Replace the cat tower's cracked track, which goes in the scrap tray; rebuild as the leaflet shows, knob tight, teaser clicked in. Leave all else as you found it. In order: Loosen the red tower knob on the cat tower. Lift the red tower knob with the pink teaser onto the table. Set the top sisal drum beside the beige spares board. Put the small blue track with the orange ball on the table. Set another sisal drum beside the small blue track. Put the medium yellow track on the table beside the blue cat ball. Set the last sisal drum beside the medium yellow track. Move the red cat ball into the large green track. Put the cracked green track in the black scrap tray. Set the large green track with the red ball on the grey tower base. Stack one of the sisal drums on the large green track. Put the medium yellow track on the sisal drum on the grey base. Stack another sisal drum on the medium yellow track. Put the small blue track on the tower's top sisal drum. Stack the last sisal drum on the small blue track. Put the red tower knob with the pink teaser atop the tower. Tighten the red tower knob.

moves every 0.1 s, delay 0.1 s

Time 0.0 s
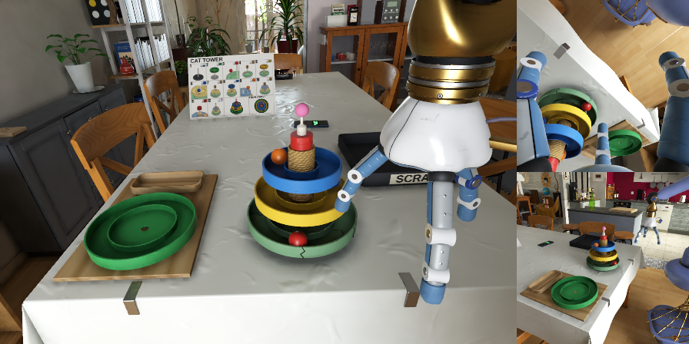C529 R539555315500600501405500469142t500418647i571541647m429541647e554463240

hold
R500498500
R500492500e500492500
R500485500e500484500
R500479500e500480500
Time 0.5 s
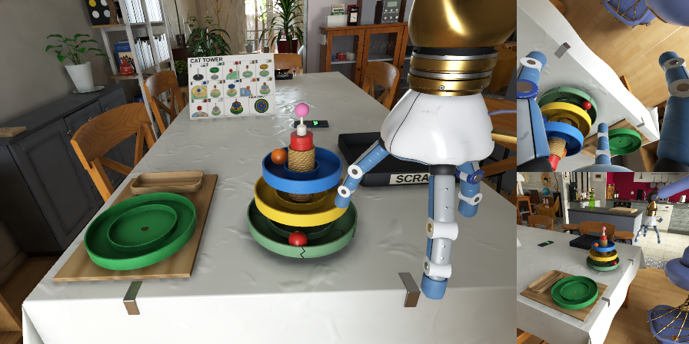C529 R539552315500600501405500469142t500418647i571541647m429541647e554462240

R500474500e501480498
R500476500e500480499
R500480500e500480500
R500481500e500480501
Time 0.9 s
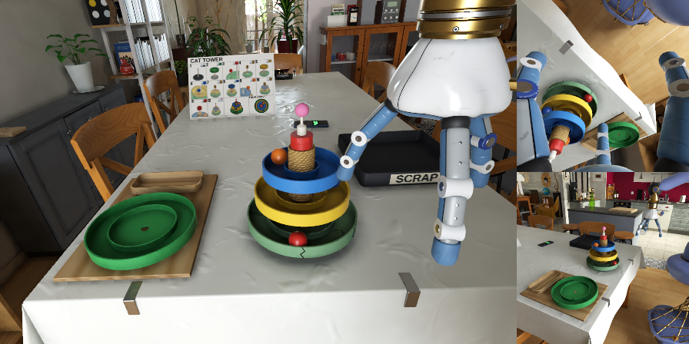C529 R539542315500600501405500469142t500418647i571541647m429541647e554453240

R500479500e500480500
R501480500e500480500
R500480500e500480500
R500481500e500480501
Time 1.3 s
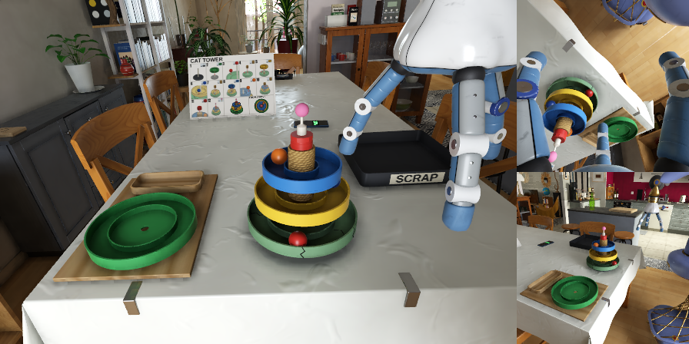C529 R539533315500600501405500469142t500418647i571541647m429541647e554445240

R500481500e500480501
R500482500e499480501
R500487500e499480502
R500494500
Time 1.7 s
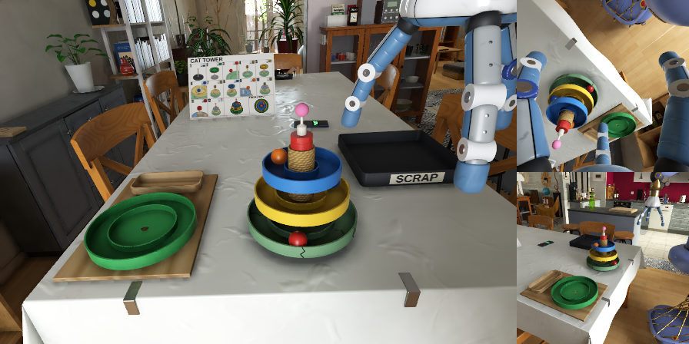C529 R539525315500600501405500469142t500418647i571541647m429541647e554436240

hold
hold
hold
hold
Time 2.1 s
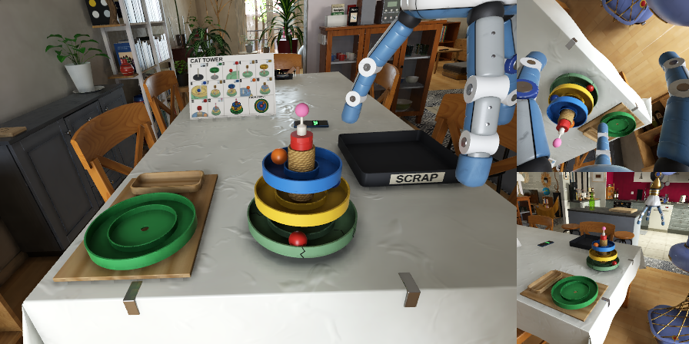C529 R539525315500600501405500469142t500418647i571541647m429541647e554433240

hold
B503500497
B510500492
B518500486
B525500480
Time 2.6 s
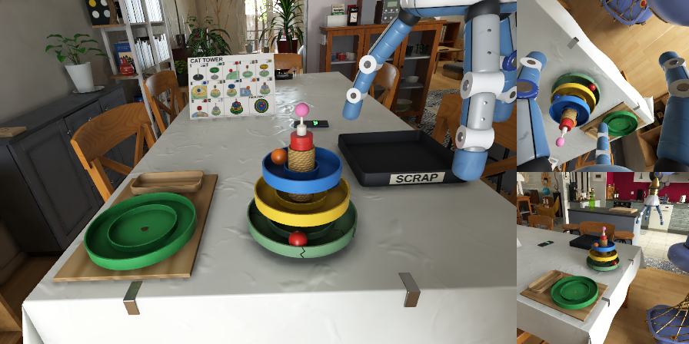C529 R540524318500600501404500470142t500418647i571541647m429541647e554433242

B530499475
B535499470
B540499467
B543499464
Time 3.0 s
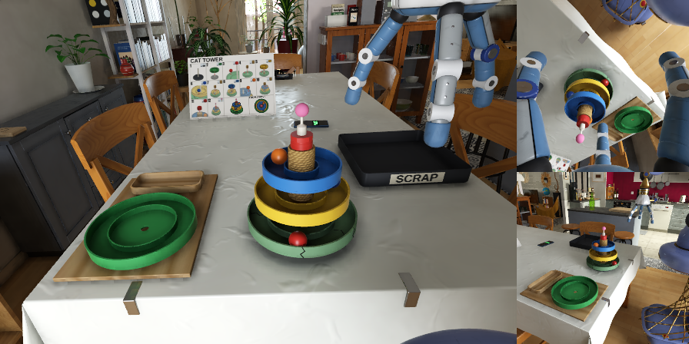C529 R543524333500600501402500478142t500418647i571541647m429541647e551433255

B544498463
B545498463
B543499465
B540499467
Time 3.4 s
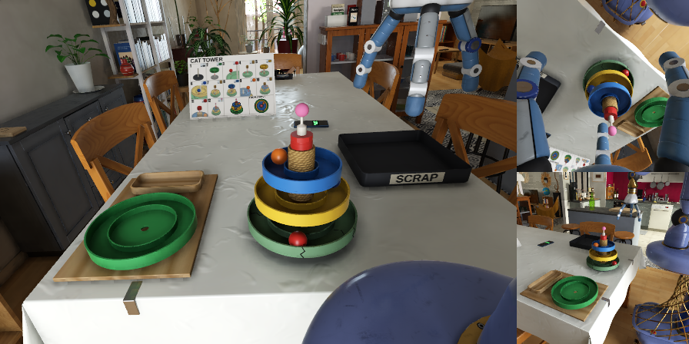C529 R551524353500600501401500489142t500418647i571541647m429541647e550433274

B536499470
B532499474
B525499479
B518500485
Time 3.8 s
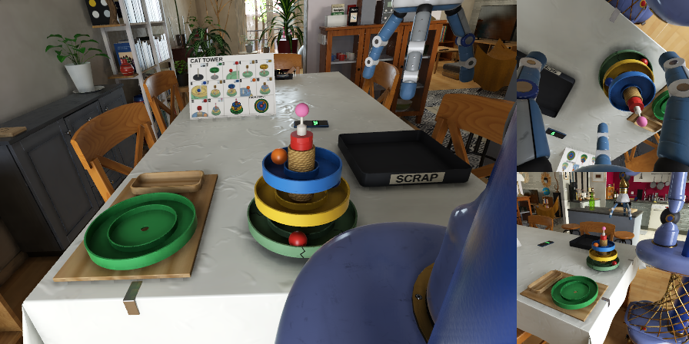C529 R558525367500600500400500498142t500418647i571541647m429541647e550433290

B511500492
hold
hold
hold
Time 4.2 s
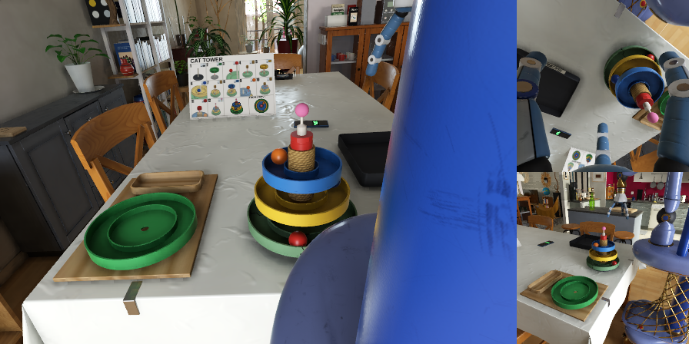C529 R560524371500600500400500500142t500418647i571541647m429541647e551433295

hold
hold
hold
E501501
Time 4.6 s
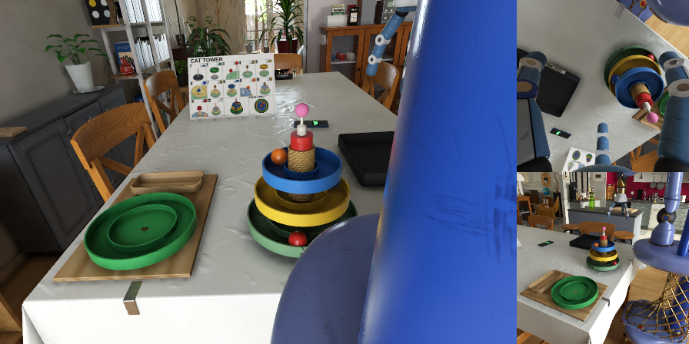C529 R560524371500600501400500500142t500418647i571541647m429541647e551433295

E514513
E541537
E570564
E588580
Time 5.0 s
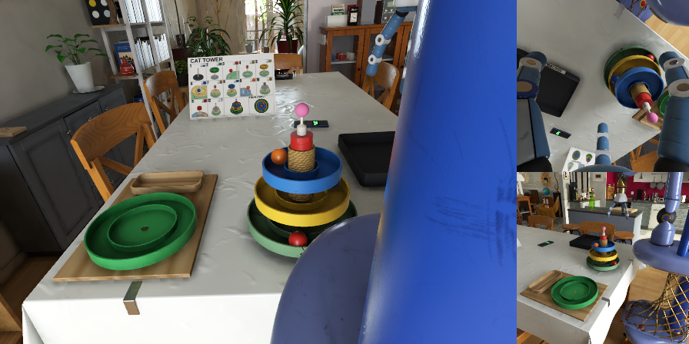C529 R560524371500600501400500500142t500418647i571541647m429541647e551433295

E584577
E559554
hold
hold
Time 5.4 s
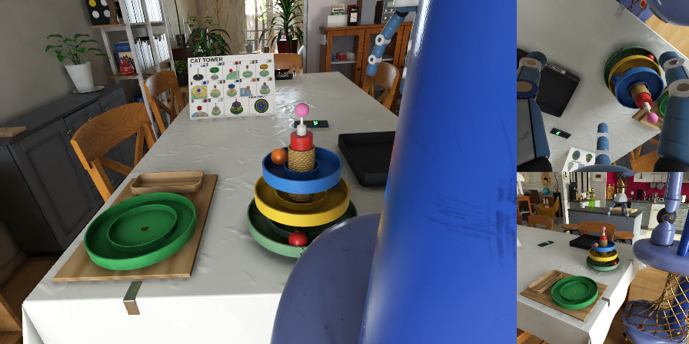C529 R560524371500600501400500500142t500418647i571541647m429541647e551433295

hold
hold
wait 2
R495494501500514500500t500502500i499499500m501499500
R490489503500529500500t500507500i494497500m506497500
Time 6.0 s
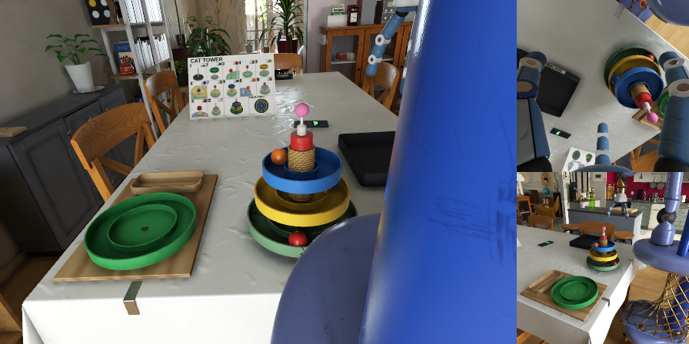C529 R560524371500600501400500500142t500418647i571541647m429541647e551433295

R486490505500539500500t500512500i490494500m510494500
R483493505500544500500t500511500i490495500m510495500
R483496505500547500500t500509500i491495500m509495500
R483498505500548500500t500506500i491495500m509495500
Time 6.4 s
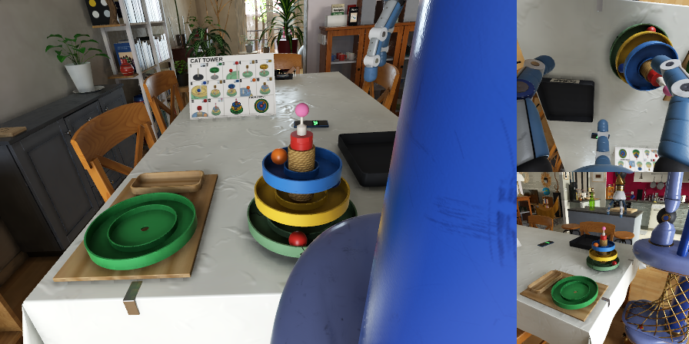C529 R554520372501600501415500552126t500429647i561535647m439536647e550433295

R483499506500548500500t500505500i491494500m509494500
R483499505500548501500t500505500i491494500m509494500
R483500505500548501500t500506500i491495500m509495500
R483500505500548500500t500507500i491495500m509495500
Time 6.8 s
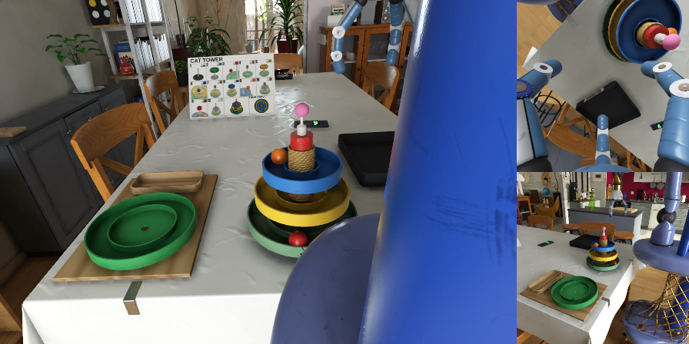C529 R546520374501600500471500596105t500436647i551529647m449529647e549433297

R482501505500548500500t500508500i490495500m510495500
R482501505500548500500t500508500i490494500m510494500
R483502505500548500500t500508500i490494500m510494500
R483503505501548500500t500508500i496497500m504497500
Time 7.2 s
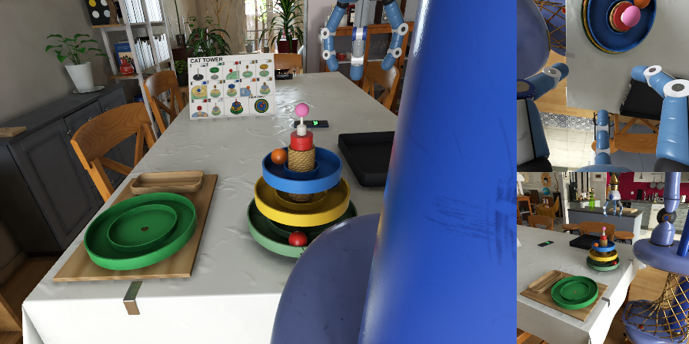C529 R538520376501600499542500591083t500445647i541524647m459524647e548433300

R483503505501548500500t500508500i496498500m504498500
R483503505500548500500t500511500
R483504505500548500500t500508499i487493497m513493497
R483504505501548500500t500502500i499499500m501499500
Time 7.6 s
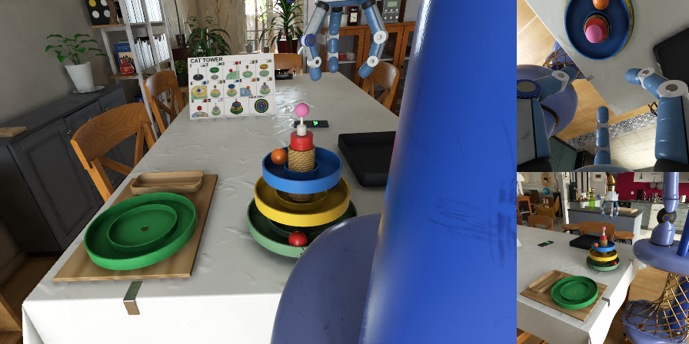C529 R531522378501600499592500539068t500456647i535520647m465520647e547434304

R483505505501548500500t500504499i497498499m502498499
R483507505500548500500t500501500i505503501m495503501
R483509505500548500500
R483511505501547500500
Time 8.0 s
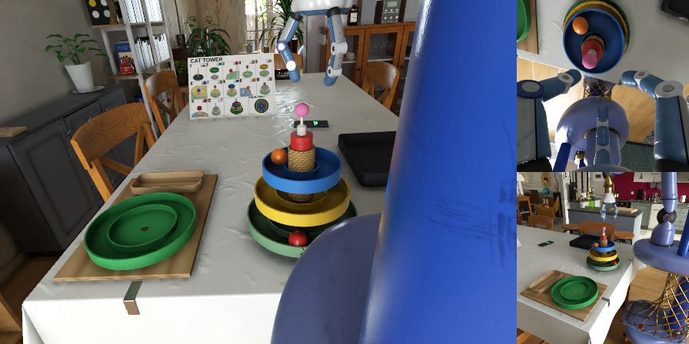C529 R523524380500600500595500468058t500461646i531518646m469518646e546434308

R486513504501538500500
R491514503500526500500
R496509501500514500500
hold
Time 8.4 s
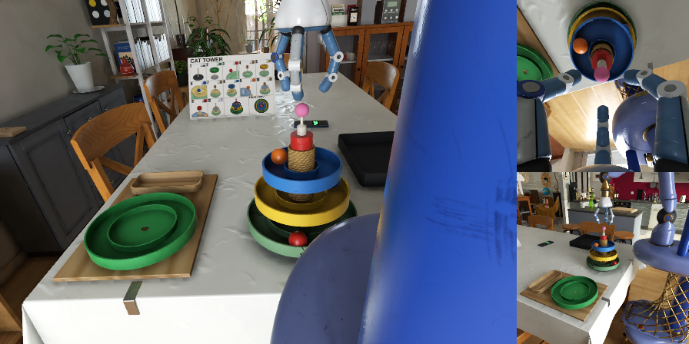C529 R517530382500600500563500422062t500461646i533519647m467519647e544436312

hold
hold
R501511502
R502523503
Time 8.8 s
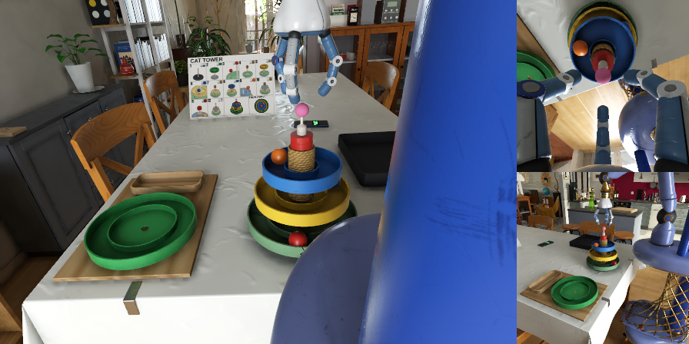C529 R517530382500600500560500420062t500461646i533519647m467519647e544436313

R502531502
R501534501
R500531500
R500526500
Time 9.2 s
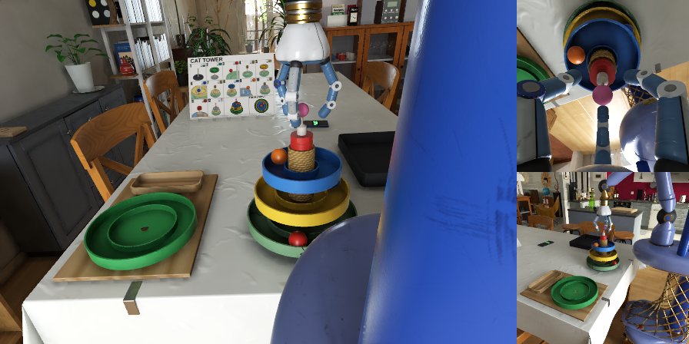C529 R517543383500600499560499420062t500461646i533519647m467519647e542438319

R501520499
R501514499t500503500i497498500m503498500
R500507500t500508500i493496500m507496500
Rt500512500i489494500m511494500
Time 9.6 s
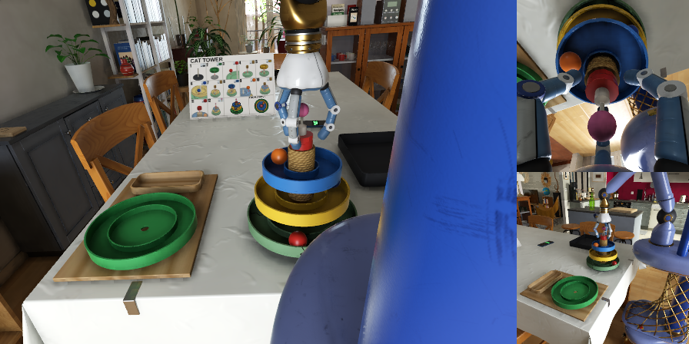C529 R517552383500600500560499420061t500461646i533519647m467519647e541440324

Rt500512500i489494500m511494500
Rt500503500i498499500m502499500
Rt500510496i487492494m513492494
Rt500522489i472484483m528483483
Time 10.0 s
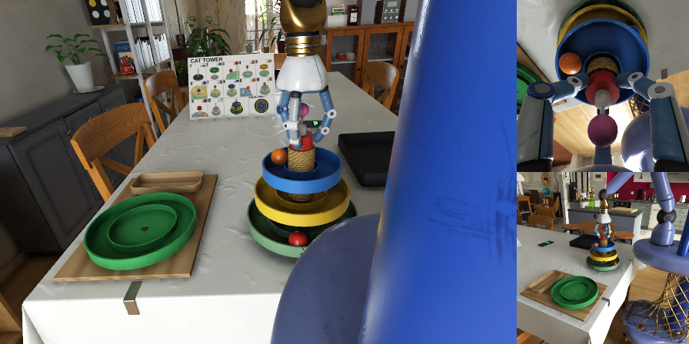C529 R517553383500600500560500420041t500471647i524514647m475515647e541440324

Rt500533481i461477470m539477470
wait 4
R501497500
hold
R501497500
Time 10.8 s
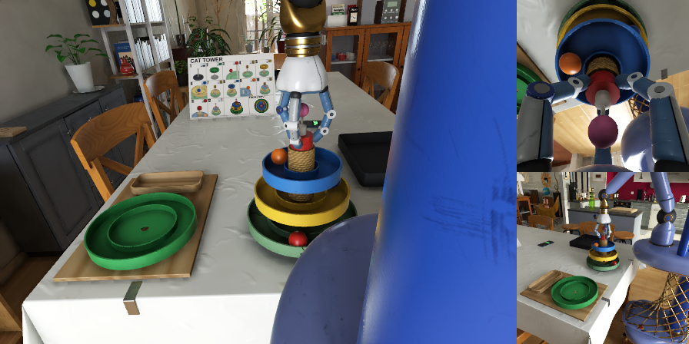C529 R517553383500600500560500420036t500474645i522513646m478513646e541440324

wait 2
R501497500500487500500
R501497500500475501500
R501497500500472501500
R501497500501476500500
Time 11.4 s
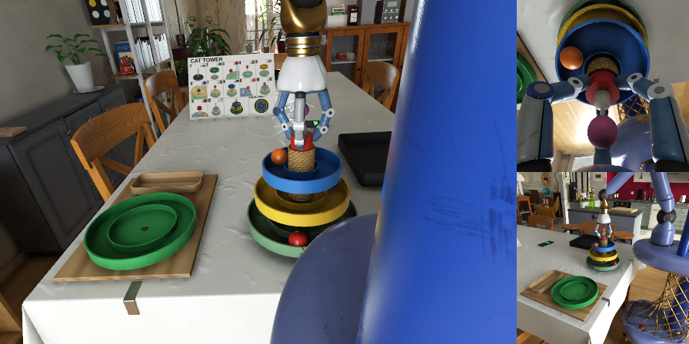C529 R517553383500600500577500436036t500474645i521513645m477512646e541440325

R500497500501486500500
R501497500500495500500
hold
hold
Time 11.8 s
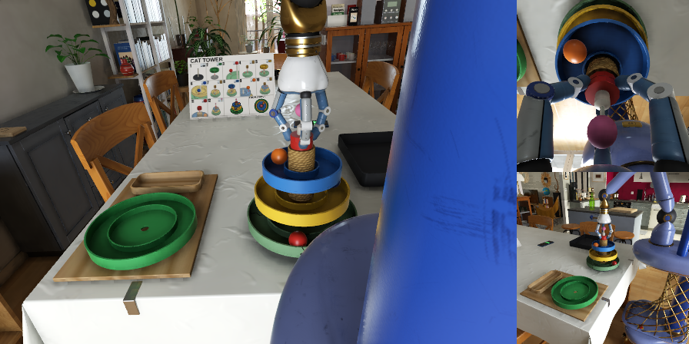C529 R517553383500600500587500451036t500474645i521513645m477512646e542440325

R501497500500475501500
R500497500500451501500
R501497500500442500500
R501497499500441500500i464477472m539480471
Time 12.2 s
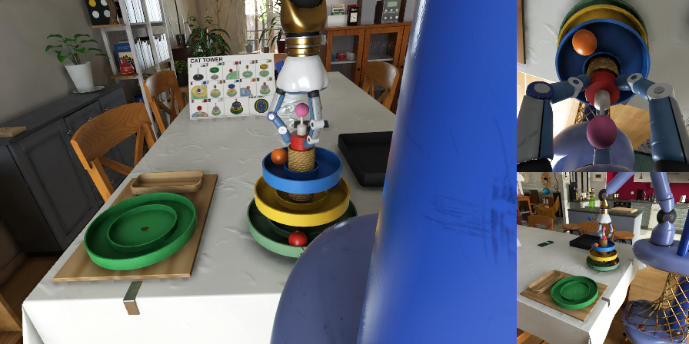C529 R517553383500600500600500495036t500474645i521513645m477512646e543440325

R501497499500441501500e512500501
R501497500500441501500
R501497500500442501500
R501497500500442501500
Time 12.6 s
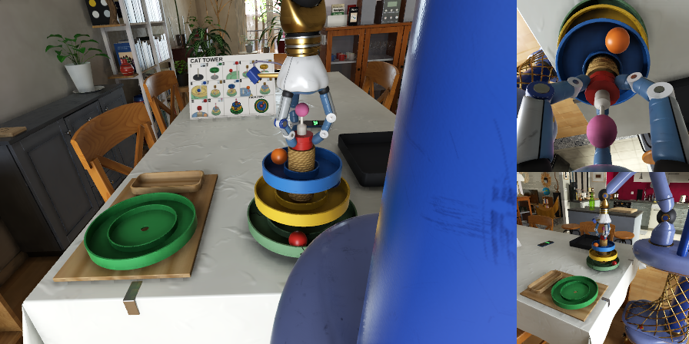C529 R517553383500600500566500575036t500474645i522513645m477513646e547440327

R501497500500441501500
R501497500500441500500
R501497500500442500500
R501497500500442501500e514502504
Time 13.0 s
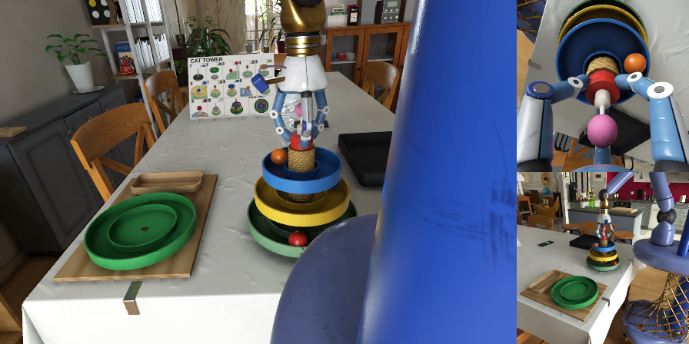C529 R517553383500600500484500599036t500474645i522513645m478513645e550441328

R501497500500441501500
R501496500500441500500
R501496500500442500500
R501497500500442500500
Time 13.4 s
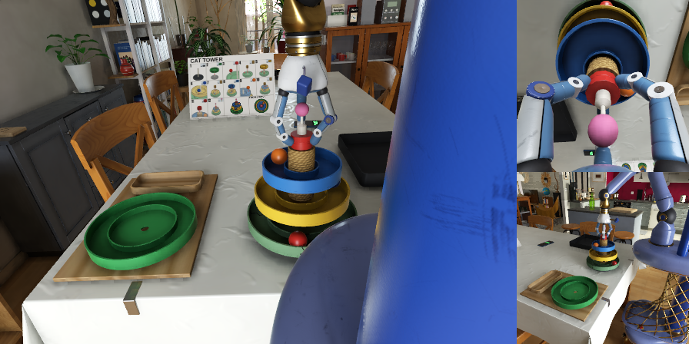C529 R517553383500600500413500550036t500474645i522513646m478513646e556442330

R501496500500441500500e518507507
R501496500500441500500e521508508
R501496500500442500500
R501496500501442500500
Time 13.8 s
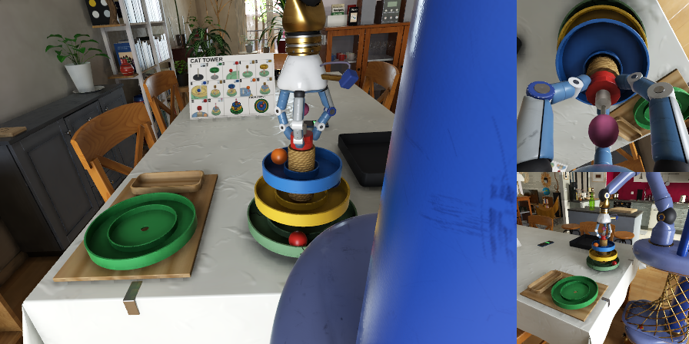C529 R517553383500600500407500464036t500474645i522513646m478513646e563445334

R501496500501442500500
R501496500500441500500
R500496500500441500500
R500496500500442500500e524518511
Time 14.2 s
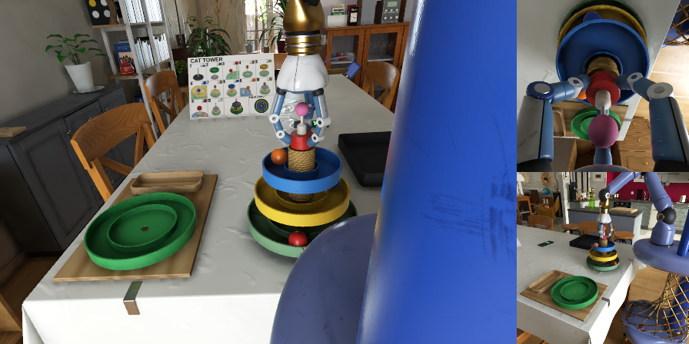C529 R517553383500600500469500405036t500474645i522513646m477513646e572450338

R501495500501442501500
R501495501501442501500t500524489i470482481m531483481
R500496500501442500500t500508497i489493495m512494495
R500496500500445500500t500499500i501500500m500501500
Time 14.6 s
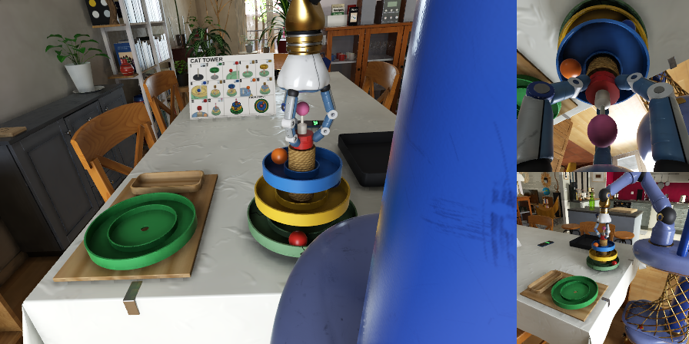C529 R517553383500600500554500416036t500474645i522514646m477513646e581458344

R501496500500466500500t500499500m500501500
R500496500500488500500t500499500i502500500m500501500
Rt500499499i502501500m500501499
R500500500t500495500i507504500m496503499
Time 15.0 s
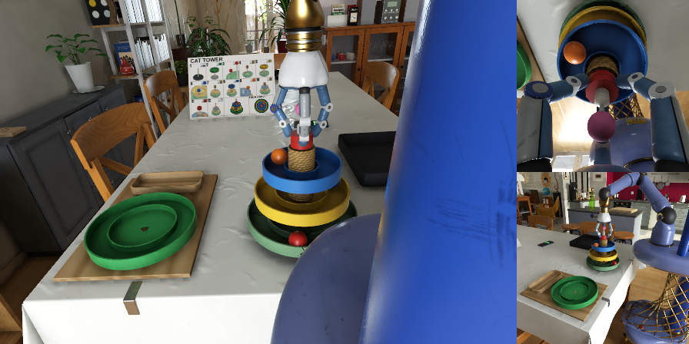C529 R517552383500600500583500445041t500471646i524514646m474515647e586464347

Rt500493500i507504500m494504499
Rt500494501
R500501499m497502501
Rm499500501
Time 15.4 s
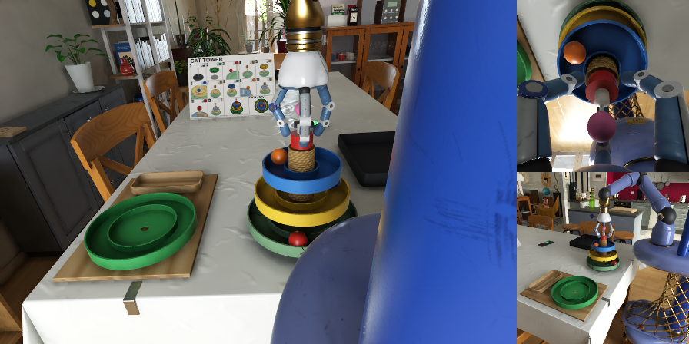C529 R517552383500600500583500445055t500465646i530518646m469518646e585464347

R499501500
hold
R500500500
hold
R500499500500513500500
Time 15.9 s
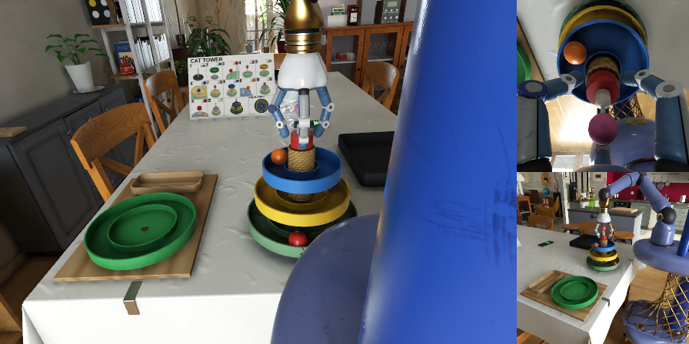C529 R517552383500600500583500444056t500464646i531518646m469518647e585464347

R500500500500537500500
R500500499500553500500
R500499499500558500500e483480488
R500499500500559500500
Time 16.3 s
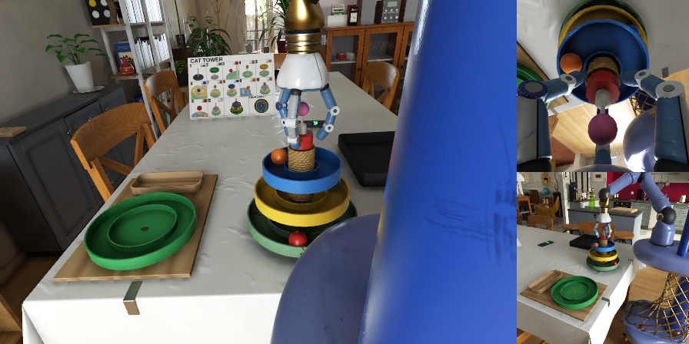C529 R517553383500600500549500413056t500464646i531518646m469518647e581459344

R500500500500559500500
R500500500500558500500
R500499500499558500500
R500500500499558500500
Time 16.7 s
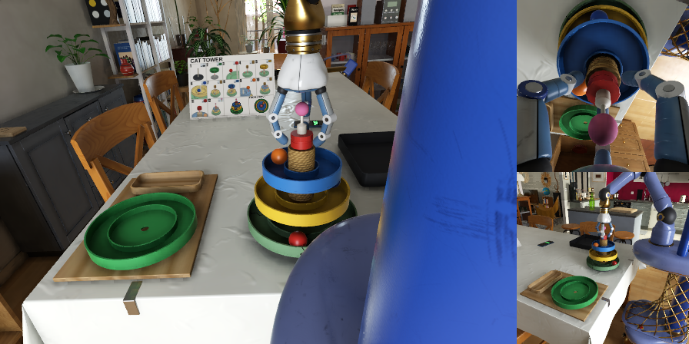C529 R517553383500600500463500407056t500464646i531518646m469518647e573450338

R499500500500558499500
R500499500500558499500e481490491
R500499500500559500500
R500500500500559500500
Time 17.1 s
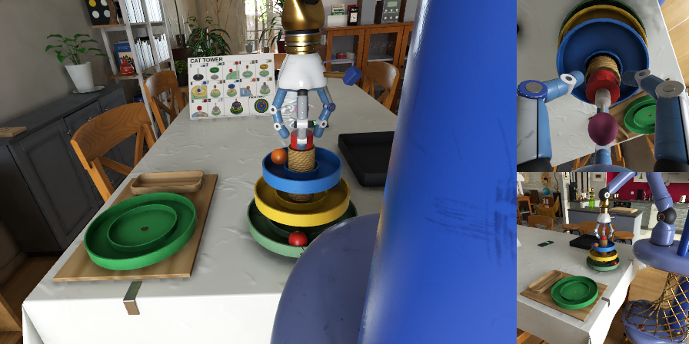C529 R517552383500600500404500470056t500464646i531518646m469518647e563445333

R500500500499558500500
R500500500499558500500
R501500500500558500500
R500500499500558499500
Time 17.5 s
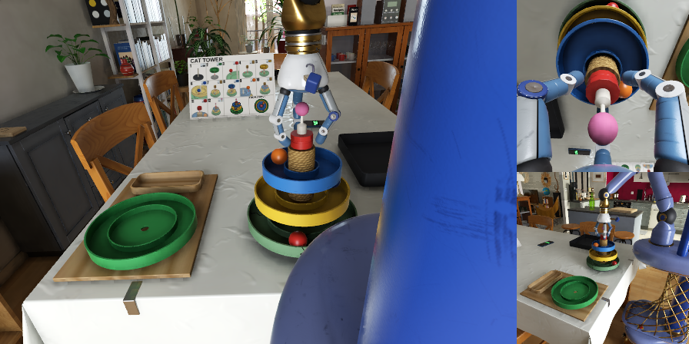C529 R517552383500600500417500556056t500464646i531518646m469518647e556442330

R500499500500558499500e491498496
R500500500500558500500
R501500500500559500500
R500500500500559500500
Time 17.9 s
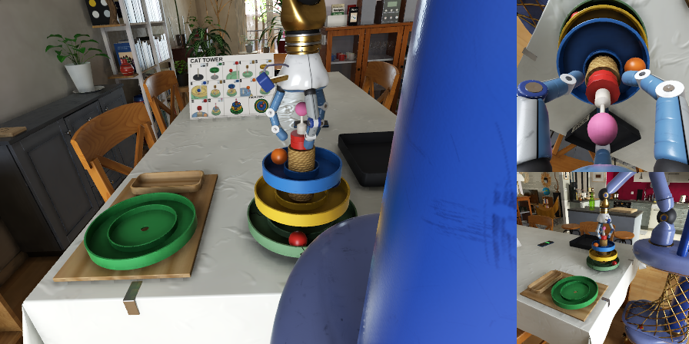C529 R517552383500600500491500600056t500464646i531518646m469518647e551441328

R500500500500558500500
R500500500500558500500
R500499500500558499500
R500499500500558499500
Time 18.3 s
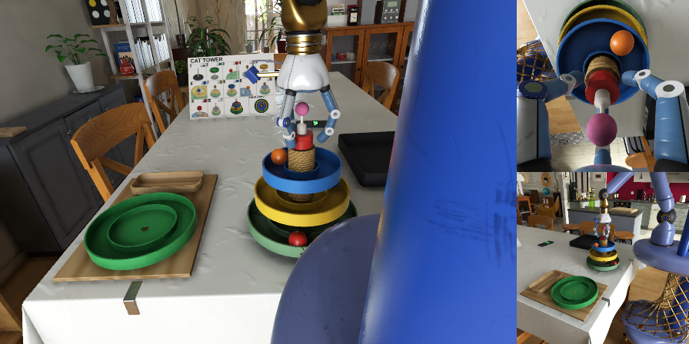C529 R517552383500600500572500570056t500464646i531518646m469518647e547440326

R500500500500559500500
R500500499500559500500
R500500500500558499500
R500500500500558499500t500505500i496497500m505497500e496500499
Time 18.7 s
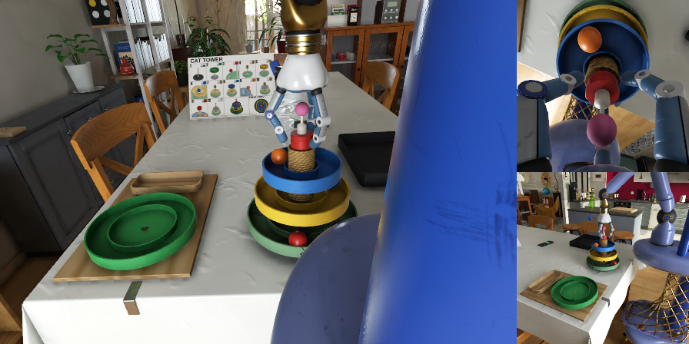C529 R517552383500600500599500488056t500464646i531518646m469518647e543440324

R500500500500558500500t500511500i491494500m510494500
R501500500500545500500t500511500i490494500
R500499500500522500500t500508498i489494497m511494496
Rt500519492i477487488m524486487
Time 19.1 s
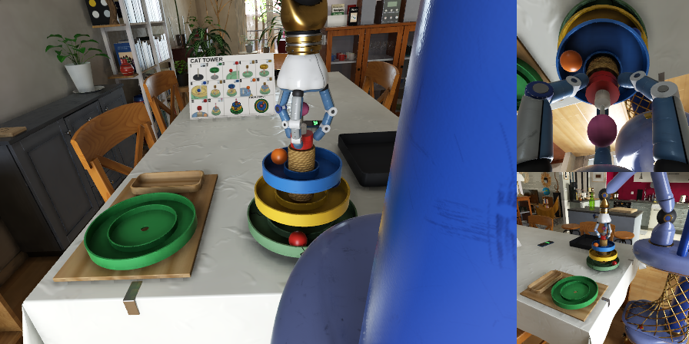C529 R517552383500600500560500420041t500472647i525514646m475514647e541440324

Rt500530483i464480474m536478473
Rt500531482i463479472m538477471
R500499500500486500500t500531482
R500499499500463500500t500530483
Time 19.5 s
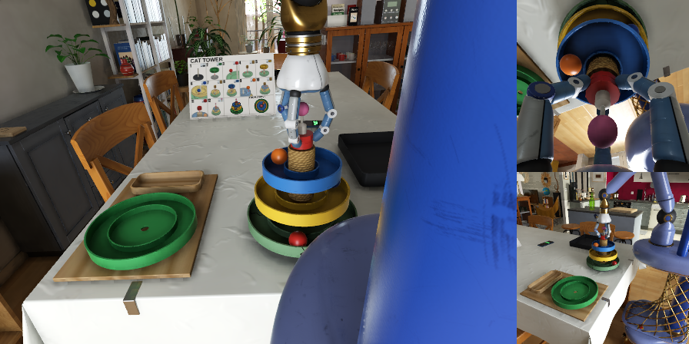C529 R517553383500600500556500417036t500474645i522513645m477513646e541440324

R500498499500447500500
R501498499500442500500
R501498500500441501500
R501498500500441501500
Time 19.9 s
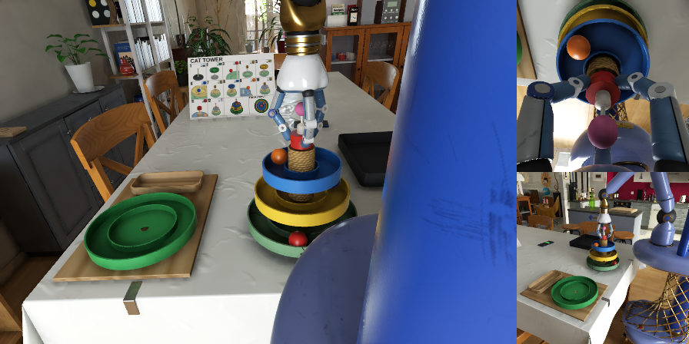C529 R517553383500600500596500473036t500474645i522513645m477513646e543440325

R501498500500442501500
R501498500500442500500
R501498500501441500500e511500503
R501498500500441501500
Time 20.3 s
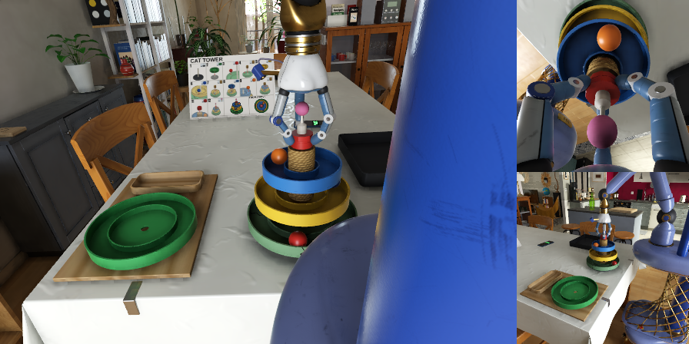C529 R517553383500600500582500557036t500474645i522513645m477513646e546440326

R501498500500442501500
R500498500500442501500
R500498500500441501500
R501498500500441500500
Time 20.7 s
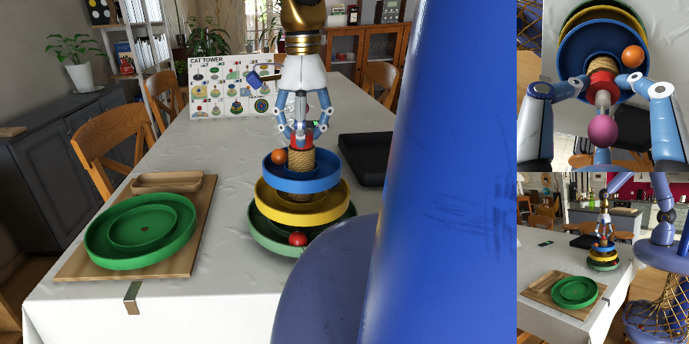C529 R517553383500600500507500600036t500474645i522513645m477513646e550440327

R501498500500441500500
R500498500500442500500
R500498500500442501500e516505505
R500498500500441501500
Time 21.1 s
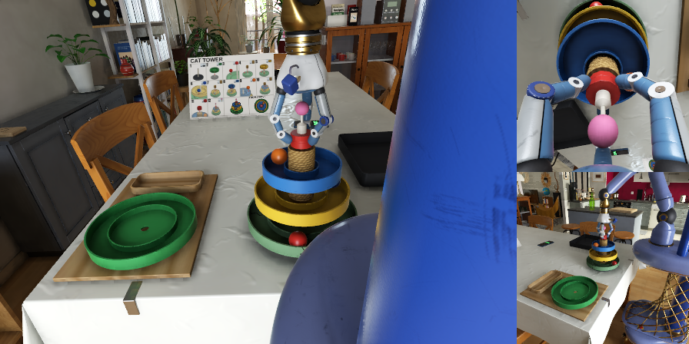C529 R517553383500600500427500568036t500474645i523513645m478513646e554441329

R500497500500441500500
R500497500500442500500
R500498500500442500500
R500497500500441500500e521509510
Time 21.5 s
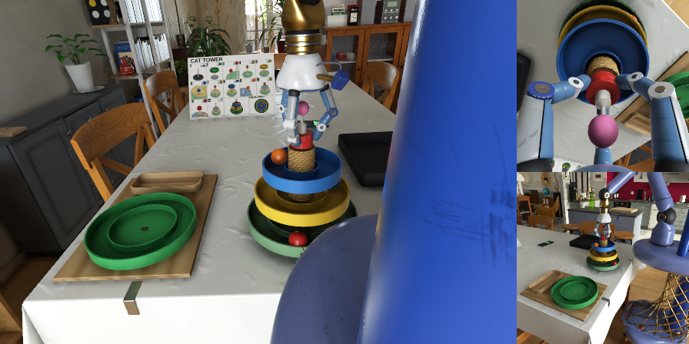C529 R517553383500600500401500486036t500474645i523513645m478513646e561444332

R500497500500441500500
R500497500500442501500
R500497500500442501500
R500497500500442500500
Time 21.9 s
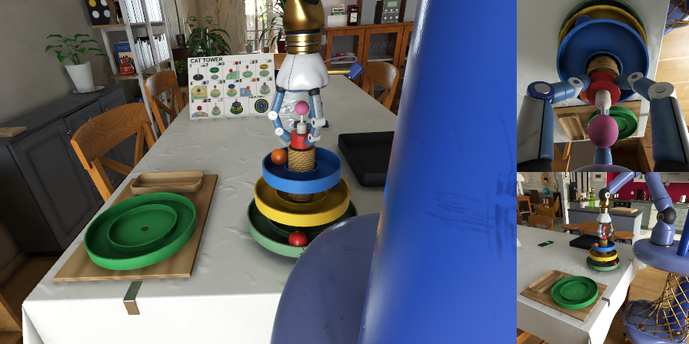C529 R517553383500600500448500414036t500474645i523513645m477513646e570449337

R500497500501441500500
R500497500501441500500
R500497500500442500500t500516493i480488489m521487489e522523513
R500497500500442500500t500501500i500500501m501500500
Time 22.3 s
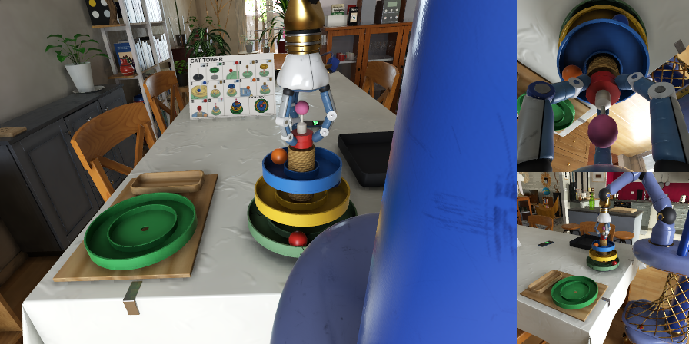C529 R517553383500600500534500406036t500474645i522513645m477513646e579456343

R500497500500455501500t500499500i501500500m499500500
R500497500500478500500t500499500i501500500m499500500
Rt500499499i501500499m500501499
Rt500498499i502501499m500501499
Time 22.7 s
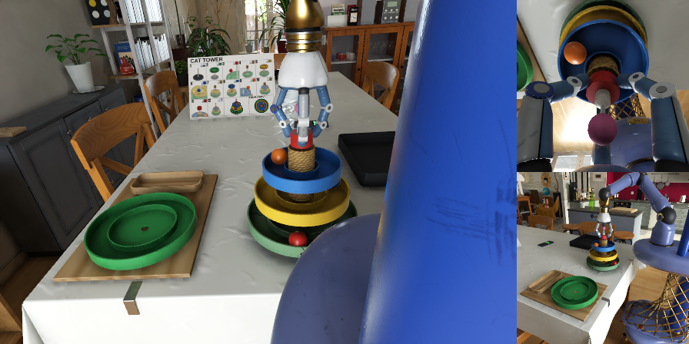C529 R517552383500600500583500444041t500472646i524515646m474514647e585464347

Rt500493500i506503500m495504499
Rt500493501i507503501m494504500
R500500500500516500500i505502501
R500500500500539500500m498501501
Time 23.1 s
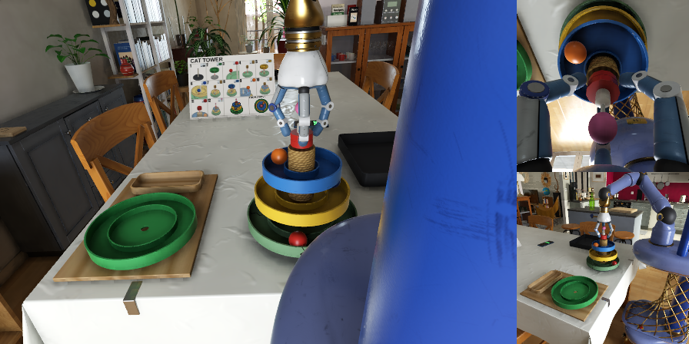C529 R517552383500600500583500444051t500467646i529517646m471517646e585464347

R500500499500554500500
R500500499500558500500
R500500500500559500500
R500500500500559500500
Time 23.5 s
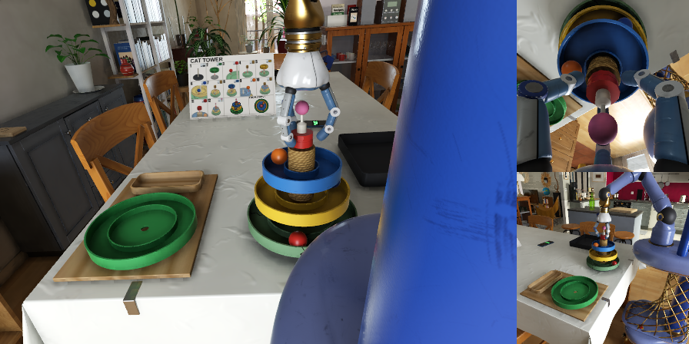C529 R517552383500600500526500403056t500465646i531518646m469518647e579455342

R500499500499558500500
R500499500499558500500e481487490
R500500500500558500500
R501500500500558499500
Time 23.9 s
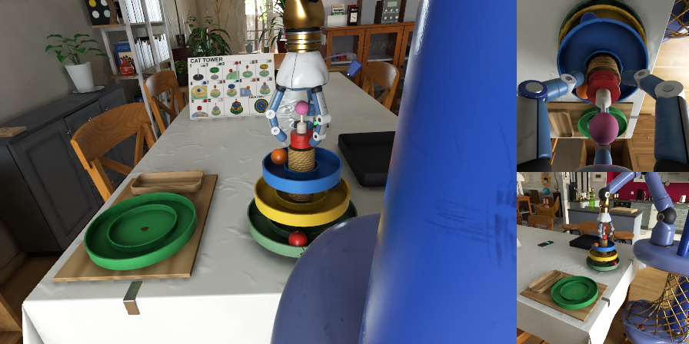C529 R517552383500600500441500419056t500464646i531517646m469518647e569448336

R500499500500559499500
R500500500500559500500
R500500500500558500500
R500499500499558500500e487495495
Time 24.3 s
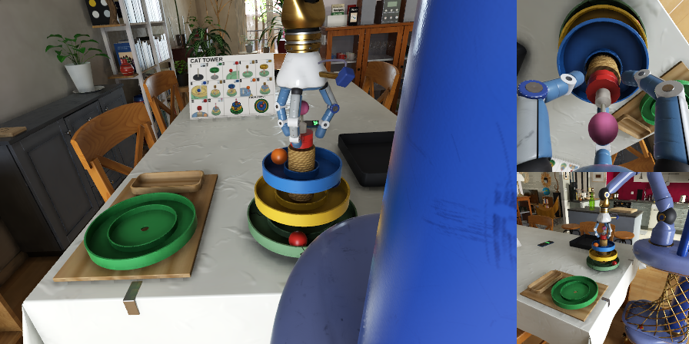C529 R517552383500600500400500495056t500464646i531517646m469518647e560443331

R500499500500558500500
R501500500500558500500
R500500499500558500500
R500500500499558500500
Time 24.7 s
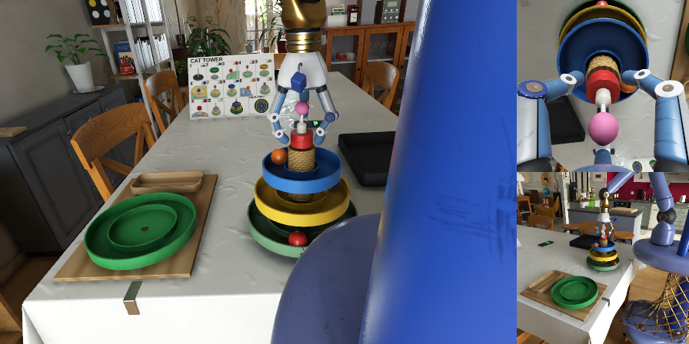C529 R517552383500600500433500574056t500464646i531517646m469518647e554441329

R500500500499558499500
R500500500500559499500
R500500500500559500500
R501500500500558500500e495499497
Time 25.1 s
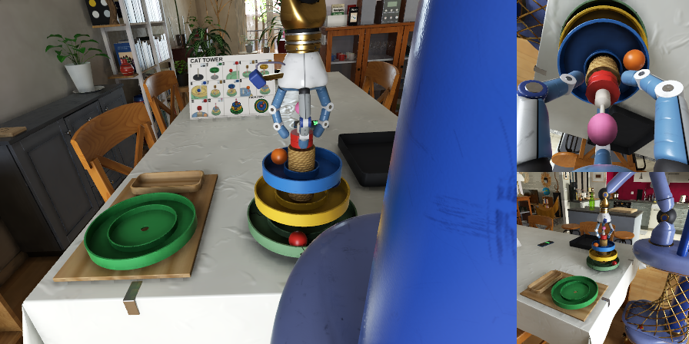C529 R517552383500600500516500599056t500464646i531517646m469518647e549440327

R500499500500558499500
R500499500500558499500
R500500500500558500500
R500500500500559500500
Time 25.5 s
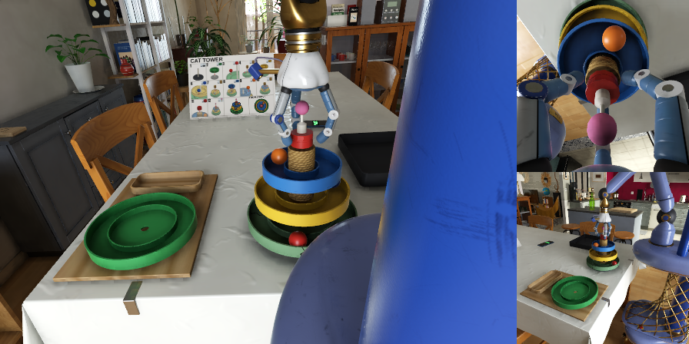C529 R517552383500600500586500551056t500464646i531517646m469518647e546440325

R500500500500559499500
R500500499500558499500m501499500
R500500500500558500500t500505500i495497500m506497500
R500500500500558499500t500511500i490495500m510494500
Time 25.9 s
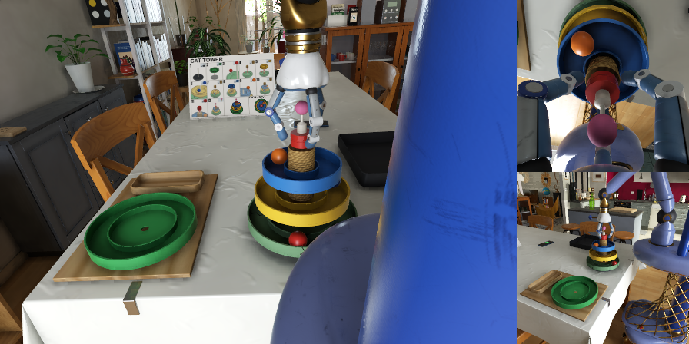C529 R517552383500600500589500455055t500465646i531517646m469518647e542439324

R500500500500543499500t500505499i494497498m506496498
R500499500500519500500t500516494i480488491m520488490
Rt500504499i495497499m506497498
Rt500517494i480489491m520488491
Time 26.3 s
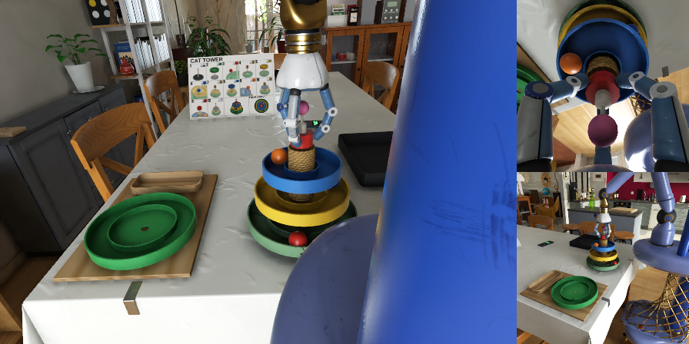C529 R517552383500600500556500417039t500472646i524513645m476514646e540439323

Rt500528487i467482480m534480479
R500499500500485500500t500533482i461478471m539477470
R500499500500461500500e508500502
R500499500500446500500
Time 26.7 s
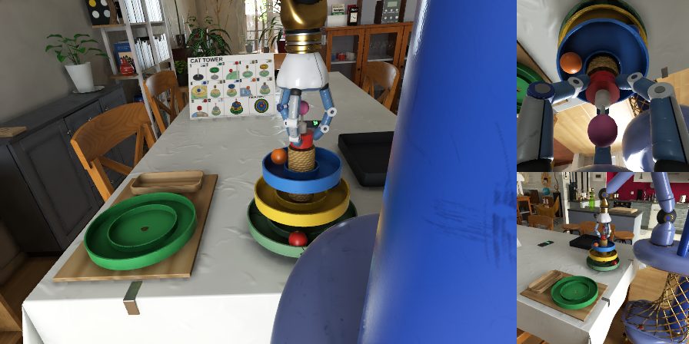C529 R517552383500600500563500423036t500474646i522514645m477513646e541439323

R500499500500442501500
R500499500500442501500t500532482i464477472
R500499499500442501500
R500499499500442500500
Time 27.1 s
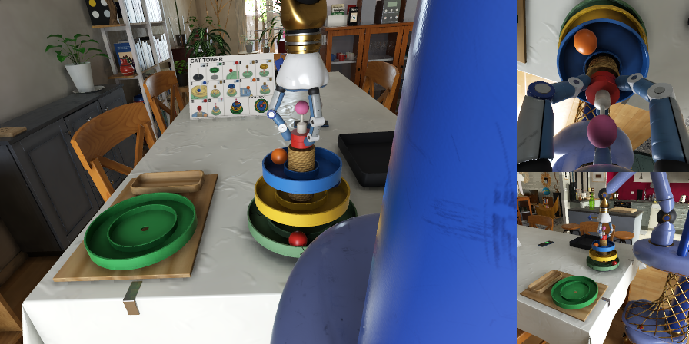C529 R517552383500600500600500496036t500474646i521514645m477512646e544440325

R500499500500442500500
R501498500500442501500
R501498500500442501500
R500499500500441500500e511501503
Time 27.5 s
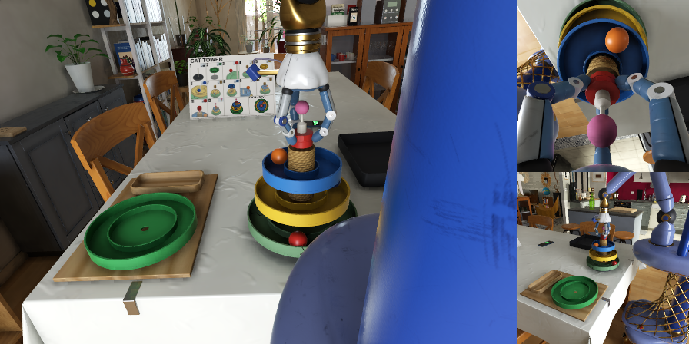C529 R517552383500600500567500574036t500474646i522514645m477512646e547440326

R500499500500442500500
R501498500500442501500i464476472m540479471
R501498500500442501500
R501499500500442500500
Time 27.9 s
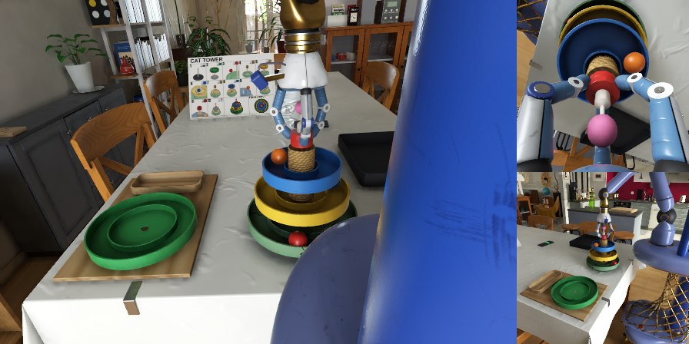C529 R517552383500600500485500599036t500474646i522514645m477513646e551441327

R500498500500442500500
R500498500500442501500e515504506
R500498500500442501500
R500498500500442500500
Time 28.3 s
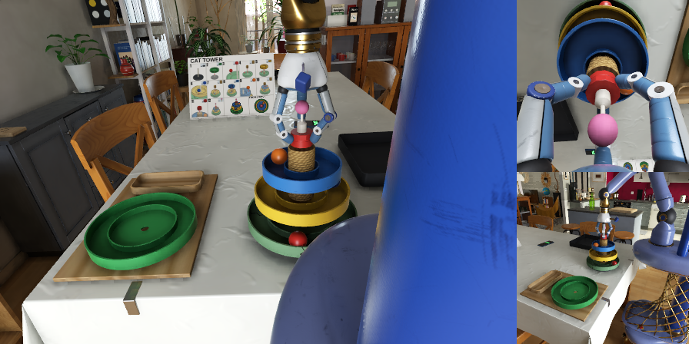C529 R517552383500600500414500551036t500474646i522513646m478513646e556442329

R500498500500441500500
R500498500500441500500
R501498500500442500500e521509509
R500498500501442500500
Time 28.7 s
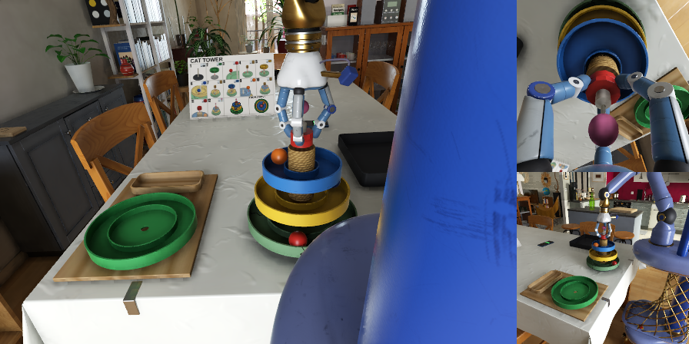C529 R517552383500600500406500465036t500474646i523513646m478513646e563444333

R500498500501442501500
R500498500500442501500
R501498500500442500500i463477471m538477471
R501498500501442500500
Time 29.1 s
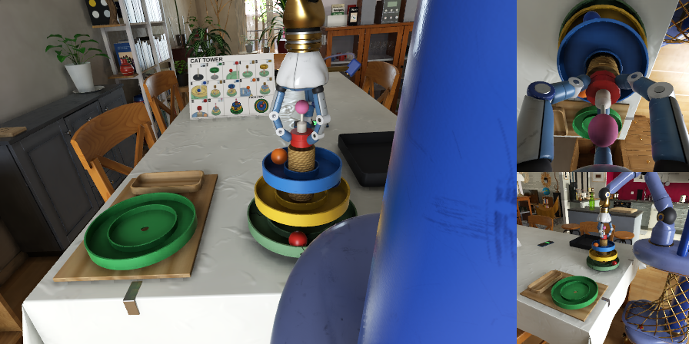C529 R517552383500600500467500406036t500474645i523513646m478513646e572450338

R500497500501442500500t500530483i464477473m537478473
R500497500500442500500t500516493i481488490m520489490e522522514
R500498500500442500500t500500499i500499500m501500500
R500498501500458501500t500499500i501500500m500501500
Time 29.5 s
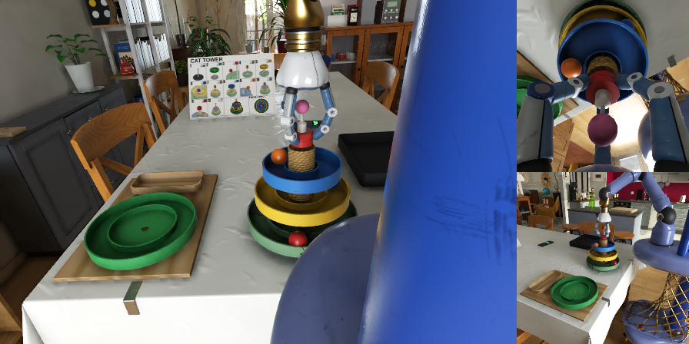C529 R517552383500600500552500415036t500474646i522513646m477513646e581458344

R500498500500481501500t500499500i502500500m500501500
Rt500499500i502500500m500501499
Rt500497500i502501500m499502499
Rt500492500i506503500m494504499
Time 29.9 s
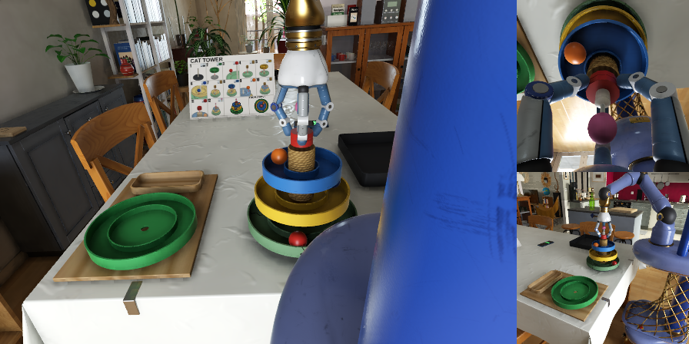C529 R517551383500600500581500441041t500472646i524514646m475514647e585463346

R500500500500502500500i506503500m493504500
R500500500500520500500m495502500
R500500500500543499500
R500500499500555499500
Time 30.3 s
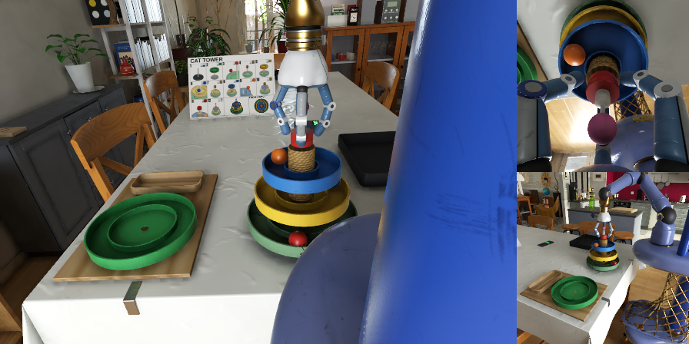C529 R517551383500600500573500431055t500464646i530517646m469518646e584461345

R500499499500558500500t500500501m500500501
R500499500499559500500
R500500500499559500500
R500500500500558500500
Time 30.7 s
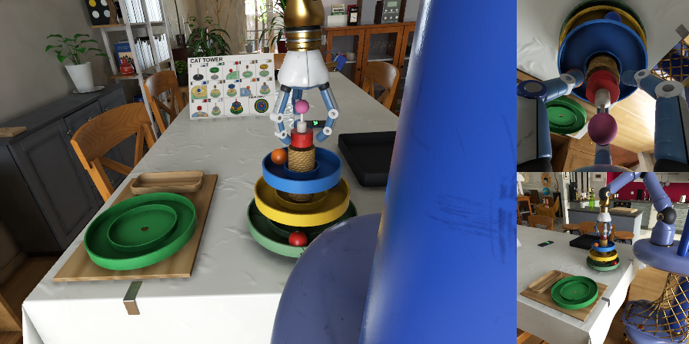C529 R517551383500600500495500400056t500464647i531518646m469518647e575452339

R500500500500558500500e481487489
R500499500500558500500
R500500500500558499500
R500500499500558499500
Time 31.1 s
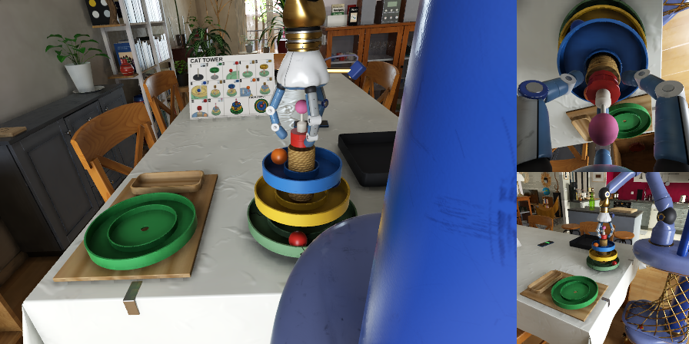C529 R517551383500600500419500441056t500464647i531518646m469518647e566446334

R500499500500558500500
R501499500500558500500
R500500500499558500500
R499500500499558500500e490498497
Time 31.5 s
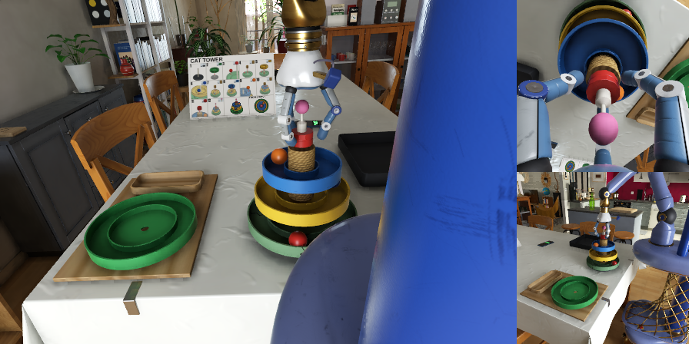C529 R517551383500600500403500525056t500464647i531518646m469518647e557442330

R500500500500558500500
R501500500500558500500
R500500500500558500500
R500500500500558499500
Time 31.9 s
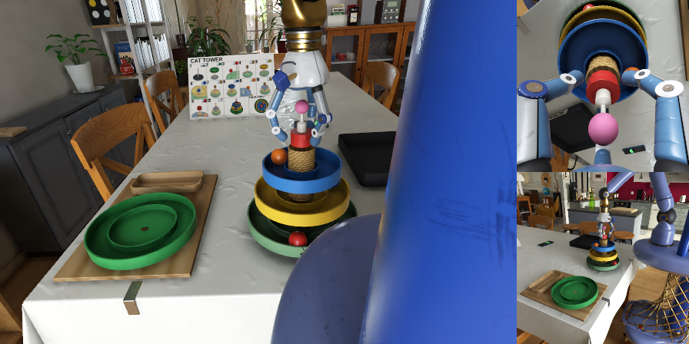C529 R517551383500600500458500591056t500464647i531518646m469518647e553441328

R500500500500558499500
R500499500500558500500
R500499500500558500500
R500500500500558500500
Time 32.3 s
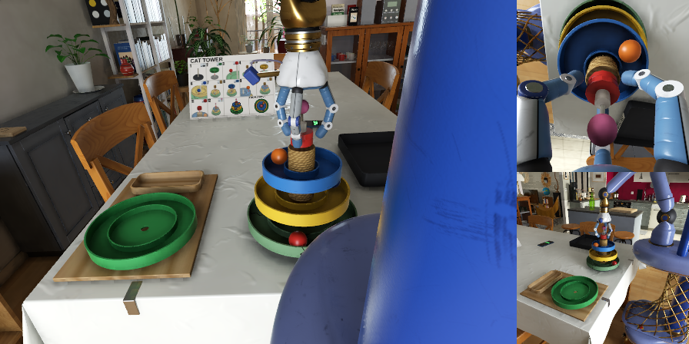C529 R517551383500600500543500590056t500464647i531518646m469518647e548440326

R500500500500558500500
R501500499500558499500e496499499
R500500499500558499500
R500500500500558500500
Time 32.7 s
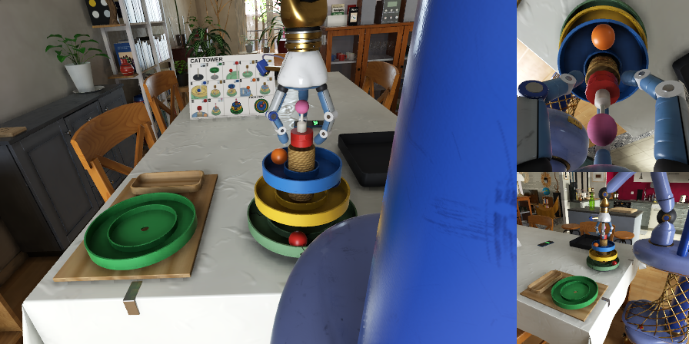C529 R517551383500600500597500524056t500464647i531518646m469518647e545439325

R500500500500558500500t500502500i499500501m502499500
R500500500500558500500t500508500i494497501m507496500
R500500500500557499500t500512500i490494500m510494500
R500499500500538499500t500508498i490494497m510494497
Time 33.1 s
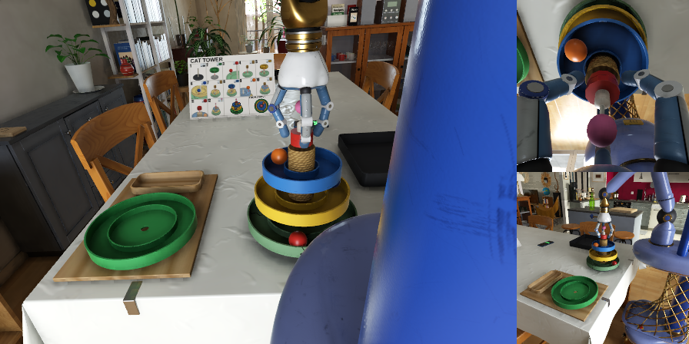C529 R517551383500600500580500440053t500466647i530517647m470517647e542439324

R500499500500515500500t500519492i476486488m524486488
Rt500529484i465480476m535479475
Rt500533481i461479471m538477470
Rt500532482m538478471
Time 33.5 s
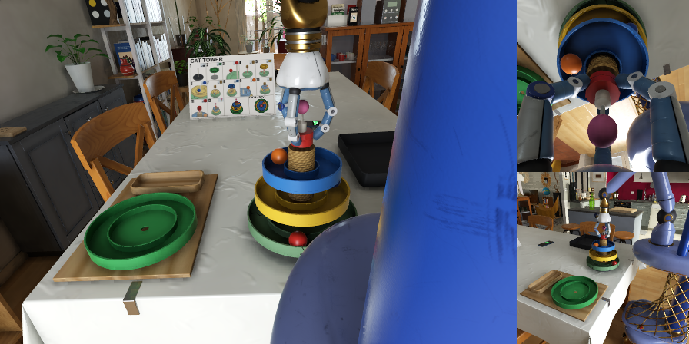C529 R517552383500600500554500416036t500474646i523513646m477513646e541439323

Ri463479472
hold
R501497500i463478472
R501496500
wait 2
R501497500500475500500
R501497500500451500500
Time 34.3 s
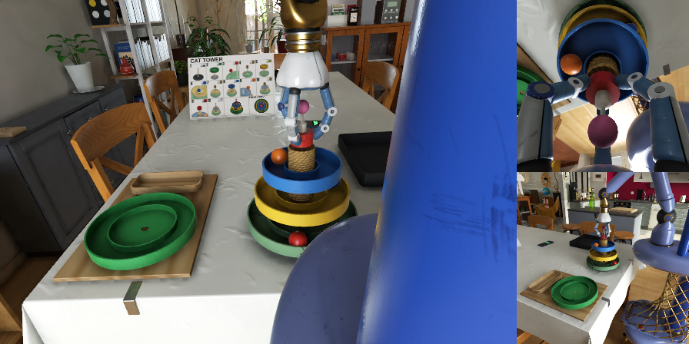C529 R517552383500600500559500419036t500474645i522513645m477513646e541439323

R501497500500442500500
R501497500500441501500
R501496500500441501500
R501496500500441501500
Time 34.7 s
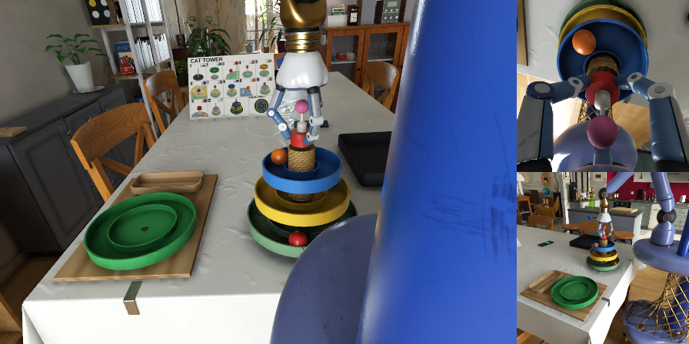C529 R517552383500600500600500492036t500474645i522513645m477513646e543439324

R501497500500441501500e511500501
R501497500501441501500
R501496500500441501500
R500496500500441500500
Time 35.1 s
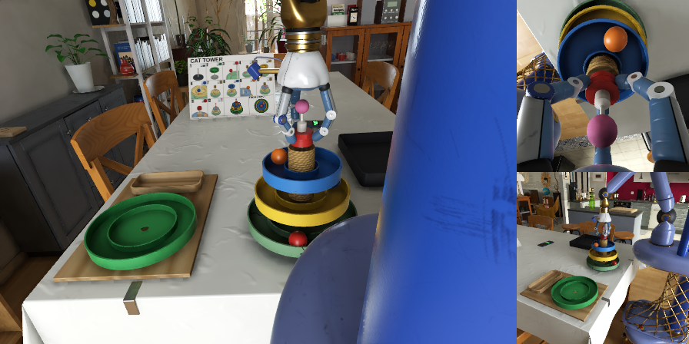C529 R517551383500600500569500572036t500474645i522513645m478513646e547440325

R501497500500441500500
R501496500500441501500
R501496500500441501500
R501496500500441500500e513502503
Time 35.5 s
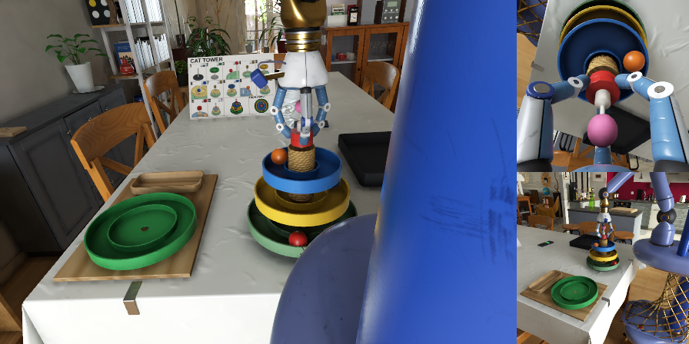C529 R517551383500600500488500599036t500474645i523512646m478513645e550440326

R500496500500441500500
R500496500500441501500m536477472
R500496500500441501500
R501496500500441500500
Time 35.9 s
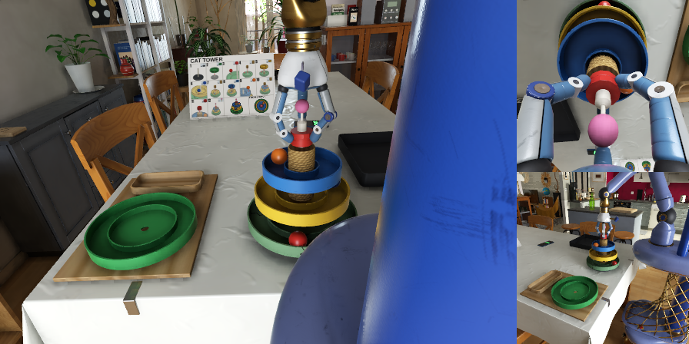C529 R517551383500600500415500552036t500474645i523513646m478513646e555441329

R501496500500442500500
R501496500500442500500e518506507
R501496500500442500500
R501496500500441500500
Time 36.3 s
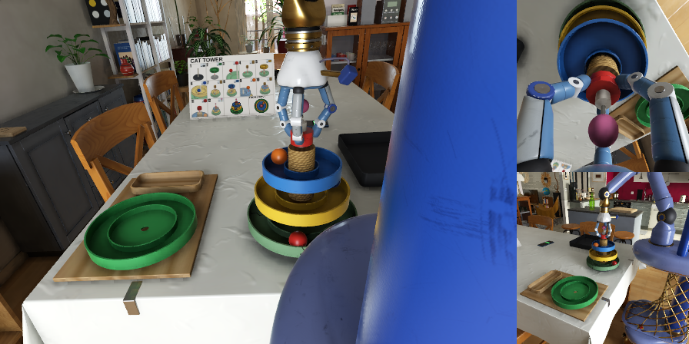C529 R517551383500600500410500457036t500474645i522513646m478513646e563444333

R500496500500441501500
R500496500501442501500
R501496500501442500500
R500496500500441500500
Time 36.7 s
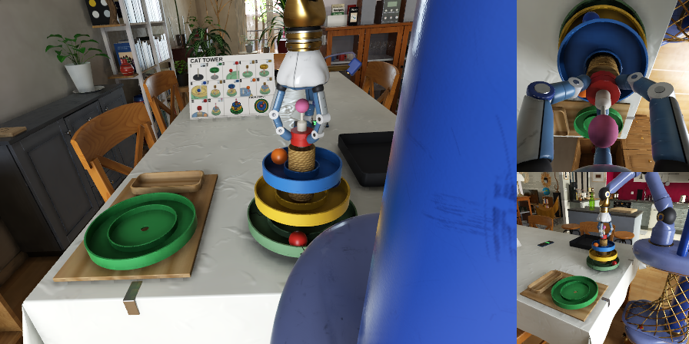C529 R517551383500600500466500406036t500474645i522513646m477513646e570448336

R500496500500441500500e525519513
R501495500501442501500t500524488i471482481m530482480
R501499500500442500500t500509497i489494496m511493496
R500501500500446500500t500499500i500501500m499500500
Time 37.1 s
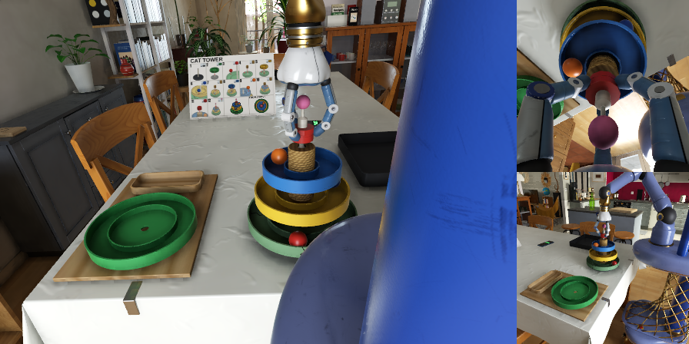C529 R518550383500600500551500414036t500474645i523513646m478513646e580456342

R499500500500466500500t500499500i500501500
R500500499500488500500t500498500i501501500m499500500
Rt500498500i501501500m499500500
Rt500494500i505503500m495503500
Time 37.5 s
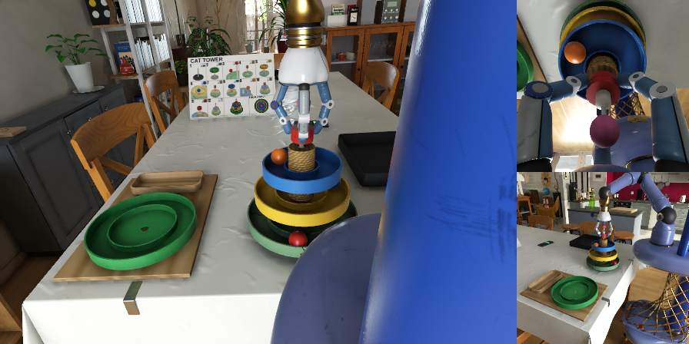C529 R517550383500600500582500442042t500471646i525515646m475514646e584461345

Rt500493500i506503500m493504500
Rt500495501
R499500500m497502500
R499501500
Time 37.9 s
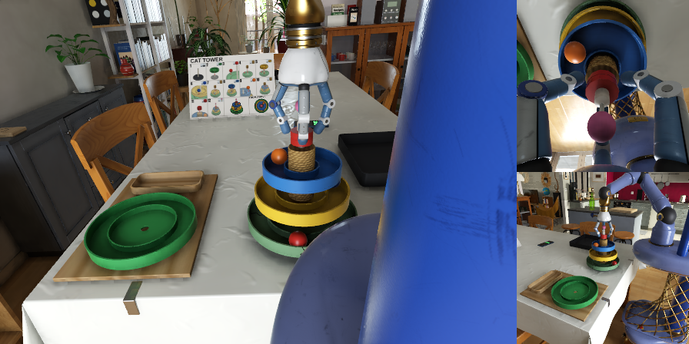C529 R517551383500600500581500442055t500465646i530518646m469517646e584461345

hold
hold
hold
R500500500500524500500
R500500500500548500500t500503500i498499500m502499500
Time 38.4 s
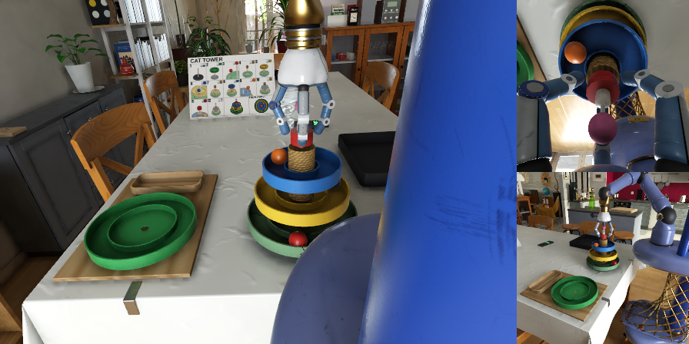C529 R517551383500600500581500442056t500465647i531518646m469518646e584461346

R500499500500557500500t500509500i493496500m507496500
R500499500500553500500t500511500i490494500m510494500
R500499500500533500500t500508498i490494497m511494497
R500500500500512500500t500501500i499500500m501500500
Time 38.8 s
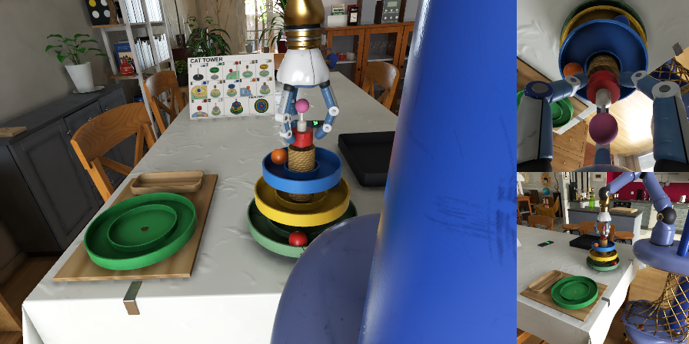C529 R517551383500600500518500402043t500472647i526515647m474515647e577453340

R501500500t500511496i486493494m512493495
Rt500524489i471484484m527484485
R500499500500496500500t500535480i460477470m540477470
R500499500500481500500
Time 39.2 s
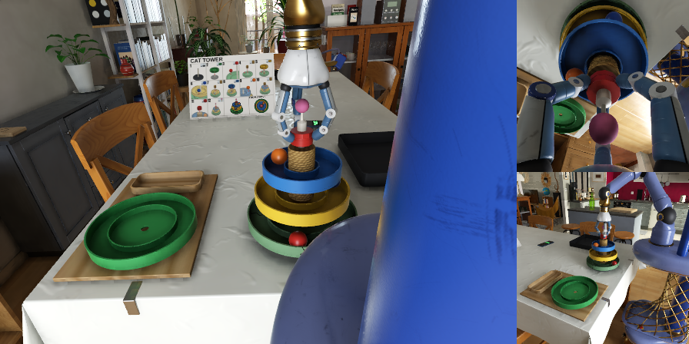C529 R517551383500600500508500400038t500474646i524514646m476514646e576452339

R500498500500465500500
R500498499500458500500t500532481i462477471
R500497499500460500500i465474472m541482471e516516509
R499494499500474500500i470470474m544487472
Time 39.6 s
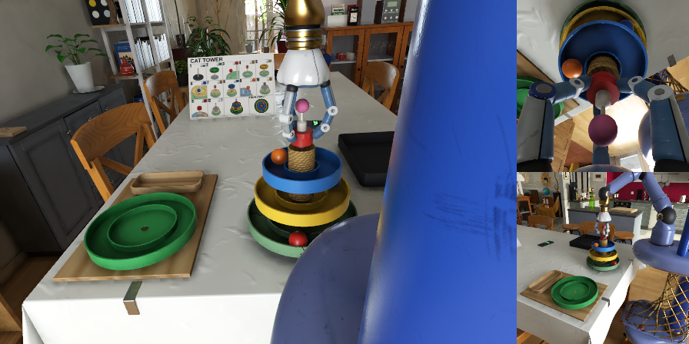C529 R517551383500600500549500413036t500475646i517518645m473507645e580456342

R500494499
R500496500500498500500t500529484i472472477m541488475
Rt500523489i476476482m534490482
Rt500521490i475478483m529489484
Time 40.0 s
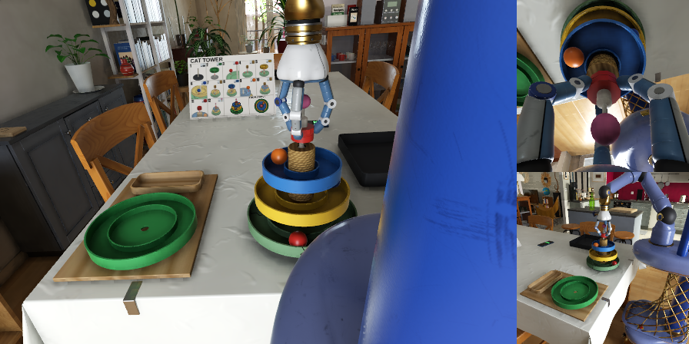C529 R517549383500600500568500426036t500476645i523515646m477512646e583459343

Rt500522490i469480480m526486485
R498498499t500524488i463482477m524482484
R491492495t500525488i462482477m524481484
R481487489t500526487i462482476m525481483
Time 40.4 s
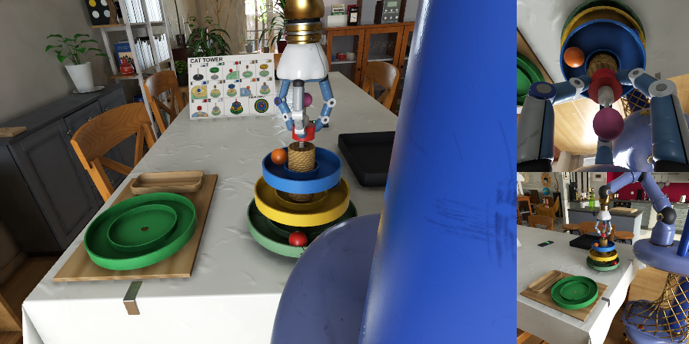C529 R517549383500600500568500426036t500475646i528511647m482515645e582459343

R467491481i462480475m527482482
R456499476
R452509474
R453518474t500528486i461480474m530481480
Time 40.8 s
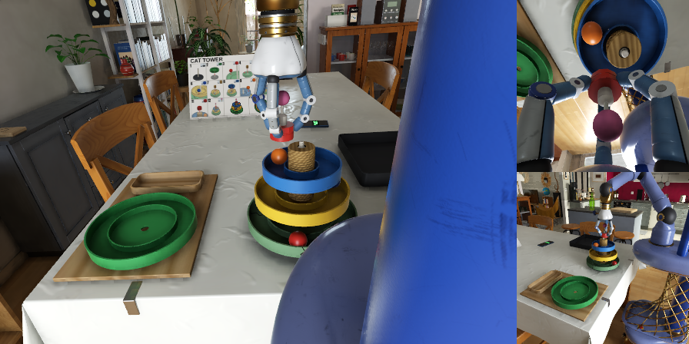C529 R504546375500600500568500427036t500476646i526512646m480514645e574455344

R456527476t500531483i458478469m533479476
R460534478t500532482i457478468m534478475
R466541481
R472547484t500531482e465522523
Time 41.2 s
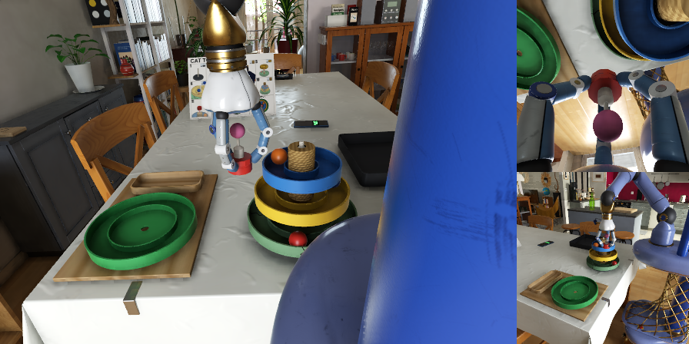C529 R485557364501600500568499426036t500476645i526513646m480514645e556458352

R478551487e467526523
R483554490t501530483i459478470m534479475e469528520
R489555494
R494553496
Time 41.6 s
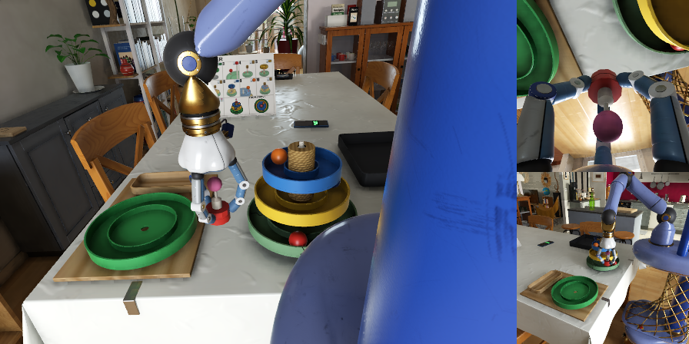C529 R475579358501600500568499427035t500476645i525513646m479513645e540469361

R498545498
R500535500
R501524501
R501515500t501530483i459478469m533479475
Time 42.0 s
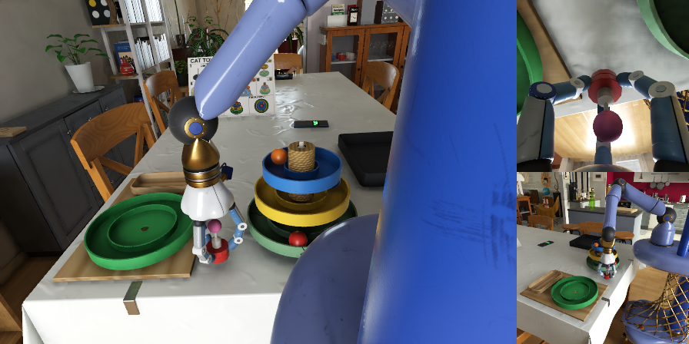C529 R473599357500600500568500427036t500476645i525513646m479513645e531480366

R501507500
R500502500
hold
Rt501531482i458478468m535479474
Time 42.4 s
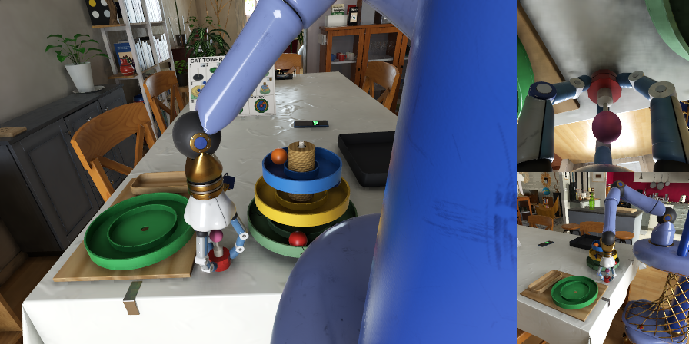C529 R473603357500600500568500427035t500476645i525513646m479513645e529482367

Rt501524488i466482479m528483483
Rt500509497i487493495m510494496
Rt500499500i501500500m500500501
Rt500499500m499500500
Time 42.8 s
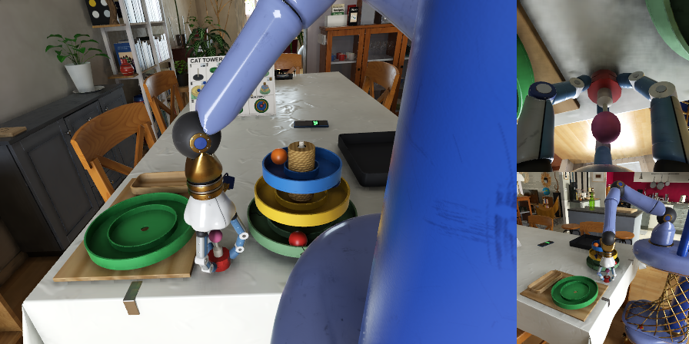C529 R473603357500600500568500427037t500475646i525514646m478513646e529482366

Rt500498500i501500500m499501500
Ri501501500m499501499
Rt500494500i504503500m495503500
Rt500488500i509506500m489506500
Rt500490500
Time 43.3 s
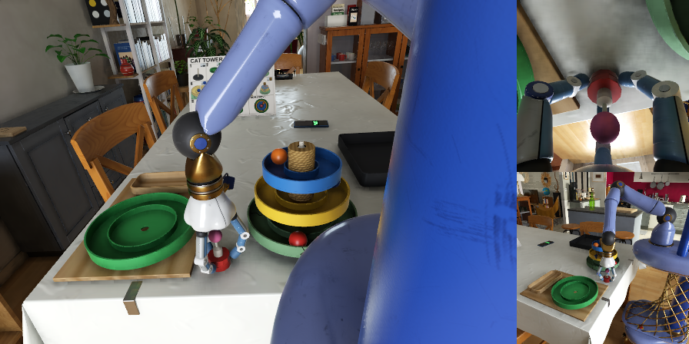C529 R473603357500600500568500427046t500470646i529516646m474515646e529482367

Ri504503500m494503500
R500499500
R500489500
R500474500
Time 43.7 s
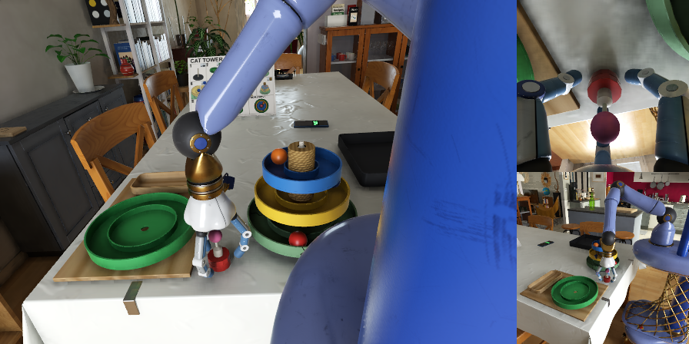C529 R473602357500600500568500427062t500462646i534520646m467519646e529482367

R501461500e517479492
R501454500t500498500i501501500m498501500
R502449502499501500500t500496500i502501500m497502500
R505445503499502500500
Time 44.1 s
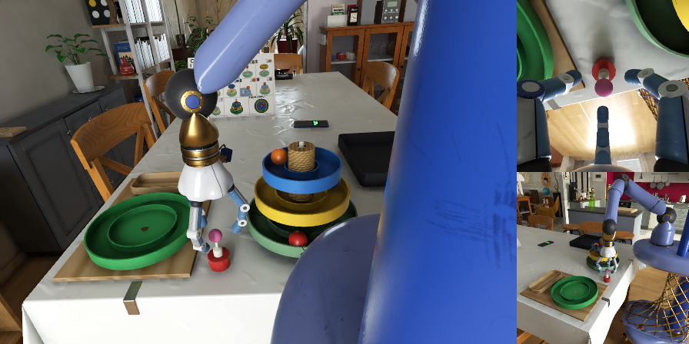C529 R473585357499600501568501426063t500461646i534520646m466520646e536473363

R514444507499505499500
R524445513500508499500
R533451519500511500500e541476476
R541458523499513500500
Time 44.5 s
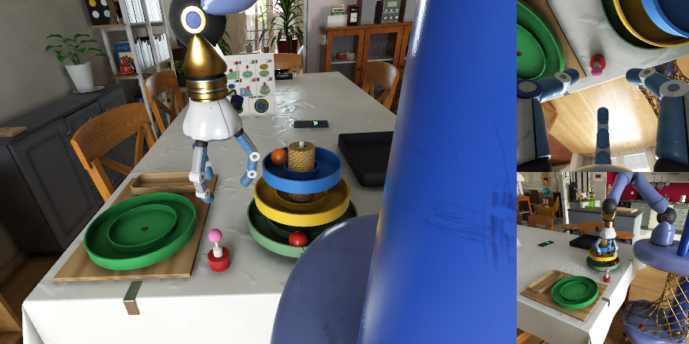C529 R481561361499600501561501420068t500458646i536521646m464521646e549459354

R547466526499515499500
R550473528499517499500
R552481529499518499500
R553489529499518499500
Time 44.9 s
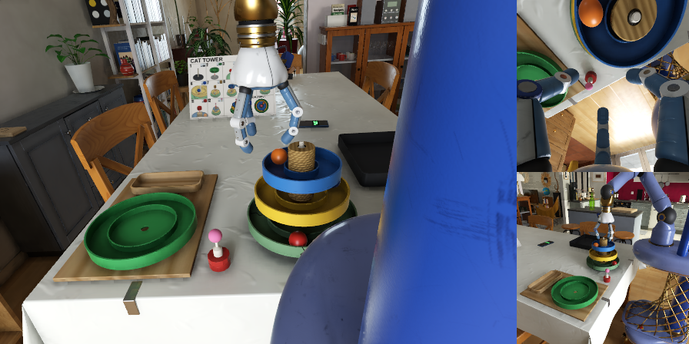C529 R501547373499600500540501408068t500458646i536521646m464521646e567452343

R543499524500514499500
R529508516500510500500
R515509509500506500500
R506504503500502499500
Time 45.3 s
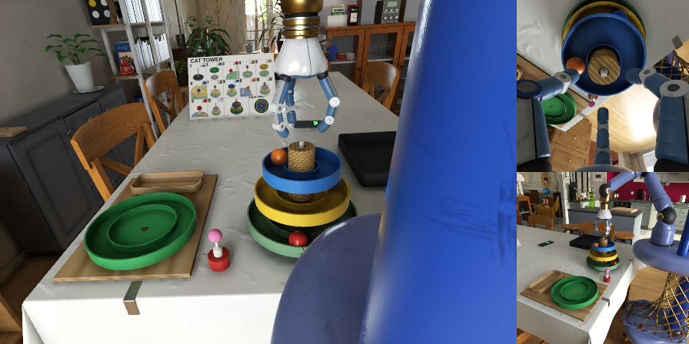C529 R517547383499600500522500402068t500458646i536521646m464521646e576452338

hold
R500500500
hold
R500507500
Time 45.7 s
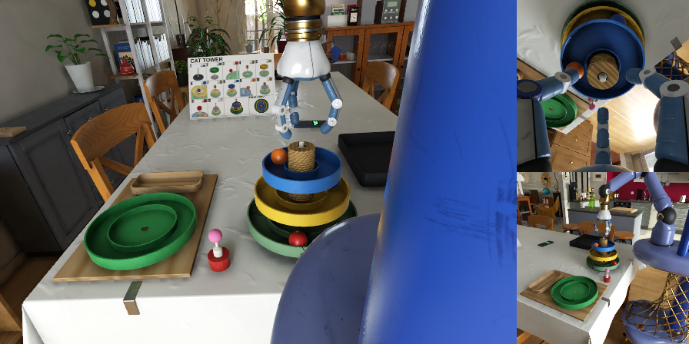C529 R517548383500600500522500402068t500458646i536521646m464521646e577452339

R500517499
R500522499
R500521500
R500518500
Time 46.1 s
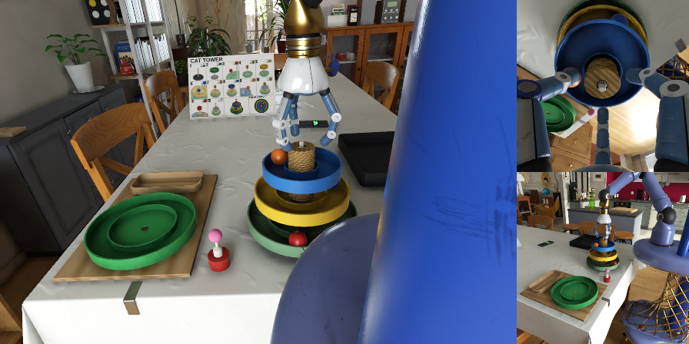C529 R517555383500600500522500402068t500458646i536521646m464521646e576454341

R500513500i499500500
R500508500t500506500i494497500m505497500
Rt500511500i490494500m510494500
Rt500511500i490494500
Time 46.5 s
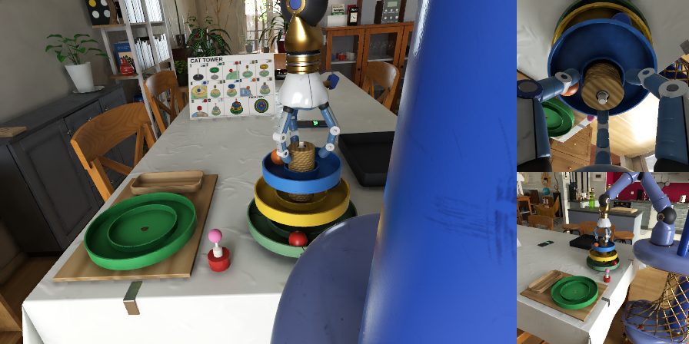C529 R517560383500600500522500402063t500460646i533520646m466520646e575456344

Rt500510500i492495500m509494500
Rt500503499i495497498m504497499
Rt500511496i485491494m515491494
Rt500519492i476486487m524486488
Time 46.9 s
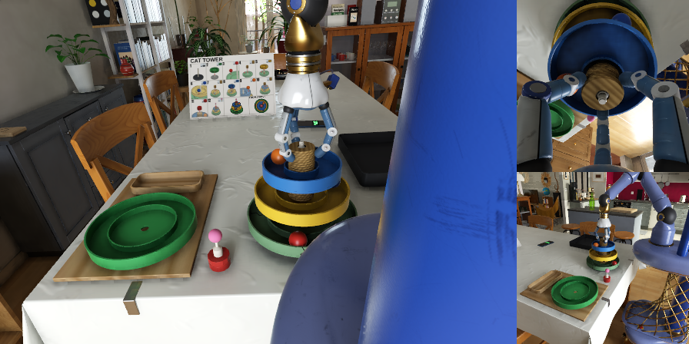C529 R517560383500600500522500402049t500467647i527516647m471516647e575456344

Rt500521492i475486487m526485487
Rt500520492
Rm525486488
Ri476486488
R500492500
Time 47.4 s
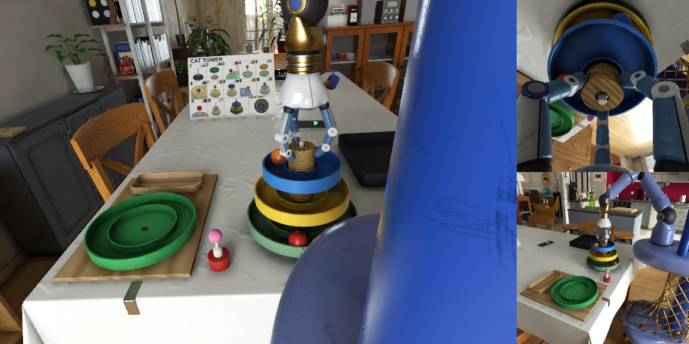C529 R517560383500600500522500402046t500469646i526515646m472516646e575456344

R500482500
R500471499
R500464500
R498460501500501500500
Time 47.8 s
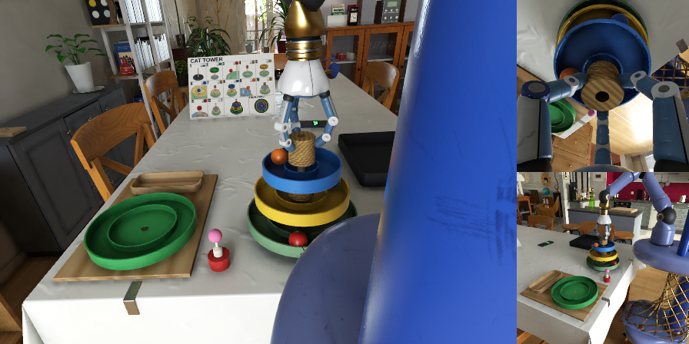C529 R517553383500600500522500402046t500469646i526515646m473516646e576453340

R494458504500503500500
R484467512499509500500
R471482522499515500500
R460500529499520500500e469514534
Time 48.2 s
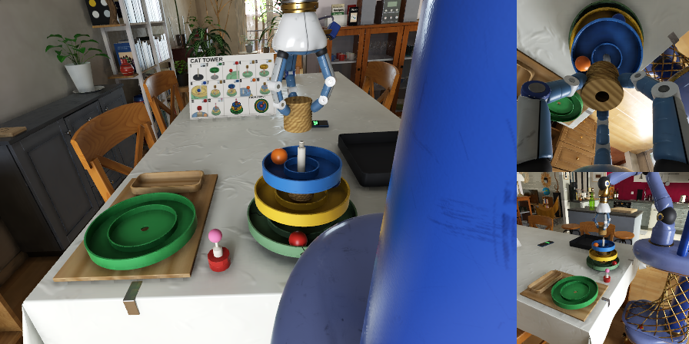C529 R514536385500600500515500401046t500469646i526515646m473516646e574449336

R455515531500524500500e465521540
R455527532501524500500
R457535530501522500500
R462542527501520500500
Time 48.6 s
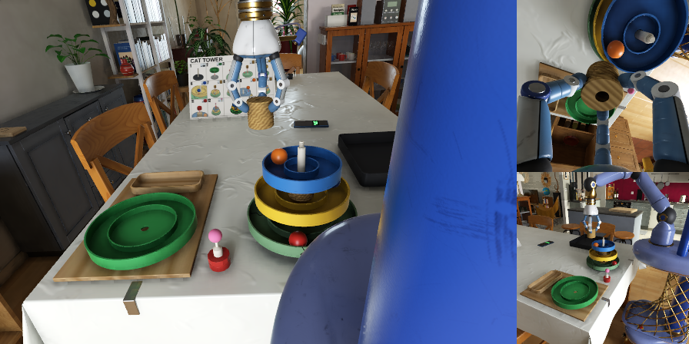C529 R495541398500600499482499402046t500469646i526515646m473516646e558457351

R466547524501518500500
R471552520501516500500
R476556517501513500500
R482559513502510501500
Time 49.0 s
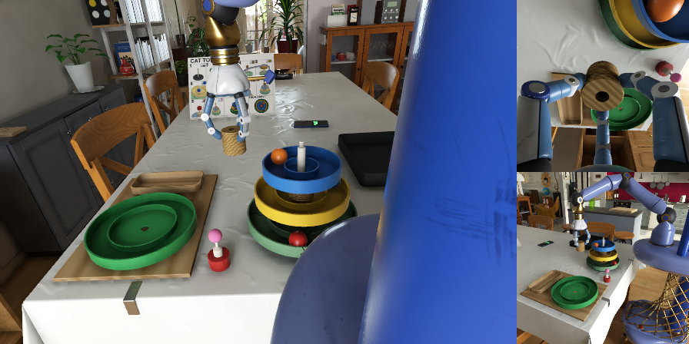C529 R480561408501600499456499410046t500469646i526515646m473516646e542472363

R488560508502507501500e485536516
R493554504
R497545502501501501500
R500532500
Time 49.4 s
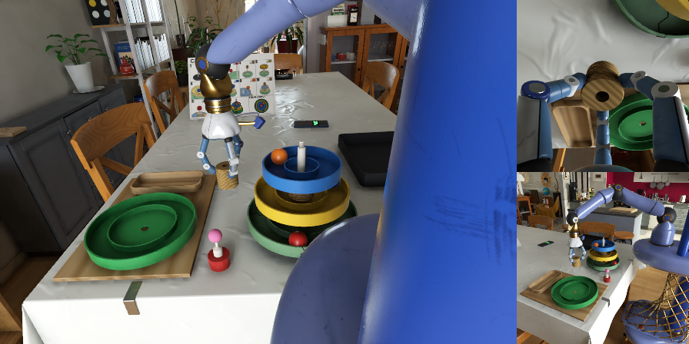C529 R474586412500600499447499415046t500469646i526515646m473516646e534488370

R500521500
R500511500
R500504500
hold
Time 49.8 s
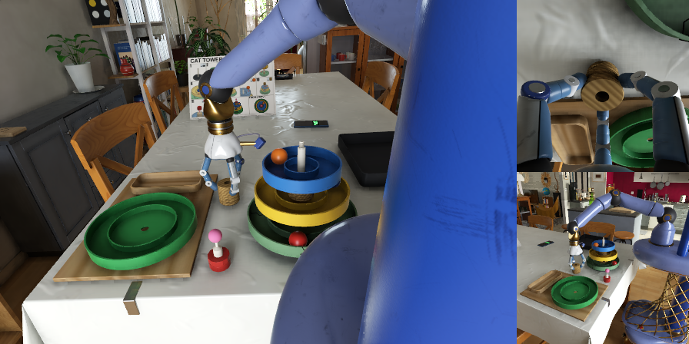C529 R474596412500600500447500415046t500469646i526515646m473516646e532494372

hold
Rt500513496i484490494m517490493
Rt500503499i496498499m504498499
Rt500499500i501500500m499500500
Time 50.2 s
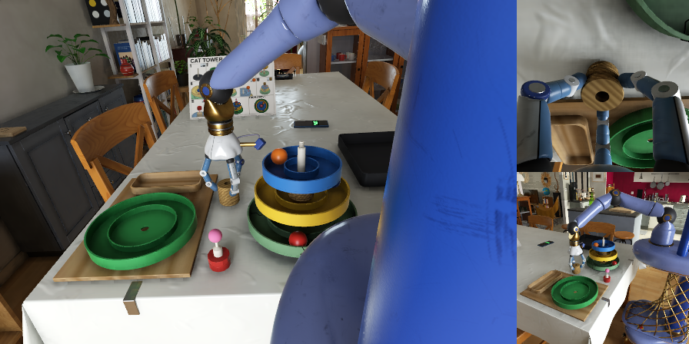C529 R474597412500600500447500415047t500469646i526515646m472516646e532494372

Rt500499500i501501500m499501500
Rt500498500i501501500m499501500
Rt500498500i501501500m498501500
Rt500493500i507504500m494503500
Rt500493500i508504500m493503500
Rm495503500
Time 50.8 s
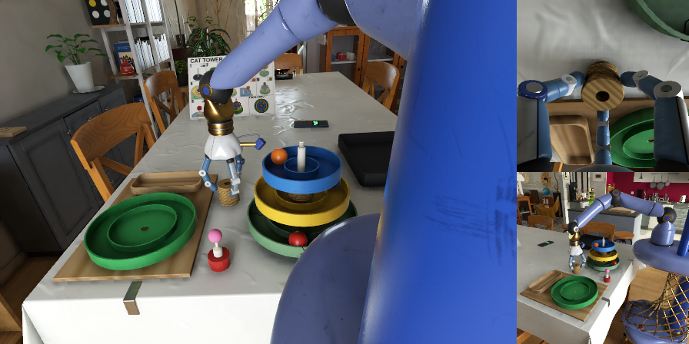C529 R474597412500600500447500415055t500464646i530517646m469518646e532494372

hold
R501496500
R501483500t500499500
R501468499t500495500i504502500m496502500
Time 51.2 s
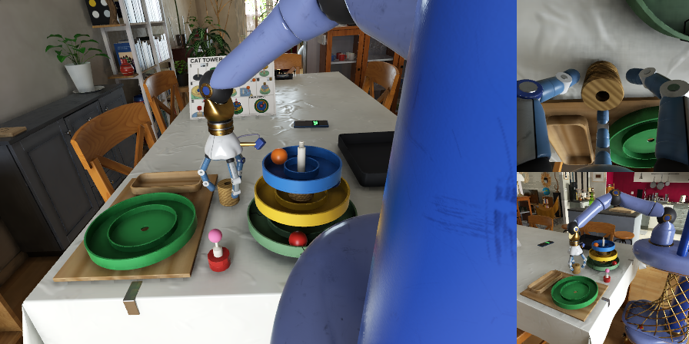C529 R474596412500600500447500415067t500459646i536521646m464521646e532493372

R502455498t500490501i508505501m492505501
R504446497500499499500
R509443494500498499500i505503500
R515444489499496500500e521467485
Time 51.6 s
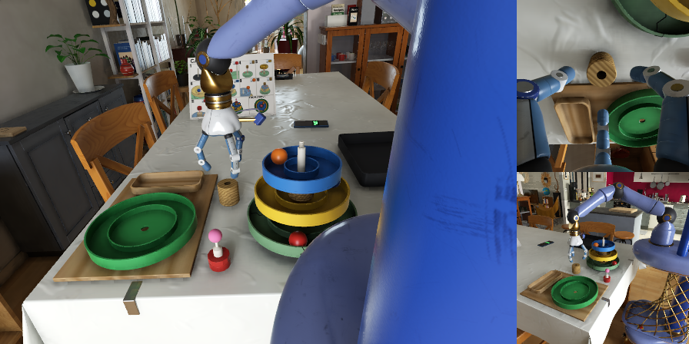C529 R475578411500600501447501415081t500451647i542524647m458524647e535482368

R522446484499494500500e527467482
R529451480499492500500
R535459475499490500500
R540467472499489499500
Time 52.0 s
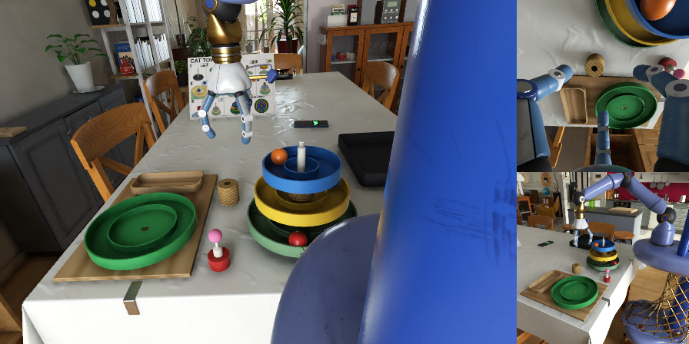C529 R484555405499600501454501411085t500449647i544525647m457525647e547466360

R545476469499488499500
R547486466499487500500
R547496466499487500500
R542505470498489499500
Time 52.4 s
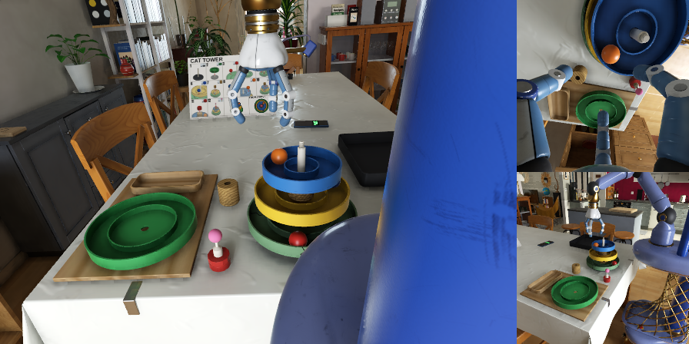C529 R503544392499600502471501404086t500449647i544525647m457525647e563452344

R530513478498492499500
R518515487499495500500
R508508495
R502502499
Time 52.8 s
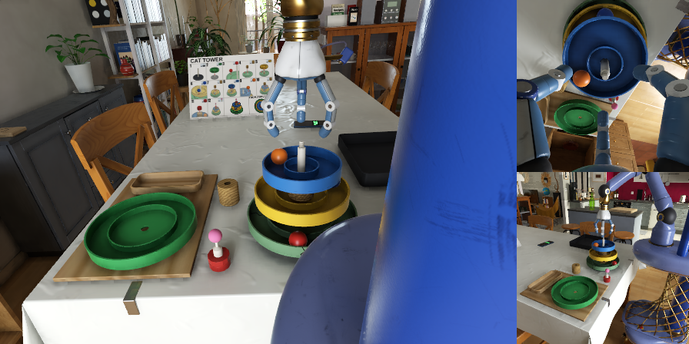C529 R517548383499600501483501401086t500449647i544525647m457525647e571448335

R500500500
hold
hold
R500515500
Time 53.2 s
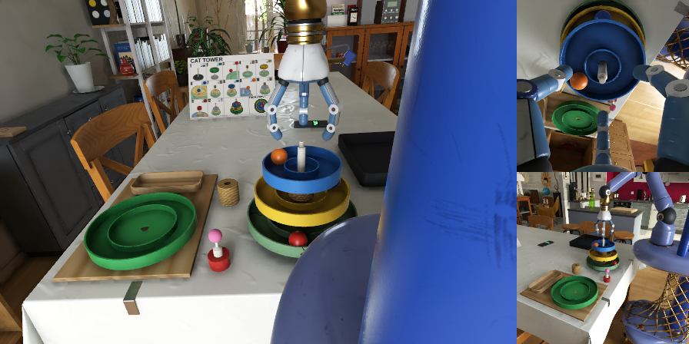C529 R517549383500600500483500401086t500449647i544525647m457525647e571448335

R500530500
R500536500e500515522
R500535499
R500528500
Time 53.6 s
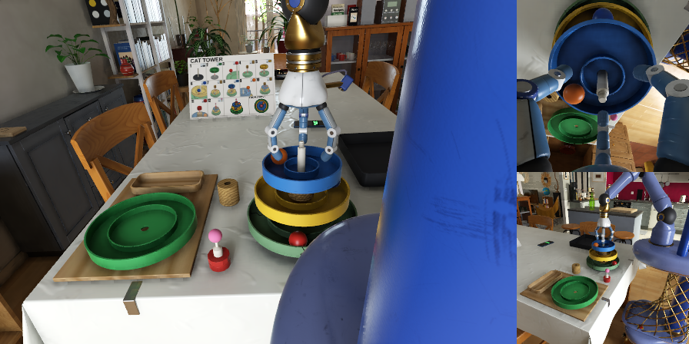C529 R517562383500600500483500401086t500449647i544525647m457526647e571452341

R500518500t500503500i498499500m502499500
R500508499t500508500i493496500m507496500
Rt500512500i490494500m510494500
R500500500t500512500i490494500m510494500
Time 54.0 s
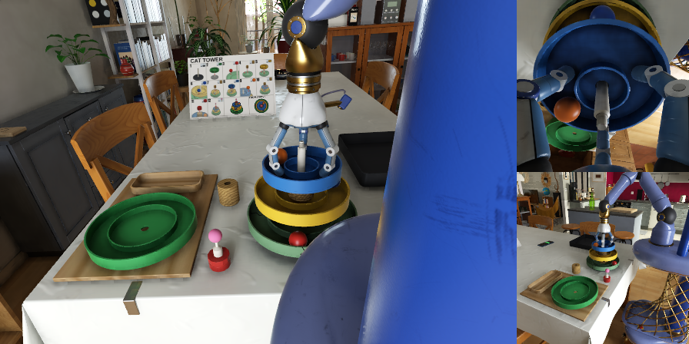C529 R517568383500600500483500401077t500454647i541523647m460524647e570456346

Rt500504499i495497499m505497499
Rt500516495i481489494m521487493
Rt500529489i466480484m536478482
Rt500536485i459476477m543474475
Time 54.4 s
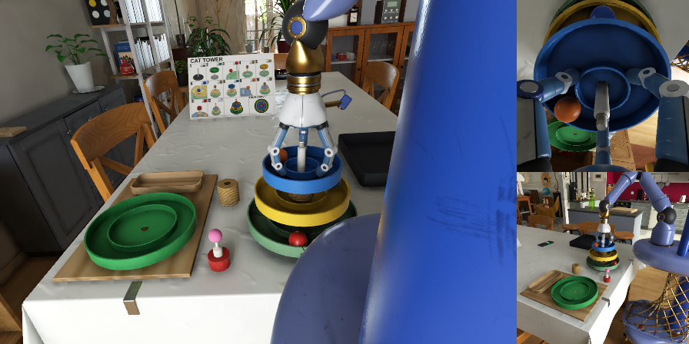C529 R517569383500600500483500401066t500459646i535520646m464521647e570456346

R500499500
Rt500534486m541475476
hold
R500497500i459477478
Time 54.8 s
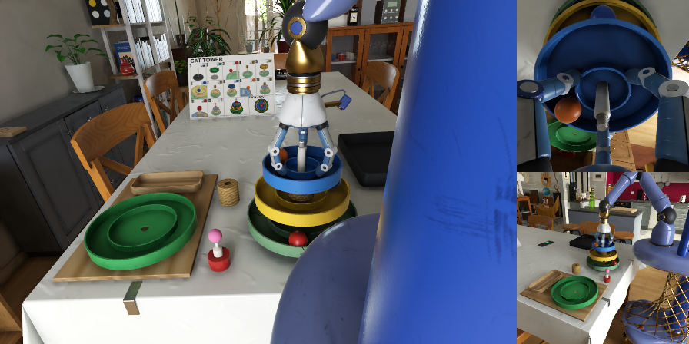C529 R517569383500600500483500401064t500461646i535520646m465521646e570456346

R500488500
R500478500
R501468500
R502462500
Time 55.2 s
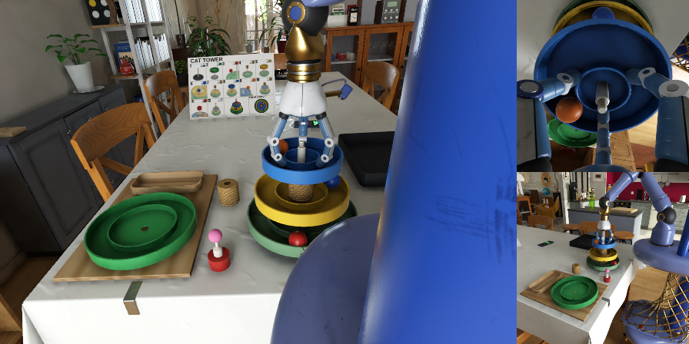C529 R517562383500600501483500401064t500461646i535520646m465521646e571453343

R505461500
R513464501
R529472502
R545481503
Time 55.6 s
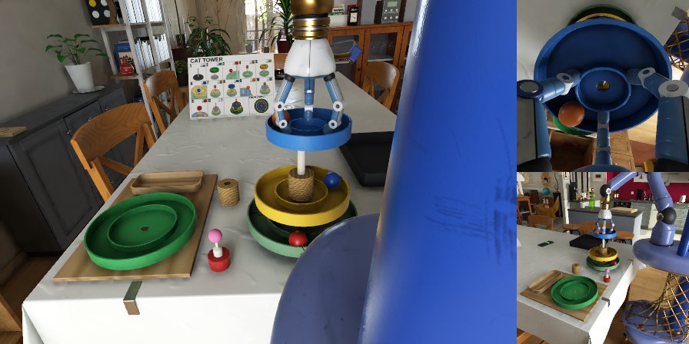C529 R521546383499600501483501401064t500461646i535520646m465521646e573447333

R554491504t500533487i459478478
R556500504
R554511504
R552519504
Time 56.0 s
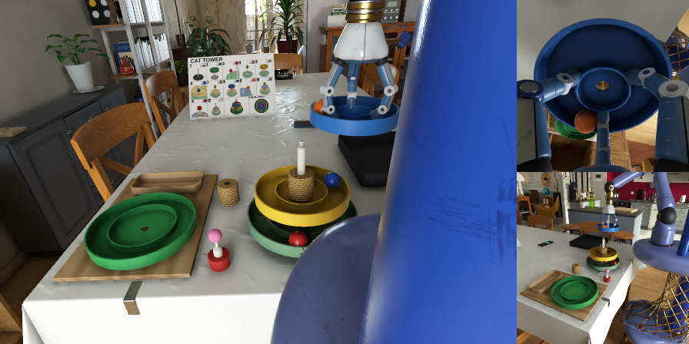C529 R545543386499600500483500401064t500461646i534520646m465521646e583446323

R548528504
R543536503e525519506
R535543503
R529548502
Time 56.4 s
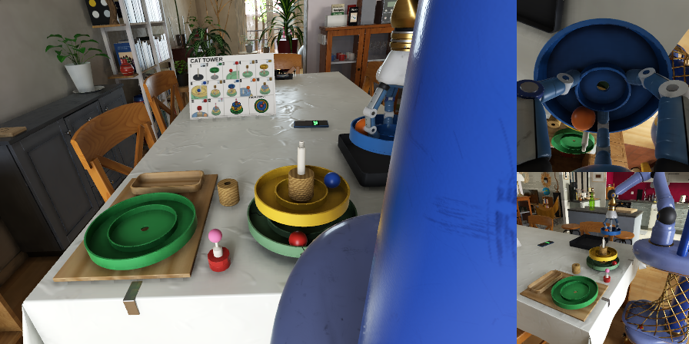C529 R565557388499600500483499401064t500461646i534520646m465521646e594453324

R521551502
R515553501
R510555501
R506555500e509530525
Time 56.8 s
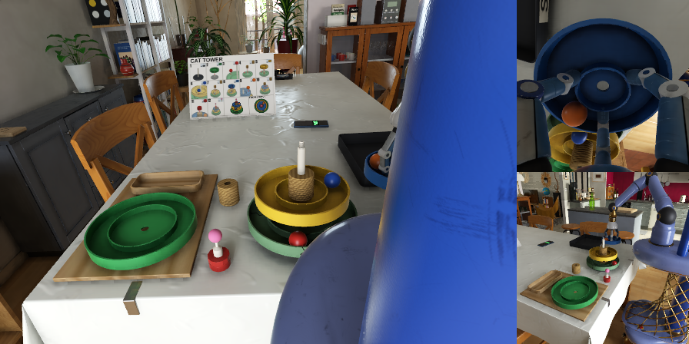C529 R574580389499600499483499401064t500461646i534520646m465521646e601464332

R502549500e506528523
R500540500e502524520
R499529500
R499518500
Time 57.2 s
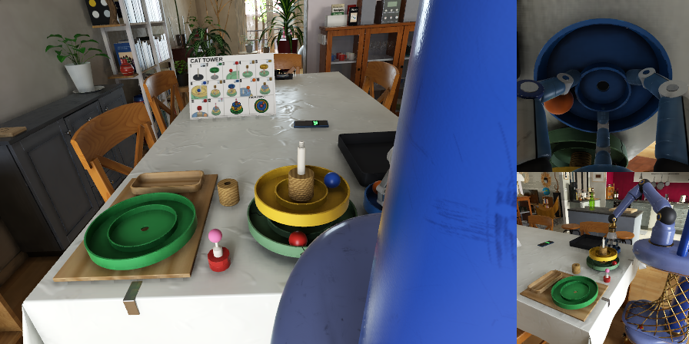C529 R575600389500600499483499401064t500461646i534520646m465521646e604476342

R499508500
hold
hold
hold
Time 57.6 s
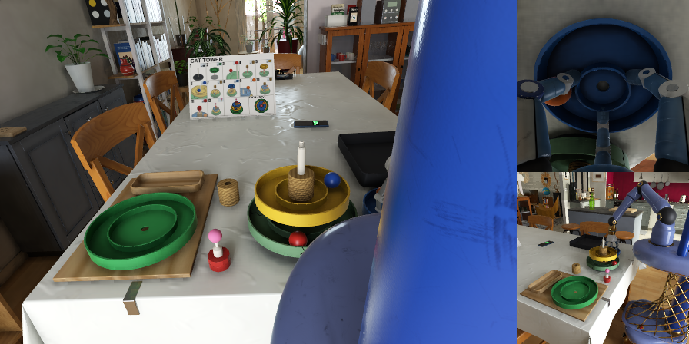C529 R575604389500600500483500401064t500461646i534520646m465521646e604479345

R500500500t500517495i477488492m523486492
Rt500499500i499500500m501500500
Ri501500500m499500500
Rt500499500i501501500m499501500
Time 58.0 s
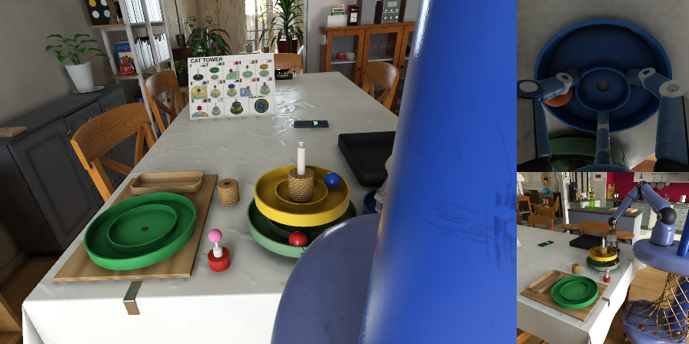C529 R575604389500600500483500401067t500459646i535521646m464522646e604479345

Rt500499500i501501500m499500500
Rt500498500i502501500m499501500
Rt500491500i508504500m493504500
Ri508504500m492504500
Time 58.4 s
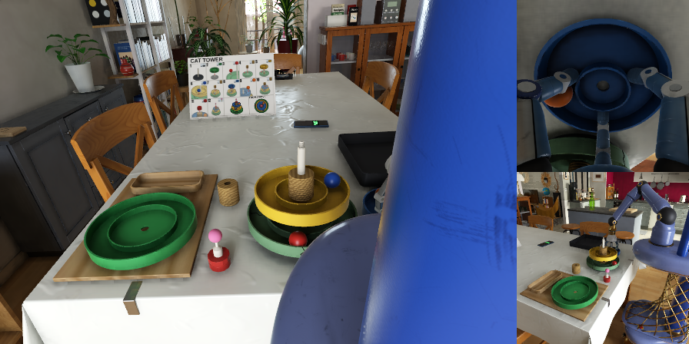C529 R575604389500600500483500401071t500457646i537522646m462523646e604479345

Ri506503500m494503500
R500499500m498501500
R500490500
R500476500t500502500i499499500m501499500
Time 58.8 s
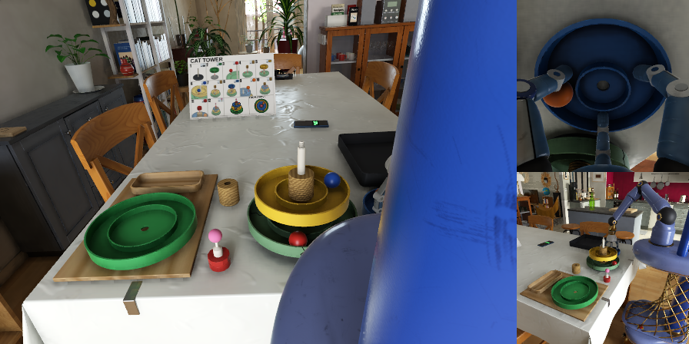C529 R575603389500600500483500401086t500449646i544525646m456526646e604479345

R498463500t500506500i495497500m504497500
R496453499
R489448499t500505500m504497500
R480447498t500504500i496498500m504498500e488471480
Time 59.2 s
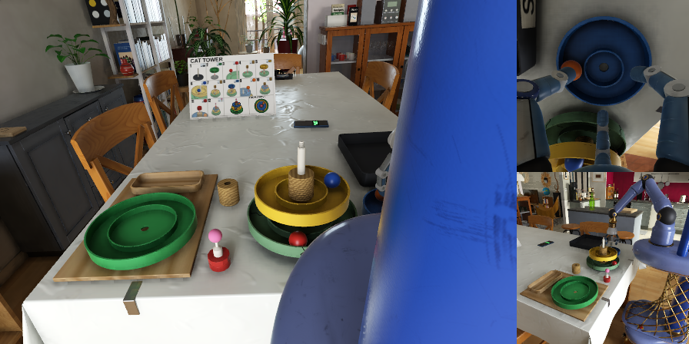C529 R574586389500600501483501401077t500454646i540523646m459524646e602469338

R472449498m504498500e485474483
R467452498t500506500i492496499m508496499
R461456497t500500501i500500501m501500500
R457458497t500505500i493496499m507496499
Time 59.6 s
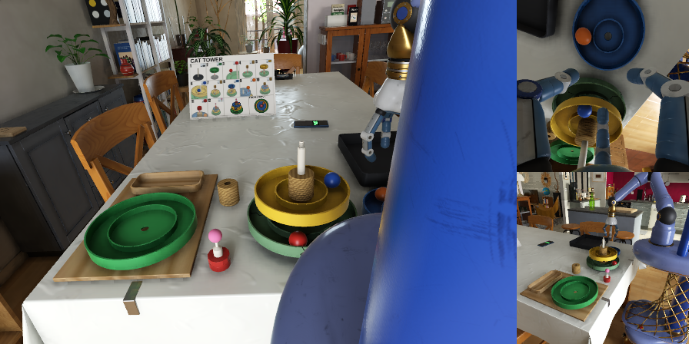C529 R561564387500600501483501401066t500459646i535520646m464521646e595456329

R454462497t500498501i502501501m499501501
R452466497t500499500
R448471497
R446476496
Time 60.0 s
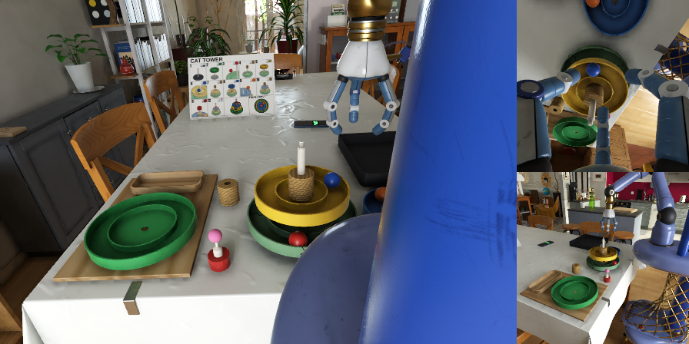C529 R541548385500600501483501401066t500458647i536520647m465521647e584448326

R449487496m499500500
R455499496
R469510498
R484518499
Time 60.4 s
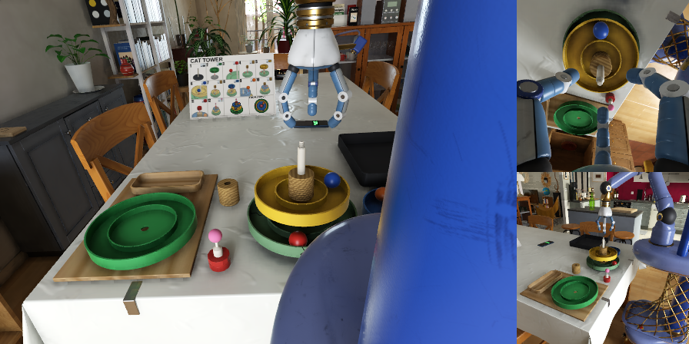C529 R520544383500600500483500401068t500458647i536521647m464521647e574446331

R494515499
R498506500
R500501500500500500500
hold
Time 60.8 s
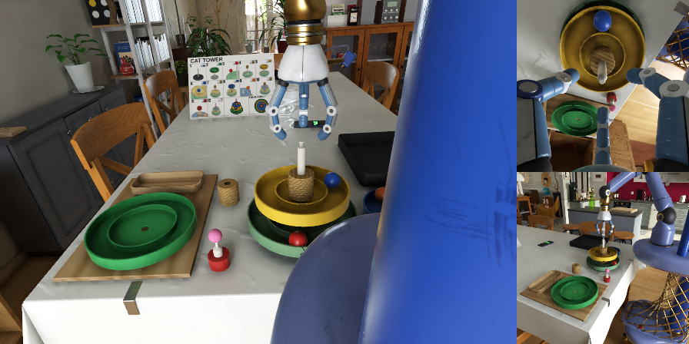C529 R517549383500600500483500401068t500458647i536521647m464521647e572448336

hold
R500509500
R500523500
R500533500
R500537500
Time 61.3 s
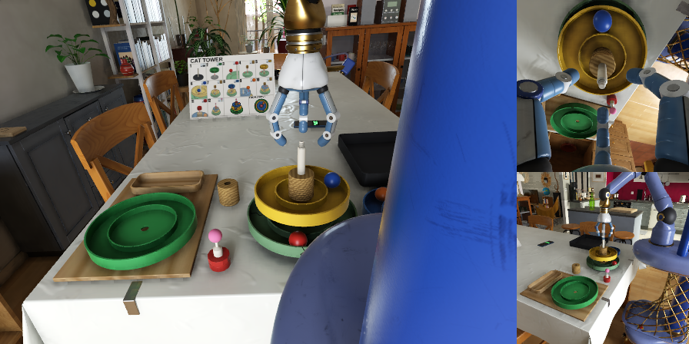C529 R518554383500600500483500401068t500458647i536521647m464521647e571450338

R500537499e499516521
R500534499
R500526500
R499518500t500501500i499499500m501499500
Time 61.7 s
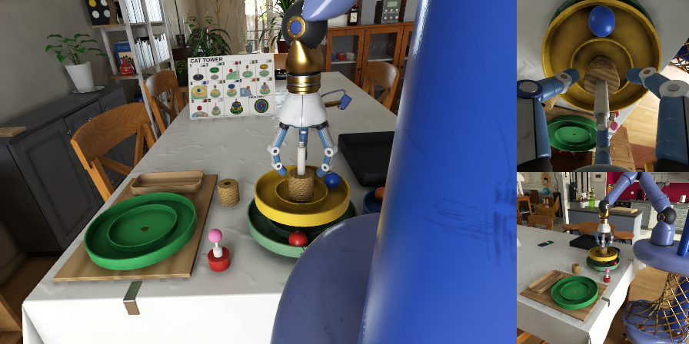C529 R518570383500600499483499401068t500458647i536521647m464521647e570457348

R500510500t500507500i494497500m506496500
Rt500512500i489494500m511494500
Rt500512500i489494500m511494500
Rt500502499i497498499m503498499
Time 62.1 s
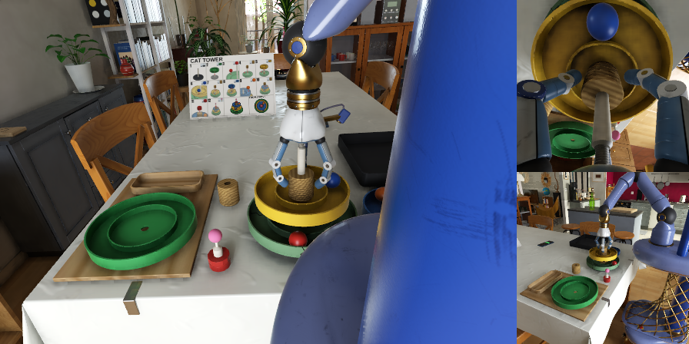C529 R518576383500600500483500401058t500464647i532519647m468518647e569459350

Rt500507497i491494496m511494495
Rt500516494i481489491m521488490
Rt500522492i474486488m527484487
Ri475487488
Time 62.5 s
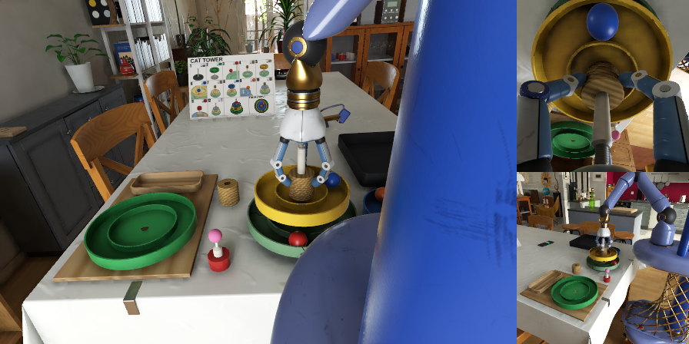C529 R518575383500600500483500401048t500468646i527515646m473516646e569459350

Rm525485488
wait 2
R500492499
R500482499
R500472500
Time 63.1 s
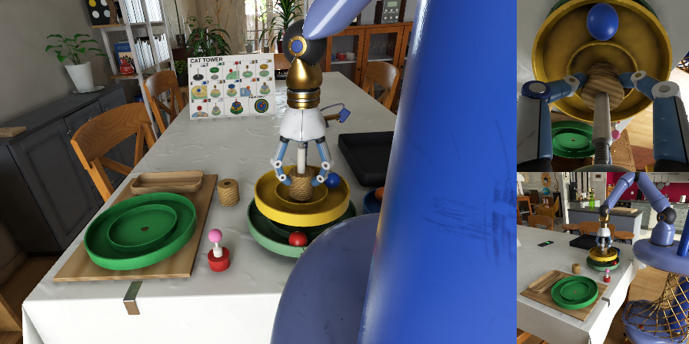C529 R517574383500600500483500401046t500469646i526515646m473516646e569458349

R500465500
R500458500
R500454500
R501452500m524484488
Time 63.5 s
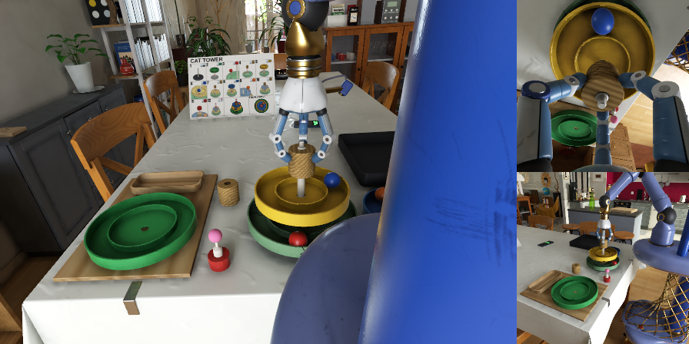C529 R517559383500600500483500401046t500469646i526515645m473516646e571452341

R502452500
R510461501499502500500
R522474502499506500500
R537491504500510500500e514496483
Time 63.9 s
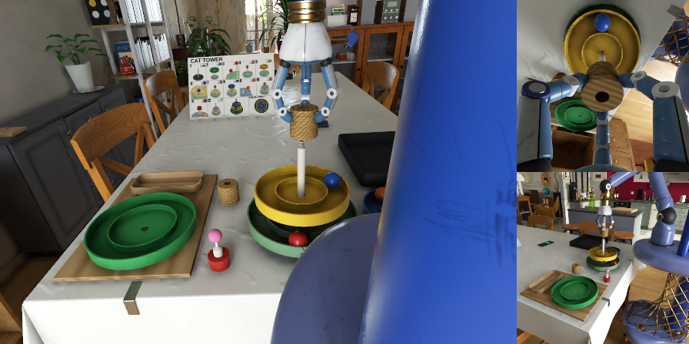C529 R519540383500600500482500402046t500469646i526515645m473515646e572445330

R549507504500513500500e518500486
R555520504499514500500
R554528504499514499500
R551534504500513499500
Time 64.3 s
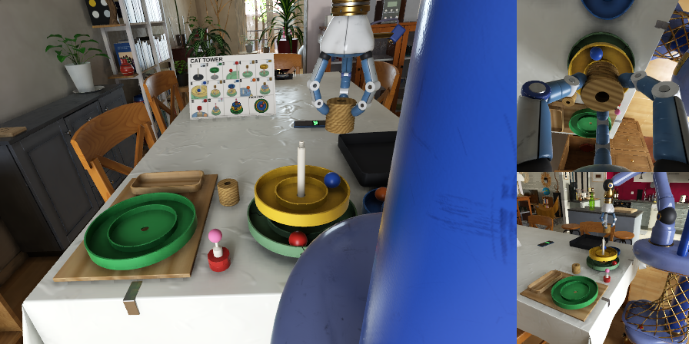C529 R539541385499600500465500407046t500469646i526515645m473515646e579445323

R549537504501513500500
R547541503501512500500
R544544503500511499500
R537547503500510499500
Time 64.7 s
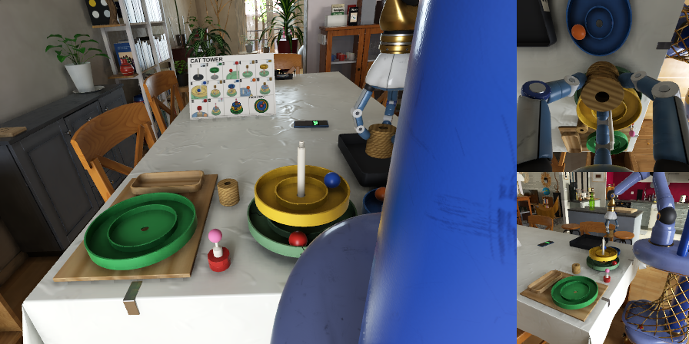C529 R561558387499600500447499415046t500469646i526515645m473515646e589450326

R531549503501509499500
R521543502501506499500
R511533501
R503519501
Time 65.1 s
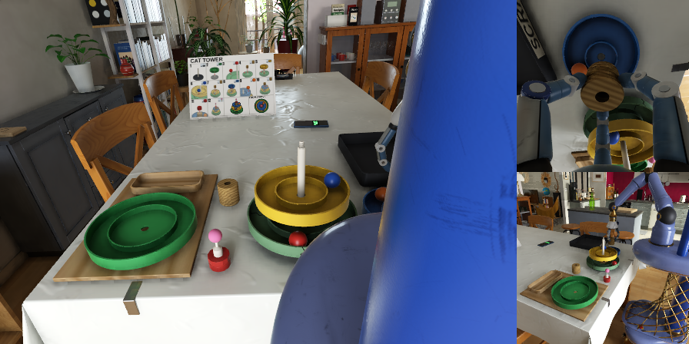C529 R574578389499600499437499423046t500469646i526515645m473515646e596460334

R500507500t500520492i477486489
R500500500
hold
hold
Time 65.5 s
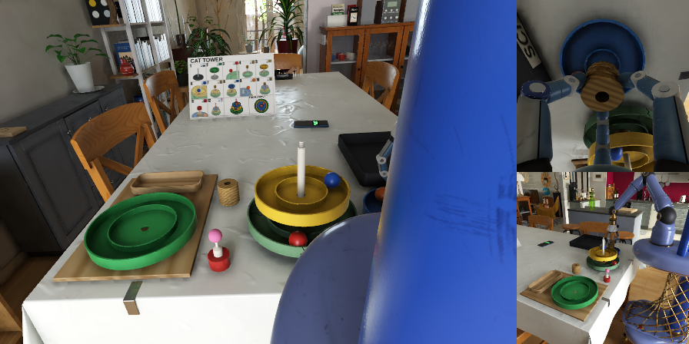C529 R575583389500600500437500423046t500469646i526515645m473515646e597462336

hold
R500510500e503507505
R500520499e504513510
R500524499e503514513
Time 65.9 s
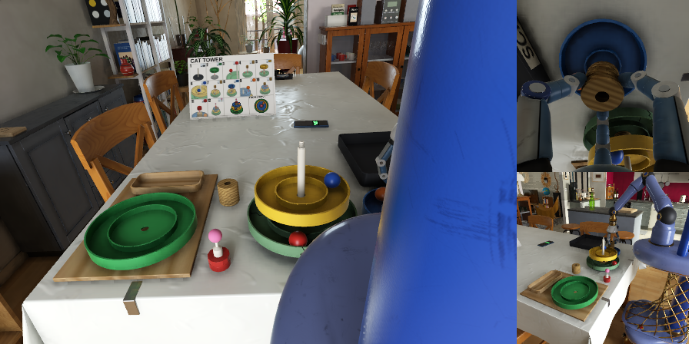C529 R575586389500600500437500423046t500469646i526515645m473515646e597464337

R499521500e501512513
R500517500e500509510
R500512500t500516494i482490492m518487492e500507506
R500505500t500505498i494496498m507495498e500503503
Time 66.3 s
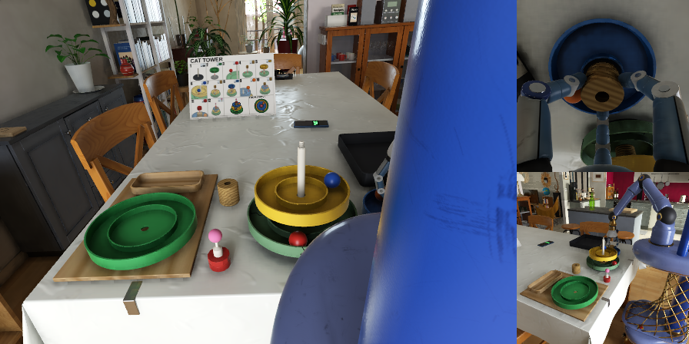C529 R575595389500600500437500423046t500469646i526515645m473515646e598469342

Rt500499500i501500500m499500500e500500501
Rt500499500i501501500m499501500
Rt500499500i501501500m499501500
R500500500t500498500i502501500m499501500
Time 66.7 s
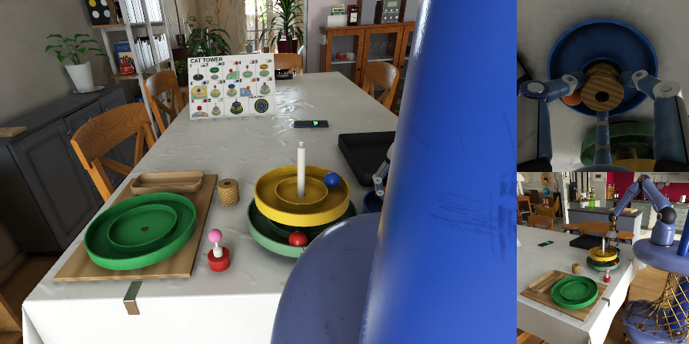C529 R575596389500600500437500423051t500466646i528516646m471517646e598470343

Rt500494500i505503500m495503500
Rt500492500i508504500m493504500
hold
hold
R500486500m499501500
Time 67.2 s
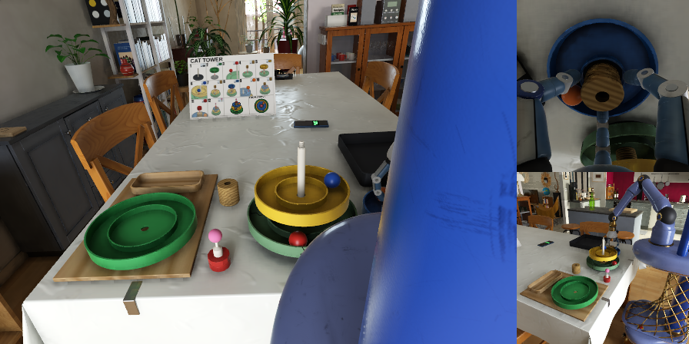C529 R575596389500600500437500423065t500459646i535520646m465520646e598470343

R499471500500501500500i501501501
R492459498500502500500
R482453497500503499500
R472451496501505499500
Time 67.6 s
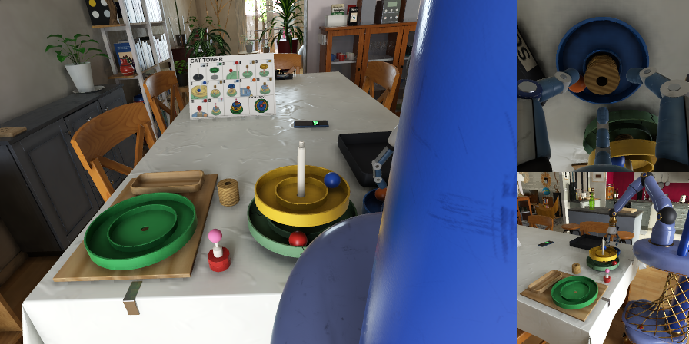C529 R574585389500600500436500424068t500458646i537521647m464521646e596463337

R465453495501507499500
R460456494500508499500
R457458494500508499500
R454461494500508499500
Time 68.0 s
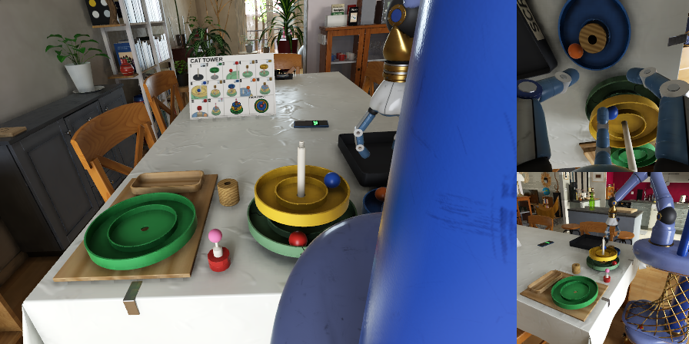C529 R560564386503600503428504430068t500458646i537521647m464521646e584449328

R452464493500509500500e471484486
R451467493500510499500e471487488
R449470492501510499500e471489492
R445475492501510499500e473493498
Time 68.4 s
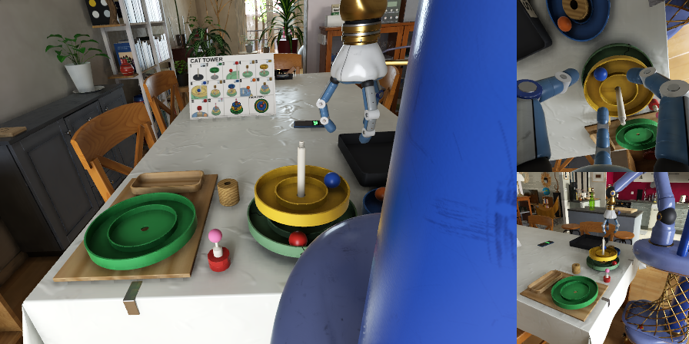C529 R540548383505600504420507441068t500458646i537521647m464521646e569441321

R443481492500511499500
R443493493500511498500
R445507493500510498500
R453525493501509499500
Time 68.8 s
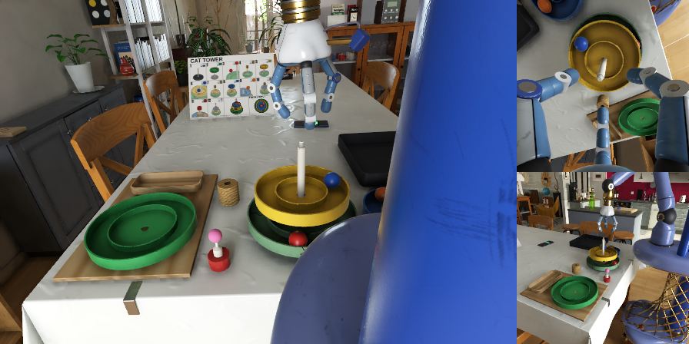C529 R516540378509599505412510454068t500458646i537521647m464521646e558439323

R463539494501507500500
R475548496500504500500
R485551498500503500500
R494542499e490519526
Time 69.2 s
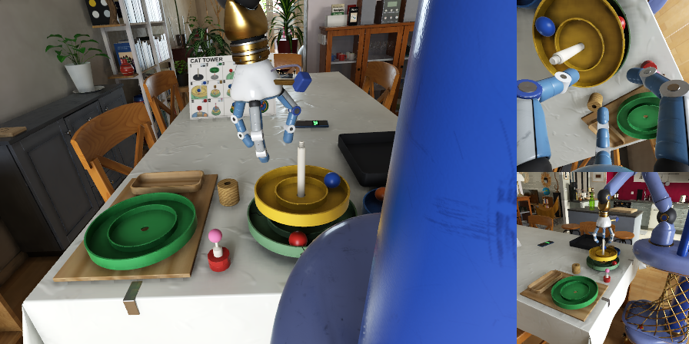C529 R499556375512599504407512464068t500458646i537521647m464521646e549447339

R498529499e496513516
R501514500e498506507
R501504500e500501501
Re501499500
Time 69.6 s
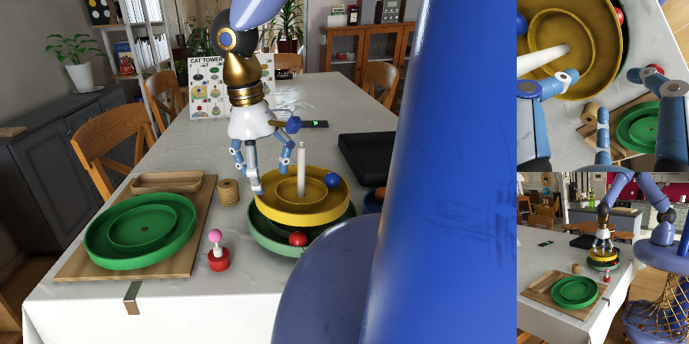C529 R497569375512599504407512465068t500458646i537521647m464521646e545453347

hold
R500502500
R499512500
R499522501
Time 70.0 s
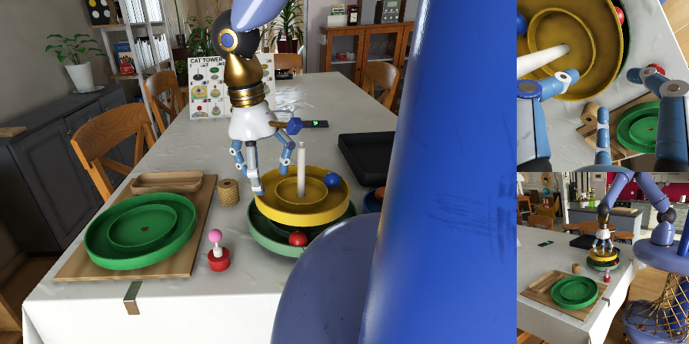C529 R497570375512599504407512465068t500458646i537521647m464521646e545453347

R499526501
R500525500
R500520499
R500514500t500502501i497499500m502499501
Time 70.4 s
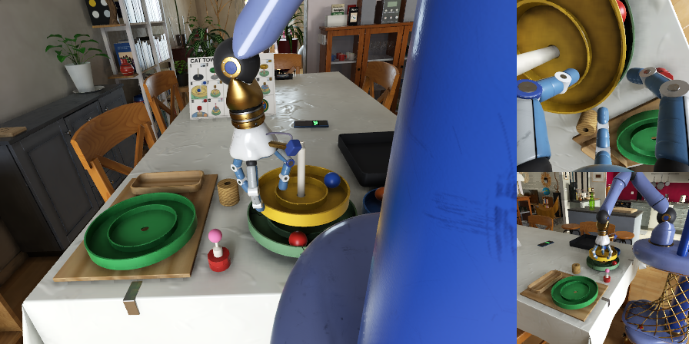C529 R497580375512599504407512465068t500458646i537521647m464521646e541459353

R500507500t500508501i492496500m507496501
Rt500511500i489494500m510494500
Rt500512500i489494500m511494500
R500500500t500504499i497498499m504498499
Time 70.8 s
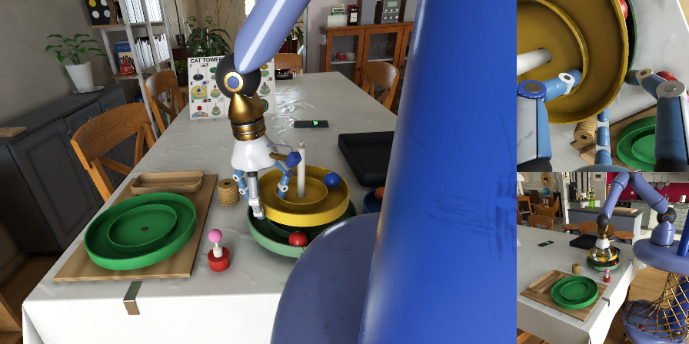C529 R497584375512599504407512465057t500463647i531518647m469518647e540461355

Rt500517494i482489492m519488492
Rt500530486i468480480m533479479
Rt500537481i462476473m539475472
Ri467476476m532475476
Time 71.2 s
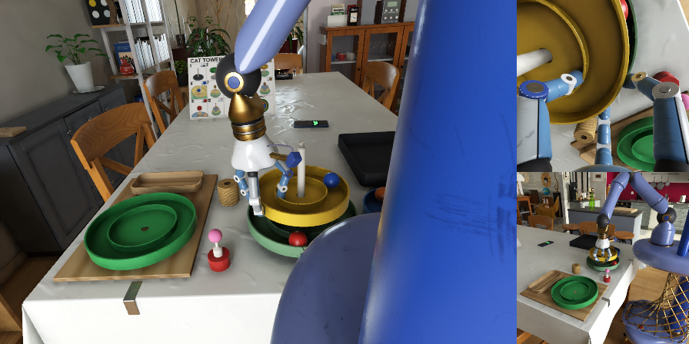C529 R497584375512599504407512465047t500464647i524517645m476517645e540461355

Rt500538481i476475481m522475482
Rt500536483i477474482m521474483
Ri478474482m520473483
hold
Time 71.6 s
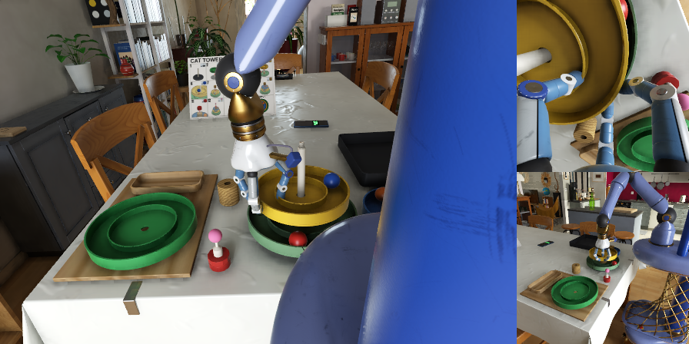C529 R497584375512599504407512465041t500464646i518517643m483517643e540461355

R500498500i479474482m519473483
R499489500
R499479500501500499500t500537482i480473483m518473484
R498470499501500498500
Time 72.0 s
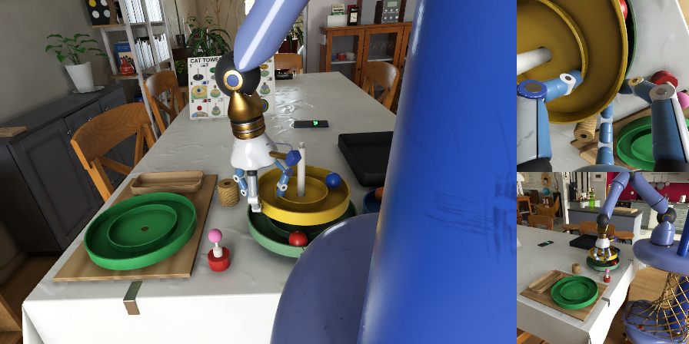C529 R497582375511599504407512465041t500463646i518516643m483516643e540460354

R498462499i482473485m517473485
R498456500
R499453500500500499500i483474485m516474485e511482478
R500453500
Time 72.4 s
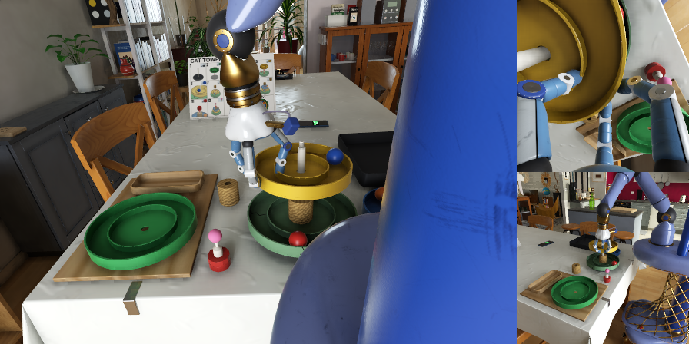C529 R496567375512599505407513466040t500461646i518515643m482515643e544452345

R500454503i485474485m515474486
R499461513500498499500
R500471526500496499500t500540481i486473486m514473487
R500482541500495499500
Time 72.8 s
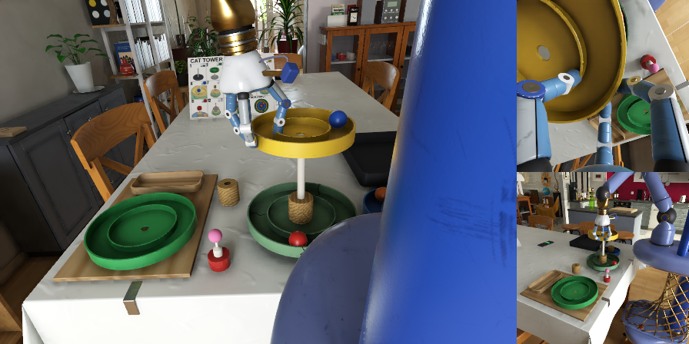C529 R496548377513599506408514464041t500461646i518514643m482514643e548446337

R500490550500494499500i487473487m512473487
R499500553500493499500
R499508554501493500500i488473487m511472487
R500517552501493500500
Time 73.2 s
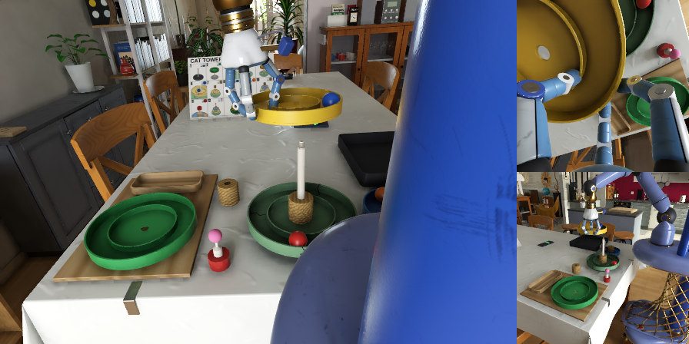C529 R495543397513599505411514456041t500461646i518514643m482514643e547453347

R500525548501494500500e493536532
R499533543502495500500e492537529
R500539538502495499500
R500544531502496499500
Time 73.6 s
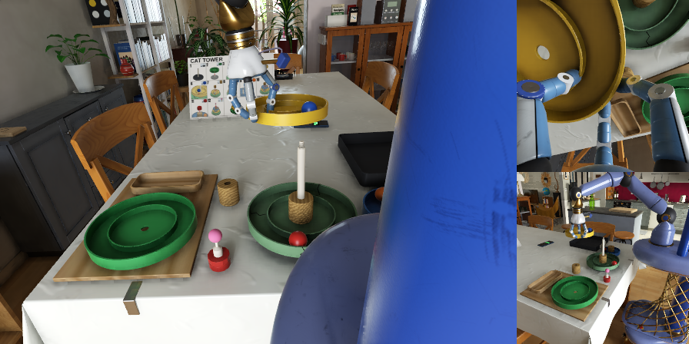C529 R494553418512599506415513448041t500460646i518514643m482513643e544469361

R499548525502497500500
R499551519502497500500
R499553514
R500553509502499500500
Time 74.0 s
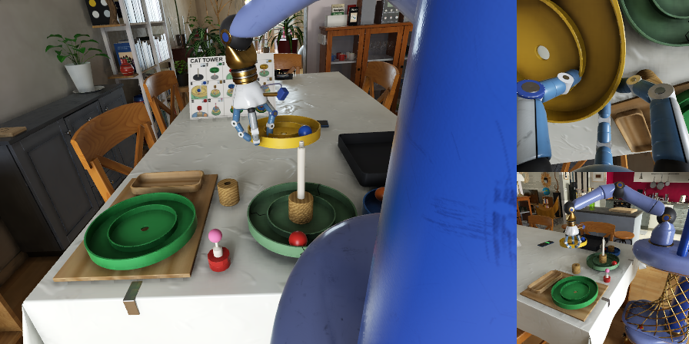C529 R494574430512599507419514444041t500460646i518514643m482513643e539485370

R500552506
R500547503t500541480i489473487m511473488e495530508
R499539500e496525506
R499527499
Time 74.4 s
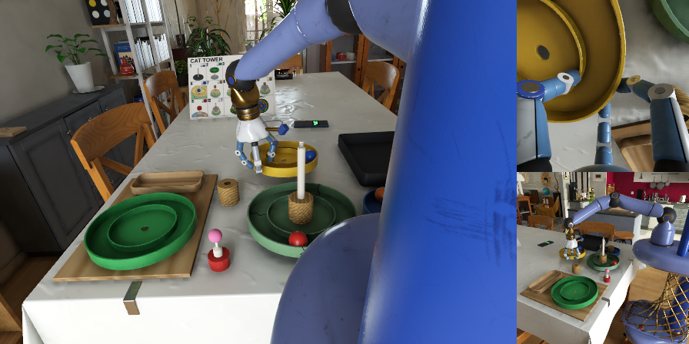C529 R494596433512599507419514443041t500460646i518514643m482513643e536499374

R499516499
R500507500
R500502500
hold
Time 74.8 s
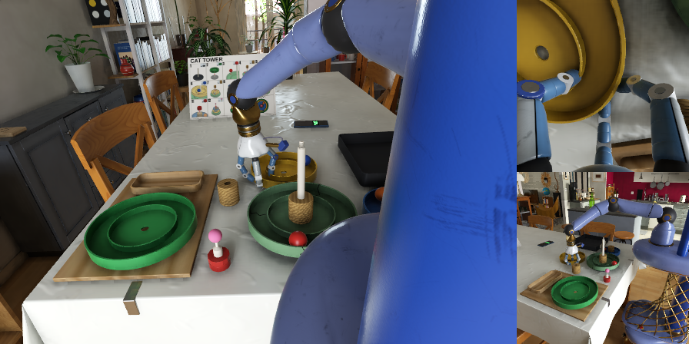C529 R494604433511599508419514443041t500460646i518514643m482513643e535504375

hold
R500500499500499500500t500523493i494486495m506486495
Rt500501500i499500500m501500500
R500500500t500499500i501500500m499501500
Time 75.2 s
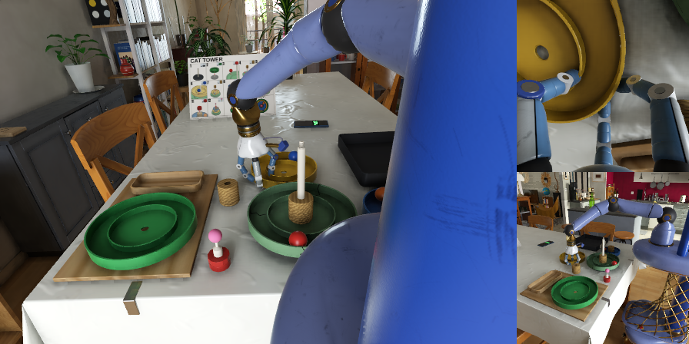C529 R494604433511599509419514443041t500460646i518513643m481513643e535504375

Rt500499500i502501500
Rt500499500i502500500m498500500
Rt500499500i503501500m497501500
Rt500495500i513505502m487505502
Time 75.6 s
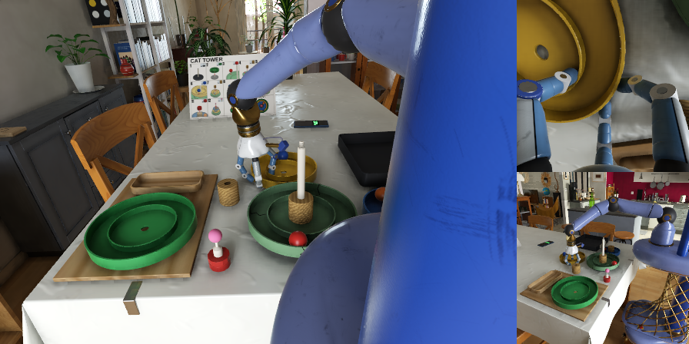C529 R494604433511599509420514442046t500457647i519515643m481515643e535504375

Rt500495500i518507503m482507503
R500500500t500497500i514505503m486505503
Rt500501500i509503502
R500493500t500503500i506502501m495502501
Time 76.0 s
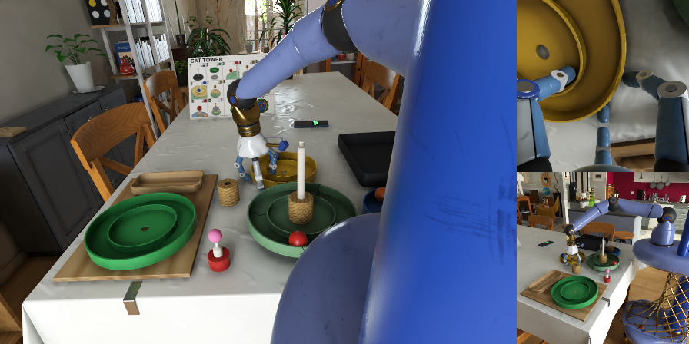C529 R494604433511599509420514442067t500452647i532520645m467519646e535504375

R500481500t500504500i506502501m495503501
R502470499499500500500t500504500i502501500m498501500
R506465497498500502500i499500500m501500500
R518466493496500505500m501499500
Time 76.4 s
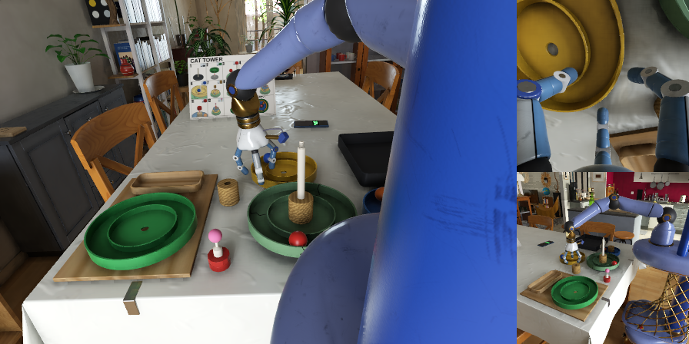C529 R494597433511599508419514442072t500456647i538522646m462522647e536499374

R533469488494500509500
R544474484492500513500e560479491
R550479481490500515500e566488488
R548483476488500516500e565494484
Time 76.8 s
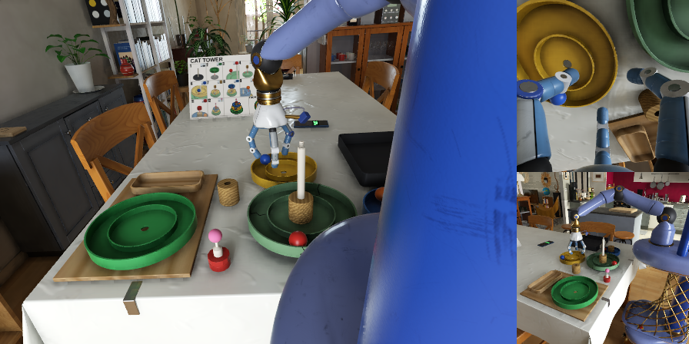C529 R506584428499600501419500442069t500458647i537521646m463521647e554487371

R541486468488500517500e561498481
R529490458488500517500e556501478
R516493450488500517500
R507497447488500517500
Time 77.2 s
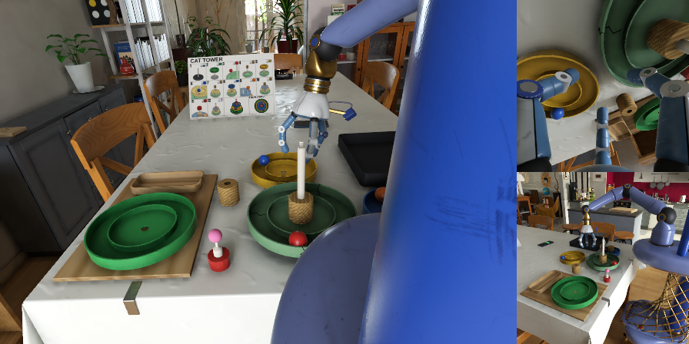C529 R523578415476596484422472444069t500458647i537521646m463521647e581485364

R503502447488500516500
R501506457490500513500
R500510472494499509500
R500510485496499505500
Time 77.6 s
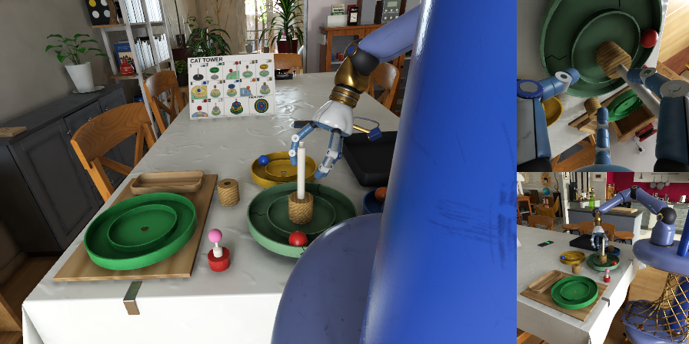C529 R525578393457585470430448451069t500458647i537521646m463521647e597487355

hold
R500501498499500501500
hold
hold
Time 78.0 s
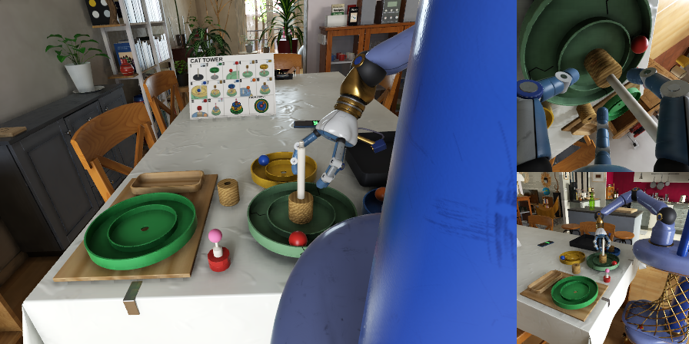C529 R526581389453582467433443452069t500458647i537521646m463521647e600490355

R497506498
R492516493
R488522490
R488523490
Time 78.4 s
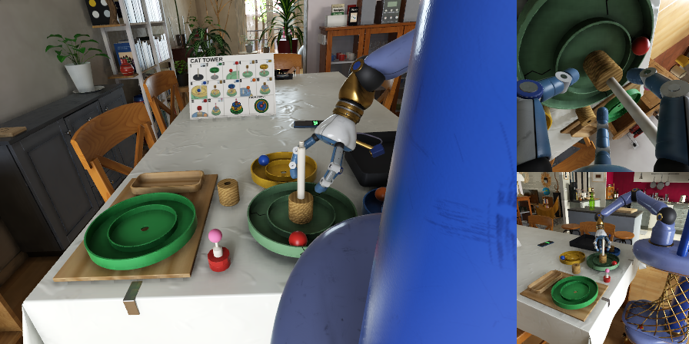C529 R524584387453582467433442452069t500458647i537521646m463521647e600492356

R489519492
R492514494t500501500m501500500
R495508497t500506500i495497500m506497500
Rt500512500i490494500m510495500
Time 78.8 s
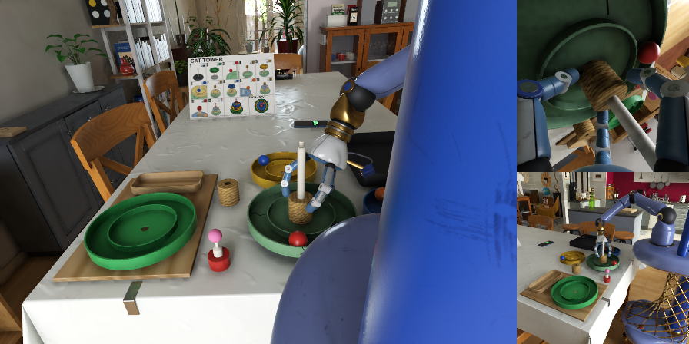C529 R519592384453582466433442453069t500458647i537521646m463521647e598496358

Rt500512500i490494500m511494500
Rt500502500i490494500m501500500
Rt500503498i497498499m505497498
Rt500508497i492495497m511493496
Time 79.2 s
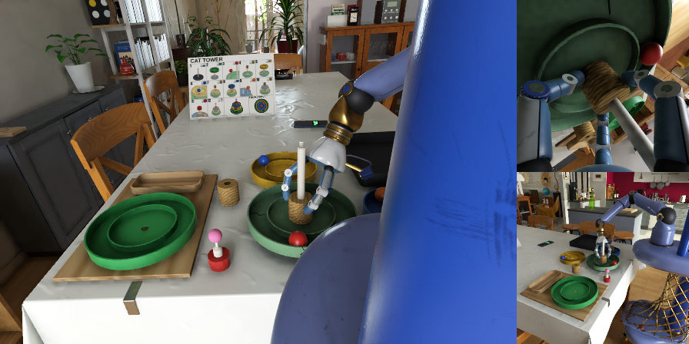C529 R519593383453582467433443452055t500465648i530518647m468518648e598496359

Rt500512496i489494495m516491494
Ri488494495m515492495
hold
hold
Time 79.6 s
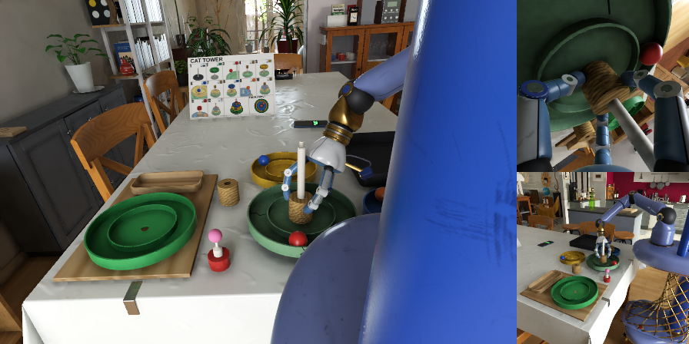C529 R519593383453582467433443452053t500466646i529517646m469517646e598496359

R500491499
R500480499
R500469499
R500461499500500500500
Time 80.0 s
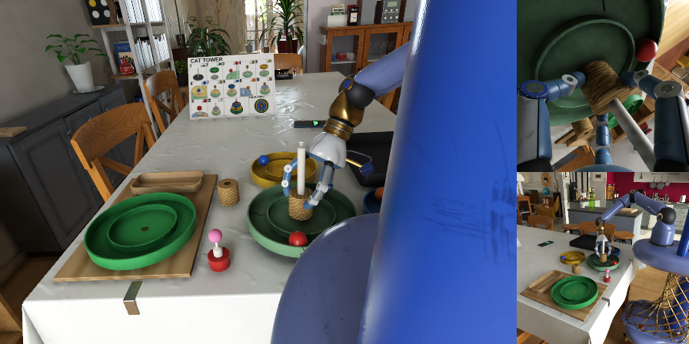C529 R519589383453582467433443452053t500466646i529517646m469517646e598493358

R500458499501500497500
R499460498504500493500e492465487
R497466497508500488500e482457486
R496472496511499483500t500508498i488495496m515495495
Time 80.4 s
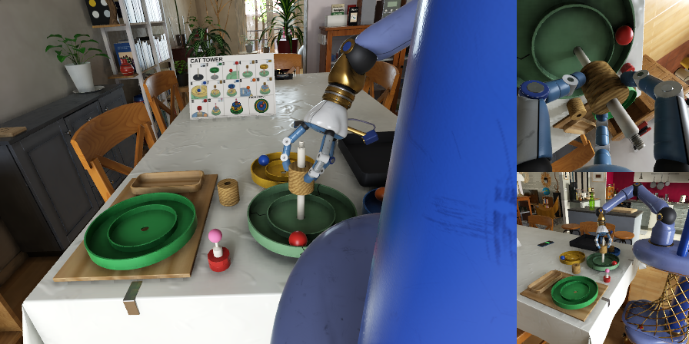C529 R519572383458586471430449451052t500467646i529516646m469516646e596480352

R496476496512499480500
R496476496512500480500m516497496
R496475496512500481500
R497473497511500482500i488498497m517498496
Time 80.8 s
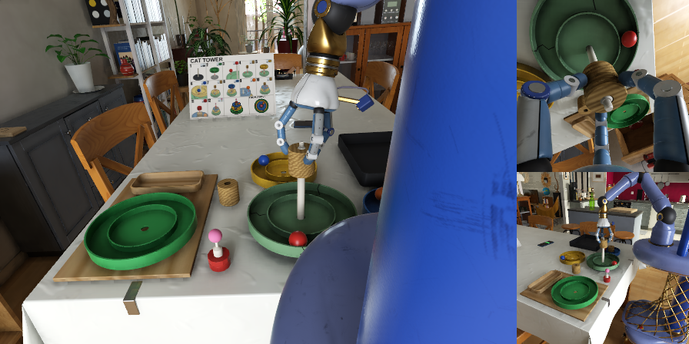C529 R518561383483598488420479444049t500469645i529514645m469515646e581458344

R498467497507499488500i488499497
R499463499t500505499
R500464505500500499500t500504499i487499497
R500469513i486499496m516494495
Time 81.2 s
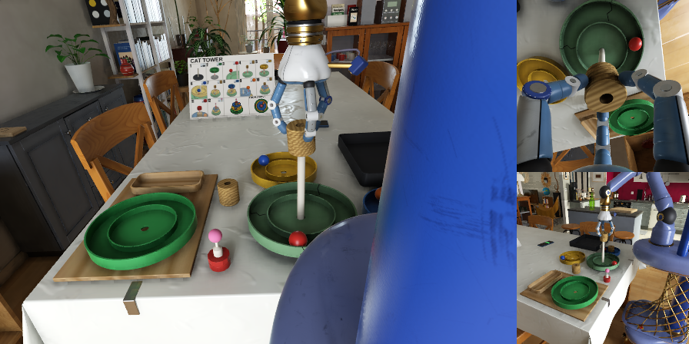C529 R518547382500600500419500442048t500471645i529515646m470517646e570446333

R498481529t500503499
R498495545i485499496m515494495
R498508554i485499496
R497517557t500502499e496536546
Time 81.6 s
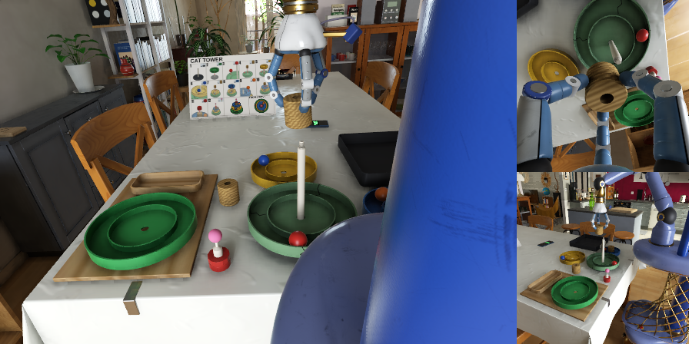C529 R517538394500600500418500442048t500471645i529515646m470517646e569449338

R497524556
R497529555m515495495
R497533553
R497537550i485499495m516496495
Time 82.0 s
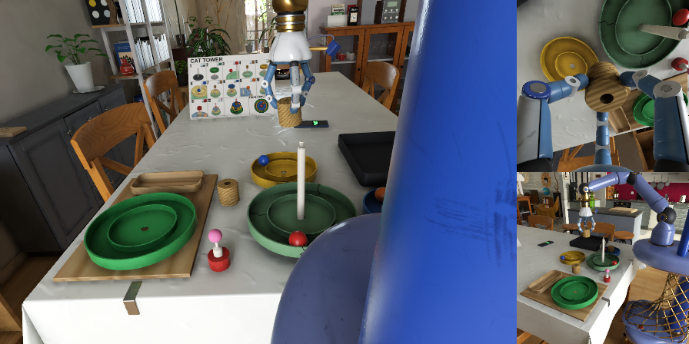C529 R515548418500600498419499442049t500471645i529516646m470517646e564466358

R498541546t500502500
R498545542t500501500
R498549535
R499550527
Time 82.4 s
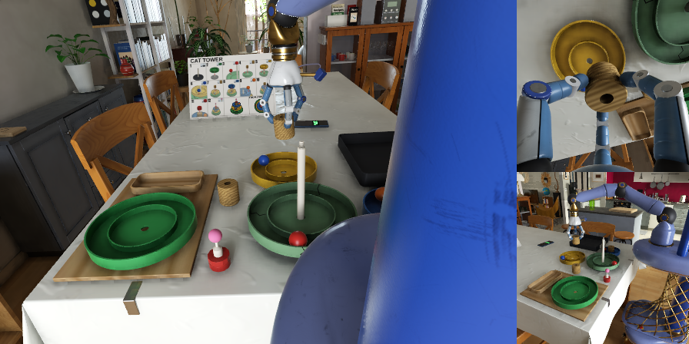C529 R513565438500600498419499442049t500471645i528516645m470517646e554486371

R500541516
R500530507
R500516503m516497496
R500505501
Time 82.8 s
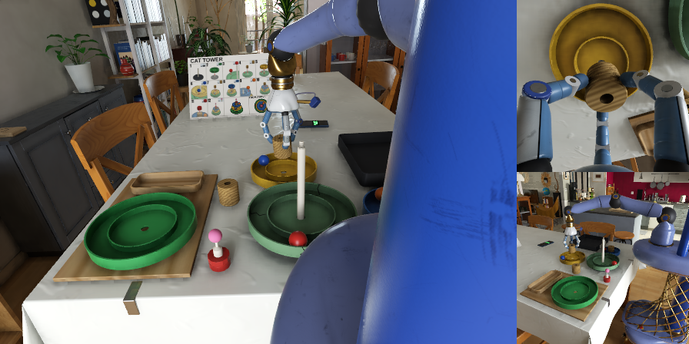C529 R512582446500600499419500442049t500471645i528516645m470517646e548501375

Rm516497495
Rm517497495
R500501500
R500510500
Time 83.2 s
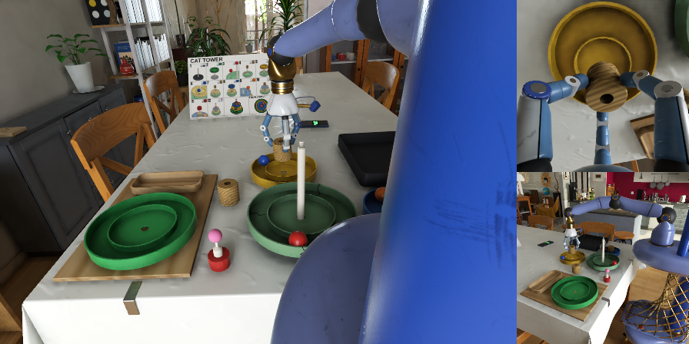C529 R512583446500600500419500442049t500471645i528516645m470517646e548501375

R500519499m517497495
R500522500e502515502
R500520500i485498496
R501516500m517497495
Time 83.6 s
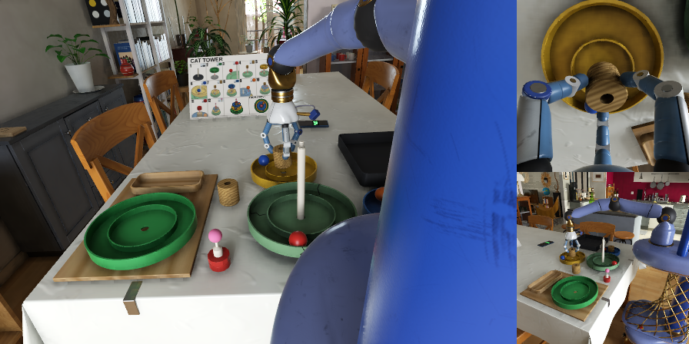C529 R512590446500600500419500442049t500471645i529516645m470517646e548506376

R500511500t500501500i489497497m512497497
R500505500t500501500i496500499m504499499
Rt500499500i500501500m499500500
Rt500499500i501502500m499501500
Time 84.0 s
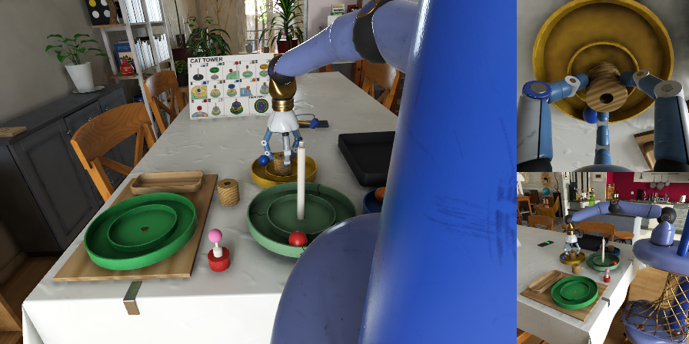C529 R512595446500600500419500442049t500470645i529516646m470517646e547509377

Rt500498500i501502500m499501500
Rt500497500i502501500m498502500
Rt500492500i505503500m495504500
Rt500491500i506503500m494504500
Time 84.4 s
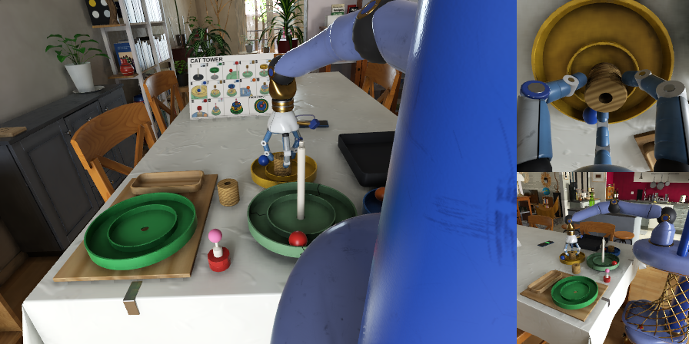C529 R512595446500600500419500442055t500468646i531518646m467518646e547509377

Rt500492501i504503501m497502501
Rm499500500
R500493500
R500480500
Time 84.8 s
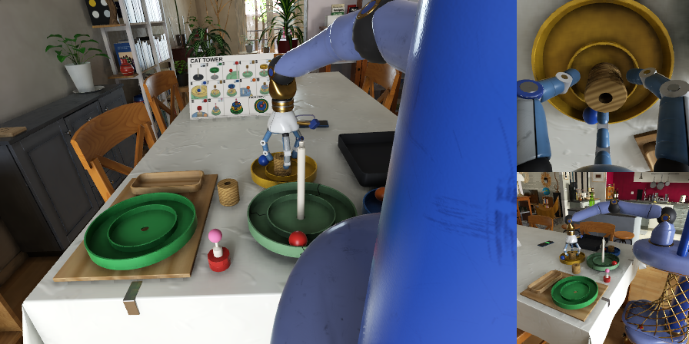C529 R512595446500600500419500442068t500459646i536521647m463521647e547509377

R500465499t500505500i496497500m504498500
R500452498t500511500i491494500m509495500
R499444496500499500500t500512500i490494500m510494500
R498440493500498500500t500510500i490494500m510494500
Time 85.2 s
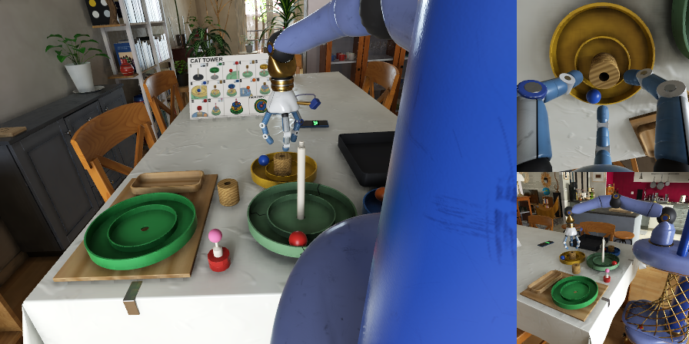C529 R512578445500600501419501442055t500465647i531518647m469518646e549500375

R496440489499497500500t500503499i496498499m504498499
R493441484499496500500t500501500i499499500m501500500e504469488
R491443480499495500500t500501500i498499500m501500500
R489445475499493500500t500506499i493496498m506496498
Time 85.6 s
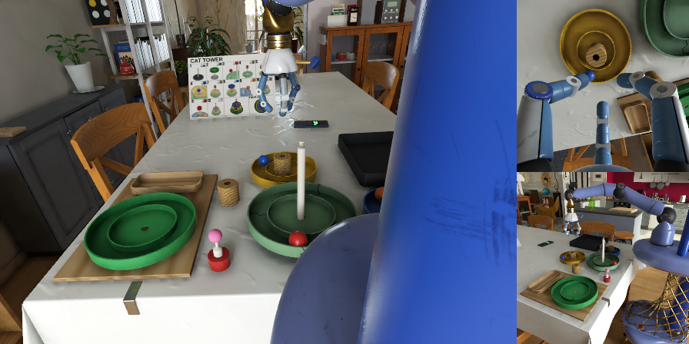C529 R510553440500600501422501438042t500471646i525514646m475515646e551485370

R486449470499492500500t500502500i498499500m502499500
R483454464499491500500t500503499i495498498m504497499
R481459459499489500500t500498501i502501501m499501501
R480465454499487500500i502501501m499501501
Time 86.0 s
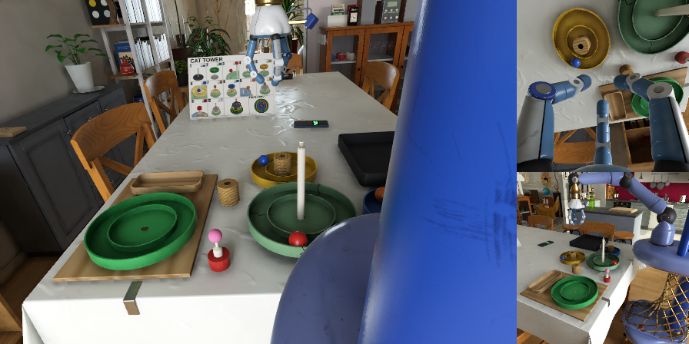C529 R504531426500600501430501429034t500475646i521512645m478512645e553469362

R483474449499487500500e511472474
R488484443499486501500
R496495441498484501500
R505506441498484500500
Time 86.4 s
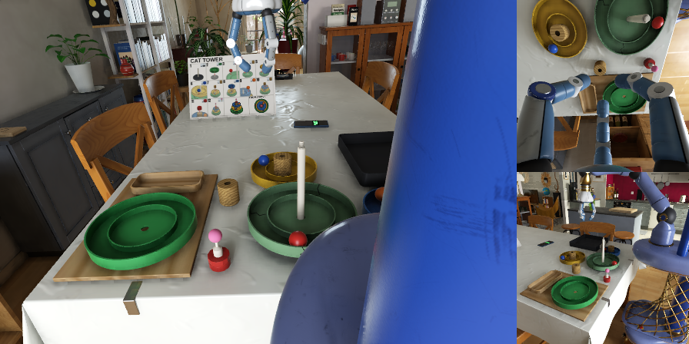C529 R499522403500600502446501416038t500473647i523513647m477514646e558456349

R512517445499486500500
R517526449499487500500
R518534454498488500500e520493478
R517542460498489500500
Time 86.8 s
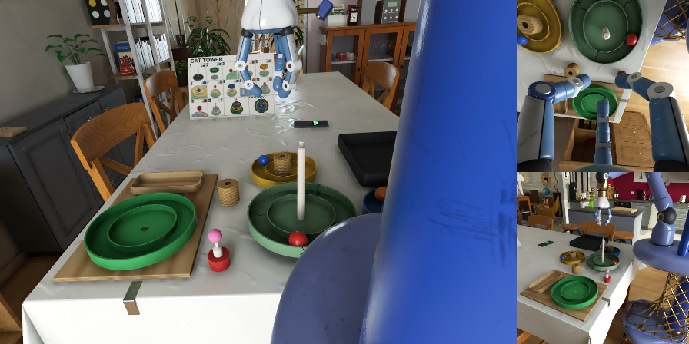C529 R505531380500600502465502406038t500473647i523513647m477514646e567446334

R515547466499491500500
R512551470499493501500
R509554476499494501500
R507556482499495500500
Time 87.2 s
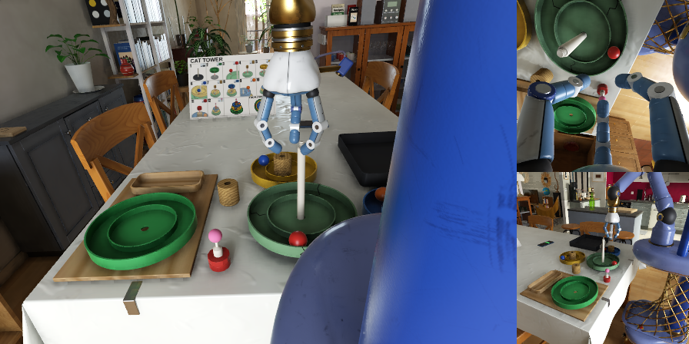C529 R511553365500600500477500403038t500473647i523513647m477514646e572446331

R504557486500496500500
R503556490e485519534
R502549494500499500500
R501537497
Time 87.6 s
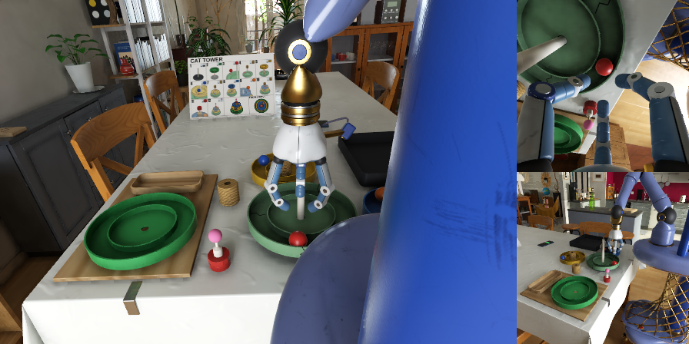C529 R514577360500600499482499402038t500473647i523513647m477514646e566453344

R500523499
R500509500
hold
hold
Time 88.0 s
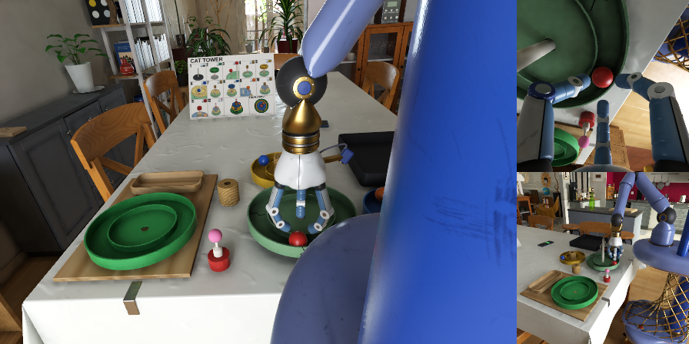C529 R514586360500600499482499402038t500473647i523513647m477514646e562458352

hold
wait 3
R500500501
hold
hold
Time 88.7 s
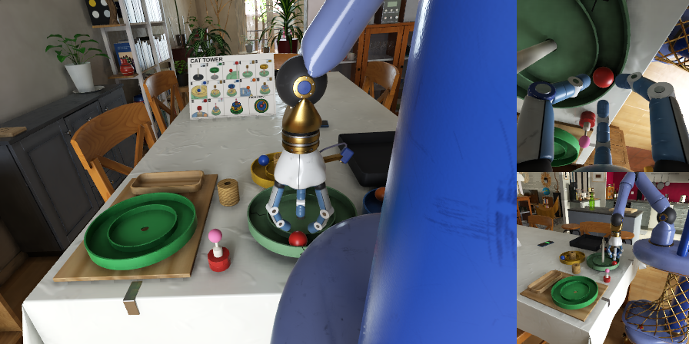C529 R514586360500600500482500402038t500473647i523513647m477514646e562458352

hold
R500508501
R499517502
R499519502
R500515501
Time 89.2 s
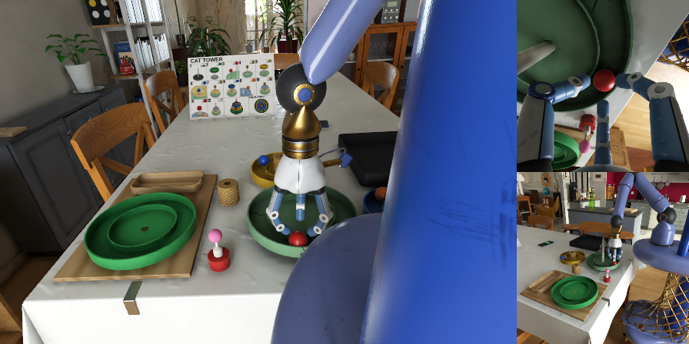C529 R513590361500600500482500402038t500473647i523513647m477514646e560461354

R500512500
R500509500t500503500i498499500m502499500
R500505500t500509500i493496500m507496500
Rt500512500i490494500m510494500
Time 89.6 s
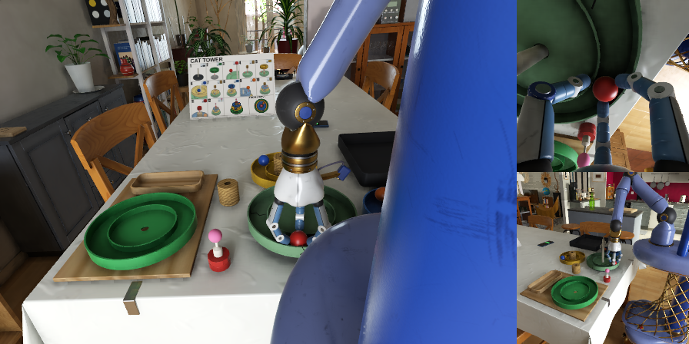C529 R513595361500600500483500402037t500473647i523513647m477514646e557465358

Rt500501499i497499499m502499499
R500500500500499500500t500502497i493496496m506496496
Rt500505495i489494493m511494493
hold
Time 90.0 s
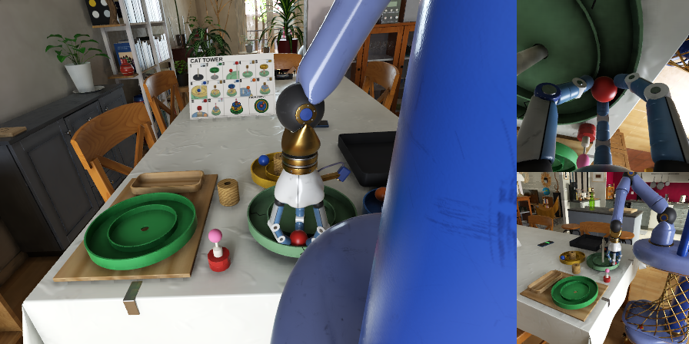C529 R513596361500600500483500401033t500477647i521512647m478512647e557465358

Ri490495495
Rm510495496
Rt500506498
hold
R500498500
R500489500
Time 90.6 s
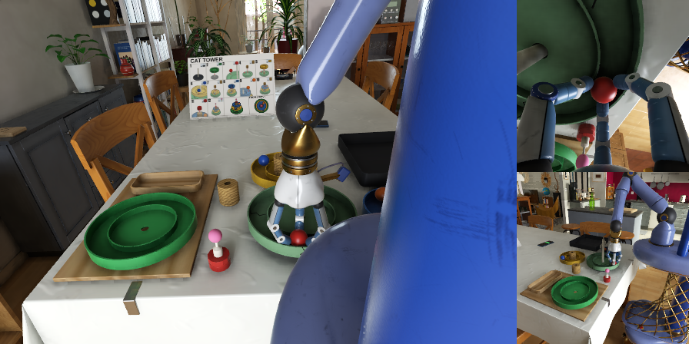C529 R513596361500600500483500401031t500478645i521511646m479512646e557465358

R500479500
R498467501500501500500
R493458504
R479459509500502500500e506487485
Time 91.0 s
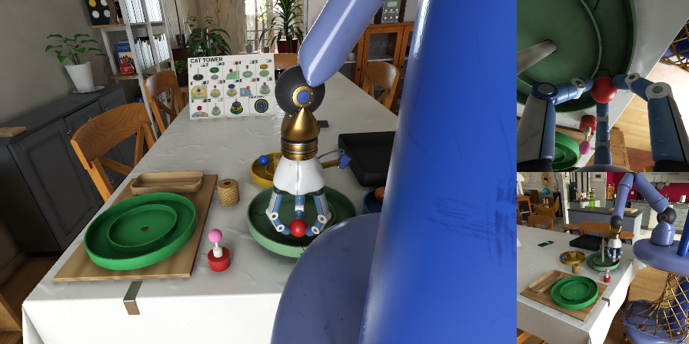C529 R513587361500600500483500402031t500478646i521511646m479512646e560459352

R464465516500503500500
R451477522499504500500
R444489524499505500500
R441499525500506501500
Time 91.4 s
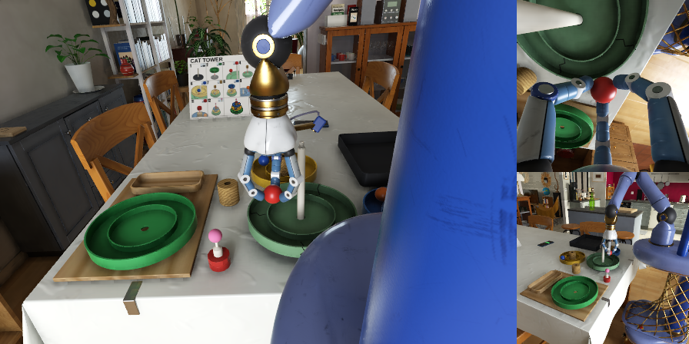C529 R499572367500600500478500402031t500477646i521511646m479512646e558456350

R441506526500506501500
R442512526500505500500
R443517525501505500500
R446522524501505501500e456539516
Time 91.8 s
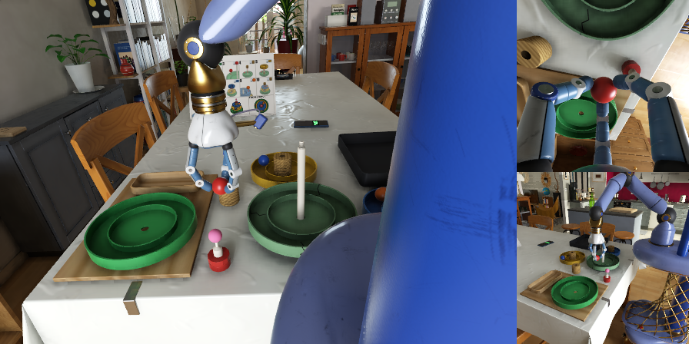C529 R473574377501600499470499404031t500477646i521511646m479512646e539468361

R451526522501505501500e460540512
R465526516502504501500e468533507
R479522509
R491513504
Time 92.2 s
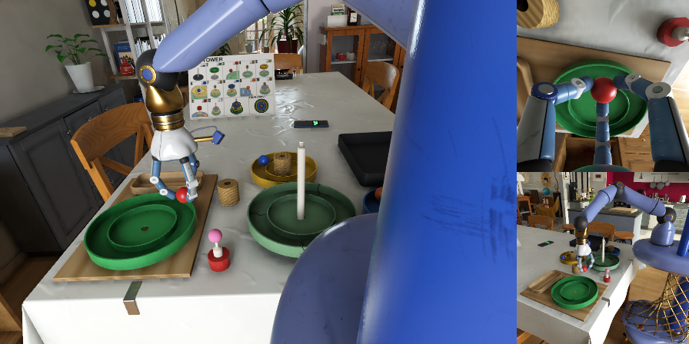C529 R452584385501600499464499407031t500477646i521511646m479512646e521485365

R497505502
Rm511496496
hold
R501501500
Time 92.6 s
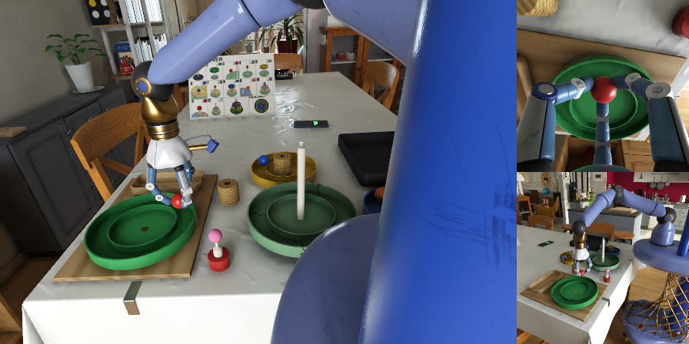C529 R450587386500600500464500407031t500478646i521511646m479512646e519488365

R501508499
R501516498
R500519499
R500517499
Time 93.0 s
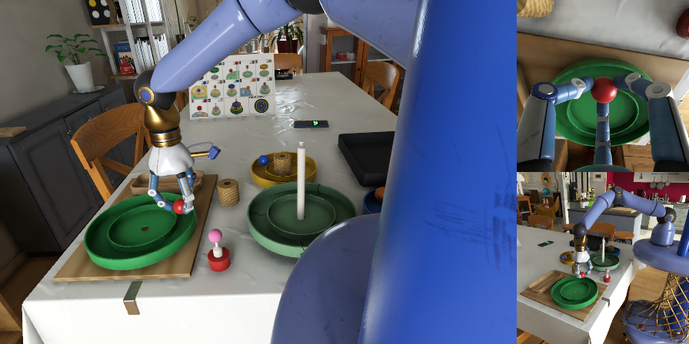C529 R450592386500600500464500407031t500478646i521511646m479512646e518490366

R501513500
R501510500t500504499i492497497m508497497
R500505500t500501499i497499499m503499499
Rt500499500i501500500m499500500
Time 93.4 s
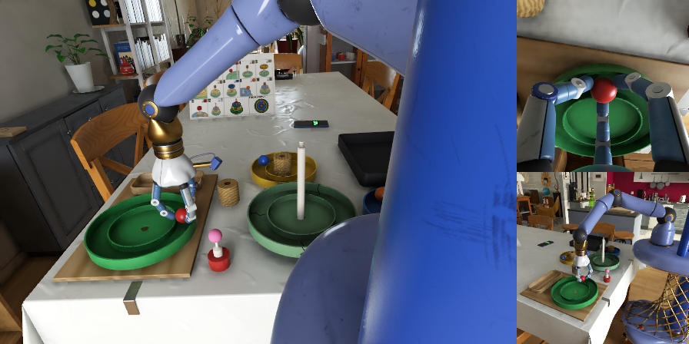C529 R450598386500600500464500407031t500477646i521511646m479512646e517493367

Rt500499500i501501500m499501500
Rt500498500i502501500m498501500
hold
hold
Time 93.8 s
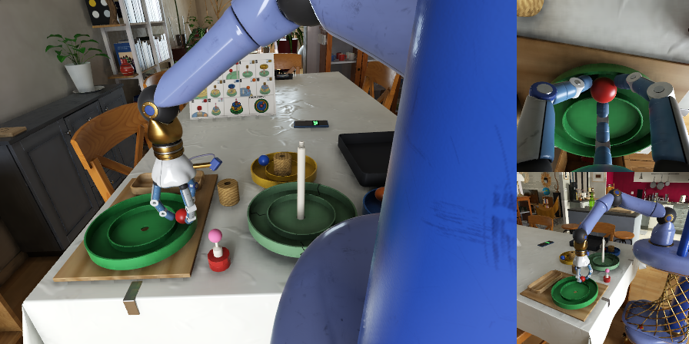C529 R450598386500600500464500407035t500475646i522512646m477513646e517493367

Ri502501500
hold
hold
Ri502501501
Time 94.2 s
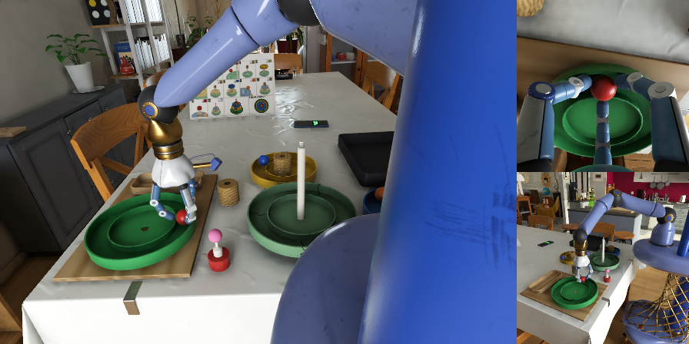C529 R450598386500600500464500407036t500475646i523513646m476513646e517493367

Ri502501501
R501500499i503501501
hold
hold
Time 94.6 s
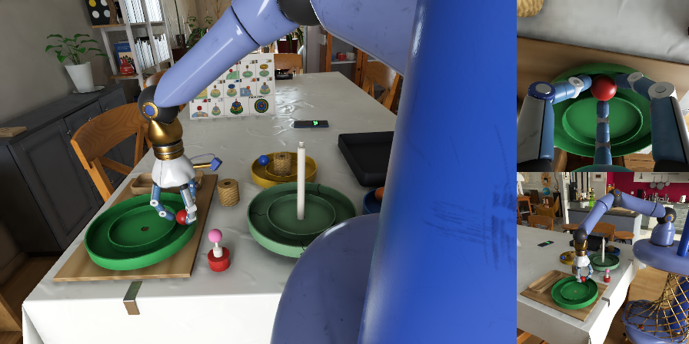C529 R450598386500600500464500407037t500475646i523513646m476513646e517493367

Ri502500500
hold
hold
R500486500
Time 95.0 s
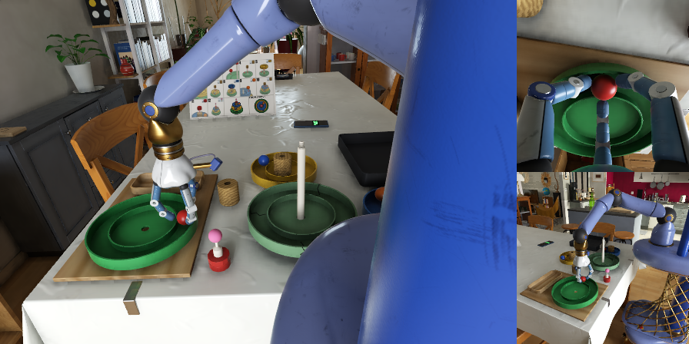C529 R450598386500600500464500407037t500475646i524513646m476513646e517493367

R501471499500501500500t500497500i504501501m498501500
R508461497500505500500t500490500i508504500m493505500
R517458494501509499500t500484501i511507501m488507501
R532464489502517498500m489507500e526460488
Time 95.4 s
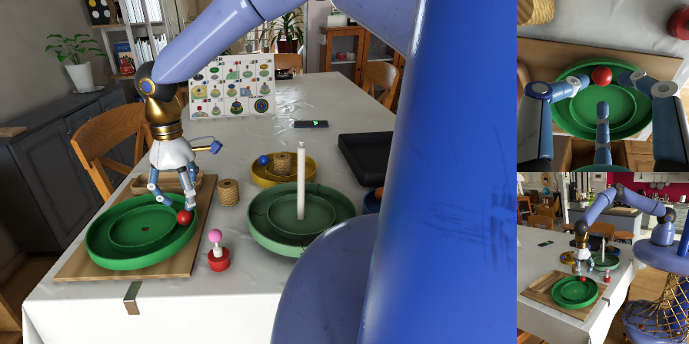C529 R453585385500600501459501409047t500469646i529515646m473515646e520486365

R545475483502524497500
R553488481503528497500
R556499481503530496500i501501500
R555508481501529495500
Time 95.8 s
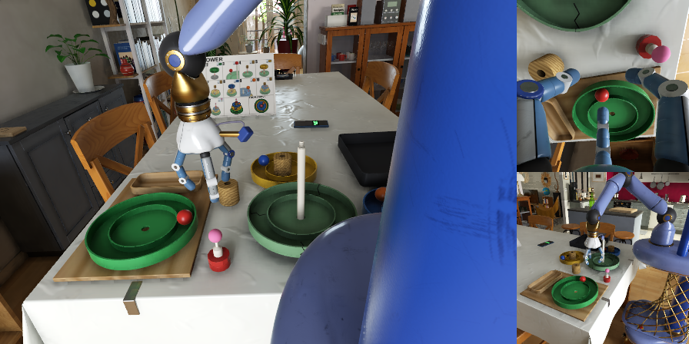C529 R473576379504600506429507430067t500459647i536520647m464521646e532467358

R550514482501527495500
R536518487501520497500
R521518492500512498500
R510511496
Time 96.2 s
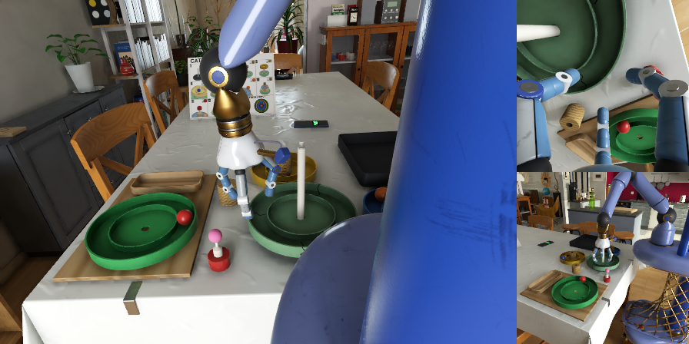C529 R491582373510599506410511458068t500459647i536520647m464521646e536459352

hold
hold
R500500500
hold
hold
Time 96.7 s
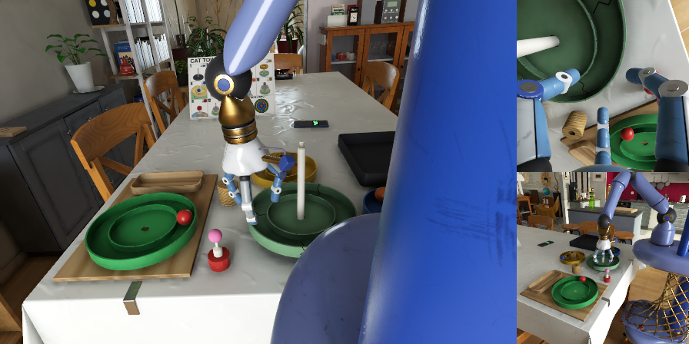C529 R493584372511599505409512460068t500459647i536520647m464521646e536460353

R500512500
R500524500
R499528500500501500500
R500525500e491517512
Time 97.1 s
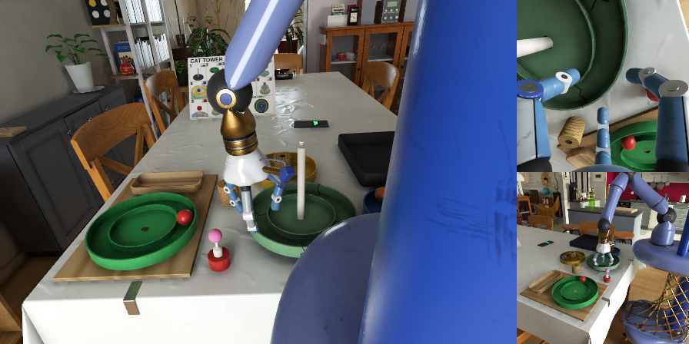C529 R493591372511599505409512460068t500459647i536520647m464521646e533463355

R500520500
R500514500t500503500i497499500m502499500
R500507500t500508500i492496500m507496500
R500502499500499500500t500512500i489494500m510494500
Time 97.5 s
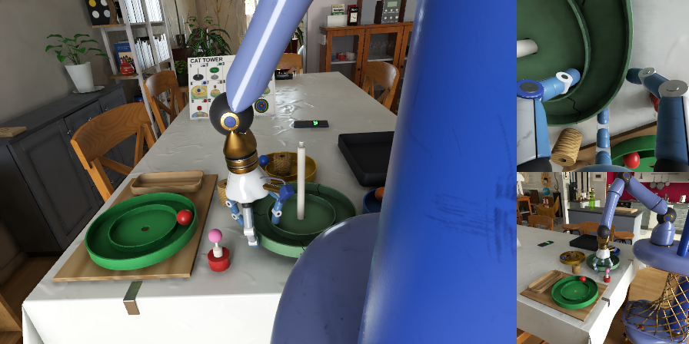C529 R493599373511599505409512461066t500460647i535520647m464521646e530469359

Rt500505500i489494499m510494500
Rt500502499i499499499
Rt500515495i484490493m515491494
R500500500t500529488i470481483m529483484
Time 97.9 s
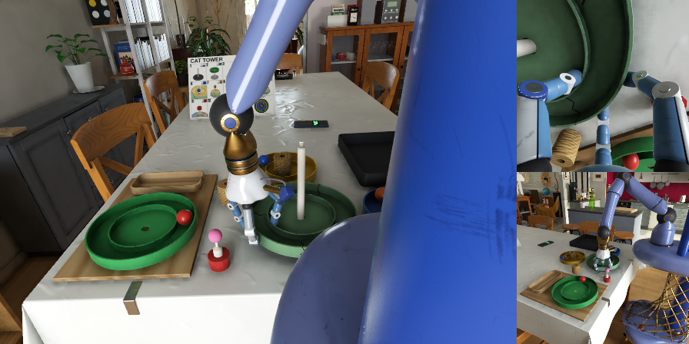C529 R493599372511599505409512460054t500462647i528517647m471517647e529469359

Rt500539481i461476472m538477473
Ri466475475m533476476
Rt500538481i473474479m527475480
Rt500536483i477473481m525474481
Ri477472481
hold
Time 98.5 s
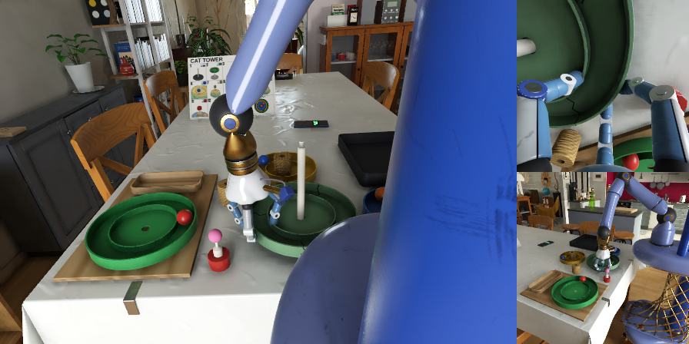C529 R493599372511599505409512460042t500464646i517517643m480517643e529469359

R500498500t500537482i478472481m524474481
R499489500501500499500
R499479500501500498500i479471482m523474482
R498469499501500497500
R498461500501500496500i480472483m522474483
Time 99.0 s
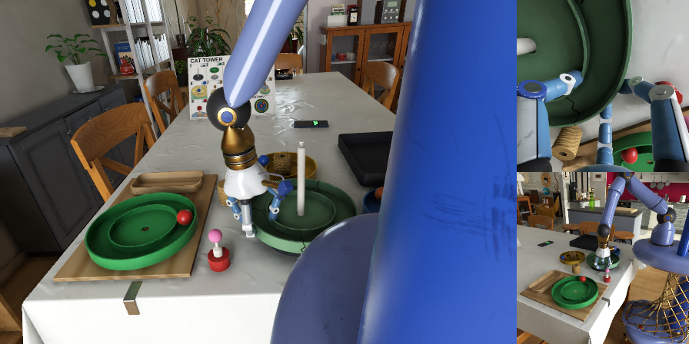C529 R492595372512599506409513460042t500463646i518516643m480516643e530466357

R498455500
R499452500i481472483m520474483
R500451500i482472484m520474484
R500451500
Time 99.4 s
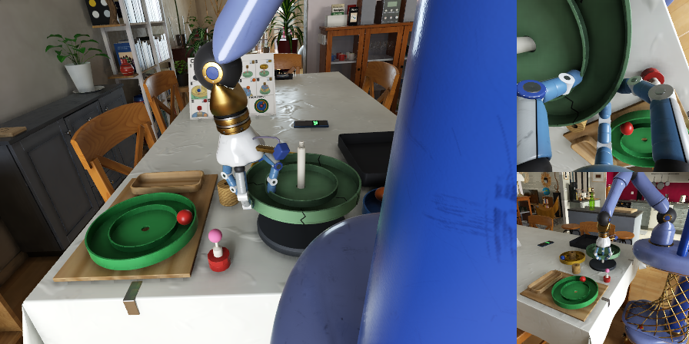C529 R492576372515599507410516460042t500462646i518515643m480515643e536456349

R500450500i483471484m519474484
R501451501e512483477
R504456503t500540481i485471485m518474485
R510462508500499499500
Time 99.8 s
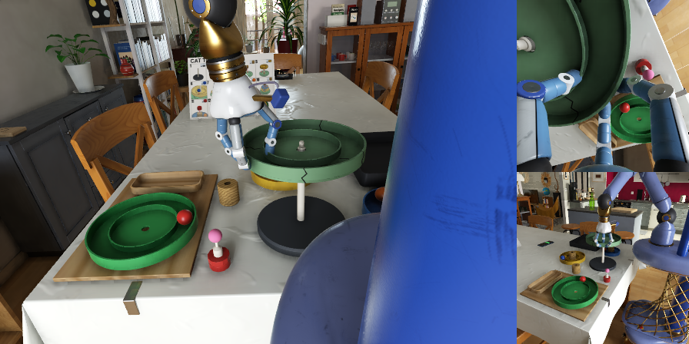C529 R492555372514599507410516460042t500461647i518514643m480514643e542447338

R523473517500497499500
R536483525500496499500i486471486m516474486
R543492530500496499500
R545498530501495499500m515473486
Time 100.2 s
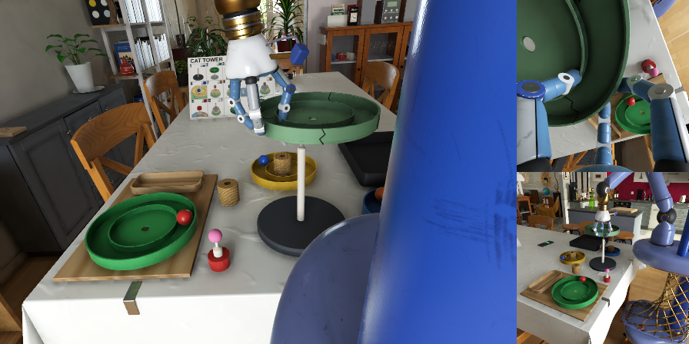C529 R501543379514599507411515457042t500461646i519514643m480514643e549442331

R546504530501495499500
R546506530501495498500
R545508531501495498500
R544510531501495499500i487472487m515473486
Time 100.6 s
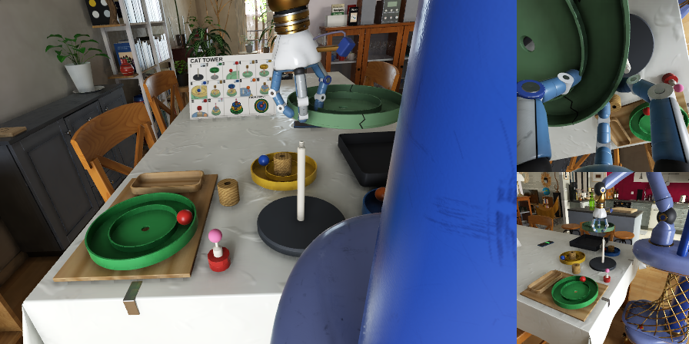C529 R521544393513599508415515450042t500460646i519513643m480513643e557444333

R544512529501495499500e523513514
R544514529501495499500
R543516530502495499500
R543517530502495499500
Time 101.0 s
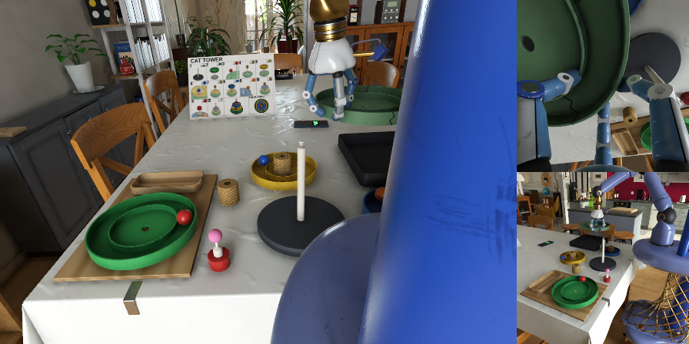C529 R540550407513599508419515444042t500460646i519513643m480513643e567450340

R542518529502495499500
R541520528501496498500
R540523528501496498500
R539526528502496499500
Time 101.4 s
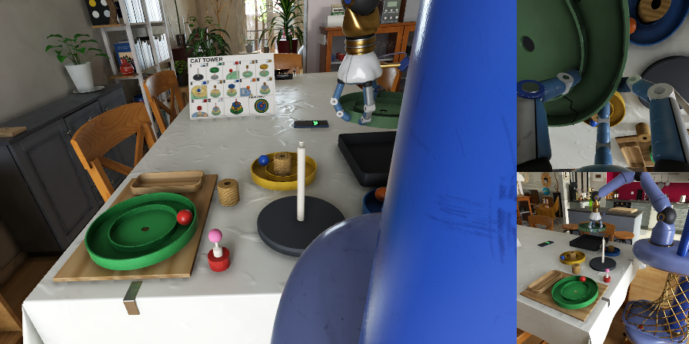C529 R558558420512599509423515438042t500460647i519513644m480513643e576459347

R538529526502496499500
R535532524502496499500
R530538522502496499500
R525540518502497499500
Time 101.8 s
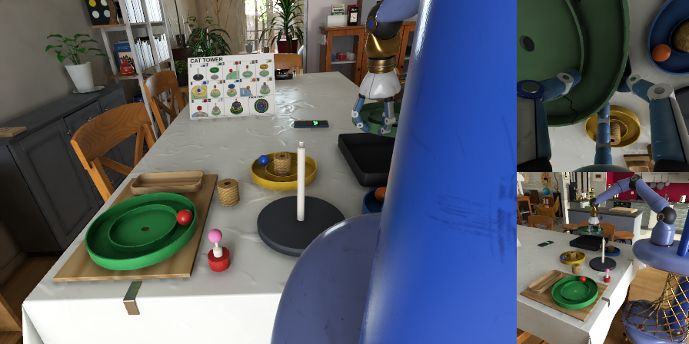C529 R574571432511599510427515433042t500460647i519513644m480513643e584473356

R516535512
R507527506
R501514502
hold
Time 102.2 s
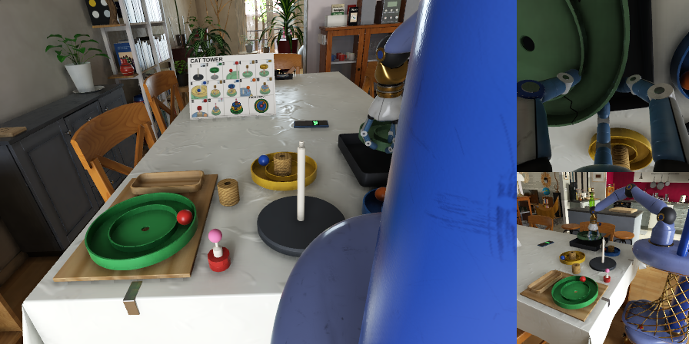C529 R582587438511599510429515431042t500460647i518513644m480513643e587485361

R499499500t500542479i488473487
hold
R499499501501499498500
hold
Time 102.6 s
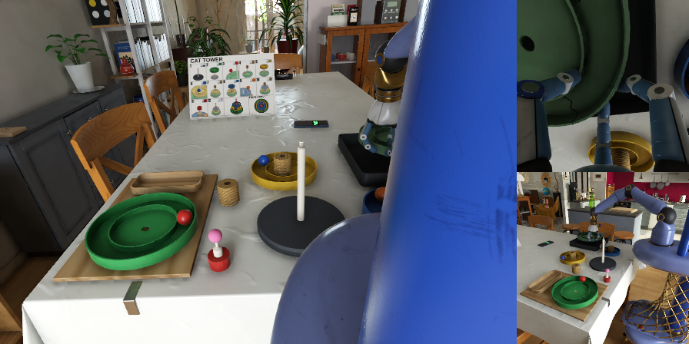C529 R582588438511599511429516431042t500460646i519513643m480513643e586486362

R500505499501500499500
R501517498e504510502
R500525498e503515505
R500528499
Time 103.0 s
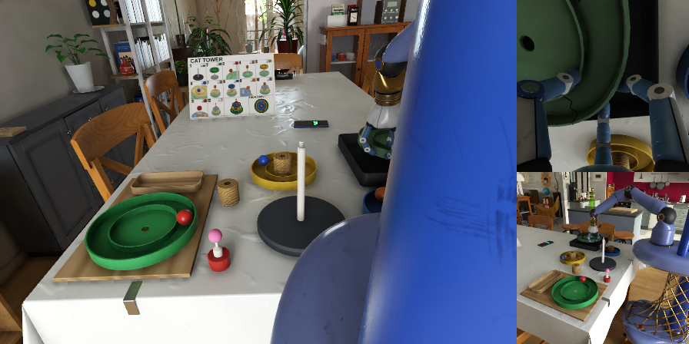C529 R582592438512599511430517431042t500460646i519513643m480513643e587488362

R500524499
R500517499
R500510500501500500500t500523493i493486495m509487495
R500504500t500499500i499500500m501500500
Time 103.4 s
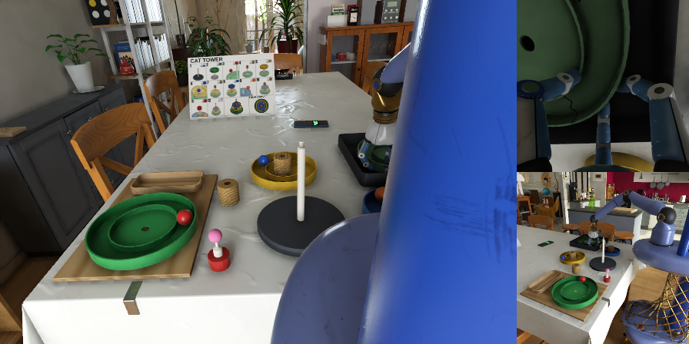C529 R582603437512599511430516431042t500460646i519513643m480513643e587494365

Ri501500500m499500500
Rt500499500i502501500m499500500
Rt500499500i503500500m498500500
Rt500499500i503501501m497501500
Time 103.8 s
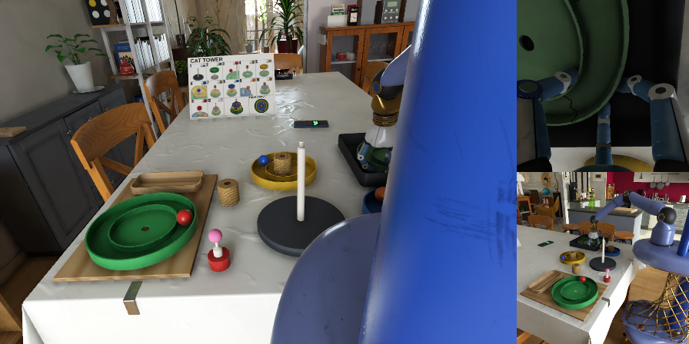C529 R582603437512599512430517431046t500457647i519515644m478515644e587495365

Rt500497500i504501501m496501500
Ri504501501m496501500
Rt500499500i502501500m498501500
R500492500t500501500
R500479500t500503500
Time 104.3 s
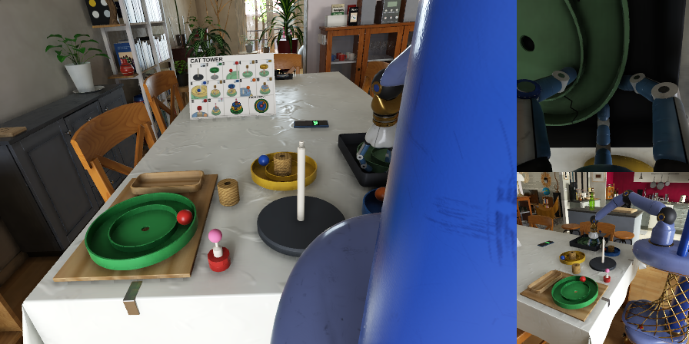C529 R582604437512599512430517431053t500454647i523516644m474516644e587495365

R500466500t500504500i507503501m494503501
R499459499t500504500i510504502m492503502
R490461497t500501500i511504502m491504502
R475468493499498500500m494503502
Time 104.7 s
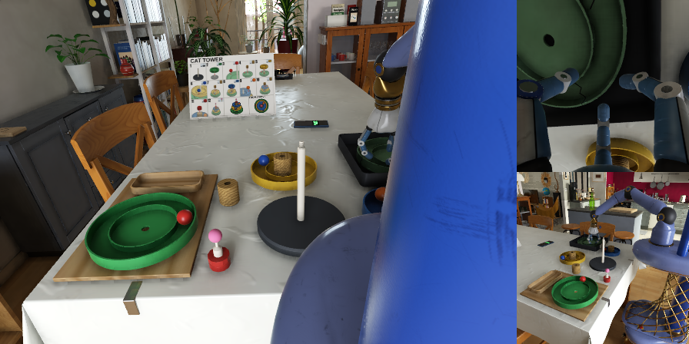C529 R582590437512598512430517431057t500458647i528518645m471518645e587486362

R460475491499496500500i505502501m496502501
R449481488499496500500
R444486487499495501500
R442489487499495501500e479487501
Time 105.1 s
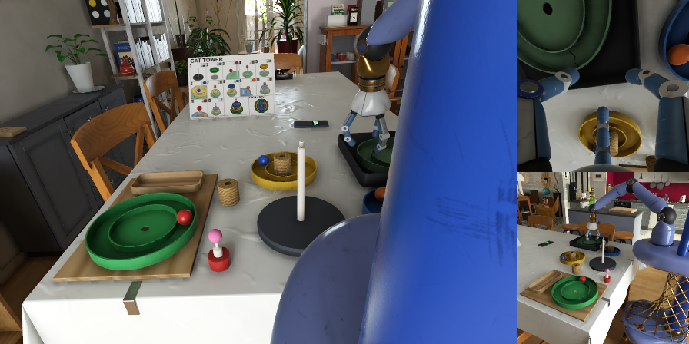C529 R566579433512599513433517428067t500458647i536521647m465521647e580475359

R441491487499495501500e478490503
R441493487499495500500e475492504
R441494487499495500500
R441495486499495501500
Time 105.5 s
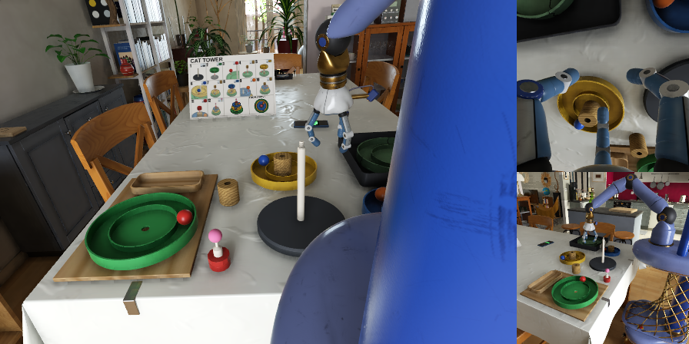C529 R541575426510599513439516423068t500458647i536521647m464521647e570470360

R441495484499495501500
R442496483499495501500
R442497482499495501500
R443498480500495500500
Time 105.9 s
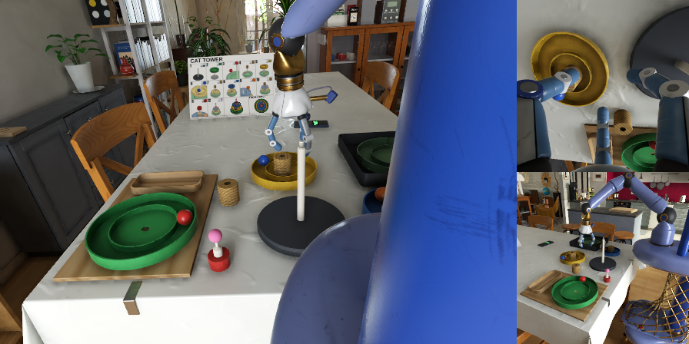C529 R515573419509599513444515418068t500458647i536521647m464521647e557468361

R444499477500495500500e472502503
R445499475499495501500
R446500473499495501500
R447501471500495501500
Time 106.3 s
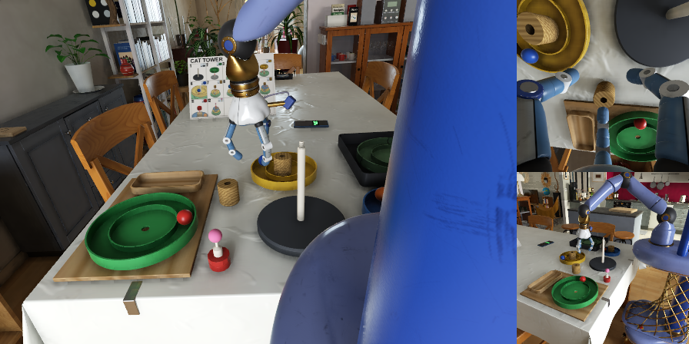C529 R490573408507599513451515414068t500458647i536521647m464521647e544469362

R449501468500495500500
R450502467499495500500
R450503466499495501500
R451504465499495501500
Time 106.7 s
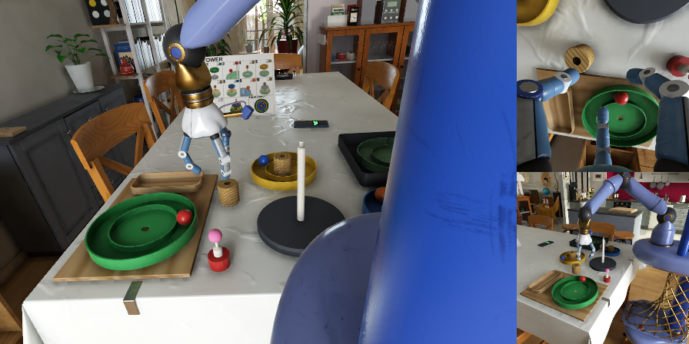C529 R468573394507599513457514411068t500458647i536521647m464521647e529470360

R452504464500495501500
R452505464500495501500e466513493
R452507463499495500500e465517492
R452509464499495500500e463518489
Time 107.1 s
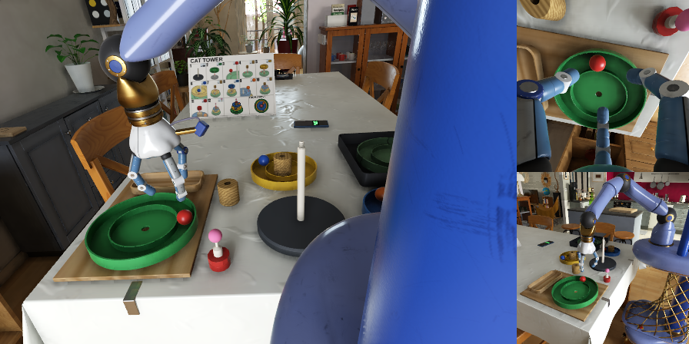C529 R447575378505599513464513408068t500458647i536521647m464521647e514475356

R453512465500495501500e463520488
R455516467500495501500
R464518474500496501500
R476519483500497501500
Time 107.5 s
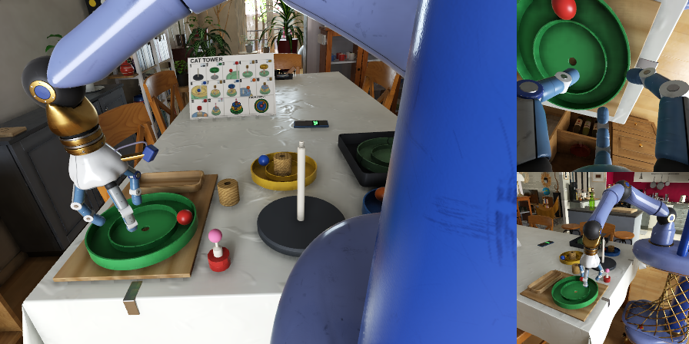C529 R427581362505599512471513405068t500458647i536521647m464521647e497484350

R489515492
R496507498
hold
hold
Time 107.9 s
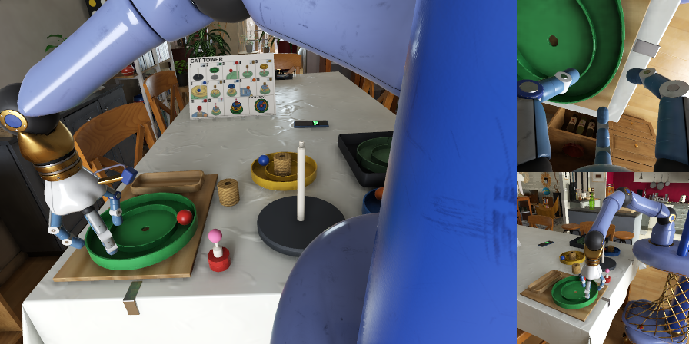C529 R420587357504599512474512404068t500458647i536521647m464521647e491490347

hold
hold
R501511500
R501523501
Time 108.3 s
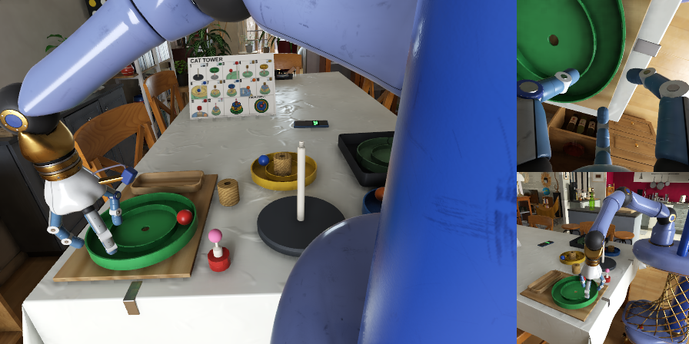C529 R420587357503599512474512404068t500458647i536521647m464521647e491490347

R500527501
R500526500
R501521499
R500514500t500503500i497498500m502499500
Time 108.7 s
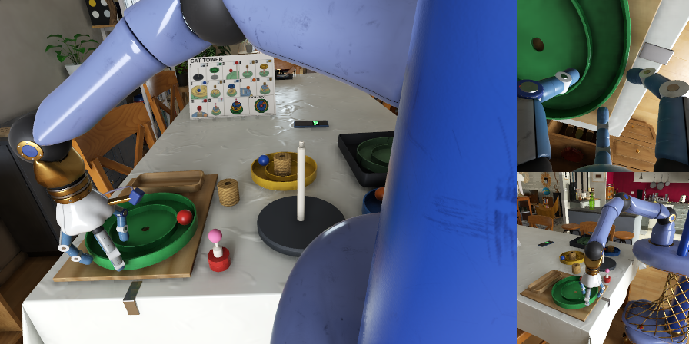C529 R420599357504599512474512404068t500458647i536521647m464521647e489496347

R501507500t500509500i493495500m507496500
Rt500512500i489494500m510494500
Rt500503500i489494500m510494500
Rt500507498i492495498m507495498
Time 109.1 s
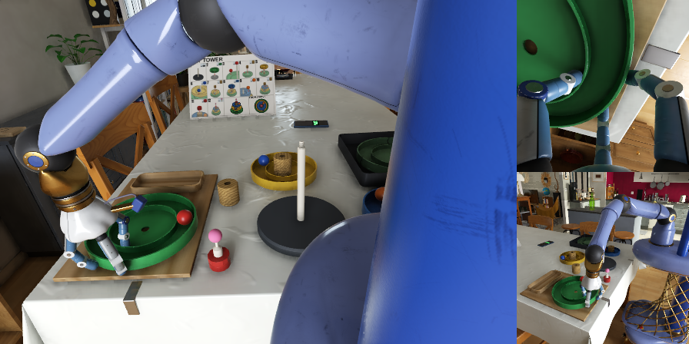C529 R420601357504599512474512404057t500463648i531518647m469519647e488498347

Rt500521492i478485489m522486489
Rt500535484i466478477m535478478
Rt500538481i464475474m536476475
Rt500538481i472475479m528475479
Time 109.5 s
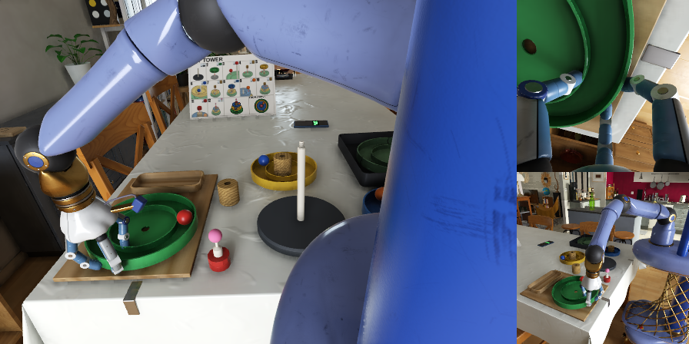C529 R420602357503599512474512404043t500464647i518518643m481519644e488498347

R500499500t500537482i479474482m522472481
Rt500536483i482473483m513472486
Ri483472484
Ri484472484m511471487
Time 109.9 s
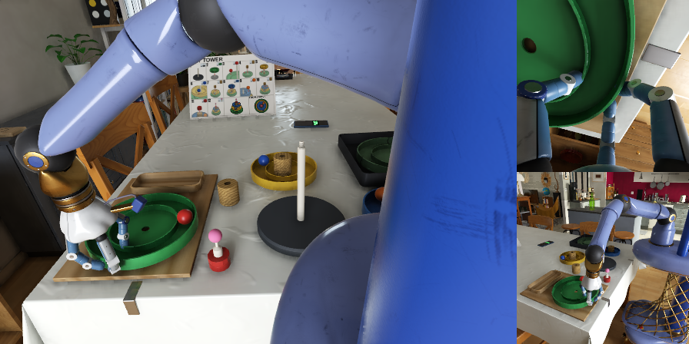C529 R420602357503599512474512404039t500463646i515518643m488518641e488498347

R500498500
R499490498502500499500i486472484m510471487
R499479497504500499500t500538482i487472485m509471488
R501464498504501499500i488472486m508471488
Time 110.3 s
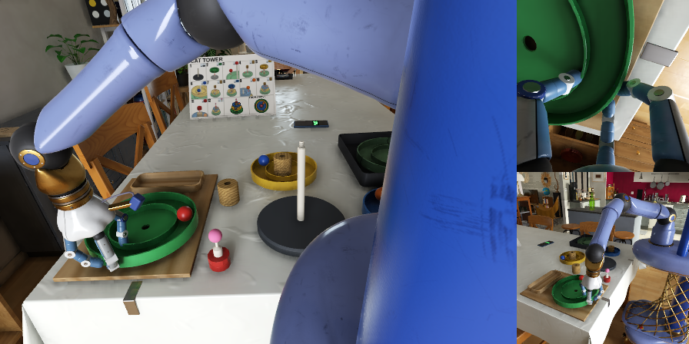C529 R420599356504599514474514405038t500462646i514516642m487517642e488497347

R504452500502502499500i489472487m507471489
R509448501501503499500i490472487m506470489e516470500
R514448502501504499500i492472487m505470489e519469500
R521450503500506499500i493471488m505470489
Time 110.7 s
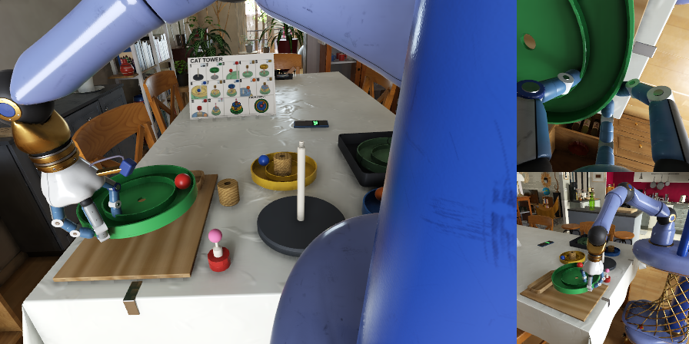C529 R423579356504599516470516406038t500461646i514515642m486516642e493485346

R526452504500508499500
R532456505501510499500t500541481i495471489m504471490
R537461505501511498500
R541465506500512498500
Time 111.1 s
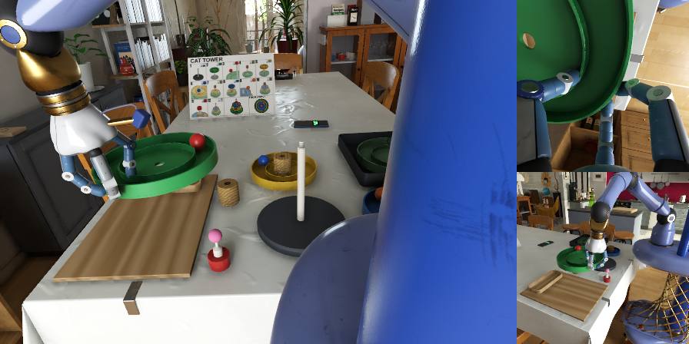C529 R435560359506599515458516411038t500460646i514515642m486515642e505469345

R544469507500513499500
R547474507500515499500
R549478507500515498500
R550483508500516498500
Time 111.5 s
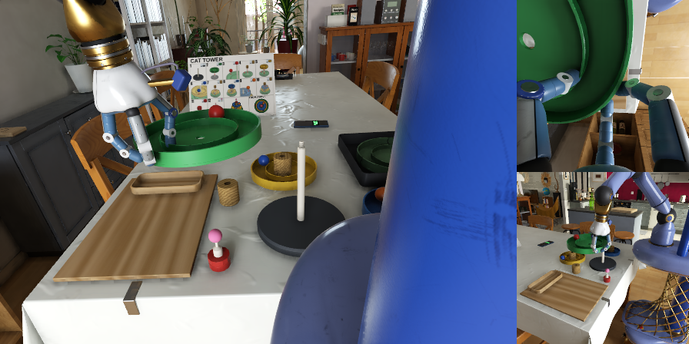C529 R454547362508599513441516421038t500460646i514515642m486515642e520456342

R551487508500516498500e532479485
R553491508500516498500e530482483
R553496509500516498500
R551503508500516498500
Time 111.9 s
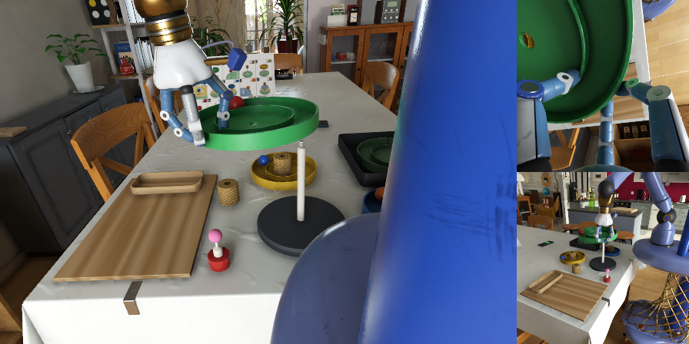C529 R476543367512599510424516437038t500460646i514515642m486515642e535446335

R545509507501514498500
R531513504501509499500
R515514502500505499500
R506509501
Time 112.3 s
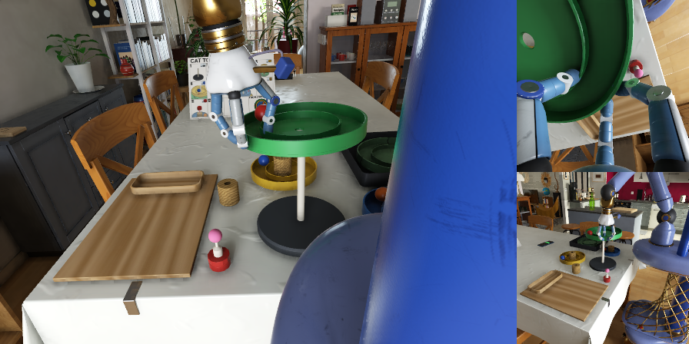C529 R492548369513599508414515451038t500460646i514515642m486515642e543442329

hold
Rt500542480i496471490m504472490
R500498499501500498500
hold
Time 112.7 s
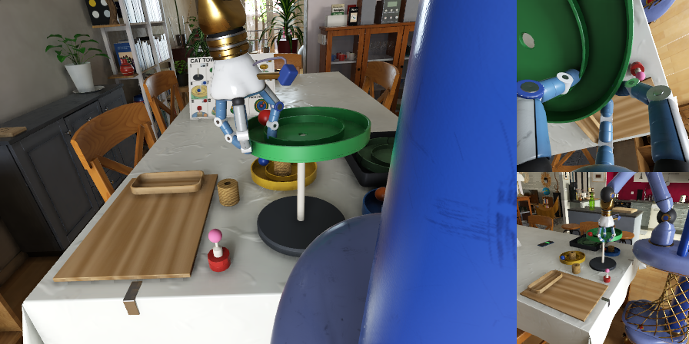C529 R493549370514599508414516452038t500460646i514515642m486515642e543442331

hold
R499505502
R498511503
R498512502
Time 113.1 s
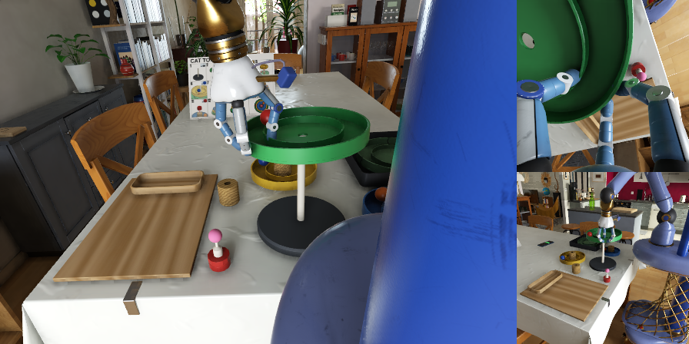C529 R493551370514599508414516452038t500460646i514515642m486515642e542443332

R500508500
R500503500
R500501500
hold
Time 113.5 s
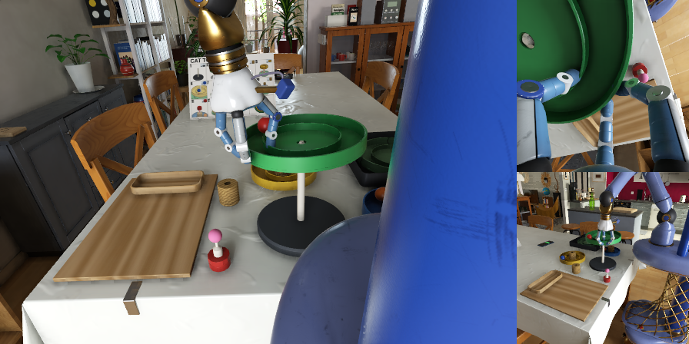C529 R492554371514599508414516452038t500460646i514515642m486515642e541445335

Rm503472491
hold
R501502500
R501506499
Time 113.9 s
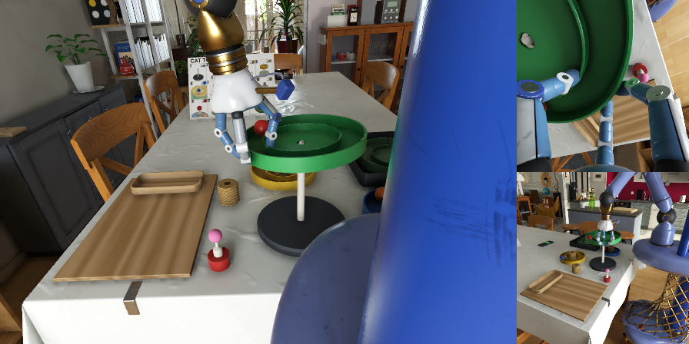C529 R492555371514599508414516452038t500460646i514515643m486515643e541445335

R501510499
R500515500
R500526500
R500537500
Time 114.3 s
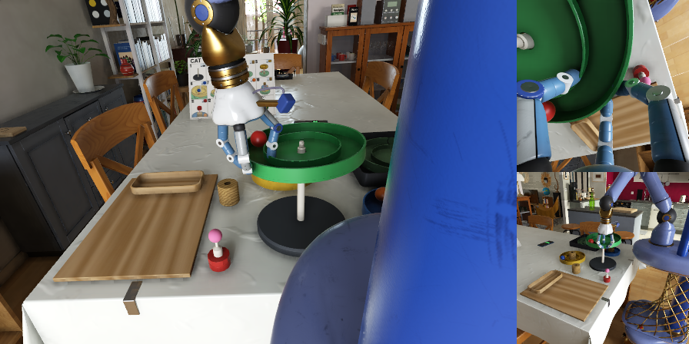C529 R493561371514599508414517452038t500460646i514515643m486515643e540447337

R500542500501500499500
R501544499
R501544499
R500543500e484526523
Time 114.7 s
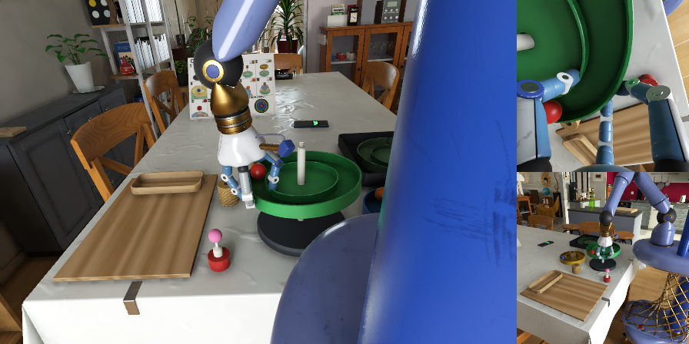C529 R493580371515599508414517452038t500460646i514515643m486515643e534455347

R500541500e485526520
R500536500e483522514
R500526499e486516509
R501516499500500500500t500533487i496479493m504479493e491509505
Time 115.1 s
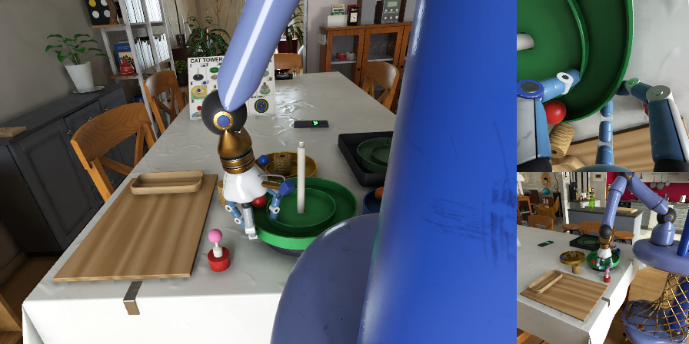C529 R493598371515599508414517451038t500460646i514515643m486514643e527466356

R501507500t500512497i498495498m502495498
Rt500499500i499501500m499500501
Ri500501500m498501501
Rt500499500i502501500m497501501
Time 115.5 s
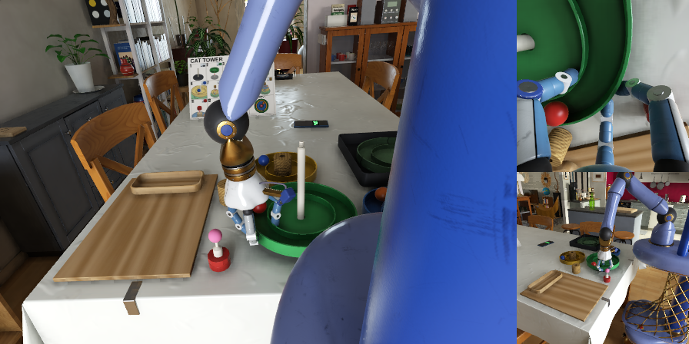C529 R493600371514599508414516451040t500458646i514516643m486515642e524468357

Rt500499500i503501500m497501501
Rt500495500i509503501m491503501
R500500500t500493500i520507503m481506503
Rt500495500i520505503m483505503
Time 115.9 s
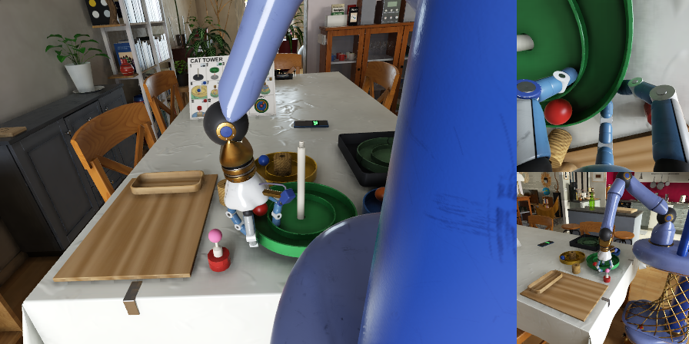C529 R493601371515599508414517451049t500454646i519518643m480517643e524469357

Rt500500501i514503502m487503502
R500499500t500503500i506500501m494501501
R500488500t500505500
R500474500t500505500
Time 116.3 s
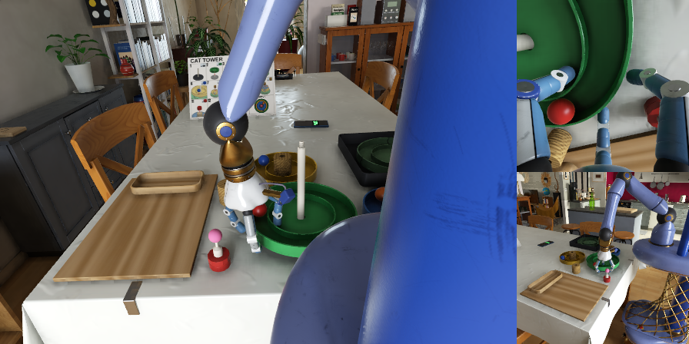C529 R493600371515599508414517451070t500453647i536521646m465521646e524469357

R501462503t500504500m499500500
R502454507500501500500
R506454519499502501500
R510459533499503502500
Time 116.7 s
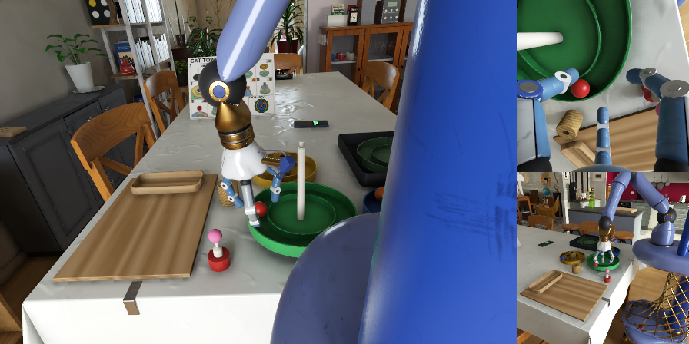C529 R493582373514599509414517452068t500457647i536521646m464521646e531459351

R514470546498505503500
R516480554498506503500
R517489558498506503500
R518495558499506504500
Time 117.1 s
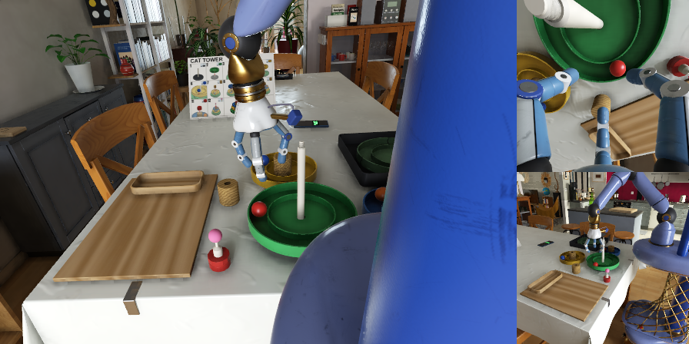C529 R499571394511599505410512458068t500457647i536521646m464521646e543458352

R518500558499506504500e516527523
R518505558500505503500e512533524
R518510558500505503500
R517513557500506504500
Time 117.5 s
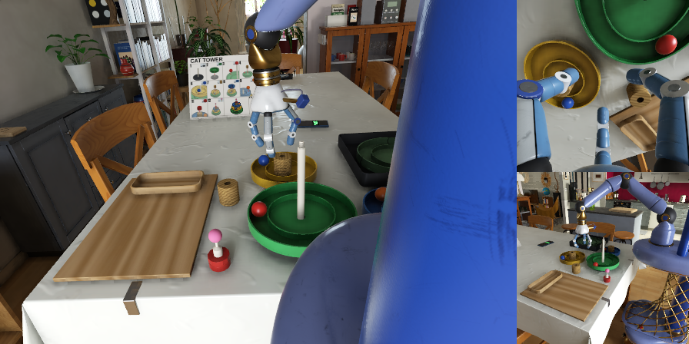C529 R505571419506600501406506466068t500457647i536521646m464521646e549470362

R516517555501506504500
R516521551501505503500
R512522538501504502500
R507521523501503501500
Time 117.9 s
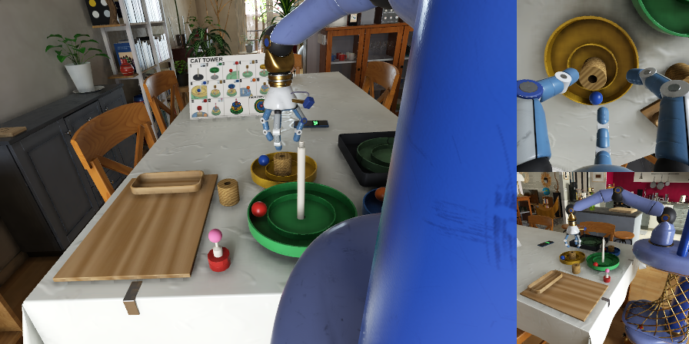C529 R512579442501600499404500473068t500457647i536521646m464521646e547490372

R503514510
hold
R500501501
hold
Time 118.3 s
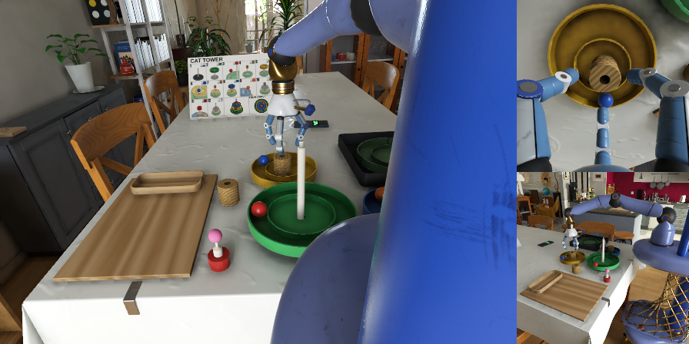C529 R513584446500600499403500475068t500457647i536521646m464521646e545499375

hold
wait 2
R498509499
R496519498
R497522498
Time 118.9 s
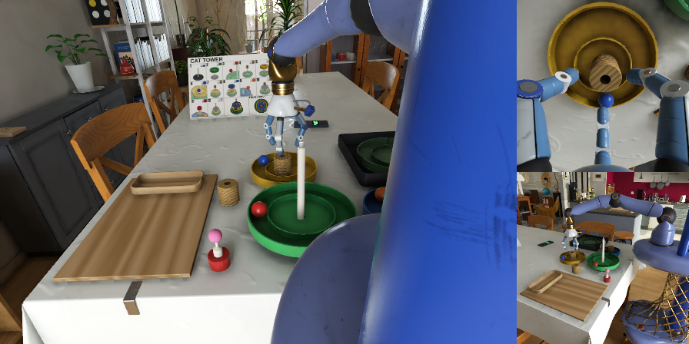C529 R512585446500600500403500475068t500457647i536521646m464521646e545499375

R499521499
R500517500
R500512500t500503500i498499500m502499500
R500506500t500509500i493496500m507496500
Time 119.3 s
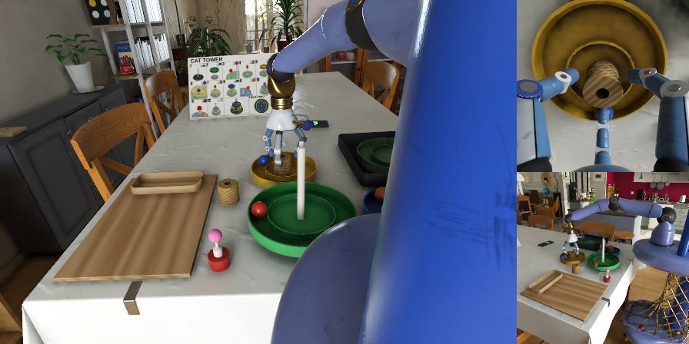C529 R512594445500600500403500475068t500457647i536521646m464521646e544504376

Rt500512500i490494500m510494500
R500500500t500512500i490494500m510494500
Rt500502500i498499500m502499500
Rt500504498i495497498m505497498
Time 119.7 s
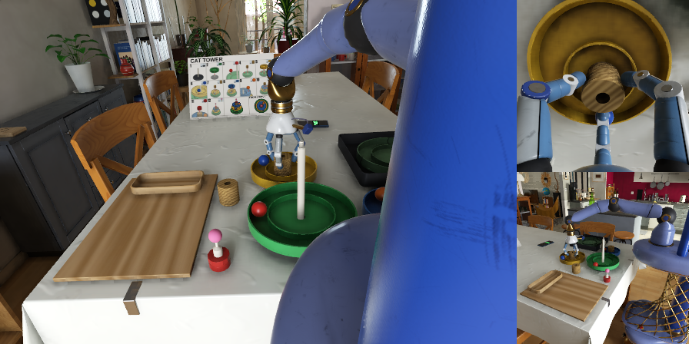C529 R512596445500600500403500475050t500468647i528517646m471517647e543505376

Rt500508497i490494496m511494496
Rt500511496i488493495m513492495
hold
hold
R500490500t500509497
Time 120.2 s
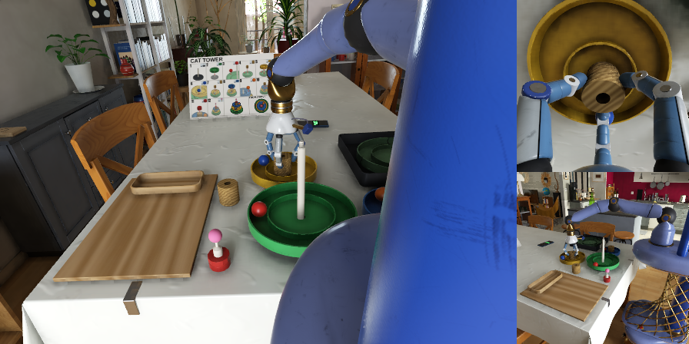C529 R511596445500600500403500475047t500469646i527516646m472516646e543505376

R500479500
R500469499
R500462496
R501454489
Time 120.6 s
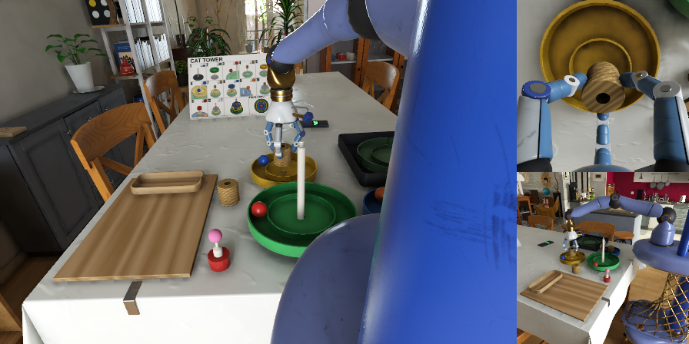C529 R511586445500600500403500475047t500469646i527516645m472516646e544500375

R502450479e517456486
R502450470
R502453464
R502457459
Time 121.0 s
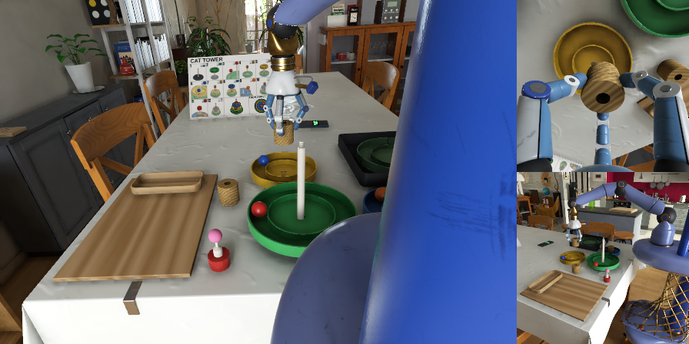C529 R512565435500600501403500475047t500469646i527516645m472516646e551481369

R503460456
R504463454
R503466452
R503469450
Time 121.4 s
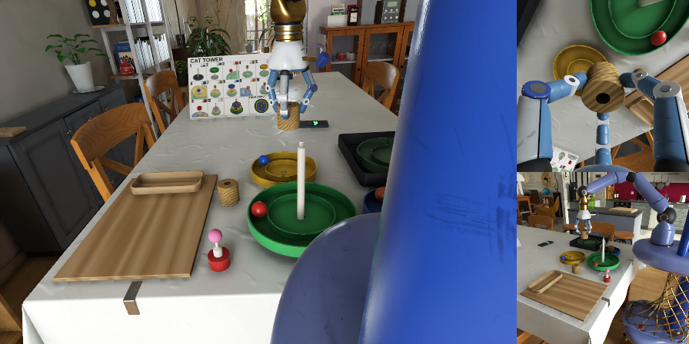C529 R514548416500600501403500475047t500469646i527516645m472516646e557460354

R503472448
R504478447
R503485449
R503498460
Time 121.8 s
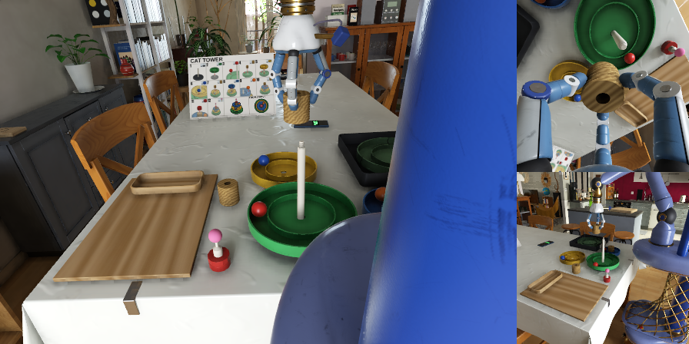C529 R517538393500600501403500475047t500469646i527516645m472516646e559444334

R502510473
R501514487
R500513495
R500508499
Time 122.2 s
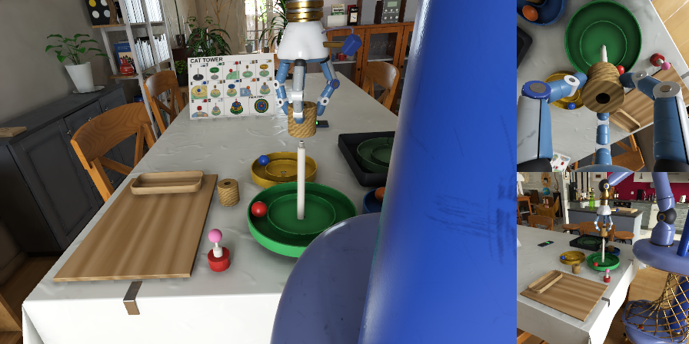C529 R517541383500600500403500475047t500469646i527516645m472516646e558439324

hold
hold
hold
R500505500
R500510500
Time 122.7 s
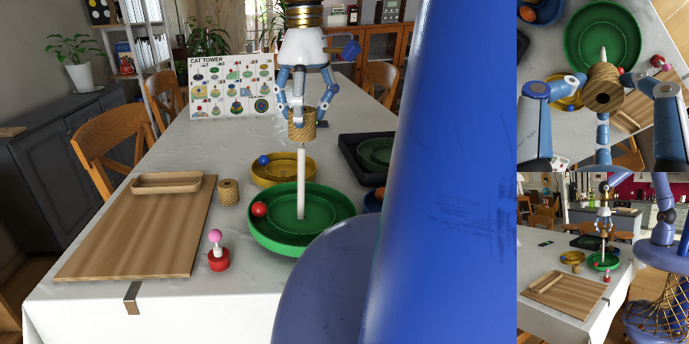C529 R517543383500600500403500475047t500469646i527516645m472516646e558440325

R500511500e504505508
R500511500
R501510500
R500508500
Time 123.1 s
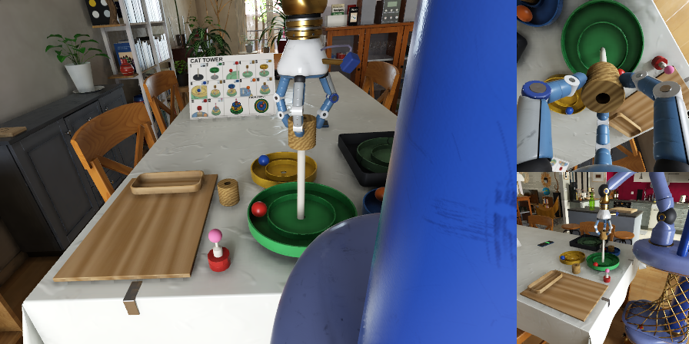C529 R517548383500600500403500475047t500469646i527516645m472516646e559442329

R500505500
hold
hold
hold
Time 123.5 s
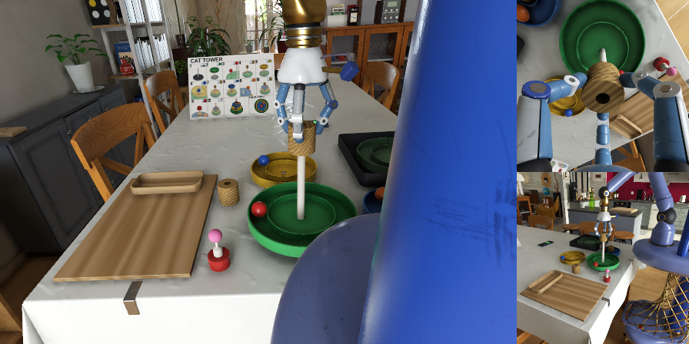C529 R517550383500600500403500475047t500469646i527516645m472516646e559443330

R501512500500500503500
R502524501499500507500
R503527501497500514500
R504525501496500521500
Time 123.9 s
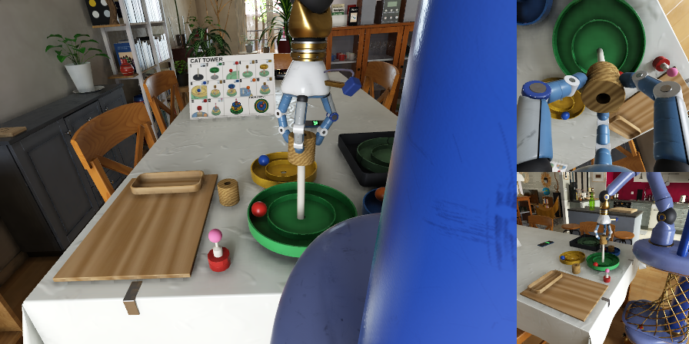C529 R518557383492600498403492475047t500469646i528516645m473516646e562445333

R505525502495500524500
R505525502495500525500t500508498i489491496m512491495
R505526502495500525500
R505528502496500523500
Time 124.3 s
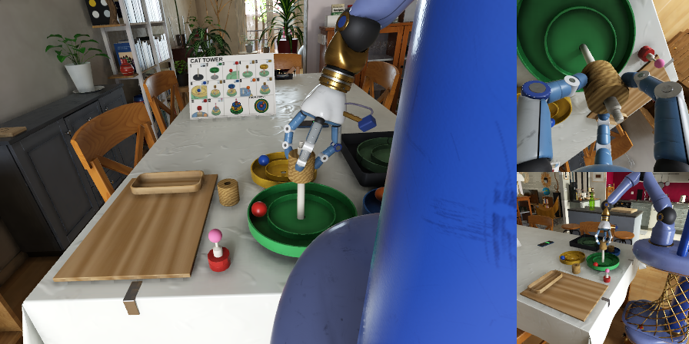C529 R518568383460591489412458477049t500469645i529519646m473517646e582457342

R503534502497500515500
R501538500
R500539500
R500536500500501502500
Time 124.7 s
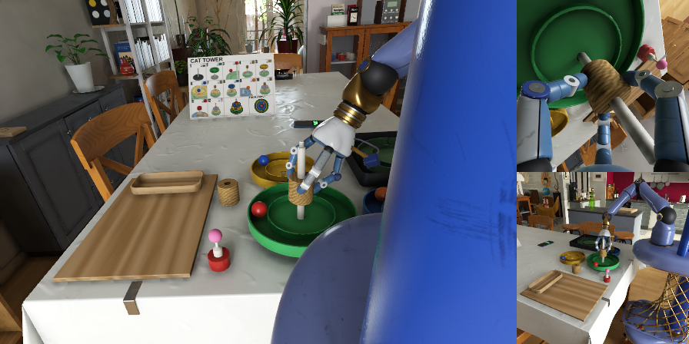C529 R519583384446583485420444479051t500469645i531519647m472518647e597476349

R500527500
R500517500500500501500t500505499i488492496m510493496
R500509500t500502500i496497499m504497499
Rt500499500i501500500m499500500
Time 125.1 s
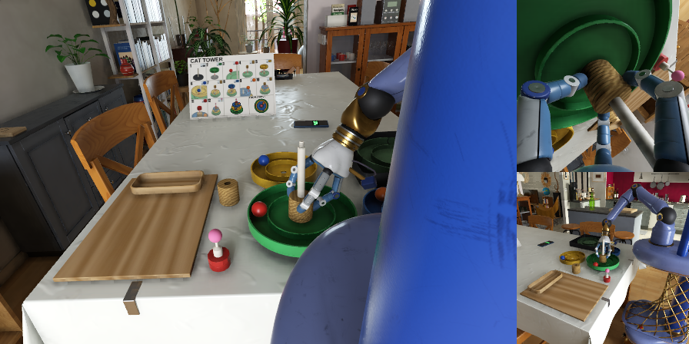C529 R519593384446583486420444479052t500469645i531519647m471518647e597484354

Rt500498500i501500500m499500500
Rt500497500i502500500m498500500
Rt500497500
Rt500494501i505502500m495503500
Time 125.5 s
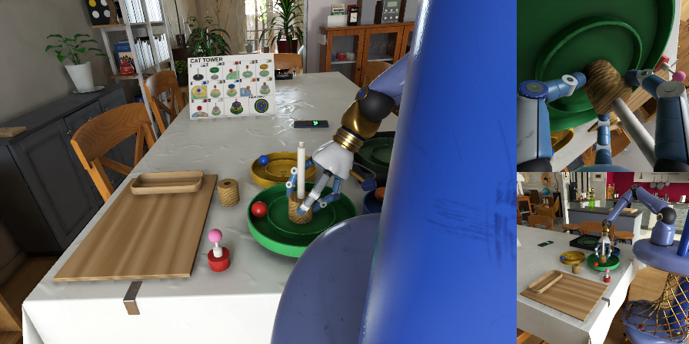C529 R519594384445582486420443479057t500467645i533520647m469519647e597485354

Rt500492501i504502499m495502500
Ri503501499
Ri500500499
R501498500
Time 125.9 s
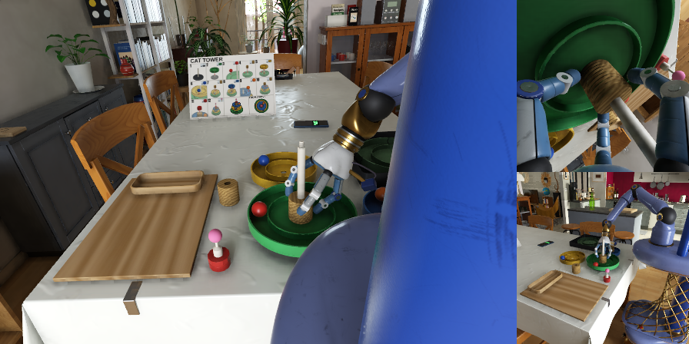C529 R519593384445582486421443479067t500459646i537522647m465521647e597485354

R508488502m499500500
R515477504
R518471506
R518471510500499499500
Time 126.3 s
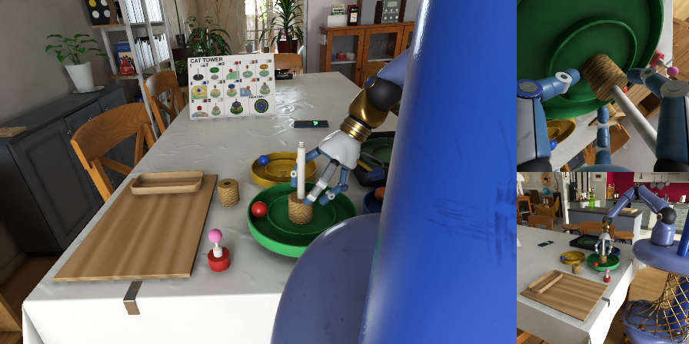C529 R523587385445582486421443479068t500459646i537522646m464521647e599482351

R516477524501498495500
R516484539502497491500
R518491549502496489500
R521495554503496489500
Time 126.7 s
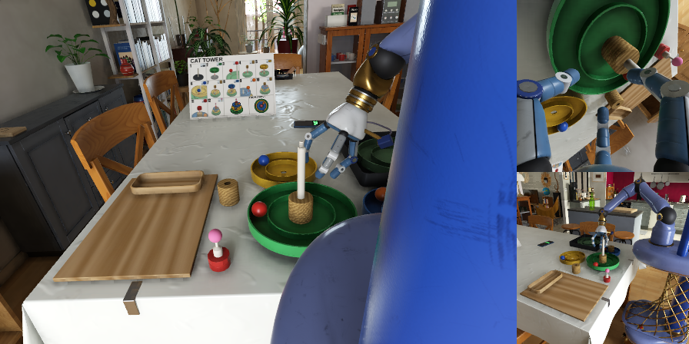C529 R531578398453587486416451475068t500458646i537522646m464521647e597476349

R520498557504495488500i500499500
R515500557505495486500
R501503550505495485500
R485504541506495485500
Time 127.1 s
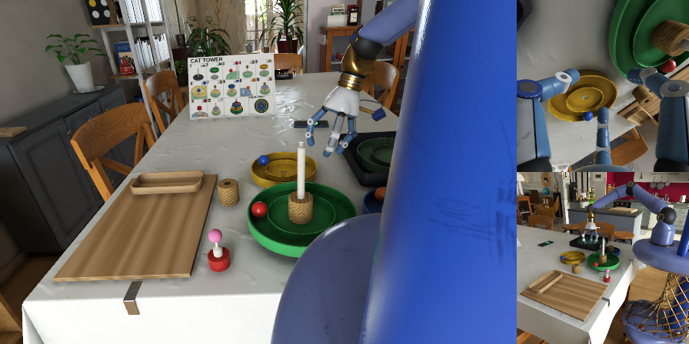C529 R538577423470595489411468466068t500458646i537521646m464521647e585481360

R466506530507495484500
R450507520507495485500
R441509511506495486500
R438511505506496487500e444507510
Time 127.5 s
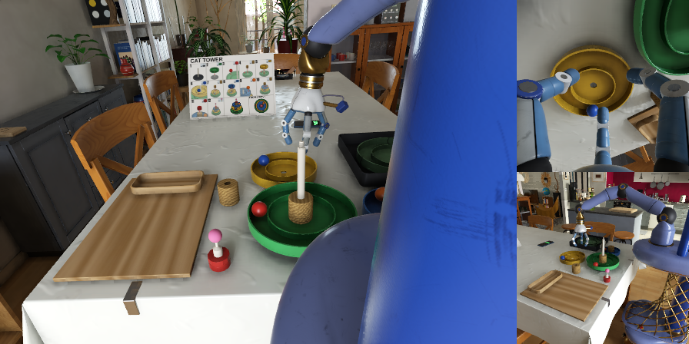C529 R522579434492600495410490457068t500458646i537521646m464521647e564485369

R439513503507496488500e445512508
R444516503506496490500
R459518502504497492500
R476518501503498495500
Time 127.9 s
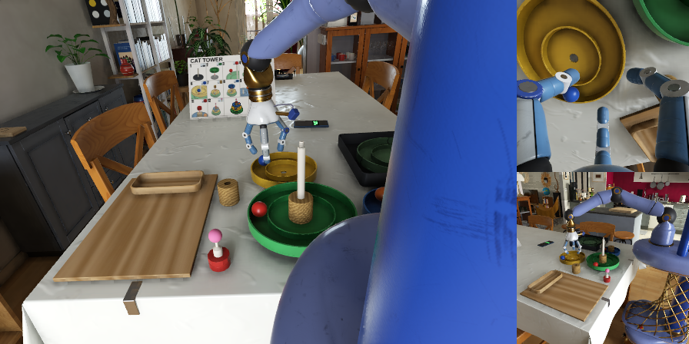C529 R498585435508600503413508452068t500458646i537521646m464521647e540490372

R489512501
hold
R499500500501500500500
hold
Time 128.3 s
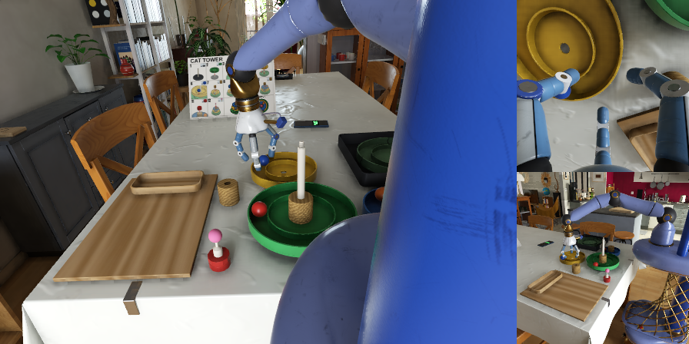C529 R494589435511599505413512451068t500458646i537521646m464521647e532495372

R500502500
R500512501
R500522501
R500526501
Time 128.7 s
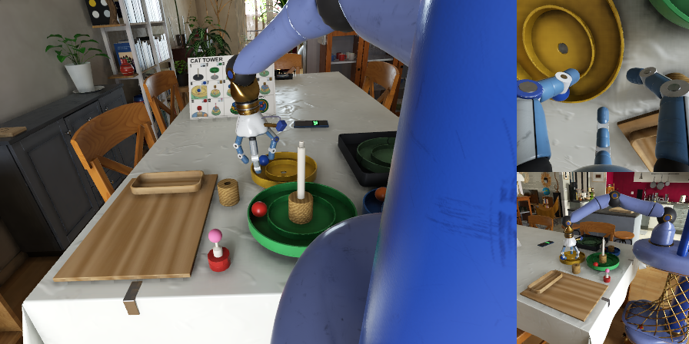C529 R493592435511599506413512451068t500458646i537521646m464521647e532496372

R500526500
R500521500
R500514500t500502500i498499500m503498499
R500507500t500508500i493496500m508495499
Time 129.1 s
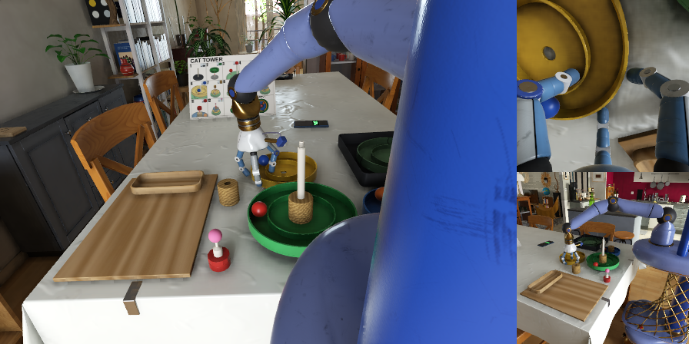C529 R493603436511599506413512451068t500458646i537521646m464521647e530503374

R500502500t500511500i490494500m511494500
Rt500511500i490494500m510494500
Rt500501500i499500500m500499500
Rt500513496i484491494m516490494
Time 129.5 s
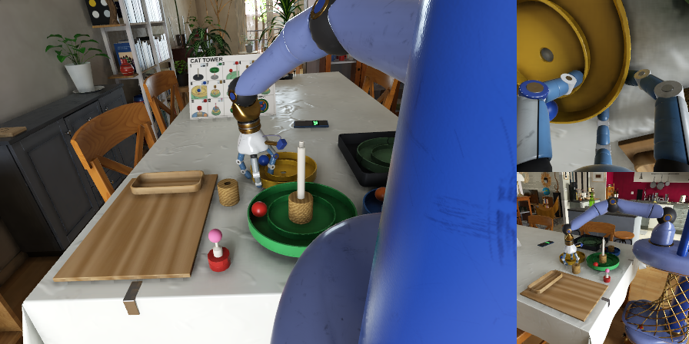C529 R493604436511599506413512451056t500464647i531518647m470518647e530505374

R500500500500499500500t500527489i469482483m532481482
Rt500536482i460476473m541475472
R500500500500500500500t500536482i464476475m535475475
R500500500500501500500t500537482i470474478m525475481
Rt500535483i472473479m522474482
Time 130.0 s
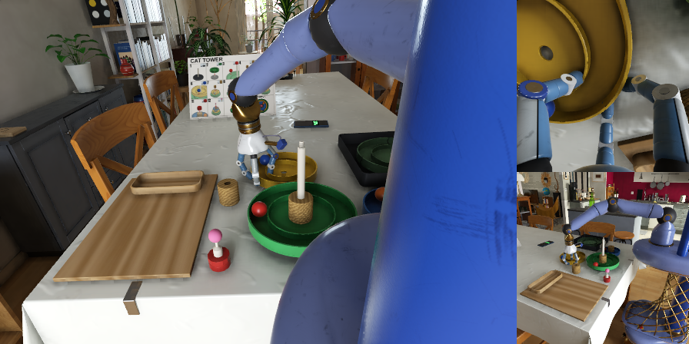C529 R493604436511599506414512451043t500464646i522519644m483518643e530505374

Ri472472479m521473482
hold
R500497500i474472480m521474483
R498489500500500499500
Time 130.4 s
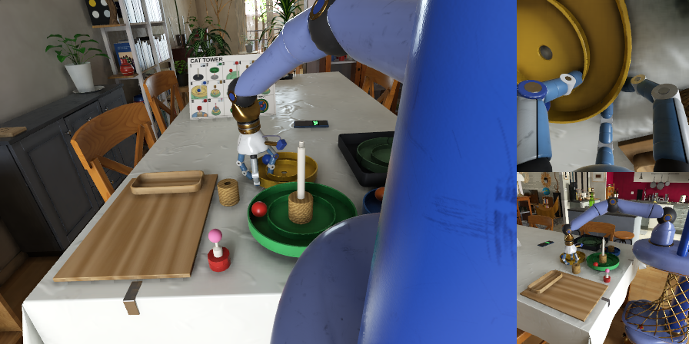C529 R493604436511599506414512451043t500463646i521518644m482517643e530505374

R496477500501500498500i475472481m520474484
R496461500
R499449497i476472481m518474484
R501444493
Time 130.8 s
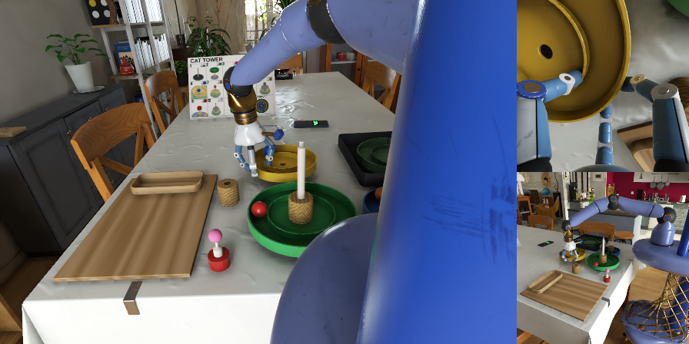C529 R492594436512599507414514451043t500462646i521517644m482516643e529499372

R501444489i478472482m517474485
R501444484
R501446479e511462483
R501449473t500538482i479471482m516474486e513461480
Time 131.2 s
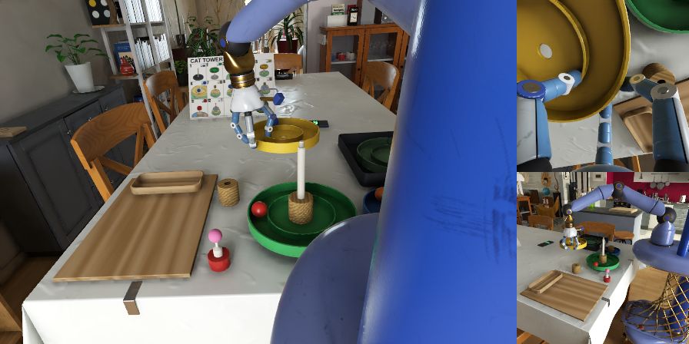C529 R493570431512599508414514452043t500462646i521516644m482515643e533481367

R502453467
R502458460i480471483m514474487
R502465455
R503472450i481471483m513474487
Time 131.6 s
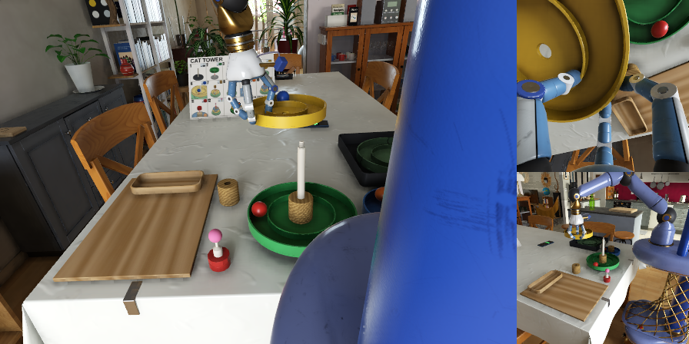C529 R494549415512599508414514452043t500461646i522515644m482514643e541459353

R503479447
R503487444i482471483m512474488
R503495443
R503505445i482471484m511473488
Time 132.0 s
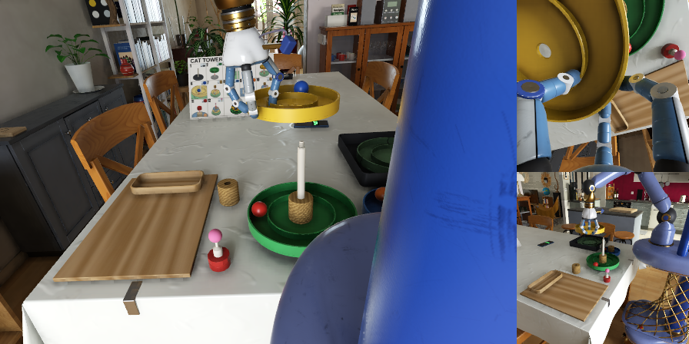C529 R495542395511599508414514452043t500461646i522515644m481514643e544448340

R502512450
R502517466499500499500
R501517482
R501511493
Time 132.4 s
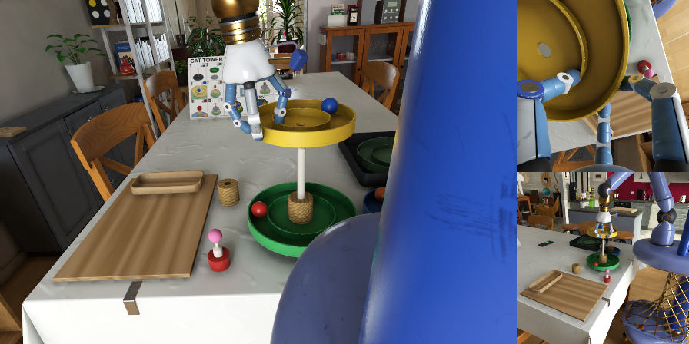C529 R497546375512599508414514452043t500460646i521514644m481513643e544441328

hold
hold
R500499500500500499500
hold
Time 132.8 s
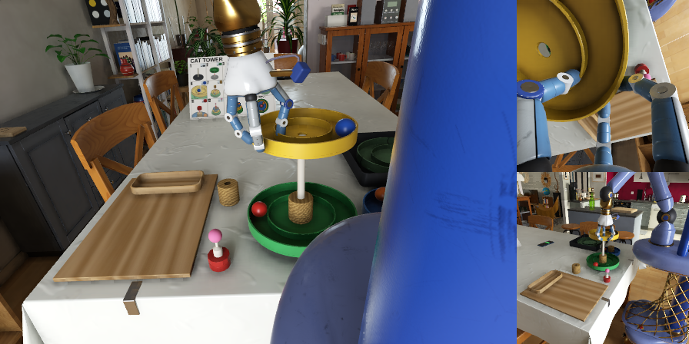C529 R497549373512599507414514451043t500460646i521514644m481513643e544441329

R500500500
R500505500
R500509500
R500509501t500540481i483472484m511474488
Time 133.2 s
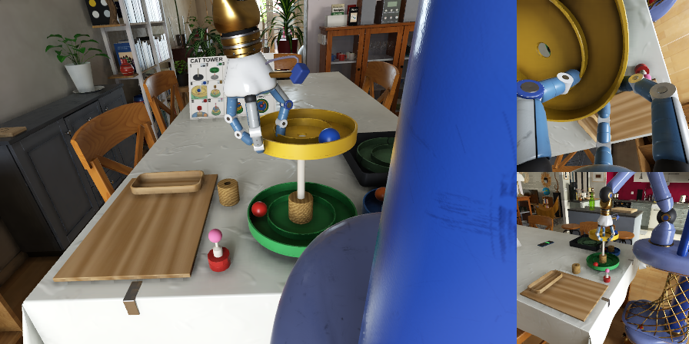C529 R497550373512599507414514451043t500460646i521514644m481513643e544442330

R500507501
R500504500
hold
hold
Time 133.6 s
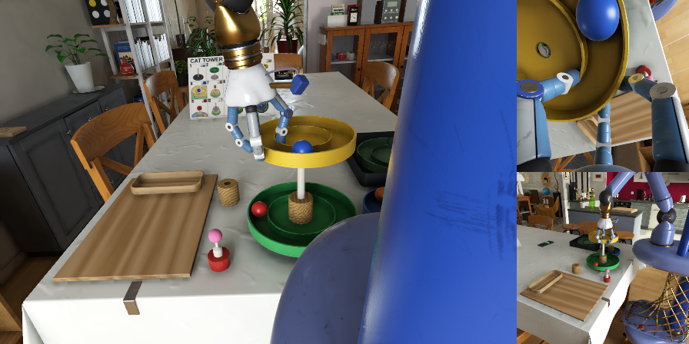C529 R497554373512599507414514452043t500460646i521514644m481513643e543443332

hold
R500502500
R500506499
R499510499
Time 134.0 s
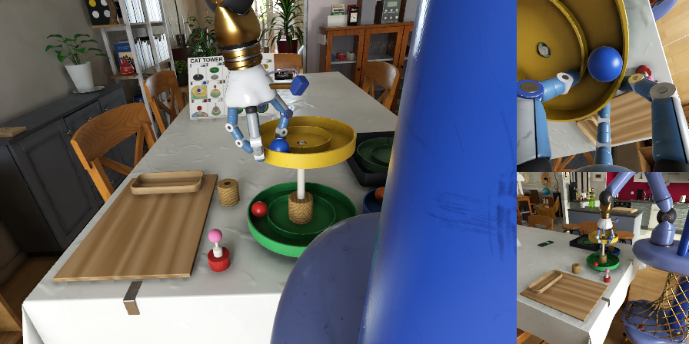C529 R497554373512599507414514451043t500460646i521514644m481513643e543443332

R500513500t500541481i483472485m510475489
R501522500
R500531499
R500537500e492518523
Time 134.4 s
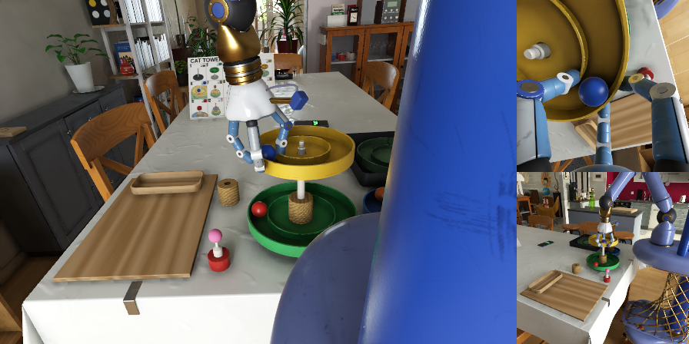C529 R497561373512599507414514451043t500460646i521514644m481513643e541446336

R500538500
R500535499
R500530499
R500521499
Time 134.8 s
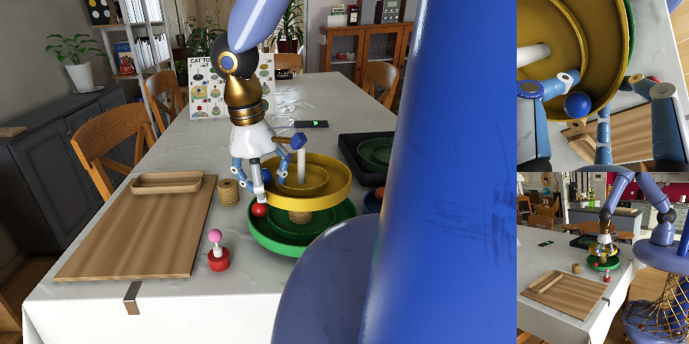C529 R497578373512599507414514451044t500460646i521514644m480513643e537454346

R501513500t500532487i484479488m511482492
R501506500t500512497i495493497m504494498
Rt500499500i501500500m499500500
Rt500499500i501500500m499500500
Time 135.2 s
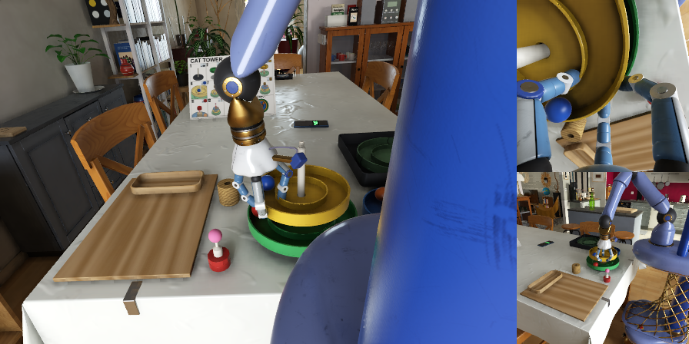C529 R497585373512599507414514451044t500460646i521515644m480513643e534457350

Rt500498500i501500500m498500500
Rt500499500i502500500m498501500
Rt500496500i507503501m492503501
Rt500495500i513505501m485507502
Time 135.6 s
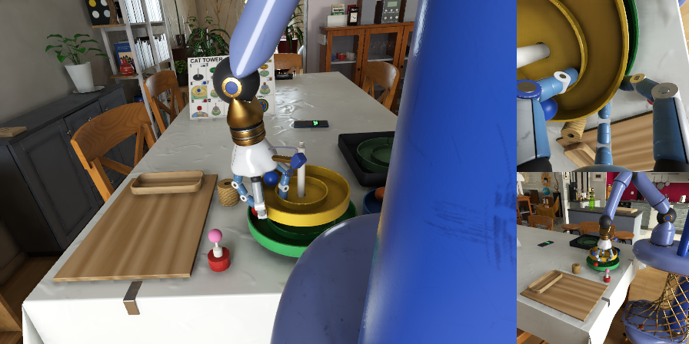C529 R497585373513599507414515451049t500456646i523516644m479514644e533457349

Rt500496500i514505501
Rt500500501i508503501m491504502
Rt500503500
R500496500t500505500
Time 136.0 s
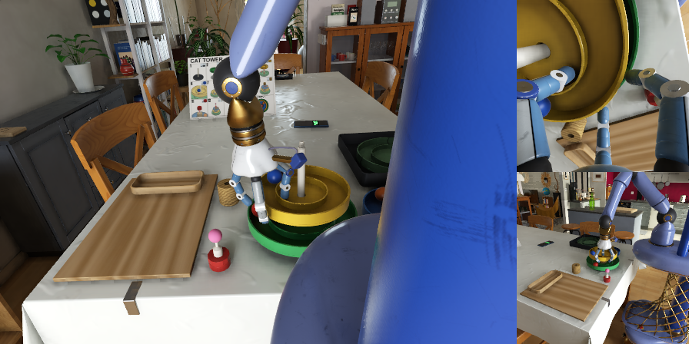C529 R497585373513599507414515451071t500453647i536521646m465521646e533457349

R500483500t500504500i500500501
R500469500t500503500m499500500
R501457500
R504450501
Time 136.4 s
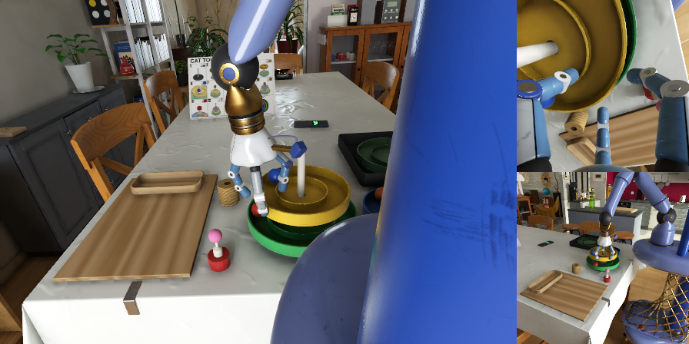C529 R497578373513599507414515452068t500457647i536521647m464521646e536453346

R509445502499502500500
R517445503499504501500
R528451505499505502500
R539461507498507502500
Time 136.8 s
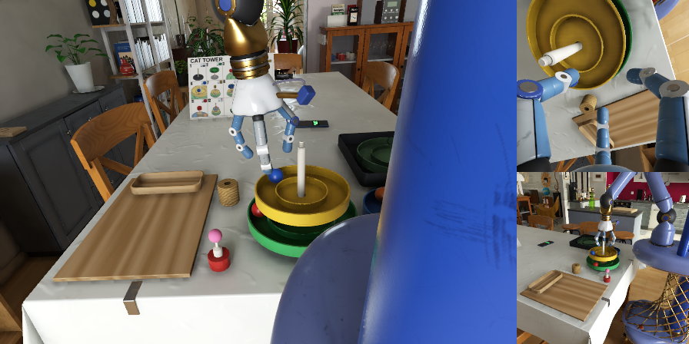C529 R501555374512599507412514454068t500458646i536521647m463521646e545442331

R549477509498510502500
R556492510498511502500
R558505510499511502500
R557515510499511502500
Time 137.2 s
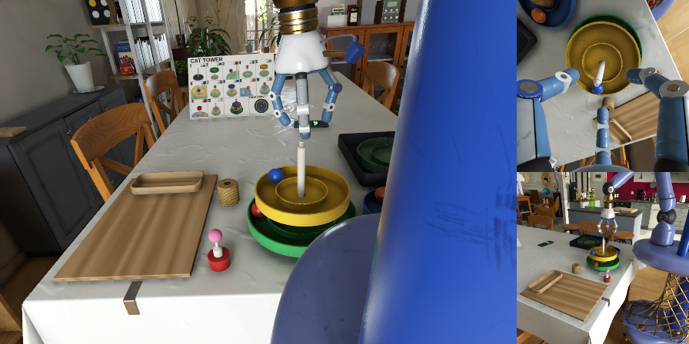C529 R521544378509600504407509466068t500458646i536521647m463521646e552437318

R554522510499510502500
R552526509500510502500
R551530508500510502500
R548534508500509502500
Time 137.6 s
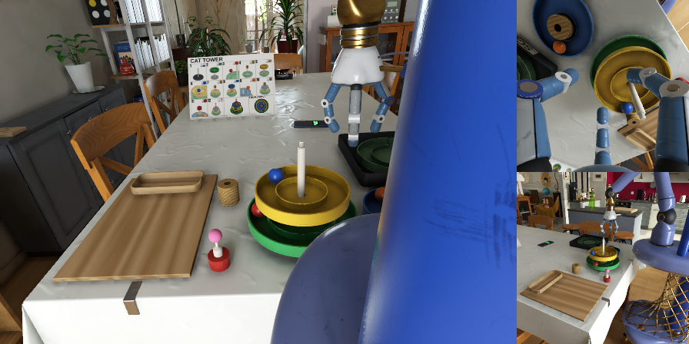C529 R545553383505600501402505481068t500458646i536521647m463521646e560439322

R546537508500509502500
R543539508501509501500
R539541507501508501500
R533540505501506501500e528524522
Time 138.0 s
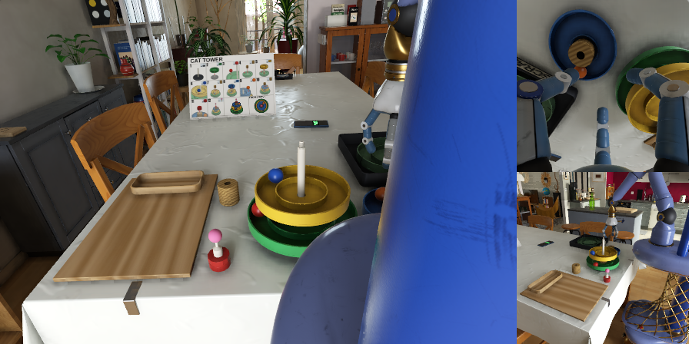C529 R565569387501600499400501494068t500458646i536521647m463521646e572446332

R522533503501504500500
R511523502
R503511501
hold
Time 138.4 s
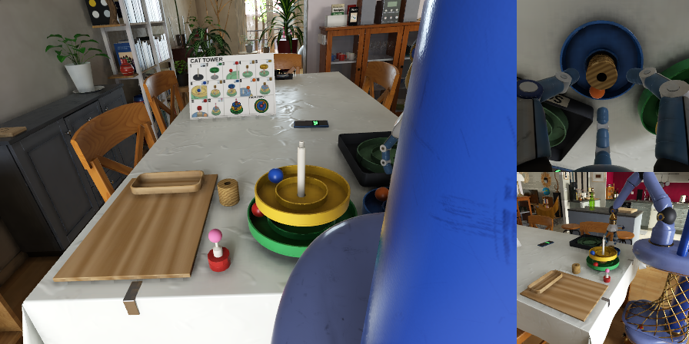C529 R575583389500600500400500501068t500458646i536521647m463521646e580455341

R500500500500500500500
hold
hold
R499509500
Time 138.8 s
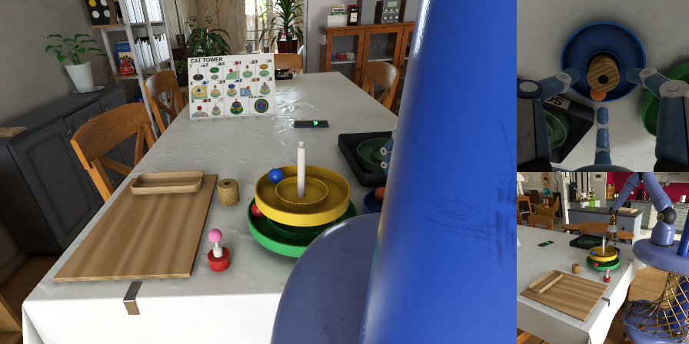C529 R576584389500600500400500501068t500458646i536521647m463521646e580456341

R499518501
R499521501
R500519500
R500516500
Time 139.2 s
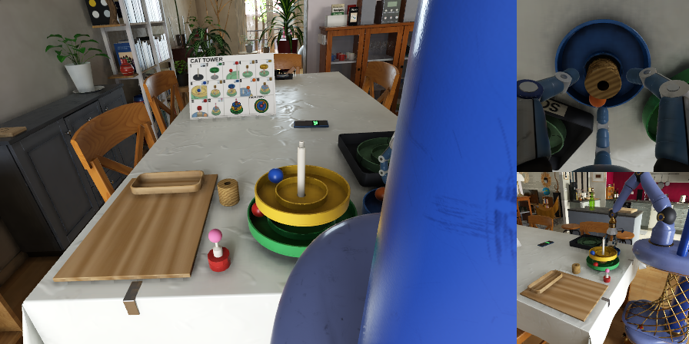C529 R575590389500600500400500501068t500458646i536521647m463521646e581459345

R500512500t500503500i497498500m502499500
R500506500t500508500i493495500m507496500
R500501500500501500500t500512500i489494500m510494500
Rt500512500i489494500m510494500
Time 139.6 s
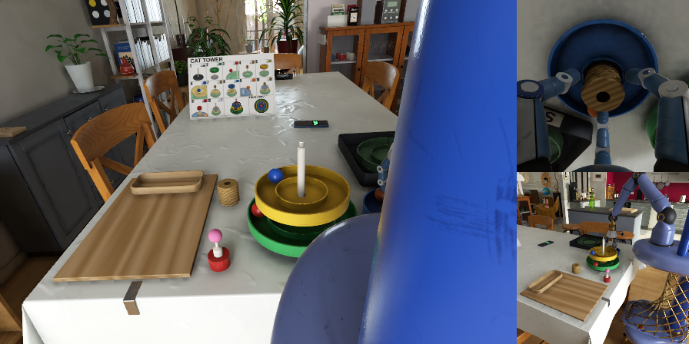C529 R575595389500600500400500501064t500461647i534520647m465520646e581463349

R500500500500499500500t500502499i496498499m503499499
Rt500508497i488493495m511494496
R500500500500500500500t500516493i478487489m522488490
Rt500521492i473485486m527485487
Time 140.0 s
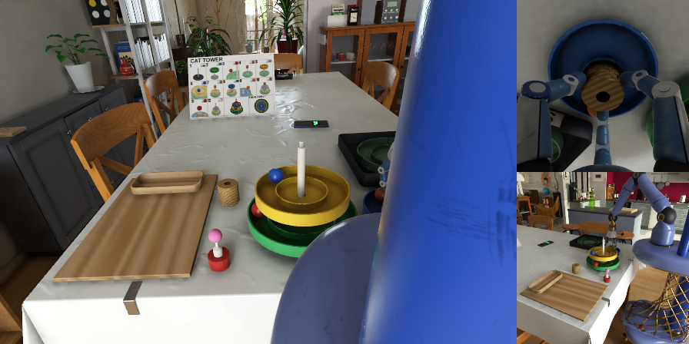C529 R575595389500600500400500500050t500467646i528516647m470517646e581463349

Ri474486487
hold
hold
R500489500m525485488
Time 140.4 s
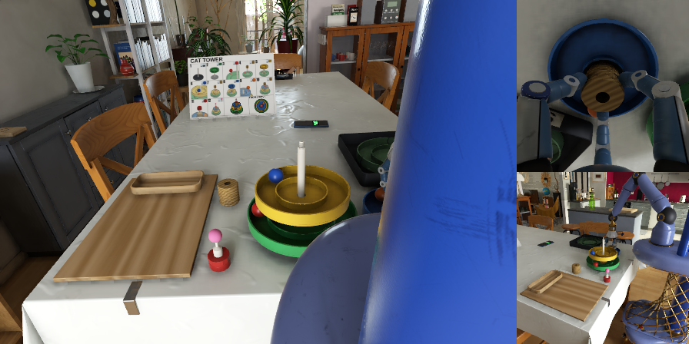C529 R575595389500600500400500501047t500469646i527515646m472516646e581463349

R499476500
R498465499
R495457499
R486450499500500500500
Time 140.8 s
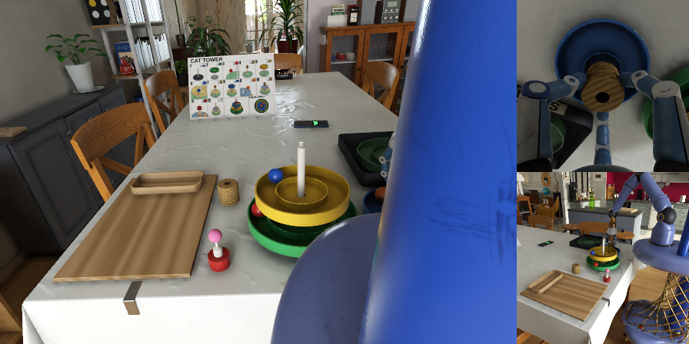C529 R575586389500600500400500501047t500469646i527515646m472516646e580457343

R475446499
R466448498
R459452497
R455456497
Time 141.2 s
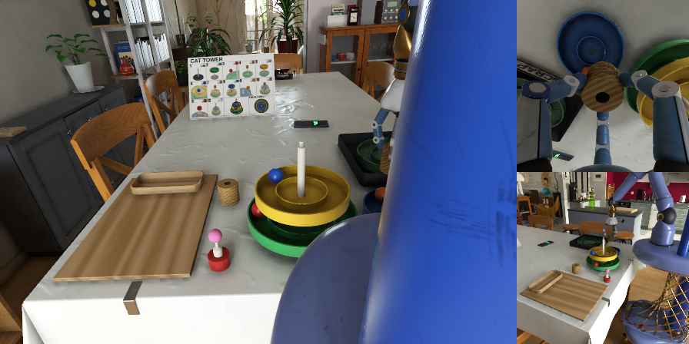C529 R565564388501600501400501501047t500469646i527515646m472516646e572445329

R452459497
R449463497
R446466497
R444471497
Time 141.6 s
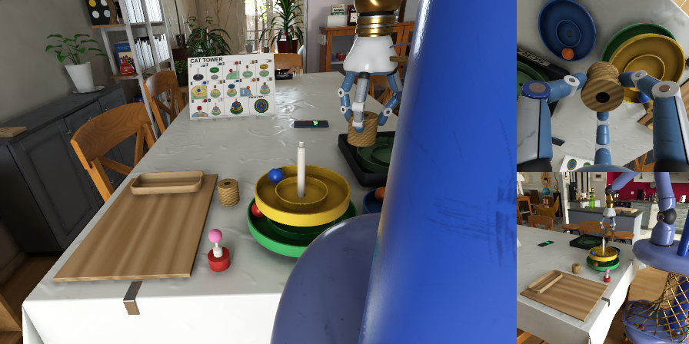C529 R544546386501600501400501501047t500469646i527515646m472516646e560438320

R445478496
R454492497
R467506498
R482514499
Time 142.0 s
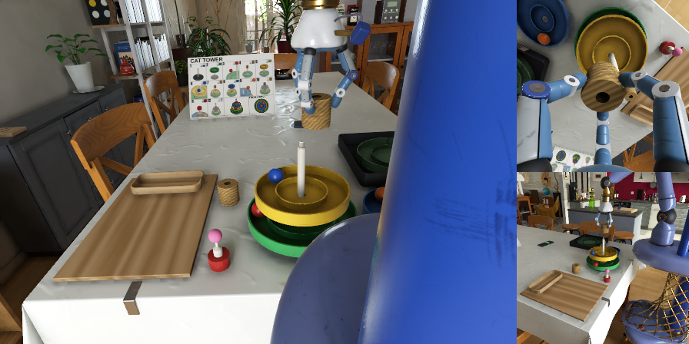C529 R522537383501600501400501501047t500469646i527515646m472516646e553437318

R494514500
R499508500
hold
hold
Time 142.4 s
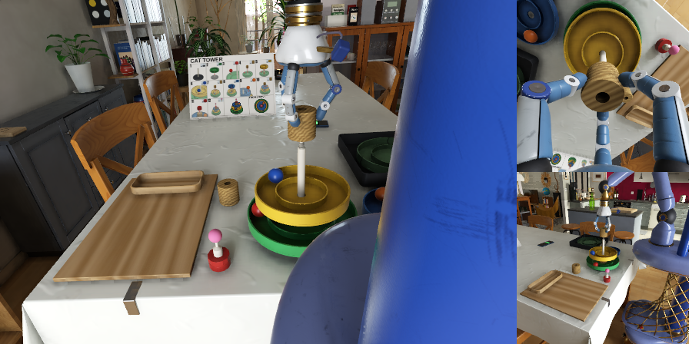C529 R517542383500600500400500501047t500469646i527515646m472516646e553439323

R501500500
R501501500
R500505500
R500509499
R500511499i474487488m524484488
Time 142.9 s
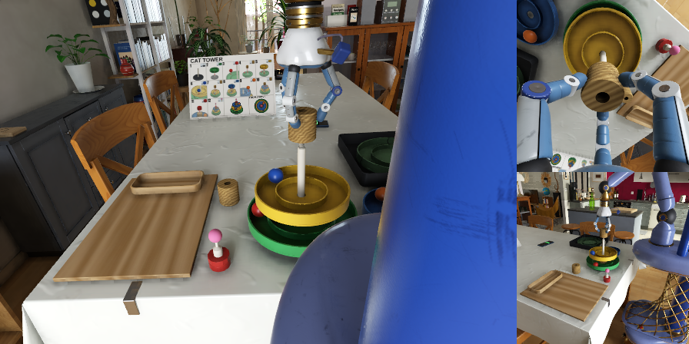C529 R517543383500600500400500501047t500469646i527515646m472516646e553439323

R500511499
R500510500
R500509500
hold
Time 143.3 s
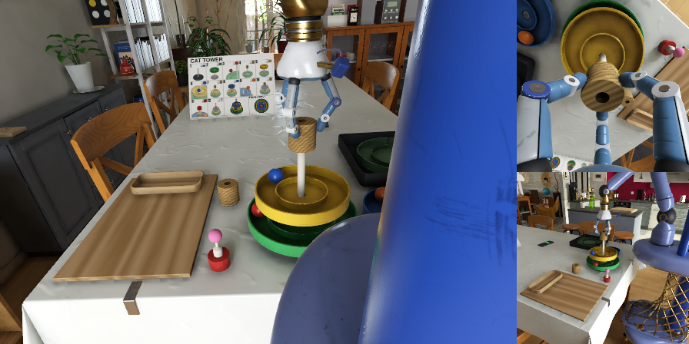C529 R517548383500600500400500501047t500469646i527515646m471515646e554440326

R501501500
hold
hold
R500513500
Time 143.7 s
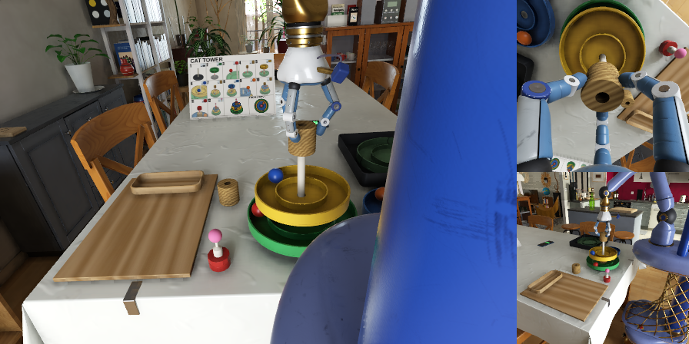C529 R517550383500600500400500501047t500469646i527516646m471515646e554440327

R500528500
R500537501
R500539500
R500537500
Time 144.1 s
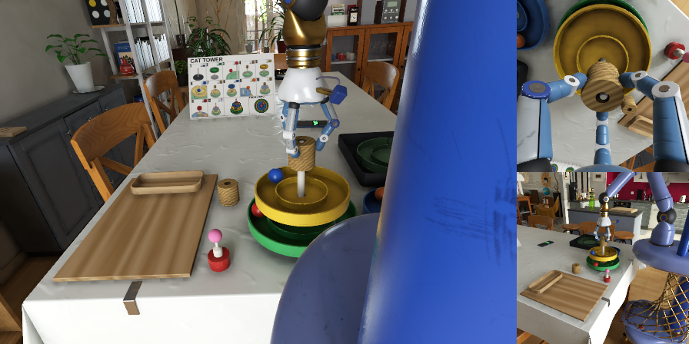C529 R517560383500600500400500501047t500469646i527516646m472516646e554444334

R501532500
R500523500
R500514500t500515495i481489492m520488492
R501507500t500505499i493496498m507496498
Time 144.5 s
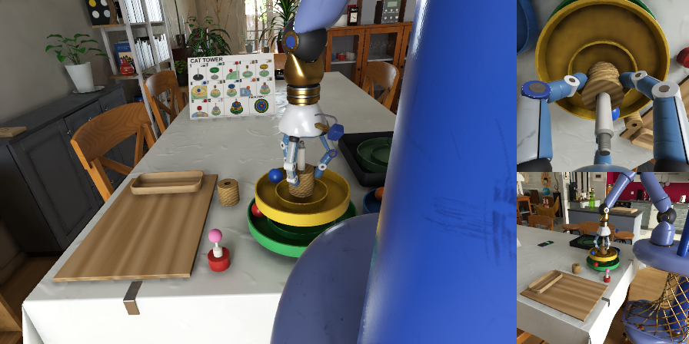C529 R517574383500600500400500501047t500469646i527516646m472516646e552450343

Rt500499500i500501500m499500500
Rt500499500i501501500m499500500
Rt500498500i501501500m499500500
R500500500t500498500i501501500m499501500
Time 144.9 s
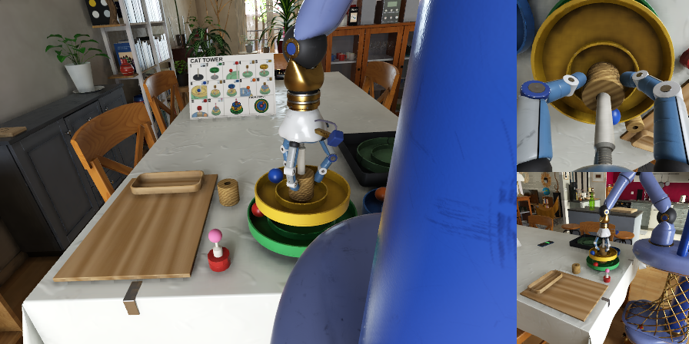C529 R518576383500600500400500501051t500467646i529517646m470517646e552450344

Rt500494500i505503500m495503500
Rt500492500i508504500m493505500
Ri506503500m495504500
hold
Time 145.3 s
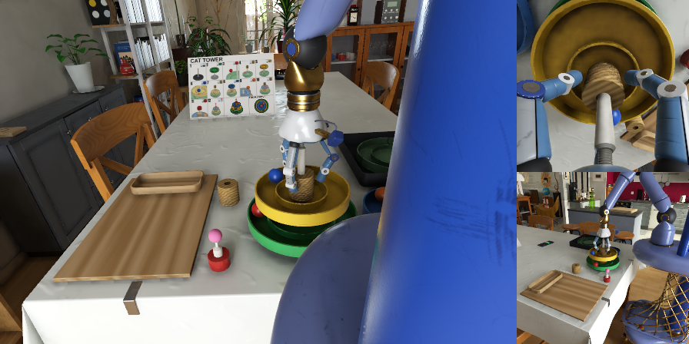C529 R518576383500600500400500501064t500461646i534520646m465520646e552451344

R500492500
R500479500t500499501m500500501e507491488
R500466500
R500457500
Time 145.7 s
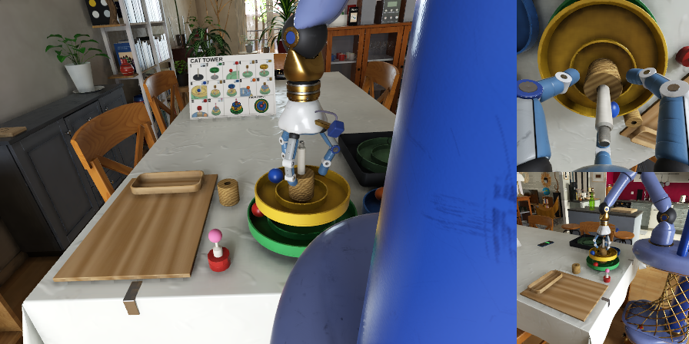C529 R518570383500600500400500501068t500458646i536521646m464521646e553449341

R501454500
R502454500499501500500
R509460501499505500500t500495500i505503501m495503500
R520472502499512500500t500491500i508505501m492504500
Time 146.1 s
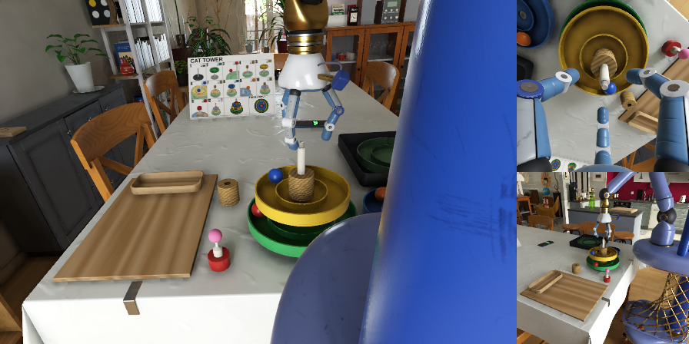C529 R518550383500600501400500503068t500458647i536521646m464521647e554441329

R534488503499521500500i508504500
R547504503499530500500
R554516504500534500500
R554525503500534499500
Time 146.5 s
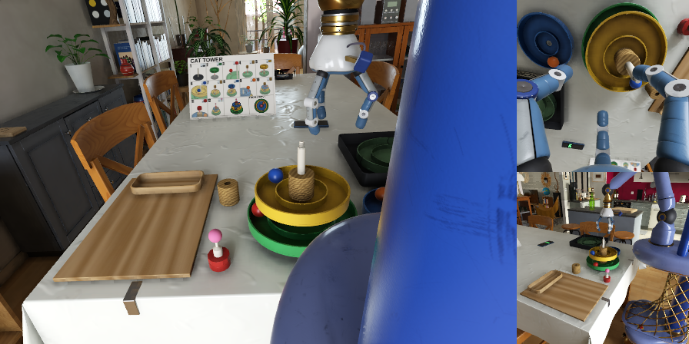C529 R535547385499600500407499538085t500449647i544525647m456525647e556438321

R552530503500532499500
R549534503500531499500
R547538503500529499500
R544542503500527499500
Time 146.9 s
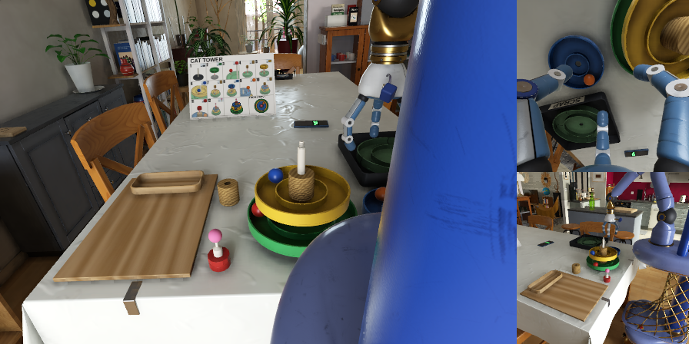C529 R557561387500600500436500577086t500449647i544525647m456525647e563442327

R539545503500525499500
R533547502501521499500
R524543502501515499500
R513534501501508499500
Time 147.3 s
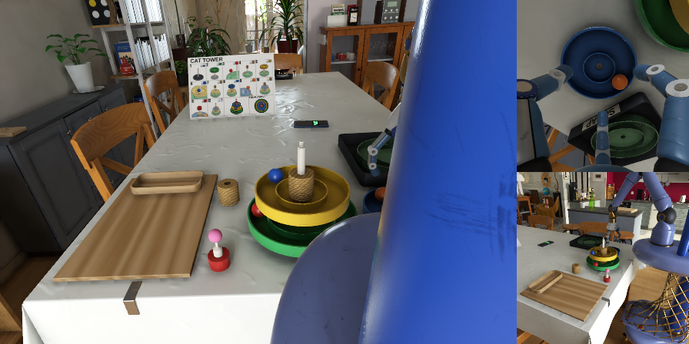C529 R574583389499600499468500595086t500449647i544525647m456525647e573453343

R504521500501503499500
R500509500
hold
hold
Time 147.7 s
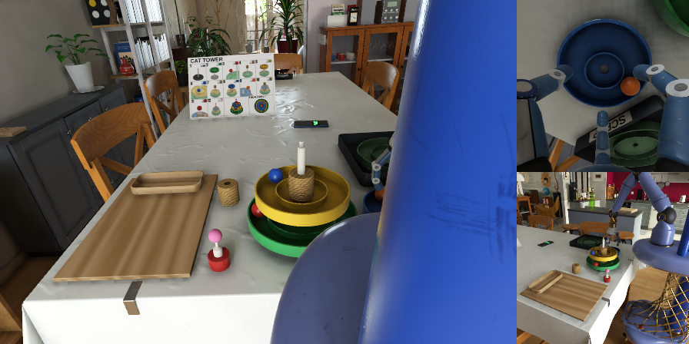C529 R575589389500600500471500596086t500449647i544525647m456525647e573457346

hold
hold
R499511501
R499523501
R499527501
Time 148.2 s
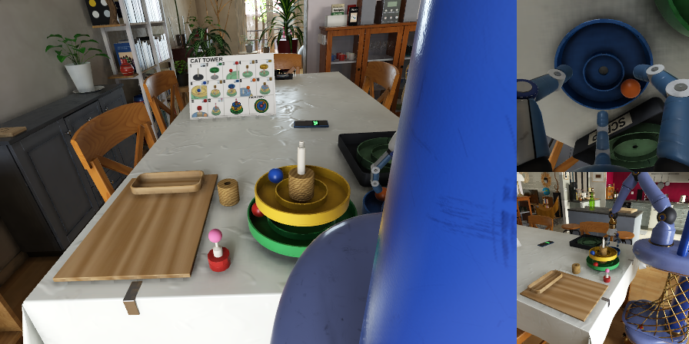C529 R575592389500600500470500596086t500449647i544525647m456525647e573458348

R500525500
R500520499
R500514500t500503500i497499500m502499500
R500507500t500508500i493496500m507496500
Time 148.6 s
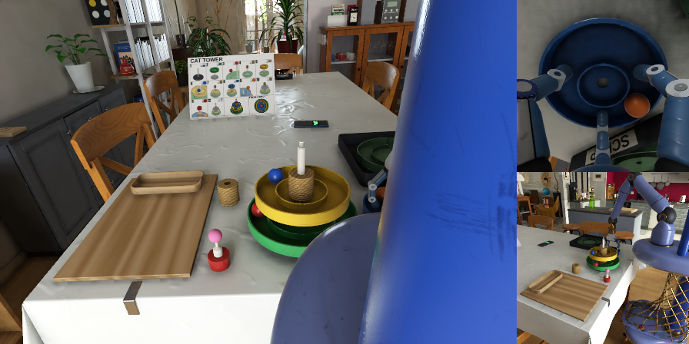C529 R575602389500600500470500596086t500449647i544525647m456525647e574465354

Rt500512500i489494500m510494500
Rt500512500i490494500m510494500
Rt500504499i495497499m505497499
Rt500514496i482489495m519489494
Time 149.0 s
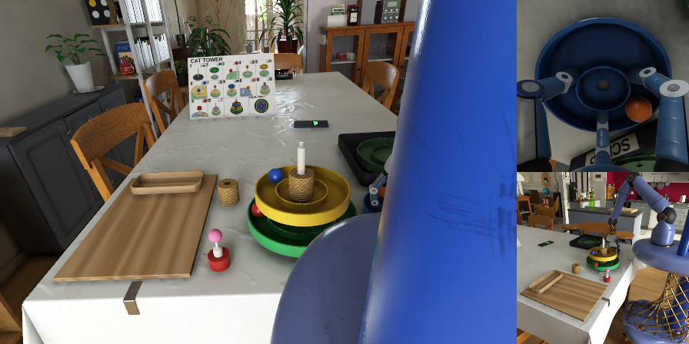C529 R575603389500600500470500596068t500459647i536521647m463521647e573466356

Rt500528490i466480485m535480484
Rt500536485i457476476m543475475
hold
Rm542475476
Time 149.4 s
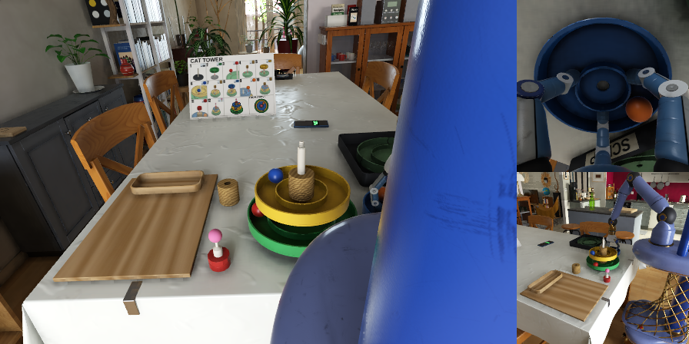C529 R575603389500600500470500596064t500460646i535520646m465520646e573466356

Ri459476477
R500498500
R500489500
R499477500
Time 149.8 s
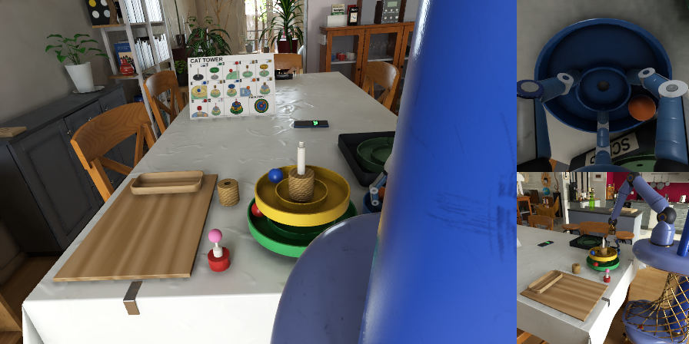C529 R575602389500600500470500596064t500461646i534520646m465521646e573466356

R498462499
R496451499
R492446500
R488445499
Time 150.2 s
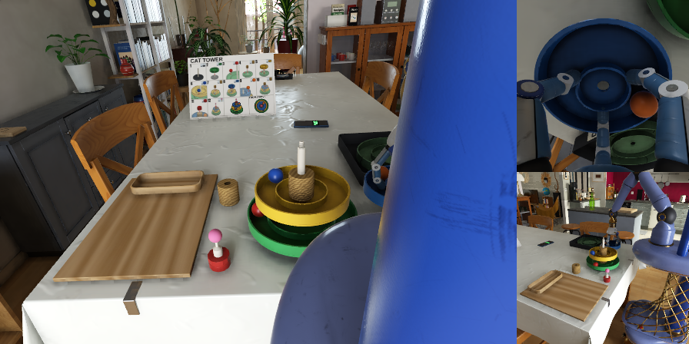C529 R574585389501600501471500596064t500461646i534520646m465521646e572456346

R482447499
R477449498
R471452498
R465455498m540472476
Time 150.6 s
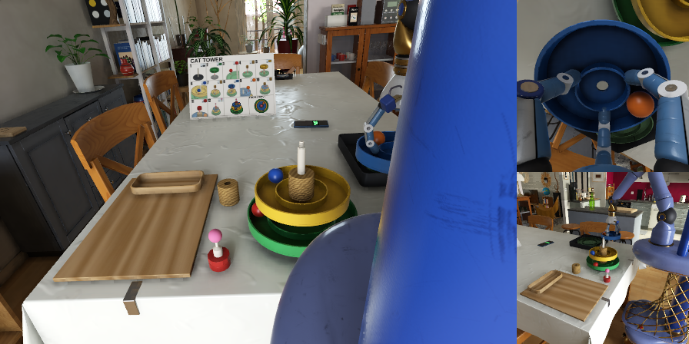C529 R565562388501600501471499596063t500460646i533519646m466524646e565444331

R460460498i461479478m538469476
R456465497
R452471497m538468476
R449477497
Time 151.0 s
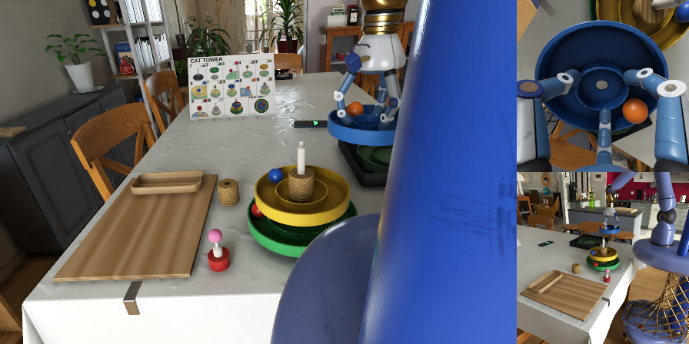C529 R548545386501600501471499596063t500460646i533518646m466524646e556438320

R446485497i461480478m538467476
R446494497
R454507497
R465517497i463480480e498507518
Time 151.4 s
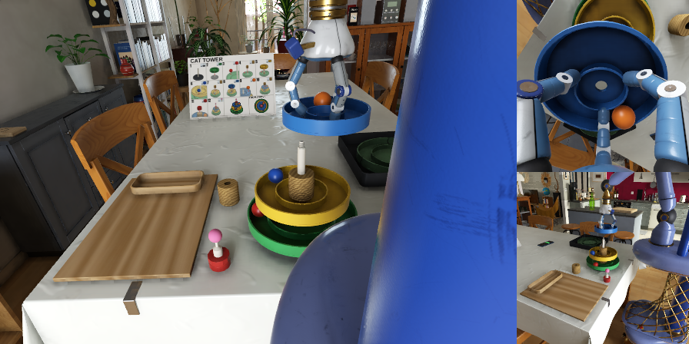C529 R525541384501600501471500596063t500460646i531519645m464522646e550437318

R480520498
R493518499
R499516500
R501514500
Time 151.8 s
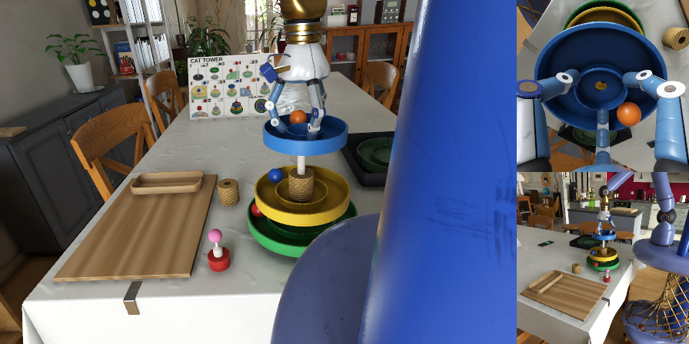C529 R517549383500600500471500596063t500460646i530520645m463522646e549439324

R500508500i466479481m540468476
hold
hold
R499500500
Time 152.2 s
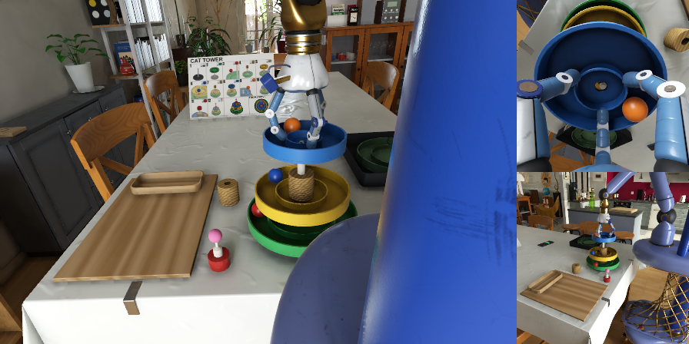C529 R517552383500600500471500596063t500460646i530519645m463521646e549440327

R498501500
R498503500
R499507500
R500514500i467479482m540469475
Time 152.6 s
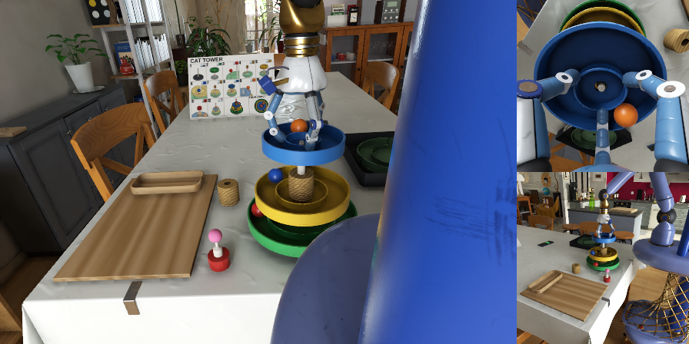C529 R516554383500600500471500596063t500459646i530519645m463521646e549441327

R501519500
R500523500
R500524499
R501520499i468480483m540468475
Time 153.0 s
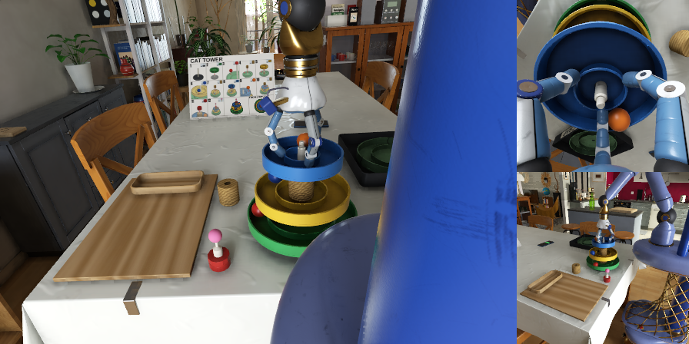C529 R516563383500600500471500596063t500459646i530519645m463521646e548443333

R501514499t500527491i475484489m534477485
R500506500500500500500t500510498i491494497m512490497
R501501500t500499500i500500501m500500501
Rt500499500i501501500m499500500
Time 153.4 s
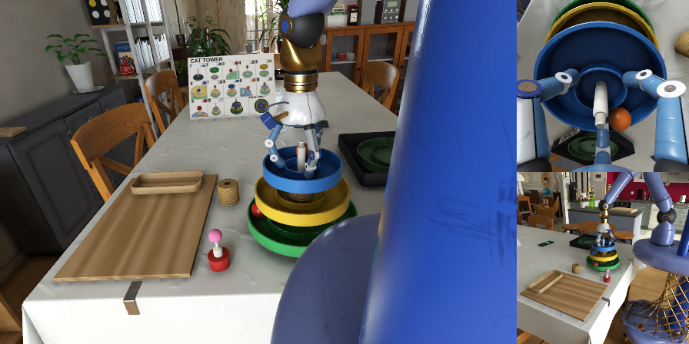C529 R516568383500600500471500596065t500458646i531519645m463522646e547446337

Rt500499500i501501500m498500500
Rt500498500i501501500m498500500
Rt500495500i505503500m495502500
R500500500t500490500i512506500m493504500
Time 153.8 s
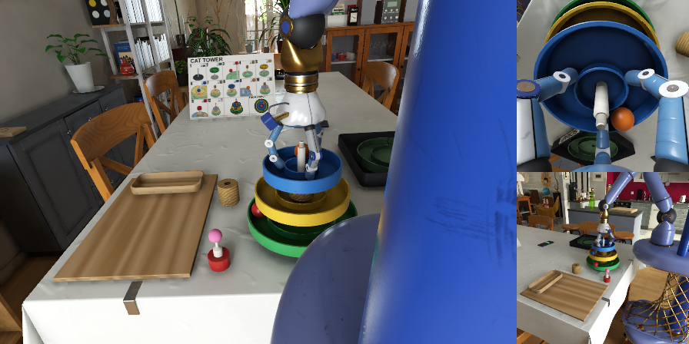C529 R517568383500600500470500596070t500456646i534521646m460523647e547446337

Rt500493501m495503500
Rt500497501i507503501m498501500
R500496500
R500483500
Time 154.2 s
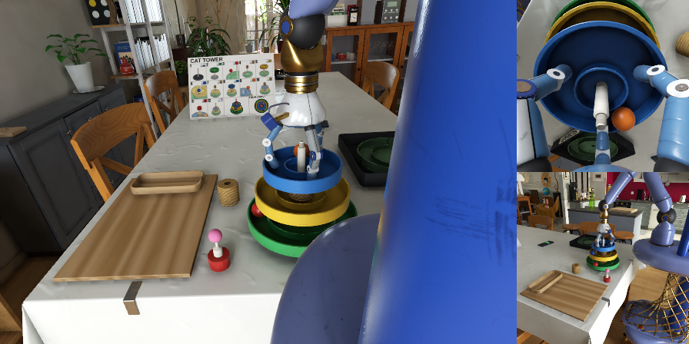C529 R516568383500600500470500596087t500449647i544526646m455525647e547446337

R500470500
R500461500
R497458502t500504500i497498500m504498500
R490463507t500505500i496497500
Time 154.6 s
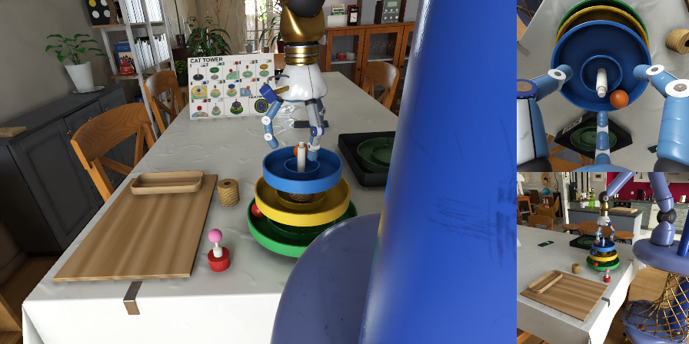C529 R516554383500600501471499596086t500449647i544526647m455525647e548441329

R480473515m504498500
R466486525t500505500i496497500m504498500
R457499532t500505500i496498500m504498500
R454511534t500502500i498499500m502499500
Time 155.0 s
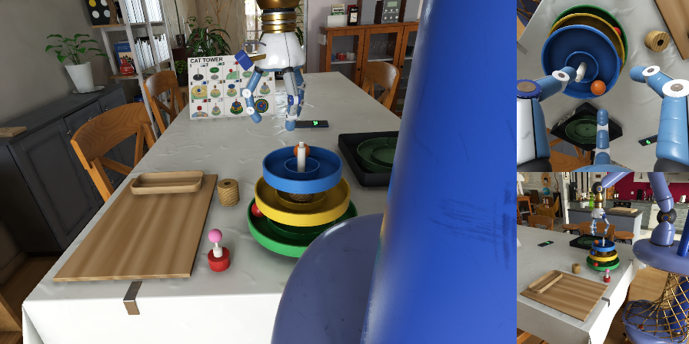C529 R505544391500600500471500596075t500455647i540523647m460523647e546442330

R455520533t500512498i485492497m515492497
R458529530t500501500i498499500m502499500
R462536527
R468543524
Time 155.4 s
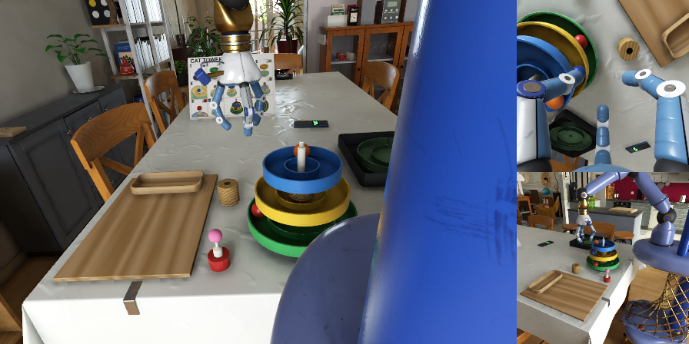C529 R486554404501600499470501596059t500462646i532519646m468519646e536455347

R473549519
R481553514
R487550509e488533519
R494539505
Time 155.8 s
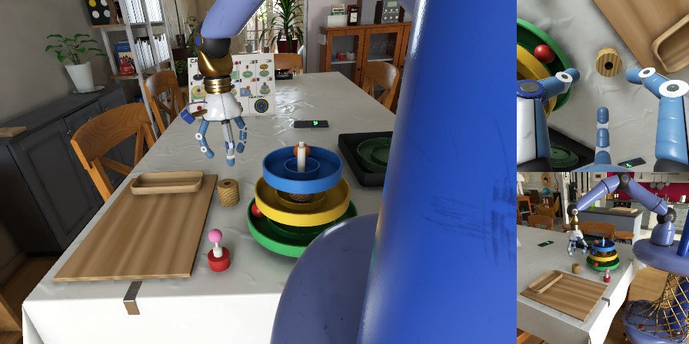C529 R475575411501600499470501596067t500458647i536521647m464521647e525472359

R498526502
R500513500
hold
hold
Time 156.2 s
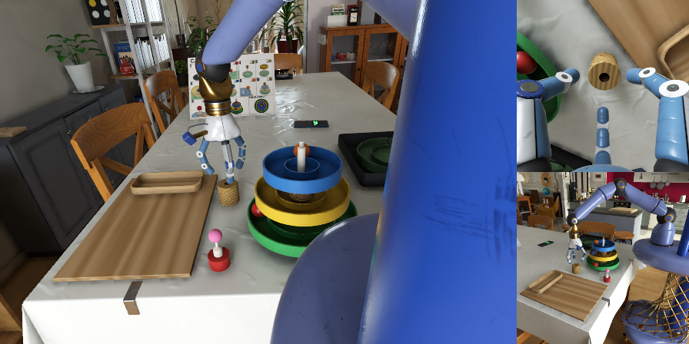C529 R474585412500600500470500596067t500458647i536521647m464521647e522479363

R499509500
R498519501
R498522501
R499520501
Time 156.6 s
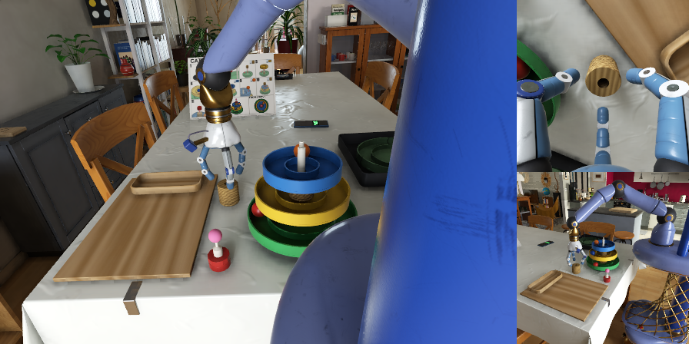C529 R473590412500600500470500595067t500458647i536521647m464521647e521482364

R500515500
R501511500t500503500i497498500m503498500
R501506499t500509500i493496500m507496500
R500502500500501500500t500513500i489494500m510494500
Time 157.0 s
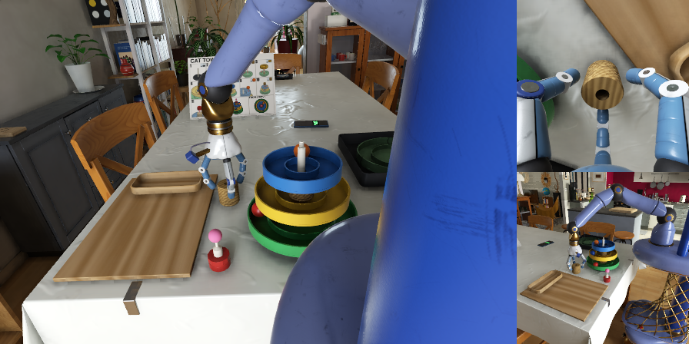C529 R473596412500600500470500595065t500460647i535520647m465520647e520486365

R500500500500500500500t500512500i490494500m511494500
Rt500506498i493496498m507496498
Rt500512495i484490493m517490493
Rt500520491i474485487m526485487
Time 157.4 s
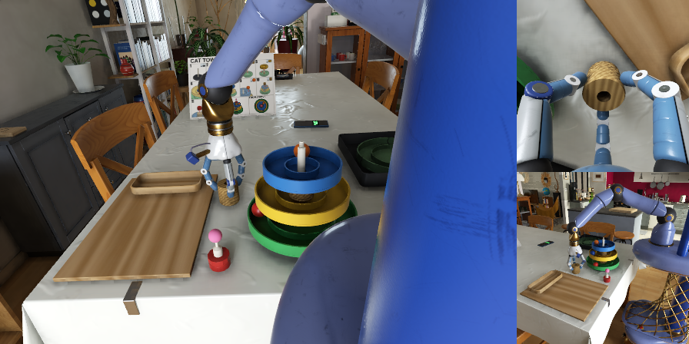C529 R473596412500600500470500595050t500468647i529517647m471517647e520486365

Rt500522491i473484486m527485486
hold
hold
R500489500
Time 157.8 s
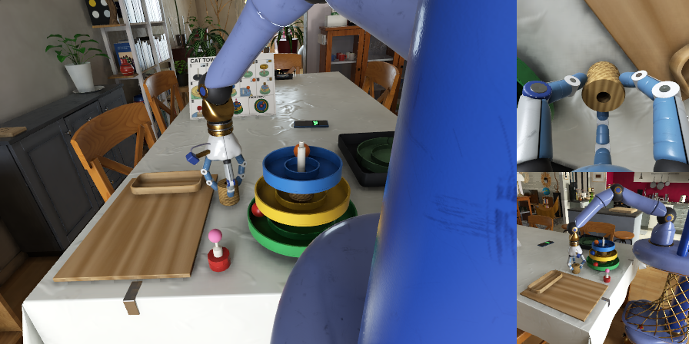C529 R473597412500600500470500595047t500470646i527516646m472516646e520486365

R500476500
R501462499
R503450498
R507443495
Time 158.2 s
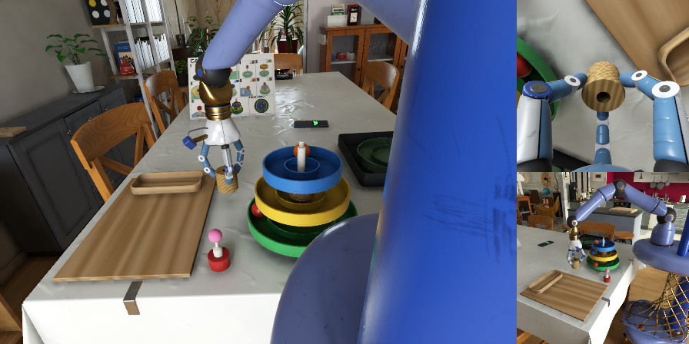C529 R474584412500600501470499595047t500470646i527516646m472516646e521480363

R512441492
R517443488
R523445484
R528449479e526465472
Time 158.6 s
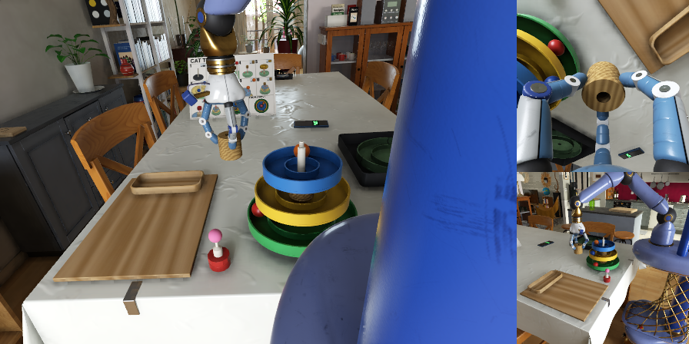C529 R480559408500600501470499595047t500470646i527516646m472516646e528464355

R533455476
R539462473
R543468470
R546478467
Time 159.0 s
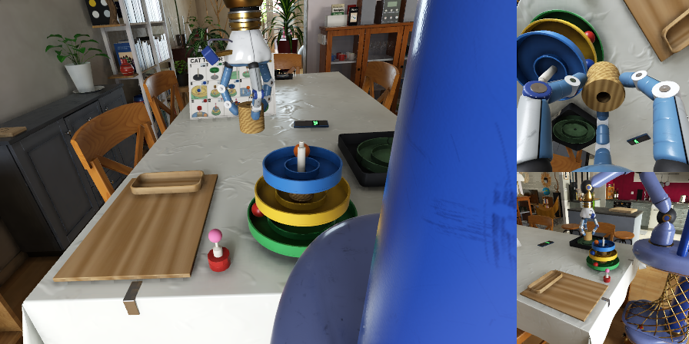C529 R495541398500600501470499596047t500470646i527516646m472516646e540449340

R547487466
R541499471
R531509478
R518514487
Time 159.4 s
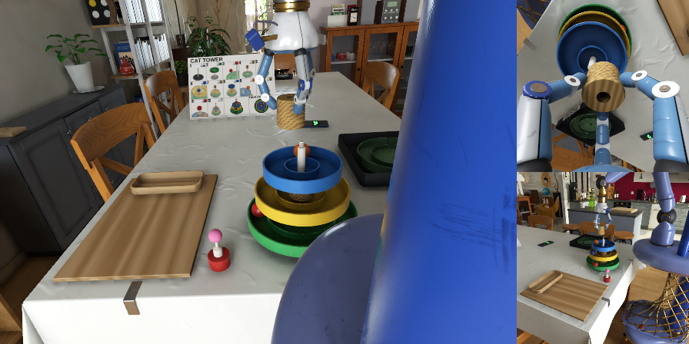C529 R514538385499600501470499596047t500470646i527516646m472516646e548438322

R507514495
R501509499
R500503500
hold
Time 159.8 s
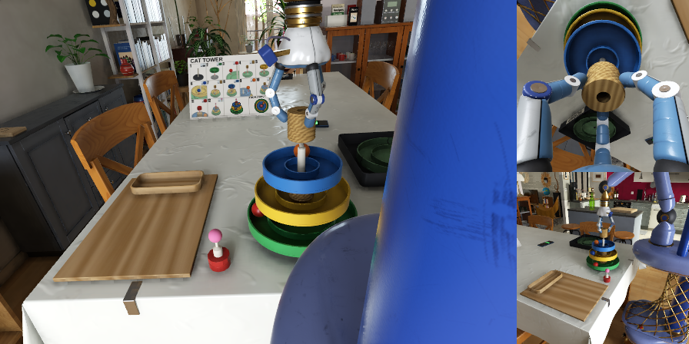C529 R517543383500600500470500596047t500470646i527516646m472516646e549438321

hold
R500504500
R501509500
R501511500
R500511500
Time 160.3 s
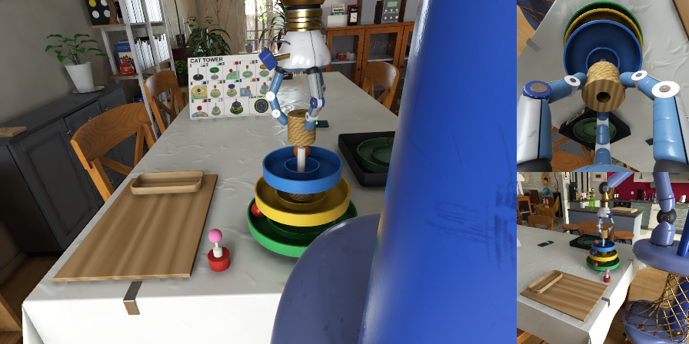C529 R517544383500600500471500596047t500470646i527516646m472516646e549438322

R500511500
R500509499
hold
R500501500
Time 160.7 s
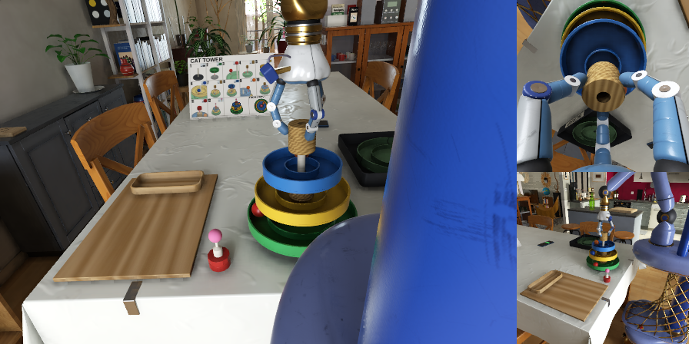C529 R517549383500600500471500596047t500470646i527516646m472516646e549439325

hold
hold
R500509500
R500519500
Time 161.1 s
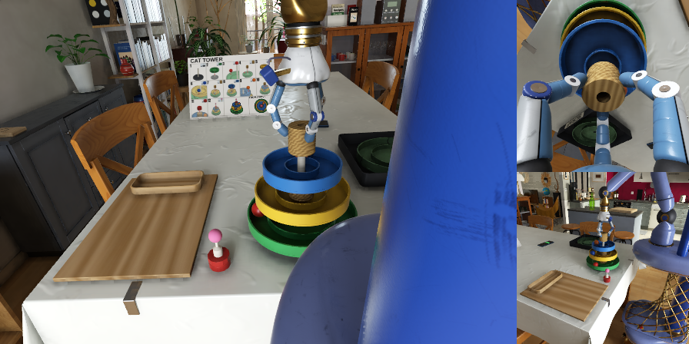C529 R517550383500600500471500596047t500470646i527516646m472516646e549440325

R500521500
R500518499
R500513499t500520492i475484487
R500510500t500516494i481487491m521489491
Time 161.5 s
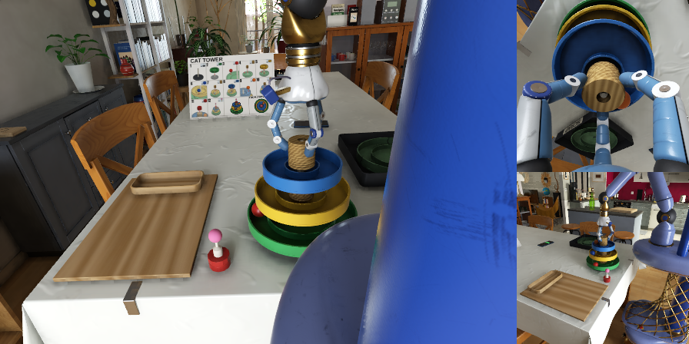C529 R517558383500600500470500596047t500470646i527516646m472516646e548442330

Rt500505498i493496498m507496498
R501501500t500499500i500501500m499500500
Rt500499500i501501500m499501500
Rt500499500i501501500m499501500
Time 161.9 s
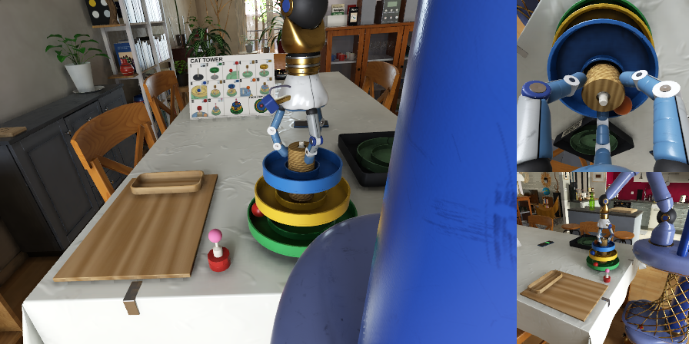C529 R517561383500600500471500596049t500468646i528516646m471516646e548443332

Rt500498500i501501500m499501500
Rt500494500i504503500m495503500
Rt500491500i508504500m493504500
Rt500493500i506503500m494503500
Rm497502500
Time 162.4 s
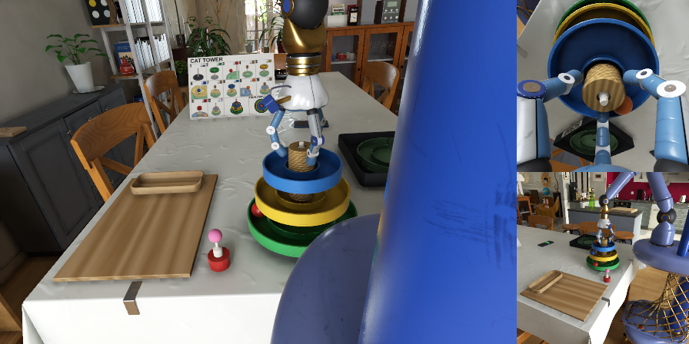C529 R517561383500600500470500596063t500460646i534520646m466520646e548443332

R500496500
R500484500
R499473499500499500500i499500500
R495468497500497500500t500507499i491495498m508495498
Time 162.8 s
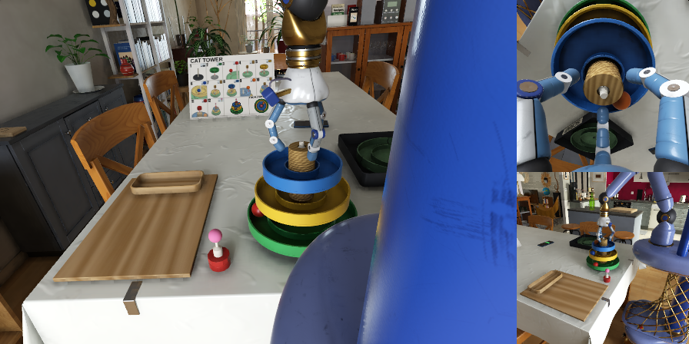C529 R517556383500600500470500596067t500458646i536521646m464521646e548442330

R488471494500492500500t500503500i498499500m502499500
R475483487500483500500t500508499i490494498m510494498
R462495480499475500500t500499501i502501501m498501501
R455507476499470500500
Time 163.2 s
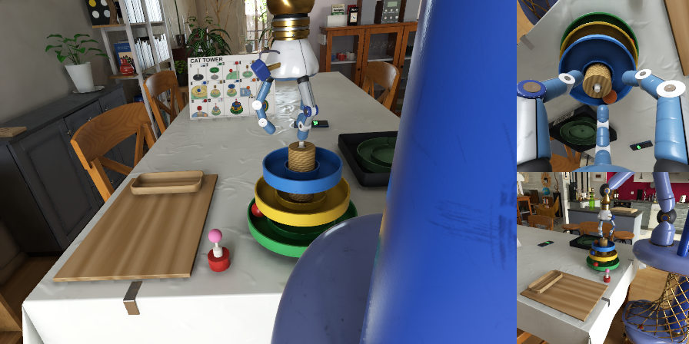C529 R509546378500600501453499588054t500464646i530517645m470517645e547438322

R453516474500469500500
R454523474500469501500t500498500
R457528476499471501500e485513527
R460534478500473501500e481518531
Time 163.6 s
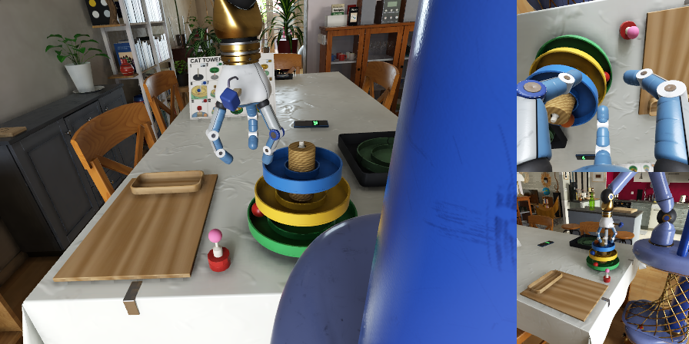C529 R490554366500600500418500557061t500461647i533519646m467519646e541441326

R463538480500476501500i501500500
R470542483500481501500
R479542488500486501500
R489535493500492501500
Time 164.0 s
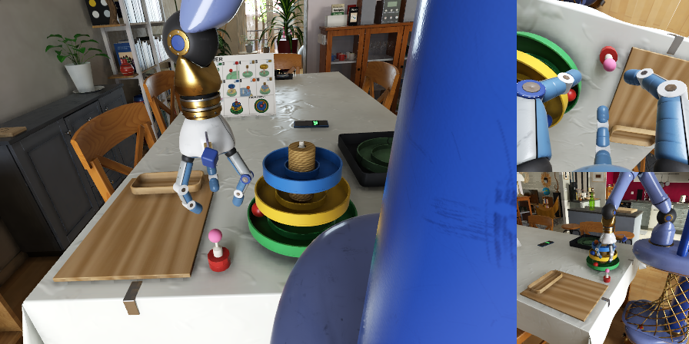C529 R475572358500600500404501527062t500461647i533519646m466519646e531450339

R496523497501497501500
R500511500501499500500
R501503500500500500500
hold
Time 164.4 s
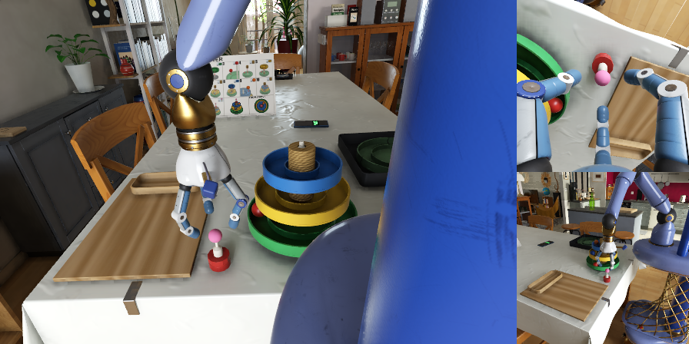C529 R473580357500600500402500522062t500461647i534519646m466519646e524456344

hold
R500511500
R501524500
R501532499
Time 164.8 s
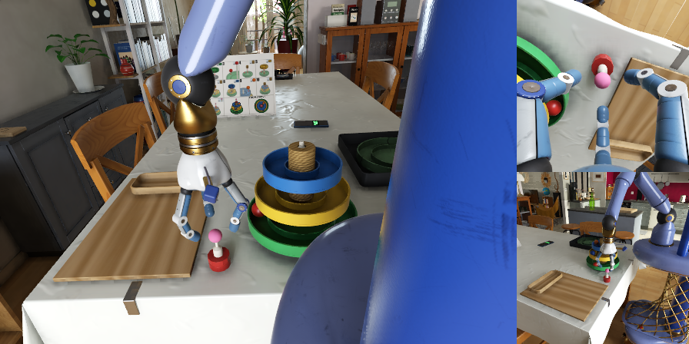C529 R473584357500600500403500522062t500461647i534519646m466519646e523457345

R500533499
R500531500
R500527500
R500520500
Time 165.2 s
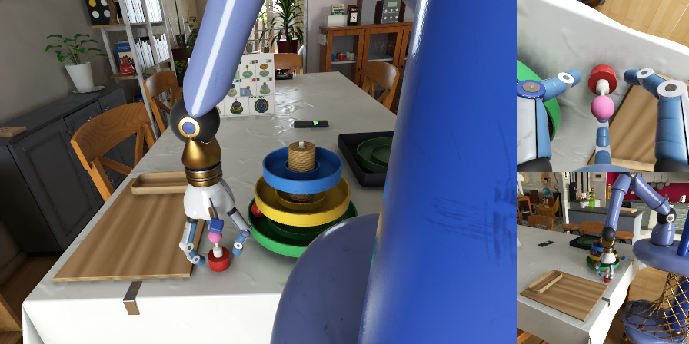C529 R473598357500600500402500522062t500461647i534519646m466519646e515465349

R500514500t500503500i498499500m502499500
R501507500t500508500i493496500m507496500
Rt500512500i490494500m510494500
Rt500512500i490494500m510494500
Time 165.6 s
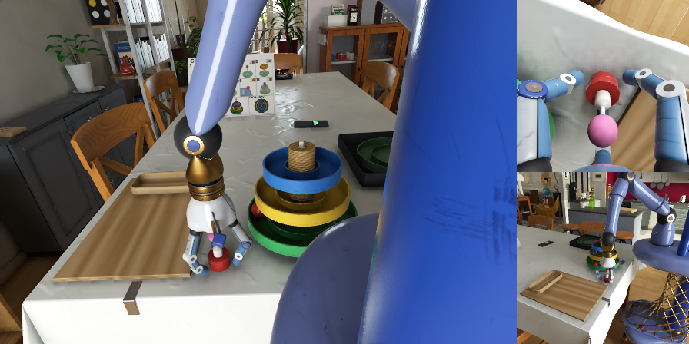C529 R473603357500600500403500522054t500466647i530517646m470517646e511469350

Ri493496500m507496500
Rt500509497i489494496m511494496
Rt500520490i474486485m526485485
Rt500531482i462479472m538478472
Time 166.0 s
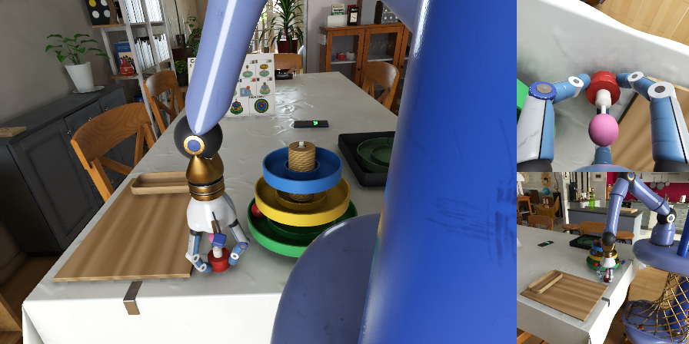C529 R473603357500600500402500522038t500474647i524513647m476514647e511469350

Rt500532481i462478470m539477470
Rt500529484i465479475m536478474
Rt500523488i472482482m530482481
R500498500t500521490i473483484m528482483
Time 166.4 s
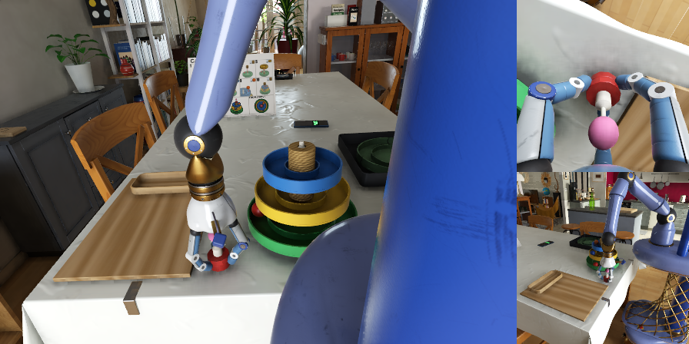C529 R473603357500600500402500522036t500475645i522514645m477514646e511469350

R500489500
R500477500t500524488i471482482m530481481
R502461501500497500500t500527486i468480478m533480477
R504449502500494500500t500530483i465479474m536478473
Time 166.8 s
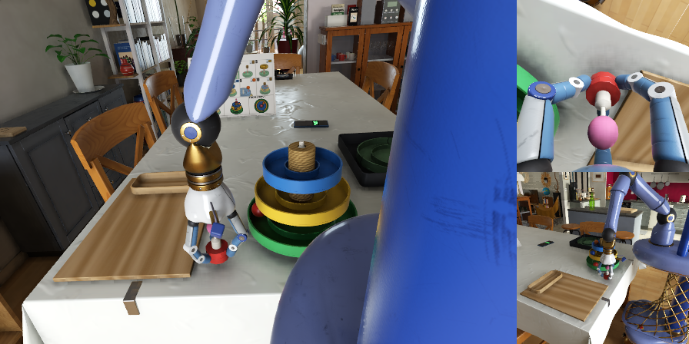C529 R473596357500600500402500522036t500475646i522513645m477514646e514466349

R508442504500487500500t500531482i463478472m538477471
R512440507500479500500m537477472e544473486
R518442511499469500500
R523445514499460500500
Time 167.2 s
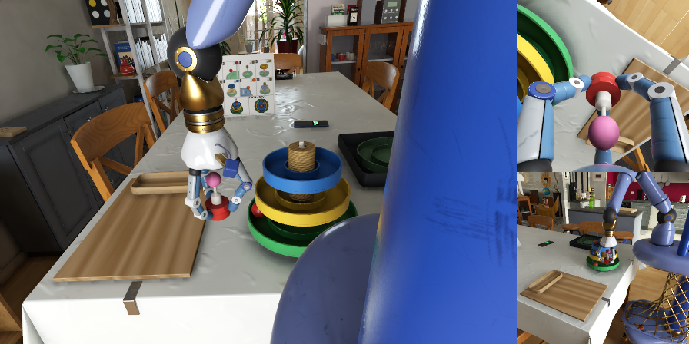C529 R477571359499600501400499497035t500475645i522514645m478514645e530452343

R526452515499454500500
R527459515500451499500i465476472
R528467516500450499500
R529473517499450500500
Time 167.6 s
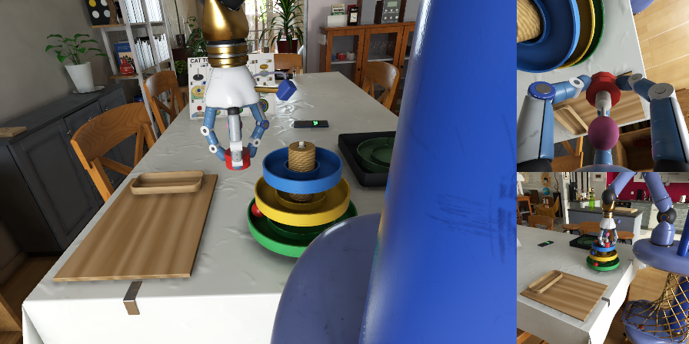C529 R489551366500600501425500434036t500475645i521515645m478514645e549445336

R529478517499450500500
R529483517500450500500e537511505
R528487516501450500500e537515509
R529491516500450500500i465475472m536476472
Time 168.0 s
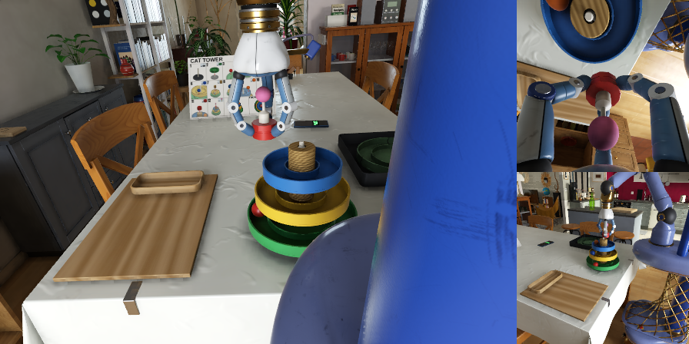C529 R501542373499600500491500400036t500475645i522514645m478514645e565447337

R529496516500450500500
R528501516501451500500
R525510515501456499500
R521518512500464499500
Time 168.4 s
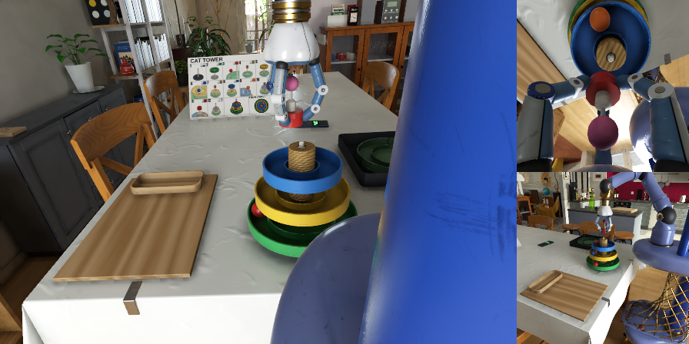C529 R513542380499600500560501420036t500475645i522514645m478514645e581456342

R512519507500479500500
R504516502
R500509499
R499503500500500499500
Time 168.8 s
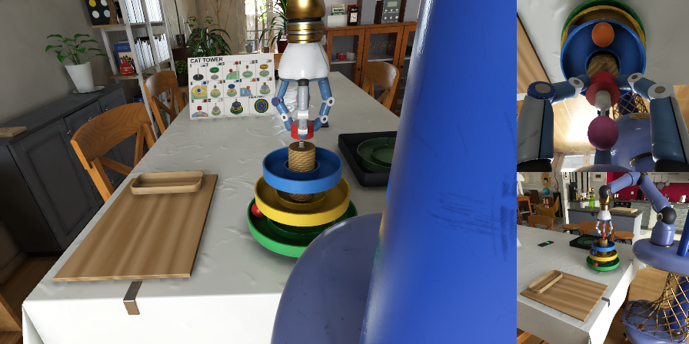C529 R517549383500600500579500439036t500475645i522514645m478514645e587464346

R500500500
Ri465474472
hold
R501502500
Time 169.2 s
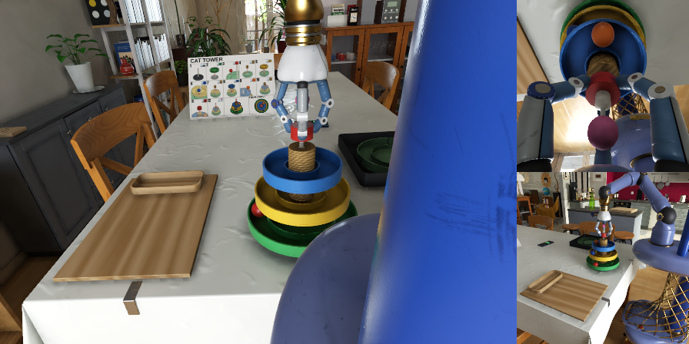C529 R517550383500600500579500439036t500474645i522513645m478514645e586464347

R501505500m534476473
R501505500
R501505500
R500503500
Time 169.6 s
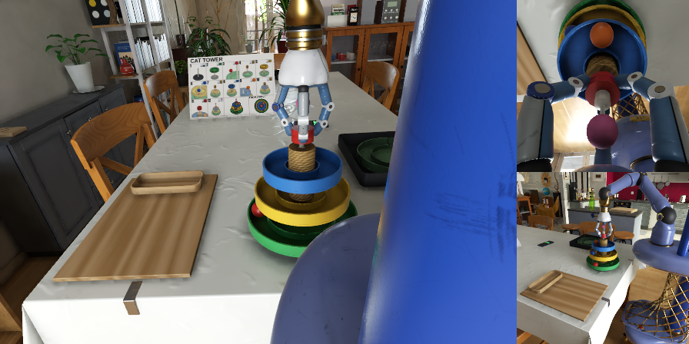C529 R518551383500600500579499439035t500474646i523513645m479513645e586464347

hold
hold
R500499501500524500500
R500500501500549500500
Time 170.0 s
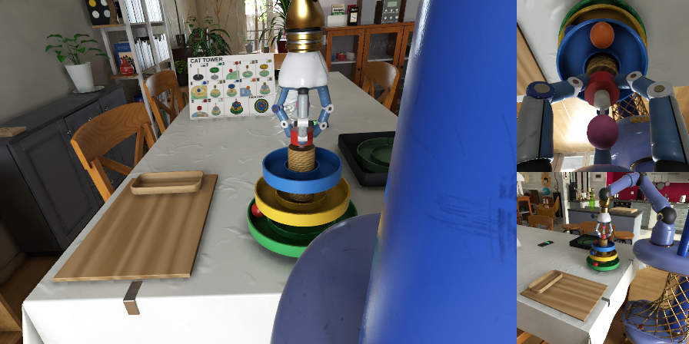C529 R517552383500600500576500435035t500474646i523511645m479512645e586465348

R500500500500558500500i465477473m534476474
R501500501500558500500e483480487
R501499501500558500500
R501499501500559500500
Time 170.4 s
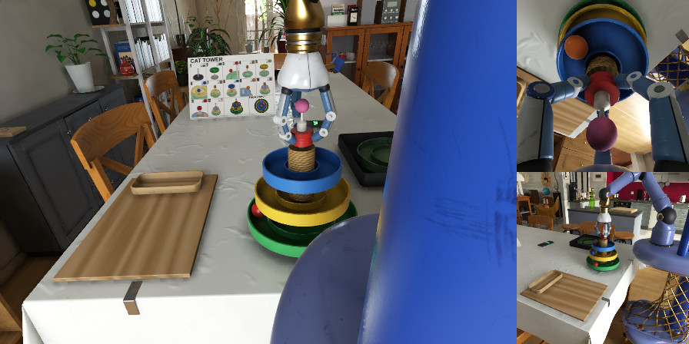C529 R517552383500600500502500400035t500474646i522512645m478513645e579456342

R501499501500559500500
R501499501500559500500t500533481
R502500501500559500500
R502500500500559500500e482489491
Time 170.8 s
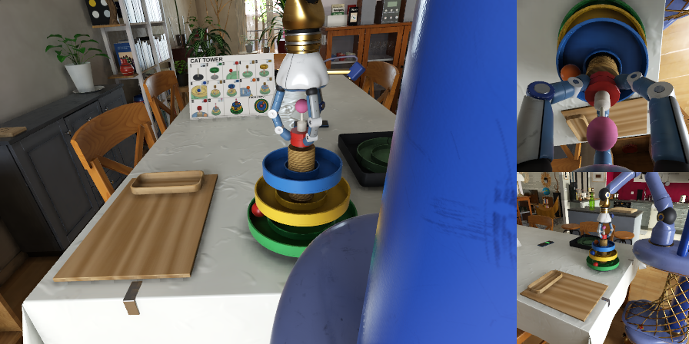C529 R517552383500600500424500435035t500474645i522512645m478513645e570448336

R502499500500559500500
R502500500499559500500
R502500500499559500500
R502500500500559499500
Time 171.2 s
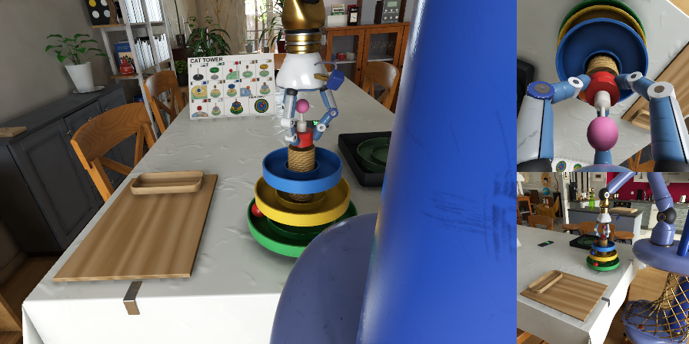C529 R517552383500600500402500518035t500474645i522512645m478513645e562444332

R502500499500559499500
R502500499500559500500m533474473
R502500499500559500500
R502500499500558499500e491498496
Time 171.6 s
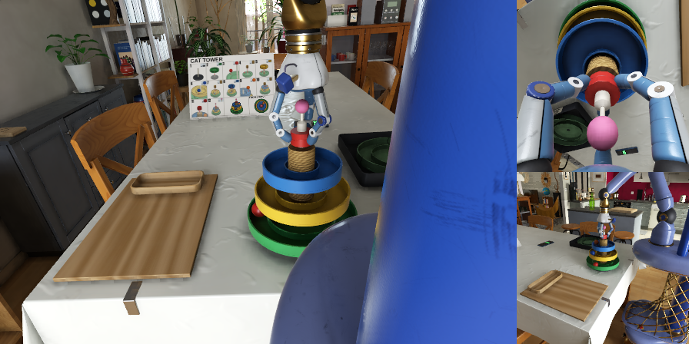C529 R517552383499600500452499588035t500474645i523512645m478513645e554441329

R502500499499558499500
R502500499499559500500
R501500499500559499500i465478474
R501500499500559499500
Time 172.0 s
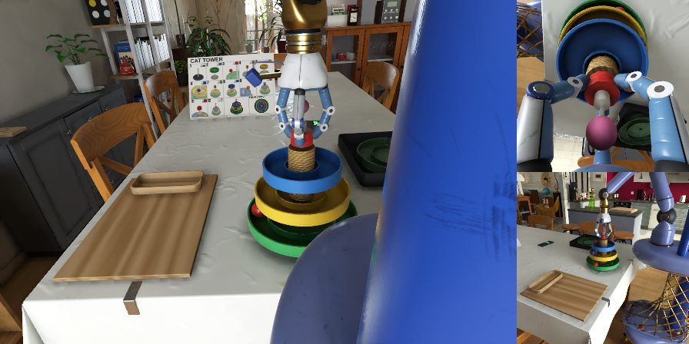C529 R517552383500600500537500593036t500473646i523511645m478513645e550440327

R501500499500559500500
R501500499500559500500
R501500499499558499500
R501500499499558499500
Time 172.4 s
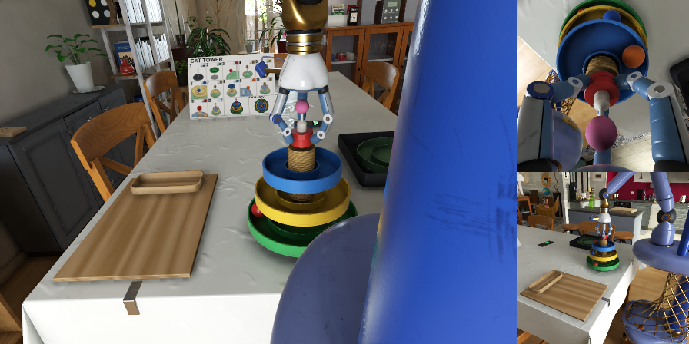C529 R517552383500600500595500530036t500473646i522512645m478512645e546440325

R501500499500558499500
R501500499500558500500t500526487i473482483m527481482e496500499
R500500500500558500500t500509497i490493496m510492496
R500500500499554499500t500499500i500500501m500501500
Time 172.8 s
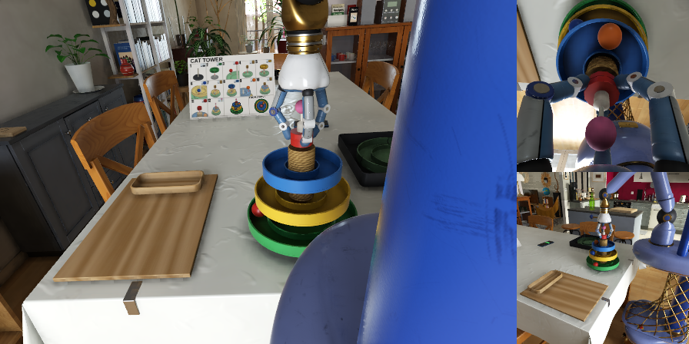C529 R517552383499600500584501446036t500473646i522512645m478512645e543439324

R500500500499534499500t500499500i501501500m499501500
R500501501500512500500t500499500i501501500m499501500
Rt500499500i502501500m499500500
Rt500495500i506503500m495502500
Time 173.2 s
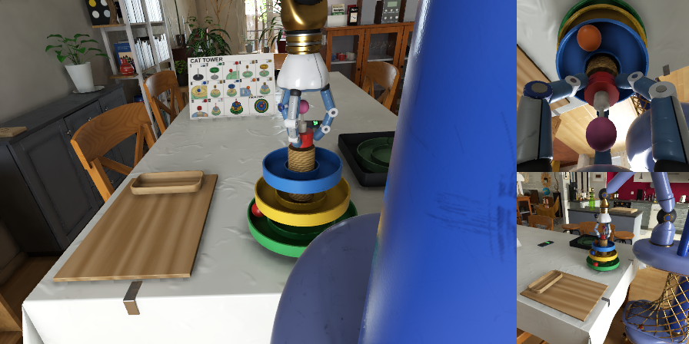C529 R517552383500600500555500416041t500470646i524513646m475514646e541439324

Rt500493500i507504500m493504500
Rm493504500
R501500500500499500500t500498501i503503501m496502501
R500500500500482500500m499501501
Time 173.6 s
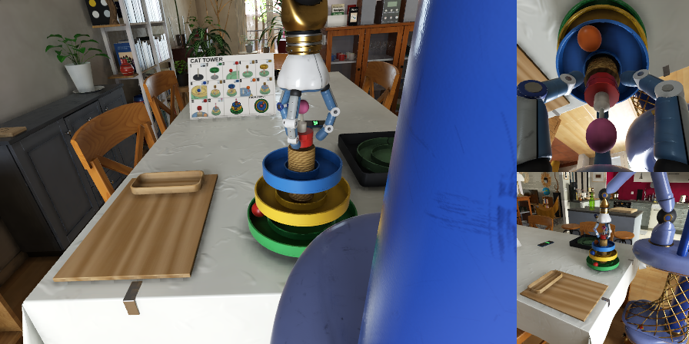C529 R517552383500600500555500417055t500464646i530517646m469518646e541439324

R500499499500459500500
R500499499500445500500m501500500
R500500500500442501500
R500500500500442501500
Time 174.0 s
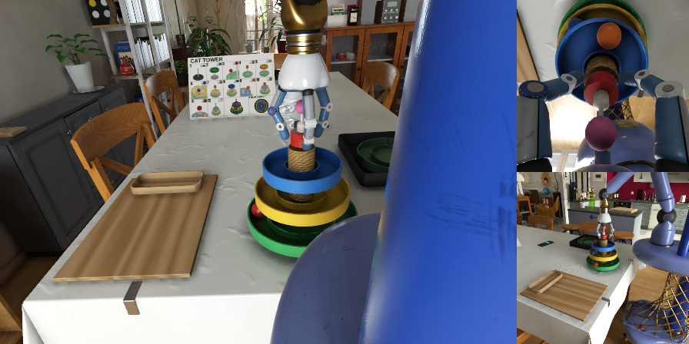C529 R518552383500600500594500465056t500464647i531518647m469518647e543439324

R500500500500441501500
R500500500500441500500e510502503
R500500500500442500500
R500499500500442501500
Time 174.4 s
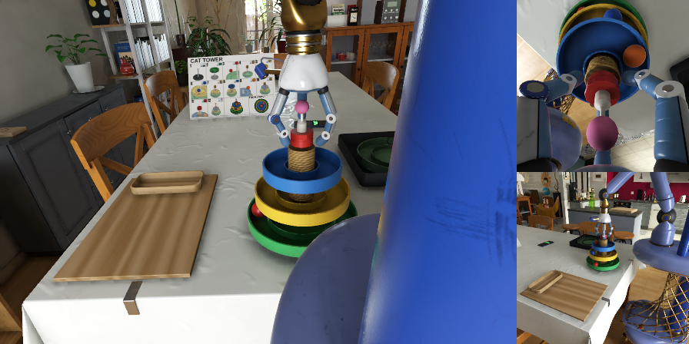C529 R518552383500600500586500551056t500464647i531518647m469518647e546440326

R500499500500441501500
R500500500500441500500
R500500500500442500500
R500500500500442501500e513502505
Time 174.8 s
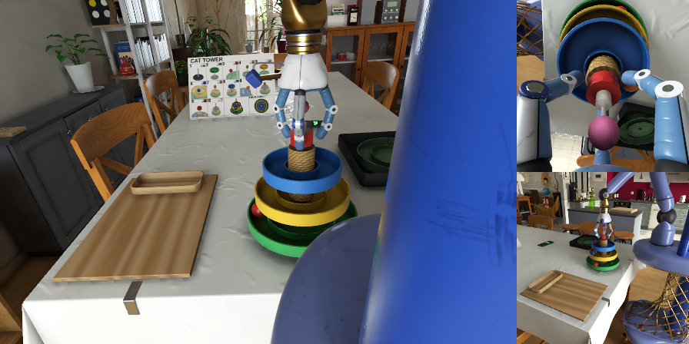C529 R517552383500600500514500599056t500464647i531518647m469518647e550440327

R501500500500442501500
R501500500500442500500
R500500500500441500500
R499500500500441500500
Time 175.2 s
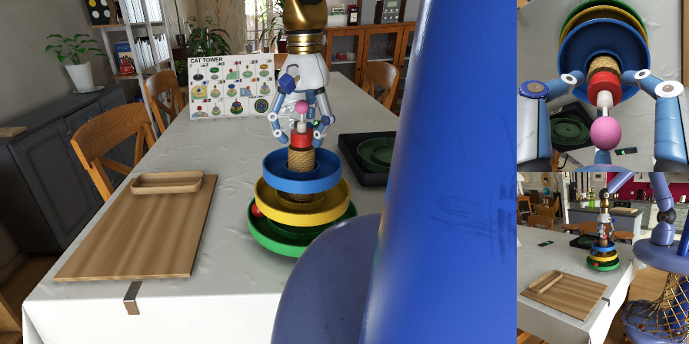C529 R518552383500600500432500574056t500464647i531518647m469518647e555441329

R500499500500442500500e517506507
R500499500500442500500
R500500501500442501500
R500500500500442501500
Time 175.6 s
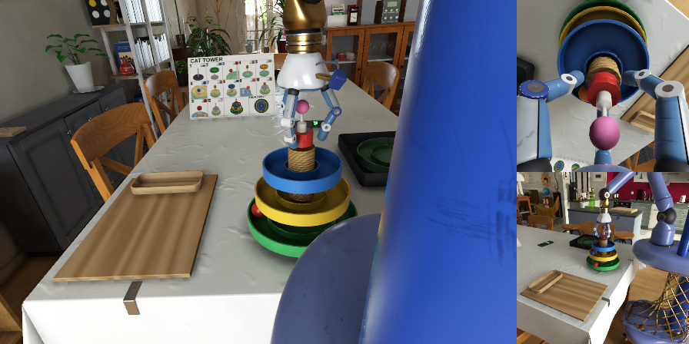C529 R518552383500600500400500494056t500464647i531518647m469518647e562444332

R500500500501442500500
R500500500501441500500e523513511
R500500500500441500500
R501500500500442500500
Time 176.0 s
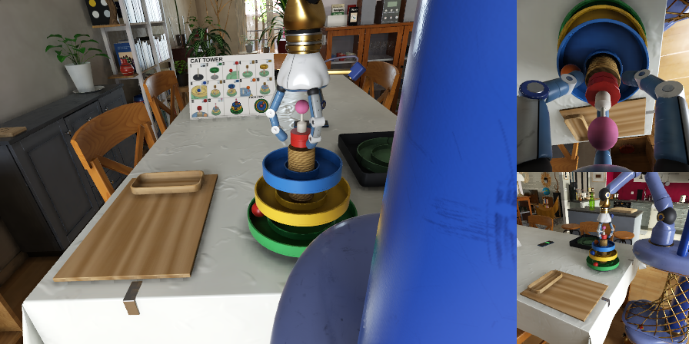C529 R517552383500600500442500418056t500464647i531518647m469518647e570448337

R500499500500442500500
R500499500500442500500
R500500500500442500500t500502500i499499500m501499500
R500500500501442501500t500508500i494496500m506496500
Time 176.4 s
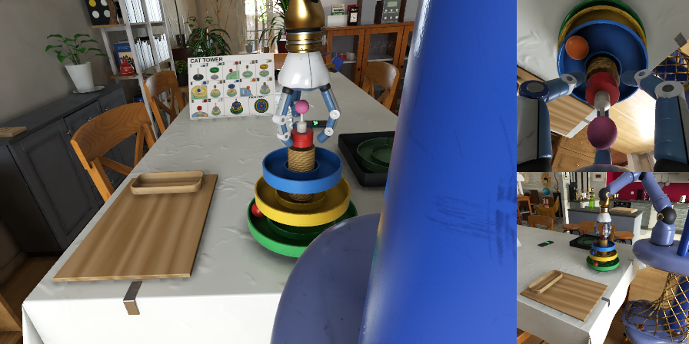C529 R518552383500600500526500404056t500464647i531518647m469518647e579456342

R500500500501442501500t500511500i490494500m510494500e520524512
R501500500500459500500t500507498i491495498m509495498
R500500500500483499500t500518493i478487490m522487490
Rt500529484i468482478m535481477
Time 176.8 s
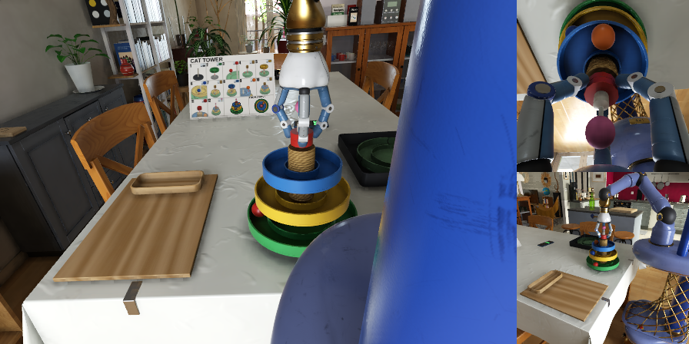C529 R518552383500600500582500443040t500471647i523513646m474514647e587465348

R500500499t500534481i464479473m540478471
R500499499500501501500
R500499499500518500500t500532482m537478472
R501499499499542500500
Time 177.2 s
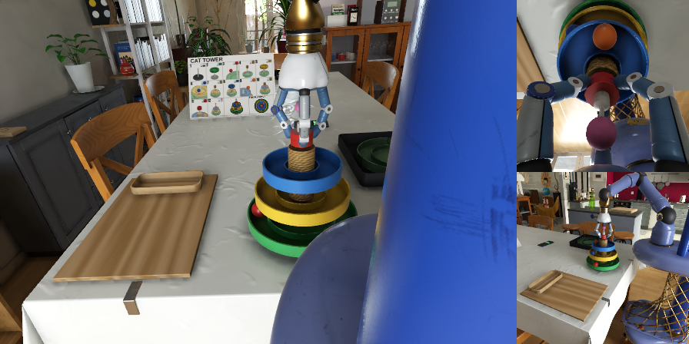C529 R517553383500600500580500441036t500474646i522512645m477514646e587465348

R500499499499555500500
R500499500500559500500
R500499500500559499500e481480488
R500499500500559499500
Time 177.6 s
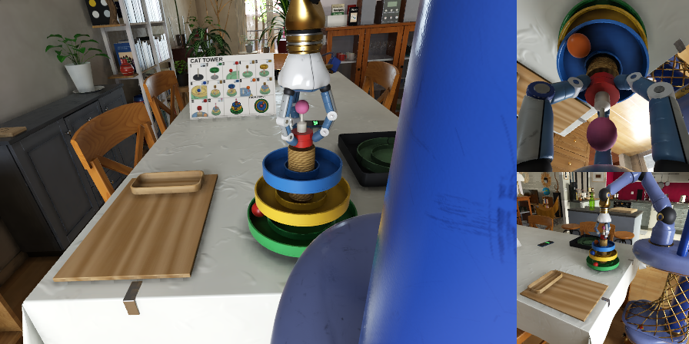C529 R517553383500600500512500401036t500474645i522512645m477514645e580457343

R500500500500559500500
R500500500500558500500
R501500500500558500500
R501500500500559500500t500531483i464480473m536476472
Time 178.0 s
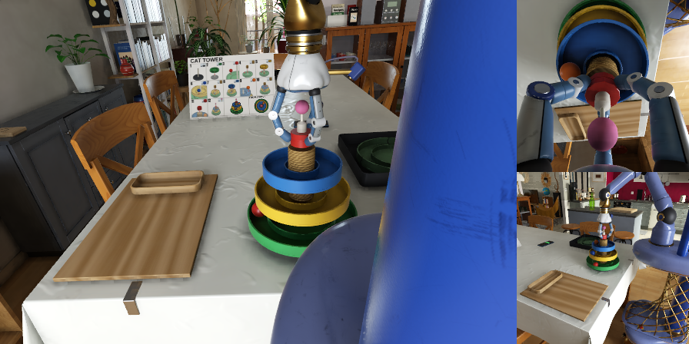C529 R517553383500600500430500428036t500474645i522512645m477515645e571449337

R500500500499559500500
R501500501499558499500e483493494
R501500501499558499500
R501500501500559500500
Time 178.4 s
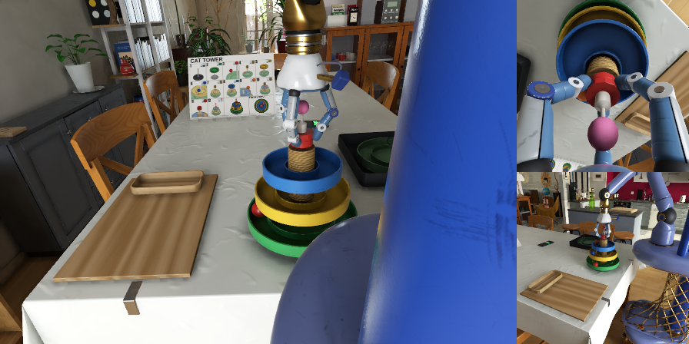C529 R517553383500600500400500509036t500474645i522513645m477514645e562444333

R501500501500559500500
R502500500500558499500
R502500500499558499500
R502500500499558500500
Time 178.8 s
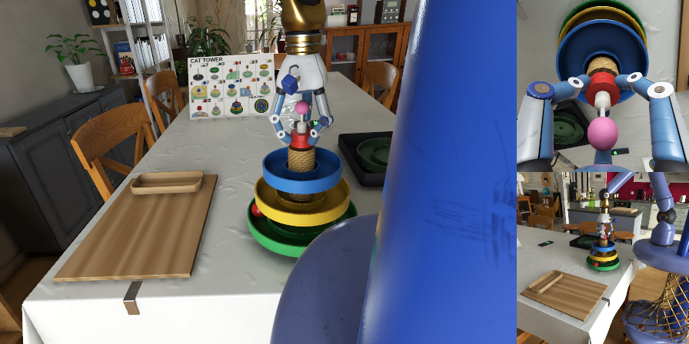C529 R517553383500600501444500583036t500474645i522512645m477514645e555442329

R502501500500559500500
R502501500500559499500e492498498
R502500500499558499500
R503501499499558500500
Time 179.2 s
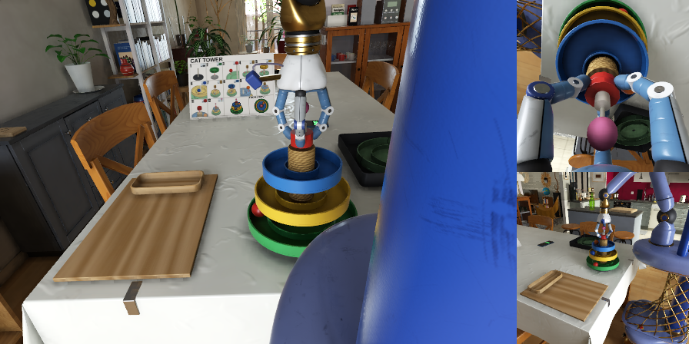C529 R517553383500600501529499596036t500474645i522512645m477514645e550440327

R502501499500559500500
R502501499500559499500
R502501499499558499500
R502501499499558500500
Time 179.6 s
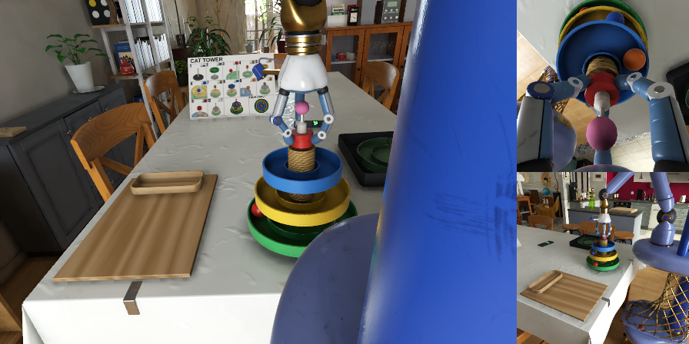C529 R517553383500600501593500537036t500474645i522512645m477514645e546440326

R502501499500558500500
R501501498500558499500t500528485i466482477m533478476
R501501498499559499500t500514495i483491492m517489492e496500499
R501501499499558499500t500499500i500499500m501500500
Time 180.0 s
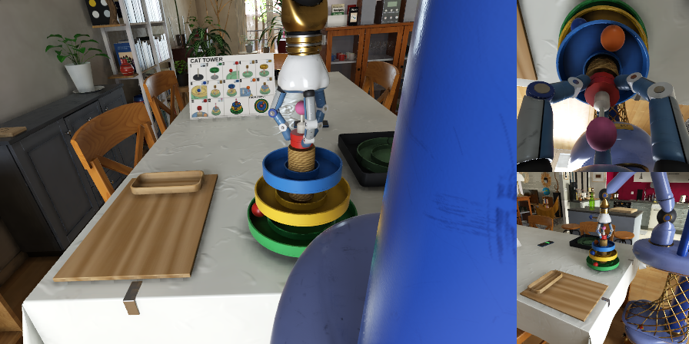C529 R517553383500600501588501452036t500474645i521512645m477513645e543439324

R501501499499541500500t500499500i501500500m500501500
R500501499500517500500t500499500i502501500m500501500
Rt500499500i501501500m499500500
Rt500497500i502502500m497501500
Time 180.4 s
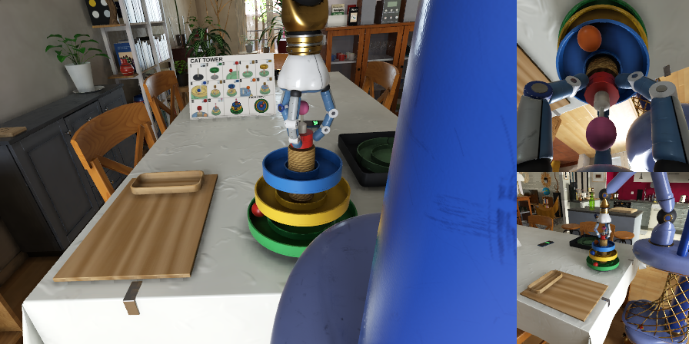C529 R517553383500600500555501416041t500471646i524513645m475515646e541439324

Rt500493500i506505501m494503500
R500500500500497500500t500492500i507505501m494503500
R500500500500478500500t500496501
R500500500500455500500
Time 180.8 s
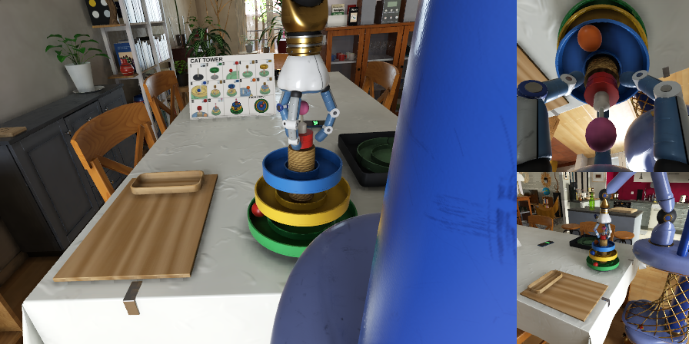C529 R517553383500600500560500420054t500464646i529517646m470517646e541439324

R500500500500444500500
R500500500500442500500
R500500500500441501500
R501500500500441501500
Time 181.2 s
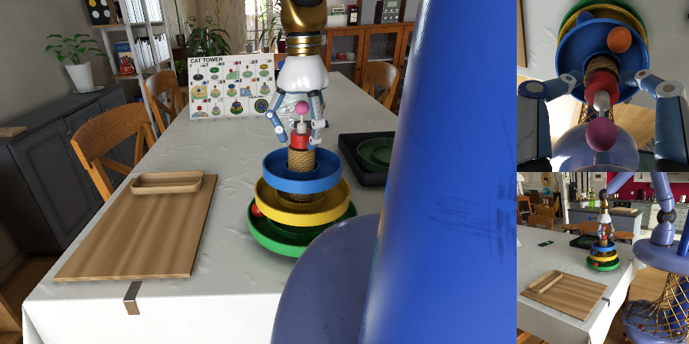C529 R517553383500600500600500491056t500464647i531518646m469518646e544440325

R501499500500442500500
R500499500500442500500
R500500500500441501500e511502504
R500500500500441501500
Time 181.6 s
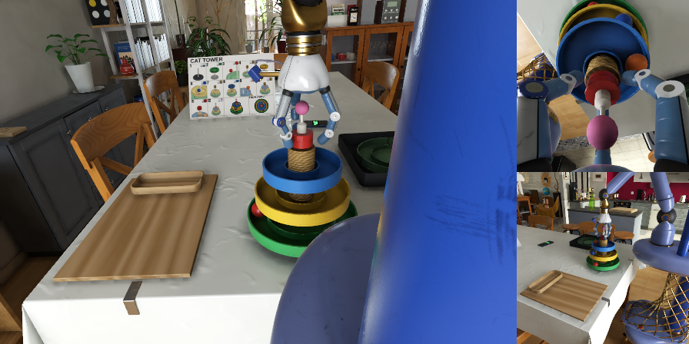C529 R517553383500600500570500572056t500464647i531518646m469518646e547440326

R500500500500442500500
R500500500500442500500
R500500500500441500500
R500499500500441501500e514503505
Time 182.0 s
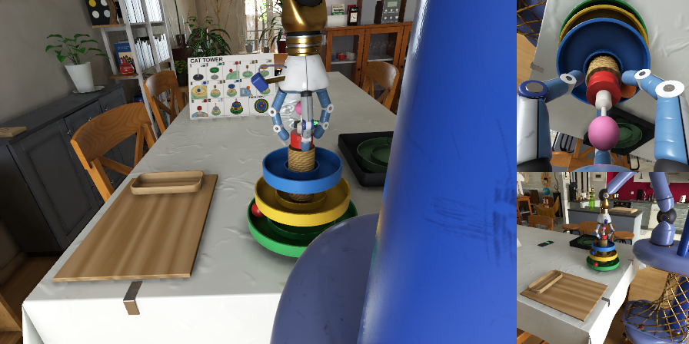C529 R518553383500600500488500599056t500464647i531518646m469518646e551441328

R500499500500442501500
R501500500500442500500
R500500500500442500500
R499500500500442500500e518507508
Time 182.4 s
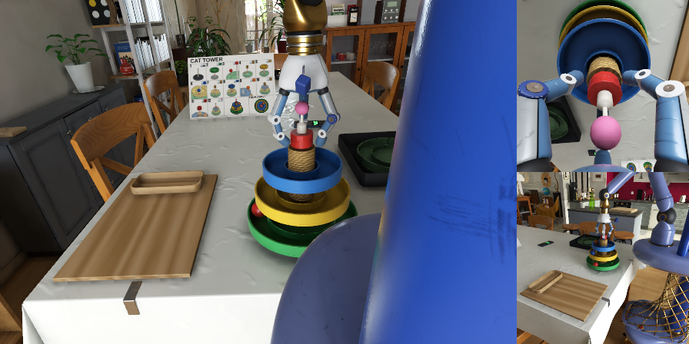C529 R518553383500600500415500553056t500464647i531518646m469518646e556442330

R500500500500442500500
R500500500500442501500
R500500500500441501500
R500500500501441500500
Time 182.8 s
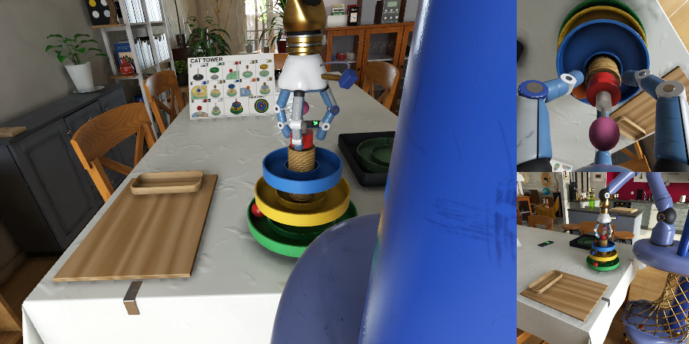C529 R517553383500600500405500468056t500464647i531518646m469518646e564445334

R500499500501442500500
R500499500500442500500
R501500500500442500500e524518514
R500500500500442500500
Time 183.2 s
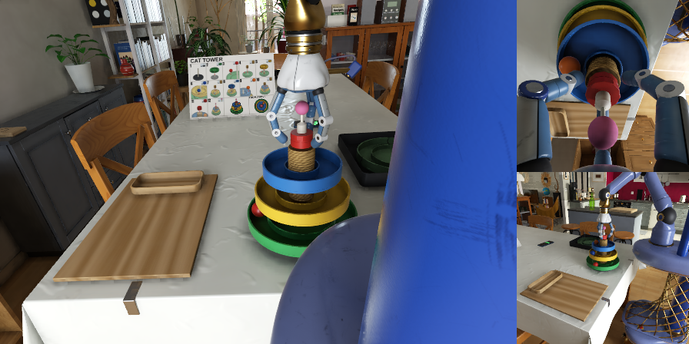C529 R518553383500600500465500406056t500464647i531518646m469518646e573450338

R500500500500442500500
R500500500501442500500t500503500i499499501m501500501
R500500500501441501500t500508500i494496501m506497501
R500500500500444500500t500512499i490494500m510494500
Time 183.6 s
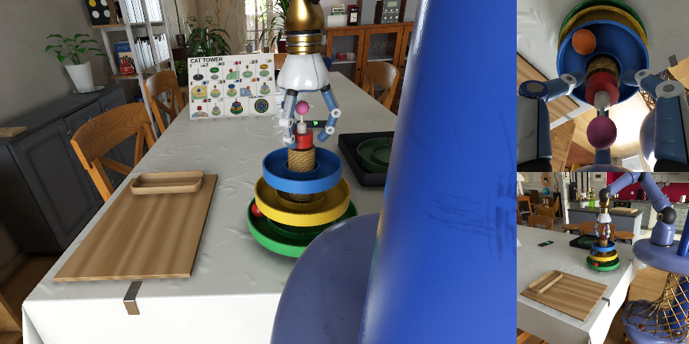C529 R517553383500600500551500414055t500465647i531518647m469518646e582459344

R500500500500464500500t500506500m510494500
R500500500500487500500t500501500m505497500
Rt500506498i494497497m507496497
Rt500520491i478488488m523487487
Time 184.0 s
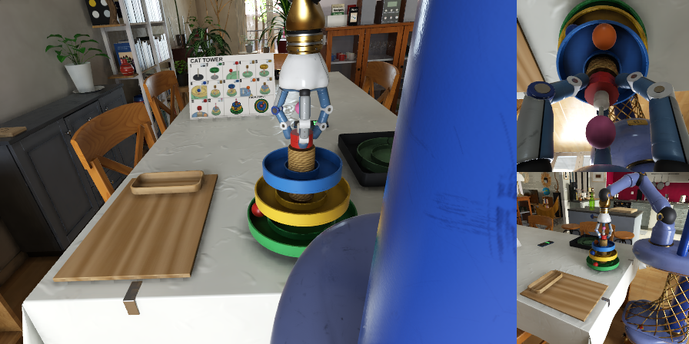C529 R518553383500600500583500444041t500471647i523513647m475514648e586465348

R500500500500503500500t500530484i468482478m534481477
R500500499500522500500t500525488i473485484m530484482e495494497
R500499499500545500500t500526487i472483482m531482481
R500499500500557500500t500529485i468482478m533479477
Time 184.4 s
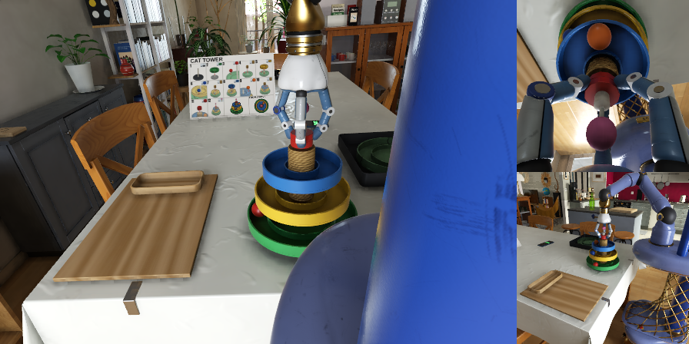C529 R517553383500600500567500426036t500474646i522512645m477514646e586464347

R500500500499559500500t500532482i464480474m536477473
R501499500499559500500t500533481i463479472m538476471
R500499500500559499500
R500500500500558499500t500532482
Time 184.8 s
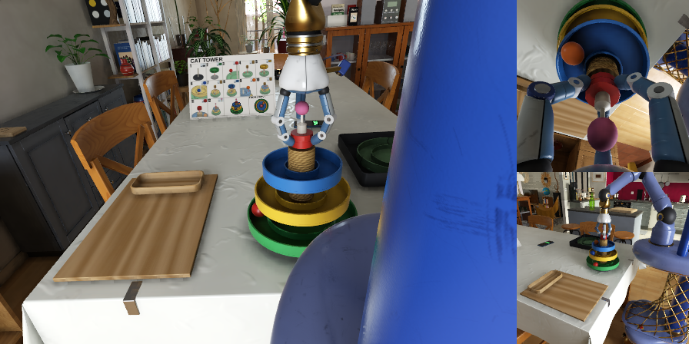C529 R517553383500600500485500401036t500474645i522513645m477514646e578455342

R500499500500558500500e481486489
R501499500500559500500
R501500500500559500500
R501500500500558500500
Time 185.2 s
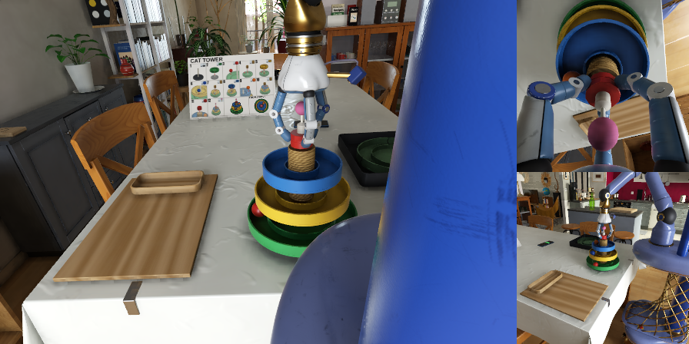C529 R517553383500600500414500449036t500475645i522512645m477515646e568448336

R501500500499558499500
R501500500499559499500
R501500500500559500500m537475471
R501500500500558500500
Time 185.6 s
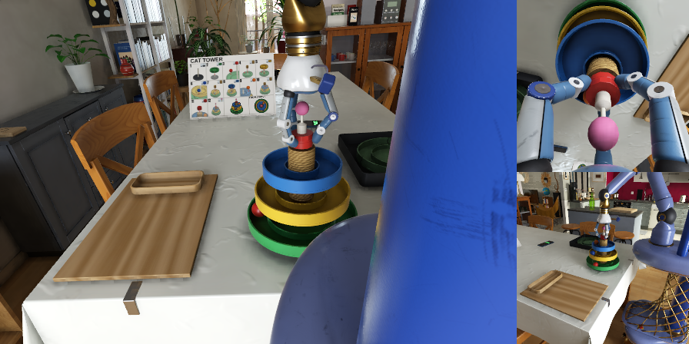C529 R517553383500600500406500535036t500475645i522512645m478515646e559443332

R501500500499558499500e488497496
R502500500499559499500
R502500500500559499500
R502500500500558499500i462480472m535474472
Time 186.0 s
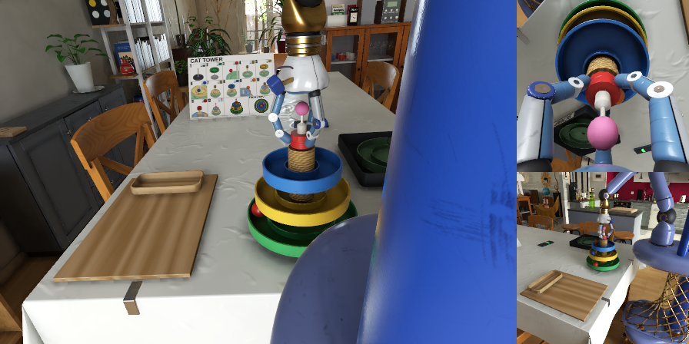C529 R517553383500600500468500595036t500474645i523512645m478514645e554441329

R502500500499558500500
R502500499499558500500
R502500499499558499500
R502501499499559499500
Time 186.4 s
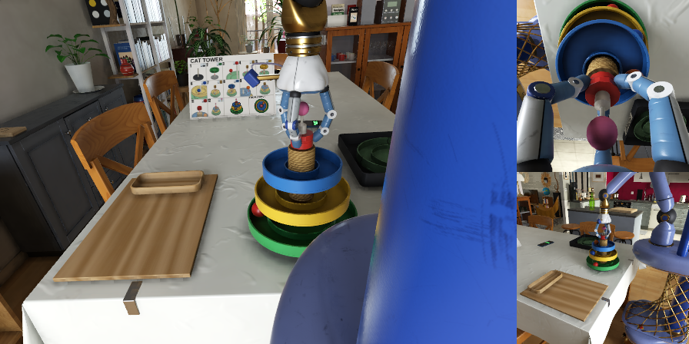C529 R517553383499600500553500585036t500474645i522512645m478514645e549440327

R502501499500559499500e494499498
R502501499500558499500
R501501499499558500500
R501501499499559500500
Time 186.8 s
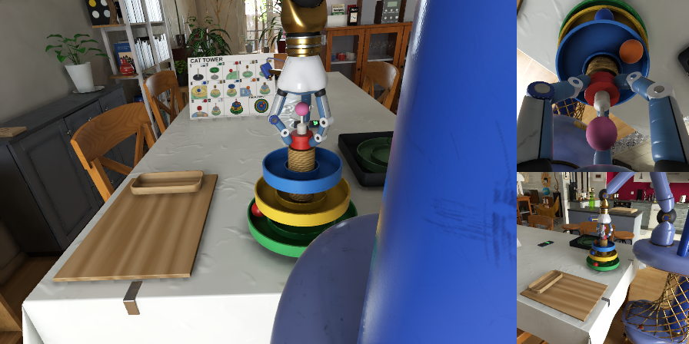C529 R517553383500600500599500512036t500474645i522512645m477513645e545440326

R501501499499559499500t500527487i468483480m530479480
R501501499499558499500t500511496i487493494m513491494
R501501499500555499500t500499500i500500501m501500500
R501501499500536499500t500499500i501500500m500501500
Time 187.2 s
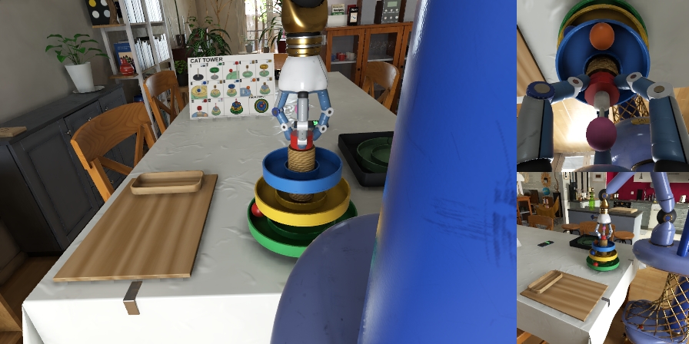C529 R517553383500600500572500431037t500473646i522512645m476514646e542440324

R500501499500514500500t500499500i502501500m499501500
R500501500t500499500
Rt500496500i505504500m496502500
Rt500493500i507505500m493503500
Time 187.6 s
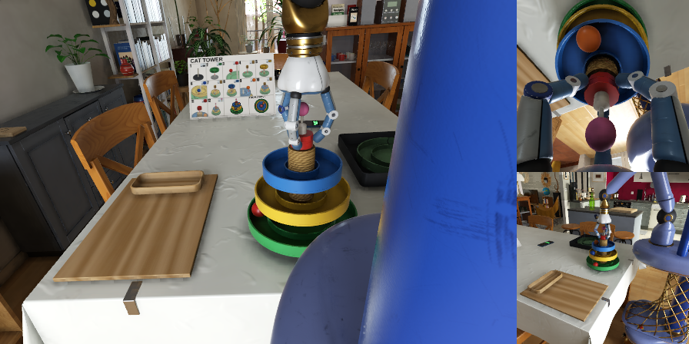C529 R517553383500600500555501416042t500470646i525513646m475515646e541440324

R500500500500497500500t500493500i506504501
R500500500500477500500t500497500m496502500
R500500500500454500500
R501500500500444500500i501501500e510500504
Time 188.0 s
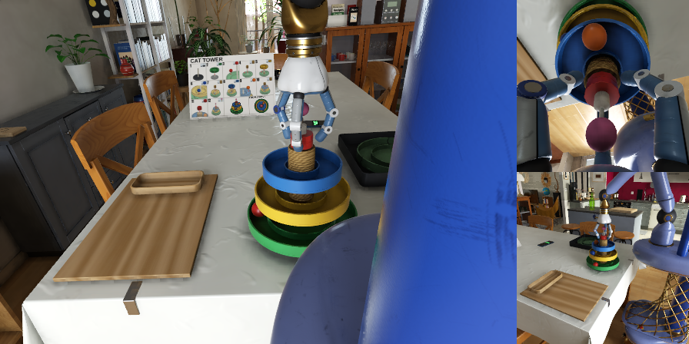C529 R517553383500600500573500432056t500464646i531517646m469518646e541440324

R501499500500442500500
R501500500500442500500
R500500500500442501500
R500500500500441501500
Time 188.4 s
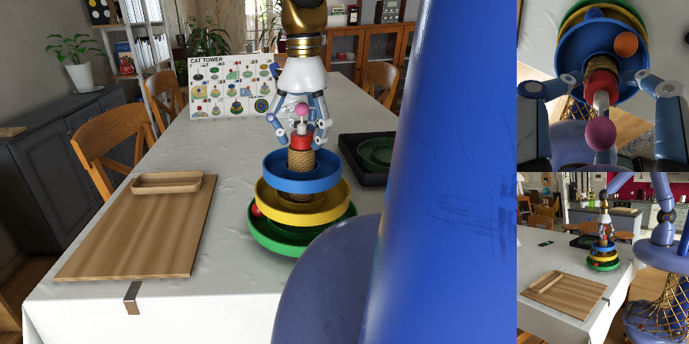C529 R518553383500600500599500513056t500464646i531518646m469518646e544440326

R500499500500441500500
R500499500500442500500
R500500500500442501500
R500500500500441501500e512503504
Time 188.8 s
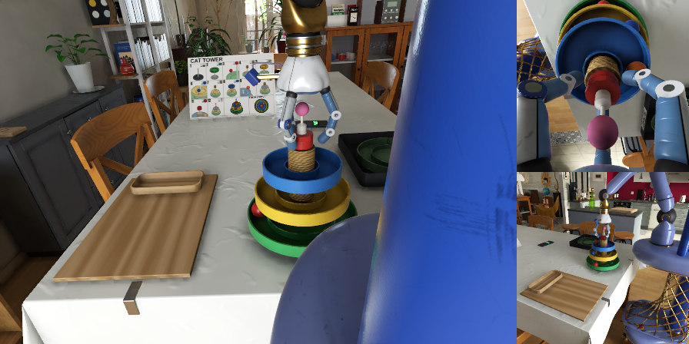C529 R518553383500600500552500585056t500464646i531518646m469518646e548440327

R500500500500441500500
R500500500500442500500
R500500500500442500500
R500500500500442500500
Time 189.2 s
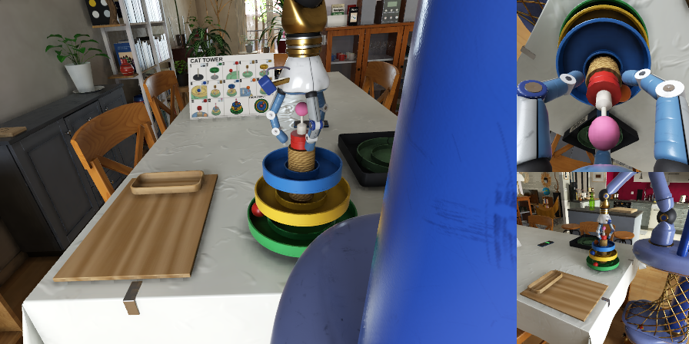C529 R517553383500600500467500594056t500464646i531518646m469518646e552441329

R500500500500442501500e516504507
R500499500500441501500
R500499500500441500500
R500500500500442500500
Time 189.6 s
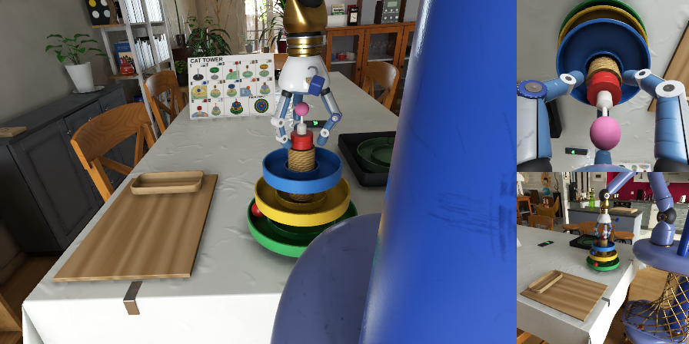C529 R518553383500600500406500533056t500464646i531518646m469518646e558443331

R500500500500442500500e520509509
R500500500500442500500
R500500500500442500500
R500500500500441501500
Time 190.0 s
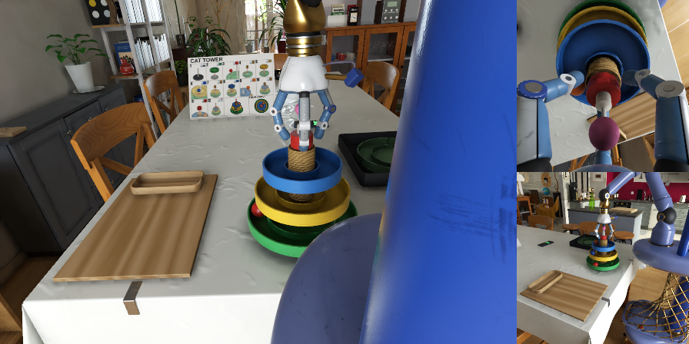C529 R517553383500600500415500448056t500464646i531518646m469518646e566446335

R500500500500441501500
R500499500501442500500
R500500500501442500500e523519512
R500500500500442500500
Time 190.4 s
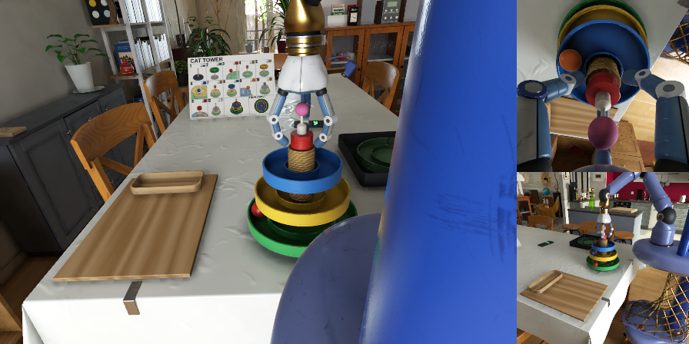C529 R517553383500600500487500401056t500464646i531518646m469518646e575452340

R501500500500442500500t500501500i498499500m501499500
R500500500500442500500t500507500i493496500m506496500
R500500500500444500500t500511500i490494500m510494500
R500500500500464500500t500510500i491495500
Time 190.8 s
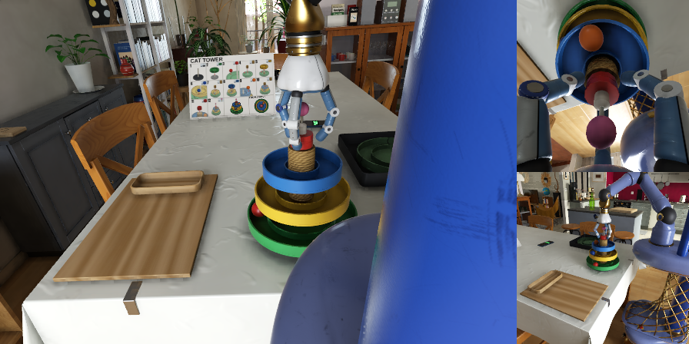C529 R517553383500600500568500427050t500468646i528516646m471517646e584462346

R500500500500487501500t500507498i491495497m509495497
R500500499500498500500t500517492i478488488m523487488
Rt500523488i473484482m529483482
R500500500500503500500t500526487i471483481m531482480
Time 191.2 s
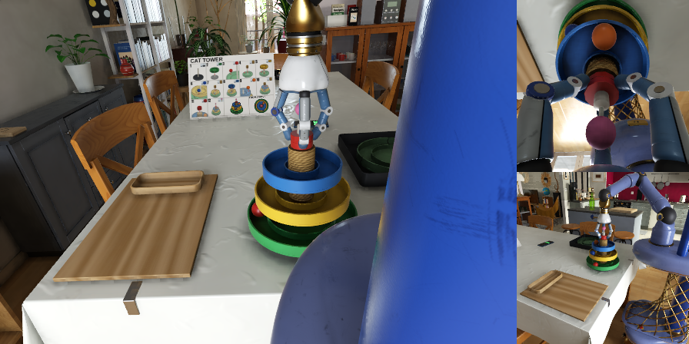C529 R517554383500600500583500444037t500473646i522512645m476514646e586465348

R500499499500522500500t500528485i468482477m534480477
R500499499500545500500t500530483i465480474m536478473
R500499500500556500500e485480489
R501499500500558500500
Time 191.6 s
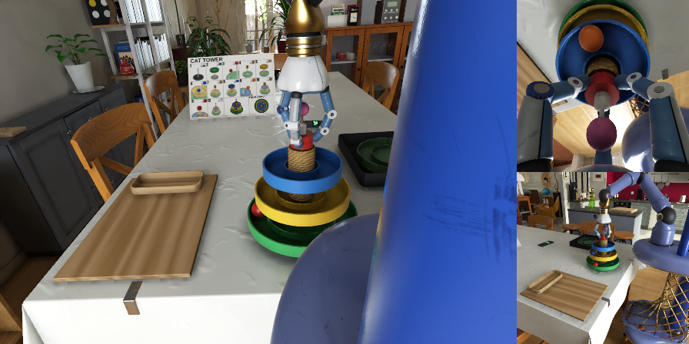C529 R517554383500600500550500413036t500474645i521512645m478515645e583461346

R501499500500558500500m535477474
R500499500499558499500
R500499500499558499500
R500499500500557500500
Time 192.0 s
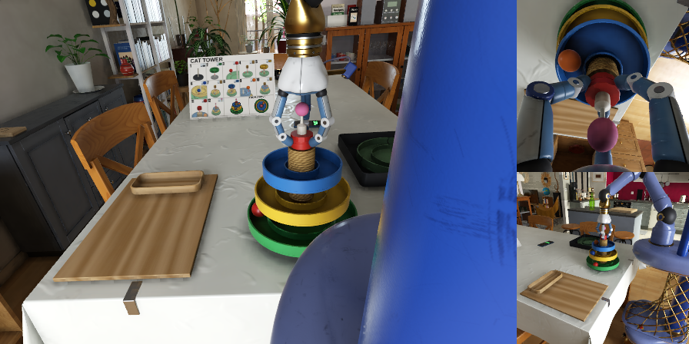C529 R517554383500600500465500406036t500474645i521513645m478515645e575453341

R500499500500557500500e481487489
R501499500499558499500
R501499500499558499500m535476473
R500499500500558499500
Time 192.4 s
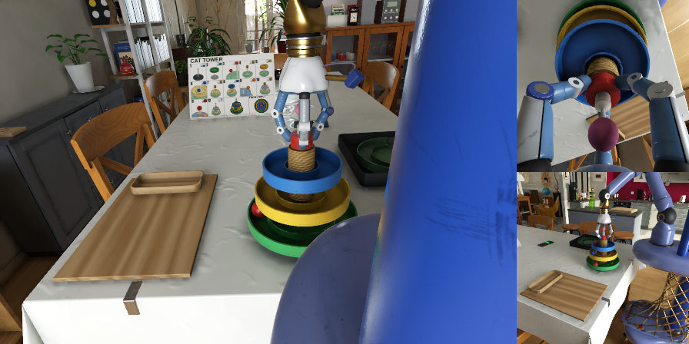C529 R517554383500600500406500467036t500475645i521513645m478515645e566447335

R501499500500558500500
R501500501500557500500
R501500501499557500500e487496496
R501499501499558500500t500528484m534475473
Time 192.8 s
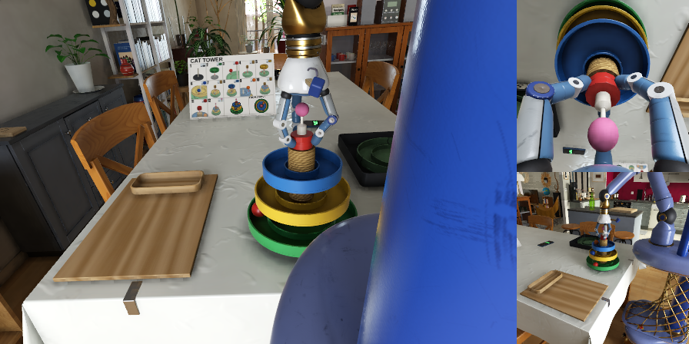C529 R517554383500600501414500551035t500475645i522512645m478515645e558443331

R502499500499558499500
R502500500500558499500
R502500500500558500500
R502500499500557500500
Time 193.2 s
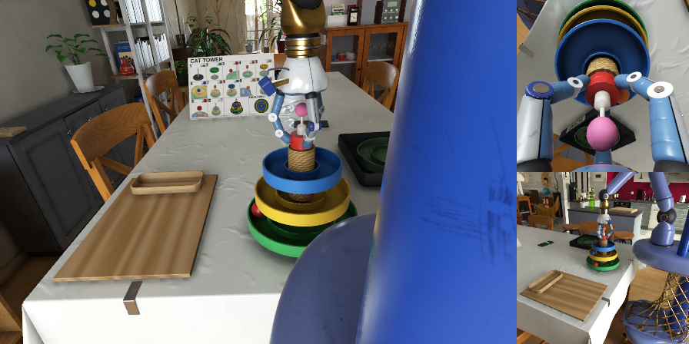C529 R517554383500600500485500599036t500474645i522512645m478514645e552441329

R502500499499557500500t500529484i464481473m533475474e493499497
R502500499499558500500
R502500499499558499500
R502500499499558499500
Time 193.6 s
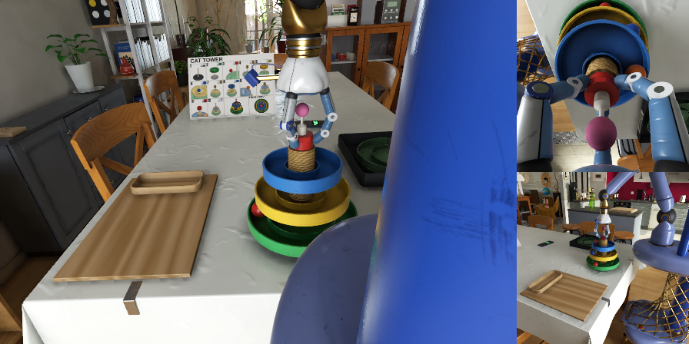C529 R517554383500600500574500567036t500473645i521512645m477513645e547440327

R502500498500558499500
R501500498500557499500
R501500498500557499500i466481475
R501500498499558500500
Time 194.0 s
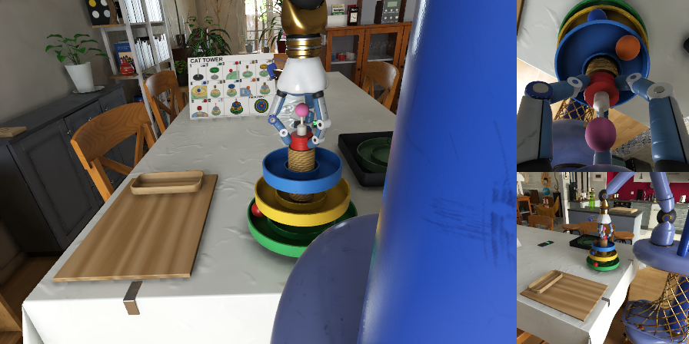C529 R517554383500600500600500497036t500473645i521512645m477513645e544440326

R501500498499558500500e496499499
R500500499500555499500
R500500499500536499500
hold
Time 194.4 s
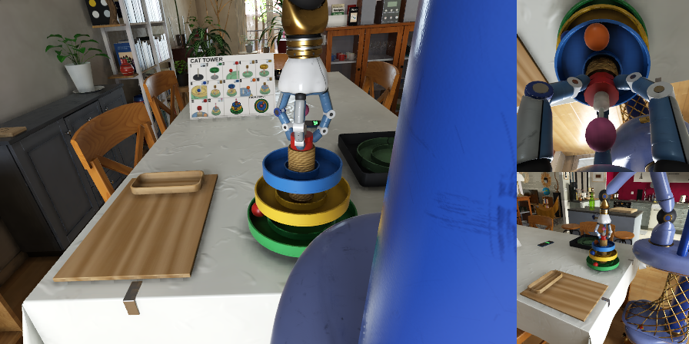C529 R517554383500600500566500425036t500473645i522511645m478514645e541440325

hold
hold
R500500500500501500500t500518493i478489489m520485489
Rt500502499i498499499m502498499
Rt500499500i501500500m499500500
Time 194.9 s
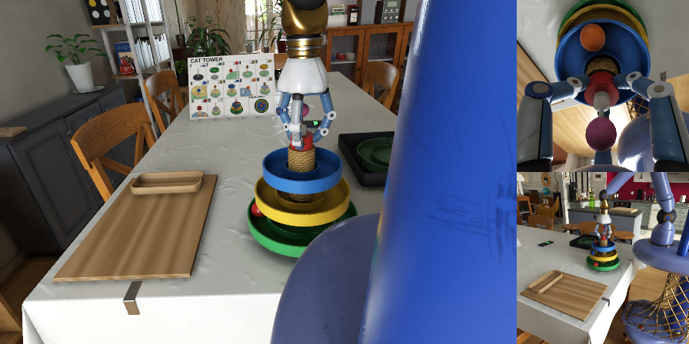C529 R517554383500600500563501422036t500473645i522511645m478514645e541440324

Rt500499500i501501500m499500500
R501500500t500499500i500501500m499500500
Rt500498500i501501500m498501500
Rt500494500i506505500m495502500
R500500500t500493501i507506501m493503501
Ri505505501m495502501
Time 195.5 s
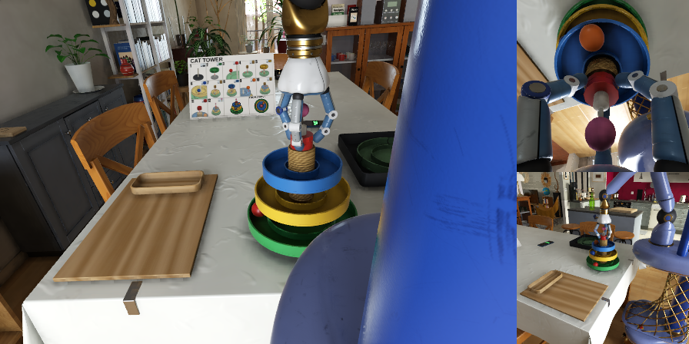C529 R518554383500600500562500422044t500469645i526513645m474516645e541440324

Rt500498501m497501501
hold
hold
R500500500500481500500i501501500m499500500
R500500500500462500500
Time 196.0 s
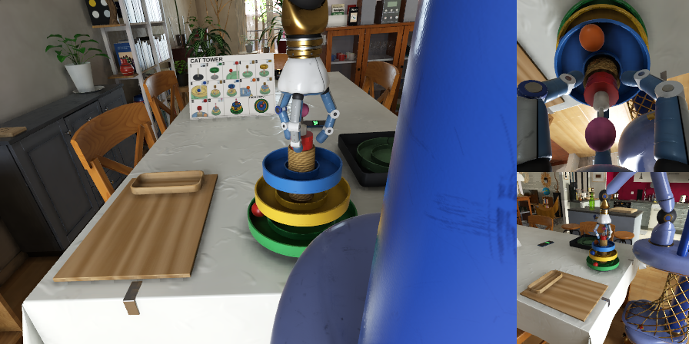C529 R518554383500600500562500422055t500464647i530517646m469518646e541440324

R500500500500455500500
R500500500500454500500
R500499500500455500500
R500499500500455501500t500503500i498499500m502499500
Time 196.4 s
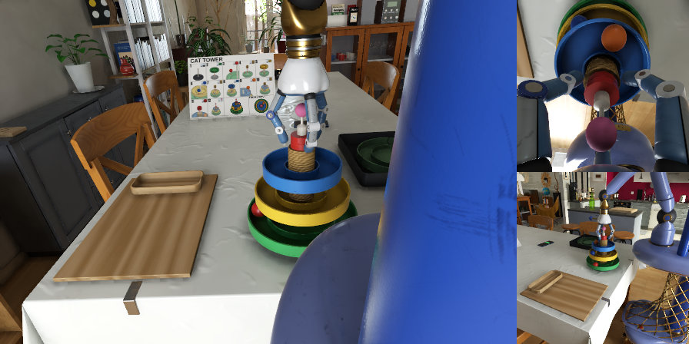C529 R517554383500600500596500474057t500464647i531518646m469518646e543440325

R500500500500455501500t500508500i493496500m507496500
R501500500500458500500t500512500i490494500m510494500
R500500500500474500500t500503499i497498499m504498499
R500500500500491500500t500513495i484490493m516490493
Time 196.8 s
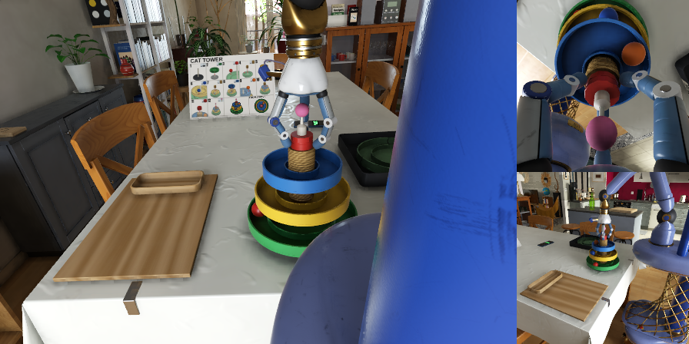C529 R517554383500600500592500539045t500470647i526515646m474515646e545440326

Rt500525488i472483483m529483483
Rt500533482i463478473m537479473
R501499499500503500500i465479474
R501499499500516500500e502500500
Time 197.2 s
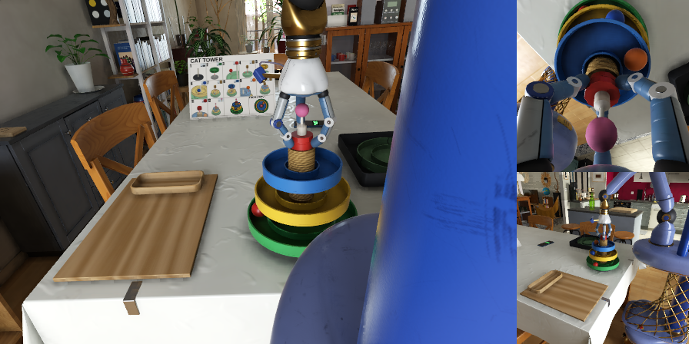C529 R517554383500600500589500546037t500473646i522514645m477512645e545440326

R501499499500531500500
R501499500500538500500m533478475
R500498501500537500500i461483474m530477476
R500498502500524500500m528475477
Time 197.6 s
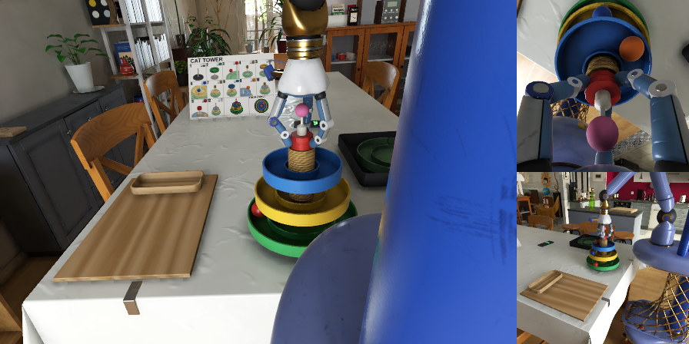C529 R517554382500600500599500510036t500473645i526510645m482516644e545440326

Ri459486473
Rm527472476
Ri458489473
R501498501500503500500m526471476
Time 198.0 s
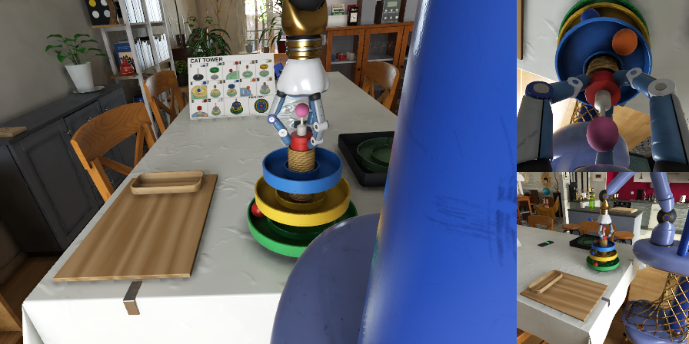C529 R517554383500600500600500490036t500474645i526508644m483517644e544440326

R501498501500510500500
R501499501500516499500i457490473m525470476
R501499501500512499500
Ri457491473m525468476
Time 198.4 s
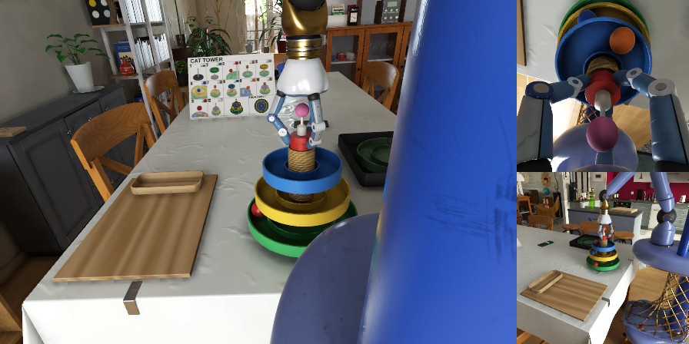C529 R517554383500600500598500479036t500474645i526508644m483517644e543440326

hold
R501498501500502500500t501530483i456492473m525467475
hold
Rt500518492i473491487m519482487
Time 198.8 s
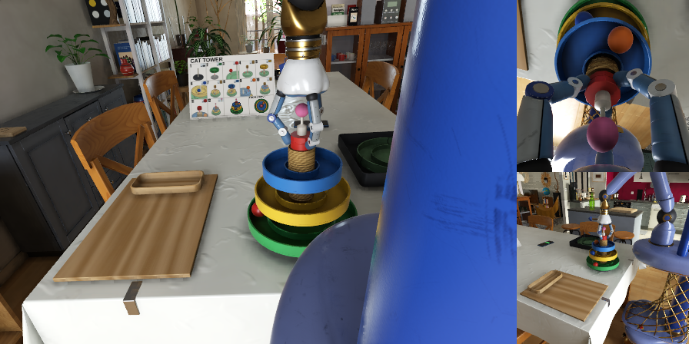C529 R517554383500600500597500476036t500474645i525509645m482516645e543440326

Rt500502499i498499499m503498499
Rt500499500i501500500m500501500
R501499501t500499500i501501500m499500500
Rt500499500i501502500m498500500
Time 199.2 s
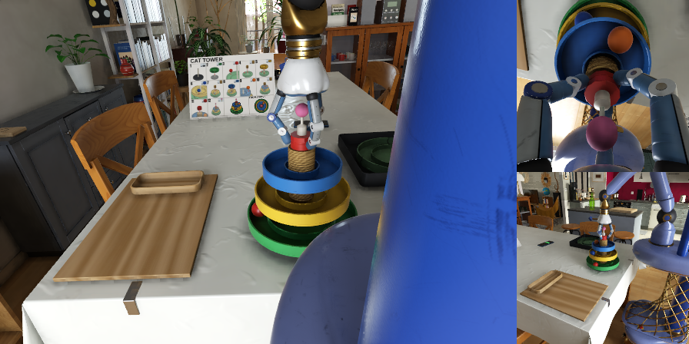C529 R517554383500600500597500475039t500471645i527508645m481518645e543440325

Rt500499500i502502500
Rt500492500i506506501m489503500
Rt500487500i508509501m484504500
Rt500488501i507509501m486503501
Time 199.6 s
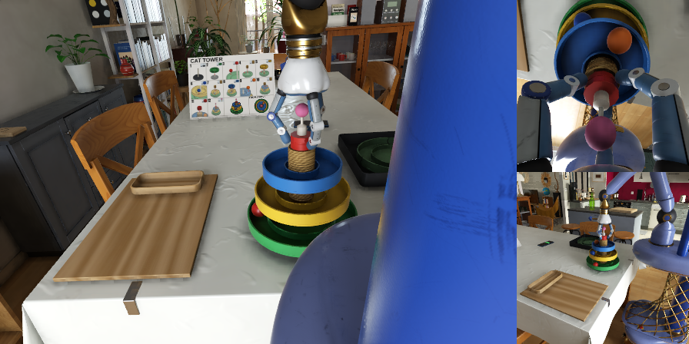C529 R518554383500600500597500474045t500468646i529511645m478518645e543440325

Rt500495501m492501501
R500495500t500500501m498500501
R500482500i501502500
R500469500
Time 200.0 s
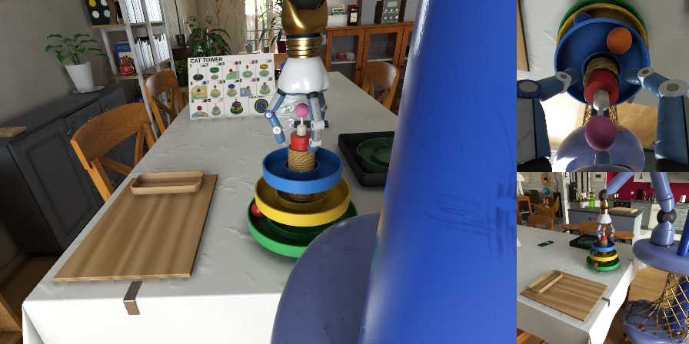C529 R518553383500600500597500474067t500458647i535519646m464521646e543440325

R500459500
R499455499500499500500
R497456498500497500500
R491461493499492500500
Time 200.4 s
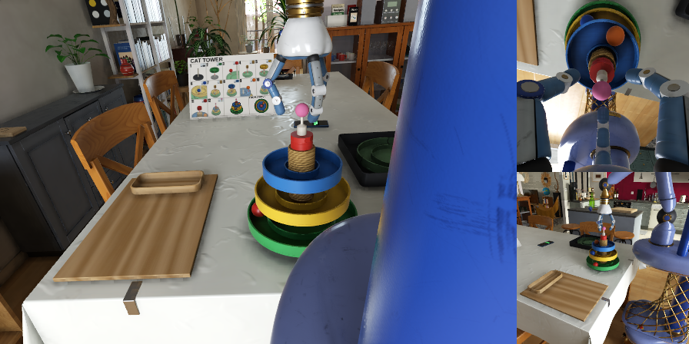C529 R517537383500600501597500475066t500459647i536520646m465521647e545436316

R480470483499481500500
R470478473499471500500t500496500i504503501m496502500
R464482467500465500500t500490500i508505501m491505500
R465485468500466500500t500489500i509506500m490505500
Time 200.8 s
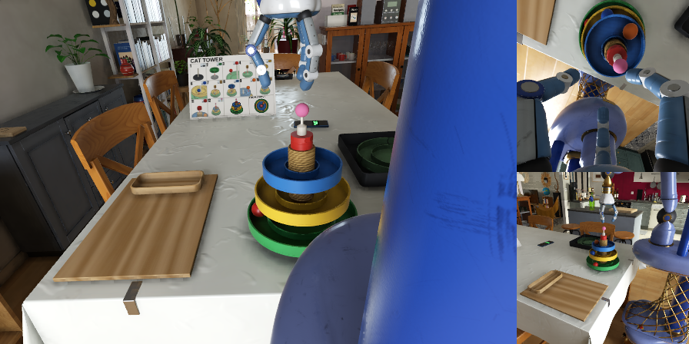C529 R509523375500600500600500502067t500458647i536521646m464521647e545434306

R472489475499473500500
R482493485499483500500
R492497494499492500500
hold
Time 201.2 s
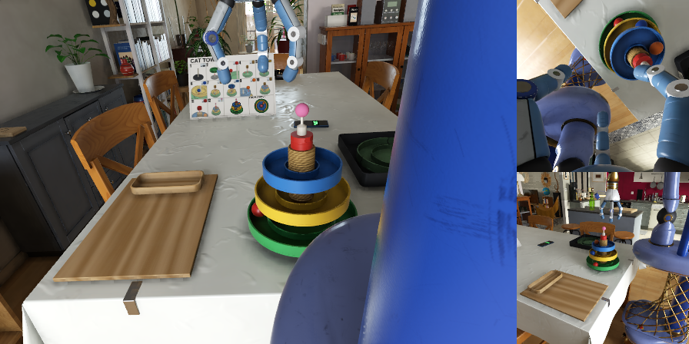C529 R498518364500600501591499541088t500448647i545526646m455526647e544433301

hold
hold
hold
hold
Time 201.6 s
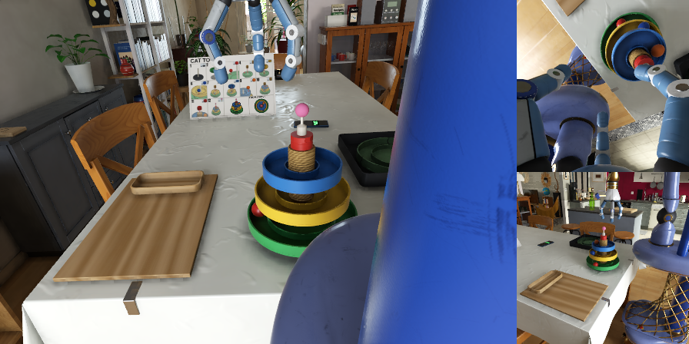C529 R497517364500600500590500543089t500448647i545526646m455526647e544433301

hold
hold
hold
hold
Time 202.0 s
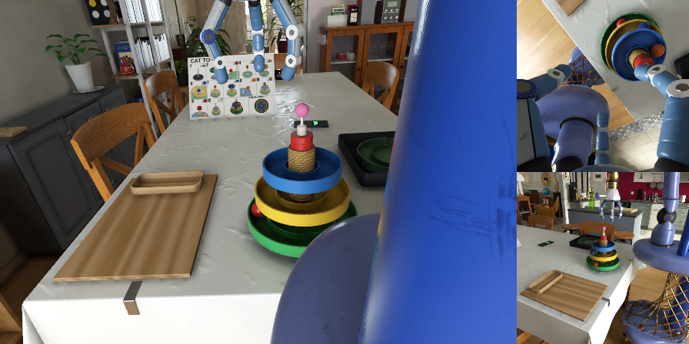C529 R497517364500600500591500543089t500448647i545526646m455526647e544433301

hold
hold
hold
hold
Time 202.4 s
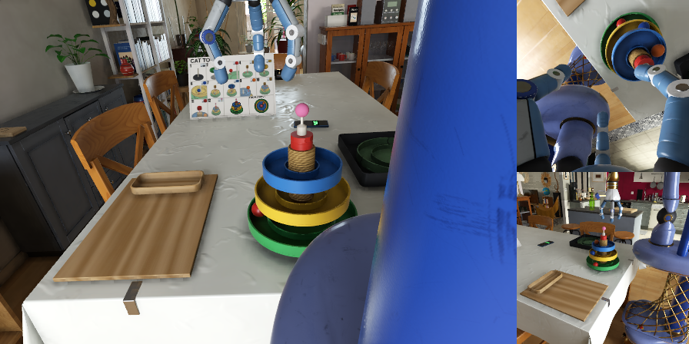C529 R497518364500600500591500543089t500448647i545526646m455526647e544433301

done
